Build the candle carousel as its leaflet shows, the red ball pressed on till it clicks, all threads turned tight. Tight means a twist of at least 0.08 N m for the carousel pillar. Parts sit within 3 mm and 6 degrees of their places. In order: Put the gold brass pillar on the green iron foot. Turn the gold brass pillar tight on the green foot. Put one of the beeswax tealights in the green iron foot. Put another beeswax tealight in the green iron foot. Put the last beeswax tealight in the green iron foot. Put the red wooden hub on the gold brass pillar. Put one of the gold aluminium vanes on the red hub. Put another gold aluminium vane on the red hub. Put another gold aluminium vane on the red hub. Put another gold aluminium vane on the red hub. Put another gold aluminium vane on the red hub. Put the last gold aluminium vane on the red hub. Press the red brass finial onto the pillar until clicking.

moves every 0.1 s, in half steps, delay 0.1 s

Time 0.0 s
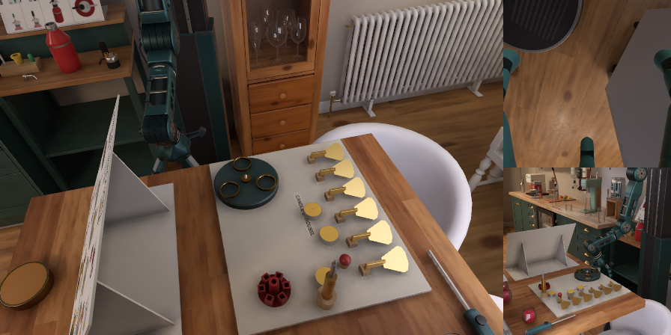C546 R437684420500600500504500400148t500416653i573542653m427542653e435599463

hold
R498502505499504503500t500506500i495497500m505497500
R494502514498512510500t500512500i490494500m510494500
R489504526494522519500t500511500i490494500m510494500
R484502538492530527500t500508500i491495500m509495500
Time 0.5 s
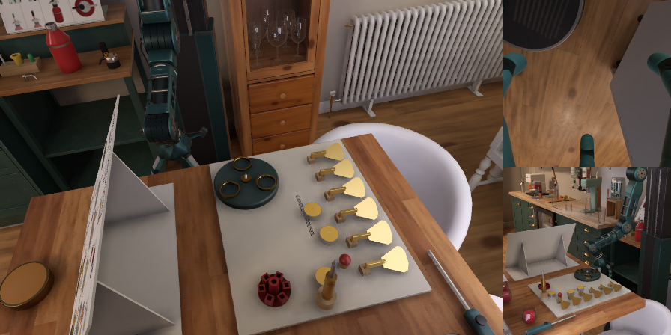C546 R436684422495600499497499400133t500425653i565537653m435537653e435599465

R481498549489538531500t500506500i491495500m509495500
R478490552487546534500t500505500i491495500m509495500
R479482550485548535500t500506500i491495500m509495500
R478474544482550534500t500507500i491495500m509495500
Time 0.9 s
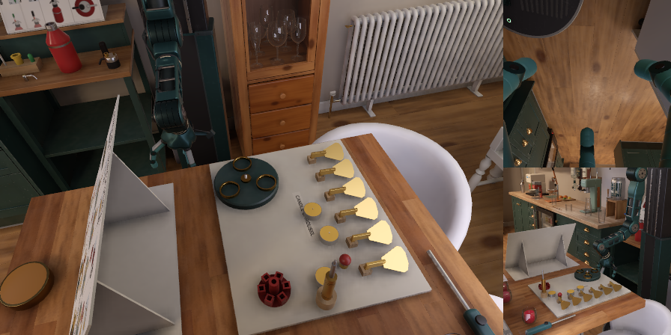C546 R431683432470595496469486406111t500434653i554531653m446531653e435601478

R482466534480552531500t500508500i490494500m510494500
R489460526478554527500t500508500i490494500m510494500
R499454514476554522500t500508500i490494500m510494500
R506448503475554518500t500508500i490494500m510494500
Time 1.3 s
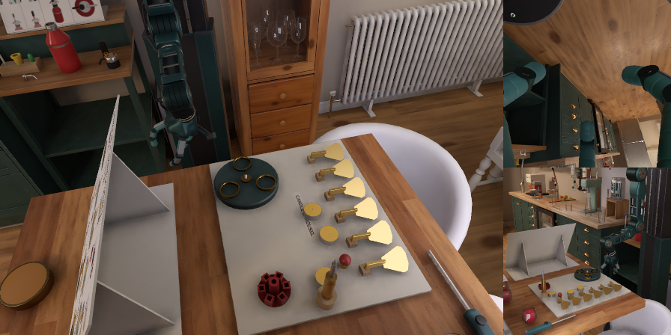C546 R427675440448585498441463429086t500443653i542524653m458524653e433601489

R514444492474554514500t500508500i489494500m511494500
R525442482471556509500t500510500i495497500m505497500
R534440475470556503500t500512500i495497500m505497500
R544436468471554497500t500512500
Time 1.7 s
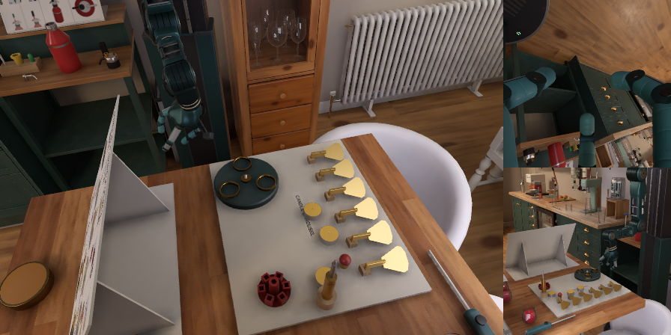C546 R431662437441581504423446468063t500455653i532519653m468519653e431601492

R556432461473554492500t500504499i493496498m507496498
R566430458472554485500t500513496i481489493m519489493
R572428457472552481500t500503499i497498499m503498499
R577424457473550476500t500511498i492495497m508495497
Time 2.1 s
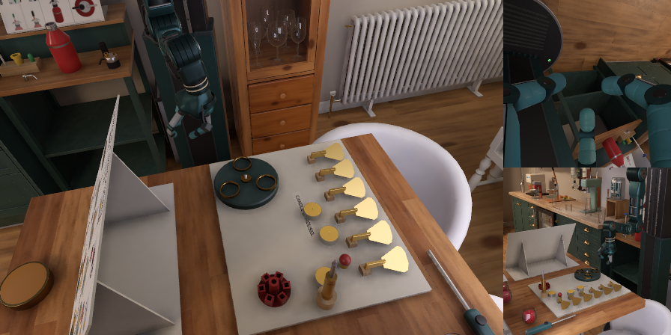C546 R445647429451587508414450513035t500468651i520511649m480511649e433601487

R582420459477548469500t500497502i510506503m490506503
R584420462479544466500
R579422469482538466500
R571428476486532469500
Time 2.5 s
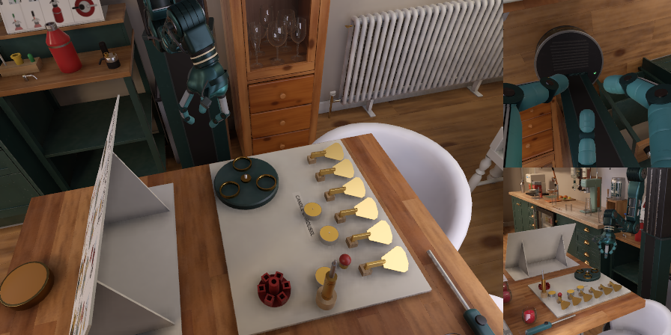C546 R463630420475597505417476550047t500467652i527516652m473516652e436601478

R560438481489524472500
R550448487494518476500
R536462492495512482500
R522474495498508488500
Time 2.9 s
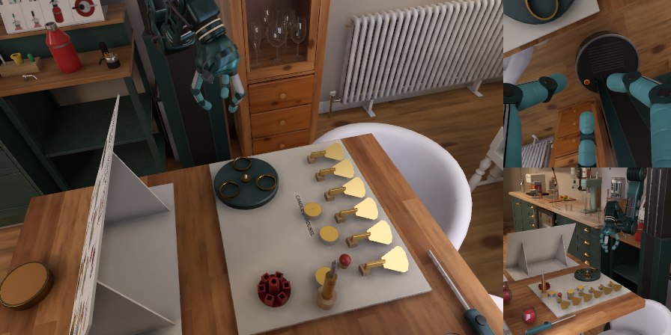C546 R477617416496600501424496565050t500466653i529517652m471517652e440600472

R512486496498506492500
hold
R500500500500500500500
hold
hold
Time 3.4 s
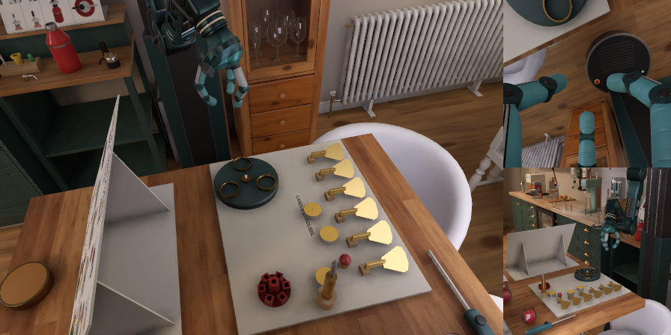C546 R479614415500600500426500567050t500466653i529517652m471517652e441600470

B500500503
B500500512
B500500525
R501500502 B500500538
B500500549
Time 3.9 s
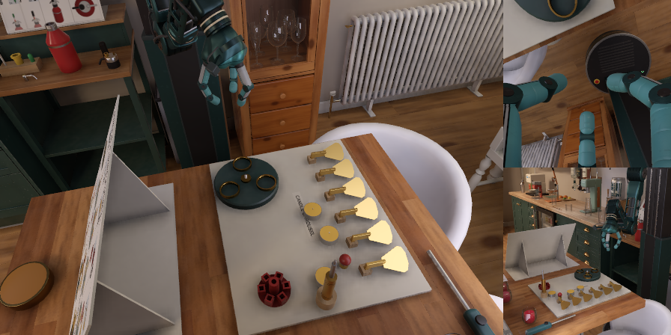C546 R482614417500600500423500564050t500466653i529517652m471517652e442600471

B500500558
R503500501 B500500565
B500500571
B500500574
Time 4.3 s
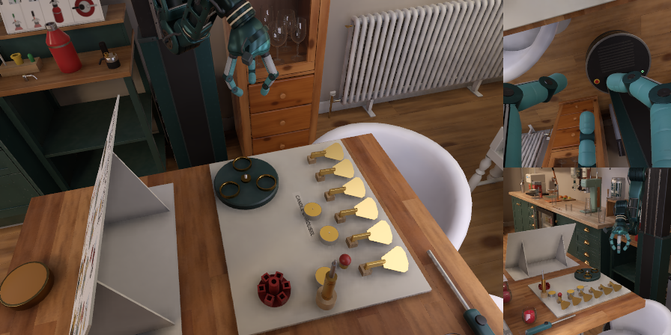C546 R496614427500600500414500550050t500466653i529517652m471517652e448600473

B500500575
B500500575
B500500573
B500500568
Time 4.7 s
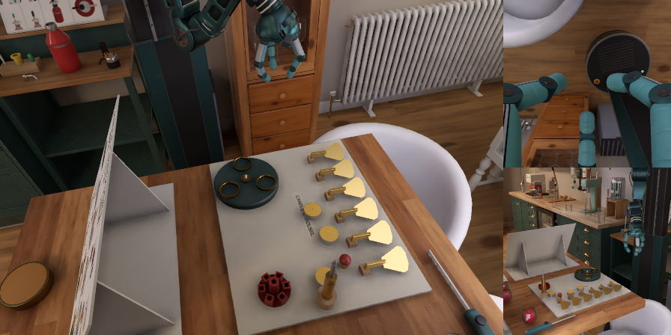C546 R512614443500600500404500529050t500466653i529517652m471517652e454600477

B500500561
B500500552
B500500542
B500500531
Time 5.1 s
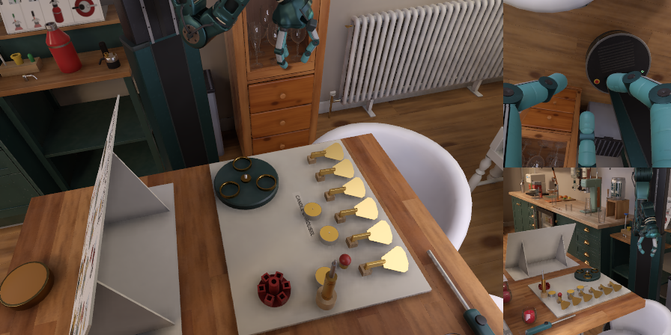C546 R522614459500600500401500511050t500466653i529517652m471517652e459600481

R499500498 B500500519
B501500507
R498500496 B509500500
B523500499
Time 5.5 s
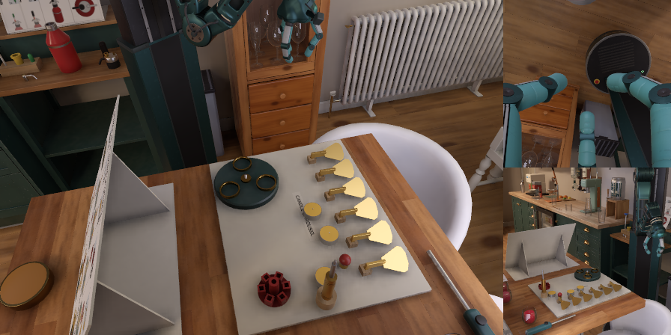C546 R524614465500600500400500504050t500466653i529517652m471517652e460600483

B537500500
R509504491 B548500500
B556500500
B558500500
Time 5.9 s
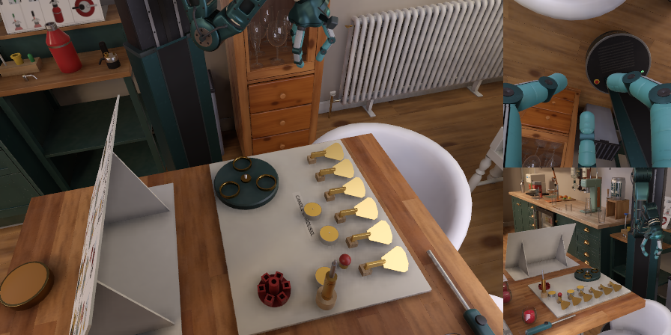C546 R533614454501600500400501504050t500466653i529517652m471517652e470600472

B556500501
B550500501
B540500500
B526500500
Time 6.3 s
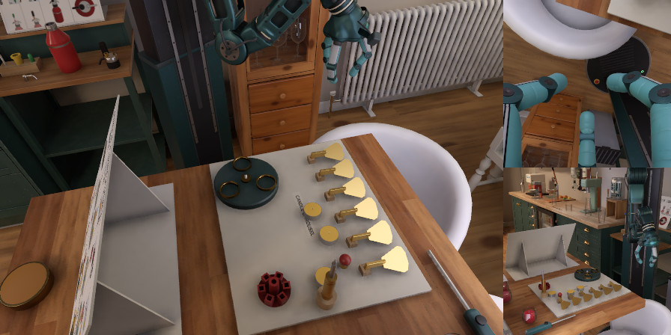C546 R551614435500600500400500504050t500466653i529517652m471517652e486600453

B511500500
hold
hold
hold
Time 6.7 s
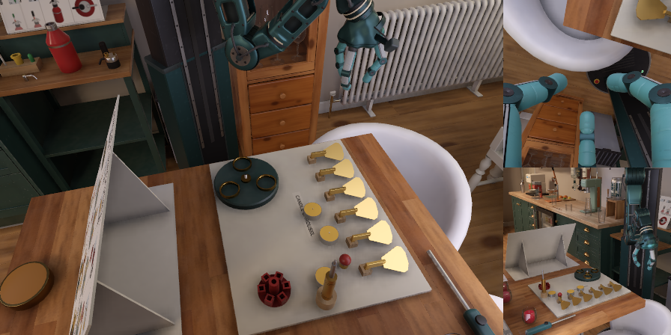C546 R555614429500600500400500504050t500466653i529517652m471517652e491600448

hold
hold
hold
hold
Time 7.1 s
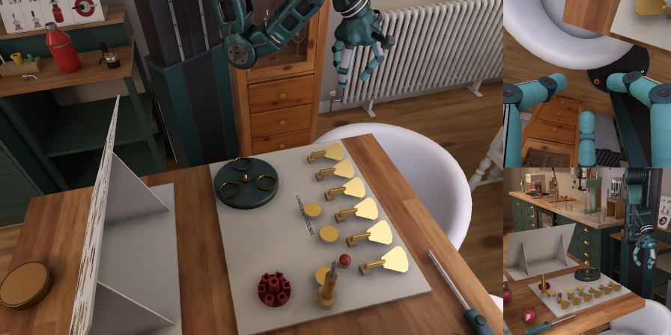C546 R555614430500600500400500504050t500466653i529517652m471517652e491600448

hold
R495498491500502500500
R494498476500506500500
R491498462500508500500
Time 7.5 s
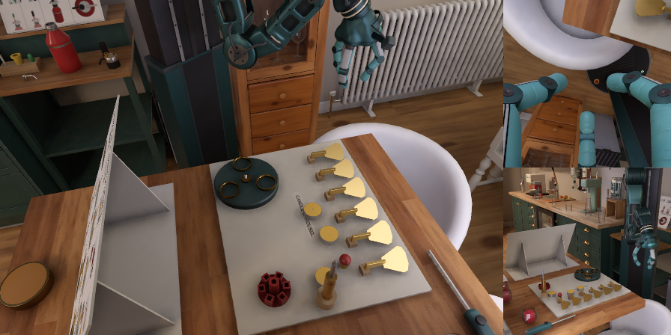C546 R554614429500600500400500505050t500466653i529517652m471517652e491600448

R488496448500510500500
R482494428500516500500
R477494410500522500500
R472494401500524500500
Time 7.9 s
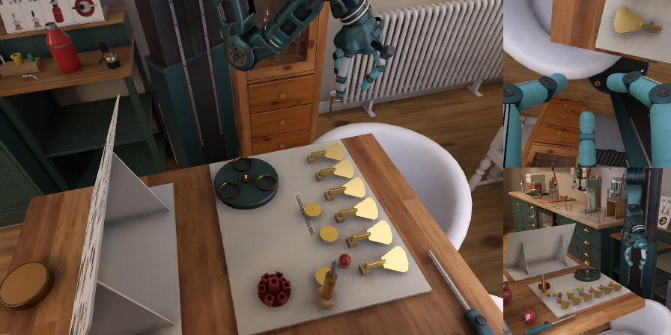C546 R551613418500600500401500514050t500466653i529517652m471517652e492600445

R473492399498522501500
R473494399498522501500
R474494400498522501500
R474492400498522501500
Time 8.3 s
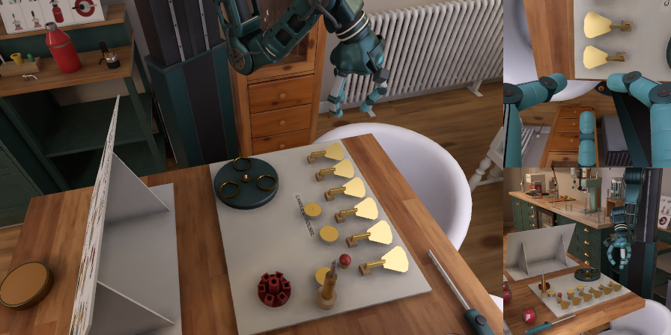C546 R545612396500600501405500531050t500466653i529517652m471517652e494598436

R474492400498524501500
R474492400498524501500
R474492400497522499500
R474492400497522499500
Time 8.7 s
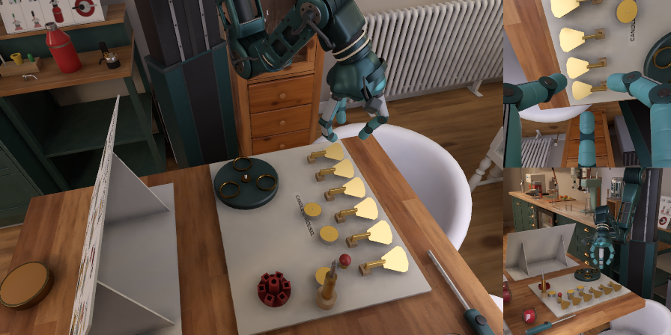C546 R540610374500600501412500547050t500466653i529517652m471517652e496594424

R474492400498522501500
R474492400498522501500
R475492402498522501500
R474492400497524499500
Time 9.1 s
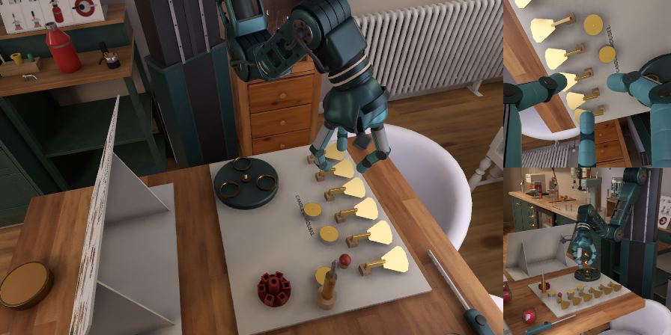C546 R534608352500600501421500561050t500466653i529517652m471517652e497588412

R476494400497524499500
R474494400498522501500
R475492402498522501500
R477492406497522499500
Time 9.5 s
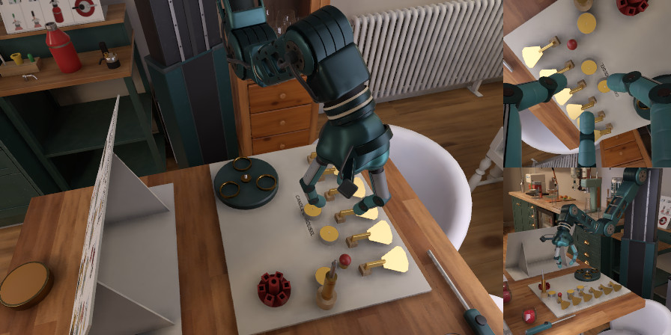C546 R528607330500600501433499574050t500466653i529517652m471517652e497578398

R479494414497520499500
R485494438497514499500
R491496462497510499500
R496498475
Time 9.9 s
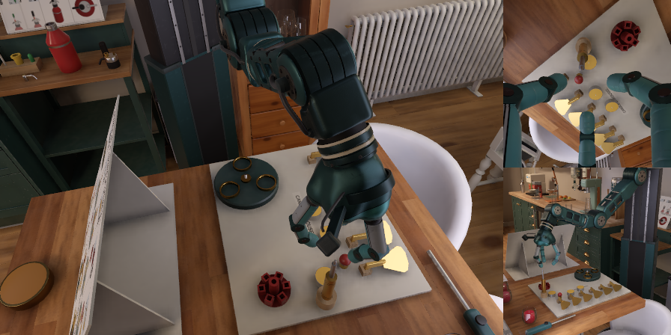C546 R523606311500600501445500583050t500466653i529517652m471517652e496565386

R497498481498504501500
hold
hold
hold
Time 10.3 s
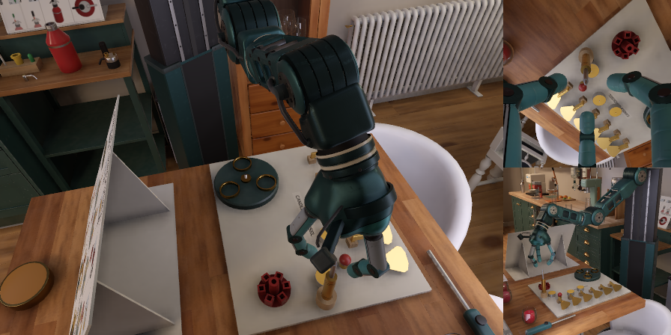C546 R522605307500600500447500585050t500466653i529517652m471517652e496563384

R500500500
R500504500t500503500i498499500m502499500
R503524501t500505500i496498500m504498500
R506550503502500499500t500505500
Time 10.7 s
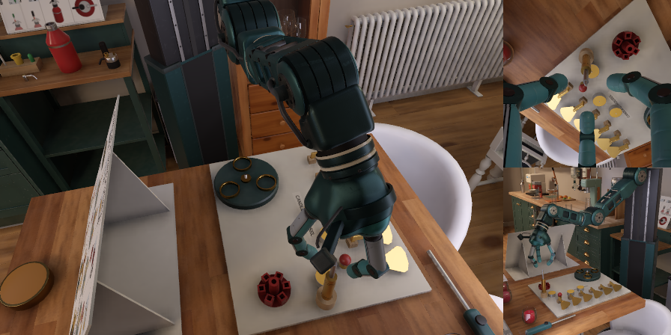C546 R522606307500600499447500585048t500468653i528516652m472516652e496563385

R506568503t500505500i496498500m504498500
R504576503t500502500i499499500m501499500
R501578502t500506498i493496498m507496498
R501576502t500501500i499500500m501500500
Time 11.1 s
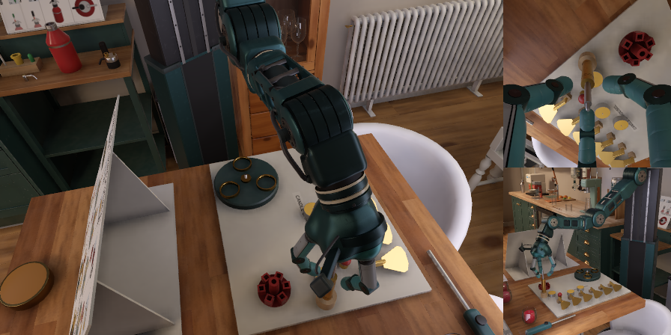C546 R523621308500600501447499585039t500473652i524514652m476514652e496565386

R500562500t500505498i494497498m506497498
R500544500t500498501i501501501m499501501
R500522500
R500508500
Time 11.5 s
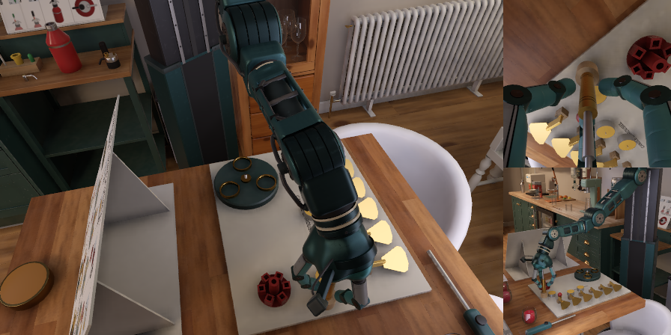C546 R523634308500600501447499585032t500476652i521512651m479512651e496564385

hold
Rt500503500i498499500m502499500
Rt500505500i496498500m504498500
Rt500505500
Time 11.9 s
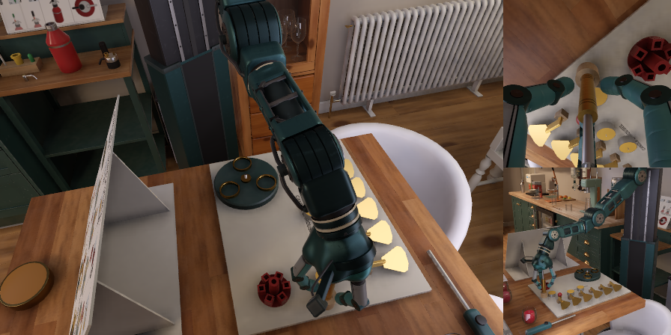C546 R523634308500600500447500585031t500477652i521512652m479512652e496564385

Rt500505500i496498500m504498500
Rt500505500i496498500m504498500
Rt500505500i496498500m504498500
Rt500505500i496498500m504498500
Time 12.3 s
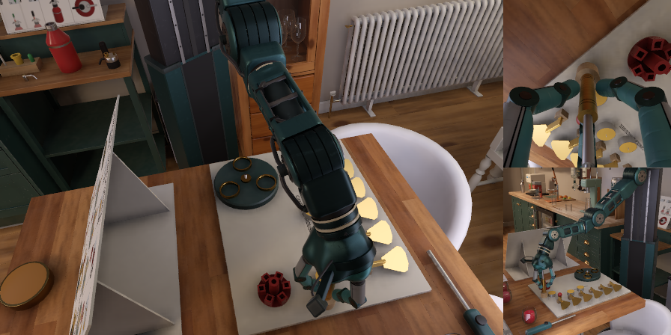C546 R523634308500600500447500585021t500483653i517510652m483510652e496564385

Rt500505500i496498500m504498500
Rt500501500i496498500m504498500
Rt500502499i498499499m501499499
Rt500507497i493496496m507496496
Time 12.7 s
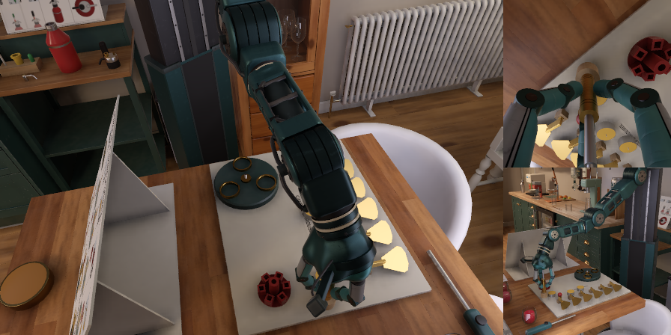C546 R523634308500600500447500585015t500485653i514508653m486508653e496564385

Rt500512494i487492492m512493492
Rt500514493i484490490m516491491
hold
R500498500
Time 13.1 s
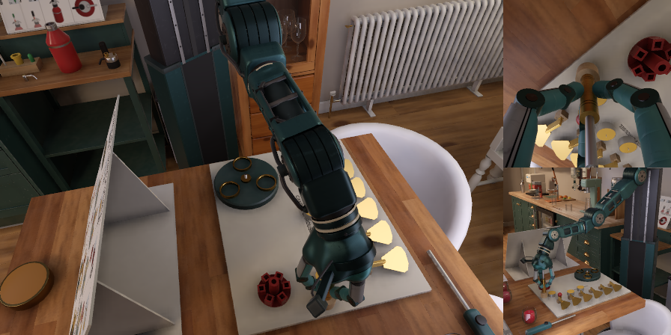C546 R523634308500600500447500585013t500487652i514508652m487507652e496564385

hold
hold
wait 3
R500496500
hold
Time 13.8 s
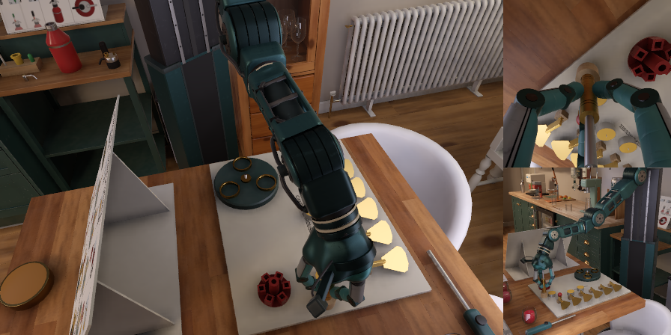C546 R523634308500600500447500585013t500487652i514508652m487507652e496564385

hold
hold
R500478500
R500458500
R500448500
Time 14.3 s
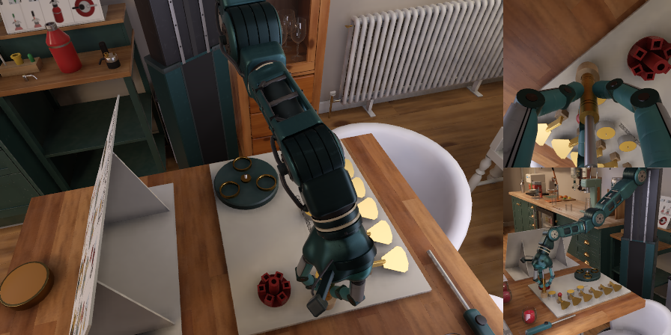C546 R523632308500600501447500585012t500487652i514508652m487507652e496565386

R497450506500498500500
R482462534500490500500
R468476567500478500500
R457490589500470500500
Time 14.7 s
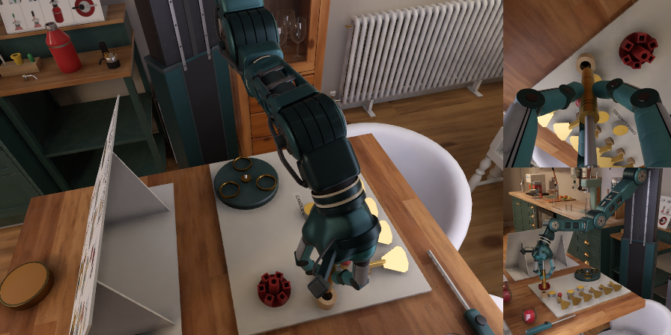C546 R522622311500600500444500583012t500487652i514508652m487507652e494570389

R453498595502468499500
R450504597503468501500
R451504596503466501500
R453504595503466501500
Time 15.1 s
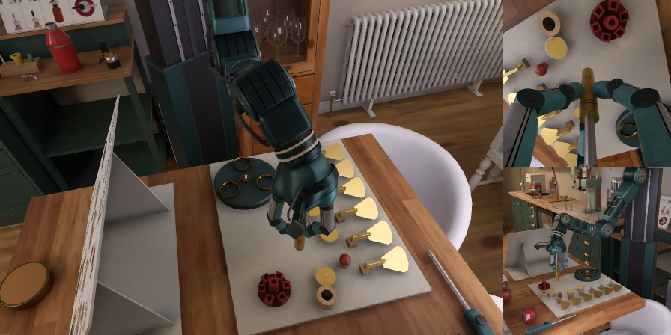C546 R512621331500600499427501568012t500487652i514508652m487507652e487585404

R453504595503468501500
R452504598503468501500
R452504598502466499500
R451504596502466499500
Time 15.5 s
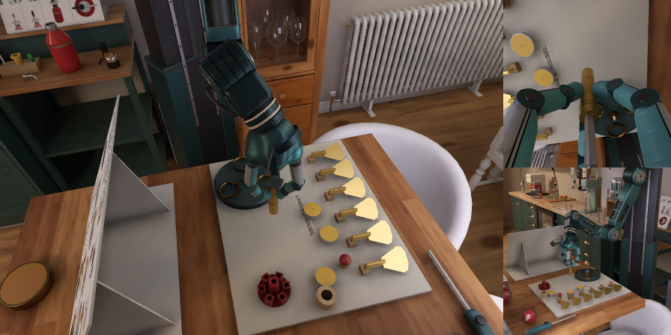C546 R502622352500600499412500548012t500487652i514508652m487507652e480594419

R453504595503468501500
R458502583503472501500
R468502567502476499500
R479502545499486498500
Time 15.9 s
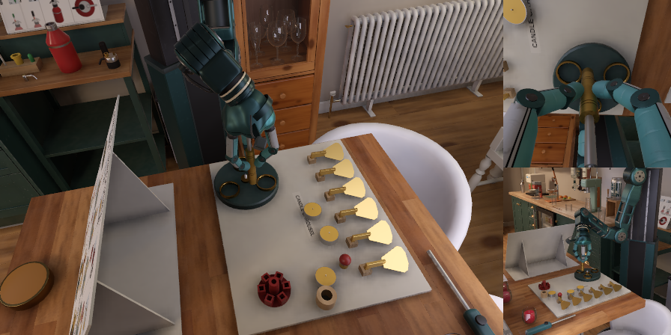C546 R491622373501600499403501524012t500487652i514508652m487507652e476600436

R488502524497494499500
R495502512
R498500505
R498500501
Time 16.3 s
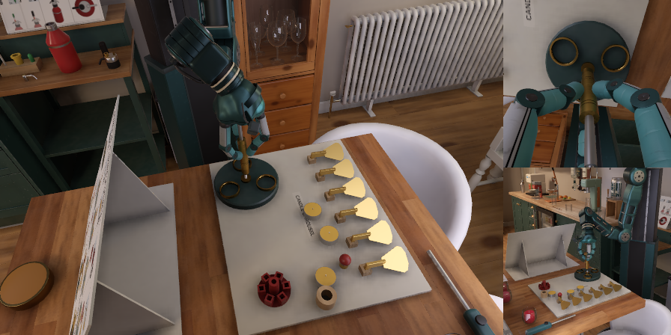C546 R489623378502600497402502520012t500487652i514508652m487507652e476600439

hold
hold
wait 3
R501500502
hold
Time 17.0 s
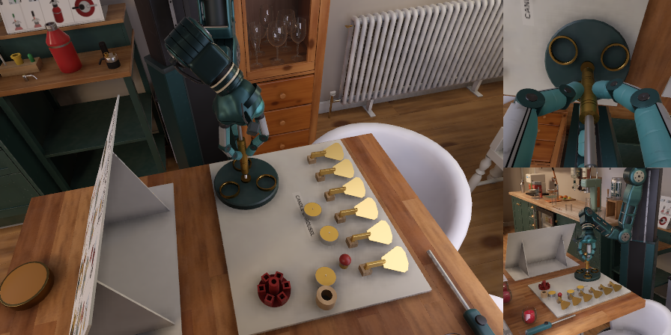C546 R488623378501600498402502520012t500487652i514508652m487507652e476600439

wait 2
R500500500
R502502499501498502500
R502504499502498504500
R502506499
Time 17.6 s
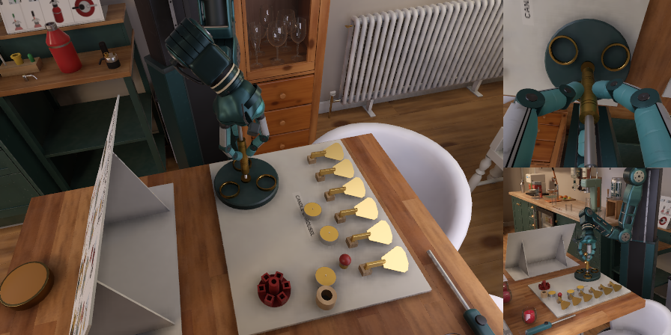C546 R488623379501600498402501519012t500487652i514508652m487507652e476600439

R500510500503498501500
R500510500503498501500
R500508500501498502500
R500510500
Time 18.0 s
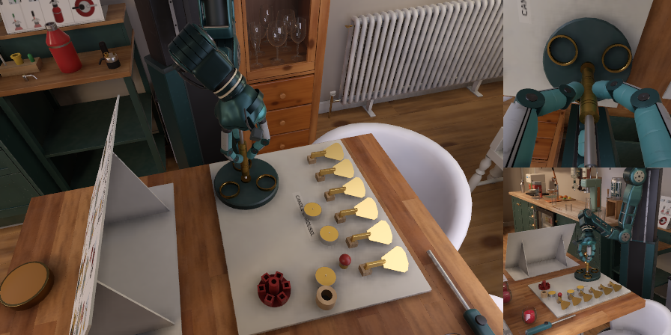C546 R489626378499600500402499518012t500487652i514508652m487507652e476600439

R500510500
R500508500
R500506500
hold
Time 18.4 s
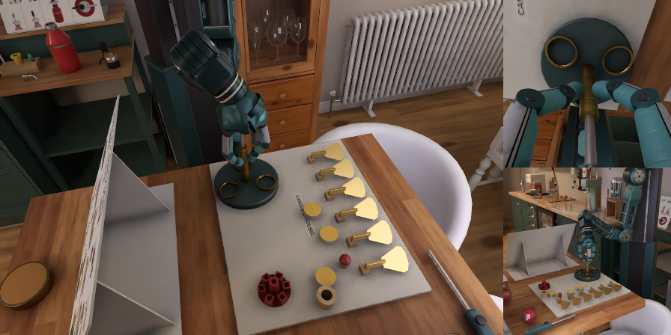C546 R489628378499600500402499517012t500487652i513508652m487507652e476600440

R500500500
hold
hold
hold
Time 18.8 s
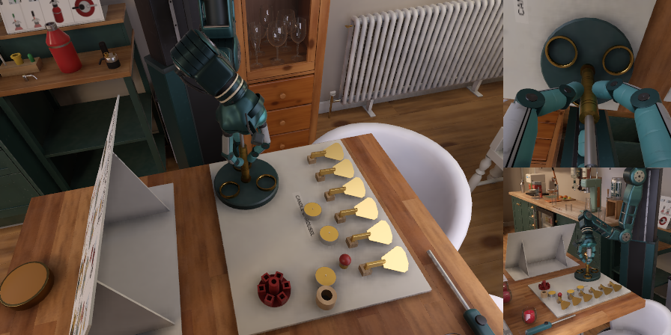C546 R489628378499600500402499517012t500487652i513508652m487507652e476600440

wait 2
R500500500500506500500
R500500500500540500500
R500500500500576500500
R500500500500594500500
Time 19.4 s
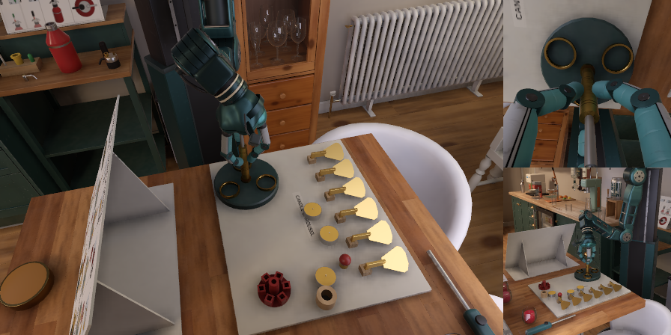C546 R489628378499600500405499530012t500487652i513508652m487507652e476601442

R498500501498600501500
R499500503498598501500
R501500502497586499500t500510495i488492494m511494494
R501500502497552499500t500503498i496497498m504498498
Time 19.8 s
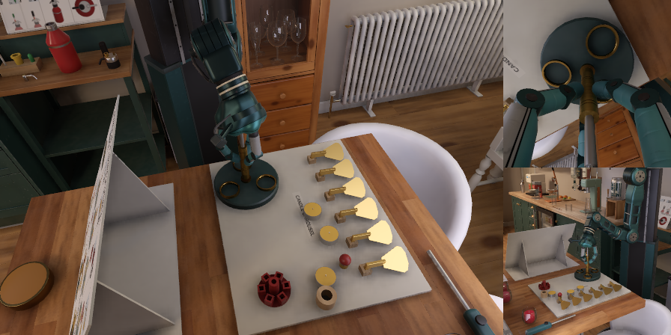C546 R489628378499600501449499586012t500487652i513508652m487507652e477601451

R501500502498518501500t500499500i501500500m499500500
Rt500499500m499501500
Rt500499500i501501500m499501500
Rt500498500i502501500m498501500
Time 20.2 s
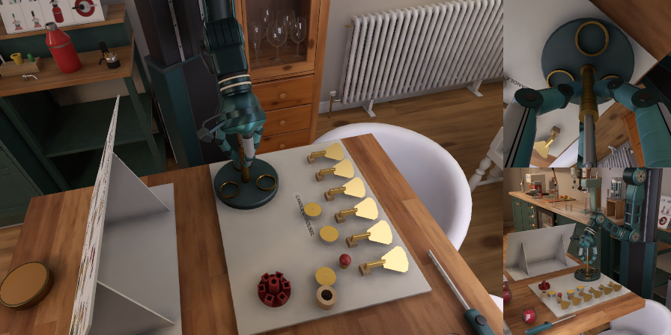C546 R489628378499600500470500595016t500485653i515509652m486508652e477601453

Rt500496500i503502500m497502500
Rm498501500
Rt500497500i501501500
Rm499501500
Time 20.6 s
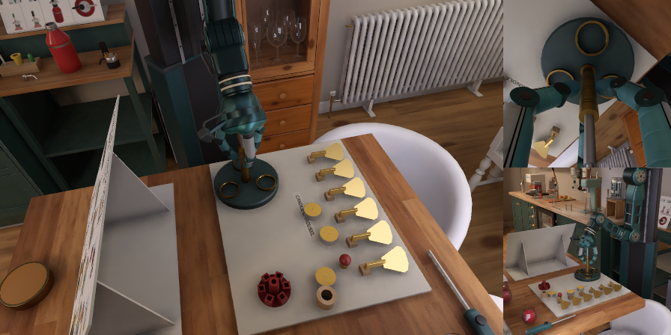C546 R489628378499600500470500595023t500481653i518510652m483510652e477601453

hold
R497500499t500499500
R497500499501494497500
R498500501502462499500
R500500500500426500500
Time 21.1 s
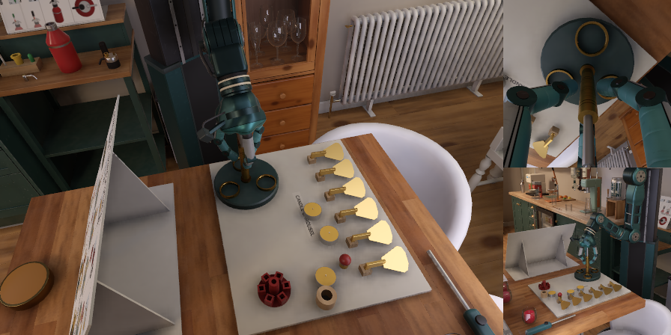C546 R488628378500600500468500595025t500479653i518510652m483510652e477601453

R499500498500406500500
R499500498500400500500t500503500i498499500m501499501
R499500498502404499500t500506500i496497500m503498501
R499500498502414499500m504498500
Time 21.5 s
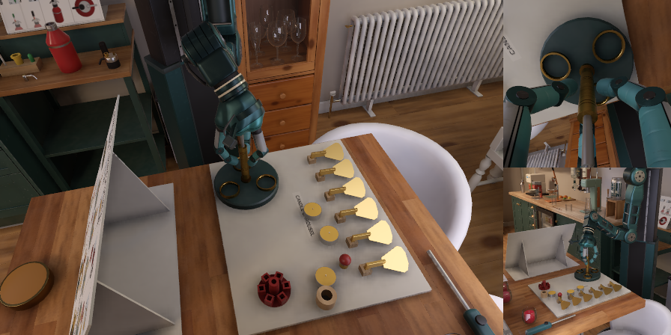C546 R488628378499600500417500556024t500480653i518510652m483510652e477601447

R500500500501446497500t500506500i495497500m505497500
R500500500t500501500i495497500m505497500
Ri498499500m501500500
R500500500501508502500t500506497i494497497m507496496
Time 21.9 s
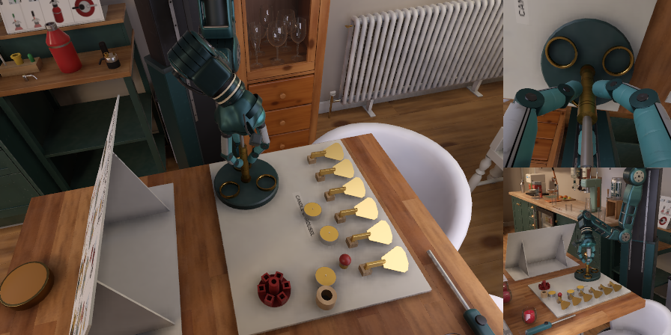C546 R488628378501600500402501518015t500485653i513508653m486508654e476600440

R500500500501540502500t500512494i488493492m513492491
R500500500500576500500
R500500500498594501500t500510495m512493493
R501498502498600501500t500511495i488493493m514492492
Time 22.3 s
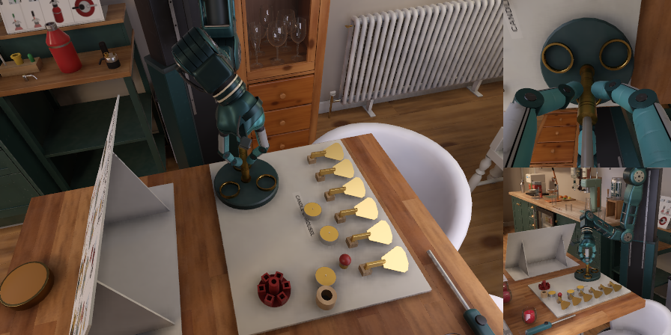C546 R488628378500600501411500546013t500486652i512507652m486508652e477601444

R501498502498596501500t500512494i486492491m515491491
R500498500500586500500t500510496i489493494m512493494
R500498500500552500500t500503499i496498498m504498498
R501498502498512501500t500499500i501500500m499500500
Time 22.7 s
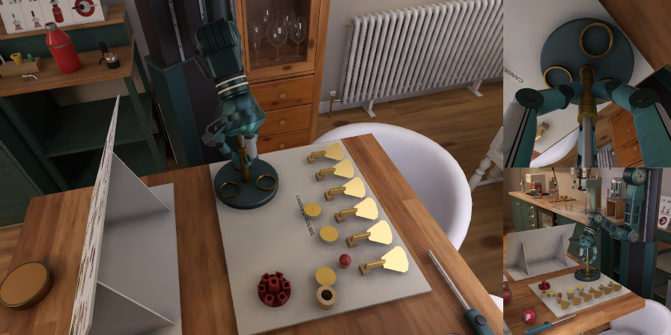C546 R488628378500600501462499593013t500486652i512507652m487508652e477601452

R501498502498464501500t500498500i501501500m499501500
R501500502500424500500i501501500m499501500
R500500500500406500500t500498499i501501499m498501499
R499500498500400500500t500501500i499500500m503498500
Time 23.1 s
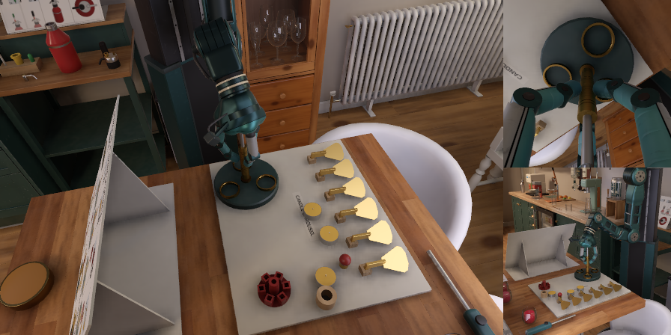C546 R488628379500600500444500583017t500483653i515508653m485509653e477601451

R499500498502402499500t500501500m504498500
R499500498502414499500t500499500i501500500
R499500498500448500500t500503498i497498498m503498498
R500500500500480500500t500508496i491495495m509495494
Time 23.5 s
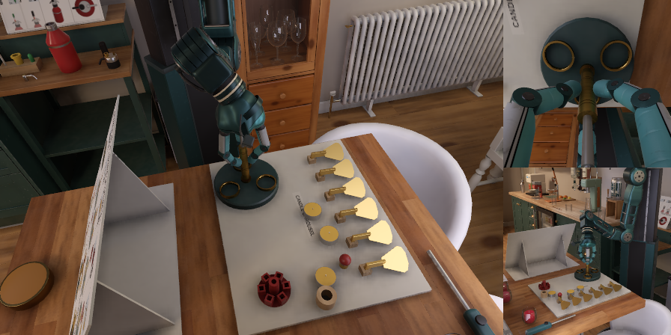C546 R488628378500600500403500526017t500483653i515509653m486508653e476601441

Rt500512495i485491492m515491491
R499498498502508499500i487492493m514492492
R499498498502542499500t500508497i490494495m511494494
R500498500500576500500
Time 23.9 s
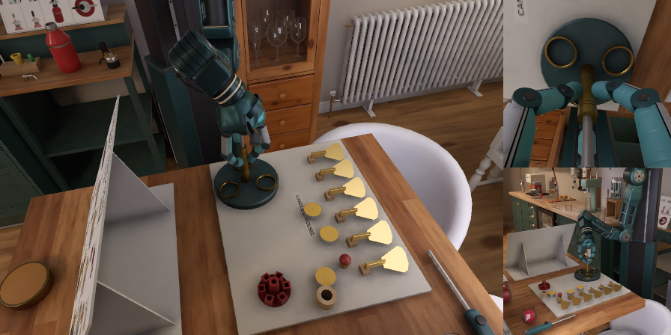C546 R488628378500600500402500519013t500486652i513507651m487508652e476600440

R500498500499594503500t500509496i489494494m513493493
R500500500499600503500t500510495i487493493m515492492
R500500500498598501500t500512494i485492491m516491490
R500498500497586499500t500509496i488494494m512493493
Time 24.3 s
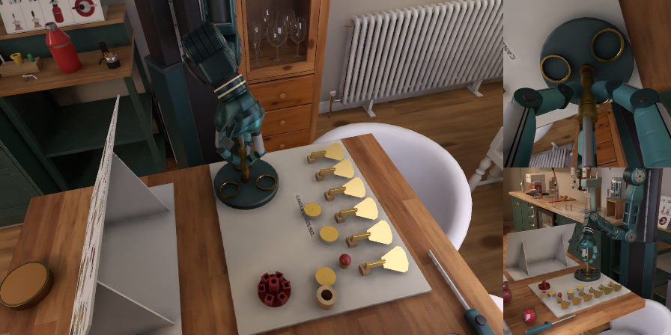C546 R488628378500600501434499575013t500486652i513507652m487507652e477601449

R500498500499552498500t500503499i496498498m504498498
R500498500500512500500t500499500i501500500m499500500
R500500500501464502500t500499500i501501500m499501500
R500500500501424502500t500498500i501501500m499501500
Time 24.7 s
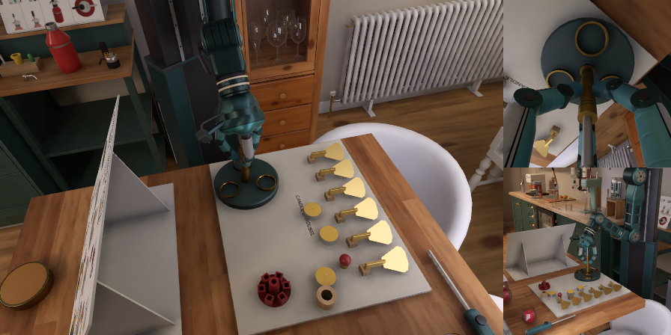C546 R488628378501600500469500595015t500485652i514508652m486508653e477601453

R500500500500404500500t500498500i502501500m498501500
R500500500499400498500t500500501i498499500m503498500
R500500500501402497500i497498500m505497500
R499500498502414499500t500499500
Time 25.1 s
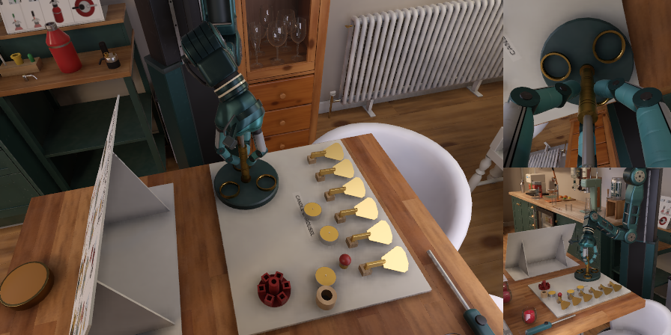C546 R488628378500600500417500556018t500483653i515509652m485509653e477601447

R499500498500448500500t500503498i498499499m503498498
R499500498500480500500t500508496i492495495m509495494
Rt500513494i486492492m515491490
R502498499502508499500t500511495i487493493
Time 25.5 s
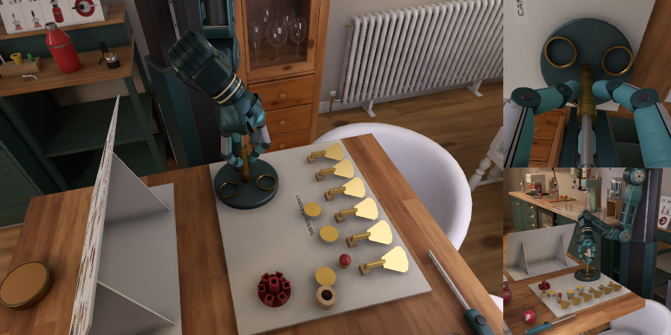C546 R488628378500600500402500517014t500484652i513508652m487508653e476600440

R500498500500542500500t500508497i490494495m512493494
R500498500501576502500t500509496i489494494m513493493
R500498500501594502500t500510495i488493493m515492491
R500498500498600501500t500512494i486493492m516491490
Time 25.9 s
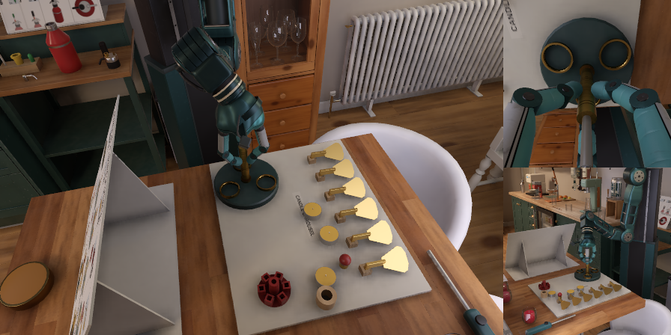C546 R488628378500600501411500546013t500485652i512507652m487508653e477601444

R500498500498598501500i486492491m517490489
R500498500498586501500m517491490
R502498499497552499500
hold
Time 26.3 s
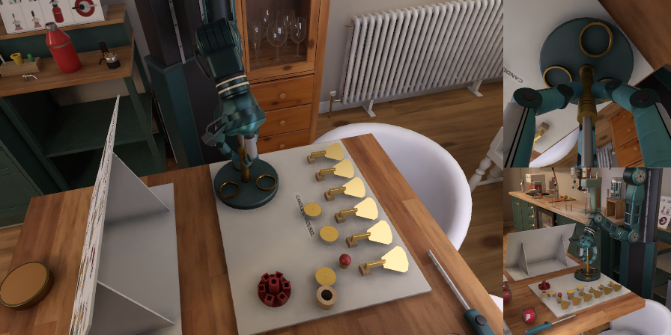C546 R488628378500600500467500594012t500486652i512507651m487507652e477601453

R502498499500502500500
hold
Rt500509496i489494494m513493493
Rt500503499i496498498m504498498
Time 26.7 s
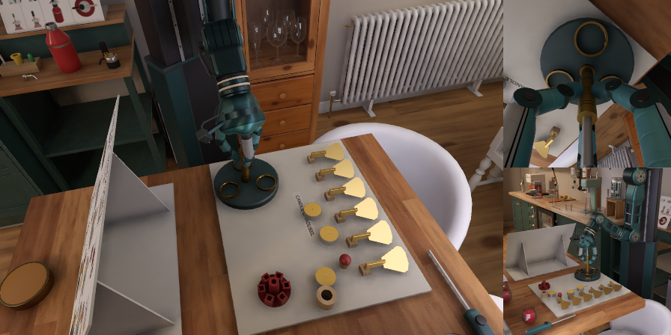C546 R488628378500600500470500595013t500486652i513507651m487507652e477601453

R500498500500492500500t500499500i501500500m499500500
R500498500500460500500t500499500
R500500500500426500500t500498500i501501500m499501500
R500500500502406499500t500498499i501501499m498501499
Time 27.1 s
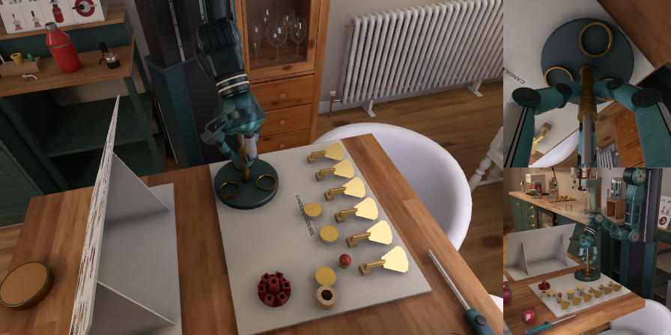C546 R488628378500600500451500587016t500484652i514508652m486508653e477601452

R500500500502400499500t500502500i501500500m501499499
R500500500500404500500t500504501i501501501m501500500
R500500500500414500500m500500501
R500500500502446499500t500501499i498499499m502499499
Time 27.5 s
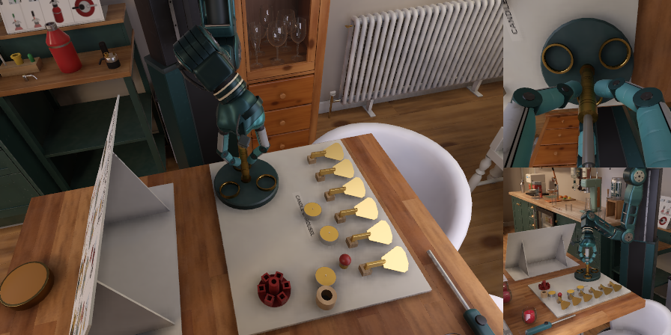C546 R488628378500600500406500533017t500485653i516509652m485509653e477601444

Rt500505496i491495495m509495495
Rt500510494i486492492m514492492
R498500501500508500500t500507496i491495495m511494494
R498500501500540500500i492495496
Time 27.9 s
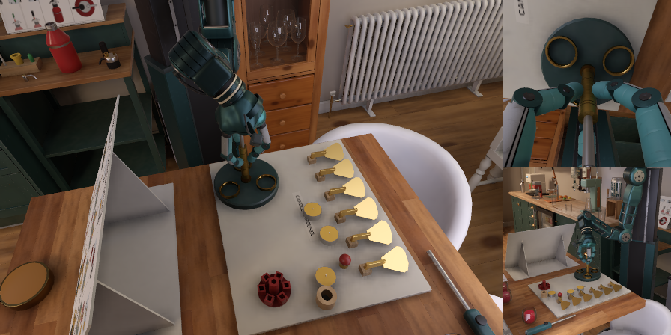C546 R489628378500600500402500518013t500486651i513508651m487508652e476600440

R498498501500576500500t500506497
R498498501500596500500t500508496i490494495m511493494
R498498501500602500500t500509496i489493494m513492493
R499498503498598501500t500510495i487492493m514491492
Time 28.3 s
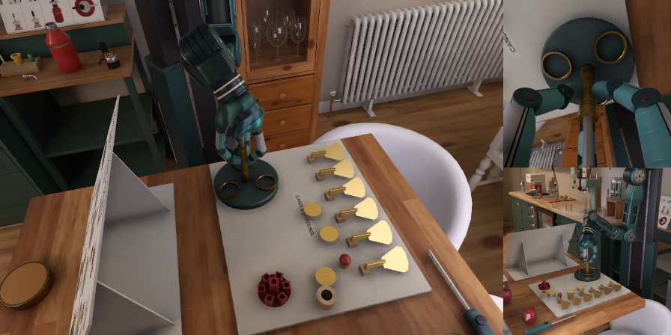C546 R488628378501600501427500568013t500486651i513508651m487508652e477601447

R501498502498588501500t500508496i490494495m511493494
R500498500498552501500t500503499i497498498m503498498
R501498502498512501500t500499500i501500500m499500500
R501498502500464500500t500498500i501501500m499501500
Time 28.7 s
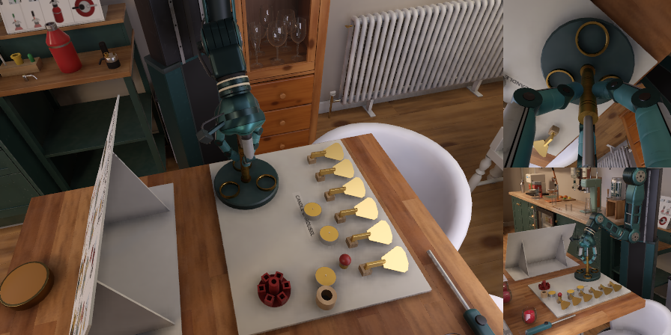C546 R488628378500600500469500595014t500486652i514508651m486508652e477601453

R501500502500426500500t500498500i501501500m499501500
R500500500500406500500t500498500i501501500m498501500
R499500498500400500500t500499501i502501501m501499501
R499500498500402500500t500499501m503498501
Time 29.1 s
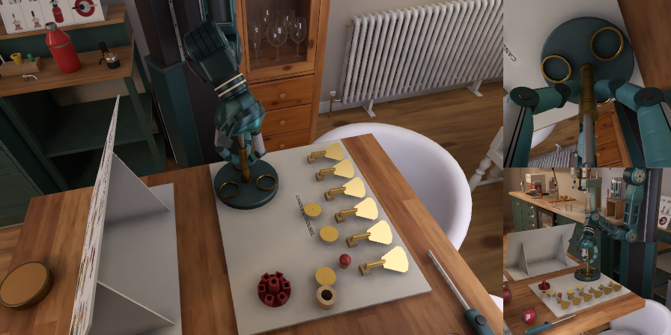C546 R488628379500600500423500564019t500483652i516509652m485509652e477601449

R499500498500414500500
R499500498502448499500
R500500500502482499500t500505498i494497498m507496496
Rt500510495i488493494m513493492
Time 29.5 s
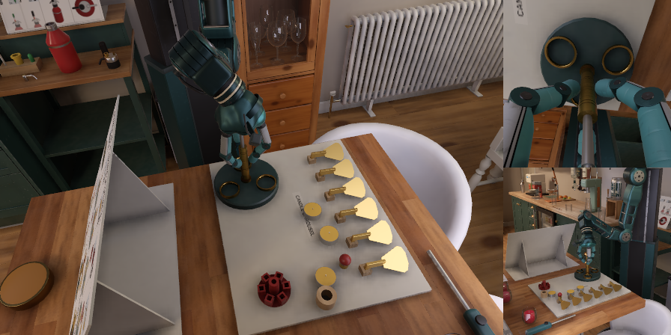C546 R488628378500600500402500518019t500482653i517510652m486508654e476600440

R500500500500508500500t500513494i485491491m517490489
R499498498500540500500t500509496i489493494m514492492
R499498498500576500500t500506497i492495496m511494494
R500498500500594500500
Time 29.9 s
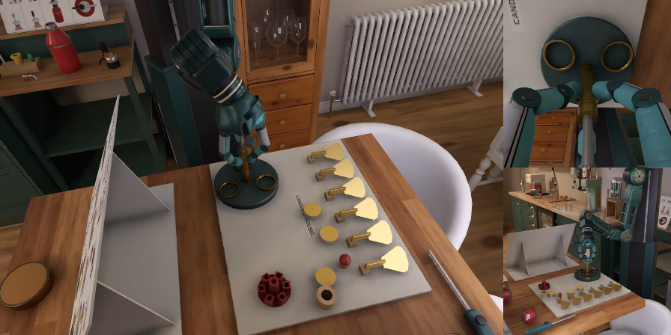C546 R488628379500600501407500538013t500486651i513508651m488507652e476601442

R500498500498600501500t500508497i490494495m513493493
R500498500498598501500t500509496i488493494m514492492
R500498500498586501500t500507497i491495495m511494494
R499498498500552500500t500502499i497498498m504498498
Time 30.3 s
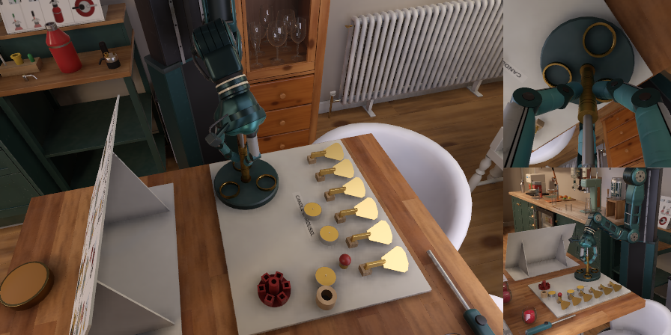C546 R488628378500600500456500590013t500486651i514508651m488507652e477601452

R500498500500512500500t500499500i501500500m499500500
R500498500500462500500t500498500i501501500m499501500
R498500501500424500500t500498500i501501500m499501500
R498500501500406500500t500498500i502501500m498501500
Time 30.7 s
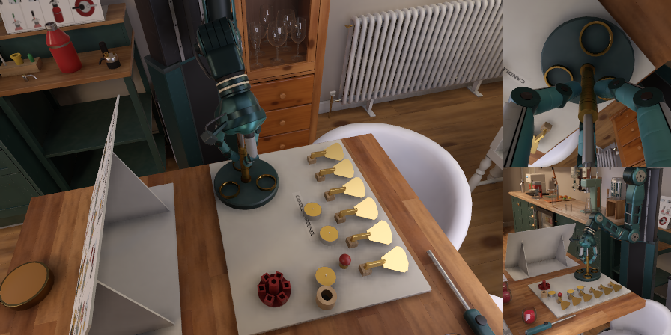C546 R488628378500600500451500587017t500484652i515509652m486508653e477601452

R500500500500400500500t500502501i499500501m501500500
R499500498500402500500t500503501i497499501
R499500498502414499500t500504501m501500500
R500500500502448499500t500500499i496498500
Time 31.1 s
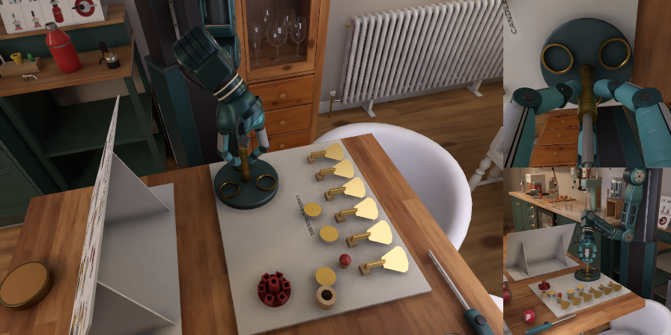C546 R488628378500600500405500533016t500484653i515508653m486508653e476601444

R500500500502482499500t500499499i495497499
Rt500506497i494497497m507496496
R501500502500508500500t500511496i490494494m512493494
R501500502500540500500
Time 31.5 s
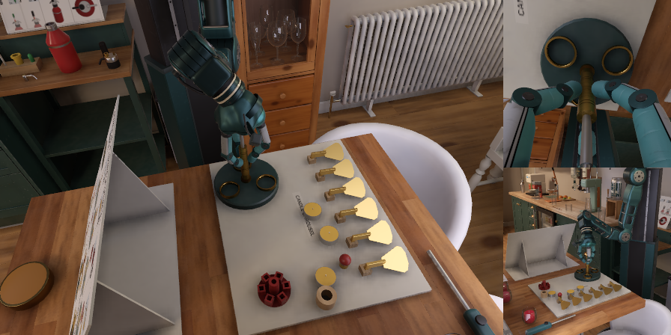C546 R488628378500600500402500518014t500485652i513507653m486508652e476600440

R501500502500576500500t500510496i489493493m512493494
R501500502500594500500t500511495i488493493m513493493
R501500502500600500500t500512495i486492492m515492492
R501500502500598500500t500513494i485491491m516491491
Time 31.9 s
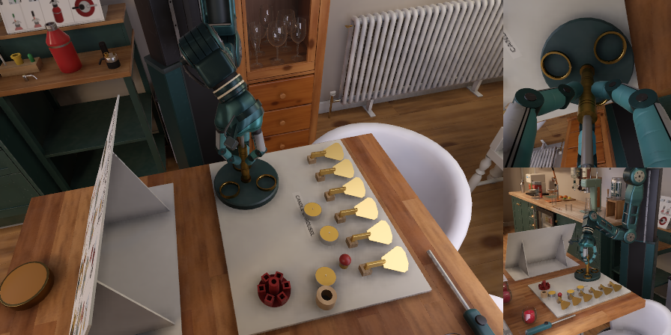C546 R488628378500600501427500568013t500486652i512507652m487508652e477601447

R501500502498588501500t500510495i488493493m513493493
R501500502498554501500t500503498i496498498m504498498
R501500502498512501500t500499500i501500500m499500500
R501500502501464502500t500499500i501501500m499501500
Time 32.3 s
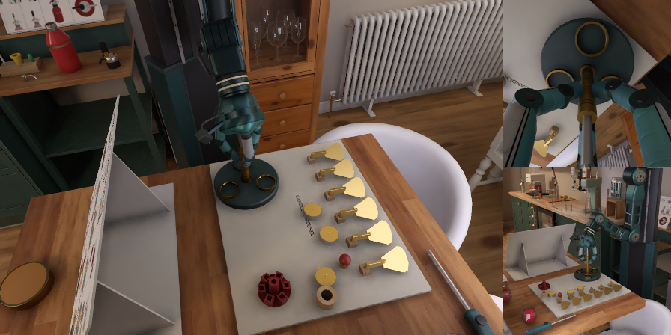C546 R488628378501600500468500595015t500485653i513508653m486508653e477601453

R501500502501426502500t500498500i501501500m498501500
R500500500500406500500t500498500i502501500m498501500
R501500497499400498500t500501500i499500500m503498500
R499500498500402500500
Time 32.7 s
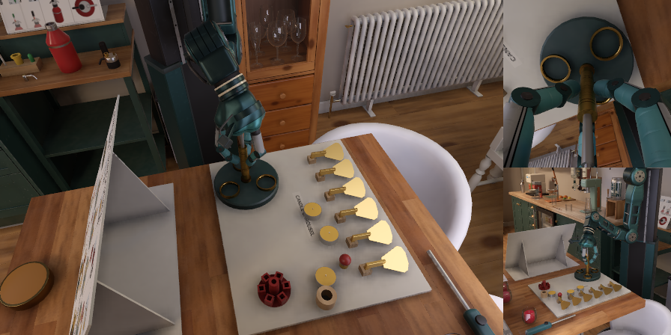C546 R488628379500600500423500564019t500482653i515509653m484509653e477601449

R499498498502414499500t500501500i499500500m505497500
R501498497502448499500t500502499i498499499m502499499
R499500498500482500500t500507497i492495496m508496496
Rt500511494i486492492m514492491
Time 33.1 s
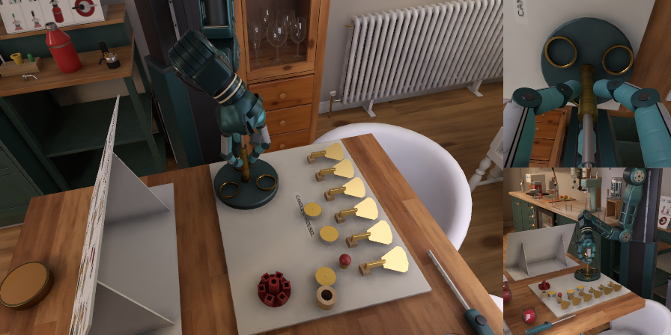C546 R488628378500600500402500518015t500485652i514508652m486508653e476600440

R500500500500508500500t500513494i483490490m517490489
R500500500500540500500t500508496i489494494m512493493
R500498500500576500500
R500498500500594500500
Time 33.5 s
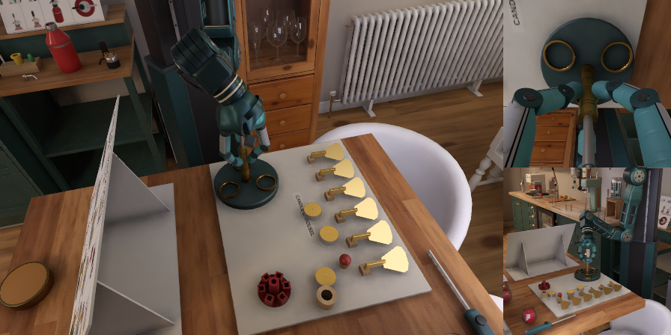C546 R488628378500600500407500538013t500486652i513508652m487507652e476601442

R500500500500600500500t500509496i487493493m513492492
R498498501500598500500t500510495i486492492m515491491
R500498500498586501500t500511494i484491491m516491490
R500498500498552501500
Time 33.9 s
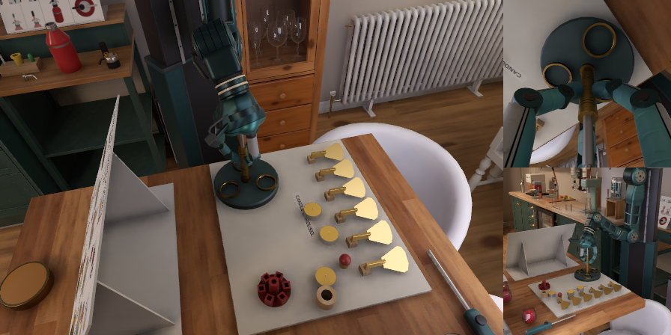C546 R488628378501600501456499590013t500486652i513508652m487507652e477601451

hold
Rt500509496i486493493m514492492
Rt500507497i489494494m512494494
hold
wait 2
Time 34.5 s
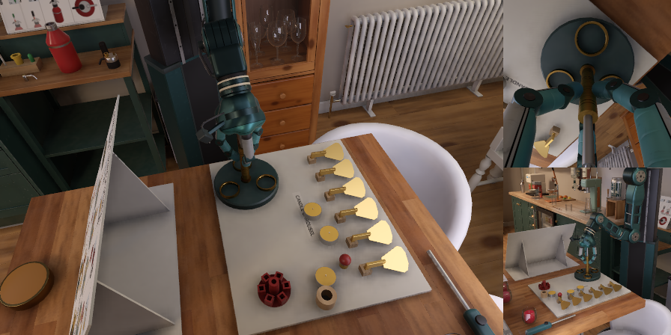C546 R488628378500600500470500595013t500486652i513508652m487507653e477601453

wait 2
Rt500504498i494497497m506497497
R499498503500494500500t500501500i499500500m501500500
R499498503500462500500t500499500i501500500m499500500
R499498503500426500500t500498500i501501500m499501500
R500500500500406500500t500498499i502501499m498501499
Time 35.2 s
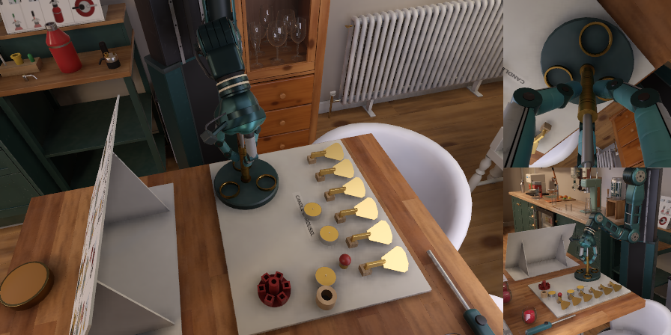C546 R488628379500600500452500587016t500484653i514508653m486508653e477601453

R500500500500400500500t500501500i499500500m504498500
R499500498502402499500t500499500i500500501m505497500
R499500498502414499500
R499500498500448500500t500502500i497498499m504498498
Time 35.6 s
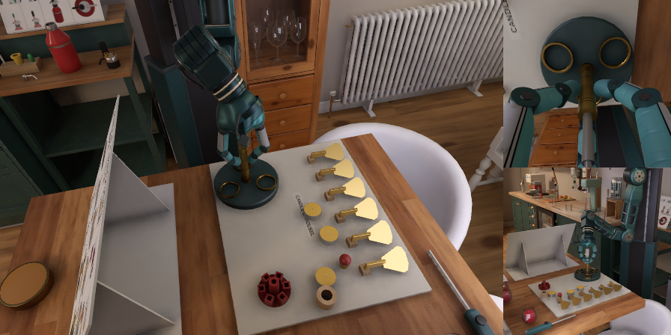C546 R488628379500600500405500533017t500483652i515509653m487507654e476601444

R499500498500482500500t500508497i491495495m510494494
Rt500512495i485491491m516491490
R501498497500508500500t500512494i484491490m517490489
R501498497500542500500t500507497i489494494m512493493
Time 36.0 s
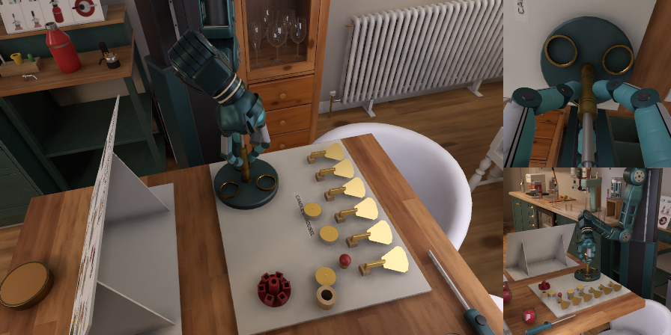C546 R488628379500600500402500518013t500485652i514508652m488507653e476600440

R499498498500576500500t500508496i489494494m513493492
R499498498500594500500t500509496i487493493m515492491
R499498498498600501500t500511495i486492492m516491490
R499498498498598501500t500511494i485492491m517490489
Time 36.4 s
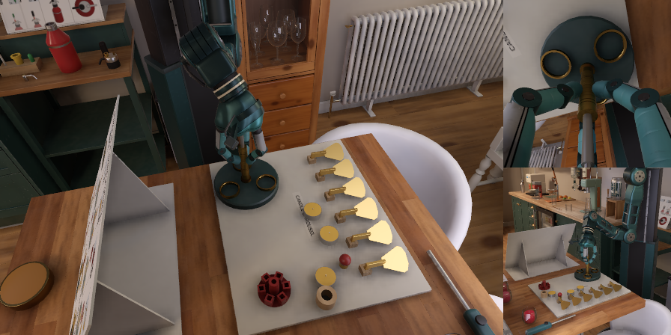C546 R488628379500600501427499569013t500485652i513508652m488507653e477601447

R499498498498586501500t500508496i488494494m513493493
R499498498498552501500t500503499i496498498m504497498
R497498499500512500500t500499500i501500500m499500500
R498498501500462500500t500498500i501501500m499501500
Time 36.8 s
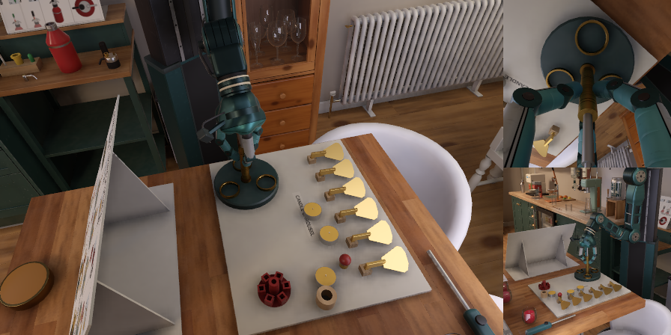C546 R488628378500600500470500595014t500485652i514508652m488507653e477601453

R498500501500424500500t500498500i501501500m499501500
R500500500500406500500t500498500i502501500m499501500
R500500500500400500500t500502500i498499500m502499499
R500500500502402499500t500504500i496498500
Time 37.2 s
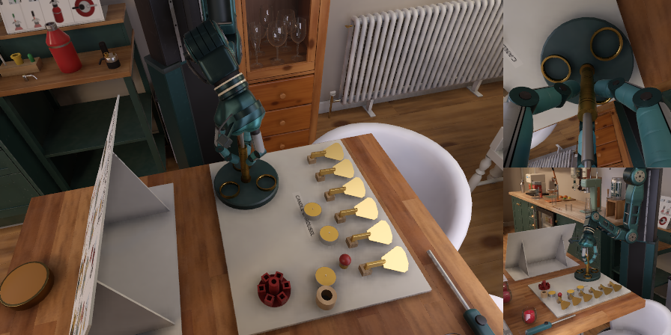C546 R488628379500600500423500564019t500482652i516509652m486508653e477601449

R499500498502412499500
R500500500502446499500t500501500i499499499m503498499
R500500500502480499500t500504498i493496496m510494495
Rt500509495i487493492m516491491
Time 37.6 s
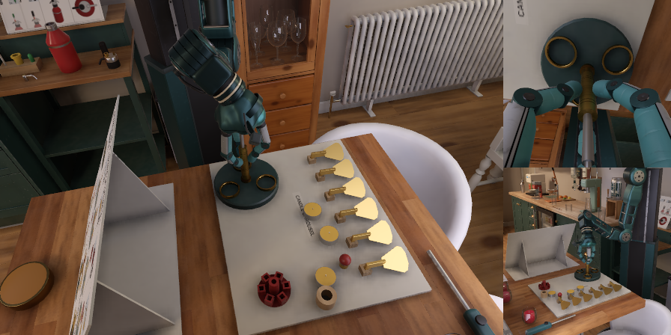C546 R488628378500600500402500518015t500485653i514508653m486508653e476600440

R500500500500508500500t500512493i484491490m519489488
R500500500500542500500t500511494m518490489
R500500500500576500500
R500498500500594500500m517490490
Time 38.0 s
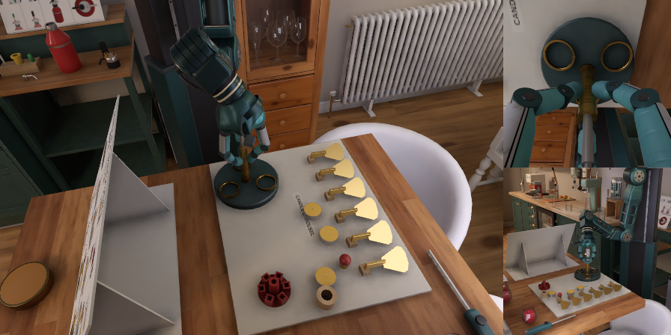C546 R488628378500600500407500538012t500486651i513507652m488507653e476601442

R498498501500600500500
R498498501498596501500
R500498500498586501500t500508496i488494494m513492492
R500498500498552501500t500503499i496498498m505497498
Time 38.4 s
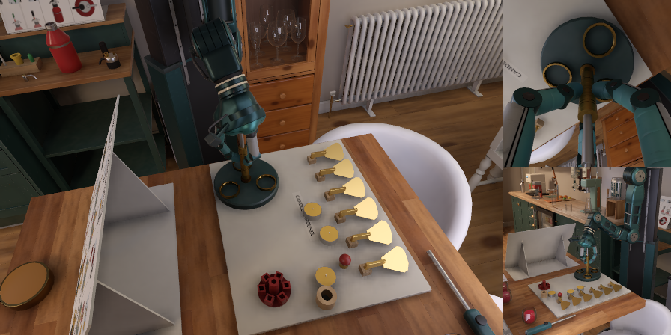C546 R488628378500600500456500590012t500486651i513507652m488507653e477601451

R500498500500512500500t500499500i501500500m499500500
R501500502500464500500t500499500
R501500502501424502500t500498499i501501499m499501499
R498500501500406500500t500498499i502501499m498501499
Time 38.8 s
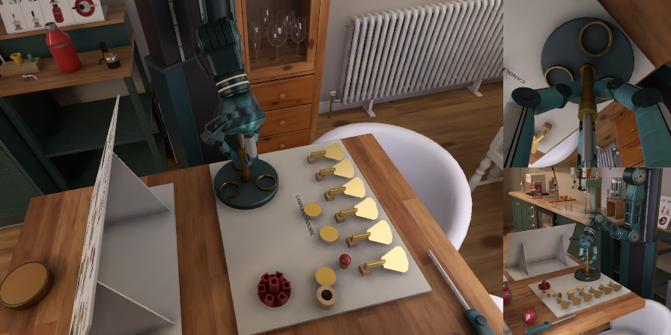C546 R488628379500600500452500588016t500484652i515508652m486508653e477601452

R499500498499400498500t500499501i501500501m503498500
R500500500500402500500t500498501i502501501
R500500500500414500500t500498501
R499500498502446499500t500502499i496498498m504498497
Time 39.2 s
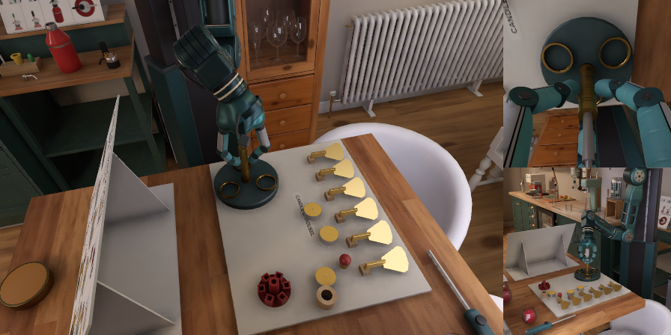C546 R488628379500600499406500533019t500481652i516510652m487508653e476601444

Rt500508497i490494495m510494494
Rt500513495i485491492m515491490
R499498498500508500500t500510495i486492492m516491490
R499498498500540500500t500505498i491495496m511494494
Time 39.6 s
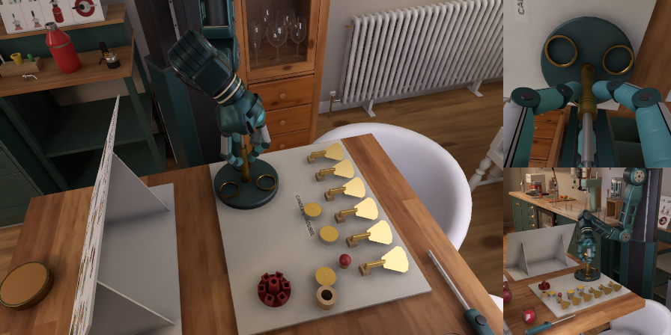C546 R488628379500600500402500518013t500485651i513508651m488507652e476600440

R499498498500576500500t500506497i490494495m512493493
R500498500500596500500t500508496i488493493m514492491
R500498500498600501500t500509495i487493492m515491490
R500498500499596503500i487493492
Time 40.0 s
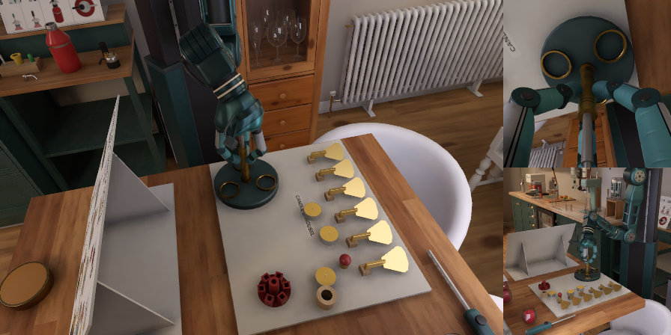C546 R488628379500600501434500575013t500485651i513508651m488507652e477601450

R499498498498586501500t500507497i490494495m511494494
R499498498498552501500t500502499i497498498m504498498
R500498500500512500500t500499500i501500500m499500500
R498498501500464500500t500499500i501501500
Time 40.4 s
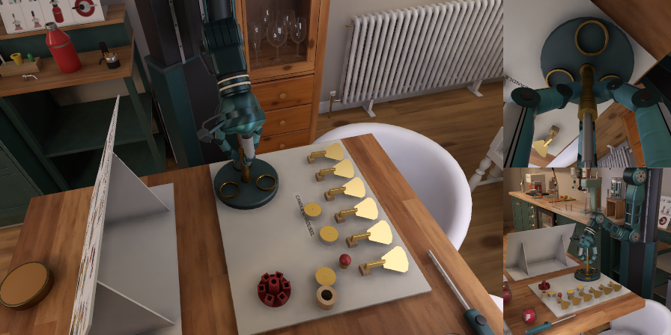C546 R488628378500600500469500595014t500485651i514508651m488507652e477601453

R498500501500424500500t500498500i501501500m499501500
R500500500500404500500t500498500i501501500m499501500
R500500500502400499500t500498501i500500501
R500500500502404499500t500498501i498499501
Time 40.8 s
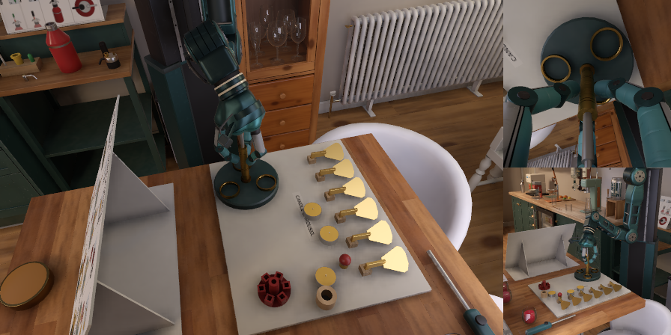C546 R488628379500600500423500564019t500482651i516509651m486508652e477601449

R499500498502412499500t500498501
R499500498500446500500i496498500
R500500500500482500500t500503499i497498498m504498498
R501500502502498499500t500508497i491495495m510494495
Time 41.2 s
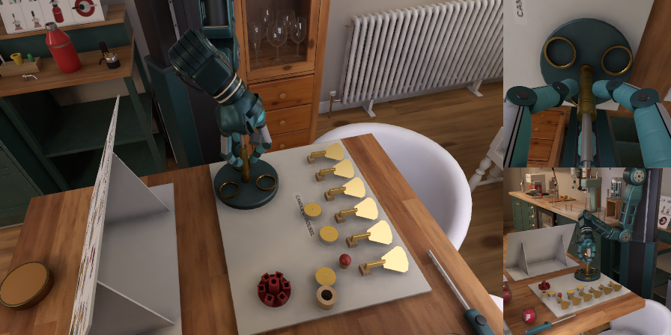C546 R488628378500600500402500518019t500480652i513508653m485509653e476600440

R501500502502508499500t500512494i486492491m516491491
R500500500500540500500t500510495i485492491m516491491
R500498500500576500500
R501498502500596500500
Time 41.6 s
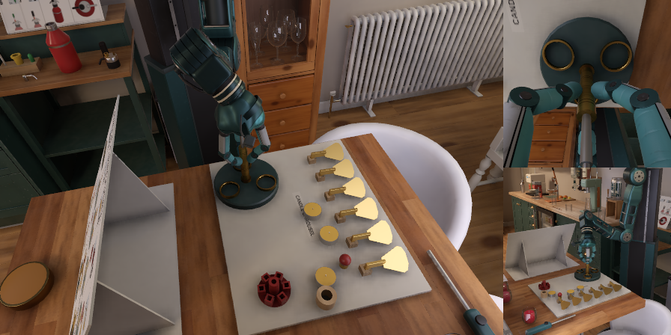C546 R488628378500600501407500537013t500485651i512507651m488507652e476601442

R501498502498600501500
R500498500498596501500
R502498499498586501500
R502498499498552501500
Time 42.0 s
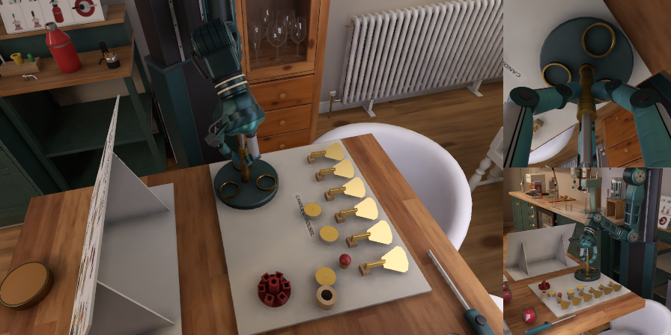C546 R488628379500600501456499590013t500485651i512507651m488507652e477601451

R502498499498518501500
hold
hold
Rt500506497i489494494m511494494
Rt500502499i496498498m504498498
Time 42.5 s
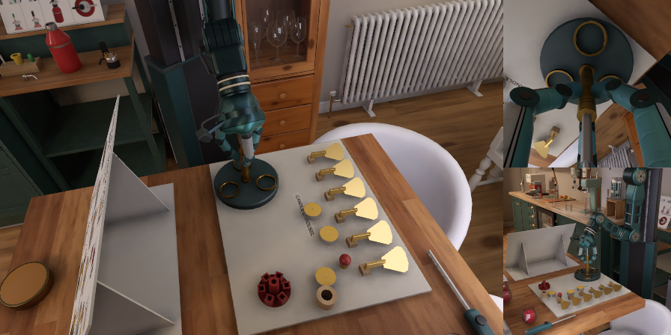C546 R488628379500600500470500595013t500485651i513507651m488507652e477601453

Rt500499500i501500500m499500500
Rt500499500
Rt500498500i501501500m499501500
Rt500498500i501501500m498501500
Rt500494501i506503500m494504500
Rt500493501i508504500m493504500
Rm494504500
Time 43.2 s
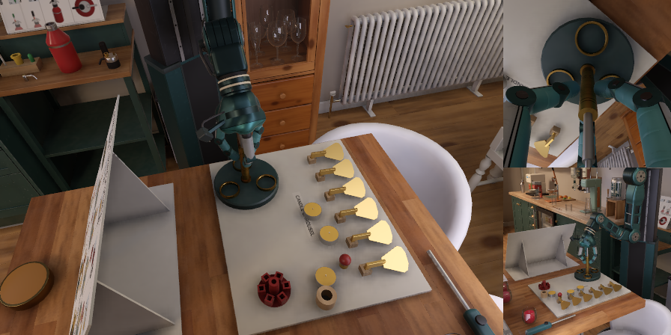C546 R488628378500600500470500595022t500480651i516509652m484509652e477601453

Rt500497500
Rt500502501i498499501m502499501
Rt500503501
R498500501500494500500t500504500i496498500m504498500
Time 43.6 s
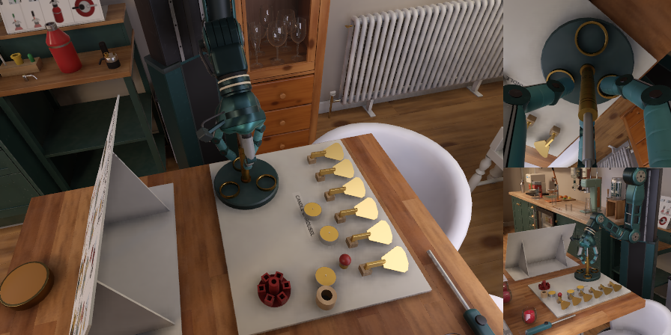C546 R488628378500600500470500595033t500475652i522513652m478512652e477601453

R498500501502460499500t500504499i494497498m505497498
R500500500502426499500t500501500i499499500m501499500
R500500500500406500500
R499500498500400500500t500502501i499499501m501499501
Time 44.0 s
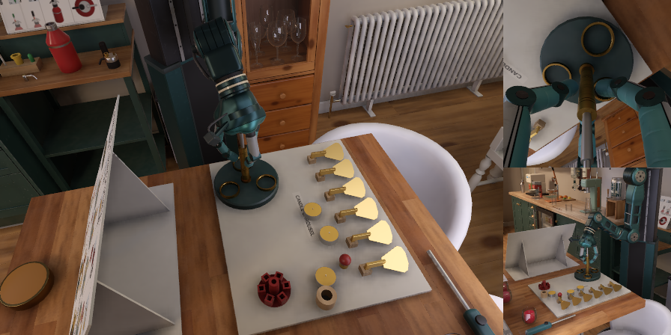C546 R488628379500600501444499583023t500480652i517510652m483510652e477601451

R499500498499404498500t500505500i496498500m504497500
R499500498501414497500t500505500i495497500m505497500
R500500500502446499500t500506500i495497500m505497500
Rt500501500i495497500m505497500
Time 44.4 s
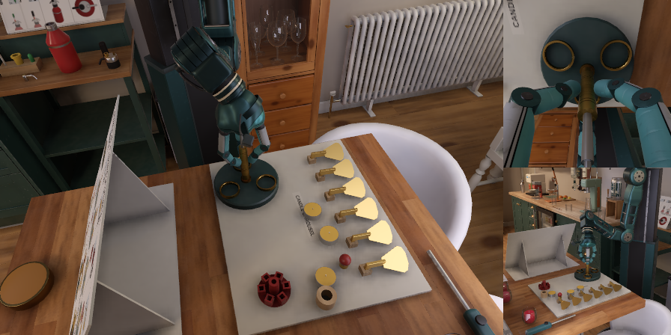C546 R488628378500600500403500526017t500484653i515509653m486508653e476601442

Rt500503499i496498498m504498498
R500500500500508500500t500508496i490494494m510494494
R500500500500540500500t500513493i484491490m516491490
R500500500500576500500t500514493i483490489m517490489
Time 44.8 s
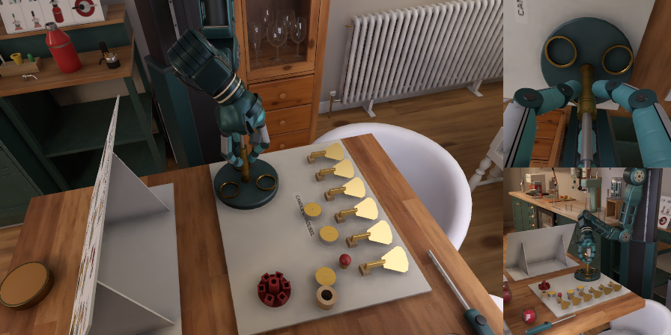C546 R488628378500600500402500520014t500485653i513508653m487508653e476600440

R500500500500594500500t500513493
R501498502498600501500i484491490
R501498502498598501500
R500498500498586501500t500509496i488493493m513493493
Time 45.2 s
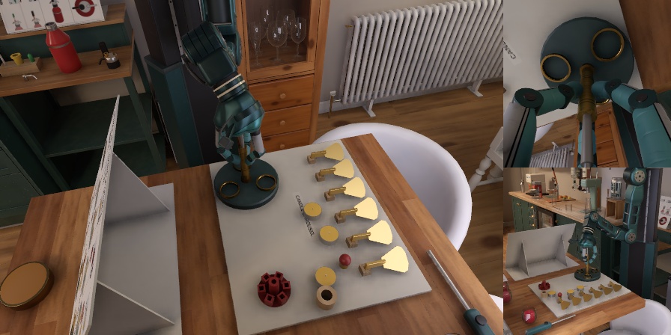C546 R488628378500600501434500575012t500486652i513507652m488507653e477601450

R500498500498552501500t500503499i496497498m504497498
R501498502500510500500t500499500i501500500m499500500
R500498500500462500500t500499500
R500500500500426500500t500499500i501501500m499501500
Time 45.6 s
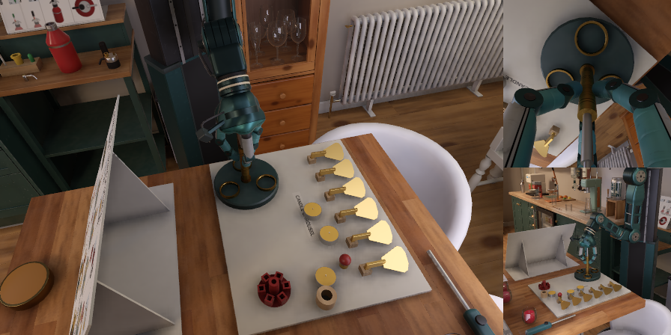C546 R488628378500600500468500595015t500484653i514508653m487508653e477601453

R500500500500406500500t500498499i501501499m498501499
R500500500500400500500t500501499i499499499m504498499
R500500500500402500500t500501500i499499500m505497500
R499500498502412499500t500499500i499500500m504498500
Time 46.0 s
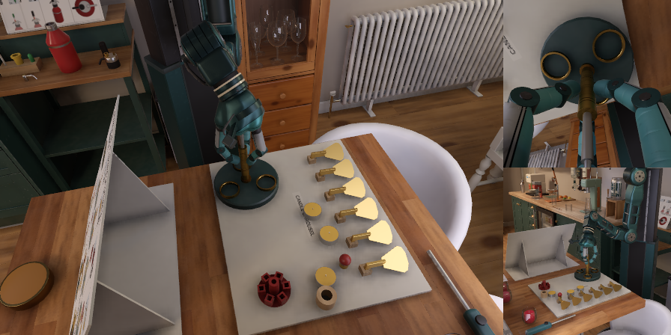C546 R488628379500600500417500556017t500483652i515509652m486508652e477601447

R499500498502448499500t500502499i496498498m503498498
R499500498500482500500t500507497i490494495m509495494
R501500497500498500500t500512494i485491491m515491490
R502498499500508500500t500510495i487492492m514492491
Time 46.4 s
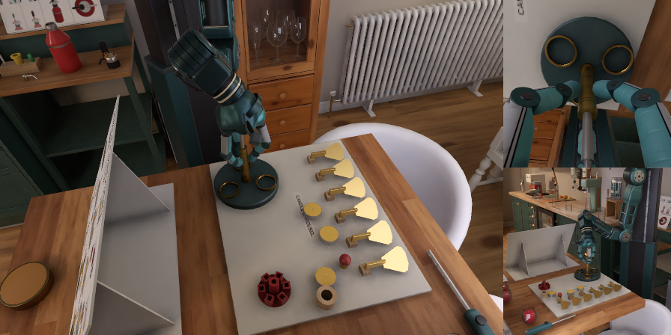C546 R488628379500600500402500517014t500484652i514508652m488507653e476600440

R500498500500540500500i486492492
R500498500500576500500t500510495i485491491m515491490
R500498500500596500500
R500498500500600500500
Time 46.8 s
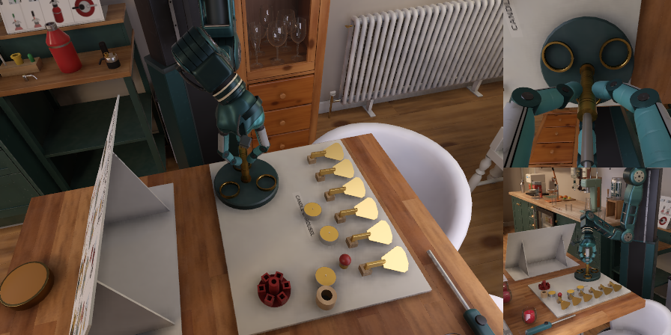C546 R488628379500600500411500545013t500485651i513508652m488507652e477601445

R500498500498596501500
R499498498498586501500
R499498498498552501500
R500498500500518500500
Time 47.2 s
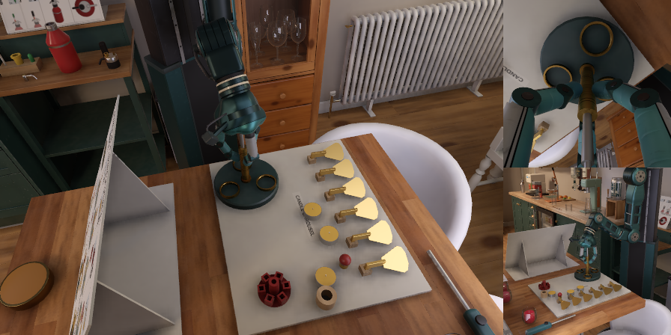C546 R488628378500600500463500593012t500485651i513508652m488507652e477601453

hold
R499498498500500500500
Rt500508497i488494494m511494494
Rt500503499i496498498m504498498
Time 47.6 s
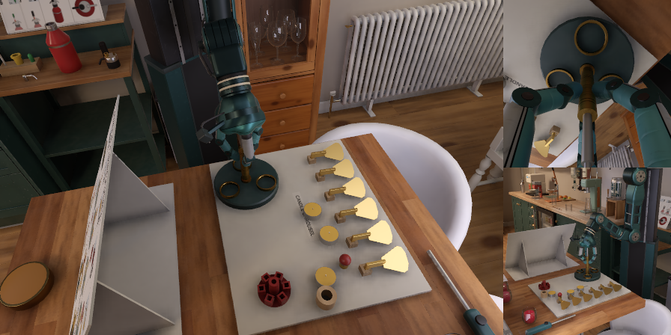C546 R488628378500600500470500595012t500485651i513508652m488507652e477601453

R500498500500492500500t500499500i501500500m499500500
R500498500500460500500t500499500
R498500501500426500500t500498500i501501500m499501500
R498500501500406500500t500498499i502501499m498501499
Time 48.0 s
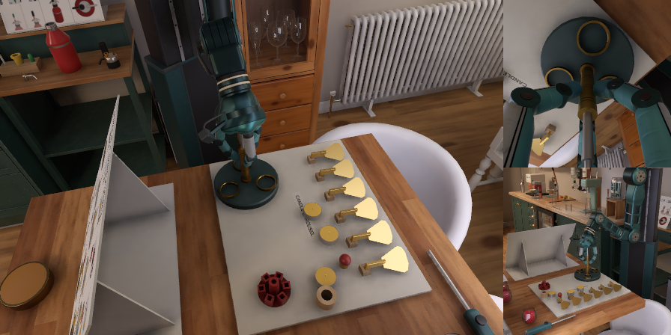C546 R488628378500600500458500591016t500484652i515509652m487508652e477601453

R500500500502400499500t500499500i498499500m501500500
R499500498502402499500t500498501i497498501m500500501
R499500498500414500500t500498501m499501500
R500500500500448500500t500499500i499499499m501499499
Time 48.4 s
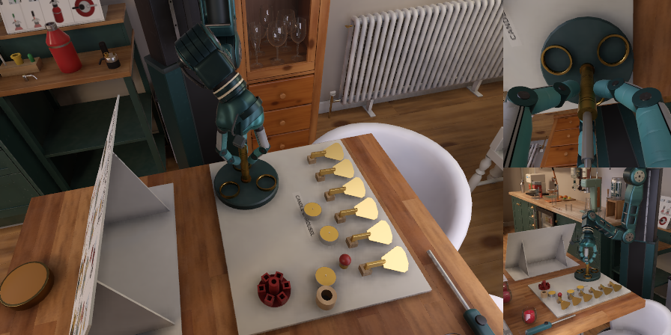C546 R488628379500600500408500540018t500481652i515508653m486508653e476601444

R500500500502480499500t500505498i494496496m508495496
R501500502502498499500t500511496i488493492m514492493
R503500501500508500500t500512495i485491491m516491491
R502498499500540500500
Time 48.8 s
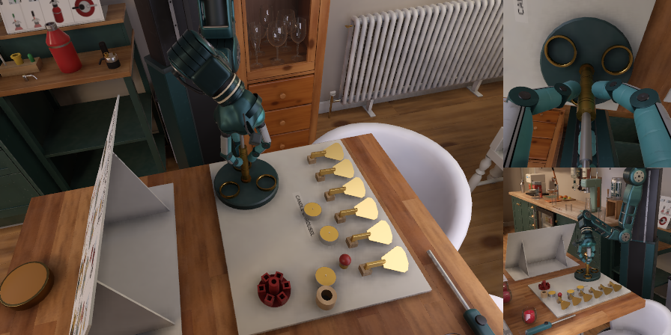C546 R488628378500600500402500518014t500484651i513507652m488507652e476600440

R502498499500576500500
R503498501500596500500
R501498502500600500500
R500498500498596501500
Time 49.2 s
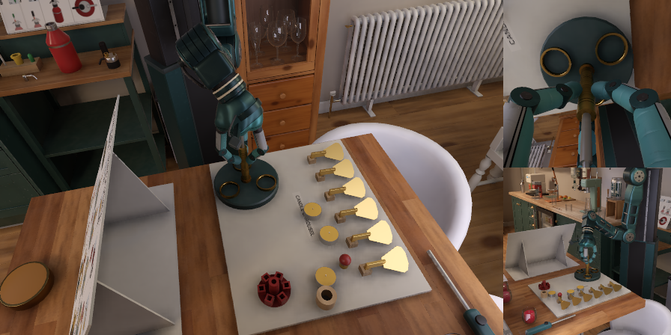C546 R488628379500600501421500561013t500485651i512507652m488507651e477601447

R502498499498588501500t500507497i489494494m511494494
R502498499498554501500t500502499i496498498m504498498
R500498500498510501500t500499500i501500500m499500500
R500500500500462500500t500499500
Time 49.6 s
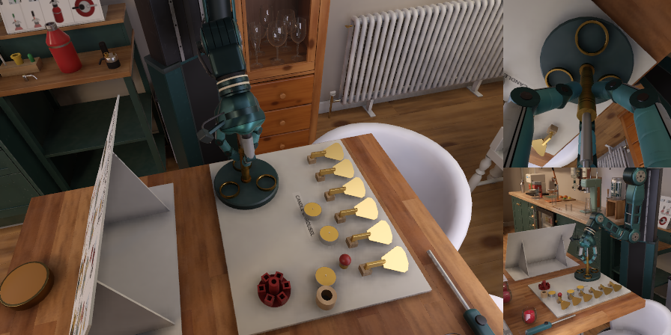C546 R488628379500600500469500595014t500484651i513507652m488507652e477601453

R500500500501426502500t500498500i501501500m499501500
R500500500500406500500m499501500
R501500497500400500500t500501501
R499500498500402500500t500503501
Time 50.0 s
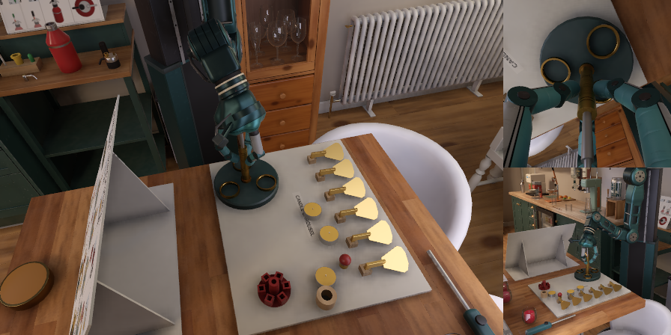C546 R488628379500600500430500571018t500482651i515509652m486508652e477601449

R499500498502414499500t500503501
R500500500502448499500t500505500m499500500
R500500500502482499500t500502499i497498499m502499499
Rt500506496i491495496m509495496
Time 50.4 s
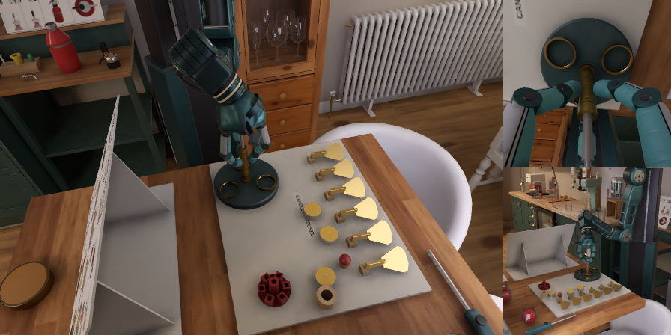C546 R488628378500600500402500519017t500485653i515509652m485509652e476600440

R498500501500508500500t500508495i489494494m512493494
R498500501500540500500m510494495
R499498503500576500500i491495495
R501498502500594500500t500509496i490494494m511493494
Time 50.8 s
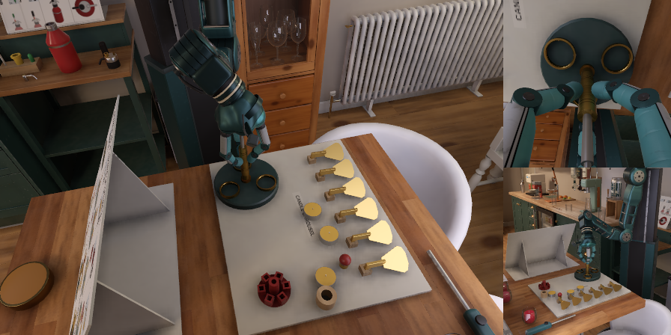C546 R488628378500600500405500530013t500486652i513507651m487508651e476601442

R501498502500600500500t500510495i488493493m513492493
R499498503498600501500t500511495i486492492m514491492
R501498502498588501500
R501498502498554501500
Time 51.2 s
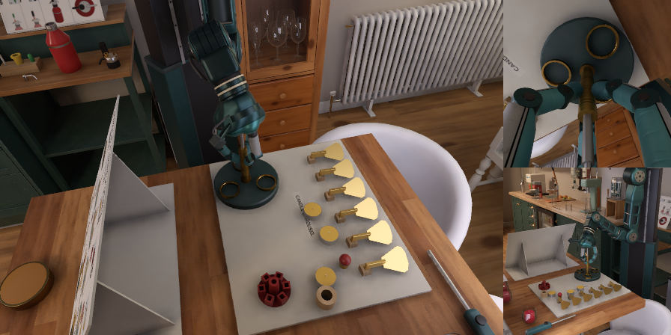C546 R488628378500600501448499586013t500486652i513507651m487508651e477601451

hold
hold
hold
Rt500505497i493496496m507495496
R501498502500494500500t500499500i499500500m501500500
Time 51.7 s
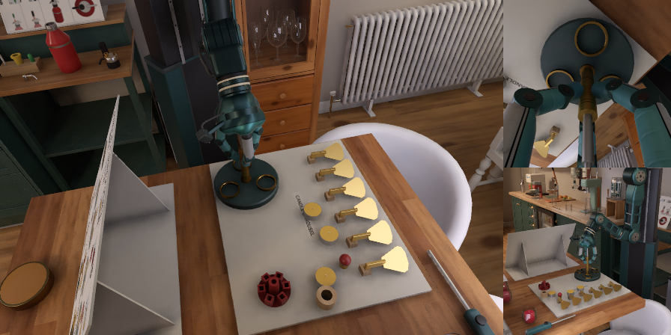C546 R488628378500600500470500595013t500486652i513507651m487508651e477601453

R501498502500462500500i501500500m499500500
R501498502500426500500t500499500i501501500m499501500
R500500500500406500500t500499500i501501500m498501500
R499500498500400500500m501499501
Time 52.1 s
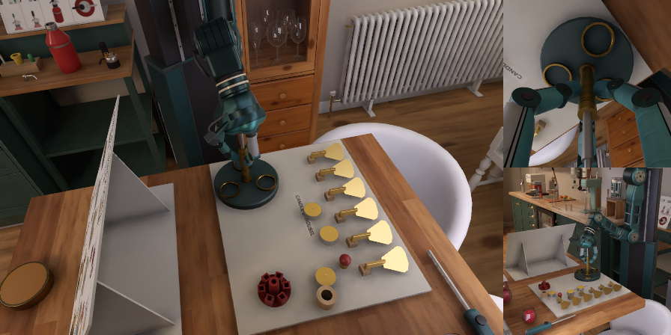C546 R488628379500600500444500583017t500483652i515509652m486508652e477601451

R499500498502404499500m503498501
R499500498501414497500
R499500498499446498500
Rt500504498i495497497m506496496
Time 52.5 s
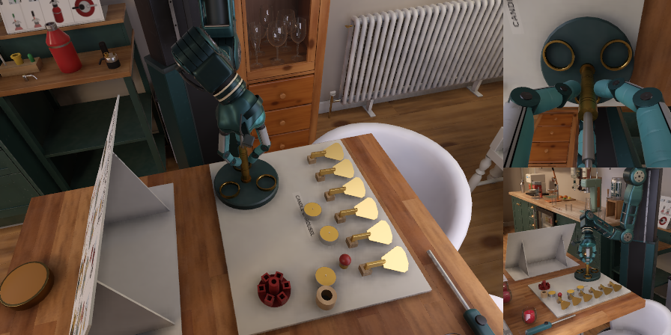C546 R488628379500600500403500526017t500483652i515509652m487508653e476601442

Rt500509496i489493494m512493492
R500500500503508501500t500510495i487493493m514492491
R500498500503540501500t500507497i490494496m511494494
R500498500500576500500
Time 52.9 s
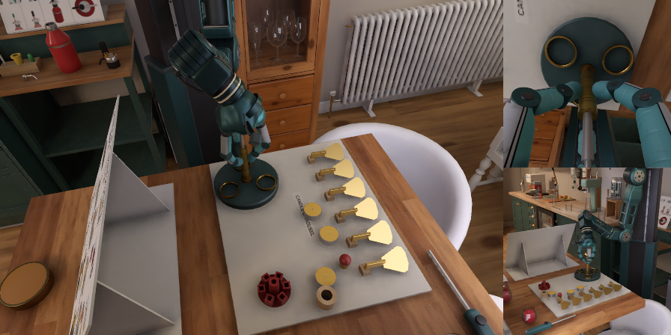C546 R488628379500600500402500520013t500485651i514508651m488507652e476600440

R500498500498594501500
R500498500498600501500t500508497i489494494m513493493
R500498500498598501500t500509496i488493493m514492492
R500498500500586500500t500508496i490494494m511493493
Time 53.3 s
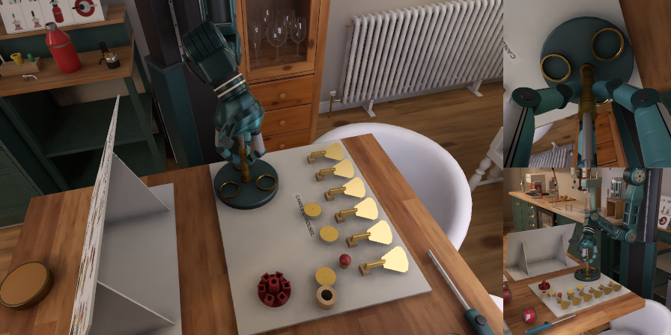C546 R488628379500600501434500575013t500485651i513508652m488507652e477601450

R500498500500552500500t500502499i497498499m504498498
R500498500498510501500t500499500i501500500m499500500
R498498501500462500500t500498500i501501500m499501500
R498500501500426500500t500498500i501501500m499501500
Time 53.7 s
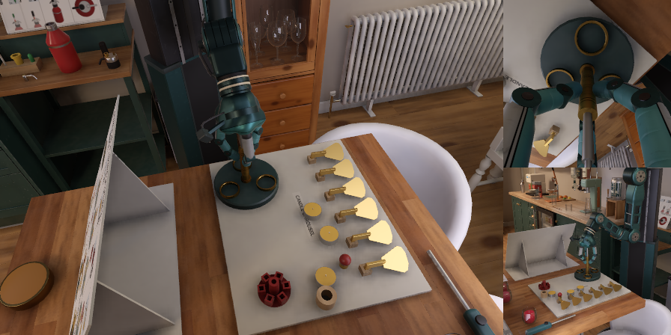C546 R488628378500600500468500595015t500484652i514508652m487508653e477601453

R500500500500406500500t500498500i502501500m498501500
R502500499500400500500t500499501i499499501m503498500
R499500498502402499500i497498501m505497500
R499500498502412499500t500499500
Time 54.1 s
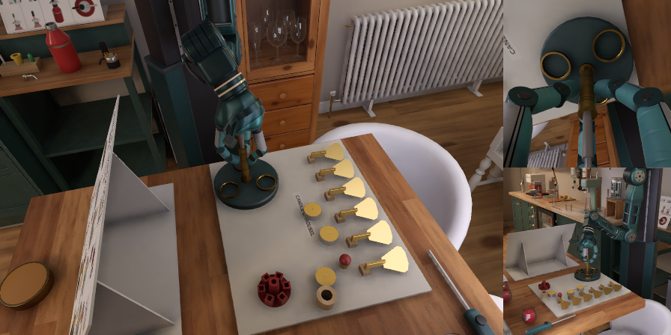C546 R488628379499600500417500556019t500482652i516509652m486508653e477601447

R499500498501446497500t500503499i497498498m504498498
Rt500508497i491495495m510494494
Rt500512495i486492491m516491490
R502500499501508502500t500511494i484491490m517490489
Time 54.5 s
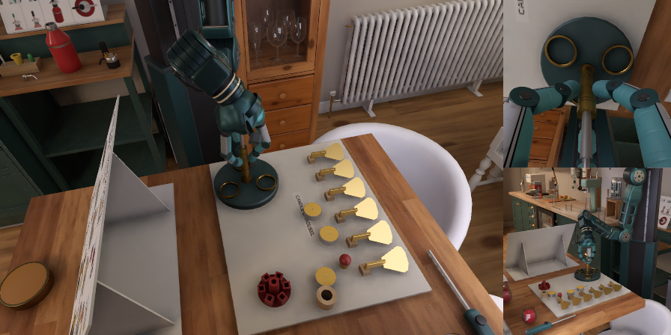C546 R488628379501600500402501517014t500484652i513508652m488507653e476600440

R502500499501540502500
R502498499500576500500t500510495
R500498500498596501500i485492491
R500498500498600501500
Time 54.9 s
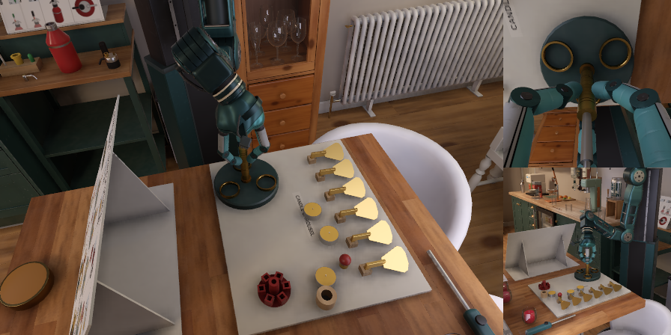C546 R488628379500600501411500546012t500485651i513507652m488507653e477601444

R500498500498596501500
R500498500498586501500t500508497i489494494m512493493
R499498498498552501500t500503499i496498498m504498498
R499498498500512500500t500499500i501500500m499500500
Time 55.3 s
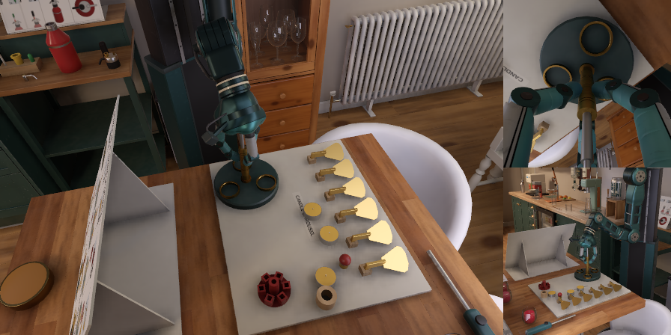C546 R488628379500600500463500593013t500485651i513507652m488507653e477601453

R500498500500464500500t500499500
R500500500500424500500t500498500i501501500m499501500
R500500500500406500500t500498499i502501499m498501499
R499500498500400500500t500501500i501500500m501499499
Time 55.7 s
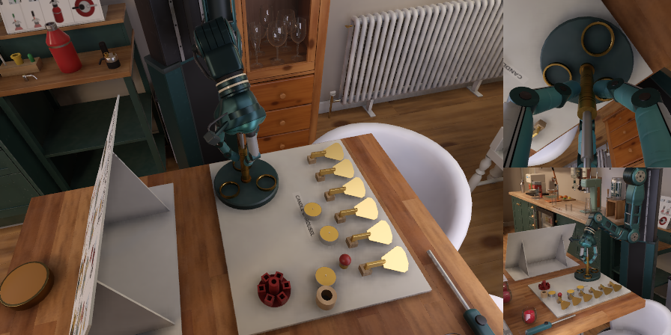C546 R488628379500600500444500583017t500483652i515509652m486508653e477601451

R499500498502402499500t500503501m501500500
R500500500502412499500t500502501i501501501m500500501
R500500500502446499500t500504501
Rt500505500m500500499
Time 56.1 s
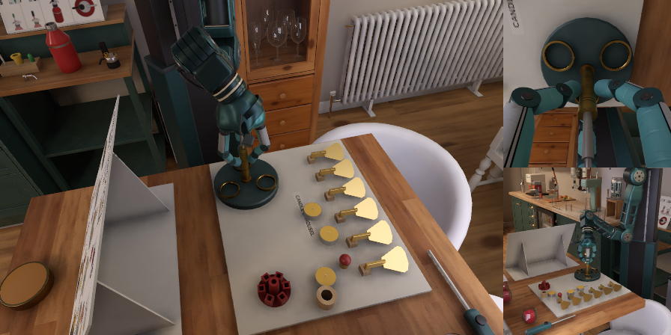C546 R488627378500600500403500526018t500484652i516509652m486508653e476601441

Rt500501499i497498499m505497498
R498500501500508500500t500504497i493496496m510495495
R498502501500540500500t500507496i490494495m512493494
R500500500500576500500t500506497i493496497m509495496
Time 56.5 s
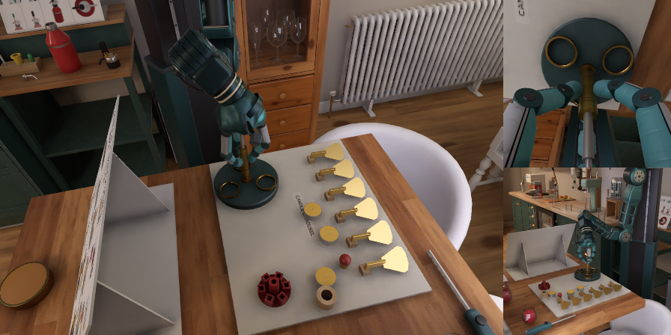C546 R488628378500600500402500520015t500485652i514508652m487508653e476600440

R500500500500594500500t500507497i493496497m510494495
R500500500500600500500t500508496i491495496m512493494
R498500501498596501500t500509495i490494494m513492492
R500500500498586501500t500508496i492495495m510494494
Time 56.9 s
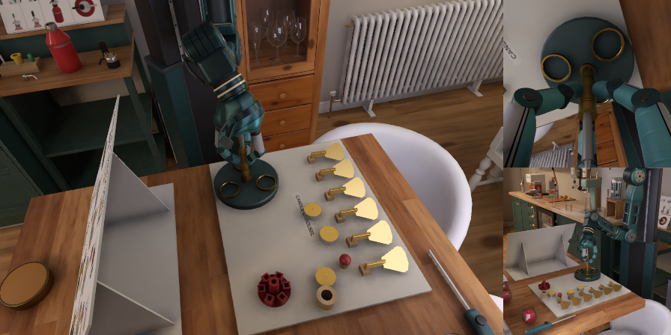C546 R488628378500600501434500575013t500486652i513508651m487507652e477601449

R500498500498552501500t500502499i497498499m504498498
R500498500500510500500t500499500i501500500m499500500
R499500503500464500500t500498500i501501500m499501500
R499500503500426500500t500498500i502501500m498501500
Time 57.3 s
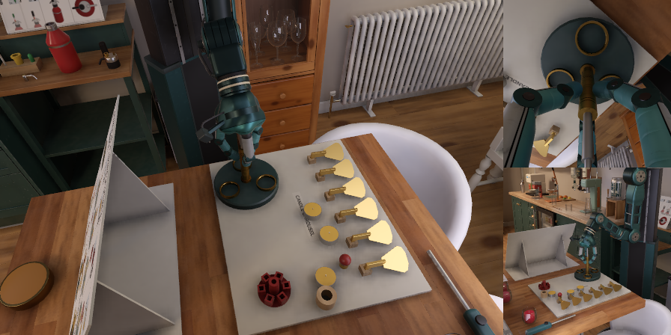C546 R488628378501600500468500595015t500485652i514508652m486508653e477601453

R500500500500406500500t500498500i502501500m498501500
R501500497500400500500i499500501m503498500
R499500498500402500500i498499501
R499500498500412500500i497498501m505497500
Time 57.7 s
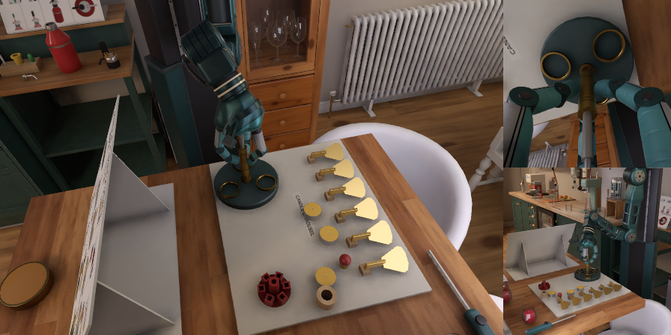C546 R488628379500600500418500557019t500482652i516509652m485509653e477601447

R500500500502446499500i496498500m500500499
R500500500502482499500t500501500i497498499m504498498
Rt500506498i491495495m510494495
R502500499500508500500t500511495i486492491m516491491
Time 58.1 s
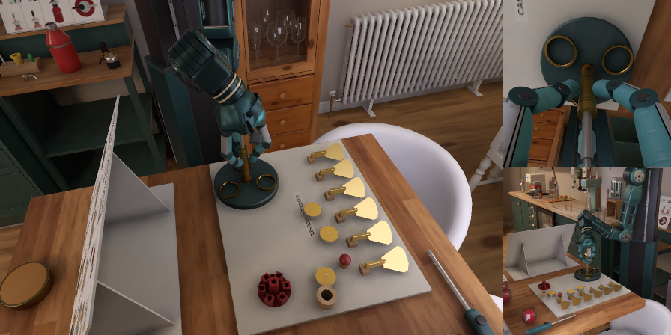C546 R488628379500600500402500518017t500482652i514508653m487508653e476600440

R502498499500540500500t500511495i484491490m517490490
R502498499500576500500t500510495
R502498499500594500500m517490490
R502498499498600501500
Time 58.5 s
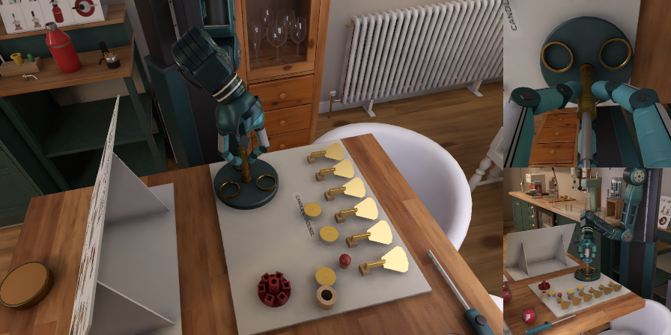C546 R488628379500600501411500546013t500485651i513507652m488507652e477601445

R500498500498598501500
R500498500498586501500
R501498497498552501500
hold
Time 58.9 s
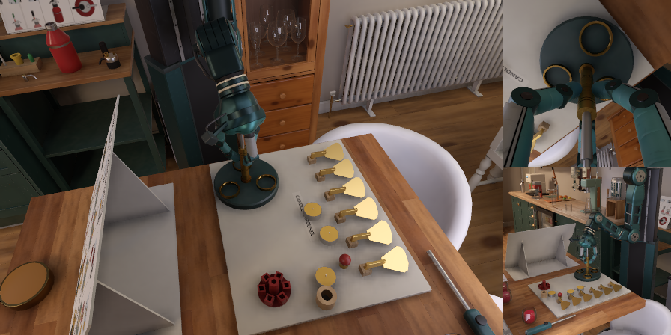C546 R488628379500600500463500593012t500485651i513507652m488507652e477601453

hold
hold
Rt500505498i492496496m509495495
R499498498500492500500t500499500i499500500m501500500
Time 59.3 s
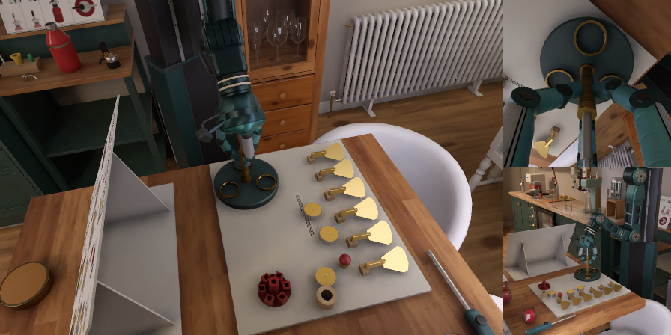C546 R488628379500600500470500595013t500485651i513507652m488507652e477601453

R500498500500460500500i501500500m499500500
R500498500502424499500t500499500i501501500m499501500
R499500498502406499500t500498499i501501499m499501499
R499502498500400500500t500501500i497498498m504498498
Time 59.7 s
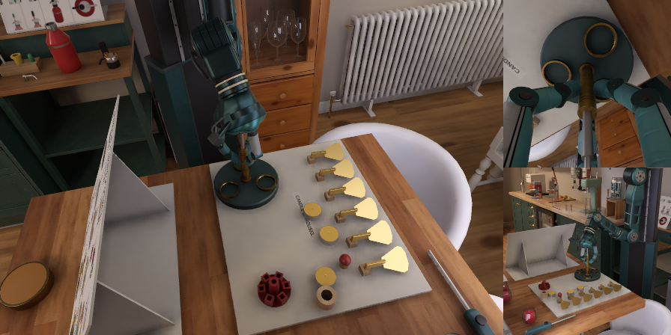C546 R488627379500600500437500578017t500483652i515509653m486508653e477601451

R500500500500402500500t500506498i490494495m511494495
R500500500502412499500t500511496i485491492m516491491
R500500500501446497500t500511495i483490491m517490490
hold
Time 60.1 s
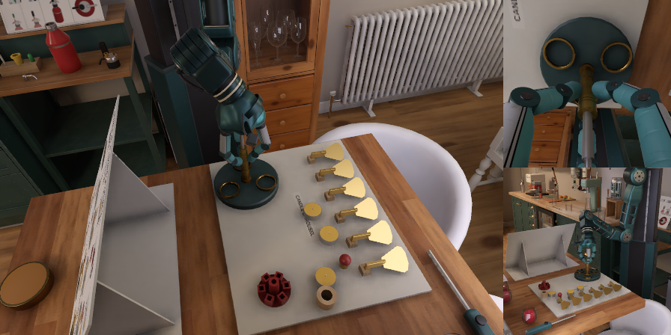C546 R488628379500600500402500521013t500485651i513507651m488507652e476601442

Ri484491491
R502498499501508502500
R502500499501540502500
R502500499500574500500
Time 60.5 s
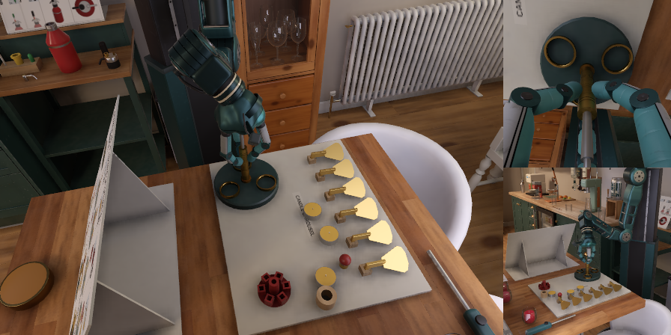C546 R488628379500600500403500524012t500485651i513507652m488507652e476600441

R500498500500594500500
R500500500500600500500
R500500500500598500500
R500498500498586501500t500507497i488493494m513493493
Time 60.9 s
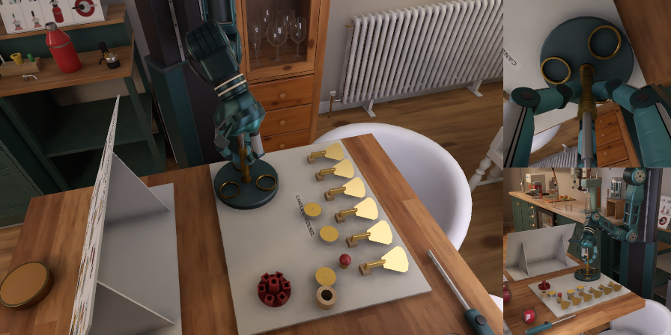C546 R488628379500600501442499581012t500485651i513507652m488507652e477601449

R500498500498552501500t500502499i496498498m504498498
R500498500500512500500t500499500i501500500m499500500
R500500500500462500500t500499500
R500500500500424500500t500498500i501501500m499501500
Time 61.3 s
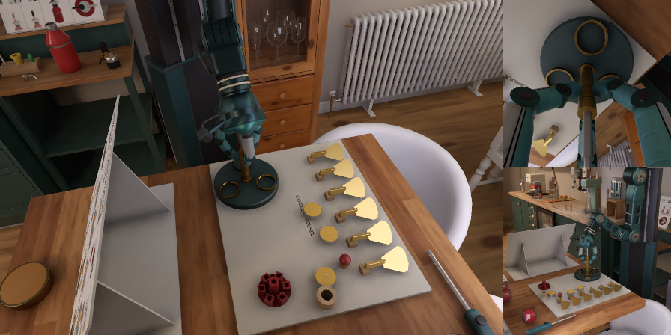C546 R488628379500600501465500594016t500483652i514508652m487508653e477601453

R499500498500406500500t500498500i502501500m498501500
R499500498500400500500t500501500i498499499m503498499
R500500500501402497500t500506498i491495496m510494495
R500500500501414497500t500511495i485491492m515491491
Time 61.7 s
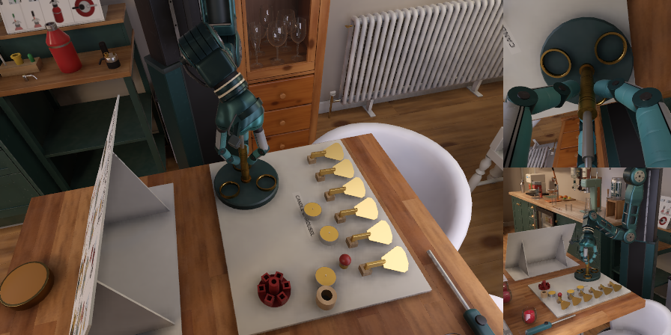C546 R488628379499600500413500548016t500483651i515508652m487508652e477601447

R499500498500446500500t500511495i484491491m516491490
hold
Rt500509496
R501498497502508499500
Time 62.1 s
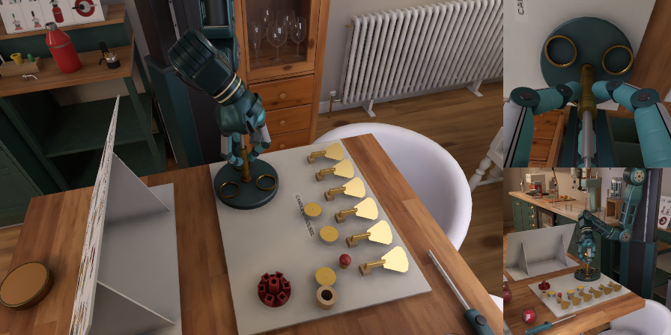C546 R488628379500600500402500518013t500485651i513508652m488507652e476600440

R501500497502540499500
R502500499500576500500
R500498500498596501500
R500498500498600501500
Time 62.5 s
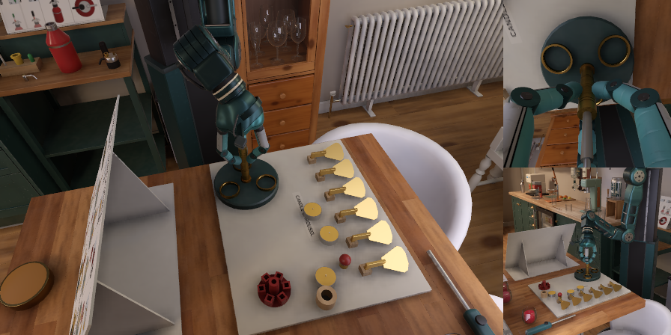C546 R488628379500600501415500553012t500485651i513507651m488507652e477601445

R500500500500598500500
R499498498500586500500t500507497i489494494m511493494
R499498498498552501500t500502499i496498498m504498498
R500498500498512501500t500499500i501500500m499500500
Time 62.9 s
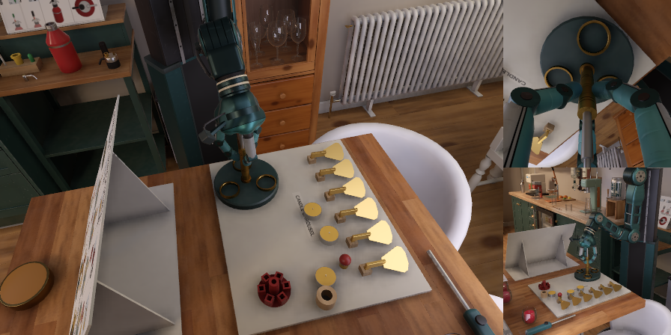C546 R488628378501600500467500594013t500485651i513508652m488507652e477601452

R500500500500464500500t500499500
R500500500500424500500t500498500i501501500m499501500
R500500500500406500500
R499500498500400500500i498499499m502499499
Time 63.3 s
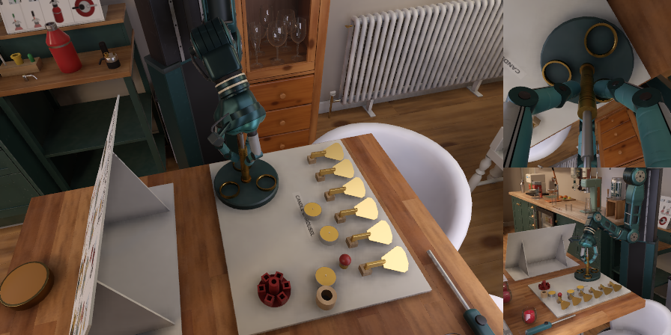C546 R488628379500600500430500571018t500482651i515509652m486508652e477601449

R499500498502402499500t500505498i492495496m509495496
R500500500502412499500t500510496i486492493m514492492
R500500500500446500500t500511496i485491492m516491491
hold
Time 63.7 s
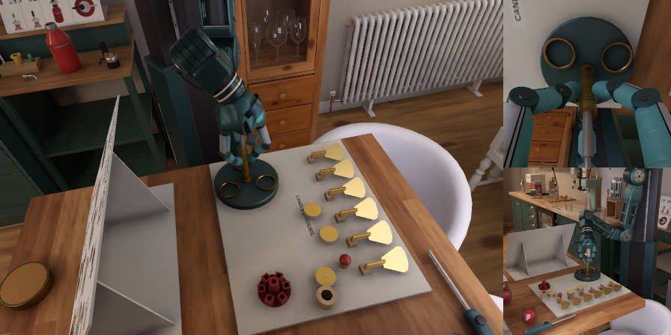C546 R488628379500600500402500521013t500485650i513508651m488507651e476601442

R502498499502498499500i486492492
R502500499502508499500
R501500497500540500500
R500500500501576502500
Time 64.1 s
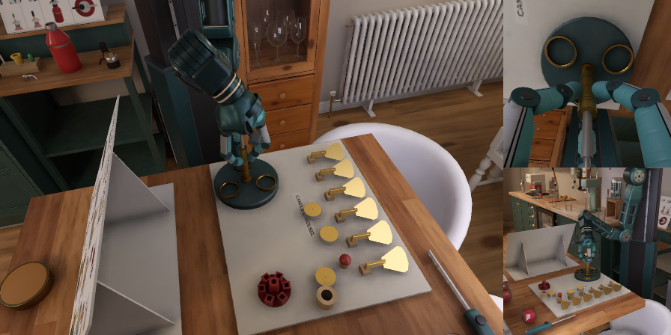C546 R488628379500600500403500524013t500485651i513508651m488507652e476600440

R500500500500594500500
R500500500500600500500
R500500500498598501500
R500500500498586501500t500507497i489494494m511494494
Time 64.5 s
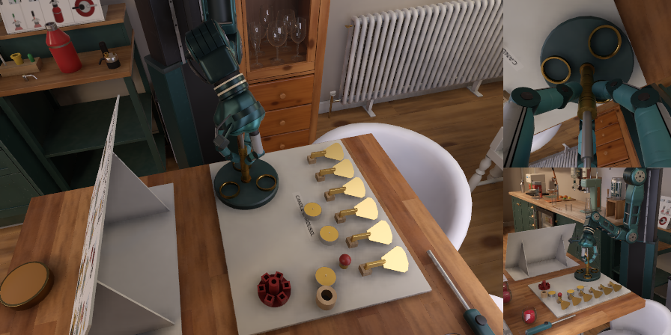C546 R488628379500600501442500581012t500485651i513508651m488507652e477601449

R499500498500552500500t500502499i496498498m504498498
R500500500500512500500t500499500i501500500m499500500
R500500500500462500500t500499500
R500500500500424500500t500498500i501501500m499501500
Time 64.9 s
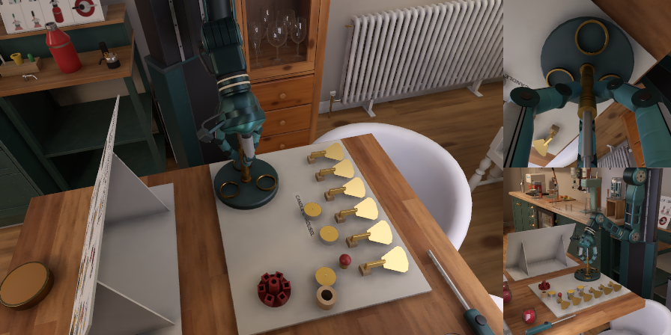C546 R488628379500600500465500594016t500484651i514508652m487507652e477601453

R499500498500406500500t500498500i501501500m498501500
R499500498500400500500t500500501i499499499m502499499
R500500500500402500500t500506498i492495496m509495496
R500500500500414500500t500511495i486492493m515492492
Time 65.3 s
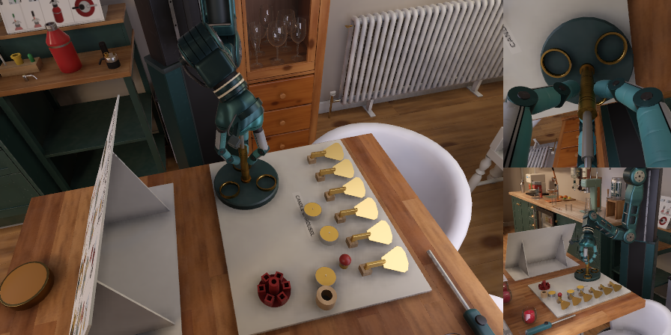C546 R488628379500600500413500549017t500482652i515508651m487508652e477601447

R499500498502446499500t500511495i485491492m515491491
hold
Rt500509496
R502498499500508500500
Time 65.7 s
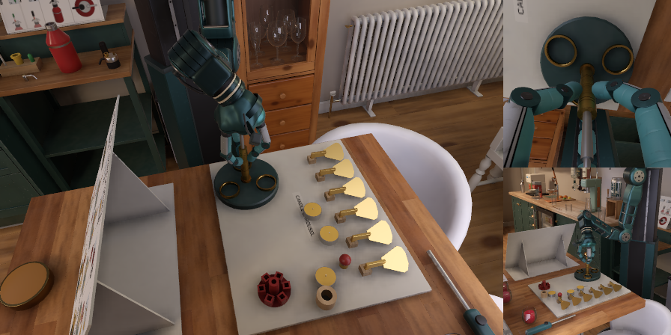C546 R488628379500600500402500518013t500485651i513508651m488507651e476600440

R502498499500540500500
R500500500500576500500
R500500500500596500500
R500498500500600500500
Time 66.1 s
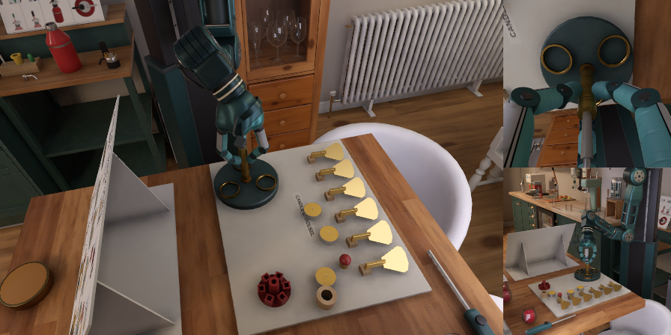C546 R488628379500600501416500554013t500485651i513507651m488507651e477601445

R500498500498596501500
R500498500498586501500
R499498498498552501500
R499498498498518501500
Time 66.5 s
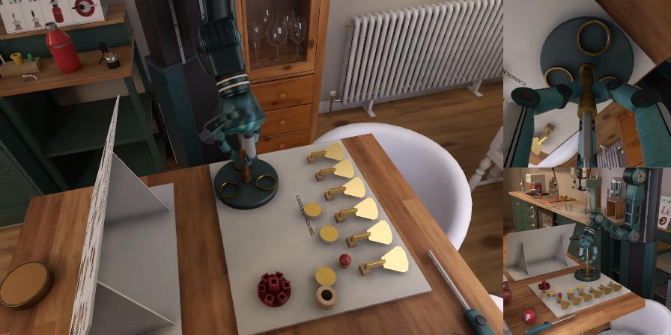C546 R488628379500600500467500594013t500485651i513508651m488507651e477601453

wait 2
Rt500505498i493496496m507496496
Rt500499500i499500500m501500500
Ri501500500m499500500
Rt500498500i501501500m499501500
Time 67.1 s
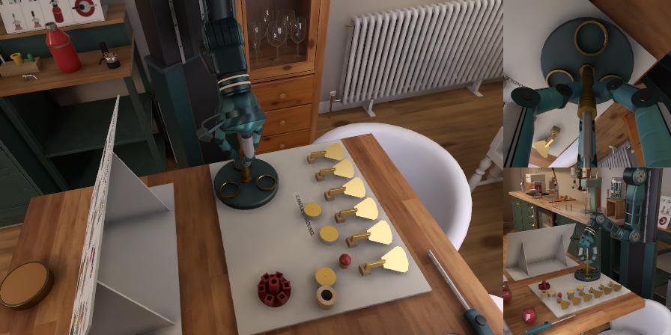C546 R488628378500600500470500596014t500484651i514508651m487507652e477601453

Rt500498500i502501500m499501500
Rt500497500i502501500m499501499
Rt500493500i506504500m492505499
Rt500493501i506504501m491505500
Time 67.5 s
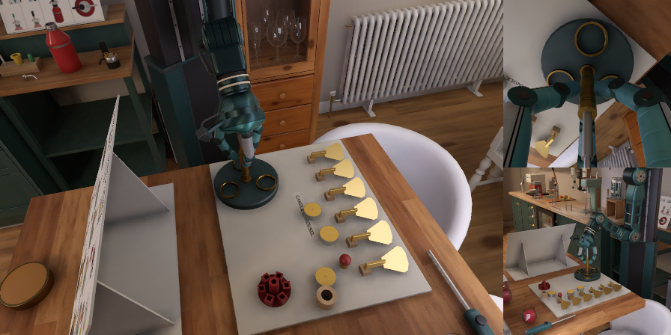C546 R488627378500600499470500595019t500481651i516509652m485509652e477601453

Rm493504501
Ri503502501m498501501
Rt500504500i497498500m503498500
Rm504498500
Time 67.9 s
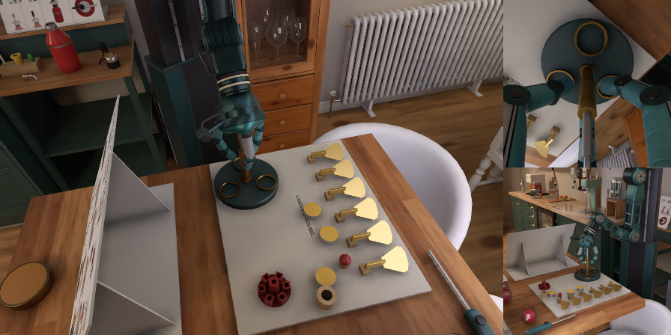C546 R488627378500600500470500595035t500475652i522512652m477513652e477601453

R501500502502478499500m504498500
R501502502502442499500t500503499i496498499m504498499
R500500500500414500500t500501500i499500500m501499500
R499500498500402500500t500503499i496498498m504498498
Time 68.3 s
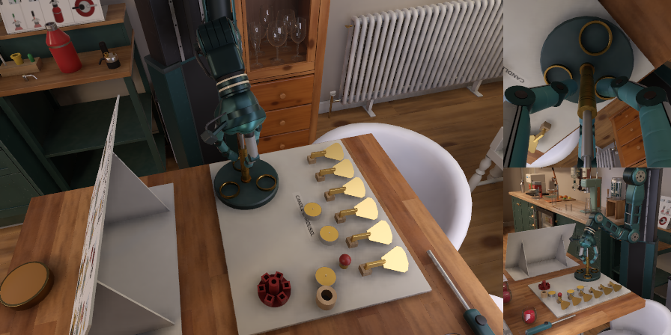C546 R488628379500600500451500587025t500479652i518510652m482511652e477601452

R499500498500402500500t500506498i492495497m508495497
R499500498500406500500t500503501i497498501m503499501
R499498498501428497500t500502502i503502502
R500500500502466499500t500499500i499499499m501500500
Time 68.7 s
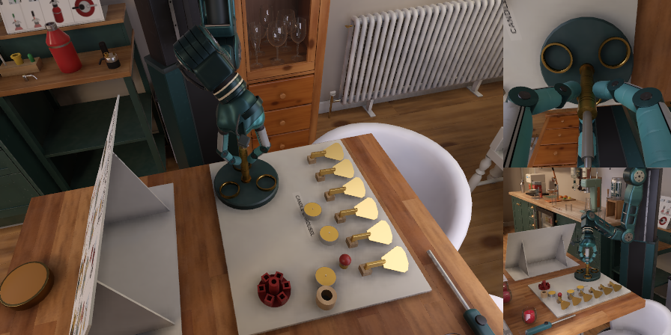C546 R488628379499600500405500533016t500484651i514508651m486508651e476601443

Rt500505496i492495495m507496495
Rt500506496i490494494m509495494
R500498500500522500500t500504498i493496497m506497497
R500498500500560500500t500504498i492495496m507496497
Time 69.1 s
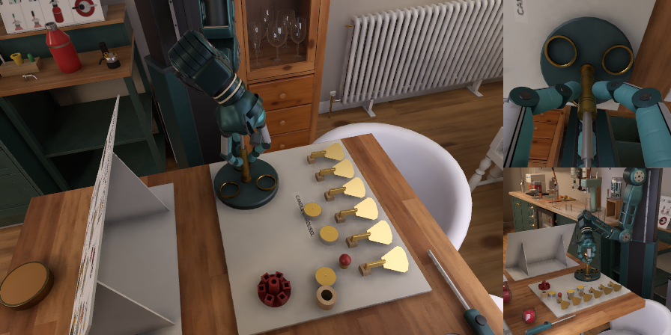C546 R488628378500600500402500518014t500485651i513508651m487507650e476600440

R500498500500586500500
R501498502500598500500t500505498m508495496
R501498502498600501500t500507497i490494495m509494495
R500498500498596501500t500508496i489493493m511494493
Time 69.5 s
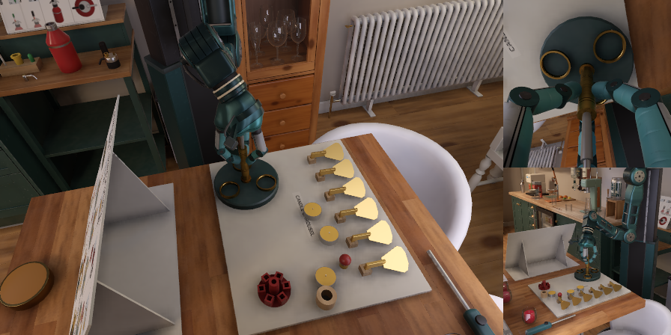C546 R488628378500600501427499569014t500484651i513507651m487507651e477601448

R500498500498570501500t500504498i494497497m505497497
R500498500498532501500t500499500i501500500m500500501
R501498502498486501500t500498500m499500500
R501500502500442500500t500498500i501501500
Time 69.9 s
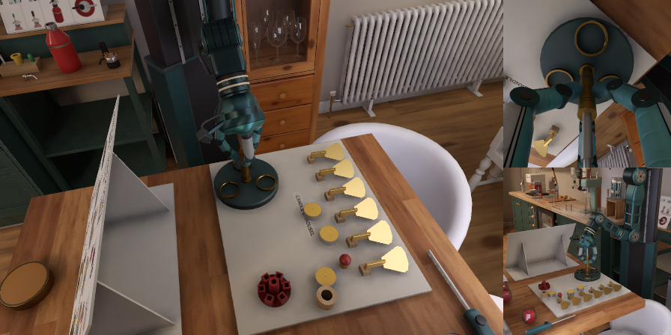C546 R488628378500600500470500595015t500484651i513508651m486508651e477601453

R500500500500414500500
R499500498500402500500m499500500
R499500498500400500500t500502502i502501502m501499502
R499500498502404499500
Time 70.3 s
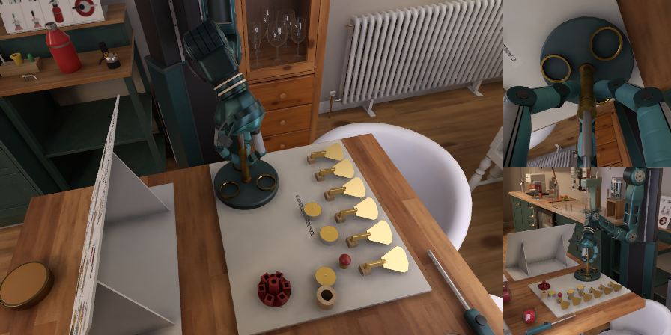C546 R488628379500600500423500564018t500482651i515509651m486508651e477601448

R500500500502430499500t500503501i502501501m503499501
R500500500500466500500t500505500m500500499
Rt500502499i497498499m503498499
Rt500505497i492495497m508495496
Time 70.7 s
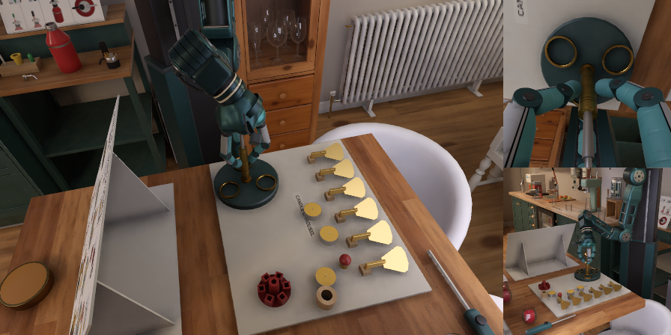C546 R488628378500600500402500518017t500485653i517510653m486508653e476600440

R499500498502524499500t500505497i491495496m510495496
R499500498502562499500t500506497m509495495
R500498500500588500500t500508496i492495495m511494494
R500498500498598501500t500509496i491495495m512493493
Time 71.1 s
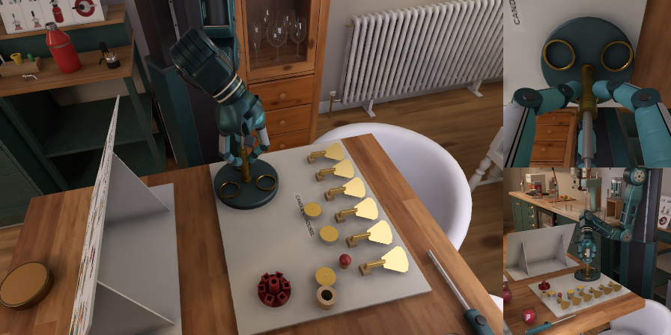C546 R488628378500600501407500538014t500485652i514508652m487507653e476601443

R500498500498598501500
R500498500498594501500
R499500498498572501500t500510495i489494494m512492493
R497500499498534501500t500509496i490494495m510494495
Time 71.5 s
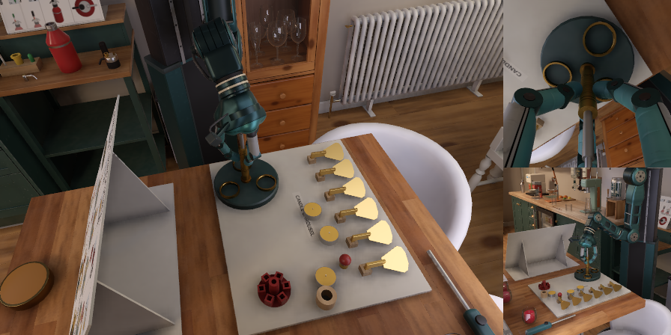C546 R489628379500600500456500590013t500485652i514508652m489507652e477601452

Rt500510495i488493494m512493493
Rt500511494i487492493m513492492
Rt500512494i485491492m515491491
Rt500506497i492496496m508495496
Rt500499500i500500501m500500501
R497500499502478499500t500499500i501501500m499501500
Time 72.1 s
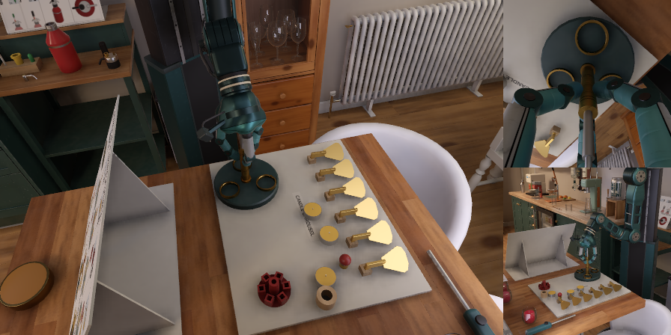C546 R489628378500600500470500595013t500486652i514508652m488507652e477601453

R498500501502442499500t500499500i502501500m499501500
R498502501500414500500t500498500i502501499m498501499
R500500500500402500500t500498500i503501500
R499500498500400500500t500501500i497498501m500500501
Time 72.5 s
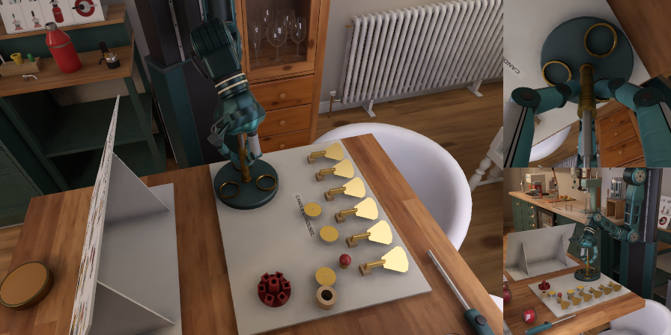C546 R488628379500600500437500578018t500483653i516509652m486508652e477601451

R499500498502404499500t500501500i497498501m499500501
R500500500502428499500i496498500
R500498500500466500500t500499500
Rt500505498i494496497m507496497
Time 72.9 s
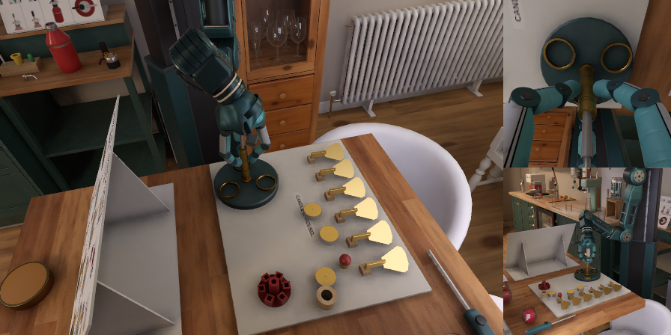C546 R488628378500600500402500521017t500483653i514508653m485509653e476600441

Rt500509496i489494494m512493494
R501500502502524499500t500506498i493496496m508495496
R500500500502560499500t500506497i491495495m509495495
R500500500500586500500t500507496i490494494m510494494
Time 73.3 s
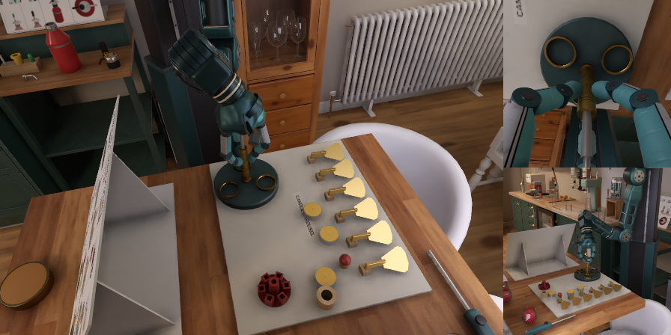C546 R488628378500600500403500524014t500485652i513508652m487507652e476600441

R501500502498598501500t500508496i489494494m511494494
R503498501498600501500t500509496i489494494m512493494
R502498499498596501500t500510495i487493493m512493493
R502500499498572501500t500512495i486492492m514492492
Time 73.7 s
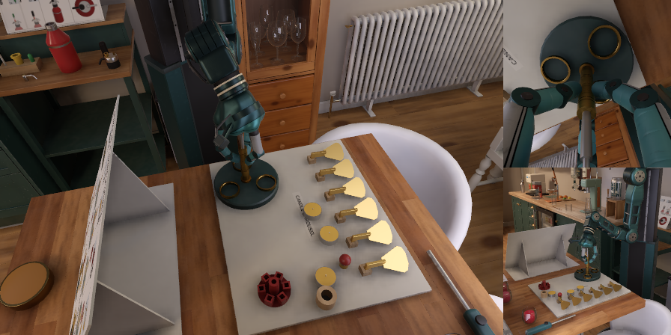C546 R488628379500600501441500581013t500484652i513507652m488507652e477601450

R501500497498534501500t500510496i487492493m512493493
Rt500511495i485491492m514492492
Rt500512494i484491490
hold
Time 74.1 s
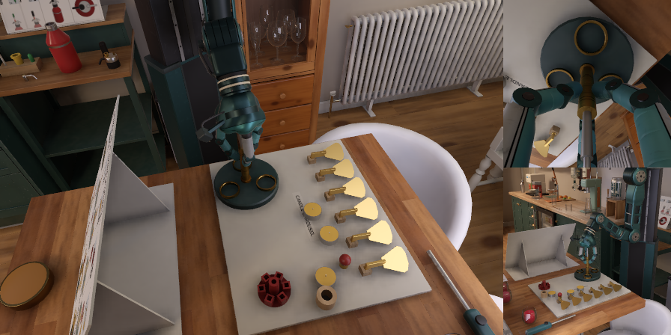C546 R488628379500600500470500595012t500485652i513507652m488507652e477601453

Rt500506497i492495496m508496496
R500500500t500499500i500500501m501500500
R500500500500480500500i501500500m499500500
R500500500502442499500t500499500i501501500m499501500
R499500498502414499500t500498499i501501499m498501499
R499500498500402500500t500498500i502501500m498501500
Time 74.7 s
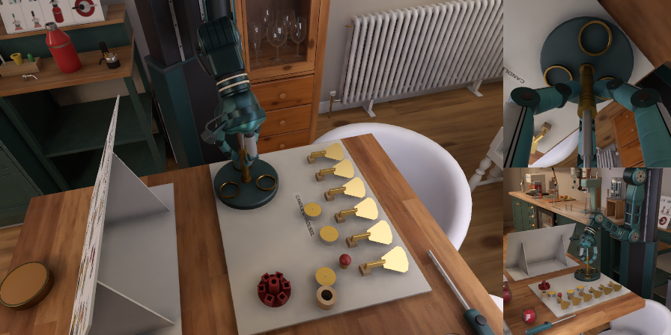C546 R488628379500600500451500587016t500483652i515508653m487508652e477601452

R500500500500400500500i500500501m503498500
R500500500500404500500t500498501i501500500m503498501
R499500498501430497500m504498501
R499500498502466499500t500503499i495497498m503498498
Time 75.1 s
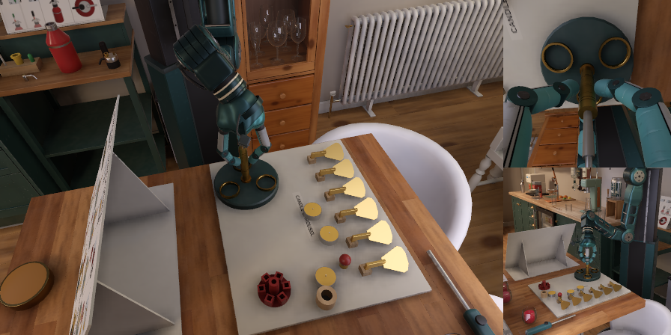C546 R488628379499600500405500532019t500481652i516509653m487508653e476601443

Rt500508497i489494495m509495494
Rt500512495i484491492m515491490
R500500500500524500500t500508496i487492493m513492492
R500500500500560500500t500505498i490494495m510494494
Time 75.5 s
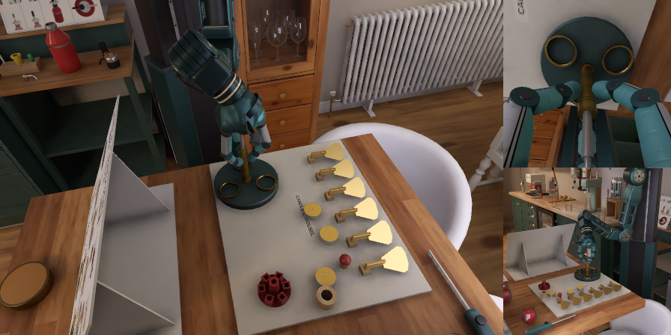C546 R488628379500600500401500517013t500485651i513508652m488507652e476600440

R500498500500588500500m511494494
R501498502500600500500t500506497i489494494m512493493
R503500501498600501500t500508496i489494493m513493492
R502500499498594501500t500509495i487493492m514492491
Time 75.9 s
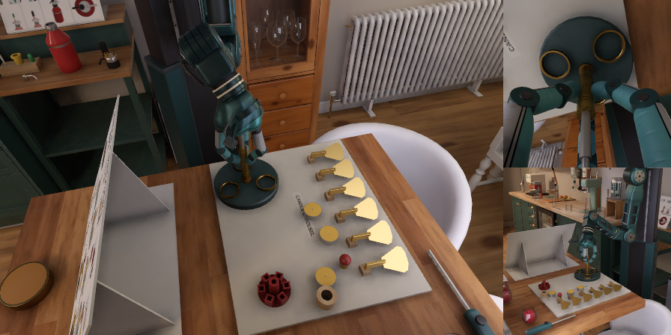C546 R488628379500600501427500569013t500484651i512507651m488507652e477601448

R501498497498570501500t500510495i486492492
R503498496498534501500m513492492
hold
hold
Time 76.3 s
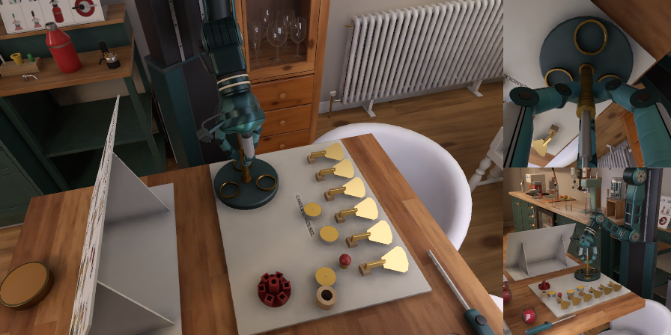C546 R488628379500600500470500595012t500484651i512507651m489506651e477601453

Rt500508496i490494494m510494494
Rt500503499i496498498m503498498
Rt500499500i501500500m499500500
Rt500498500
R499500498t500498500i501501500m499501500
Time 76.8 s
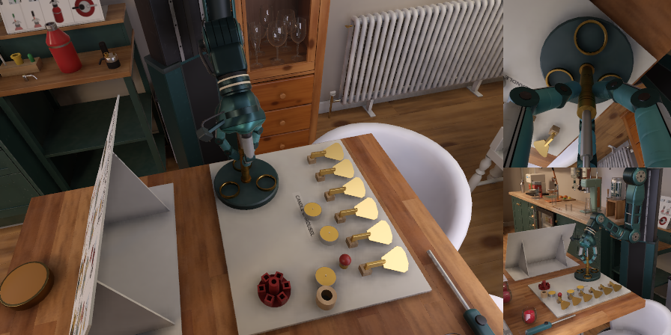C546 R488628379500600500470500595015t500483651i514508652m487507652e477601453

Rt500497500i501501500m499501500
Rt500494501i506503500m494503500
Rt500492501i508505501m490506500
hold
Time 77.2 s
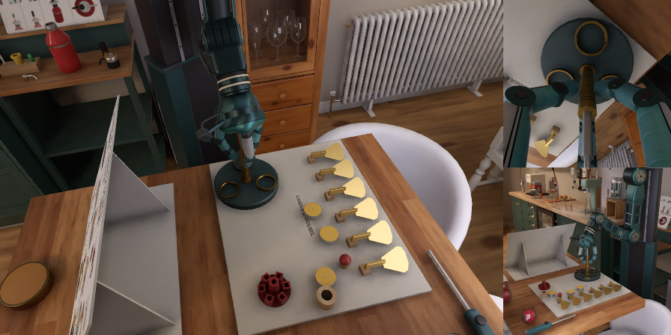C546 R488627378500600500470500595022t500479652i516509652m485509652e477601453

Rm495503500
Ri502501500
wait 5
R500502500
hold
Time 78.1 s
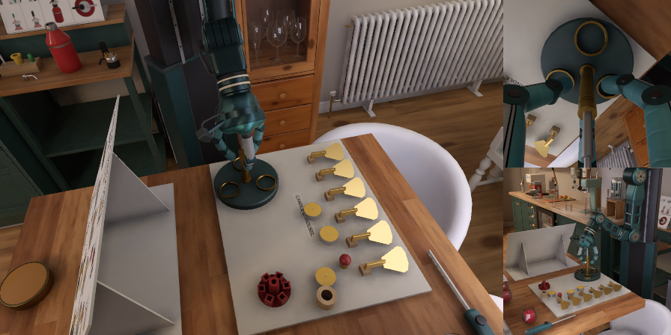C546 R488628378500600500470500595037t500473652i523513652m476514652e477601453

hold
hold
R507498476t500494500i505503500m496503500
R518498449
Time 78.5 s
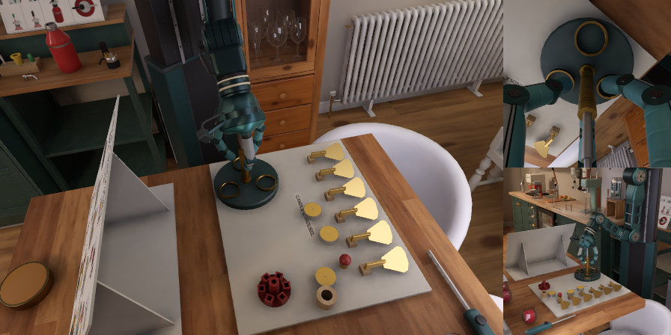C546 R488628378500600500470500595038t500473652i523514653m476514652e477601453

R533502435500494500500t500496500
R547508432500486500500
R563516448500476500500
R573522468499468498500
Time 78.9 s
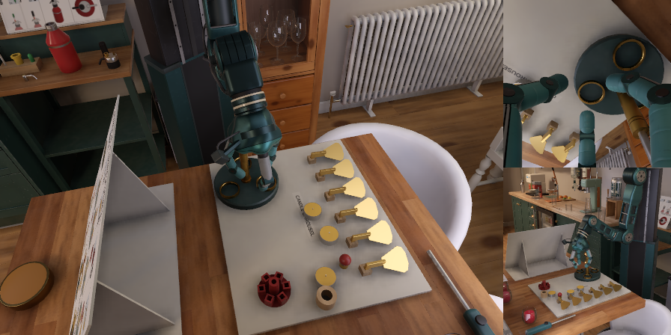C546 R497629364500600501463499593048t500468652i528516653m472516652e479600440

R576524477499464498500
R576526477499462498500
R574526477499464498500
R567524478499468498500
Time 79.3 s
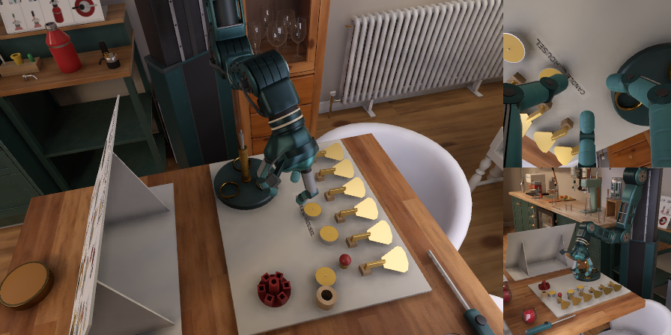C546 R514635359500600501439499579048t500468652i528516653m472516652e483599432

R551516482499476498500
R533510489499484498500
R514504497
R504500500
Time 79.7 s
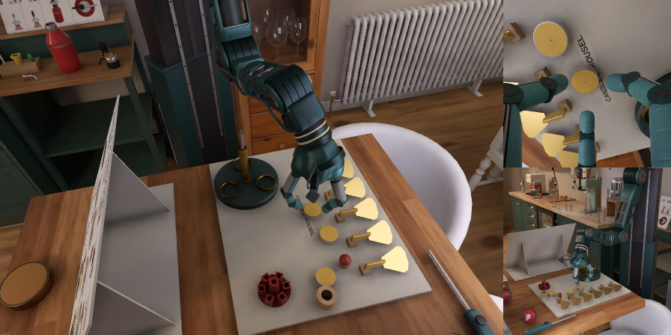C546 R524638355500600501427499568048t500468652i528516653m472516652e487597427

hold
hold
R499516498498500501500
R499532498
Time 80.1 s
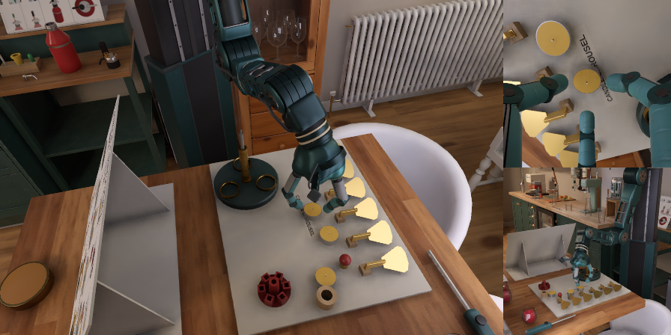C546 R524638355500600500427500569048t500468652i528516653m472516652e488596427

R500538500
R500532500
R500520500
hold
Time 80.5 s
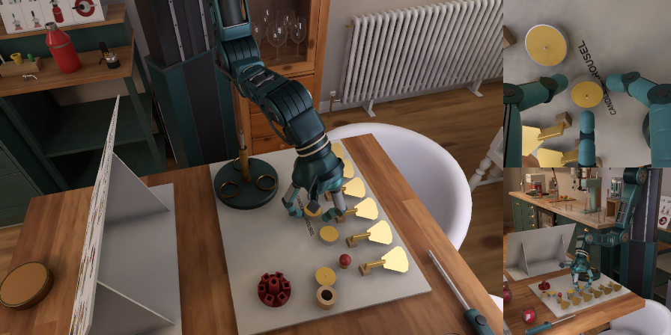C546 R524646355500600500427500569048t500468652i528516653m472516652e487597428

hold
Rt500503500i497498500m502499500
Rt500508500i493496500m506496500
Rt500511500i490494500m510495500
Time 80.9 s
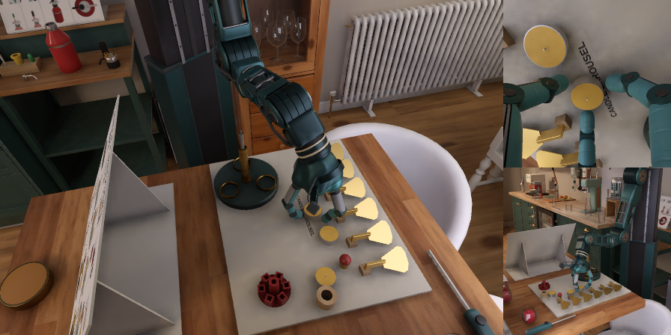C546 R524646355500600500427500569045t500470652i527515653m473515652e487597428

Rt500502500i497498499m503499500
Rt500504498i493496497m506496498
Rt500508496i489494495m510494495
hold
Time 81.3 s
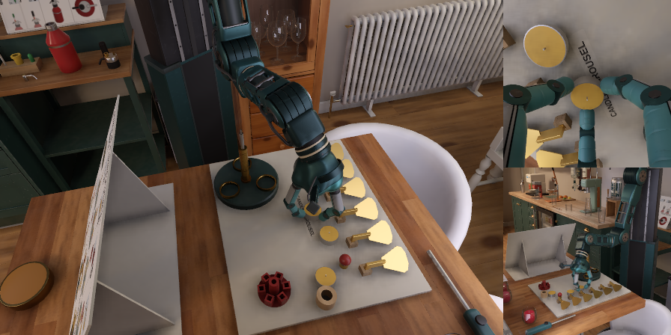C546 R524646355500600500427500569034t500475652i522513652m478513652e487597428

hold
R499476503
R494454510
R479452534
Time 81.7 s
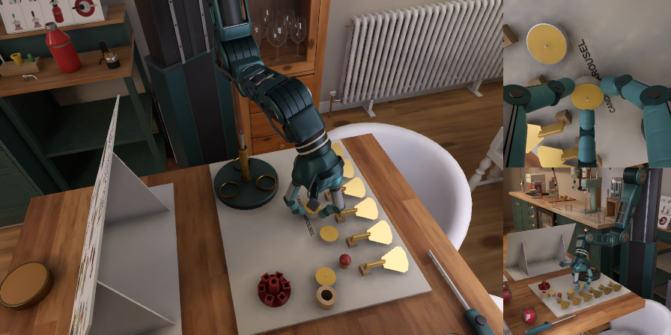C546 R524642355500600499427500568033t500476652i521512652m478513652e487597428

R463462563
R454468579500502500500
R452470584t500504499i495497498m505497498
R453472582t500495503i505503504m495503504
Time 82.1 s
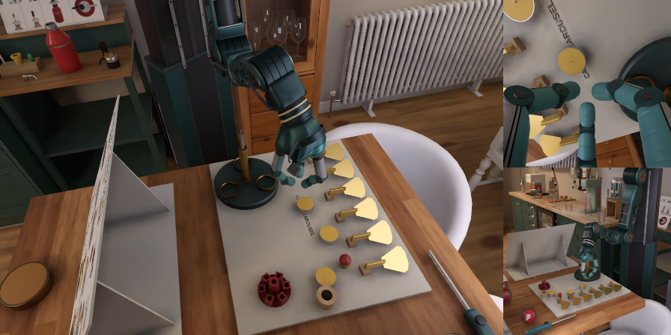C546 R515634369500600499428501569015t500483649i512507648m487508648e483600438

R470484550503502501500i505503504
Rt500499501i500500501m500500501
Rt500501501i502501501m499500501
R501502497500500500500t500501500i499499500m501499500
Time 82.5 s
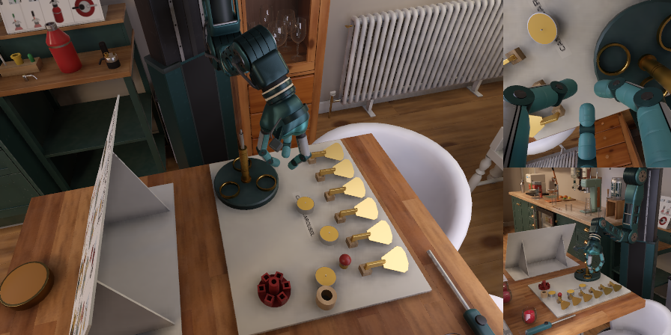C546 R510631378500600499428501570021t500480651i515509651m484509651e479601448

R508506485t500498500i501501500m498501500
R518512466500498500500t500493500i506504500m494503500
R531520443t500489501i511507501m490506501
R540528427503498501500t500490501i511507501m490506501
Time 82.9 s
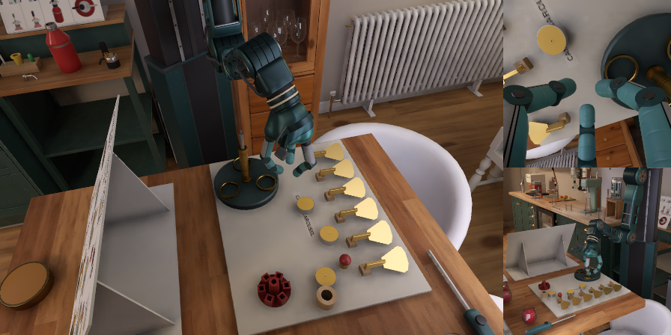C546 R513633372500600499428501569029t500475652i518511652m480511651e480601444

R538526430
R527518449500498500500t500498500
R514510475
R503502494
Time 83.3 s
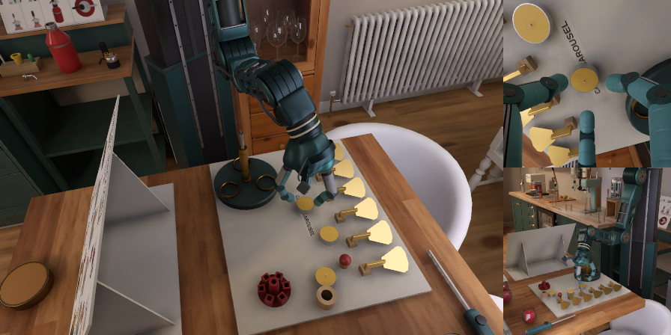C546 R520638359499600501427499568048t500468653i528516653m472516652e485598431

R500498500
hold
hold
hold
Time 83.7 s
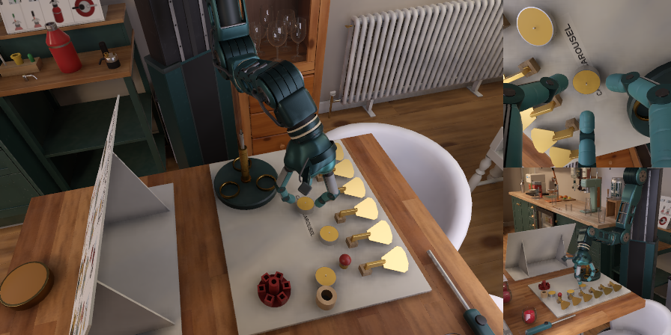C546 R520638359500600500427500568048t500468653i528516653m472516652e486598430

hold
R500500500
hold
hold
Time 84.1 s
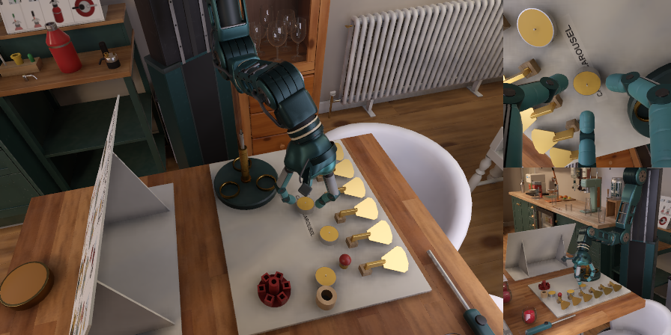C546 R520638359500600500427500568048t500468653i528516653m472516652e486598431

R500516500
R501532502
R499538503497500499500
R501532502
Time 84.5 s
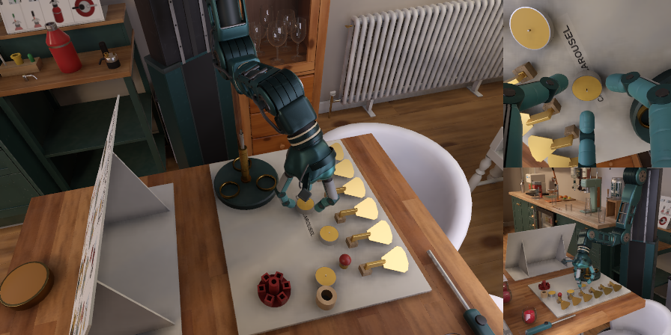C546 R520643359500600500427499568048t500468653i528516653m472516652e485598431

R500518500
hold
R500500500
Rt500503500i497499500m502499500
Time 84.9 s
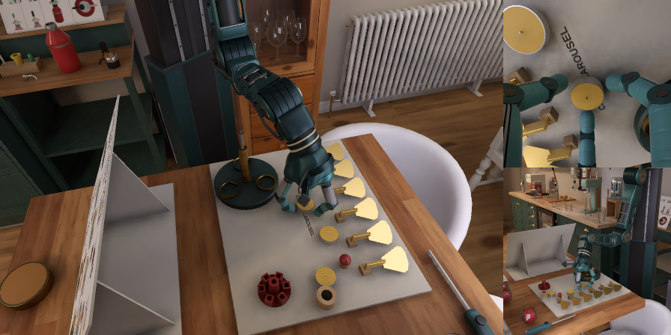C546 R520646359500600499427501568048t500468653i528516653m472516652e485598433

Rt500509500i493496500m507496500
Rt500511500i490494500m510494500
Rt500504499i495497499m505497499
Rt500505497i492495496m508495496
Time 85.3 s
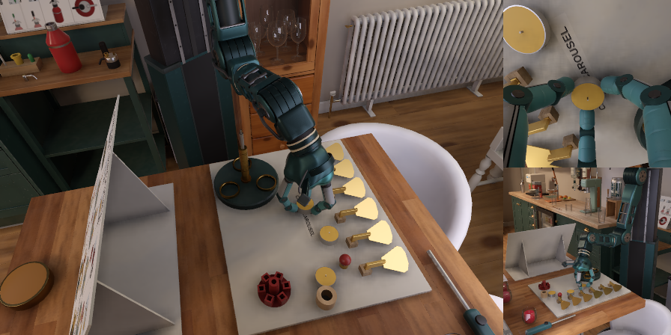C546 R520646359500600499427501568034t500476653i522513653m477513653e485599433

Rt500508496i489493494m511494495
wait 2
Ri490494496
hold
R500498500
hold
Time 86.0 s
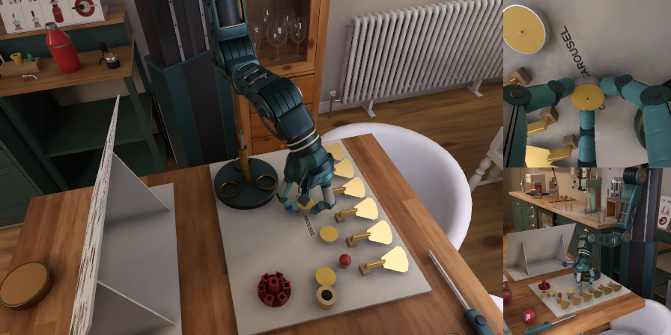C546 R520646359500600499427501568033t500476652i521512652m478513652e485599433

hold
hold
R498474505
R494450514
R483450545501502502500
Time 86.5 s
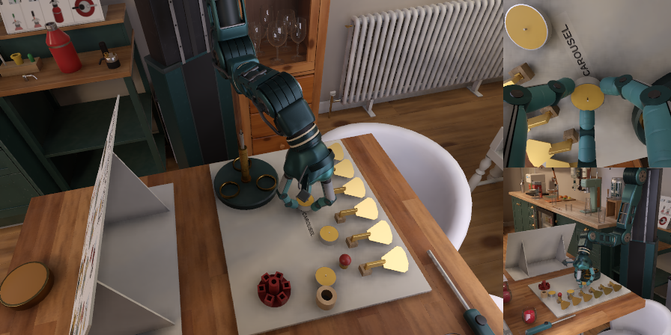C546 R520642360500600499427501568033t500476652i521512652m478513652e485599433

R472462579
R463470597502502499500
R458474599502502499500
R450480593501502502500
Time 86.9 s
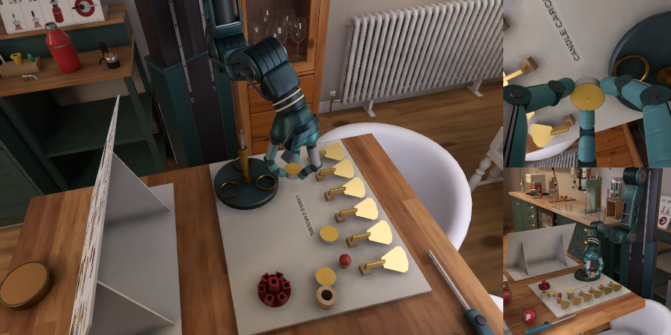C546 R512633379501600499428501569033t500476652i521512652m478513652e479601449

R439486585501504502500
R425494576
R417502562503502501500
R420518529503502501500
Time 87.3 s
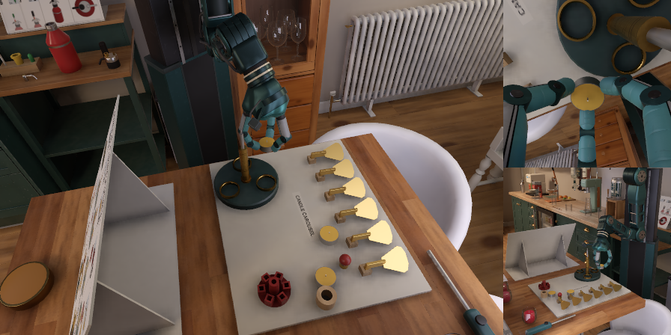C546 R499631394500600499429501571033t500476652i521512652m478513652e474601464

R430530492
R455534470501502502500
R479528464
R491516475
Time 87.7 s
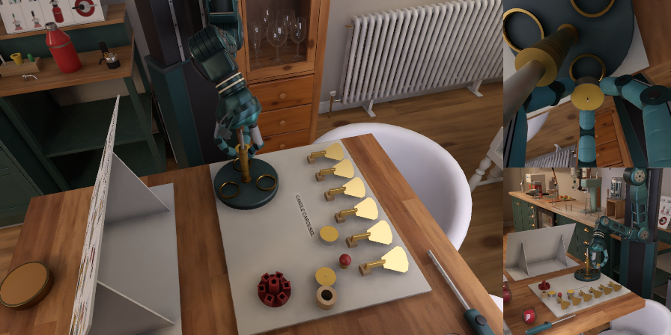C546 R486638392500600500430500572033t500476652i521512652m478513652e478600468

R497504490
R499500498
hold
hold
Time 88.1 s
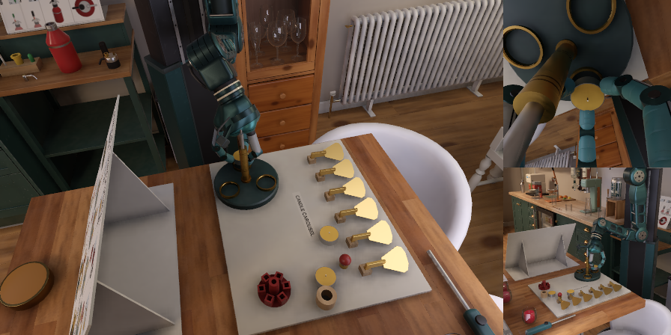C546 R486638391500600500430500572033t500476652i521512652m478513652e478600466

hold
R501502497
R502504495500502500500
R501512497
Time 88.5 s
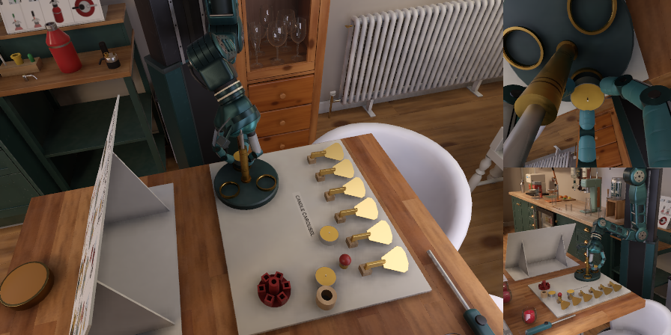C546 R486639390500600500431500572033t500476652i521512652m478513652e478600466

R500520500t500505499i492495497m508495497
R500514500t500502499i497498499m503498499
Rt500499500i501500500m499500500
Ri501501500m499501500
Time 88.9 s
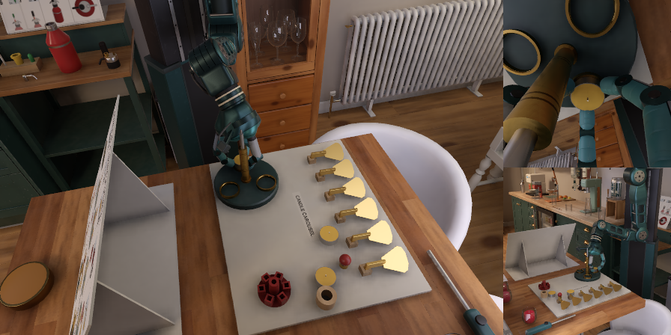C546 R486641390500600500431500573034t500476652i522513652m477513652e478600467

Rt500498500i501501500m499501500
R500500500t500497500i502501500m498501500
Rt500496500i503502500m497502500
hold
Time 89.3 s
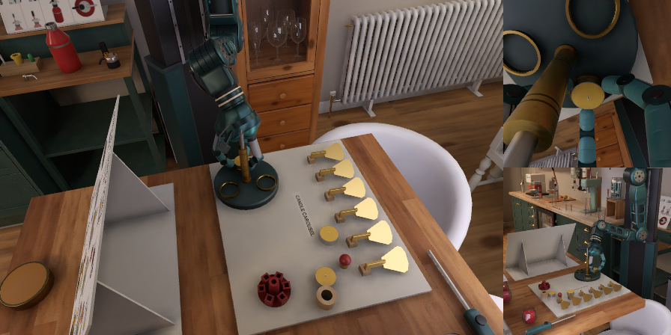C546 R486642390500600500431500572039t500473652i524514653m475514652e478600467

Rt500498500i502501500
Rt500498500
hold
hold
Ri501500500
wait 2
R503476501t500499500i501501500m499501500
R513454507
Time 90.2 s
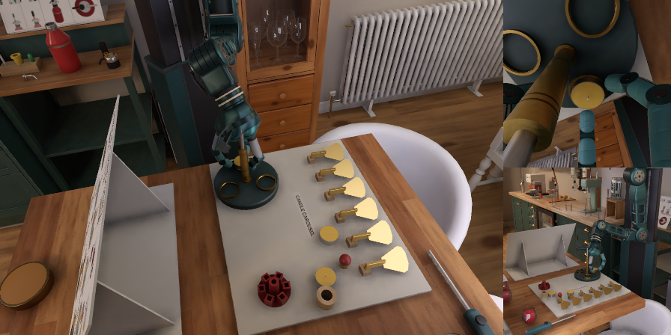C546 R486642390500600500431500573046t500469652i527516653m473516653e478600467

R545456521500498500500
R577468529502496499500
R587480501502492499500
R584488458499488498500
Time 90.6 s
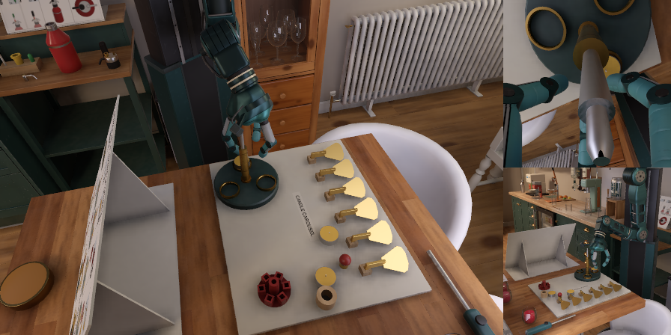C546 R495633394500600500430500571048t500468652i528516653m472516653e475600467

R571496424499480498500
R555502407502474499500
R543506411502468499500
R537508426499464498500
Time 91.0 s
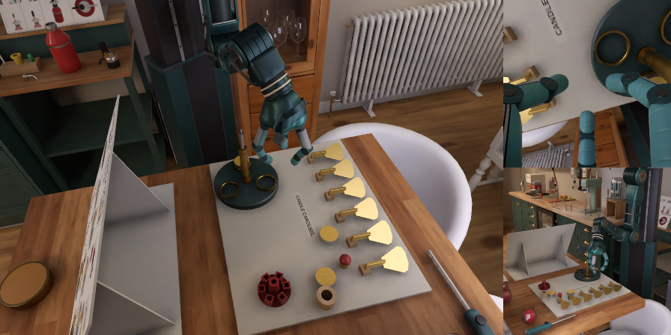C546 R511632380500600500421499561048t500468652i528516653m472516653e479601448

R530506437499462498500
R525506444499462498500
R523508445499464498500
R525510444499464498500
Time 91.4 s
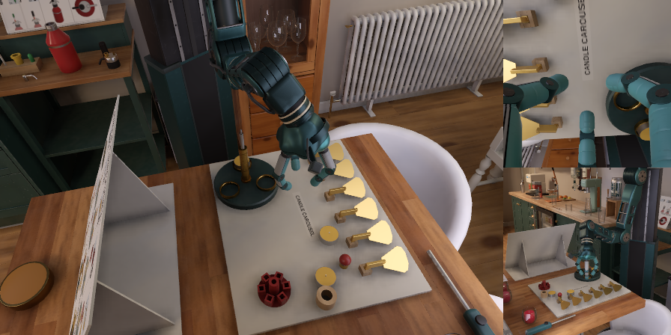C546 R518633365500600501407500536048t500468652i528516653m472516653e484598431

R525508446499462498500
R524508447498462501500
R524508447498464501500
R525508448499464498500
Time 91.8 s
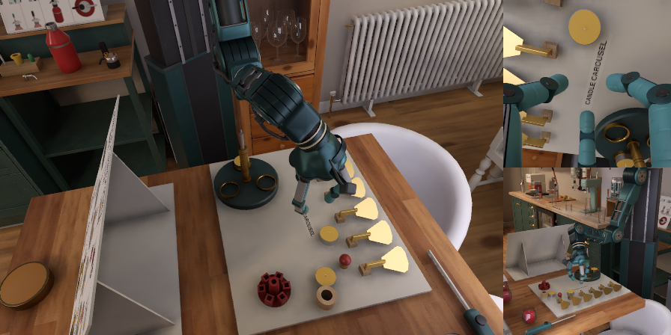C546 R523636353500600500400500508048t500468652i528516653m472516653e488592416

R524508451499466498500
R521506455500470500500
R514504467500478500500
R508502482499486498500
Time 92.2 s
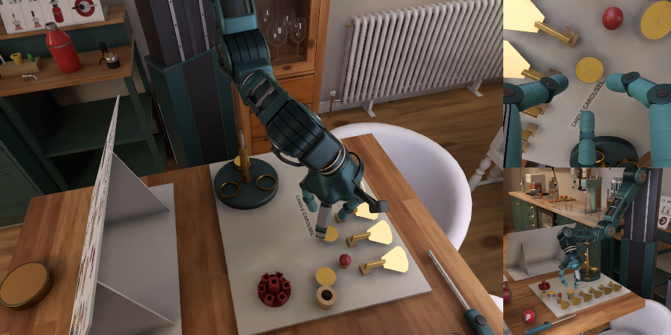C546 R528637342500600500402500483048t500468652i528516653m472516653e492583402

R503500494
R501498497
R500500500500500500500
hold
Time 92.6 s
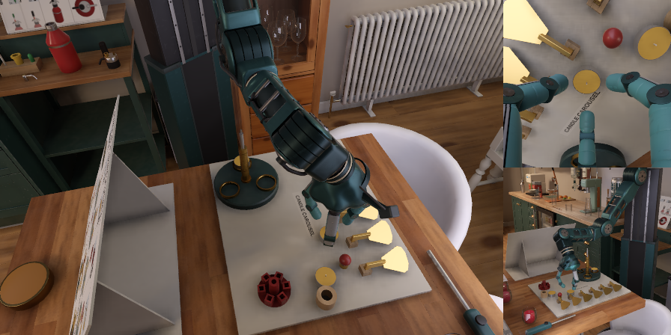C546 R530638340500600500403500477048t500468652i528516653m472516653e493580399

hold
hold
hold
R498516501
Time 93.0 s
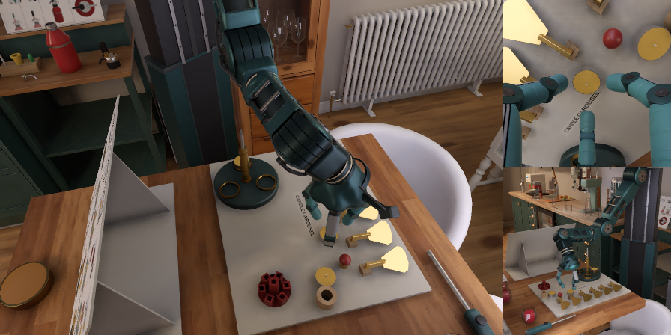C546 R530638339500600500403500476048t500468652i528516653m472516653e493580399

R498534501
R501538502
R500534500
R500520500498498501500
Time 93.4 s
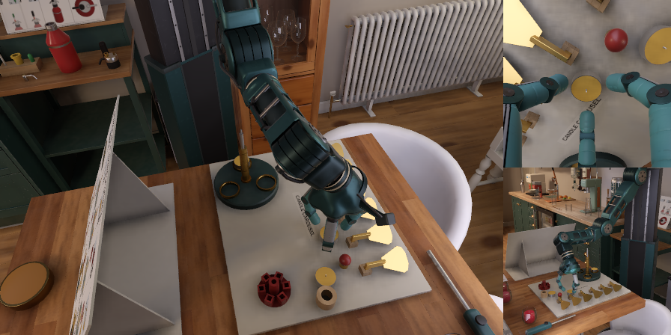C546 R530643340500600500403500476048t500468652i528516653m472516653e493579398

hold
R501500502500500500500
Rt500502500i497498500m503498500
Rt500508500i492496500m508496500
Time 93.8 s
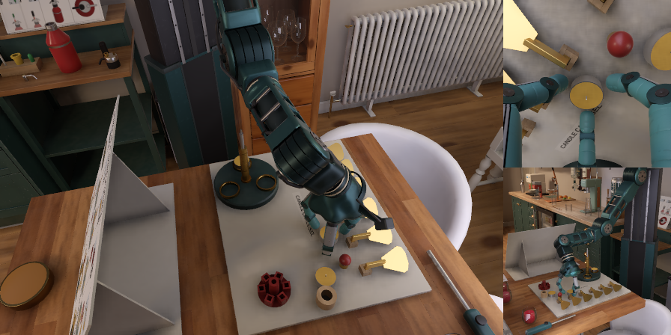C546 R530646340500600500403500476048t500468652i528516653m472516653e494579398

Rt500511500i490494500m510494500
Rt500503499i495497498m505497498
Rt500505498i492495496m508496496
R500500500t500507496i489494494m511494494
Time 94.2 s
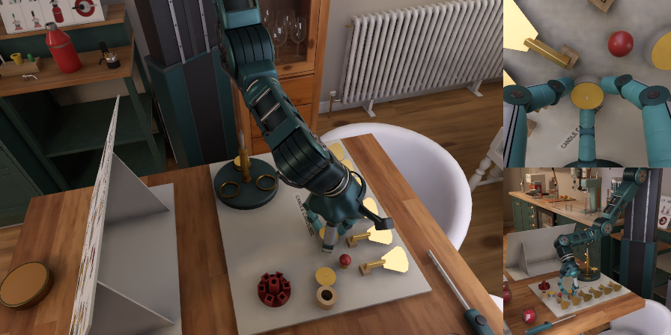C546 R530646340500600500403500476035t500475653i522513653m478513653e494579398

Rm510494496
hold
Ri490494496
hold
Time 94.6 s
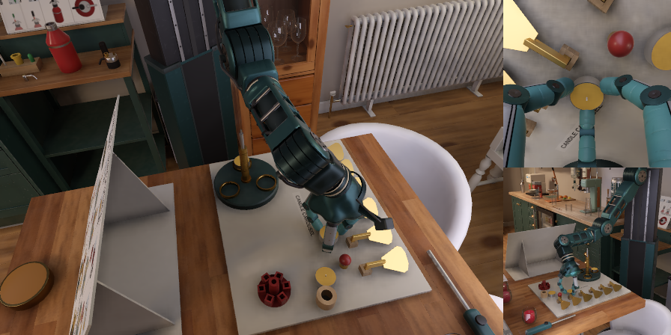C546 R530646340500600500403500476033t500475651i521512652m479512652e494579398

hold
R498476501
R493456508
R471464536500504500500
R447482562500506500500
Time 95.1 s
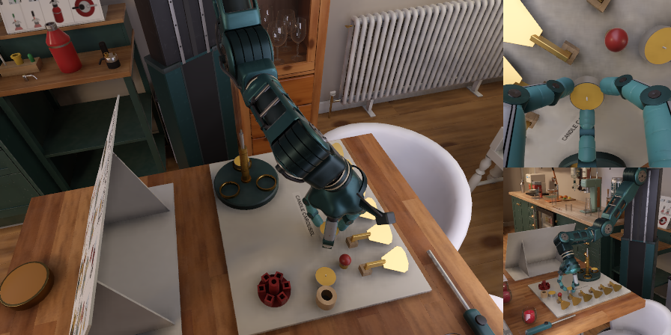C546 R529641340500600500403500476033t500475651i521512652m479512652e493581400

R436494575500506500500
R433498579501506502500
R433500579501506502500
R435502578503508501500
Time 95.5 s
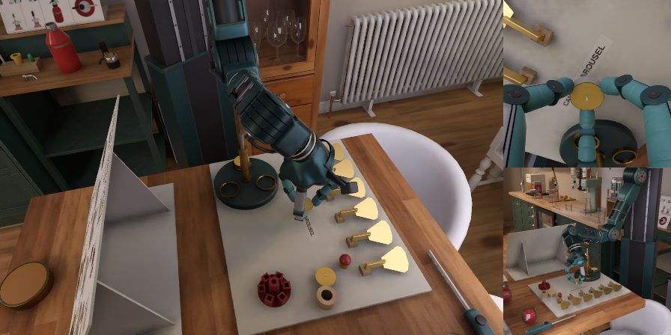C546 R516638355500600499402500480033t500475651i521512652m479512652e485592416

R440502570503508501500
R447500562
R461500546501504502500
R477500528
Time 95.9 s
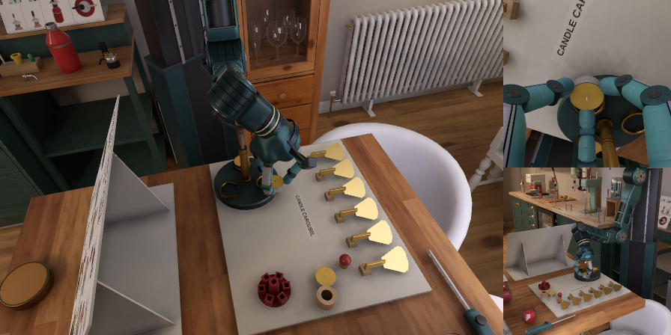C546 R503638371500600499401500485033t500475651i521512652m479512652e479599432

R489502513
R496502505
hold
hold
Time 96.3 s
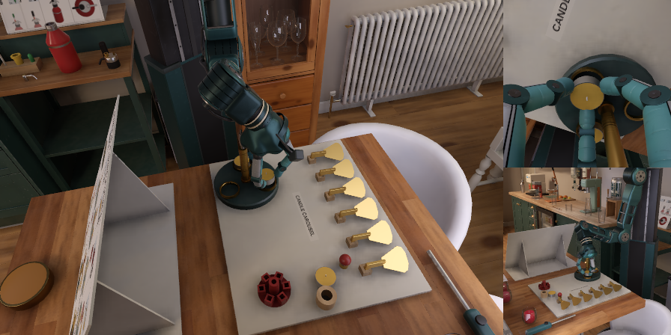C546 R500639375500600499401500486033t500475651i521512652m479512652e478600436

R499502498502500499500
R498504496
R499512498
R500518500t500505499i493495497m507495497
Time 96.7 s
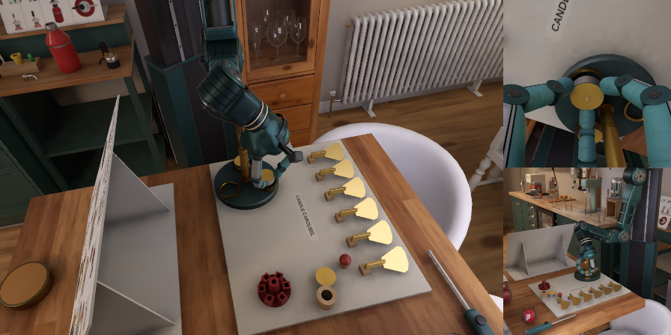C546 R500639374500600500401500486033t500475651i521512652m479512652e478599435

R500512500t500502499i498498499m502498499
R500504500t500499500i501500500m499500500
Rt500499500i501501500m499501500
Rt500498500i501501500m499501500
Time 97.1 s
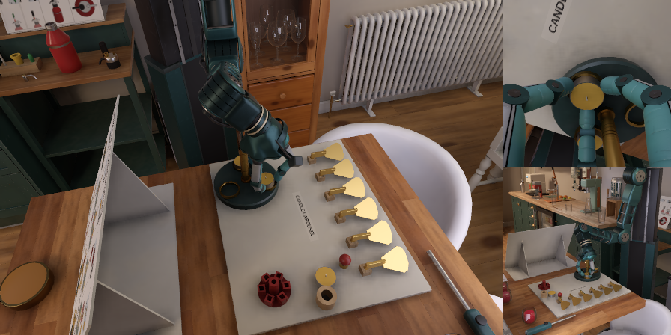C546 R500642374500600500401500486035t500474652i522513652m478513652e478600436

Rt500498500i502501500m498501500
Rt500498500m498501500
Ri503502500m497502500
Rt500498500
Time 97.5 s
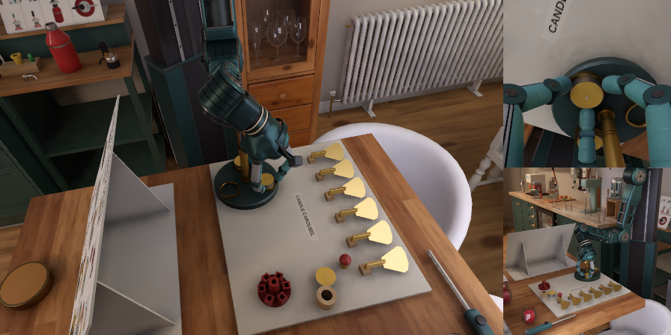C546 R500642374500600500401500486040t500471652i525514652m475514652e478600436

hold
Rt500498501
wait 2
R501478497
R504458491500504500500t500499500i501501500m499501500
R518468461500516500500
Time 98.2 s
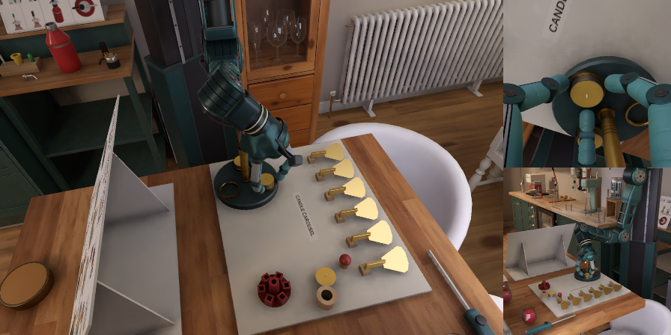C546 R500640374500600500401500486045t500469653i527515652m473515652e478599435

R531488431500528500500
R536500415500532500500
R537504412500534500500
R537504412500536500500
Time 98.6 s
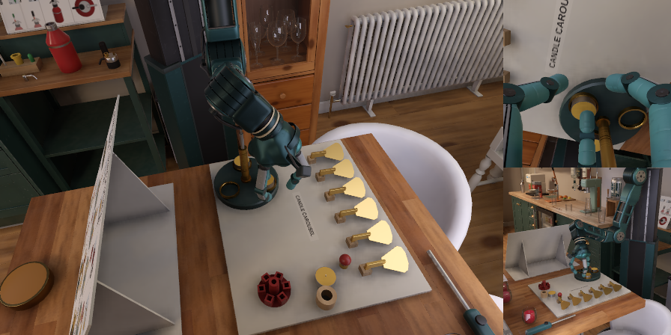C546 R505636361500600501400500504047t500468653i528516652m472516652e480596425

R538504414497534499500
R538504414497534499500
R537504412497534499500
R537504412497536499500
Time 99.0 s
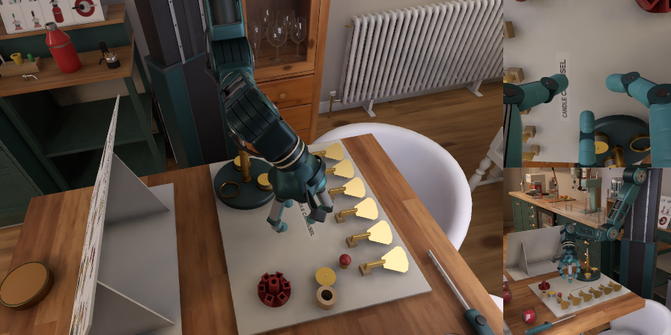C546 R514637342500600501404500530048t500468653i528516652m472516652e485590411

R538504414498534501500
R534504423498530501500
R527502436497526499500
R517502455497518499500
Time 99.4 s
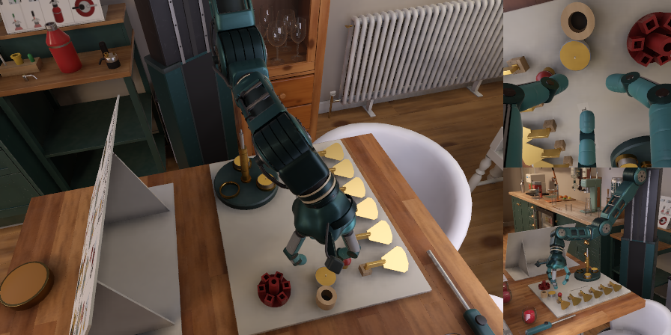C546 R522638324500600502415499552048t500468653i528516652m472516652e491578397

R511500474497510499500
R505500488497506499500
hold
R500502500498500501500
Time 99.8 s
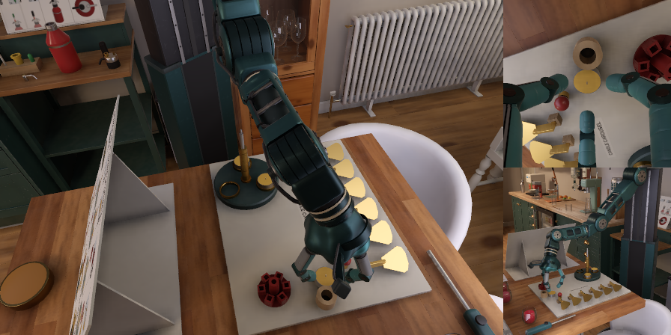C546 R524638317500600501420500560048t500468653i528516652m472516652e493572391

hold
R501504502
R500516500
R500532500
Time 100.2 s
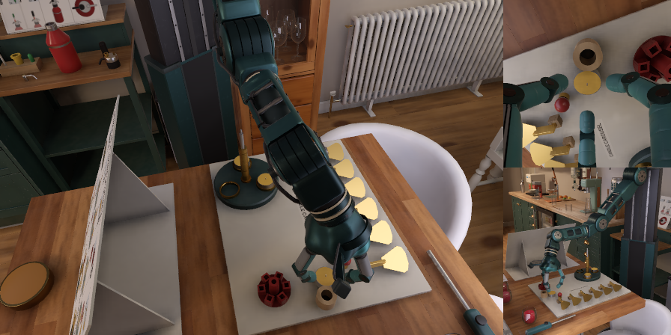C546 R524638317500600500420500560048t500468653i528516652m472516652e494572391

R500536500
R498532501
R500518500
R500506500
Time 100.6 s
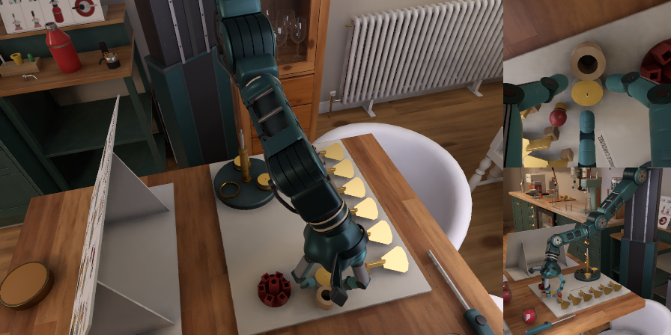C546 R524645317500600500420500560048t500468653i528516652m472516652e494571390

hold
Rt500503500i498499500m502499500
Rt500509500i493496500m507496500
Rt500506500i495497500m505497500
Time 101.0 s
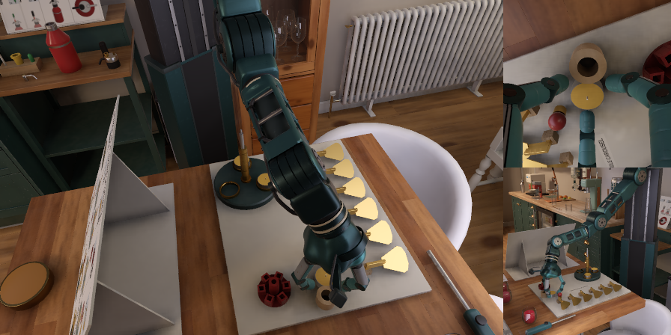C546 R524646317500600500420500560045t500470653i527515652m473515652e494570389

Rt500504498i494497498m505497498
Rt500507497i491495496m509495496
Rt500509497i489494496m511494496
hold
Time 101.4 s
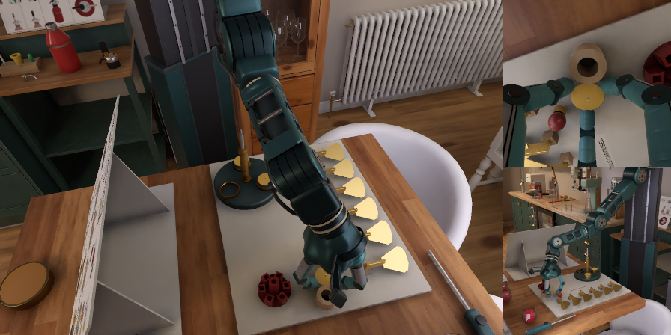C546 R524646317500600500420500560034t500475652i522513651m478513651e494570390

hold
Rm510494496
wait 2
R496476502
R490454507
R464464530500502500500
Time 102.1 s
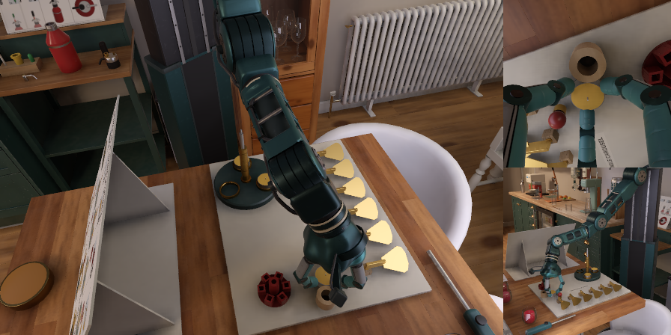C546 R524644317500600500420500560033t500476652i522512652m478513652e494572391

R436484554501506502500
R421496569501506502500
R419498570500506500500
R419500568502506499500
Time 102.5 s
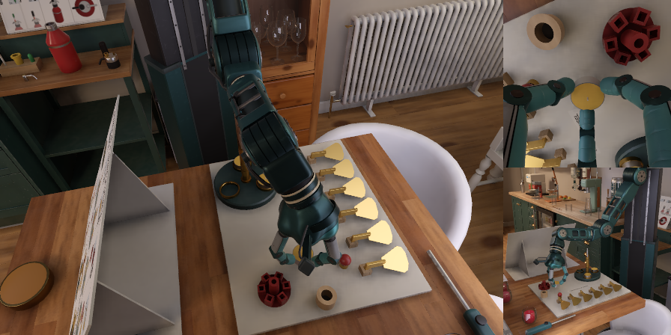C546 R513639327500600499422500563033t500476652i522512652m478513652e487585404

R419500566503506501500
R421502565503506501500
R420502567503506501500
R422500571501506502500
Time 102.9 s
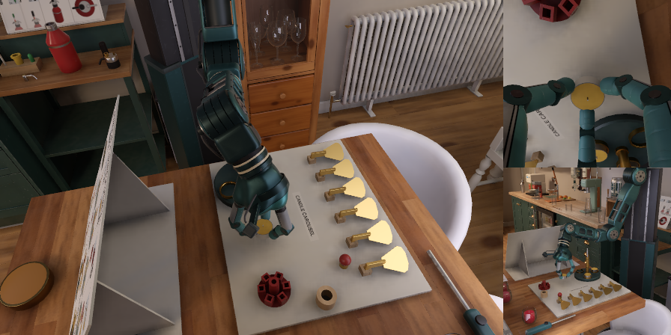C546 R495639342500600499425501566033t500476652i522512652m478513652e479594419

R428500573501506502500
R446502581502506499500
R465502584502506499500
R487500570501506502500
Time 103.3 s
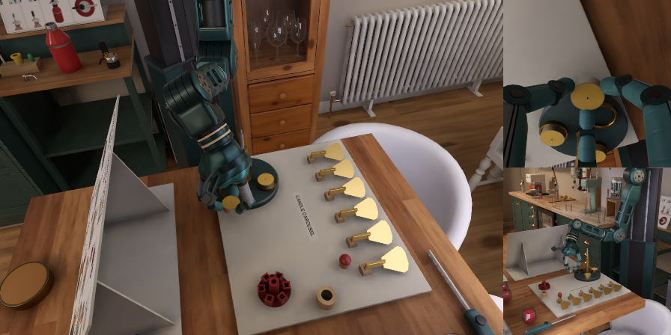C546 R480638358500600499428501570033t500476652i522512652m478513652e475599434

R501500549
R505502527
R503502510
hold
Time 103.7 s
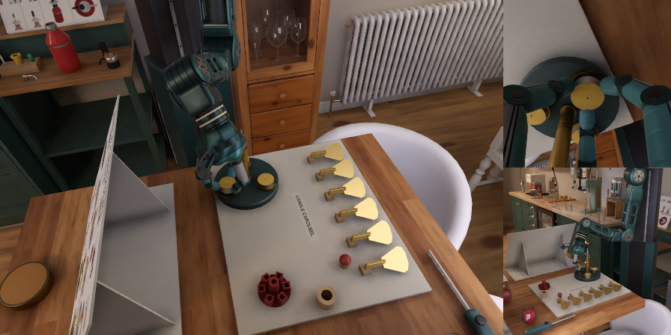C546 R479638370500600499430500572033t500476652i522512652m478513652e476601445

hold
R500502500502502499500
R502504499
R502512499
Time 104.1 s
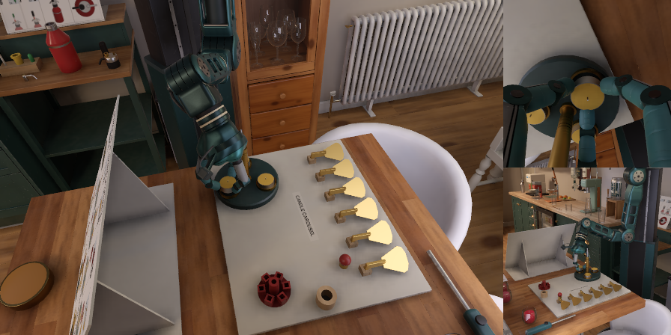C546 R479639370500600500430500572033t500476652i522512652m478513652e476601445

R502518499t500505498i493495497m507495497
R500514500t500502499i498498499m503498499
Rt500499500i501500500m499500500
Rt500499500i501501500m499501500
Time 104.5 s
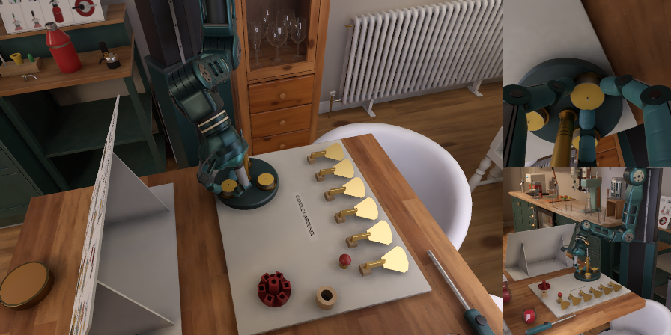C546 R479642370500600500431500572034t500475652i522513652m478513652e476601446

Rt500498500i501501500m498501500
Rt500498500i502501500m498501500
Rt500497500i503502500m497502500
Rt500497500
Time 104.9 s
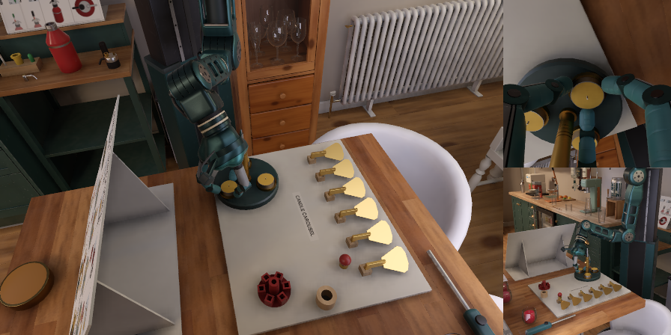C546 R479642370500600500431500572038t500473652i524514652m476514652e476601446

Rt500497500i502501500
hold
hold
hold
R498476496t500504500i496498500m504498500
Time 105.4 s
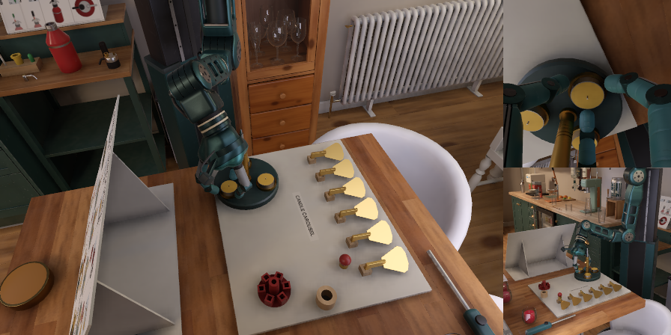C546 R479642370500600500431500572045t500469652i526515652m473515652e476601446

R497456486
R493462452t500504500i496498500m504498500
R492480416t500504500i496498500m504498500
R509492398t500503499i497498499m503498499
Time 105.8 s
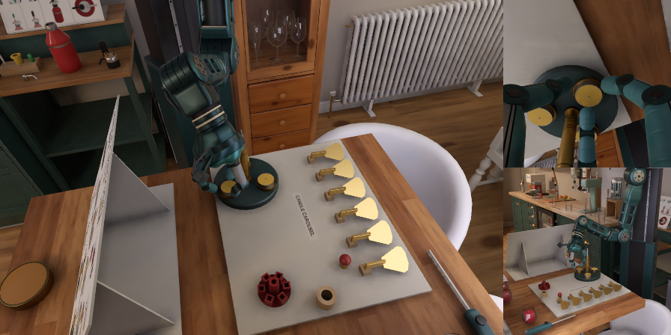C546 R478635363500600500431500572036t500474652i523513652m477513652e475600439

R530496395t500501500i499499500m501499500
R545498401t500501499i498499499m502499499
R552500407t500504499i494497498m506497498
R555500407t500499500i500500501m500500501
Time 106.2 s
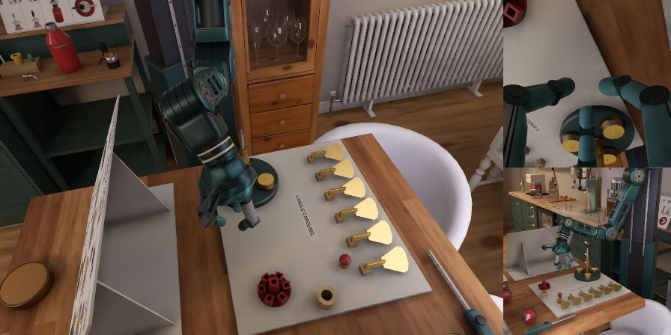C546 R485634340500600501431499572030t500476651i520511652m480512652e475594419

R554500406t500502500i497498499m503498499
R551500409t500499501i502501501m498501501
R546500417t500501500i498499499m502499499
R537500437t500499501i503501501m498501501
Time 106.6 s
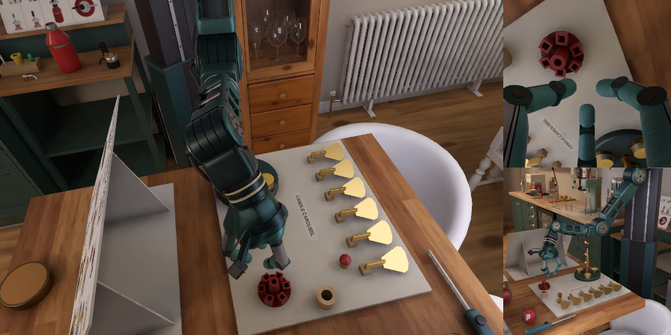C546 R496634320500600501431499572026t500477652i518510651m482511651e480583400

R524500460m498501501
R511500483
hold
hold
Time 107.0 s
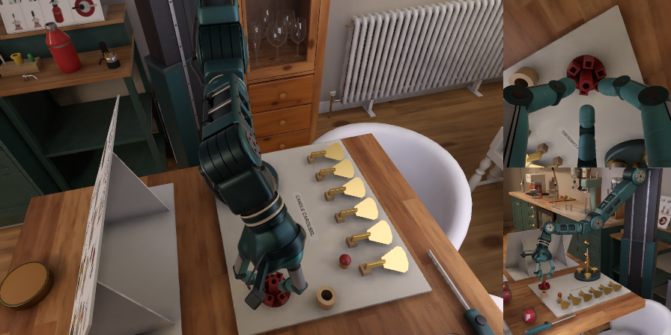C546 R500634313500600501431499572030t500477652i520511652m480511652e482574391

hold
hold
hold
R502516499
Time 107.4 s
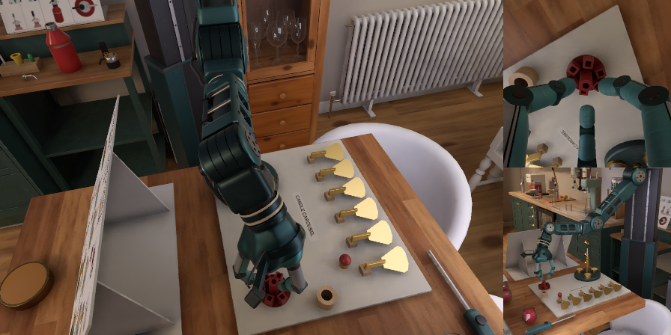C546 R500634313500600500431500572030t500477652i520512652m480511652e482575391

R504532500
R503538501
R502534499
R500520500
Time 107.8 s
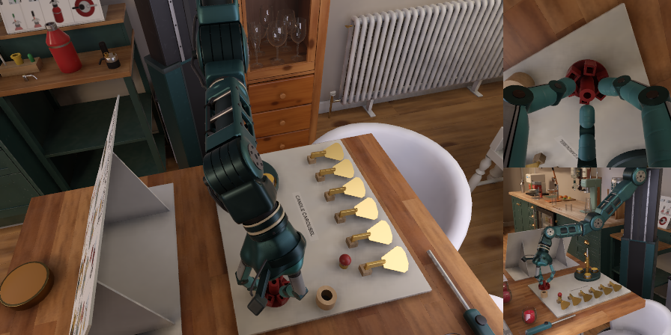C546 R501641313500600501431500572030t500477652i520512652m480511652e483574391

hold
hold
Rt500503500i498499500m502499500
Rt500505500i496498500m504498500
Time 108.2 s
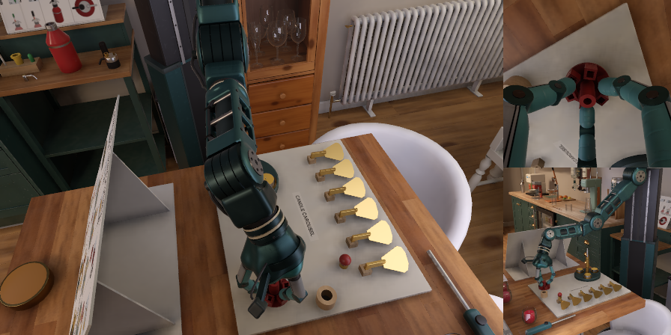C546 R501642313500600500431500572030t500477652i520512652m480511652e483574390

Rt500505500
Rt500505500i496498500m504498500
Rt500505500i496498500m504498500
Rt500505500i496498500m504498500
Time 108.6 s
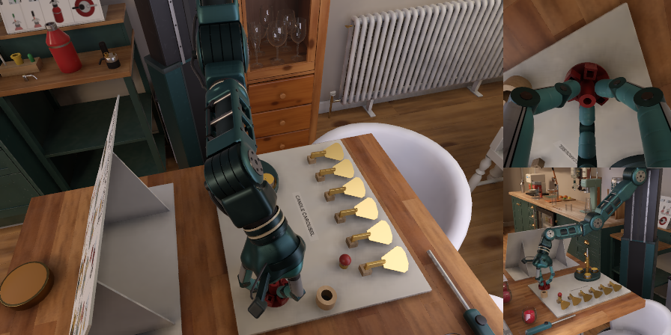C546 R501642313500600500431500572019t500483653i516509652m484509652e483574391

Rt500505500i496498500m504498500
Rt500500499i496498500m500500499
Rt500504498i496498498m505497498
Rt500509495i490494494m511493494
Rt500510495i489494493m513492493
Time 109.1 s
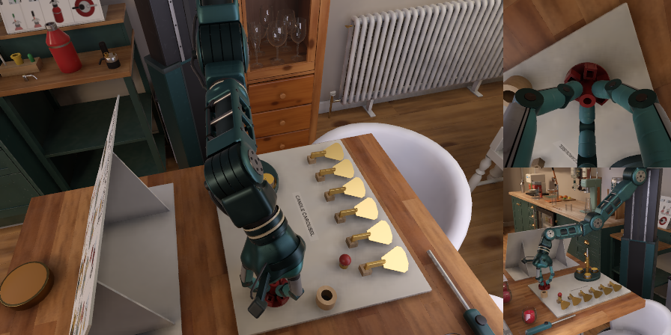C546 R501642313500600500431500572013t500486652i513507653m486508653e483574391

hold
hold
R501474502
R501448506
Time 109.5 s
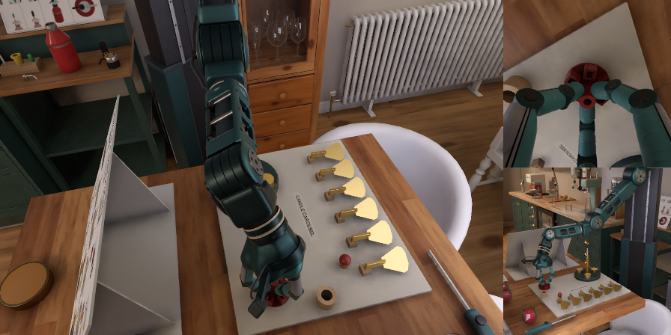C546 R501642313500600500431500572012t500487652i512507652m486508652e483574391

R505434531500496500500t500509496m513492493
R508432562500492500500t500510495i488493493m515491491
R508432579500490500500t500512494i487493492m516490490
R510432583502488499500i486492491m517490489
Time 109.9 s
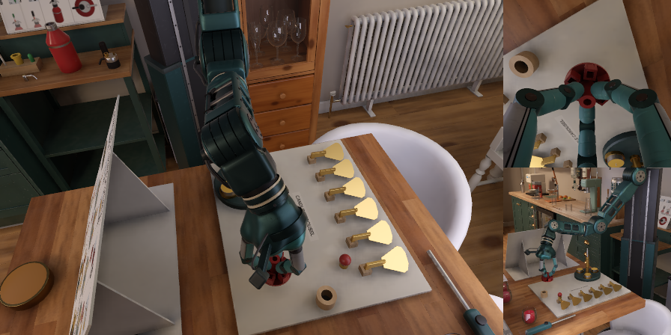C546 R502629320500600499429500570012t500487652i512507652m486508652e483581398

R510432583503488501500m517490490
R509434581503490501500
R511434580503490501500
R511434580503488501500
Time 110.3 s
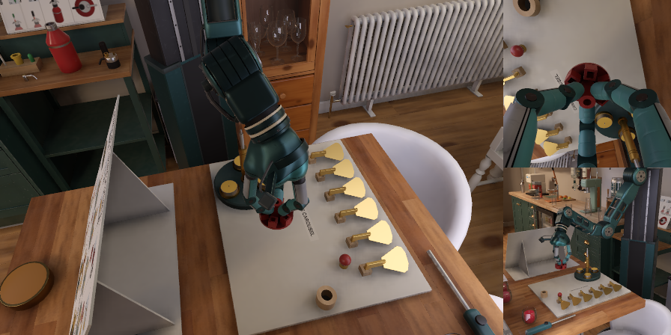C546 R504614338500600499423501564011t500487652i512507651m487508652e483588407

R509438577503490501500
R509446568503492501500
R507460548503492501500
R505476527
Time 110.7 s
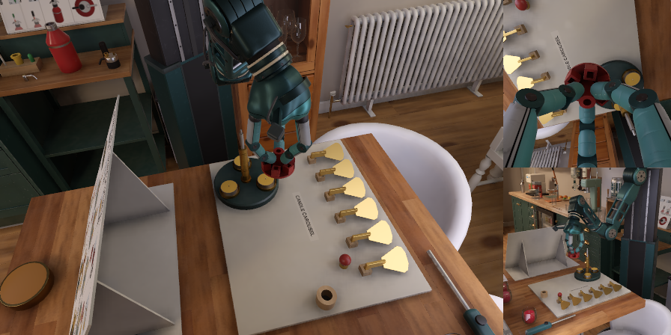C546 R506601354500600499419501558011t500487652i512507651m487508652e484590411

R501490511
hold
R500500500502500499500
hold
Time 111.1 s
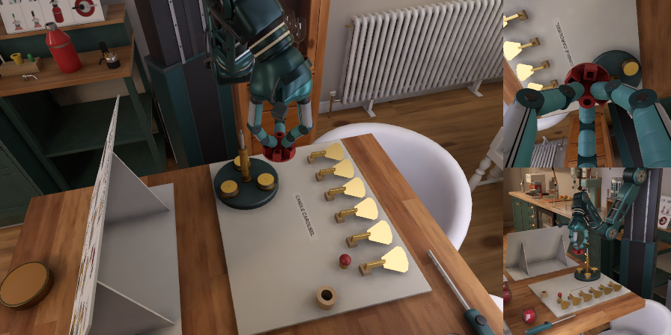C546 R506598358499600500418500557011t500487652i512507651m487508652e484590411

B499500500
B491500500
Ri486493492m516489490 B476500500
B461500500
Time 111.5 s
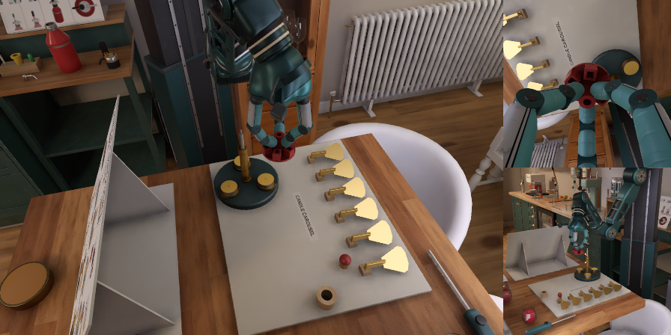C546 R506598359500600500417500557011t500487652i512507651m487508652e483590412

Ri486493492m516489490 B452500500
Ri486493492m516489490 B452500500
Ri486493492m516489490 B460500500
Ri486493492m516489490 B474500500
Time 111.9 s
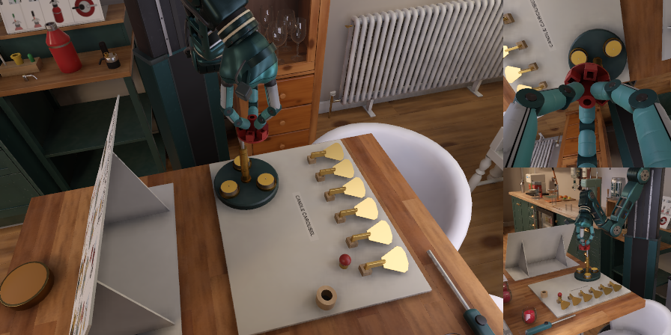C546 R492597374500600500417500556011t500487652i512507651m487508652e471590426

Ri486493492m516489490
Rt499512494i486493492m516489490
Rt499512494i486493492m516489490
Rt499512494i486493492m516489490
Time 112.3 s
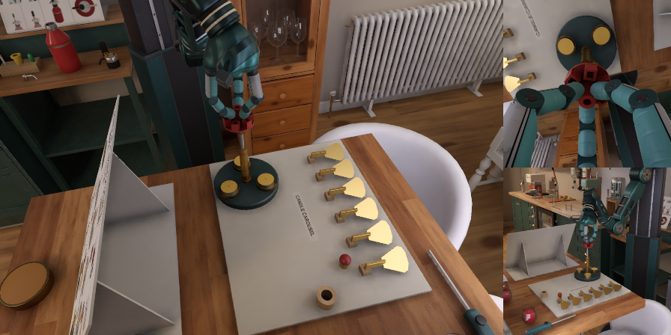C546 R488598378500600500417500556011t500487652i512507651m487508652e467590431

Rt499512494i486494492m516489490
Rt499512494i486494492m516489490
Rt499512494i486494492m516489489
Rt499512494i486494492m516489489
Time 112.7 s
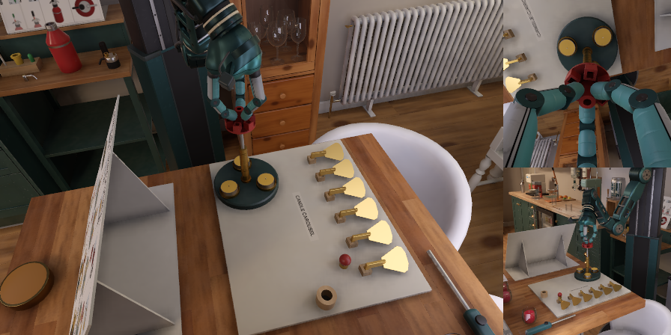C546 R488597378500600500417500556011t500487652i512507651m487508652e467590431

Rt499512494i486494492m516488489
Rt499512494i486494492m516488490
Rt499512494i486494492m516488490
R496502505t499512494i486494492m516488490
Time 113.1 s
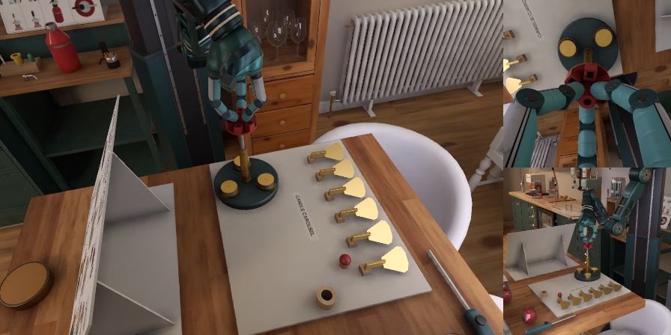C546 R489598378500600500417500556011t500487652i512507651m487508652e467590431

R496506505t499512494i486494492m516488490
Rt499512494i486494492m516488490
Rt499512494i486494492m516488490
Rt499512494i486494492m516488490
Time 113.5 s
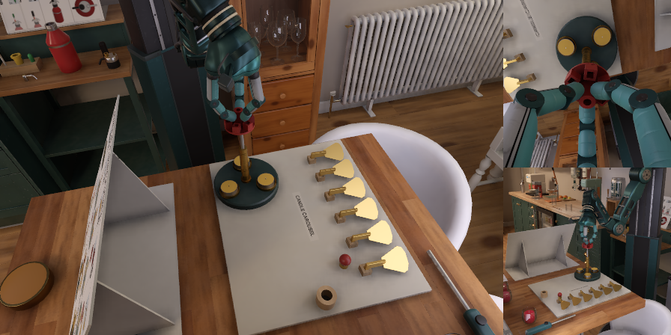C546 R488598379500600500417500556011t500487652i512507651m487508652e466590432

R500500500t499512495i486494493m516488490
Rt499512495i486494493m516488490
R499502498504498498500t499512494i486494492m516488489
R500504496505498497500t499512494i485494492m517488490
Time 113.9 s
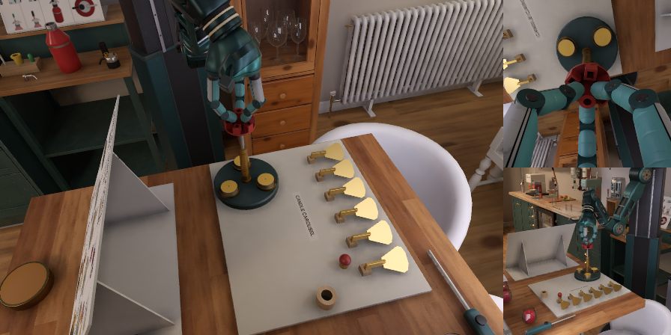C546 R488599378500600500417500556011t500487652i512507652m487508652e466590432

R500508496t499512494i485494492m516488490
R501510497t499512494i486494492m516488490
R500512500t499512494i486494492m517488489
R501512502t499512494i486494492m517488489
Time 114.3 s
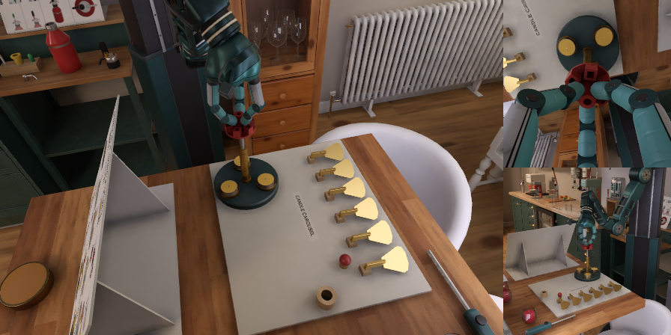C546 R488600378501600503417500556011t500487652i512507652m486508652e466590431

R501510502t499512494i486494492m517488489
R500510500t499512494i486494493m516488490
R500512500t499512494i486494493m516488490
R500512500t499512494i486495492m517488489
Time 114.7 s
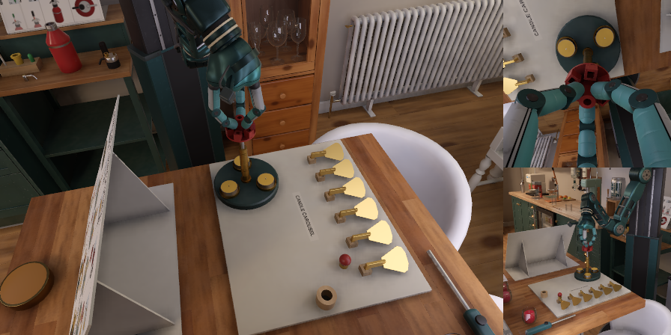C546 R488603378501600502417500556011t500487652i512507652m487508652e466591433

R500510500t499512494i486494492m517488489
R500510500t499512494i486495492m517488489
R500512500500498500500t499512494i486495493m516488490
R500512500t499512494i486495493m516488490
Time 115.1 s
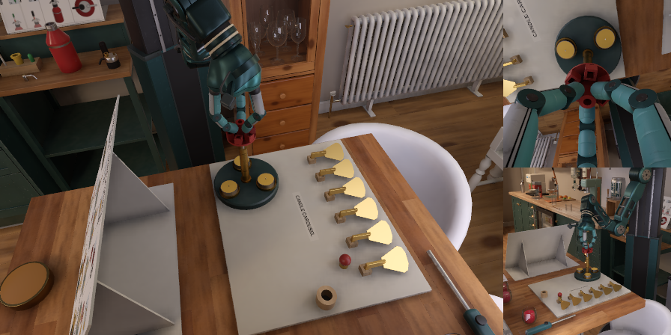C546 R488605378501600502417500556011t500487652i512507652m487508652e465592435

R500510500t499512494i486495493m517488490
R500510500t499512494i486495492m517488489
R500510500500498500500t499512494i486495492m517488489
R500510500t499512494i486495493m516488490
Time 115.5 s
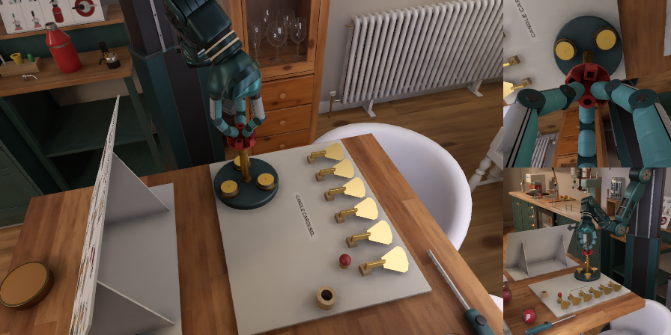C546 R488608378501600503417500555011t500487652i512507652m487508652e465593436

R500512500t499512494i486495493m516488490
R500512500t499512494i486495493m516488490
R500512500t499512494i486495493m516488490
R500512500500498500500t499512494i486495493m517488489
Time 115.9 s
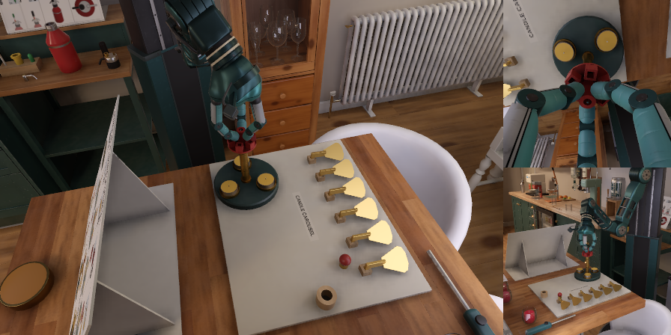C546 R488610378501600503416500554011t500487652i512507652m486508652e465593437

R500510500t499512494i486495493m517488489
R500510500t499512494i486495493m517488489
R500508500t499512494i486495493m516488490
Rt499512494i486495493m516488490
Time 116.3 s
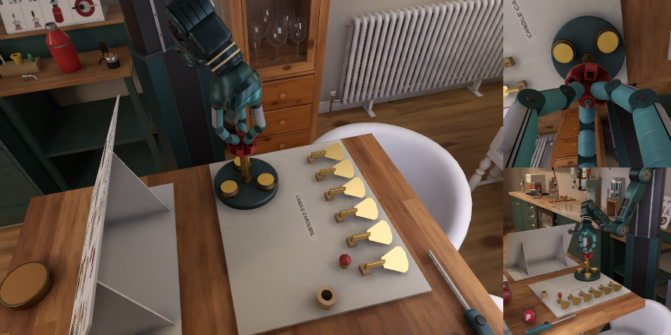C546 R488613378501600503416500554011t500487652i512507652m487508652e465594439

Rt499512494i486496493m516488490
Rt499512494i486496493m517488489
R500502500t499511494i486496493m517488489
Rt499506497i493498497m509494495
Rt500500501i499500500m500500501
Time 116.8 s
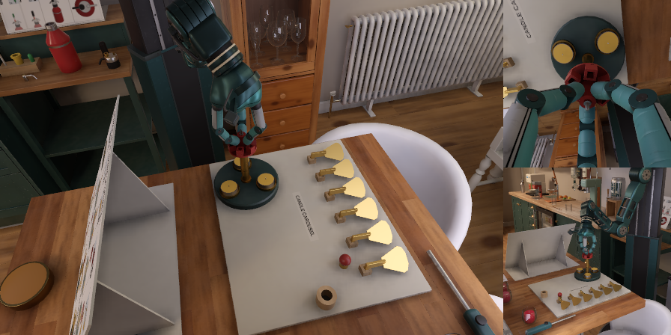C546 R488613378501600502416500554011t500488652i512507652m487508652e465594439

Rt500499500i501500500m499500500
Rt500499500i501501500m499501500
Rt500498499i502501499m499501499
Rt500497499i502501499m498501499
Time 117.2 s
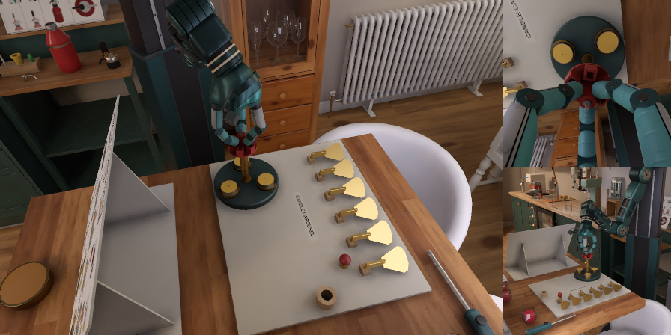C546 R488613378501600502416500554015t500486653i513508652m485509653e465594439

Rt500491499i506504500m494504499
Rt500493500m494503500
Rm497502501
Ri502501501m500500501
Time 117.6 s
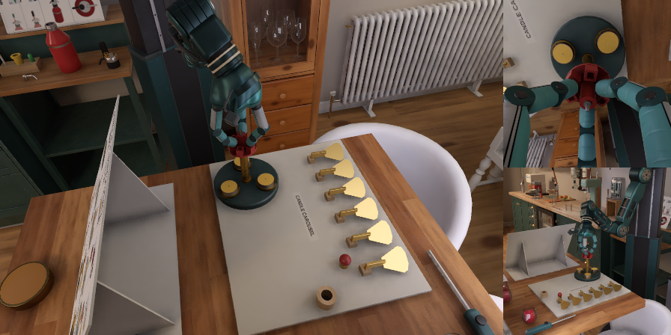C546 R488613378501600503416500554028t500478652i518510652m480512652e465594439

R500488500
R500466500
R505452502499498498500t500504500i496498500m505497499
R517454507497494499500m505497500
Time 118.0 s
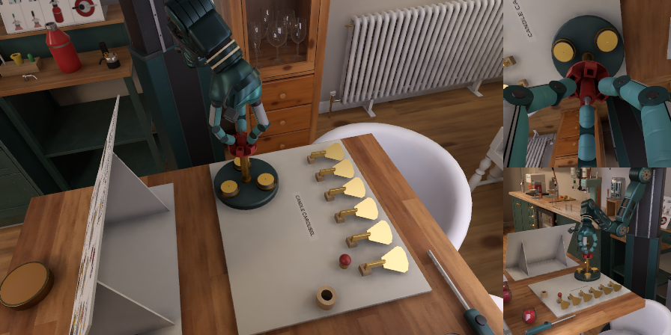C546 R488608378501600502415500553030t500477652i520512653m480512653e465592436

R537482514496492502500t500504500i496498500
R561524522496490502500t500503499i495497498m504497498
R574554529496490500500t500501500i499499500m501500500
R577562529496490500500
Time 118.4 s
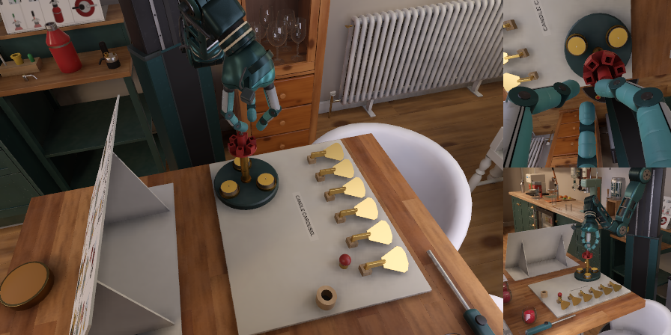C546 R496607381501600500413501549019t500482652i515509652m485509652e468593437

R575562530496490500500
R574562529493490499500
R574562529493490499500
R574562529495488498500
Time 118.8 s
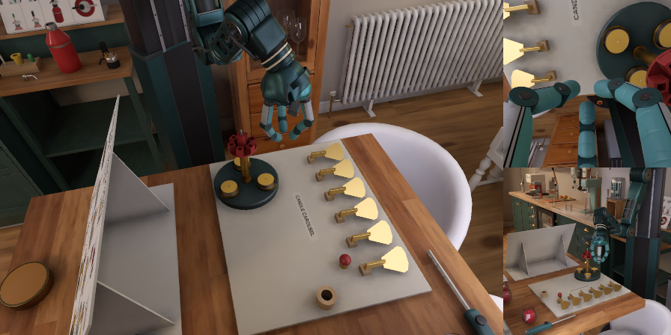C546 R513620387500600496409502542019t500482652i515509652m485509653e472596448

R571560528495490498500
R565554524495492498500
R553542519496492497500
R536530513496494497500
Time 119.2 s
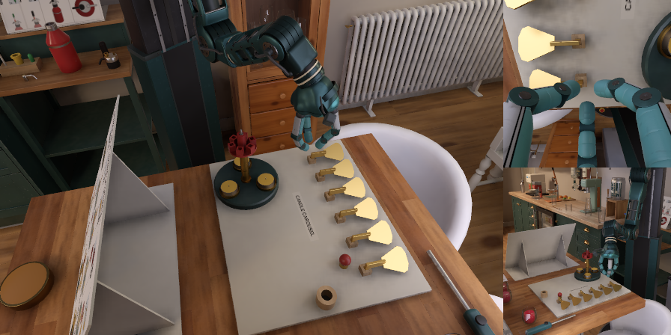C546 R529633393500600493406503535019t500482652i515509652m485509653e474598453

R519516506
R506506503
hold
hold
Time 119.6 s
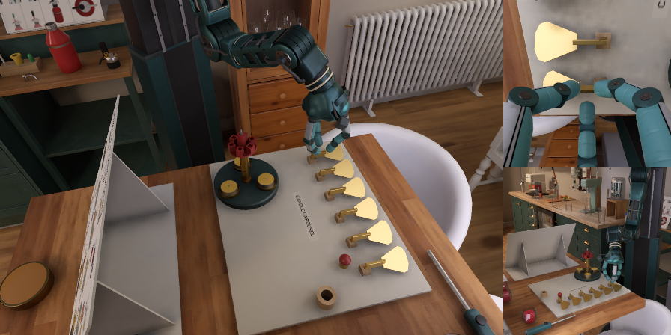C546 R534638395501600491405504532019t500482652i515509652m485509653e475598454

hold
R500512500
R500522500
R500526500
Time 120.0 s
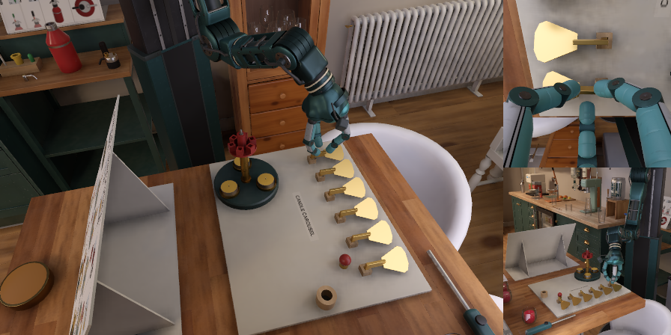C546 R534640395502600491405504532019t500482652i515509652m485509653e475598455

R500524500
R500514500
hold
hold
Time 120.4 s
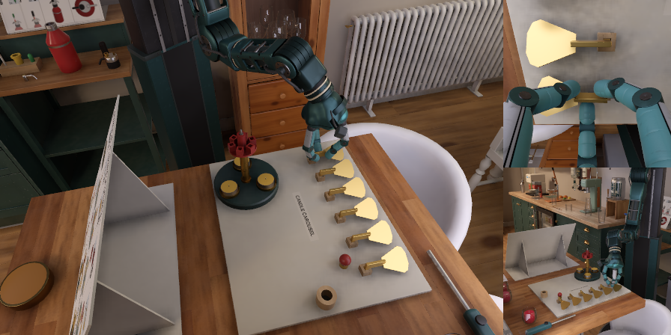C546 R534643395502600491405504532019t500482652i515509652m485509653e474598455

R500500500t500502500i498499500m503498500
Rt500504500i496498500m505497500
Ri496498500
Rt500504501i496497500m504498500
Rt500501500i498499499m503498499
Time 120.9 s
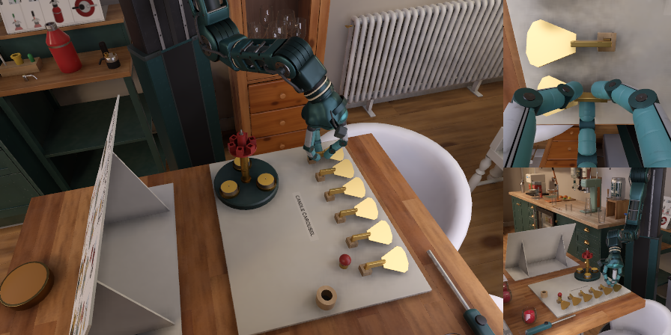C546 R534643395502600491405505532011t500486653i512507653m488507653e474598455

Rt500504497i494496496m508496495
Rt500508495i489494493m513493492
Rt500509495i488493492m514492491
Ri489494494
Rt500506498i491495495m515491491
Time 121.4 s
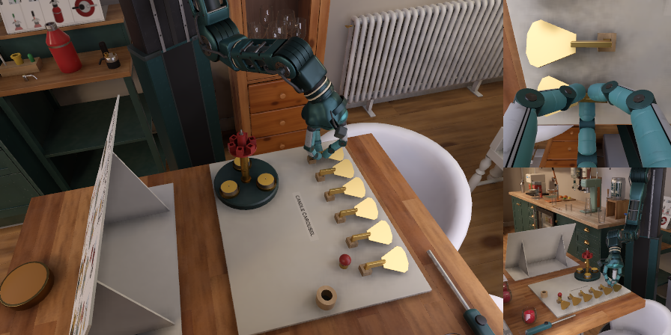C546 R534644395502600491405504532005t500490650i508505650m489506652e474598455

Rt500505498m514492491
hold
hold
R500482500i491496495m515491491
R500462500
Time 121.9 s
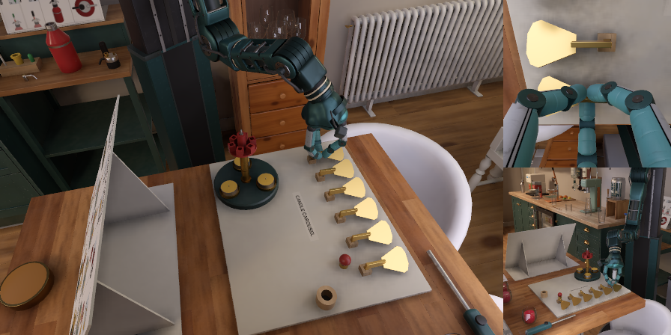C546 R534644395502600491405505532004t500491650i508504650m489506652e474598455

R499452498t500504498i492497495
R494448497502498499500i492497495
R474442489502496499500i492497496
R454436481502494499500i492498496
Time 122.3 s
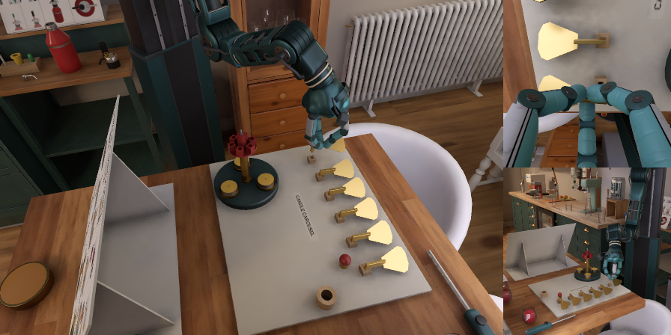C546 R533632394503600492405505531004t500491650i507504650m489506652e475597453

R440432477502492499500i492498496
R434432474504490500500i491498496
R430436471504490500500i491498496
R428440471502490499500i491498496
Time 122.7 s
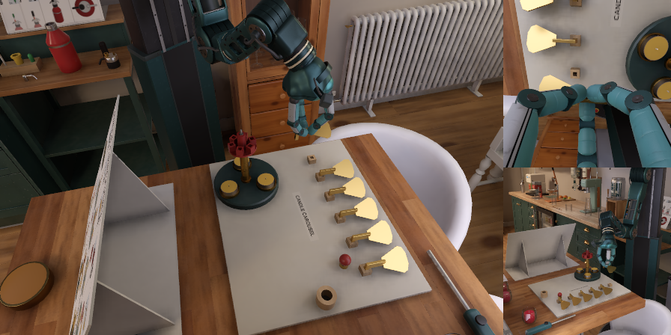C546 R521619390504600493404506526004t500491650i507504650m489506652e474596448

R425454470502490499500t499504498i491499496m516491490
R424470468504492500500t499503498i491499496
R438484472504494500500t499503498i491499496
R457496482503496501500t499503498i491499496
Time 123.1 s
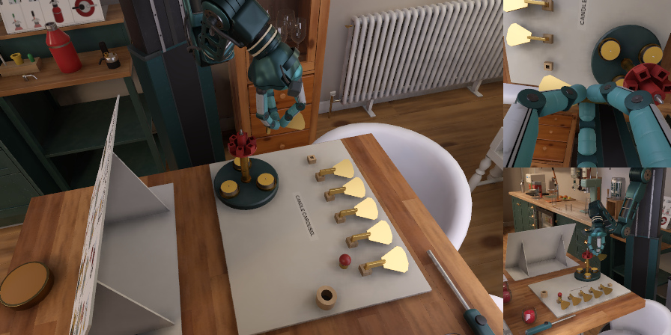C546 R505609383506600495402507519004t500491650i507504650m489506652e470594439

R477500492t500505497i491495494m514492491
R492500498
hold
R500500500
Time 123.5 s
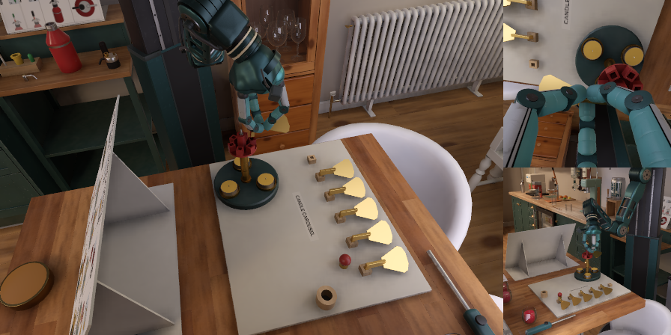C546 R499608381506600496402506518003t500491649i507504650m489506652e467593437

R500500500500498500500
hold
R499500498500500500500
hold
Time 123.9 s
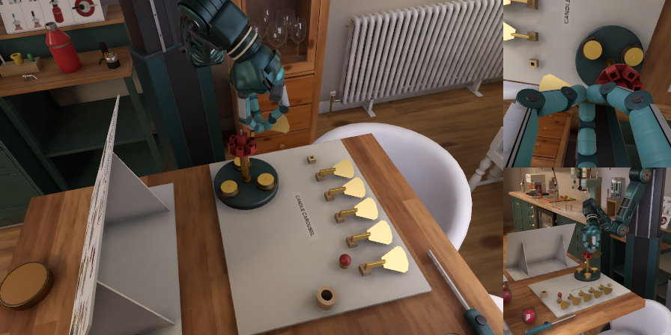C546 R499608381506600496402506517003t500491649i507504649m489506652e467593437

R496502502506498494500
R495506503510494490500
R496510500507494492500
R497512499503498496500
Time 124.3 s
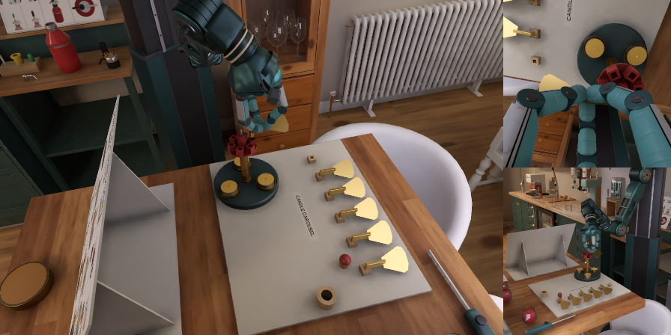C546 R498609381509600500402509515003t500491649i507504649m489506652e466592436

R500510500
hold
R501502502
hold
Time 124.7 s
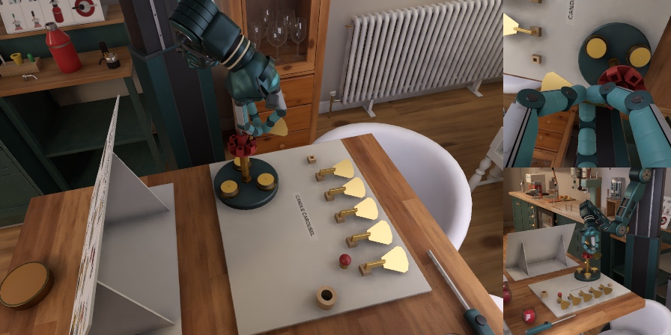C546 R498611381511599501402511515003t500491649i506504649m489506652e466593436

hold
R500496500
R500492500502500499500
R499492498509498491500
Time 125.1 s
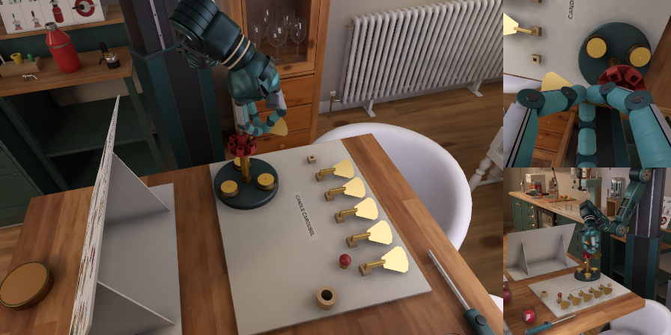C546 R498610381511599501402510515003t500491649i506504649m489506652e466593436

R499494498514496484500
R499498498511498487500
R499500498
hold
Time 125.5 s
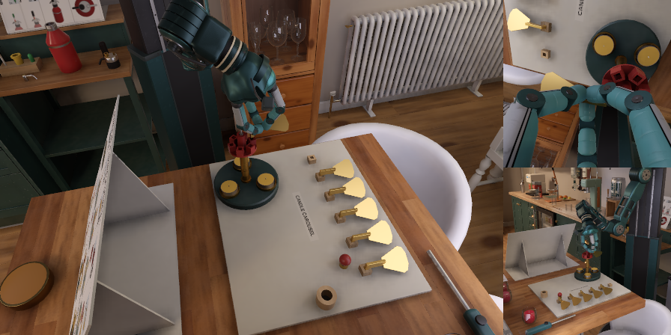C546 R498609381519598509403517514003t500491649i506504649m489506652e464592434

hold
hold
hold
R498502501
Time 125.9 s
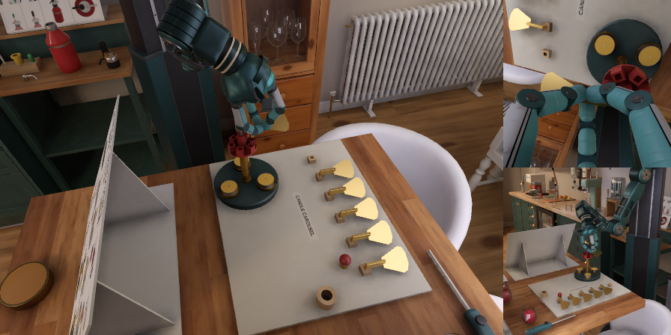C546 R498609381519598509403517514003t500491649i506504649m489506652e464591434

R500506500
R500506500
R500506500
R500506500
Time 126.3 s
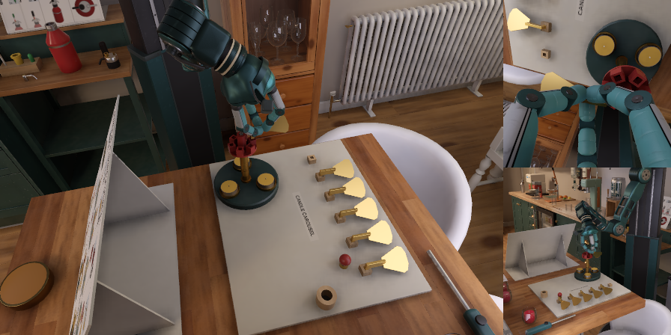C546 R498610381519598509403518514003t500491649i506504649m489506652e464592434

hold
R500502500
hold
hold
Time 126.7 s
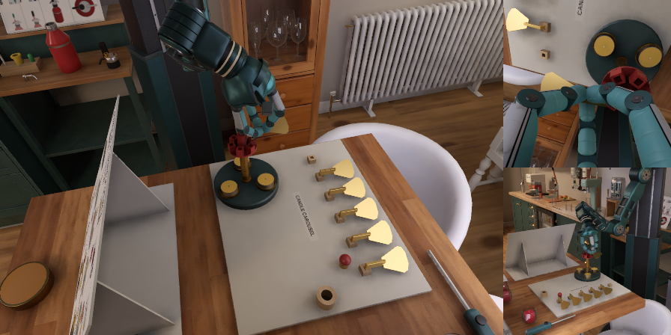C546 R498611381519598509403517514003t500491649i506504649m489506652e464592434

hold
R501504502499500503500
R501510502497500504500
R502512499498500505500
R502510499498498505500
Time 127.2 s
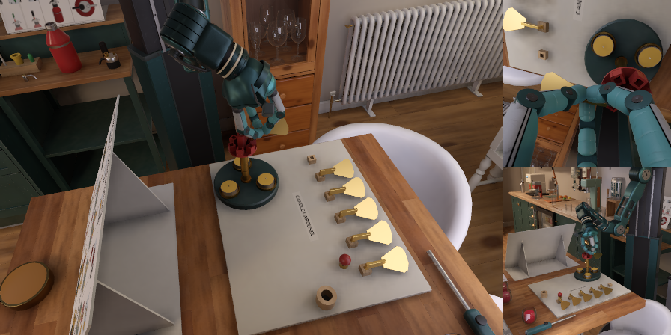C546 R498612381517598508402516514003t500491649i506504649m489506652e464592435

R500506504497488504500
R498502508498480501500
R497500506500478500500
R498500505500480500500t500504498i493496496m514492492
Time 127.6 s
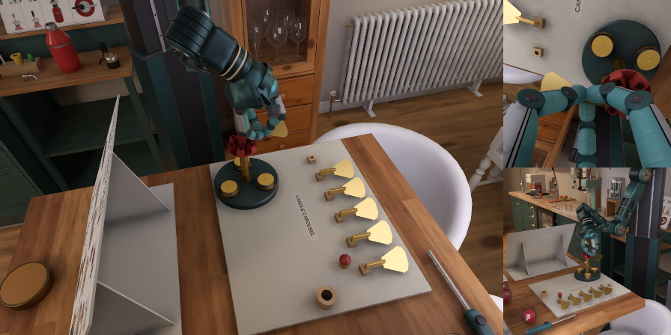C546 R498614382514599508401514506003t500491649i506504649m489506652e465592435

R500500504t500502500i496498498m510494494
Rt500496502i503502501m503499498
R502498504t500492503i508504503m497502500
R505498504t500492503i508505503m497502500
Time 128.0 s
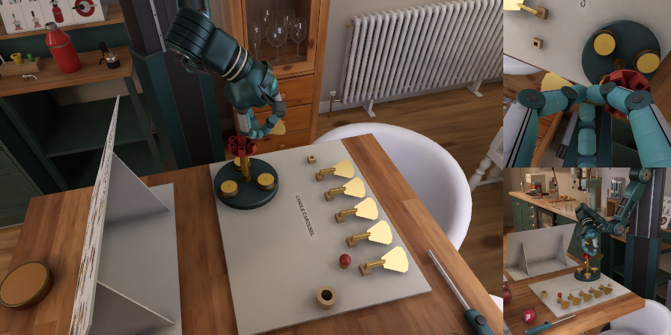C546 R498614383513599509401514497004t500490650i507504650m488507652e465592434

R505496504t500494502i507504503m497502500
R505494504t500498500i503502501
R504494503i501500500m499500500
Rt500501500
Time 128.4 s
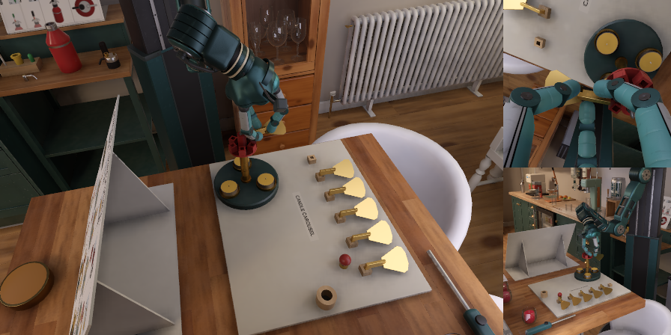C546 R499613384513599509401514497018t500482653i515509653m485509652e465592434

hold
hold
R506478499t500499500
R519462501497504499500
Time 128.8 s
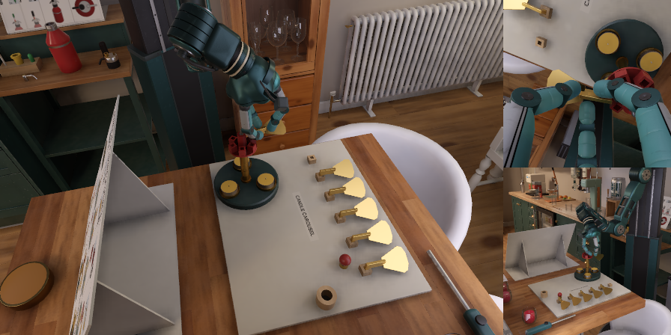C546 R499612384513599510401514497018t500483653i515509652m485509652e465592434

R551480502495512503500
R582514502492520506500
R590544500490522507500
R581564495489522506500
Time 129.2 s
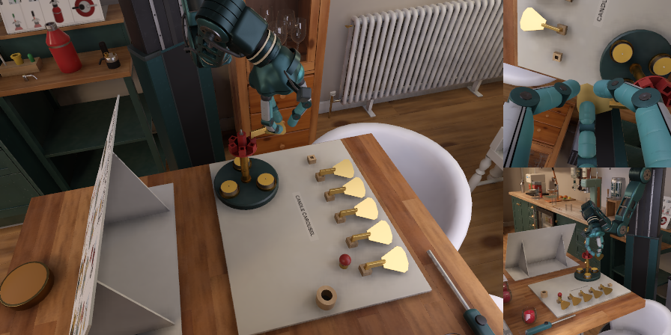C546 R512611383511599504401511507019t500482653i515509652m485509652e470591434

R573576493489522506500
R568580491489522506500
R562580489489522506500
R559574491492520506500
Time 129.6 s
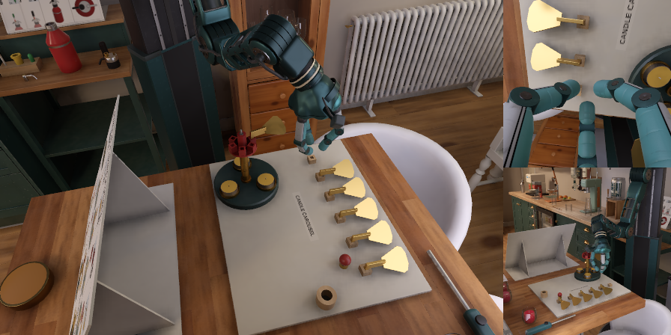C546 R528627382506600496403506523019t500482653i515509652m485509652e477593441

R546556493493516504500
R531538495493510504500
R515520499
hold
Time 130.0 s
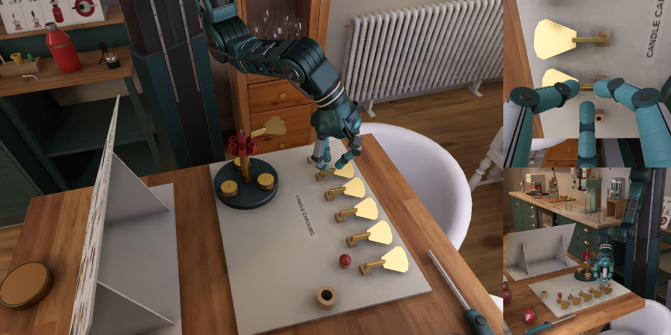C546 R537638380501600491405503532019t500482653i515509652m485509652e481593443

hold
hold
hold
R501512497501502497500
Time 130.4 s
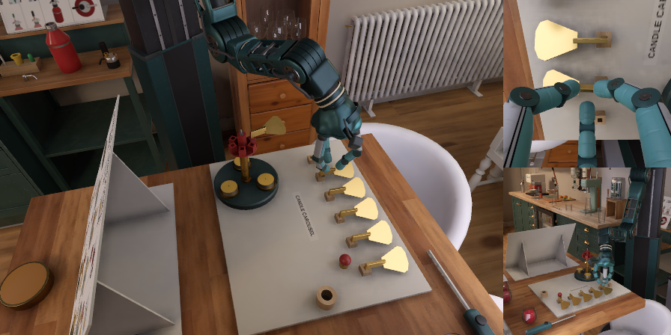C546 R537638380501600491405504532019t500482653i515509652m485509652e481593444

R501524497
R499528498
R500524500
R500516500
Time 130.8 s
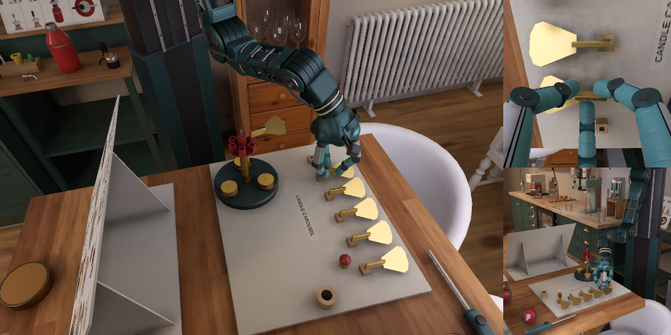C546 R537643380502600491406505533019t500482653i515509652m485509652e481593444

hold
hold
Rt500503500i498499500m502499500
Rt500505500i496498500m504498500
Rt500505500i496498500m504498500
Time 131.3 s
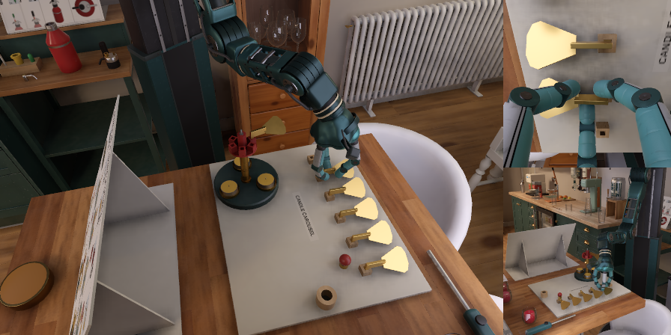C546 R537644380502600491406505533018t500483653i515508652m485509652e481593444

Rt500505500i496498500m504497500
Rt500503498i496498497m504498497
Rt500505496i492495495m508495495
Rt500507495i489493493m511493493
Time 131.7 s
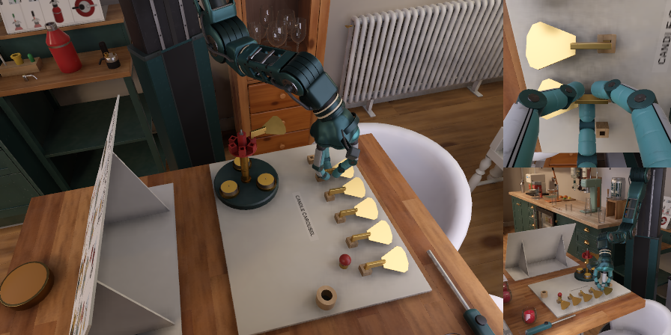C546 R537644380502600491406505533011t500488652i512507653m487507653e481593444

Rt500507496i488493493m512493493
Rt500507496i488493492m513492492
Rt500506497
hold
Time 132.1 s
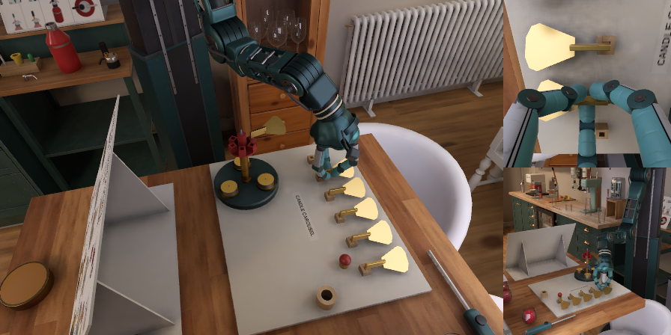C546 R537644379502600491406505533007t500491650i510506652m487507652e481593444

R501494502t500503498i495497497m511494494
R502478499t500502499i496498498m509495495
R502462499i497498499
R499452498
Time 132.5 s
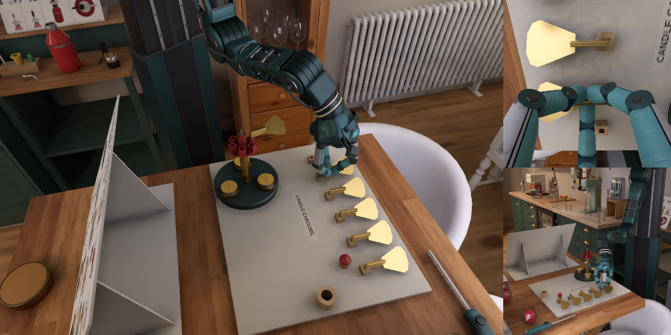C546 R537642380502600491406505533004t500492649i507504649m488507652e481593444

R491446500500504500500t500502499
R470442495502516499500
R450442491504526498500
R442442490504532498500t500503499i495497497m510494495
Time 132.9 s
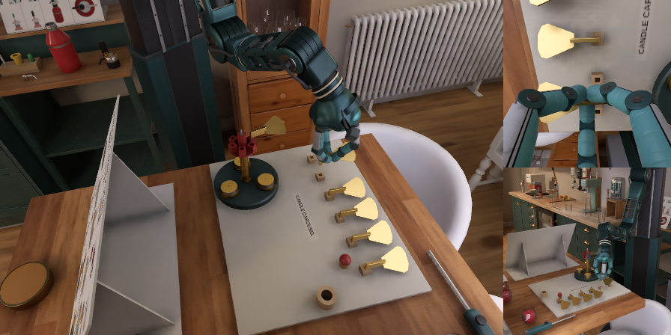C546 R534630379502600491408506538004t500491650i507504650m488507652e480593443

R440444489504534498500t500504498i494496496m512493494
R439446487503534496500t500505498i493496495m513493493
R439448487503536496500
R437454488504536498500
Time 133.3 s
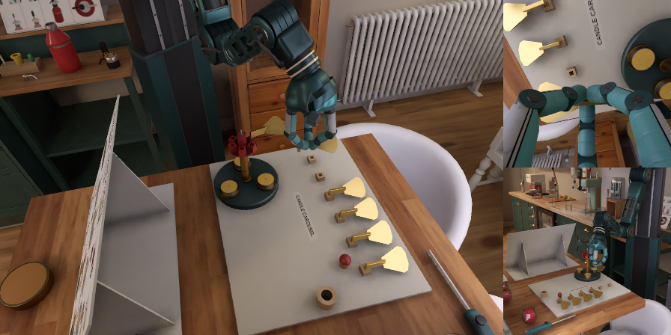C546 R521618377504600493420507560003t500492650i506504649m488507652e477594442

R434462487501534497500
R431474485501532497500
R429486486501530497500
R444496489502524499500t500503498i495497497m511494494
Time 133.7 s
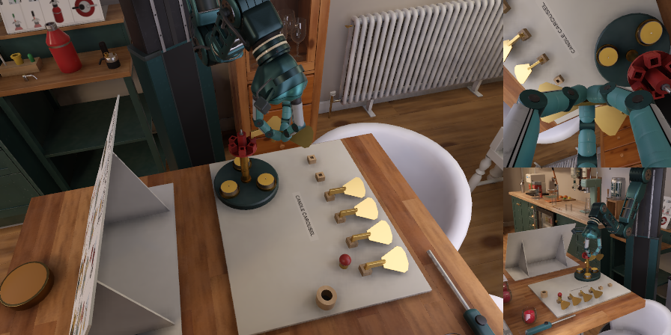C546 R507610374505600493439509578003t500492650i506504649m488507652e473594441

R461500491502518499500t500501499i497498498m509495495
R479500495500510500500
R492500498
hold
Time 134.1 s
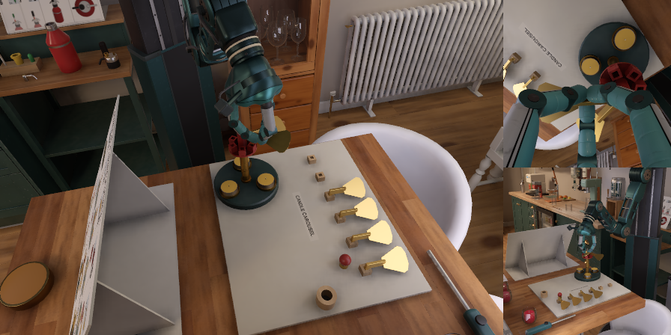C546 R497609372505600493450509586004t500492650i507504649m488507652e470594441

hold
R502502504503498505500
R503504505506498508500
hold
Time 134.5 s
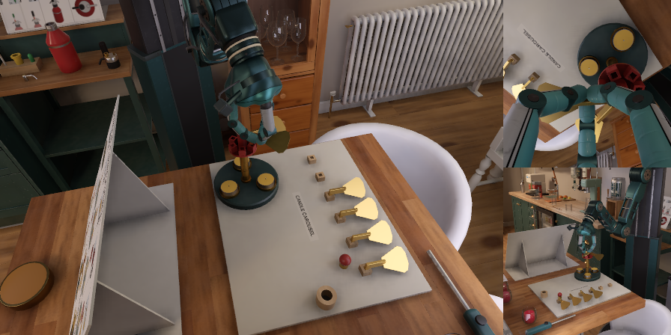C546 R497609372503600494450507586004t500492650i507504649m488507652e470594440

R502502499
R500502500
R500504500
R500506500
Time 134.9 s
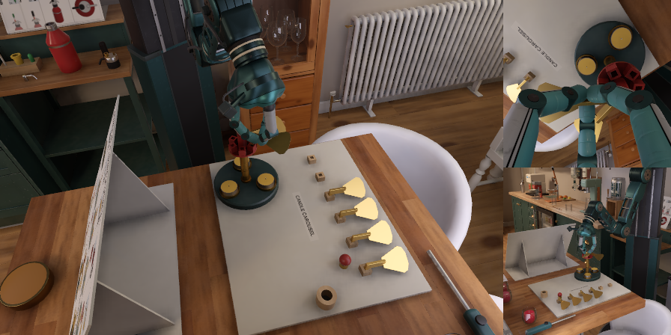C546 R497610373501600496449504586004t500492650i507504649m488507652e471594440

R500506500
R500504500
R500504500
hold
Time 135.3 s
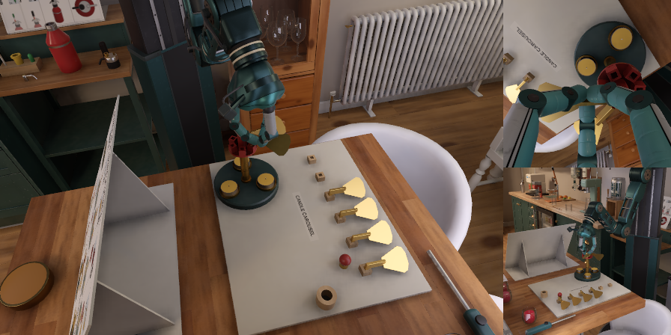C546 R497611373501600495449505586004t500492650i507504649m488507652e471594440

hold
hold
hold
R501502502
hold
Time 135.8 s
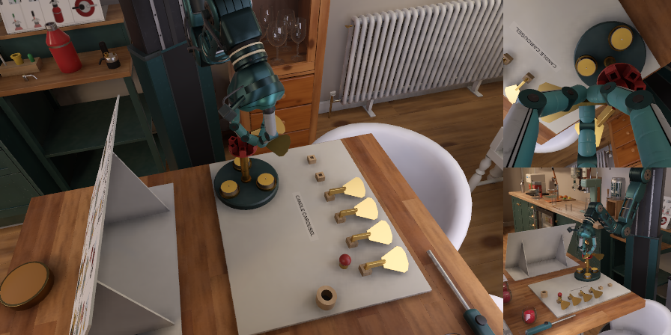C546 R497611373501600496449505586004t500492650i507504649m488507652e470594441

R501502502
R501504502
R501506502
R501506502
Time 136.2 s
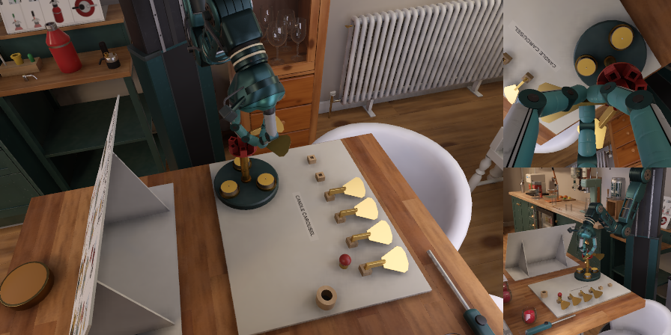C546 R497612373501600496449505586004t500492650i507504649m488507652e470594441

hold
hold
hold
R500502500501500502500
R500504500
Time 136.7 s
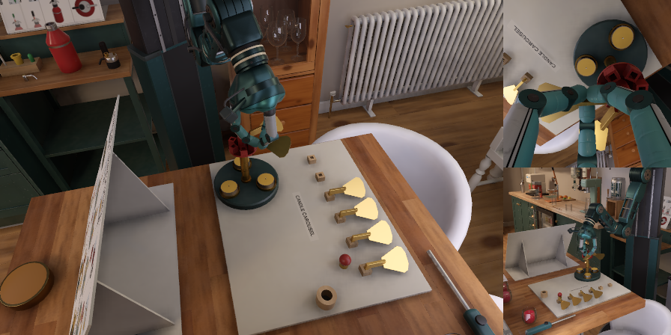C546 R497613373501600496449504586004t500492650i507504649m488507652e470595442

R500506500501500502500
R500506500500498504500
R502502504499490503500
R504500507500480500500
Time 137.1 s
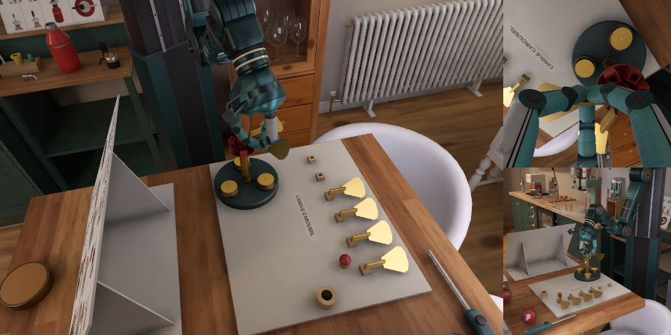C546 R497614373499600496448503585004t500492650i507504649m488507652e471595442

R503500510500470500500
R504500512500466500500
R504500512502464499500
R502500512502464499500
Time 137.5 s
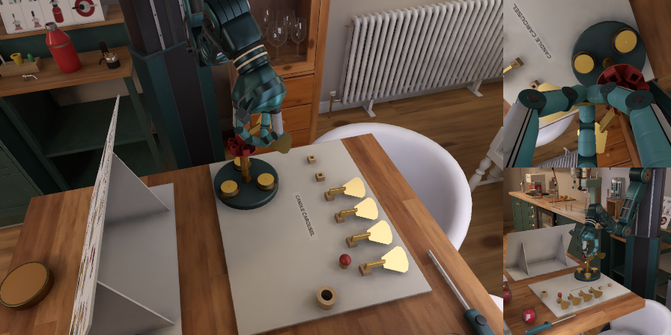C546 R498614376500600496430503571004t500492650i507504649m488507652e470595442

R502500512500466500500
R500500513500464500500
R500500513502464499500
R499500512502464499500
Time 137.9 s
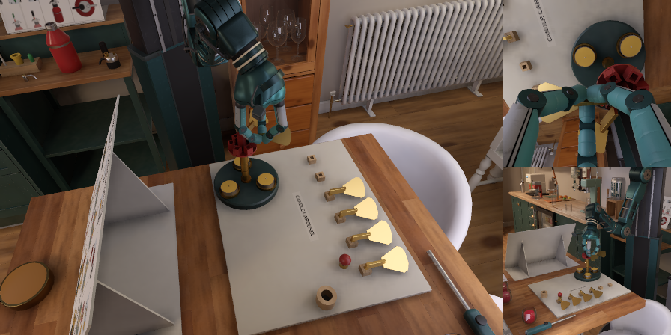C546 R499614378501600496413503549004t500492650i507504649m488507652e468595442

R498500513500464500500
R498500513500466500500
R498500513500466500500
R495500512502466499500
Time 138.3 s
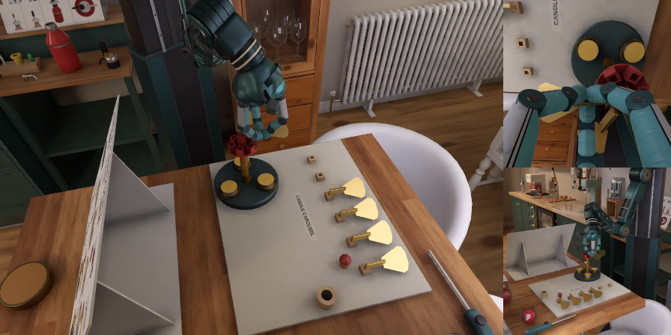C546 R498614381502600496403503525004t500492650i507504649m488507652e467594441

R494500510502470499500
R497500506500476500500
R500500504t500499500i499500500m506496497
R502498504t500495502i504502502m501499499
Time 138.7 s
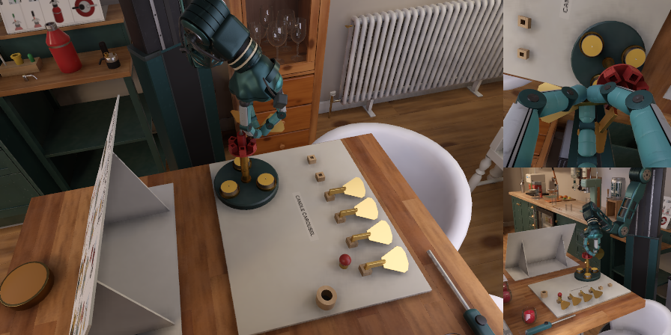C546 R498614383503600497400503504004t500492650i507504649m488507652e467594439

R503498505503500501500t500492503i507504503m498501500
R505496504t500492503i508504503m498501500
R505494504500500500500i507504502
R504492503i503502501
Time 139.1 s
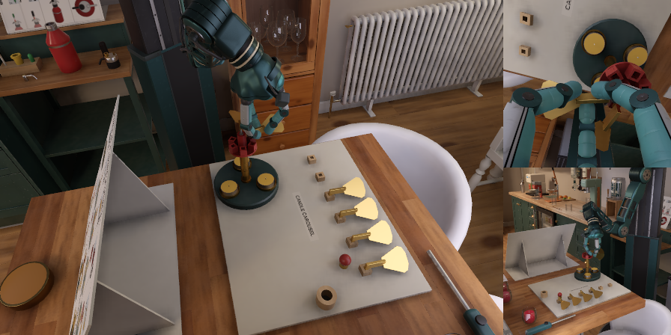C546 R498613384502600498400502504016t500483653i513508652m486508652e467594439

Rt500500499
Rt500501500i499500500
hold
hold
R504478500t500499500m499500500
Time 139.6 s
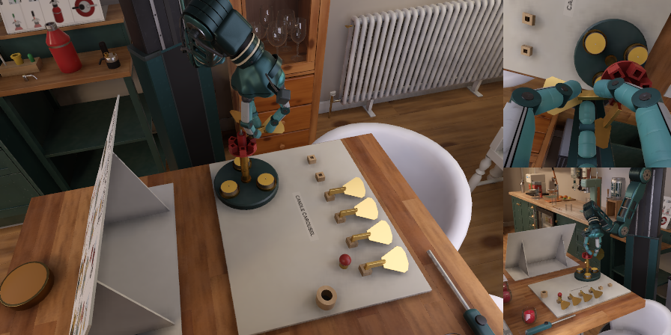C546 R499613384502600497400503504017t500483653i515509653m485508652e467594439

R514462497500502500500i501500500
R544474490498506501500
R576500480497512499500
R583528474497514499500
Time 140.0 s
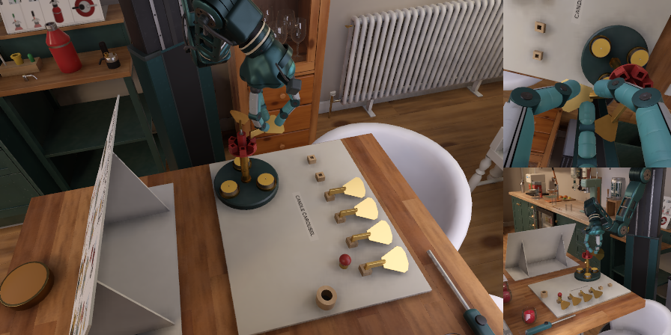C546 R505608382502600497400503507019t500482653i515509653m485509652e470592435

R579546469497514499500
R571558467497516499500
R563564464495516498500
R560568464495514498500
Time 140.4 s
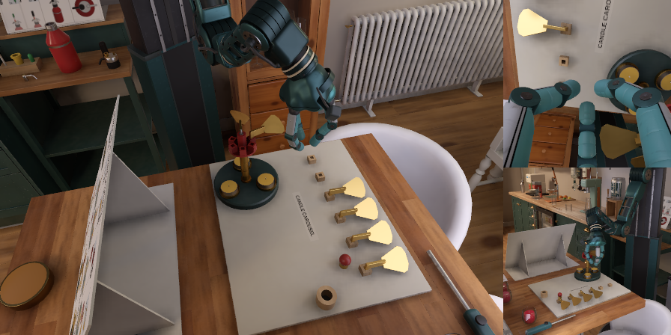C546 R522618376502600496402502519019t500482653i516509653m485509652e477590435

R560568464495514498500
R559564466495514498500
R552558470496512497500
R540544477497508499500
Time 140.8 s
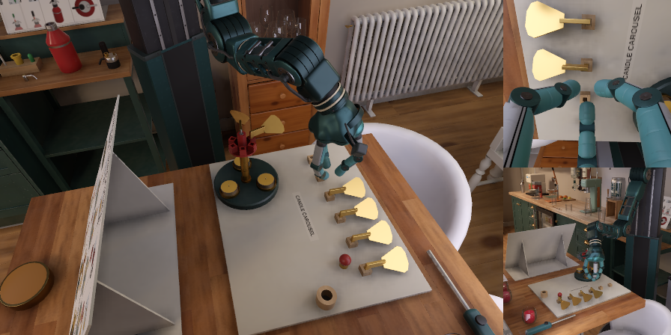C546 R535632368501600493404503529019t500482653i516509653m485509652e483588433

R526530484497506499500
R510514493
R501504497
hold
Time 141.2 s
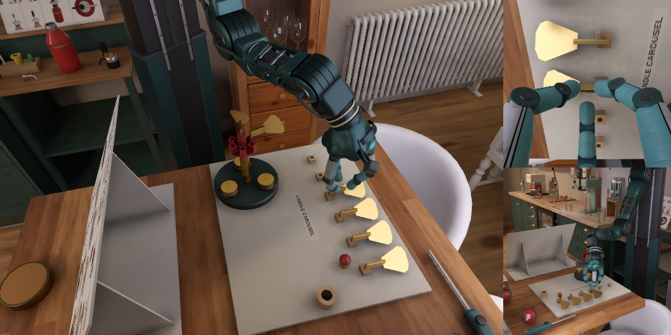C546 R540637365501600492405504532019t500482653i516509653m485509652e487585431

hold
R500512500
R500524500
R501528502
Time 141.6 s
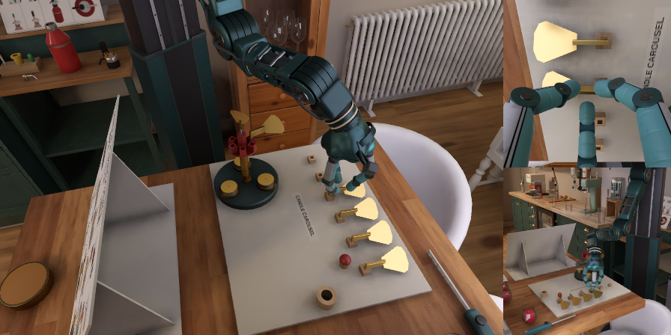C546 R540640365501600492405504532019t500482653i516509653m485509652e486585431

R501524502497500499500
R500514500
R500504500
hold
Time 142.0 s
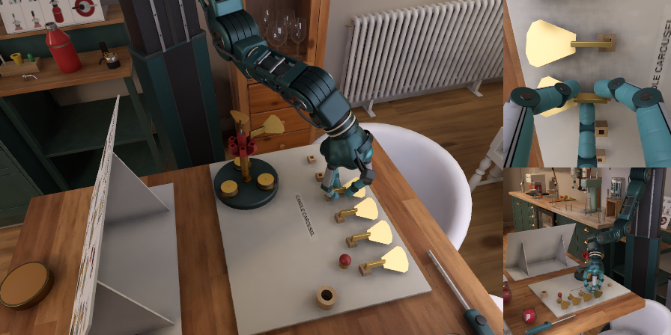C546 R540644365502600491405505532019t500482653i516509653m485509652e486586432

Rt500503500i497499500m502499500
Rt500506500i496497500m504498500
Ri495497500
Rt500504500i496498500m504498500
Rt500503498i497498498m503498498
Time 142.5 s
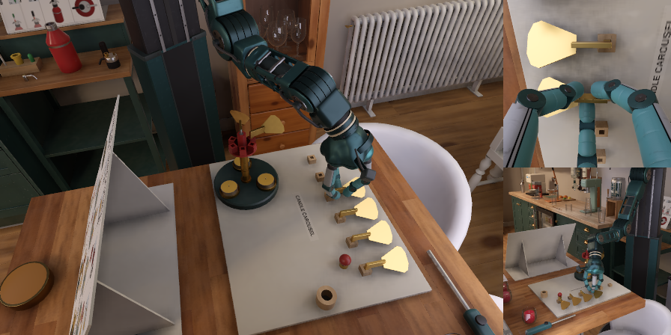C546 R540643365502600491405505532011t500487653i511507653m487507653e486586432

Rt500506496i493496495m508495495
Rt500509494i489494492m512493492
Rt500508496m513493493
Ri492495495m513492492
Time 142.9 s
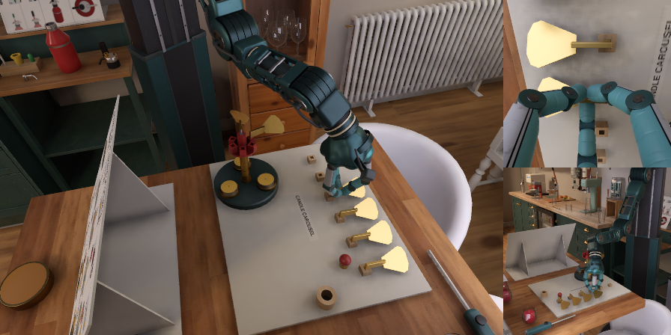C546 R540644365502600491405505532004t500491650i507504650m488507652e486586432

hold
hold
R500480500
R498458501
R494444501500502500500
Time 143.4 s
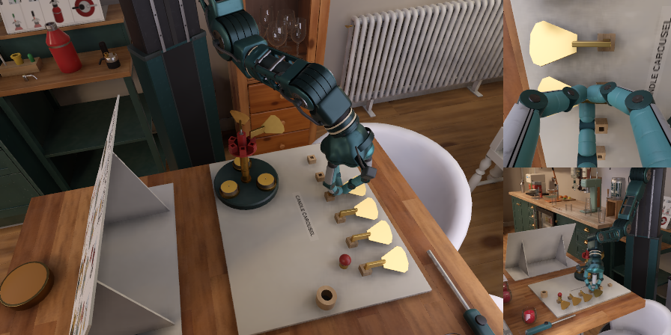C546 R540639365502600490405505532003t500492650i507504649m488507652e486586432

R486440503502508499500
R461438507504518498500i493497497m514492492
R437438513504530498500i493497497
R423436516503536496500i492497496m514492491
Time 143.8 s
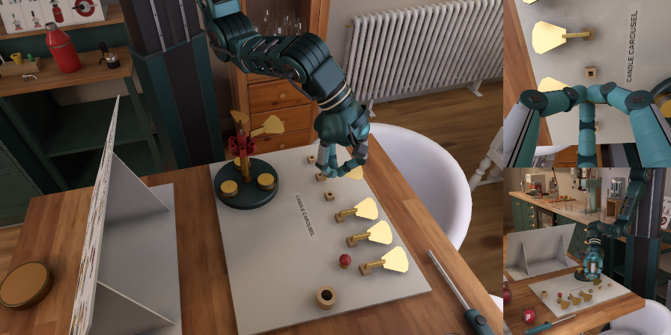C546 R534627366502600491409506541003t500492650i507504650m489507652e484587433

R420438515504536495500i492497496
R418442516504536495500i492498496
R420446515503536496500i492498496
R416458513503536496500i492498496
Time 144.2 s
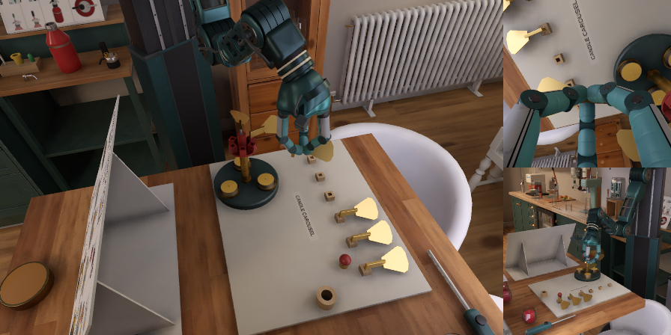C546 R514612370505600492426509567003t500492650i507504650m489507652e476592438

R416472513503534496500i492498496
R429486511503528496500i492498496
R447496508501520497500i492498496
R472500503500510500500i492499496m515492491
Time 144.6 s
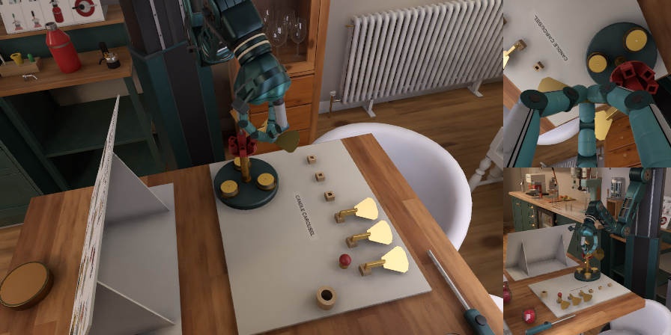C546 R500608373507599492441510580003t500492650i507504650m489507652e471594440

R489502501i492499496
Rt499504498i492499496
Rt499504498i492499496
Rt499504498i492499497
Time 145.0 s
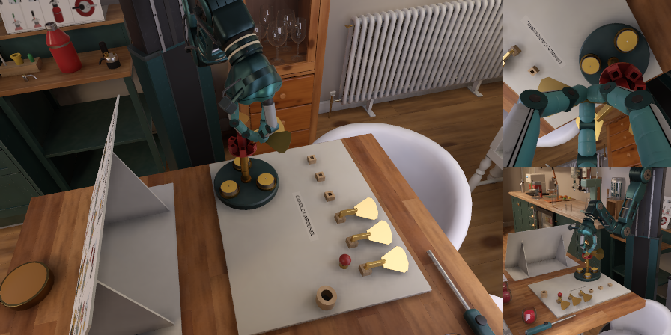C546 R498609373506599492443510582003t500492650i507504650m489507652e469595441

Rt499504498i492499497
R500500500500502500500t499504498i492499496
R500500500502506504500t499504498i492499496m515491490
R500500500503510505500t499504498i492500496
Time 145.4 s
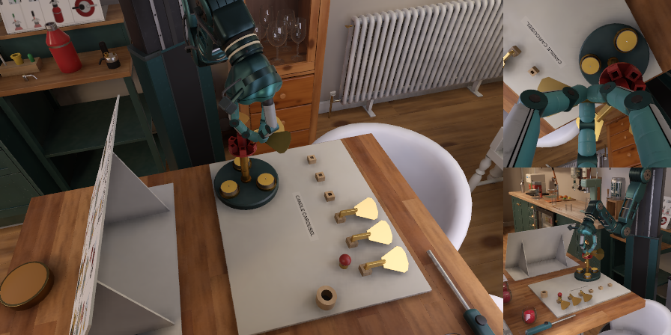C546 R497609373506600492444510582003t500492650i507504650m489507652e469595441

Rt499504498i492500496
R500502500501502502500t499504498i492500496
R500504500i492500497
R500506500i492500497
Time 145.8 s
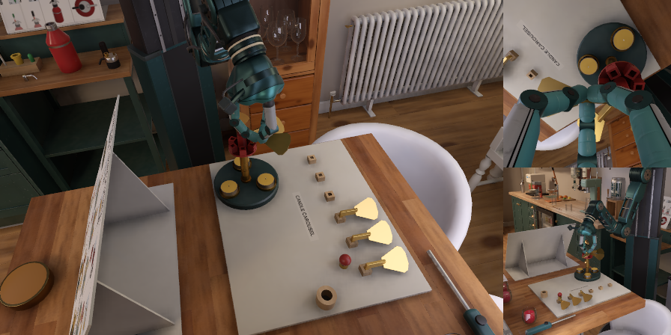C546 R497609373503600493447507585003t500492650i507504650m489507651e470594441

R498506501t499504498i492500497
R500506500t499504498i492500496
R500504500t499504498i492500496
R500504500t499504498i492500497
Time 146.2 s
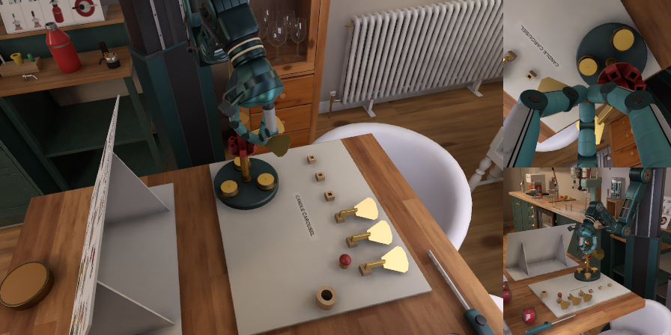C546 R497610373503600493447507585003t500492650i507504650m489507651e470594441

Rt499504498i492501497
Rt499503498i492501497
Rt499503499i492501497
Rt499503499i492501497m516491490
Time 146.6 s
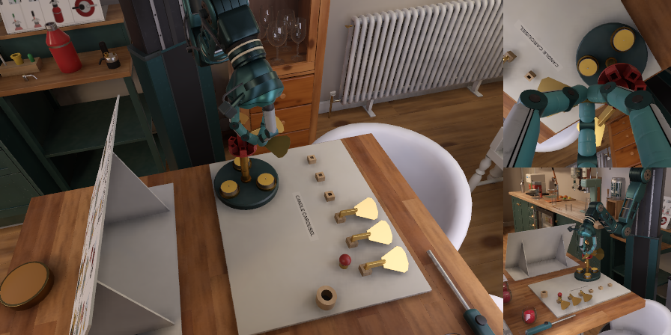C546 R497611373503600493447507585003t500492650i507504650m489507651e470595442

Rt499503499i492501497
R500506500t499503499i492501497
R500510500501500502500t499503499i492501497
R501512502502500504500t499503498i492501497
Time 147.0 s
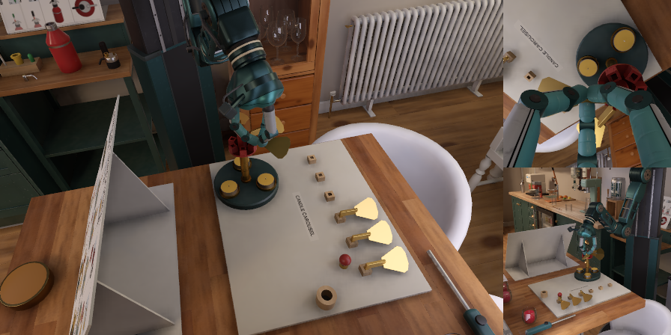C546 R497612373503600493447507585003t500492650i507504650m489507651e470595442

R503512501502498504500t499503498i492501497
R504508503501488502500t499503498i492501497
R504502507500478500500t499503499i492501497
R503500510500470500500t499503499i492502497
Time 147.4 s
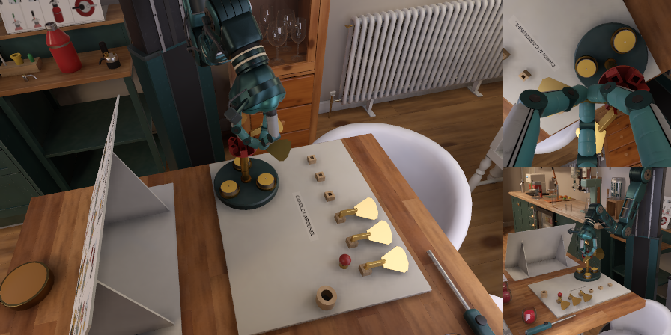C546 R498613373501600494442505581003t500492650i507504650m489506651e470595442

R504500512500466500500t499503499i492502498
R505500513500464500500t499503498i492502497m516491489
R503500514500464500500t499503498i492502497
R502500512502464499500t499503499i492502497
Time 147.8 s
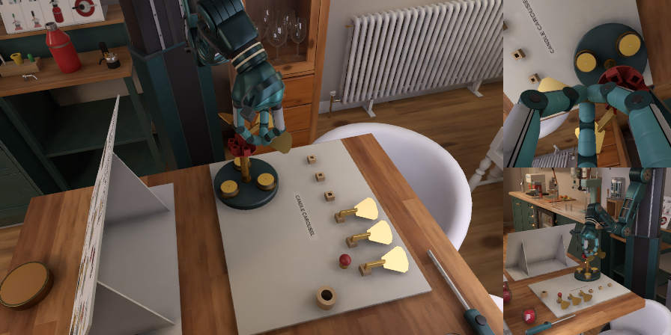C546 R499613376503600494421505561003t500492650i507504650m489506651e468595442

R500500513502464499500t499503499i493502497m516492490
R500500513500464500500t499503499i493502498
R500500513500462500500t499502499i492502498
R499500514502462499500t499502499i492502498m516492490
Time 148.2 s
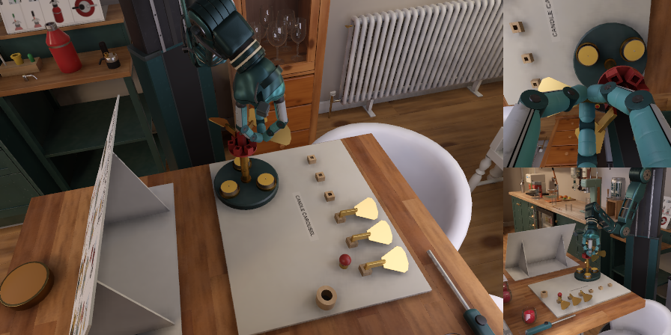C546 R499613379504600495408505540003t500492650i507504650m489506651e468595441

R498500513502464499500t499502499i492502497m516492490
R498500513500464500500t499503499i492502497
R495500512500464500500t499503499i492502497m516492490
R495500512502470499500t499502499i492502497m516492490
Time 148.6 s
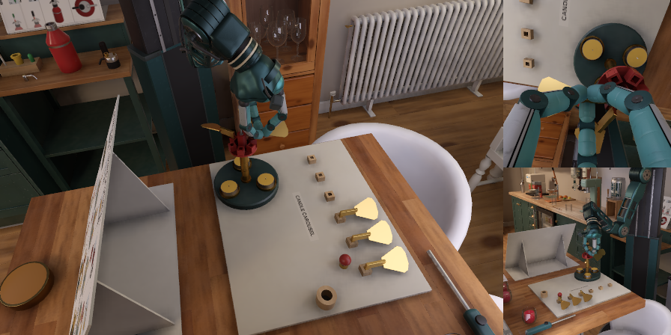C546 R498613382505600497401505509003t500492650i507504650m489506651e467594439

R498500508502478499500t499502499i495501498m512494493
R498500505500488500500t500501500i498500500m504498498
Rt500499500i501500500m499500500
Rt500498500i501501500
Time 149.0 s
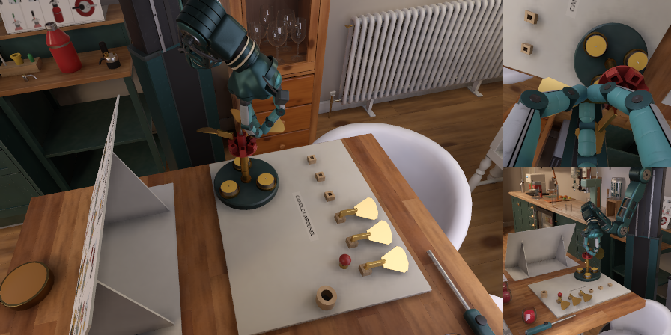C546 R498613383506600497400506498004t500492651i507504650m488507652e466594438

Rt500498500i502501500m499500500
Rt500497500i502501500m499501499
R502500499i502501500
Ri502501500
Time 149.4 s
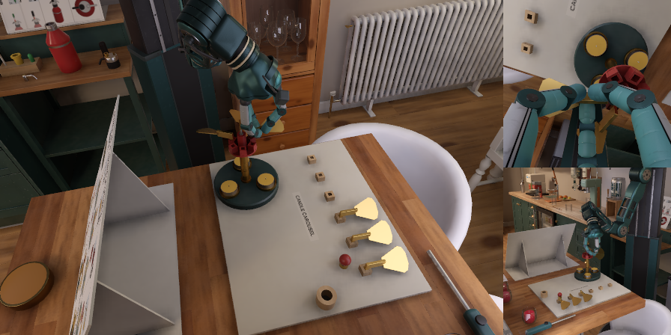C546 R498613384506600498400506498009t500489651i509505650m486508652e466594438

hold
R501498502t500497501i502501501
R505498504t500496502i503502502m501500501
R505496504m500500501
R504494503t500498501i502501501
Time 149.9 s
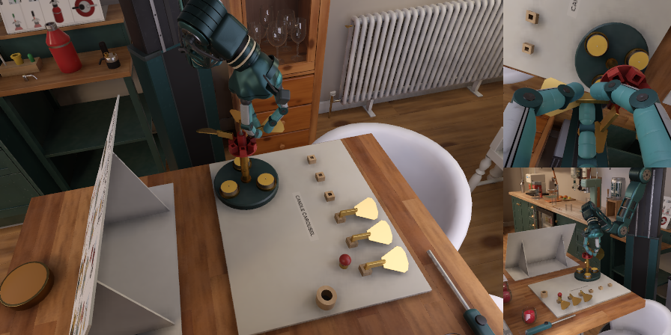C546 R498613384506600498400506498013t500486651i512507651m486508652e467594439

R503494501
Rt500499500
hold
hold
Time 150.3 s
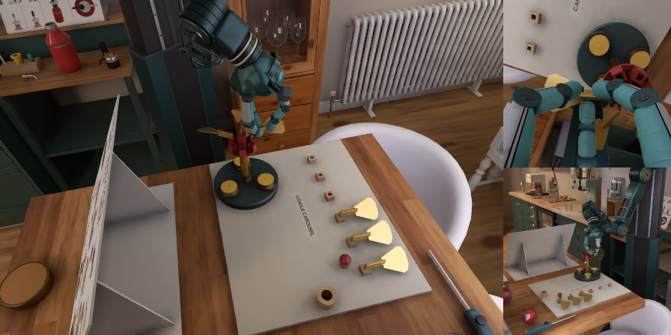C546 R499612384506600498400506498016t500484652i513508652m485508652e467593438

R508478498t500499500i502501500m499500500
R520462491500504500500
R550478475498510501500t500499500
R580506460498514501500
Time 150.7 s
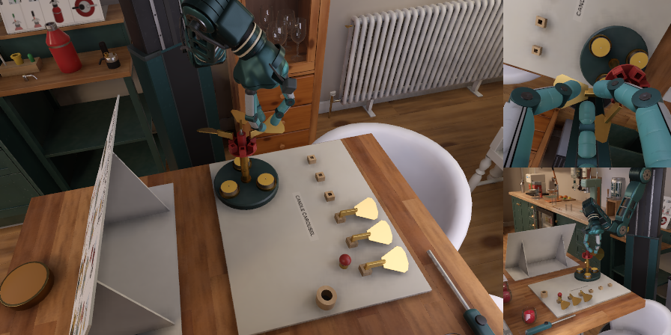C546 R502607383506600497400506501018t500483652i515509652m485509652e468592435

R588530449498516501500
R580548442497516499500
R570560440496516500500
R566564440496518500500
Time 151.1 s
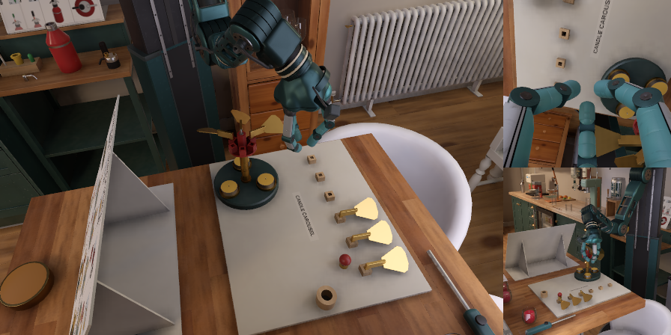C546 R520615371504600496401505512019t500483652i515509652m485509652e477588431

R564564441496518500500
R564566441496516500500
R562564442495516498500
R558558447495514498500
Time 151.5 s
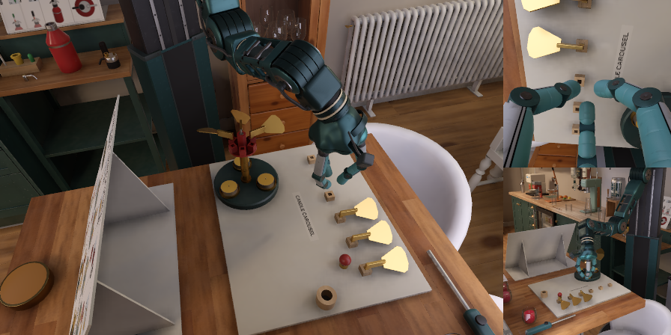C546 R534629358502600494403504525019t500483652i515509652m485509652e484582425

R544544459496512500500
R527528474496508500500
R511514487
R503504496
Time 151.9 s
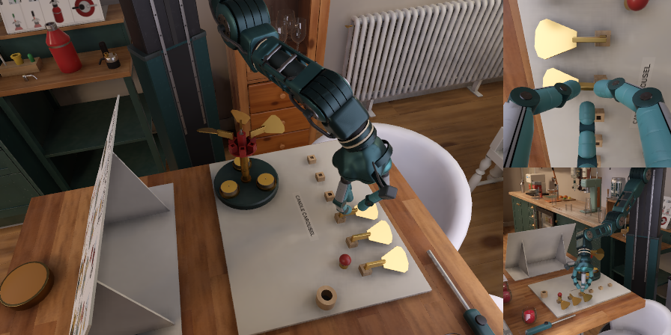C546 R543637350501600492405504532019t500483652i515509652m485509652e492571417

hold
hold
R500514500
R502526499
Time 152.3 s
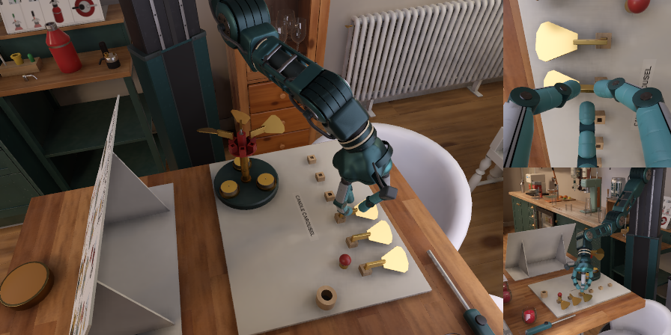C546 R543638350502600491405504532019t500483652i515509652m485509652e492572417

R502528499
R500524500
R500514500
hold
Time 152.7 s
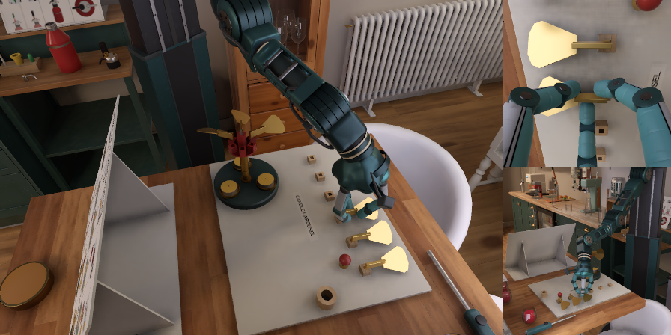C546 R543643350502600492405504532019t500483652i515509652m485509652e493570416

R500500500
Rt500502500i498499500m502499500
Rt500505500i496498500m504498500
hold
Rt500504500i496498500m504498500
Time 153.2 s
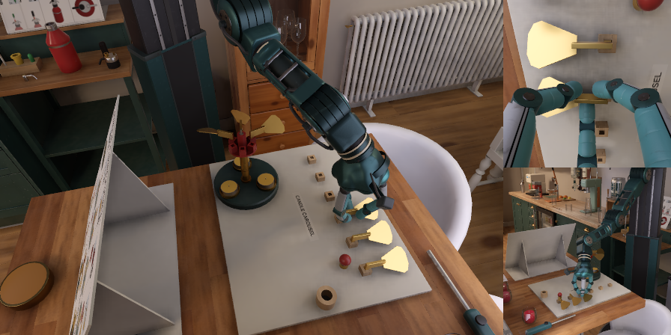C546 R543644350502600491405504532013t500486652i513508652m487508652e493570416

Rt500501499i498499499m502499499
Rt500504498i495497497m506496496
hold
R500500500
Rt500504498i496497497m507496496
Rt500505497i494497496m509495495
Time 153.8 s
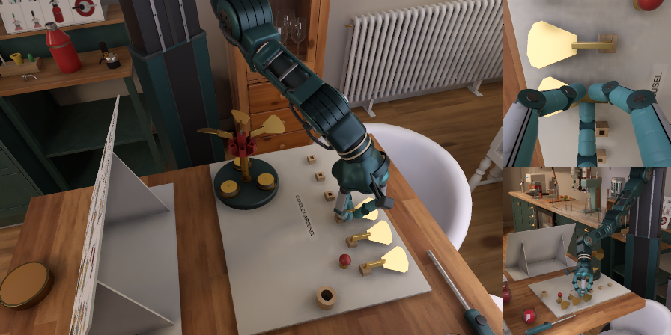C546 R543644350502600491405504532007t500489651i509505651m488507652e493570416

Ri495497497
R500496500i495497497
R500480500
R498462501
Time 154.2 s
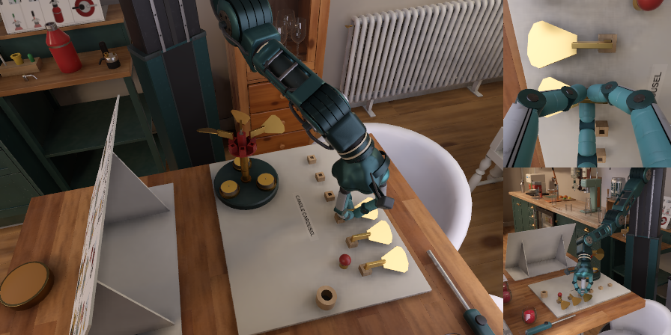C546 R543643350502600492405504532005t500491650i508505650m488507652e493570416

R496452502500502500500
R493448504500504500500
R470448516502514499500
R444446527504526498500t500504498i494497497m511494494
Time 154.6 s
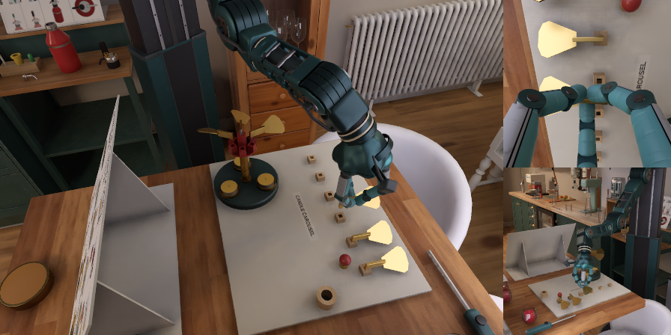C546 R540631352502600491407505537004t500491650i508504649m488507652e490576421

R429448533504532498500t500505498i493496497m512493494
R426448535503532496500t500506497i492495495m514492492
R424448536503532496500
R426450535504534498500
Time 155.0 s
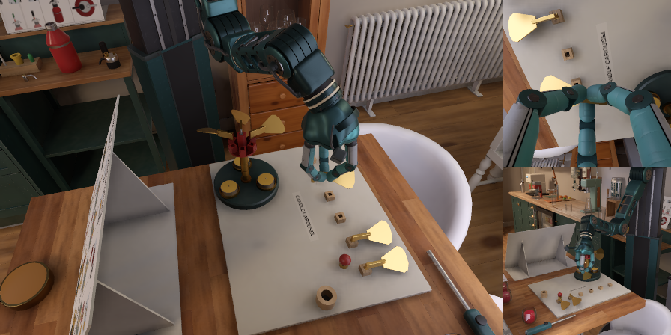C546 R526621358503600492417507555003t500492650i507504649m489507652e483584428

R426454535504534498500i493496496
R424458536505534497500
R422468537504534498500
R425480538503530496500
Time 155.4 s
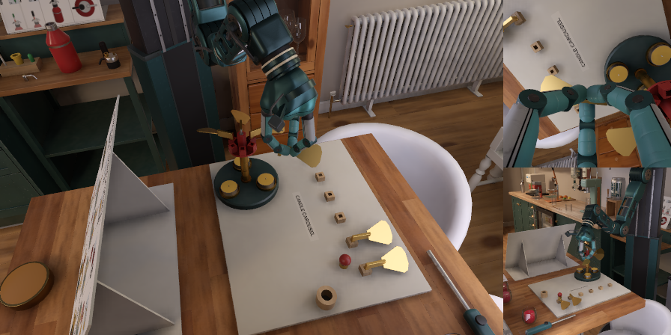C546 R508610367504600493436508577003t500492650i507504649m489507652e474591436

R439490530503524496500
R458498520502518499500
R479502511t500504498i495497497m512493493
R493500504501502502500t500502499i497499498m510494494
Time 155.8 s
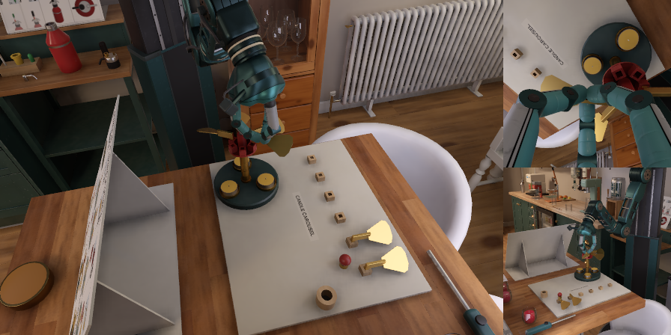C546 R498609372506600493447509584003t500492650i507504649m489507652e470594440

hold
Ri496498498
hold
hold
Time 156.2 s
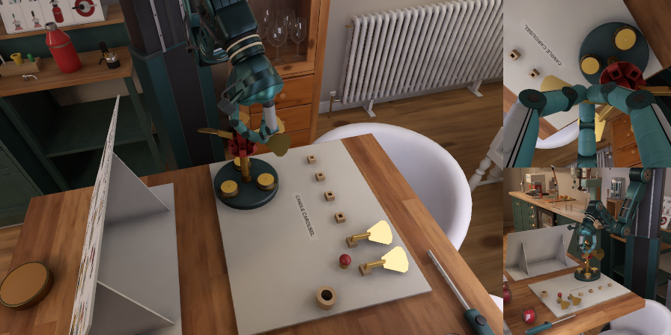C546 R498609372505600493447508584004t500491650i507504649m488507652e470594440

R497502499497500495500
R496502500494500489500
R496502500495500491500
R498502501
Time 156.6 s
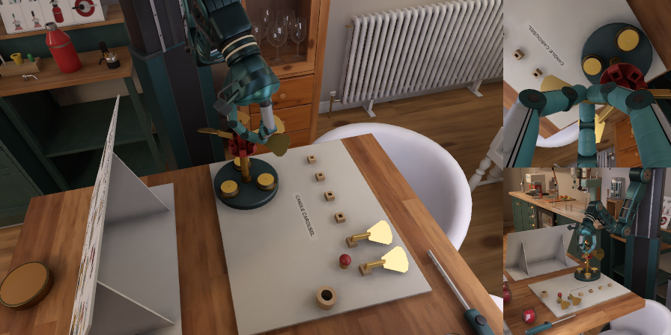C546 R497609372509599491448513584004t500491650i507504649m488507652e468595442

R500504500
R500506500
R500506500
R500506500
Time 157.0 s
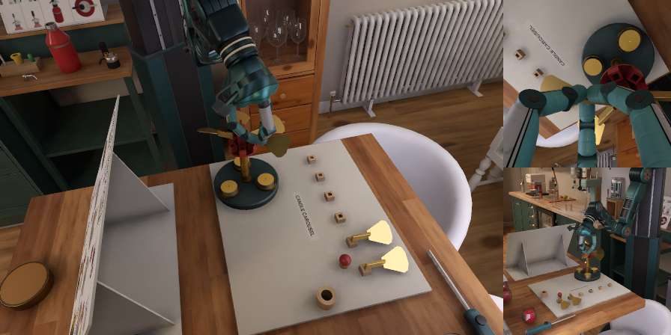C546 R497610372510599490448513584004t500491650i507504649m488507652e468595443

R500504500
R500504500
hold
hold
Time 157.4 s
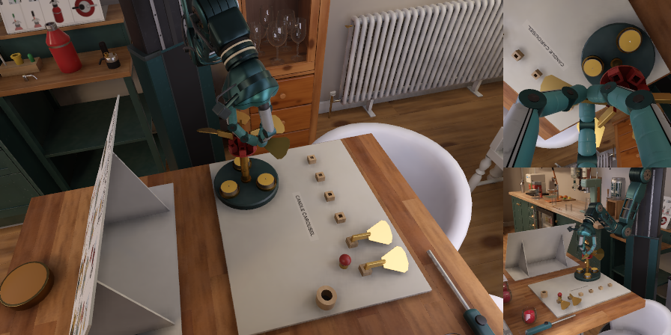C546 R497611372510599491448513584004t500491650i507504649m488507652e468596444

hold
R500504500
R500508500
R500510500
R501510502501498502500i496499498
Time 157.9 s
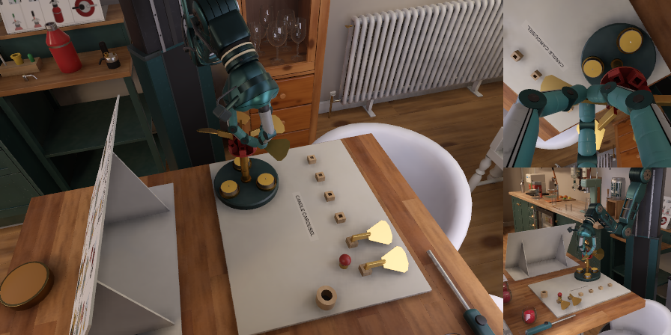C546 R497612372510599490448514584004t500491650i507504649m488507652e468596444

R502508504501490502500
R504504507500478500500
R506500511500470500500
R504500512500466500500
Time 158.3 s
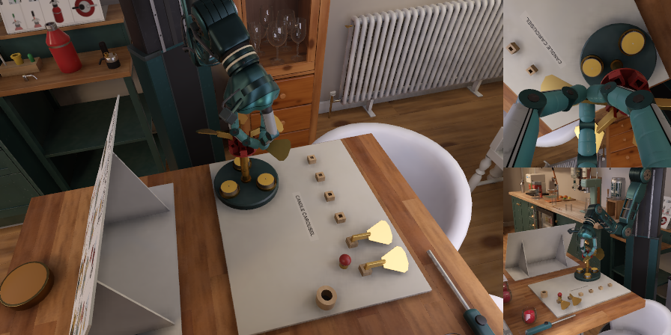C546 R498613373510599492438513578004t500491650i507504649m488507652e467596445

R504500512502464499500i496499498
R505500513502464499500i496499498
R502500512500464500500i496499498
R502500512500462500500i496499498
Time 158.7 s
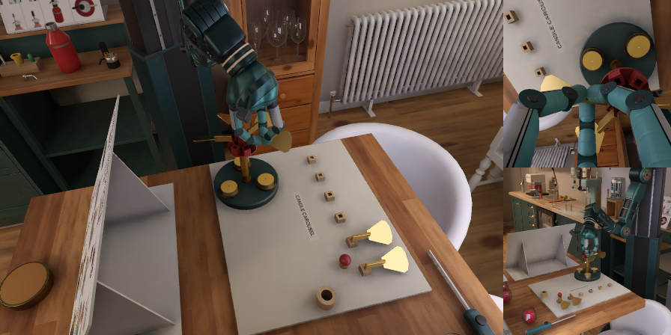C546 R499613376512599495420513558004t500491650i507504649m488507652e466596443

R500500513502464499500i496499498
R500500513502464499500i496499498
R498500513500464500500i496499499
R498498513500464500500i496499499
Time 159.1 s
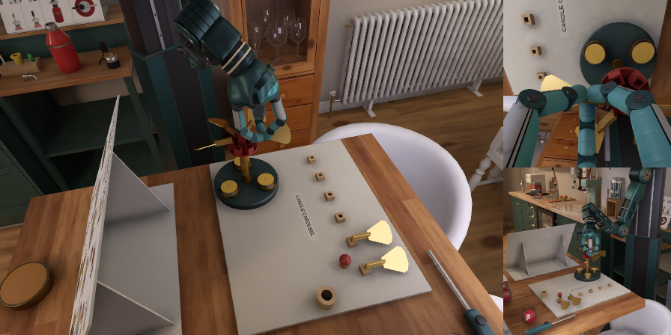C546 R499613379513599499407513534004t500491650i507504649m488507652e465595441

R498500513500464500500i496499498
R498500513502464499500i496499498
R497500511502470499500i496499498
R497500506500478500500i497500499m508495496
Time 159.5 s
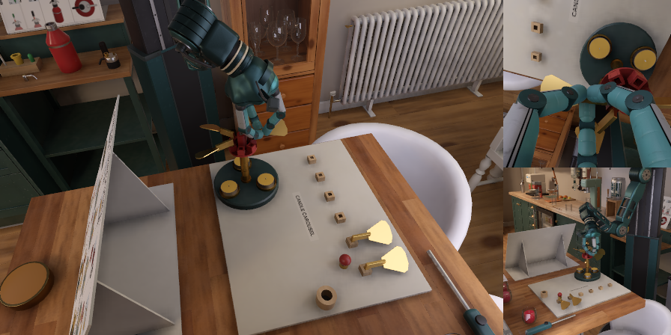C546 R498613382513599502401513507004t500491650i507504650m488507652e465594438

R498500505500488500500t500501500i499500500m503498499
Rt500499500i501500500m499500500
R504498503t500498500i501501500
R505498504t500498500i502501500m499501499
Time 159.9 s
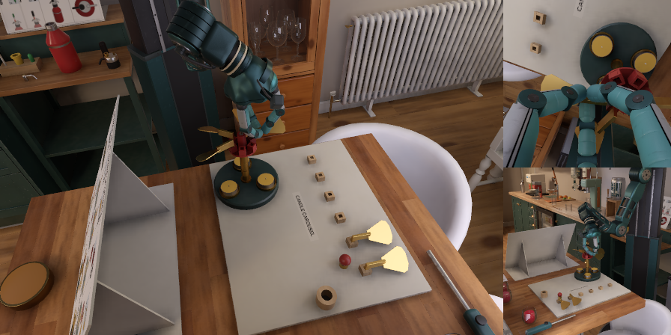C546 R498613383513599503401513500006t500491650i508504650m487508653e465593437

R505496504t500498500
R505494504
R504494503
hold
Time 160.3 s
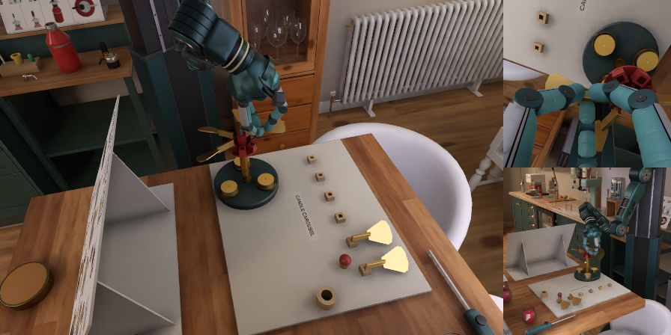C546 R499612384513599503401513500009t500488650i510506650m486508652e465593437

hold
hold
R506484494t500499500i501500500m499501500
R517472484499504503500
R537498462497510504500t500498500i502501500
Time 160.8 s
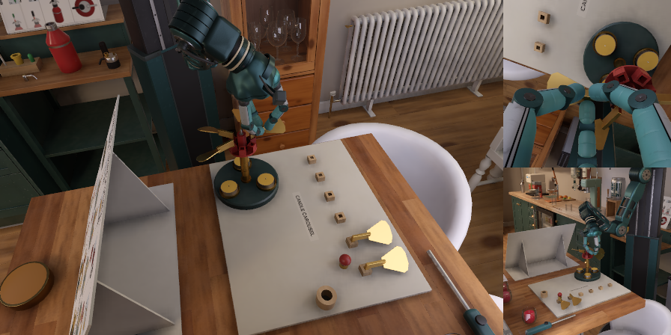C546 R500610383513599503401513500010t500488650i510506650m486508652e466592434

R556534443496514505500t500497501i503502501
R567550435496516505500t500496502i504502502
R568552432493518504500
R566552433493518504500t500498501i503501501
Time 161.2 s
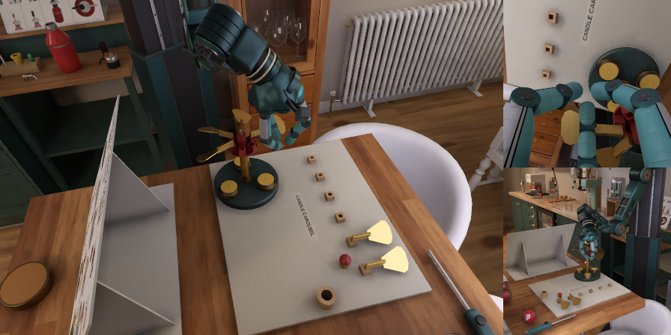C546 R512617371509600500401509511016t500484652i513508651m485509652e473588430

R566552433493516504500i502501501m500500501
R566552433491516505500
R566550433491518505500t500499500
R562546438493516504500
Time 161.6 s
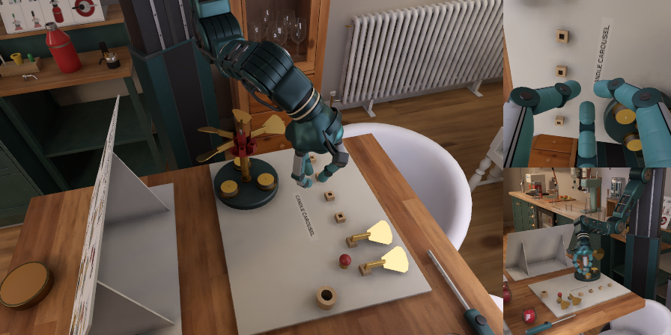C546 R525627358506600496402506521018t500483652i515509652m485509653e480583424

R552542445495514503500
R536530461495510503500
R522516477
R509506491497502499500
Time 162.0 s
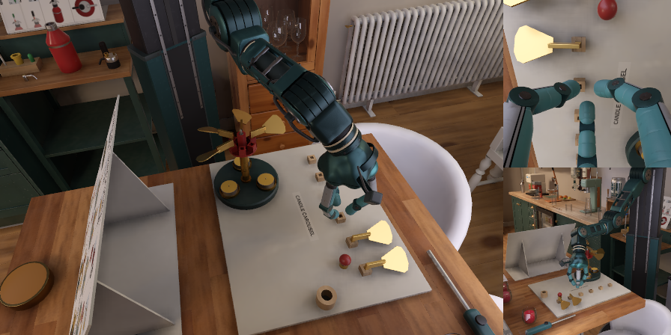C546 R536635346501600493405504531019t500482652i515509652m485509653e489571415

hold
R500500500
hold
B501500500
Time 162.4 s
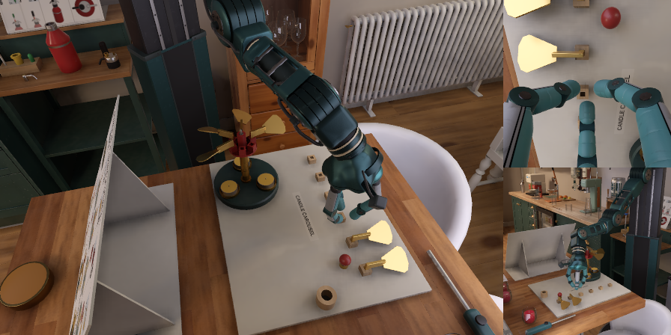C546 R537636345502600492405504532019t500482652i515509652m485509653e490569414

B509500500
B523500500
B532500500
B530500500
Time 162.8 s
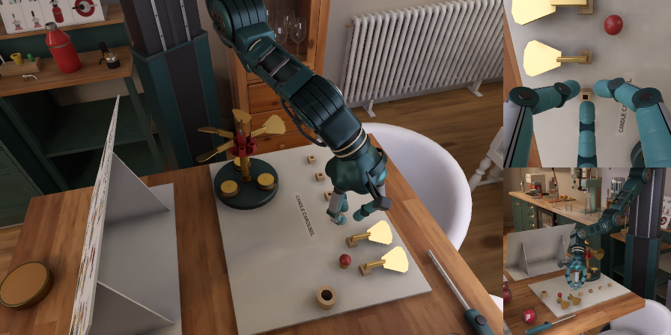C546 R539635343502600491405505532019t500482652i515509652m485509653e493569410

B518500500
hold
hold
hold
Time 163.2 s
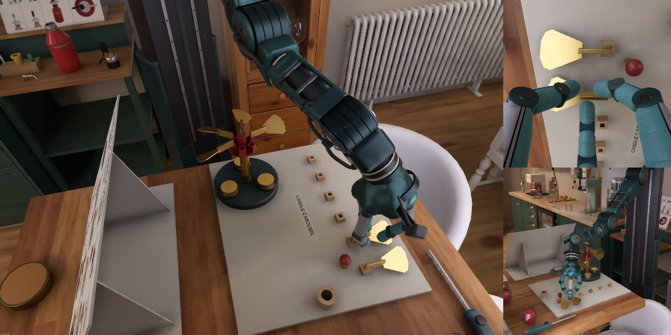C546 R547638334501600492405503532019t500482652i515509652m485509653e498569404

hold
hold
hold
hold
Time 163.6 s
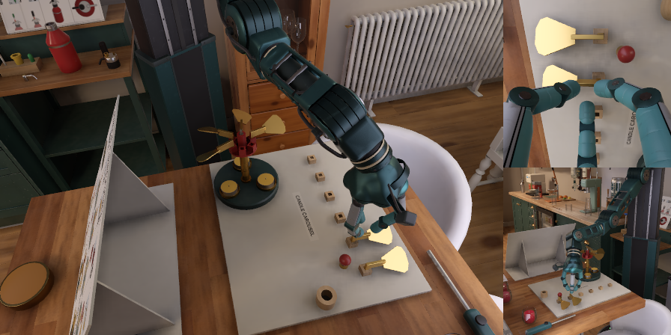C546 R545636336502600492405504532019t500482652i515509652m485509653e498569404

hold
hold
R497508506
R499522503
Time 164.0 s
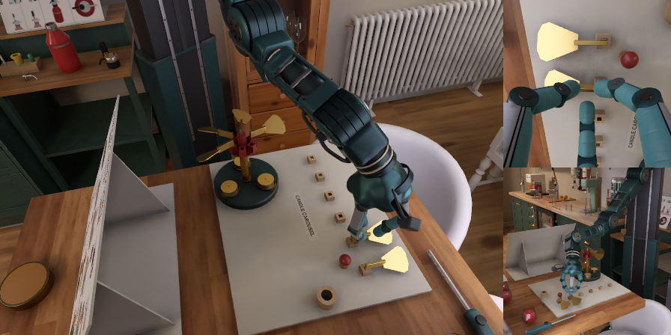C546 R545636336502600492405504532019t500482652i515509652m485509653e498569404

R503518501
R502506499
hold
hold
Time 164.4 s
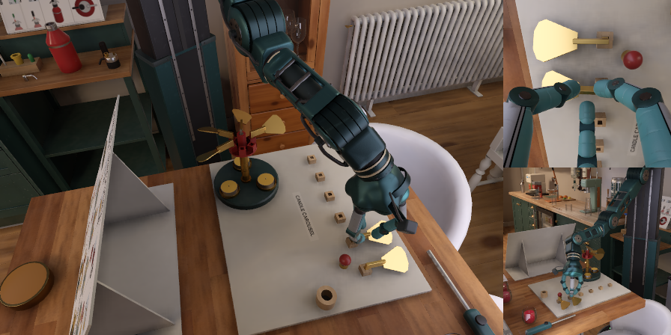C546 R546639336502600492405504532019t500482652i515509652m485509653e498569404

hold
hold
R503510496500502500500
R505520493
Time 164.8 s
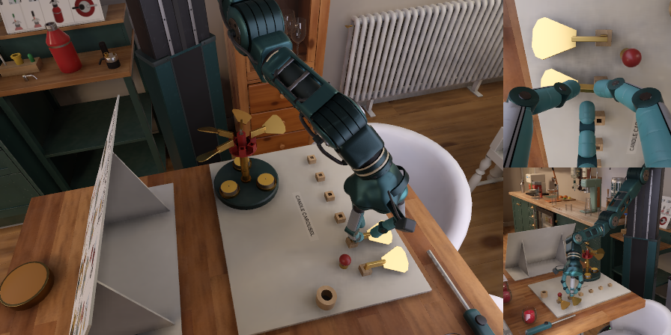C546 R545639336502600492405504532019t500482652i515509652m485509653e498570404

R504520495
R502516499
R499510503
hold
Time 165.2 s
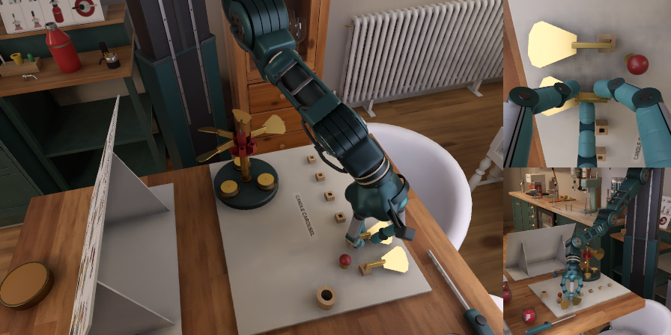C546 R546643335502600492406504532019t500482652i515509652m485509653e500566402

R500502500
Rt500502500i498499500m503498500
Rt500504500i496498500m505497500
Rt500504500i496497500
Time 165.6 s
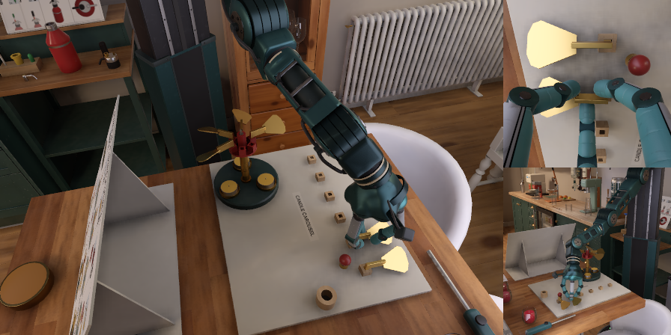C546 R546644336502600492405504532018t500483652i515509653m485508653e500565402

Rt500504500i496497500m501499499
R498500501498500501500t500501500i498499499m504498498
Rt500504498i494497496m508495495
Rt500505497i493496495m510494495
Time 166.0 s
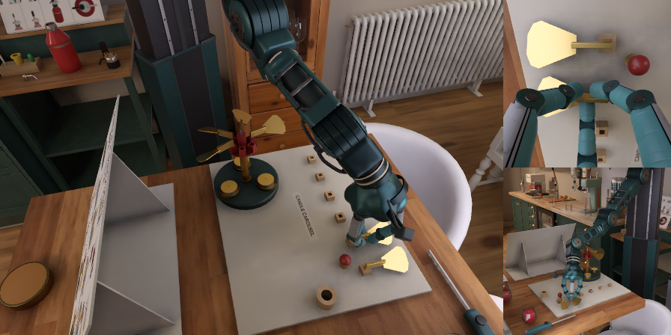C546 R546644336501600491406504532010t500487652i511506653m488507653e500566402

Ri492496495m511494494
R500500500
Rt500504498
hold
R500496500
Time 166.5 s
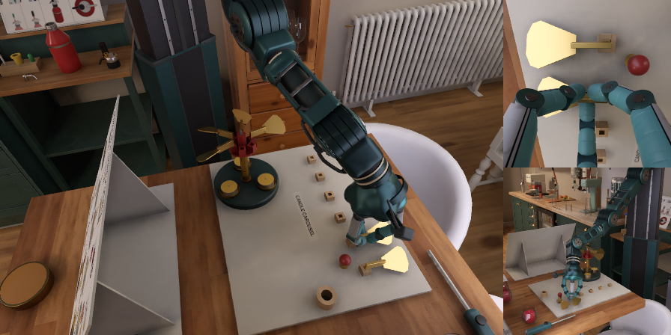C546 R546644336501600491405504532006t500489651i509505651m489506652e499566402

R500480500
R500460500
R496448505500502500500
R487444509502506499500i495497497
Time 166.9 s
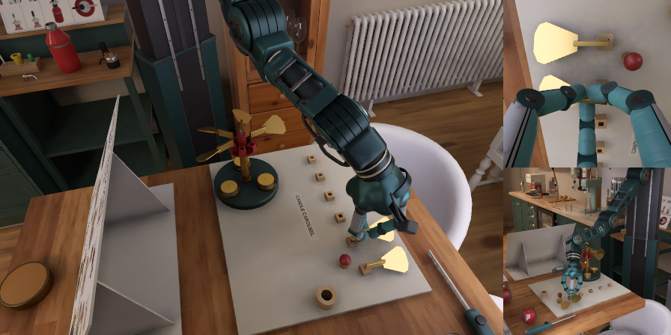C546 R546638336501600491406504532005t500490650i508504650m489506652e499569404

R468450524502514499500t500504498i494496496m512493493
R450458538504522498500t500505498i492496496m513492493
R436460550503528496500t500506497i491495495m515492492
R428456556503532496500t500505497
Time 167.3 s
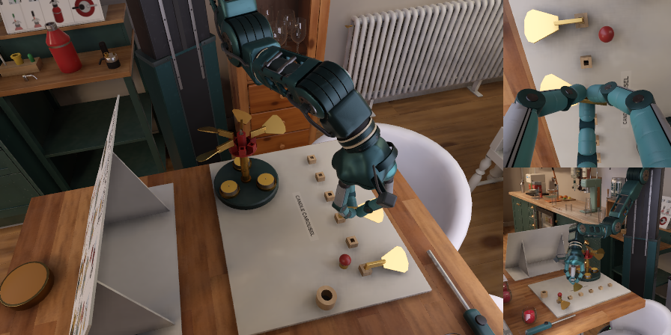C546 R538627342502600492410506544004t500491650i507504650m489506653e493579412

R424454561505532497500
R423454559505534497500
R422454557503534496500
R422456557503534496500
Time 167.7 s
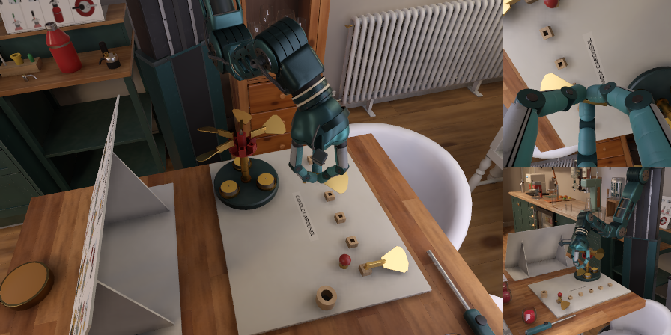C546 R521617355504600492424508565003t500491649i507504649m489506653e484590424

R421462560503534496500
R419472561503534496500
R429482554504530498500
R446494540504522498500
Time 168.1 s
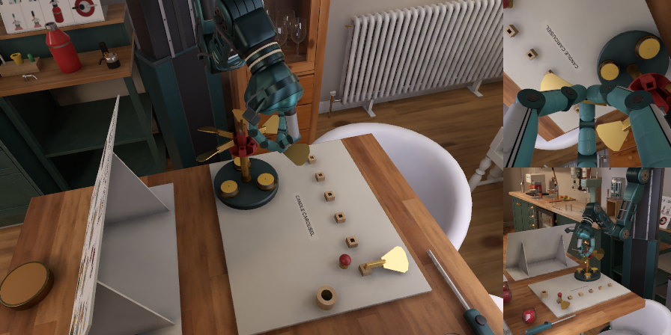C546 R504609368506599492443510582003t500491649i507504649m489506653e477596434

R468500524502514499500
R485502510t500503499i494497497m513493493
R494502501t500501500i496498498m510494494
hold
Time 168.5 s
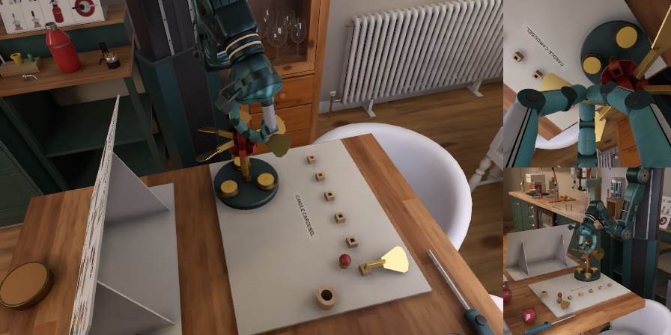C546 R498609373506599492451510586003t500491650i507504650m489506653e474598440

R500500500
hold
hold
R497500499499496494500
R495502496496492488500
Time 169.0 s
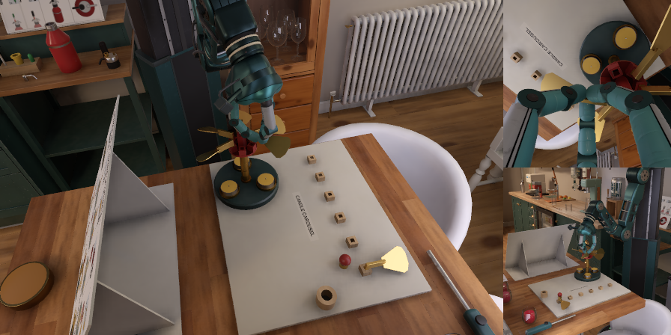C546 R498609373507599492450510586004t500491650i507504650m489507653e473598440

R495502496497494490500
R497502499
R500502500
R500506500
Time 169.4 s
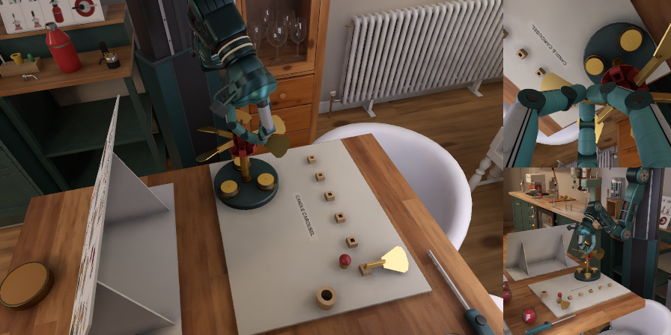C546 R497609372512599491448514584004t500491650i507504650m489507653e472598441

R501506502
R501506502
R500504500
R500504500
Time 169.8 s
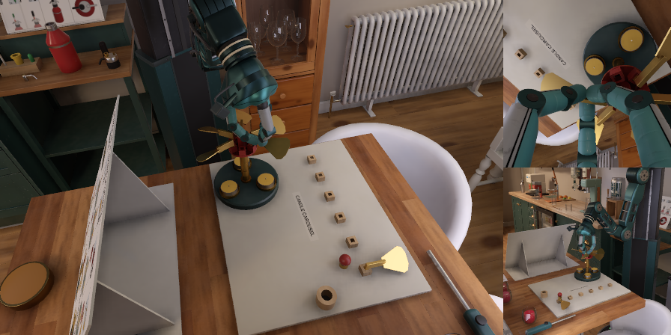C546 R497610372512599491448514584004t500491650i507504650m489507653e472598442

hold
hold
hold
R500506500499500498500
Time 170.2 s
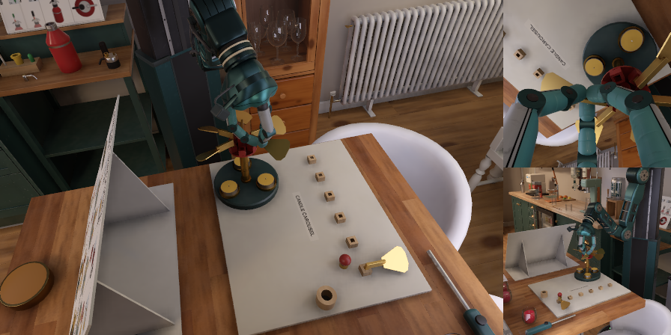C546 R497611372512599491448514584004t500491650i507504650m489507653e472599442

R500510500
R498512501499500498500
R498510501497498499500
R501508502497490499500
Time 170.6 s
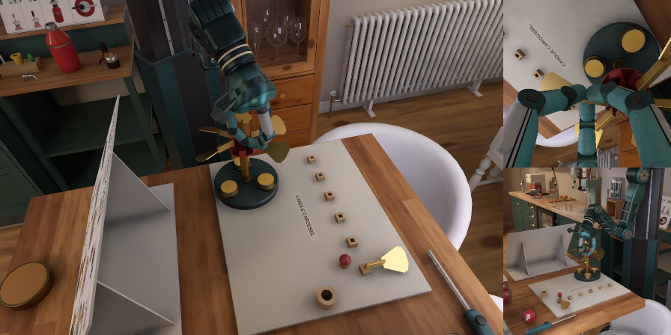C546 R497613372514599490448515584004t500490650i507504650m489506653e471599444

R505504504499480498500
R505500509500472500500
R506500511500466500500
R506500511500466500500
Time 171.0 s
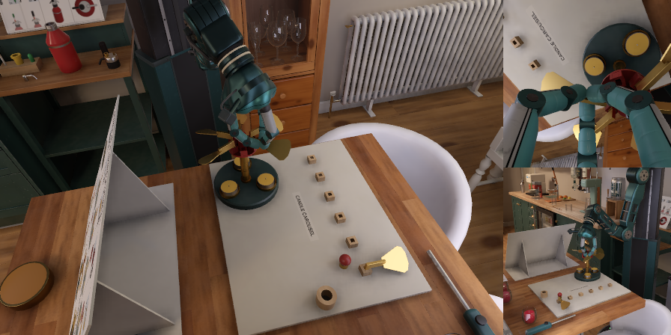C546 R498614374516598492432516572004t500490650i507504650m489506653e470599444

R504500512502466499500
R504500512502466499500
R503500510500466500500
R501500511500466500500
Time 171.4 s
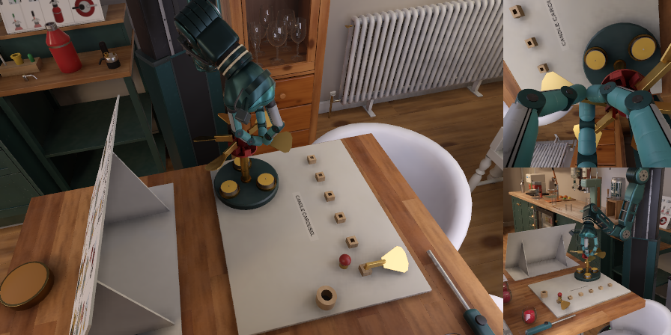C546 R499614376517598496418516555004t500490650i507504650m489506653e470598442

R500500513500466500500
R499500512500466500500
R499500512502464499500
R499500512502464499500
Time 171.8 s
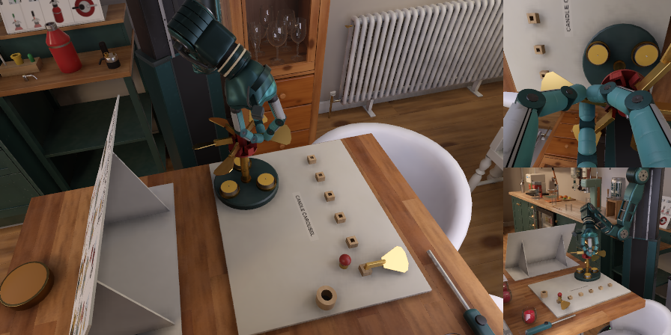C546 R499613379517598500406517531004t500490650i507504650m489506653e469598439

R498500510500468500500
R498500510501472502500
R498500508501478502500
R500500504500488500500t500499500i499499499m507496496
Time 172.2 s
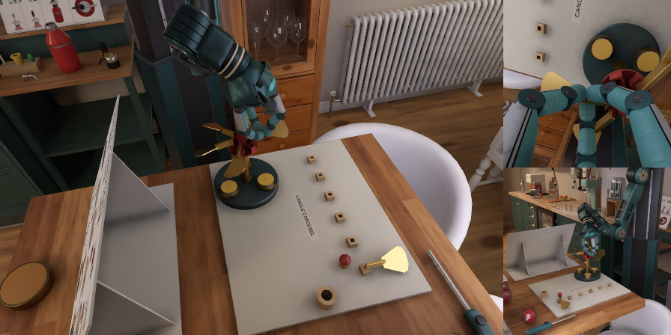C546 R498613382516599505402516509004t500490650i507504650m489507653e469597435

Rt500496501i504502501m501499498
R504500503t500493502i507504502m497502499
R506498503t500494502i507504503m497502500
R506494503t500495501i506503502
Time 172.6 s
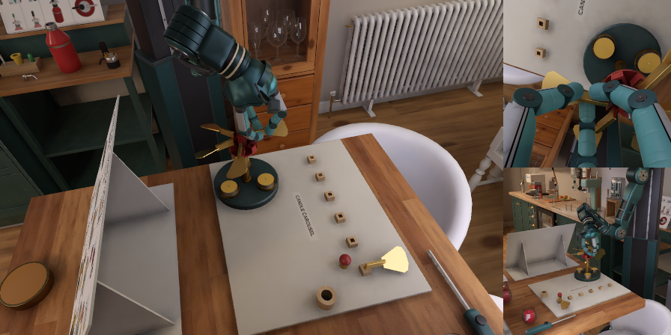C546 R499613382516598505401516506012t500485652i511507651m487507652e469596435

R504492503t500499501i502501501
hold
hold
R500500500
hold
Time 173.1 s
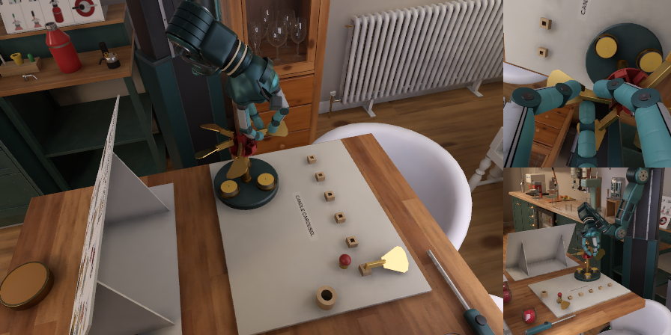C546 R499612383516599505401516506017t500483653i515508652m485508653e470596435

R502496499t500499500i501501500
R504482495499502498500
R511472487497504499500
R529494462497508504500
R549526438497510506500
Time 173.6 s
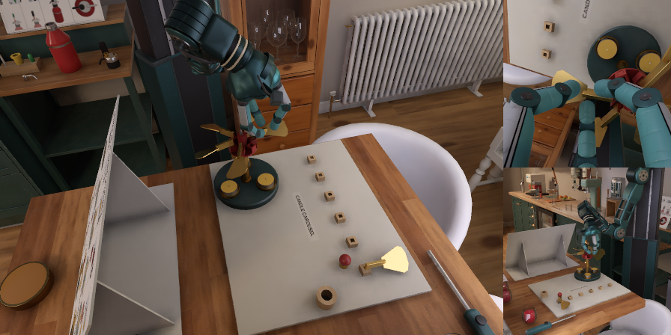C546 R501609381517598504402517507018t500482653i515509653m485508653e470595432

R559544428497510506500
R560546425495510507500
R558544426492512506500
R558544426491512505500
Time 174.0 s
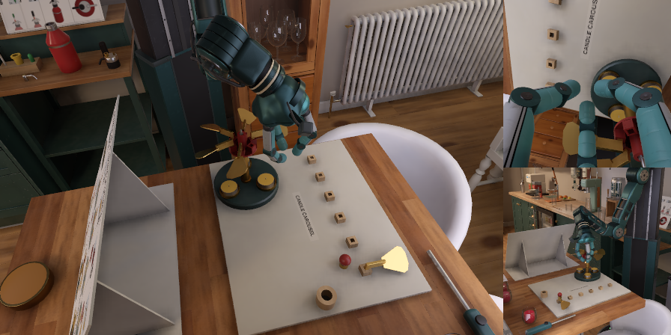C546 R512617367512599501402512514019t500482653i516509653m485508653e476592426

R558544426493512504500
R558544426494512506500
R558544426492514506500
R557544429492512506500
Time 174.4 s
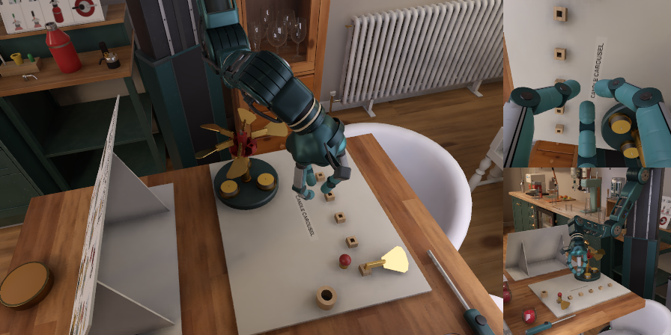C546 R525626350507600497403508523019t500482653i516509653m485508653e483586417

R551540434494510506500
R542532443495510503500
R529522462494506501500
R516512480496504500500
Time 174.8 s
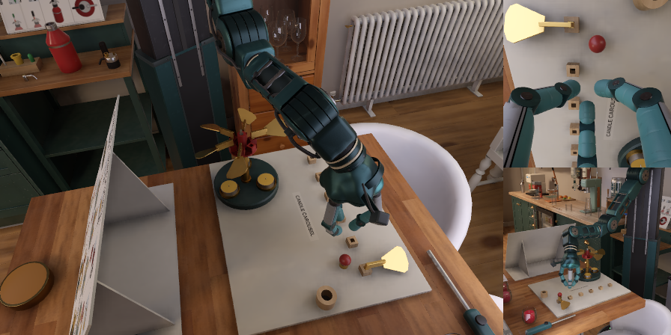C546 R536635335502600493405504531019t500482653i516509653m485508653e493572405

R507506492
R501502497498500501500
hold
hold
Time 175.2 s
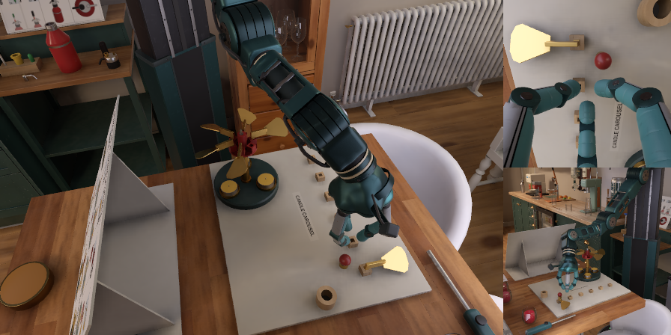C546 R538636333502600492405504532019t500482653i516509653m485508653e494571404

B501500500
B510500500
B525500500
B536500500
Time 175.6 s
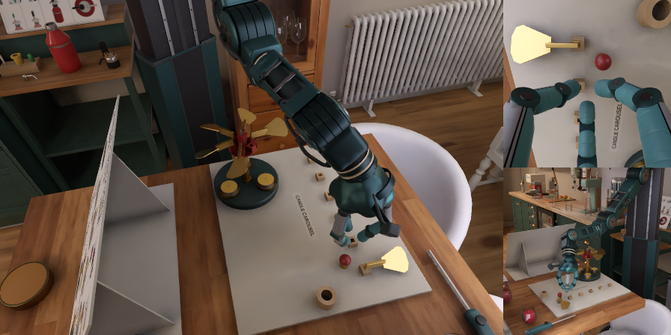C546 R538636333502600491405504532019t500482653i516509653m485508653e495571403

B537500500
B528500499
hold
hold
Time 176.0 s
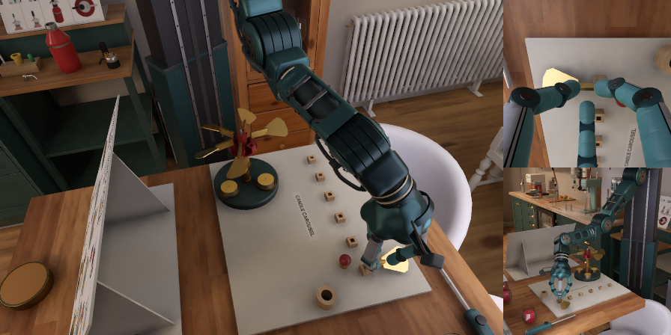C546 R549638320501600492405503532019t500482653i516509653m485508653e505571392

hold
hold
hold
hold
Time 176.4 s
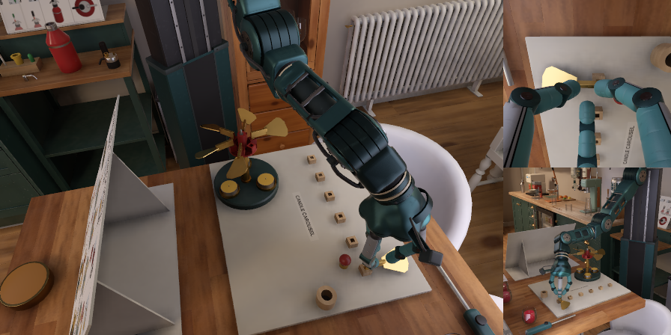C546 R547635322502600491405505532019t500482653i516509653m485508653e505571391

hold
hold
hold
hold
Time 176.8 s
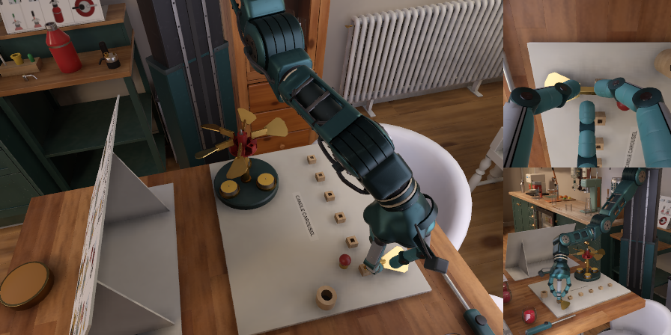C546 R549637320501600492405504532019t500482653i516509653m485508653e505571391

R499510503
R504524500
R505518497
hold
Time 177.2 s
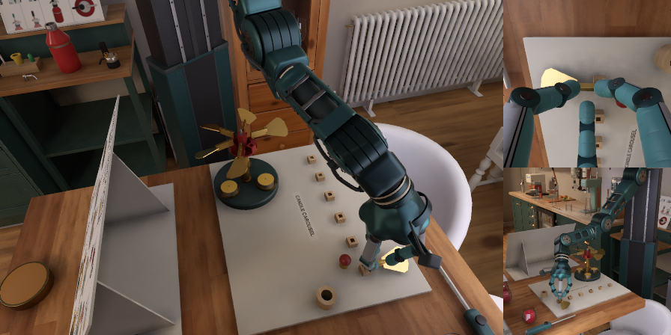C546 R548639321501600492405504532019t500482653i516509653m485508653e505570391

hold
R497498504
hold
hold
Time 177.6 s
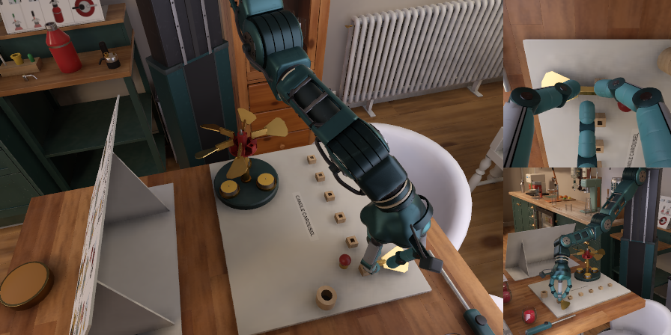C546 R548639321501600492405504532019t500482653i516509653m485508653e505570391

R503502496
R504502498
R502500499
hold
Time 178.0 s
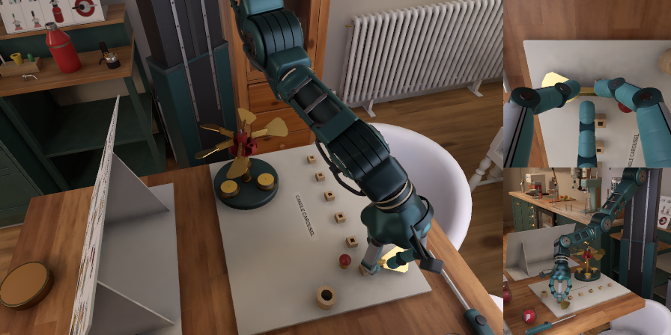C546 R549640321501600492405504532019t500482653i516509653m485508653e505570391

hold
R500508500
R500516500499502498500
R500518500
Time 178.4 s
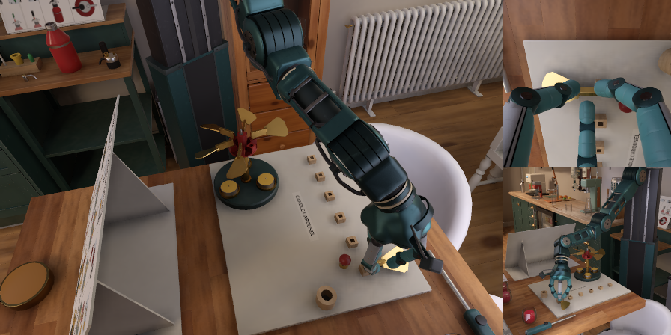C546 R549640321501600492405504532019t500482653i516509653m485508653e505570391

R498516501
R500508500
hold
R500500500
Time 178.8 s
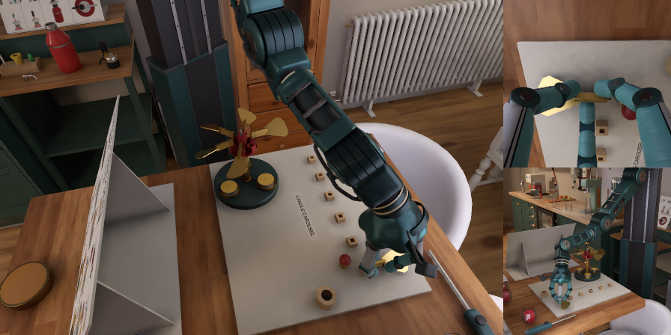C546 R549643321502600491406505533019t500482653i516509653m485508653e505569390

Rt500504500i497499500m503499500
Rt500506500i496497500m504497500
Rt500506500m505497500
Rt500502500m502499500
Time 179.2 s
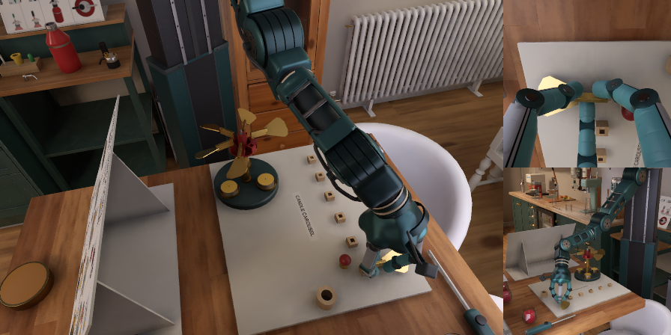C546 R549643321502600491406505533012t500487653i513507653m488507653e505569390

Rt500503498i496498498m505497497
Rt500506496i492496495m509495494
Rt500507496m509495494
Rt500507497i493496496m510494494
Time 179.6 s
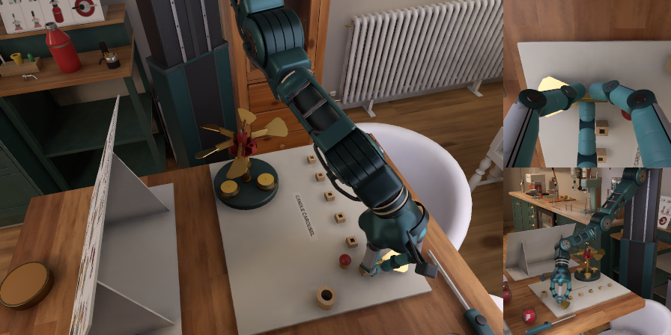C546 R549643321502600491406505533006t500489651i509505651m489506652e505569390

hold
Rt500505498i495497498m511494494
hold
hold
hold
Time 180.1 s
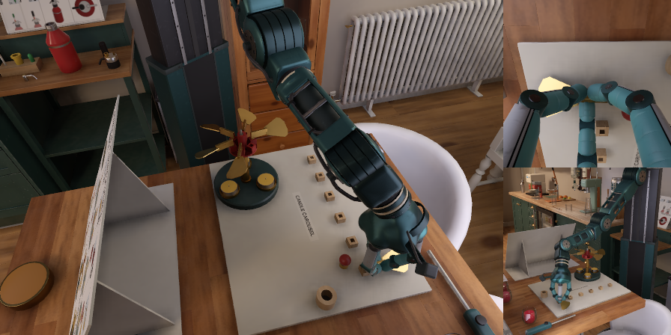C546 R549643321502600491406505533005t500491651i508505651m489507652e505569390

hold
R498498501
hold
Ri495499497m512493493
Ri495499497
Ri495499497
R500490500i495499498
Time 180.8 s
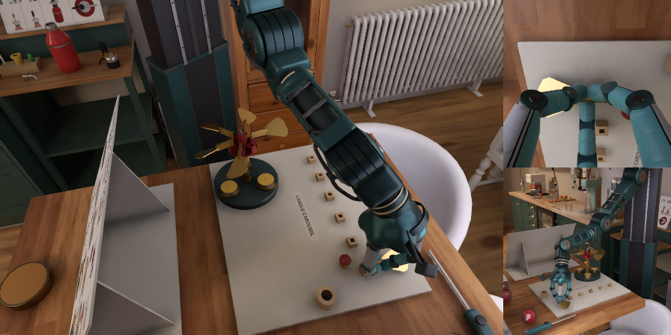C546 R549643321502600491406505533005t500491651i508505651m489507652e505570390

R498470501t499504498i495499498
R496452502t499504498i495499498m512492493
R492446506500502500500i495499498
R479448520502510499500t499504498i494499497m513492492
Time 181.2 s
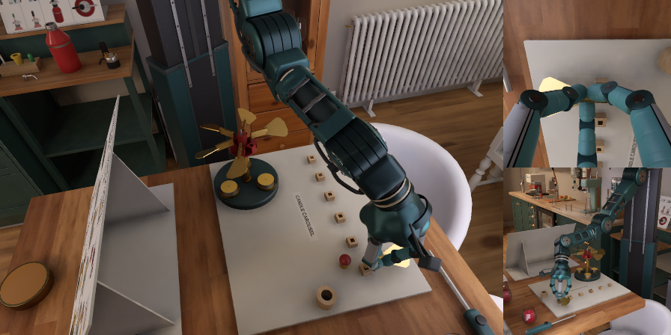C546 R548637321502600491406505533004t500491651i508505651m489507652e504572392

R458458540504520498500t499505498i493499497m514491492
R444464557503526496500t499507496i491498495m516490490
R433464565503530496500t499507497i491498496m516490490
R428462570504534495500t499506497i491498496m515490491
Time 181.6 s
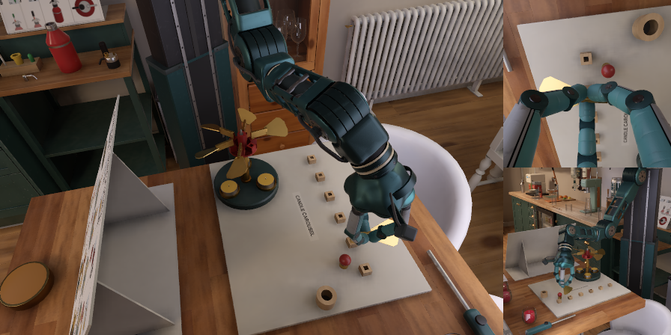C546 R539626331504600491412507547004t500492651i508504650m489506652e496586406

R428462570504534495500t499506497i491499496m515491491
R428462570504534495500t499506497i491499496m515490491
R428462570504534495500t499506497i492499496
R428464570503532496500t499506496i492499496m515490490
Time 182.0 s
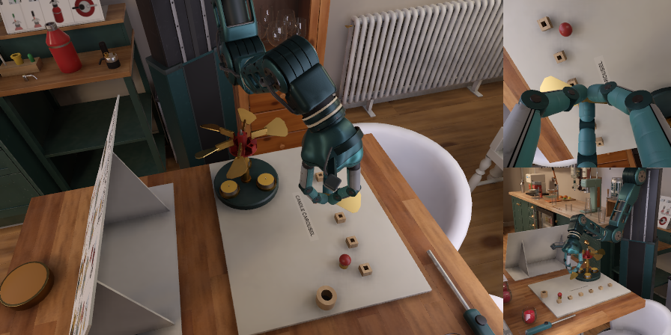C546 R525619344506600492425509565003t500492651i507504650m489506652e490593416

R428464570503532496500t499506497i492499496m515490490
R427468571503534496500t499506497i492500496m515490490
R426476569502534495500t499506497i492500496m515490490
R433484565502530495500t499505497i492500497m515490490
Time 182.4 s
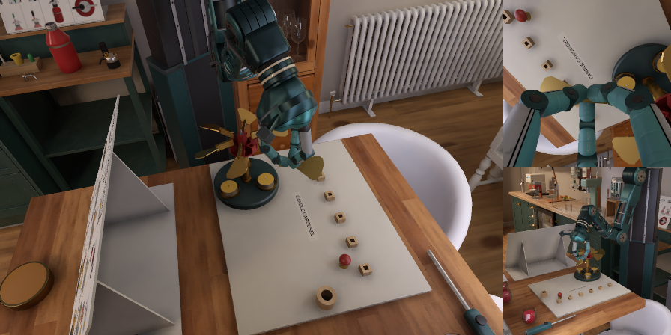C546 R509611360508599491444512582003t500492651i507504650m489506652e484598429

R448492551503524496500t499505497i492500497m515490490
R465498532502516499500t499505497i492500497m515490490
R482502517t499505498i493501498m515490491
R493502504t499502499i496503499m512492493
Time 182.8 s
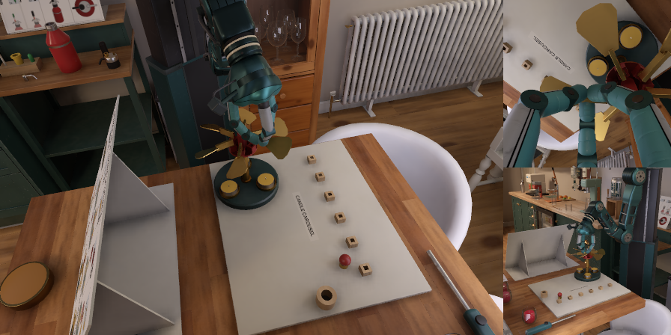C546 R497608371510599490460513591003t500492651i508504650m489506652e480600439

Rt499502499i496503499m512492493
Rt499502499i496502499m514491491
R500500500t499503499i496502499m515490491
Rt499503499i496502499m514490491
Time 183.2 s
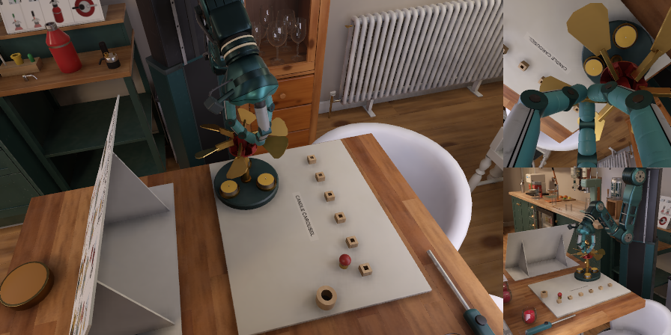C546 R496609372509599490461513591004t500491651i508505651m489506652e480601440

R500500500499502503500t499503499i495502499m513491492
R500502500497504506500t499503499i495502499m513491492
R501502502493506508500t499503498i495502498m513491491
Rt499502499i496502499m511492493
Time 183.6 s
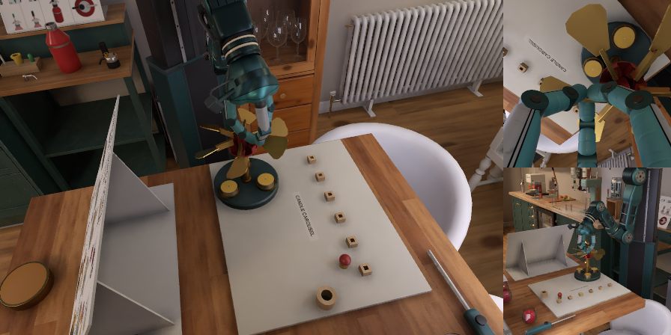C546 R496609372507599489462513592004t500491651i508505651m489506652e480601440

Rt499502499i496502499m512492493
Rt499503499i496502499m514491491
Rt499503499i495502499m514490491
Rt499503499i495502499m514491491
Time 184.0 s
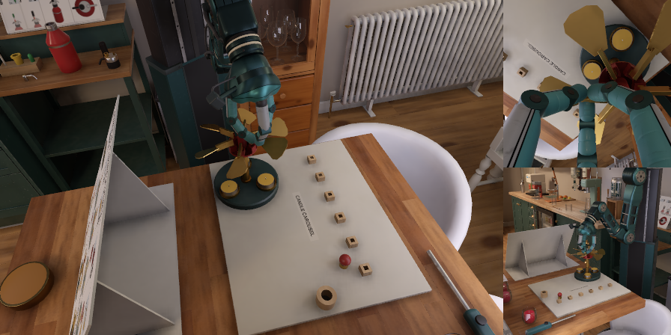C546 R496609372504599487463514592004t500491651i508505651m489506652e480601442

Rt499502499i496502499m511492493
Rt499502499i496502499m510493494
R502500499t499502499i497502499m510493494
Rt499502499i497502499m510493494
R499504498t499501499i497502499m510493494
R499506498t499502499i497502499m511492493
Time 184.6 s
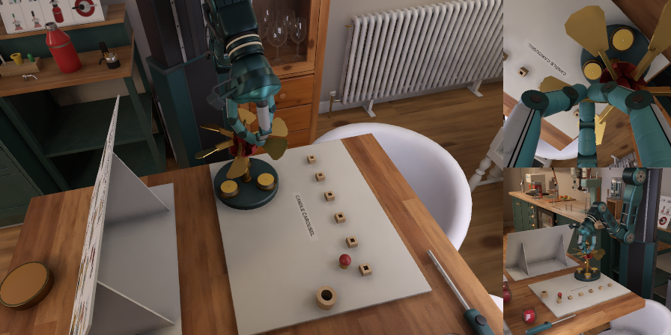C546 R496609372504599487463514592004t500491652i508505651m489506652e480601442

R500506500t499502499i496502499m513491492
R501506502t499503498i495502498m514491491
R501506502t499503498i495502498m514491491
R500504500t499503499i495502499m514491491
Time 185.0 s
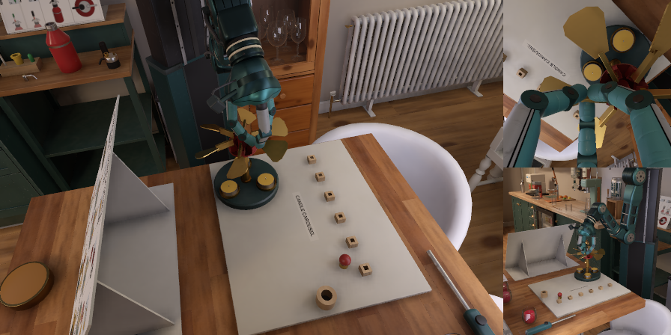C546 R496610371504599487463514592004t500491651i508505651m489506652e480601443

Rt499503499i496502499m513491492
Rt499503499i496502499m513491492
Rt499503499i495502499m513491492
Rt499503498i495502499m514491491
R500502500t499503498i495502499m514491491
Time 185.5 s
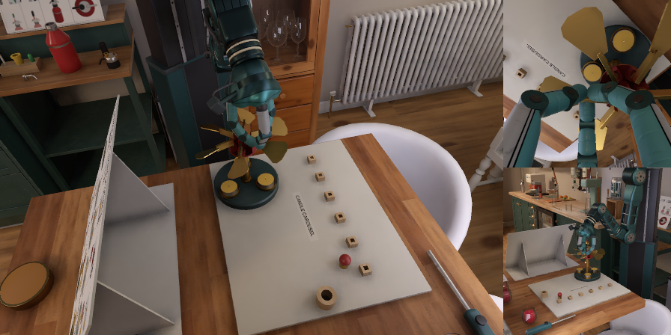C546 R496611371504599487463514592004t500491651i508505651m489506652e480601443

R500506500t499503498i496502498m512492492
R500510500t499503499i496502499m513491492
R500510500t499503499i496502499m513491492
R501510502501496502500t499503499i496502499m513491491
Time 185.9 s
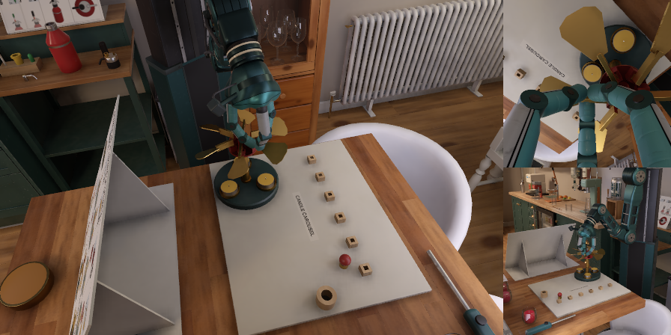C546 R496612371504599487463514592004t500491651i508505651m489506652e480601445

R502506504501488502500t499503499i495502499m513491492
R504502507500478500500t499503499i495502499m513491492
R505500509500472500500t499503498i496502499m513491492
R506500511500468500500t499503498i496502499m511492493
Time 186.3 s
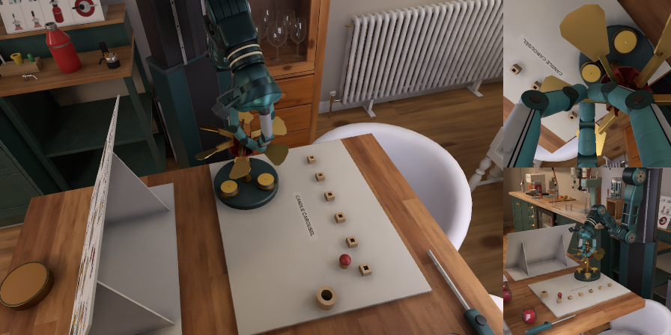C546 R497613372505599487455513588004t500491652i508505651m489506652e480601445

R506500511500466500500t499502498i496502499m511492493
R504500512500466500500t499504498i495502498m514490490
R504500512500466500500t499505498i493501497m516489489
R503500510502466499500t499506497i491500496m516489489
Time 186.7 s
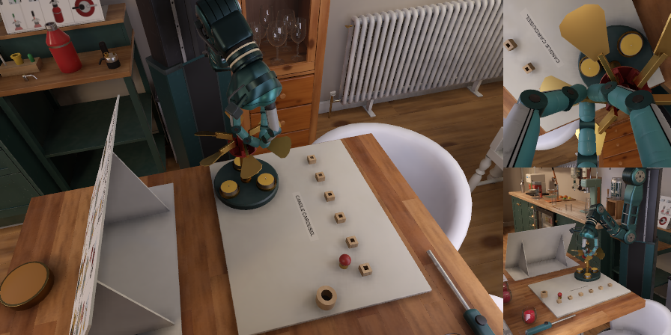C546 R498613375507599489434513574004t500491651i508505651m489506652e479601445

R501500511502466499500t499506497i491500497m515490490
R501500511500466500500t499505497i493501497m515490490
R499500512500468500500t499503499i496503499m511492493
R499500512502468499500t499502499i496503499m511492493
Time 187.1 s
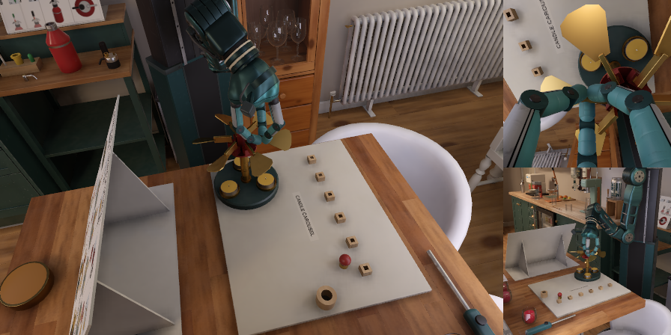C546 R499613377510599491417513554003t500492651i508504650m489506652e479601443

R498500510502474499500t499503499i496503499m512492492
R499502507502482499500t499502499i497502499m509494495
R500502504500490500500t500501500i499500500m502499499
R502500504t500499500i501500500m499500500
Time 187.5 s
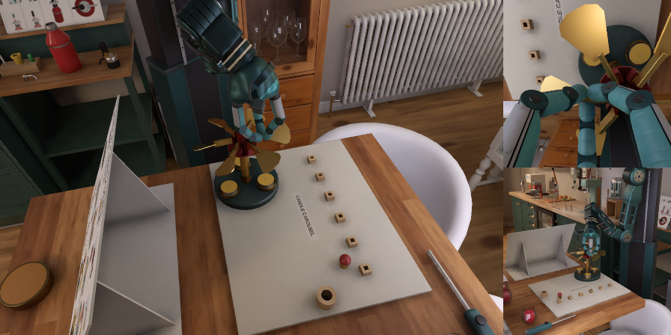C546 R499613379512599494408513536004t500491651i508505650m489506652e478601440

R504500503t500498500i502501500m499501500
R505500502t500497500i502501500
R506496503t500498500m500500499
R505492502i501501500
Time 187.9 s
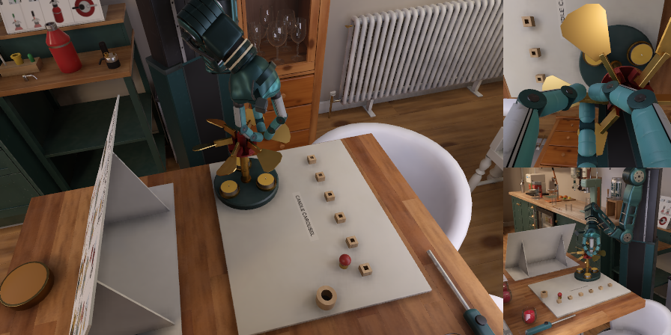C546 R499613380512599494408513536008t500489651i510506650m487508653e478601441

R504492500
R503492501
Rm499500500
hold
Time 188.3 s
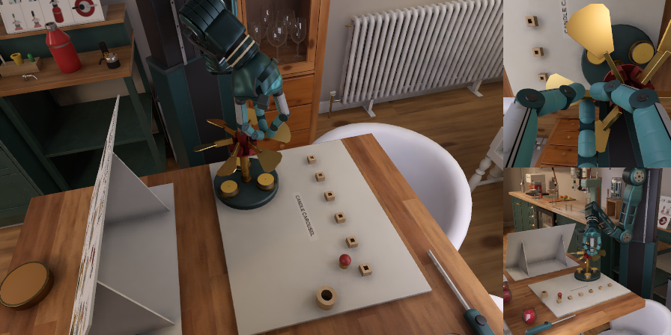C546 R500612380512599494408513536010t500488651i511506650m487508652e478601440

Rt500498501i500500501m500500501
Ri501500501
R501492497t500494500i504503501m497502500
R503474494502502499500t500491500i508504501m494503500
R511464478502506499500t500492500
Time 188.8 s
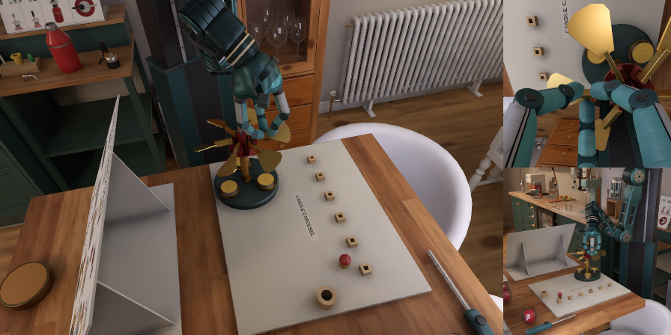C546 R500611380512599494408513536013t500486652i512507651m486508653e478600439

R525478446504512498500i505503501
R538502419504518495500
R545522410504522495500
R547534414503524496500
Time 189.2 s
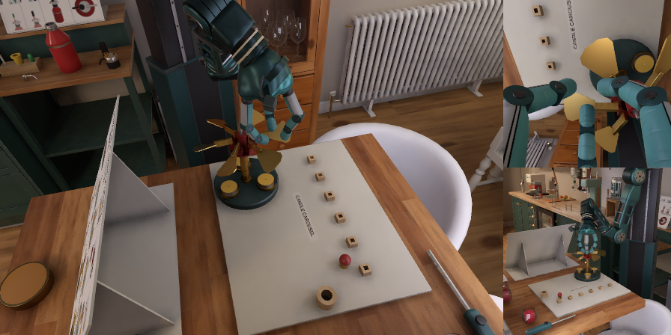C546 R505607369513599495411514544028t500478652i519511652m481511653e480598427

R548546420502522495500
R546552425500522496500
R545556426500522496500
R545558426501522493500
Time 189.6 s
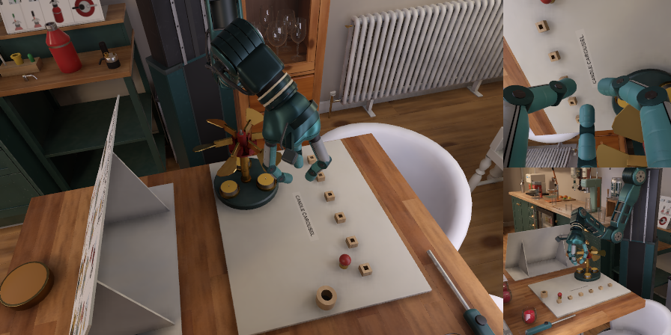C546 R516616351515599496421515559028t500478652i519511653m481511653e484595420

R545560426501522493500
R545560426500522496500
R540556431500522496500
R535548443499518494500
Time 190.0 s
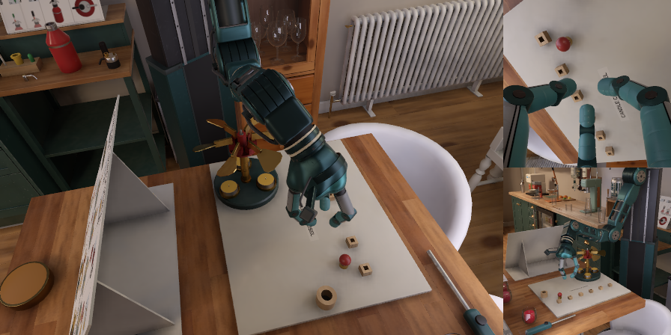C546 R526629335518598496432516571028t500478652i519511653m481511653e488591413

R526534459498514496500
R516520475
R506510490497504499500
R501504497
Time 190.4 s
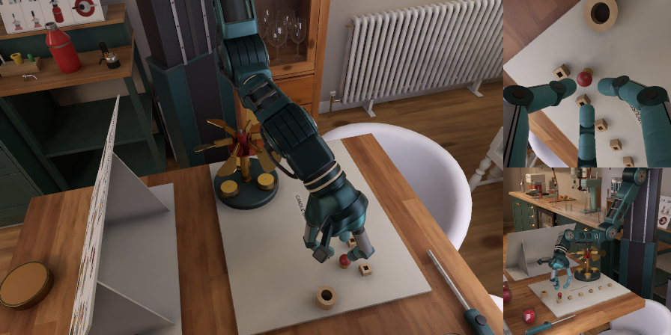C546 R532636325520598494440517578028t500478652i519511653m481511653e492587406

hold
hold
R504516500499500498500
R508532498
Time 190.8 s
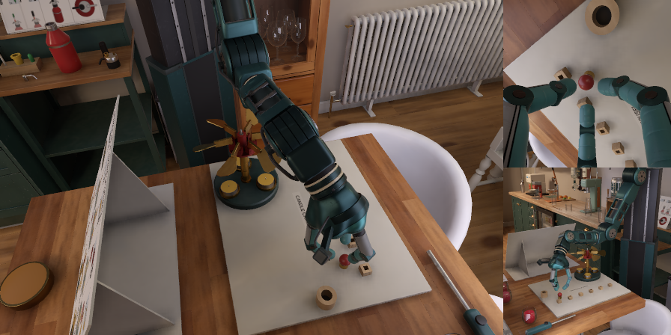C546 R532637325521598493441518578028t500478652i519511653m481511653e492587406

R511538499
R510532497
R504518498
R500506500
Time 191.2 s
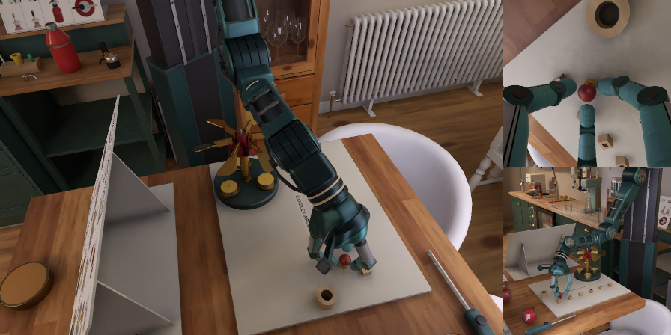C546 R534644325521597493441518578028t500478652i519511653m481511653e492587406

hold
Rt500502501i497499500m503498500
Rt500507501i493496500m508495500
Rt500507500i495497499m505497499
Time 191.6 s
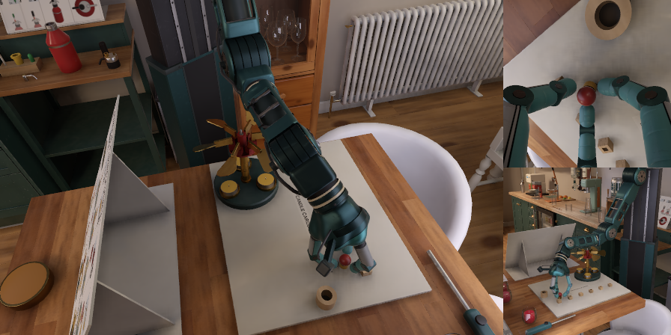C546 R534645325521597493441519578027t500478652i519511653m481511653e492587406

Rt500507497i491495496m509495496
Rt500512493i483490490m517490490
Rt500518490i477487485m523487485
Rt500514493i481489489m519489488
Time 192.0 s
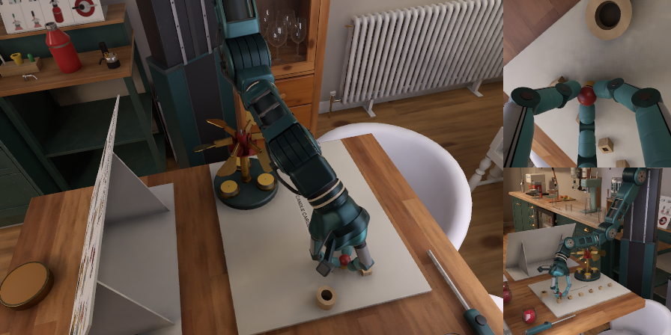C546 R534645325521597493441519578016t500484652i514508652m486508652e492587406

Rm518490489
hold
hold
R495474503
R488450507
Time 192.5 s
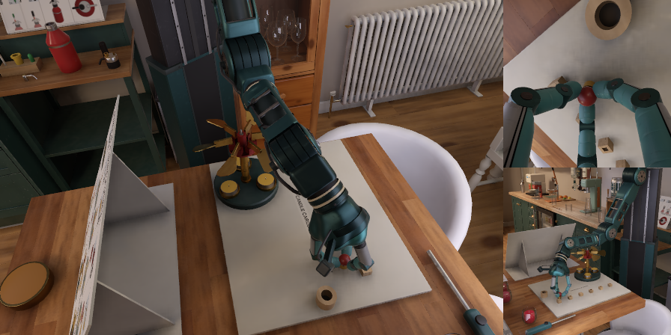C546 R534644325521597493441519578015t500484652i514508652m487508652e492587406

R474434523
R462428543500498500500t500515492i479488487m520488487
R456426553t500517491i477487485m523487485
R452426555t500519490i475485483m525486483
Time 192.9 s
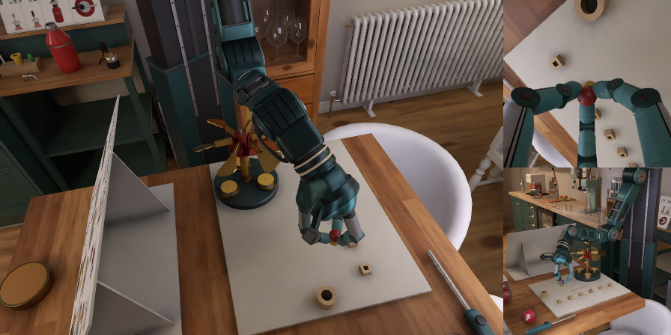C546 R528629331522597492440520578015t500484651i514508652m487508652e489590411

R452426555503498501500
R453426557503496501500
R451430558
R449436561
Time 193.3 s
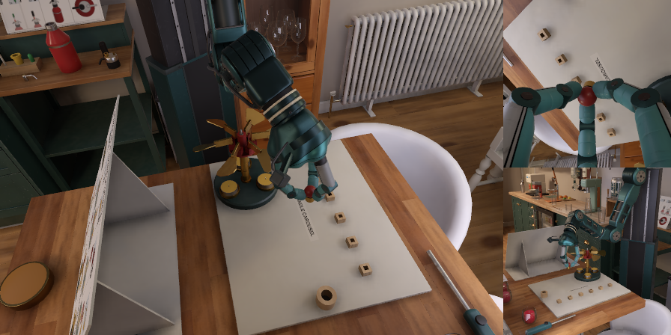C546 R517613343522597492439520577014t500484651i514508652m487507652e485594417

R444446569503498501500
R439460573503496501500
R435478578
R433490579
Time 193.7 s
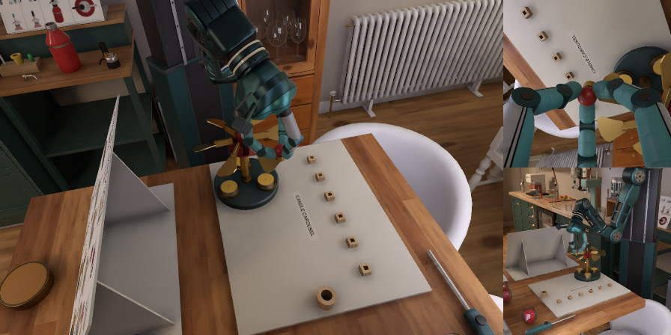C546 R505602358522597492438520576014t500484651i514508652m487507652e480596422

R435496578503498501500
R439500573503496501500
R454502554
R469502535
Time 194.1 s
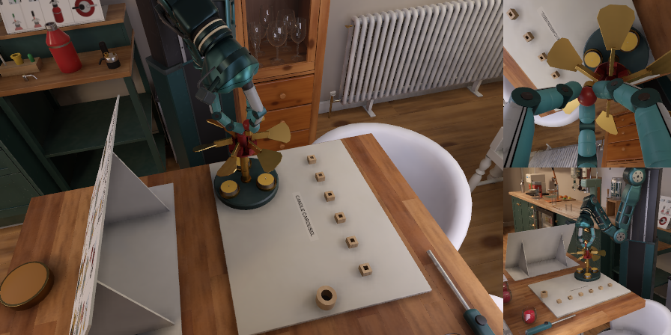C546 R491601375522597493437520575014t500484651i514508652m487507652e476599433

R484500517
R495500507
hold
hold
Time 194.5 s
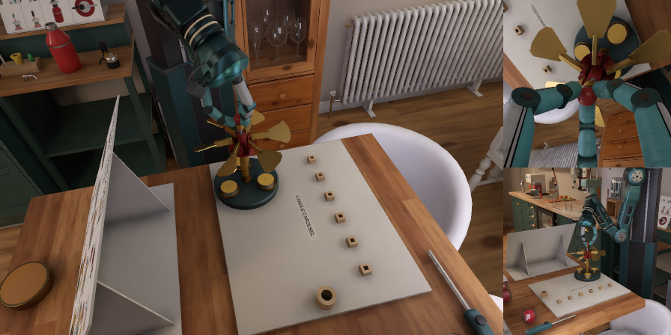C546 R488602378522597494437519575014t500484651i514508652m487507652e475600436

R500500500
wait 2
R500502500506506499500
R502504499512512498500
R501504497515516499500
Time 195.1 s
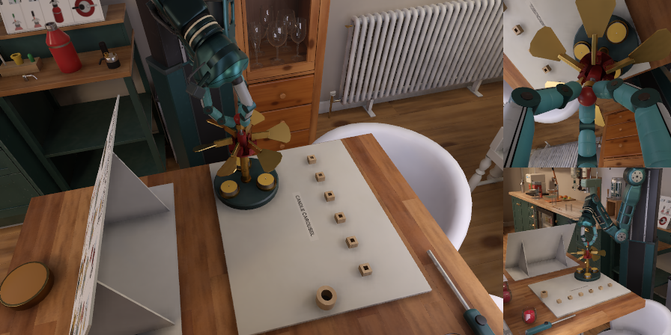C546 R488602379522597496438517577014t500484651i514508652m487507652e475600435

R499502498515516499500
R500502500511510499500
R500502500504506500500
R500500500
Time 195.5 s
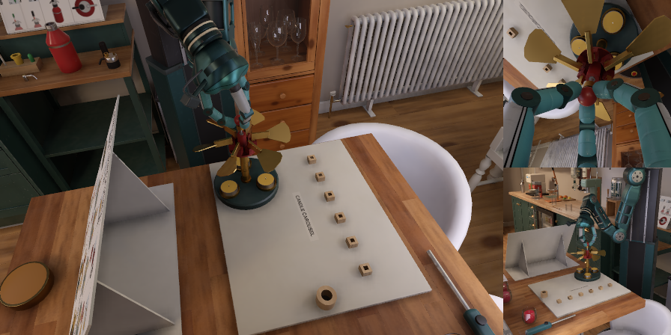C546 R488603378523597503446510584014t500484651i514508652m487507652e474599432

R501498502500500500500
hold
R500500500
hold
R500506500
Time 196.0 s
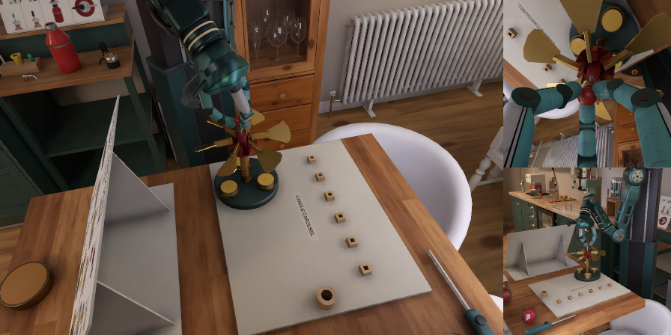C546 R488603379523597504447509584014t500484651i514508652m487507652e474599432

R500510500
R500512500
R500512500
R501512502
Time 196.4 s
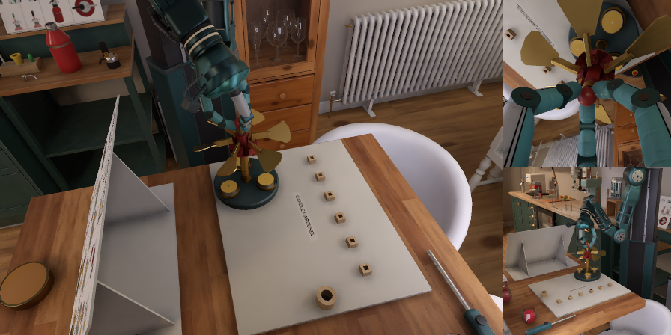C546 R488605378523597504447509584014t500484651i514508652m487507652e475599434

R501512502t500514493i479488487m520489487
R501512502t500513494i481489489m519490489
R501514502t500515492i478488486m521489486
R501518502t500518491i476486484m524487484
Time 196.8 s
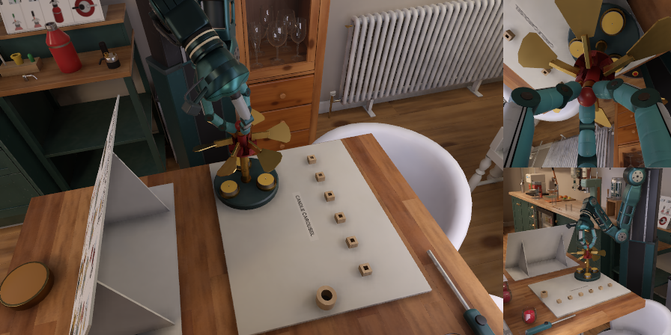C546 R488606378523597503447510584014t500484651i513508651m487507652e475600436

R501522502t500519490i475486483m525486483
R502500499
Ri476486484
R502502499500500500500t500519489
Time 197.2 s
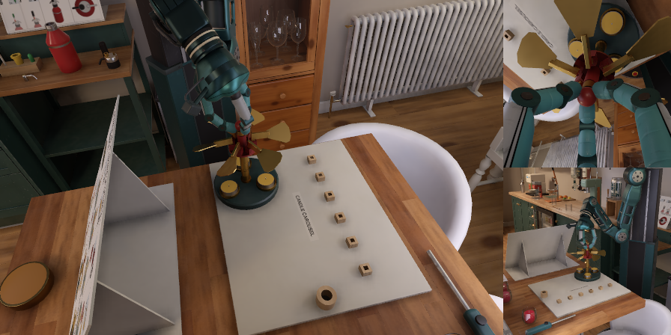C546 R488606378523597503447510584014t500485651i513508651m487507652e475600436

R500500500
hold
hold
R500498500502500499500t500513494i482490490m518490489
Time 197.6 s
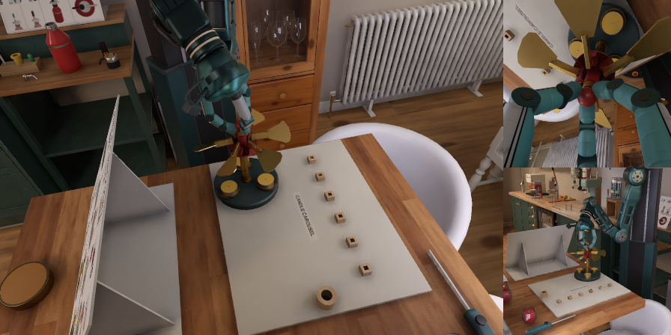C546 R488606378523597503447510584014t500485651i513508651m487507652e475600436

R500496500
hold
R501496502t500514493i480489488m520489488
Rt500516491i478487485m522488485
Rt500518490i475486483m524486483
Rt500515492i480489487m520489487
R500498500t500505498i493496497m507496497
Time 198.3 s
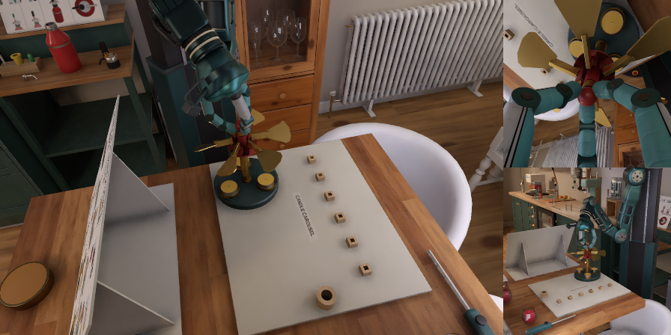C546 R488606378523597504447509584014t500484652i514508651m487507652e475600435

R500502500t500499500i501500500m499500500
Rt500498500i501501500m499501500
Rt500498500i501501500m499501500
Rt500498500i502501500m498501500
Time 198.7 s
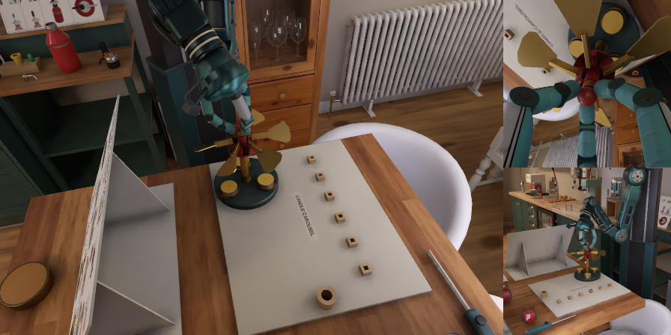C546 R488606379523597503447510584019t500482652i515509652m485509653e475600435

Rt500495500i505503500m494503500
Rt500491500i508505500m491505499
hold
Rm495503500
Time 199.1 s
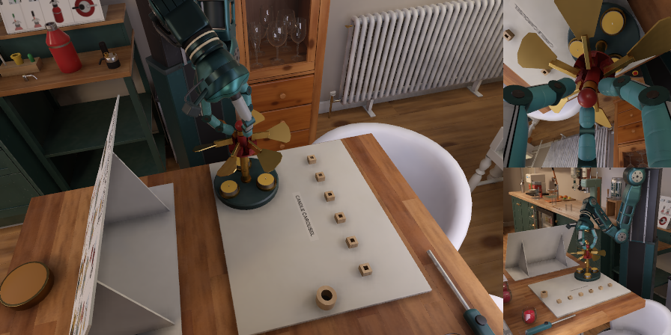C546 R488606378523597504447510584033t500475652i521512652m479512652e475600436

hold
hold
R500496500t500499500
R498478496
R501460488
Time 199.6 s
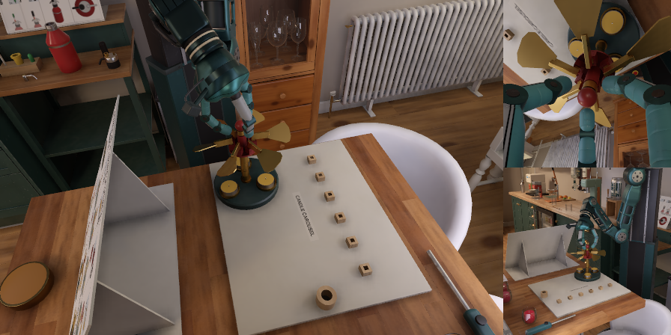C546 R488606378523597504447509584039t500472652i524514652m475514652e475600435

R516456462501494502500
R535462438500488504500
R549470422500484504500
R555476416497482504500
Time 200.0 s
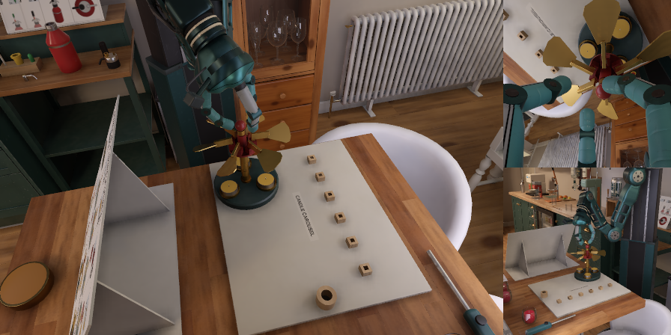C546 R491597371521598505443509582040t500472652i524514652m475514652e475596421

R557476415497482504500
R557476415497482504500
R557476415497482504500
R555478416496482505500
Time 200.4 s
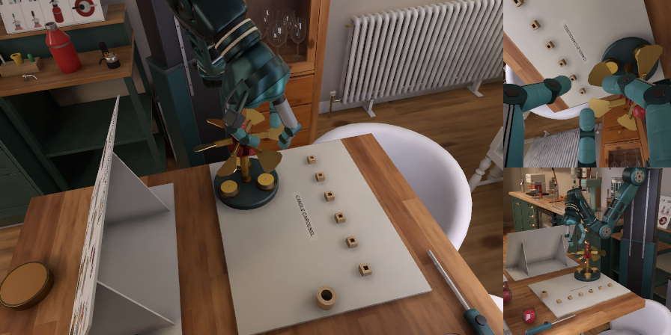C546 R504592353517598507432507573040t500472652i524514652m475514652e480587404

R551480421496484505500
R543482432496486502500
R531486452496490502500
R518492470496494500500
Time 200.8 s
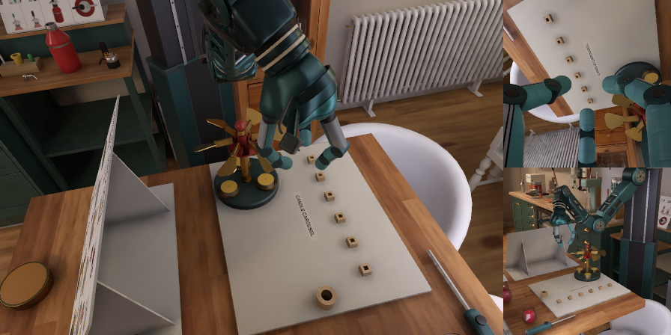C546 R515588336513599508423505564040t500472652i524514652m475514652e487576391

R507496487497496499500
hold
R500500500
hold
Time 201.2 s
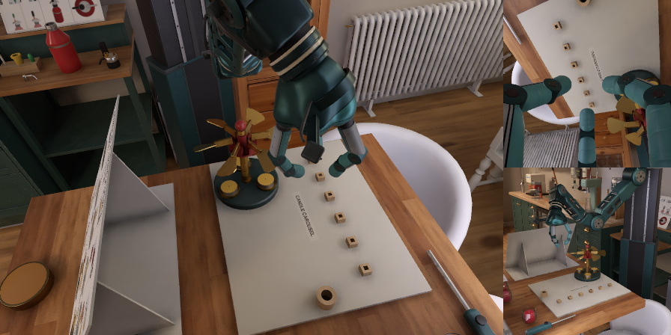C546 R517586332512599507421505561040t500472652i524514652m475514652e488573388

hold
hold
hold
hold
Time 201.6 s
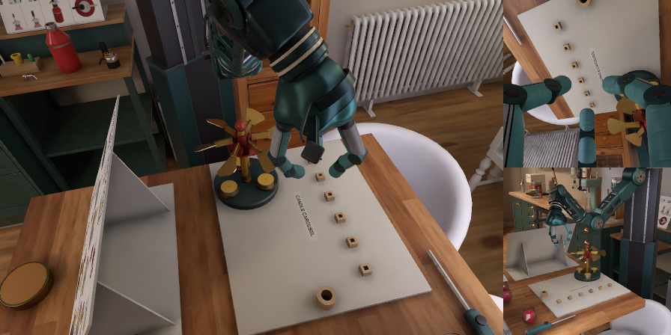C546 R517587332513599507421506561040t500472652i524514652m475514652e488573388

hold
hold
hold
hold
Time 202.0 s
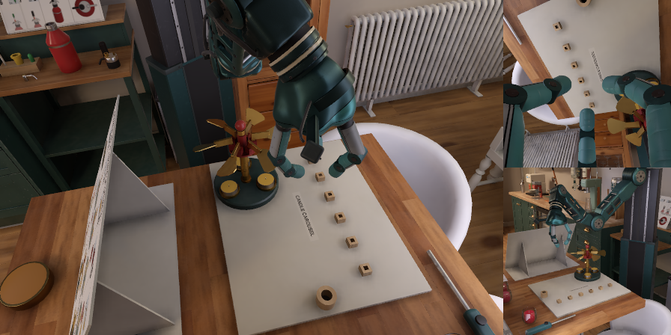C546 R517586332513599507421506561040t500472652i524514652m475514652e488573388

done
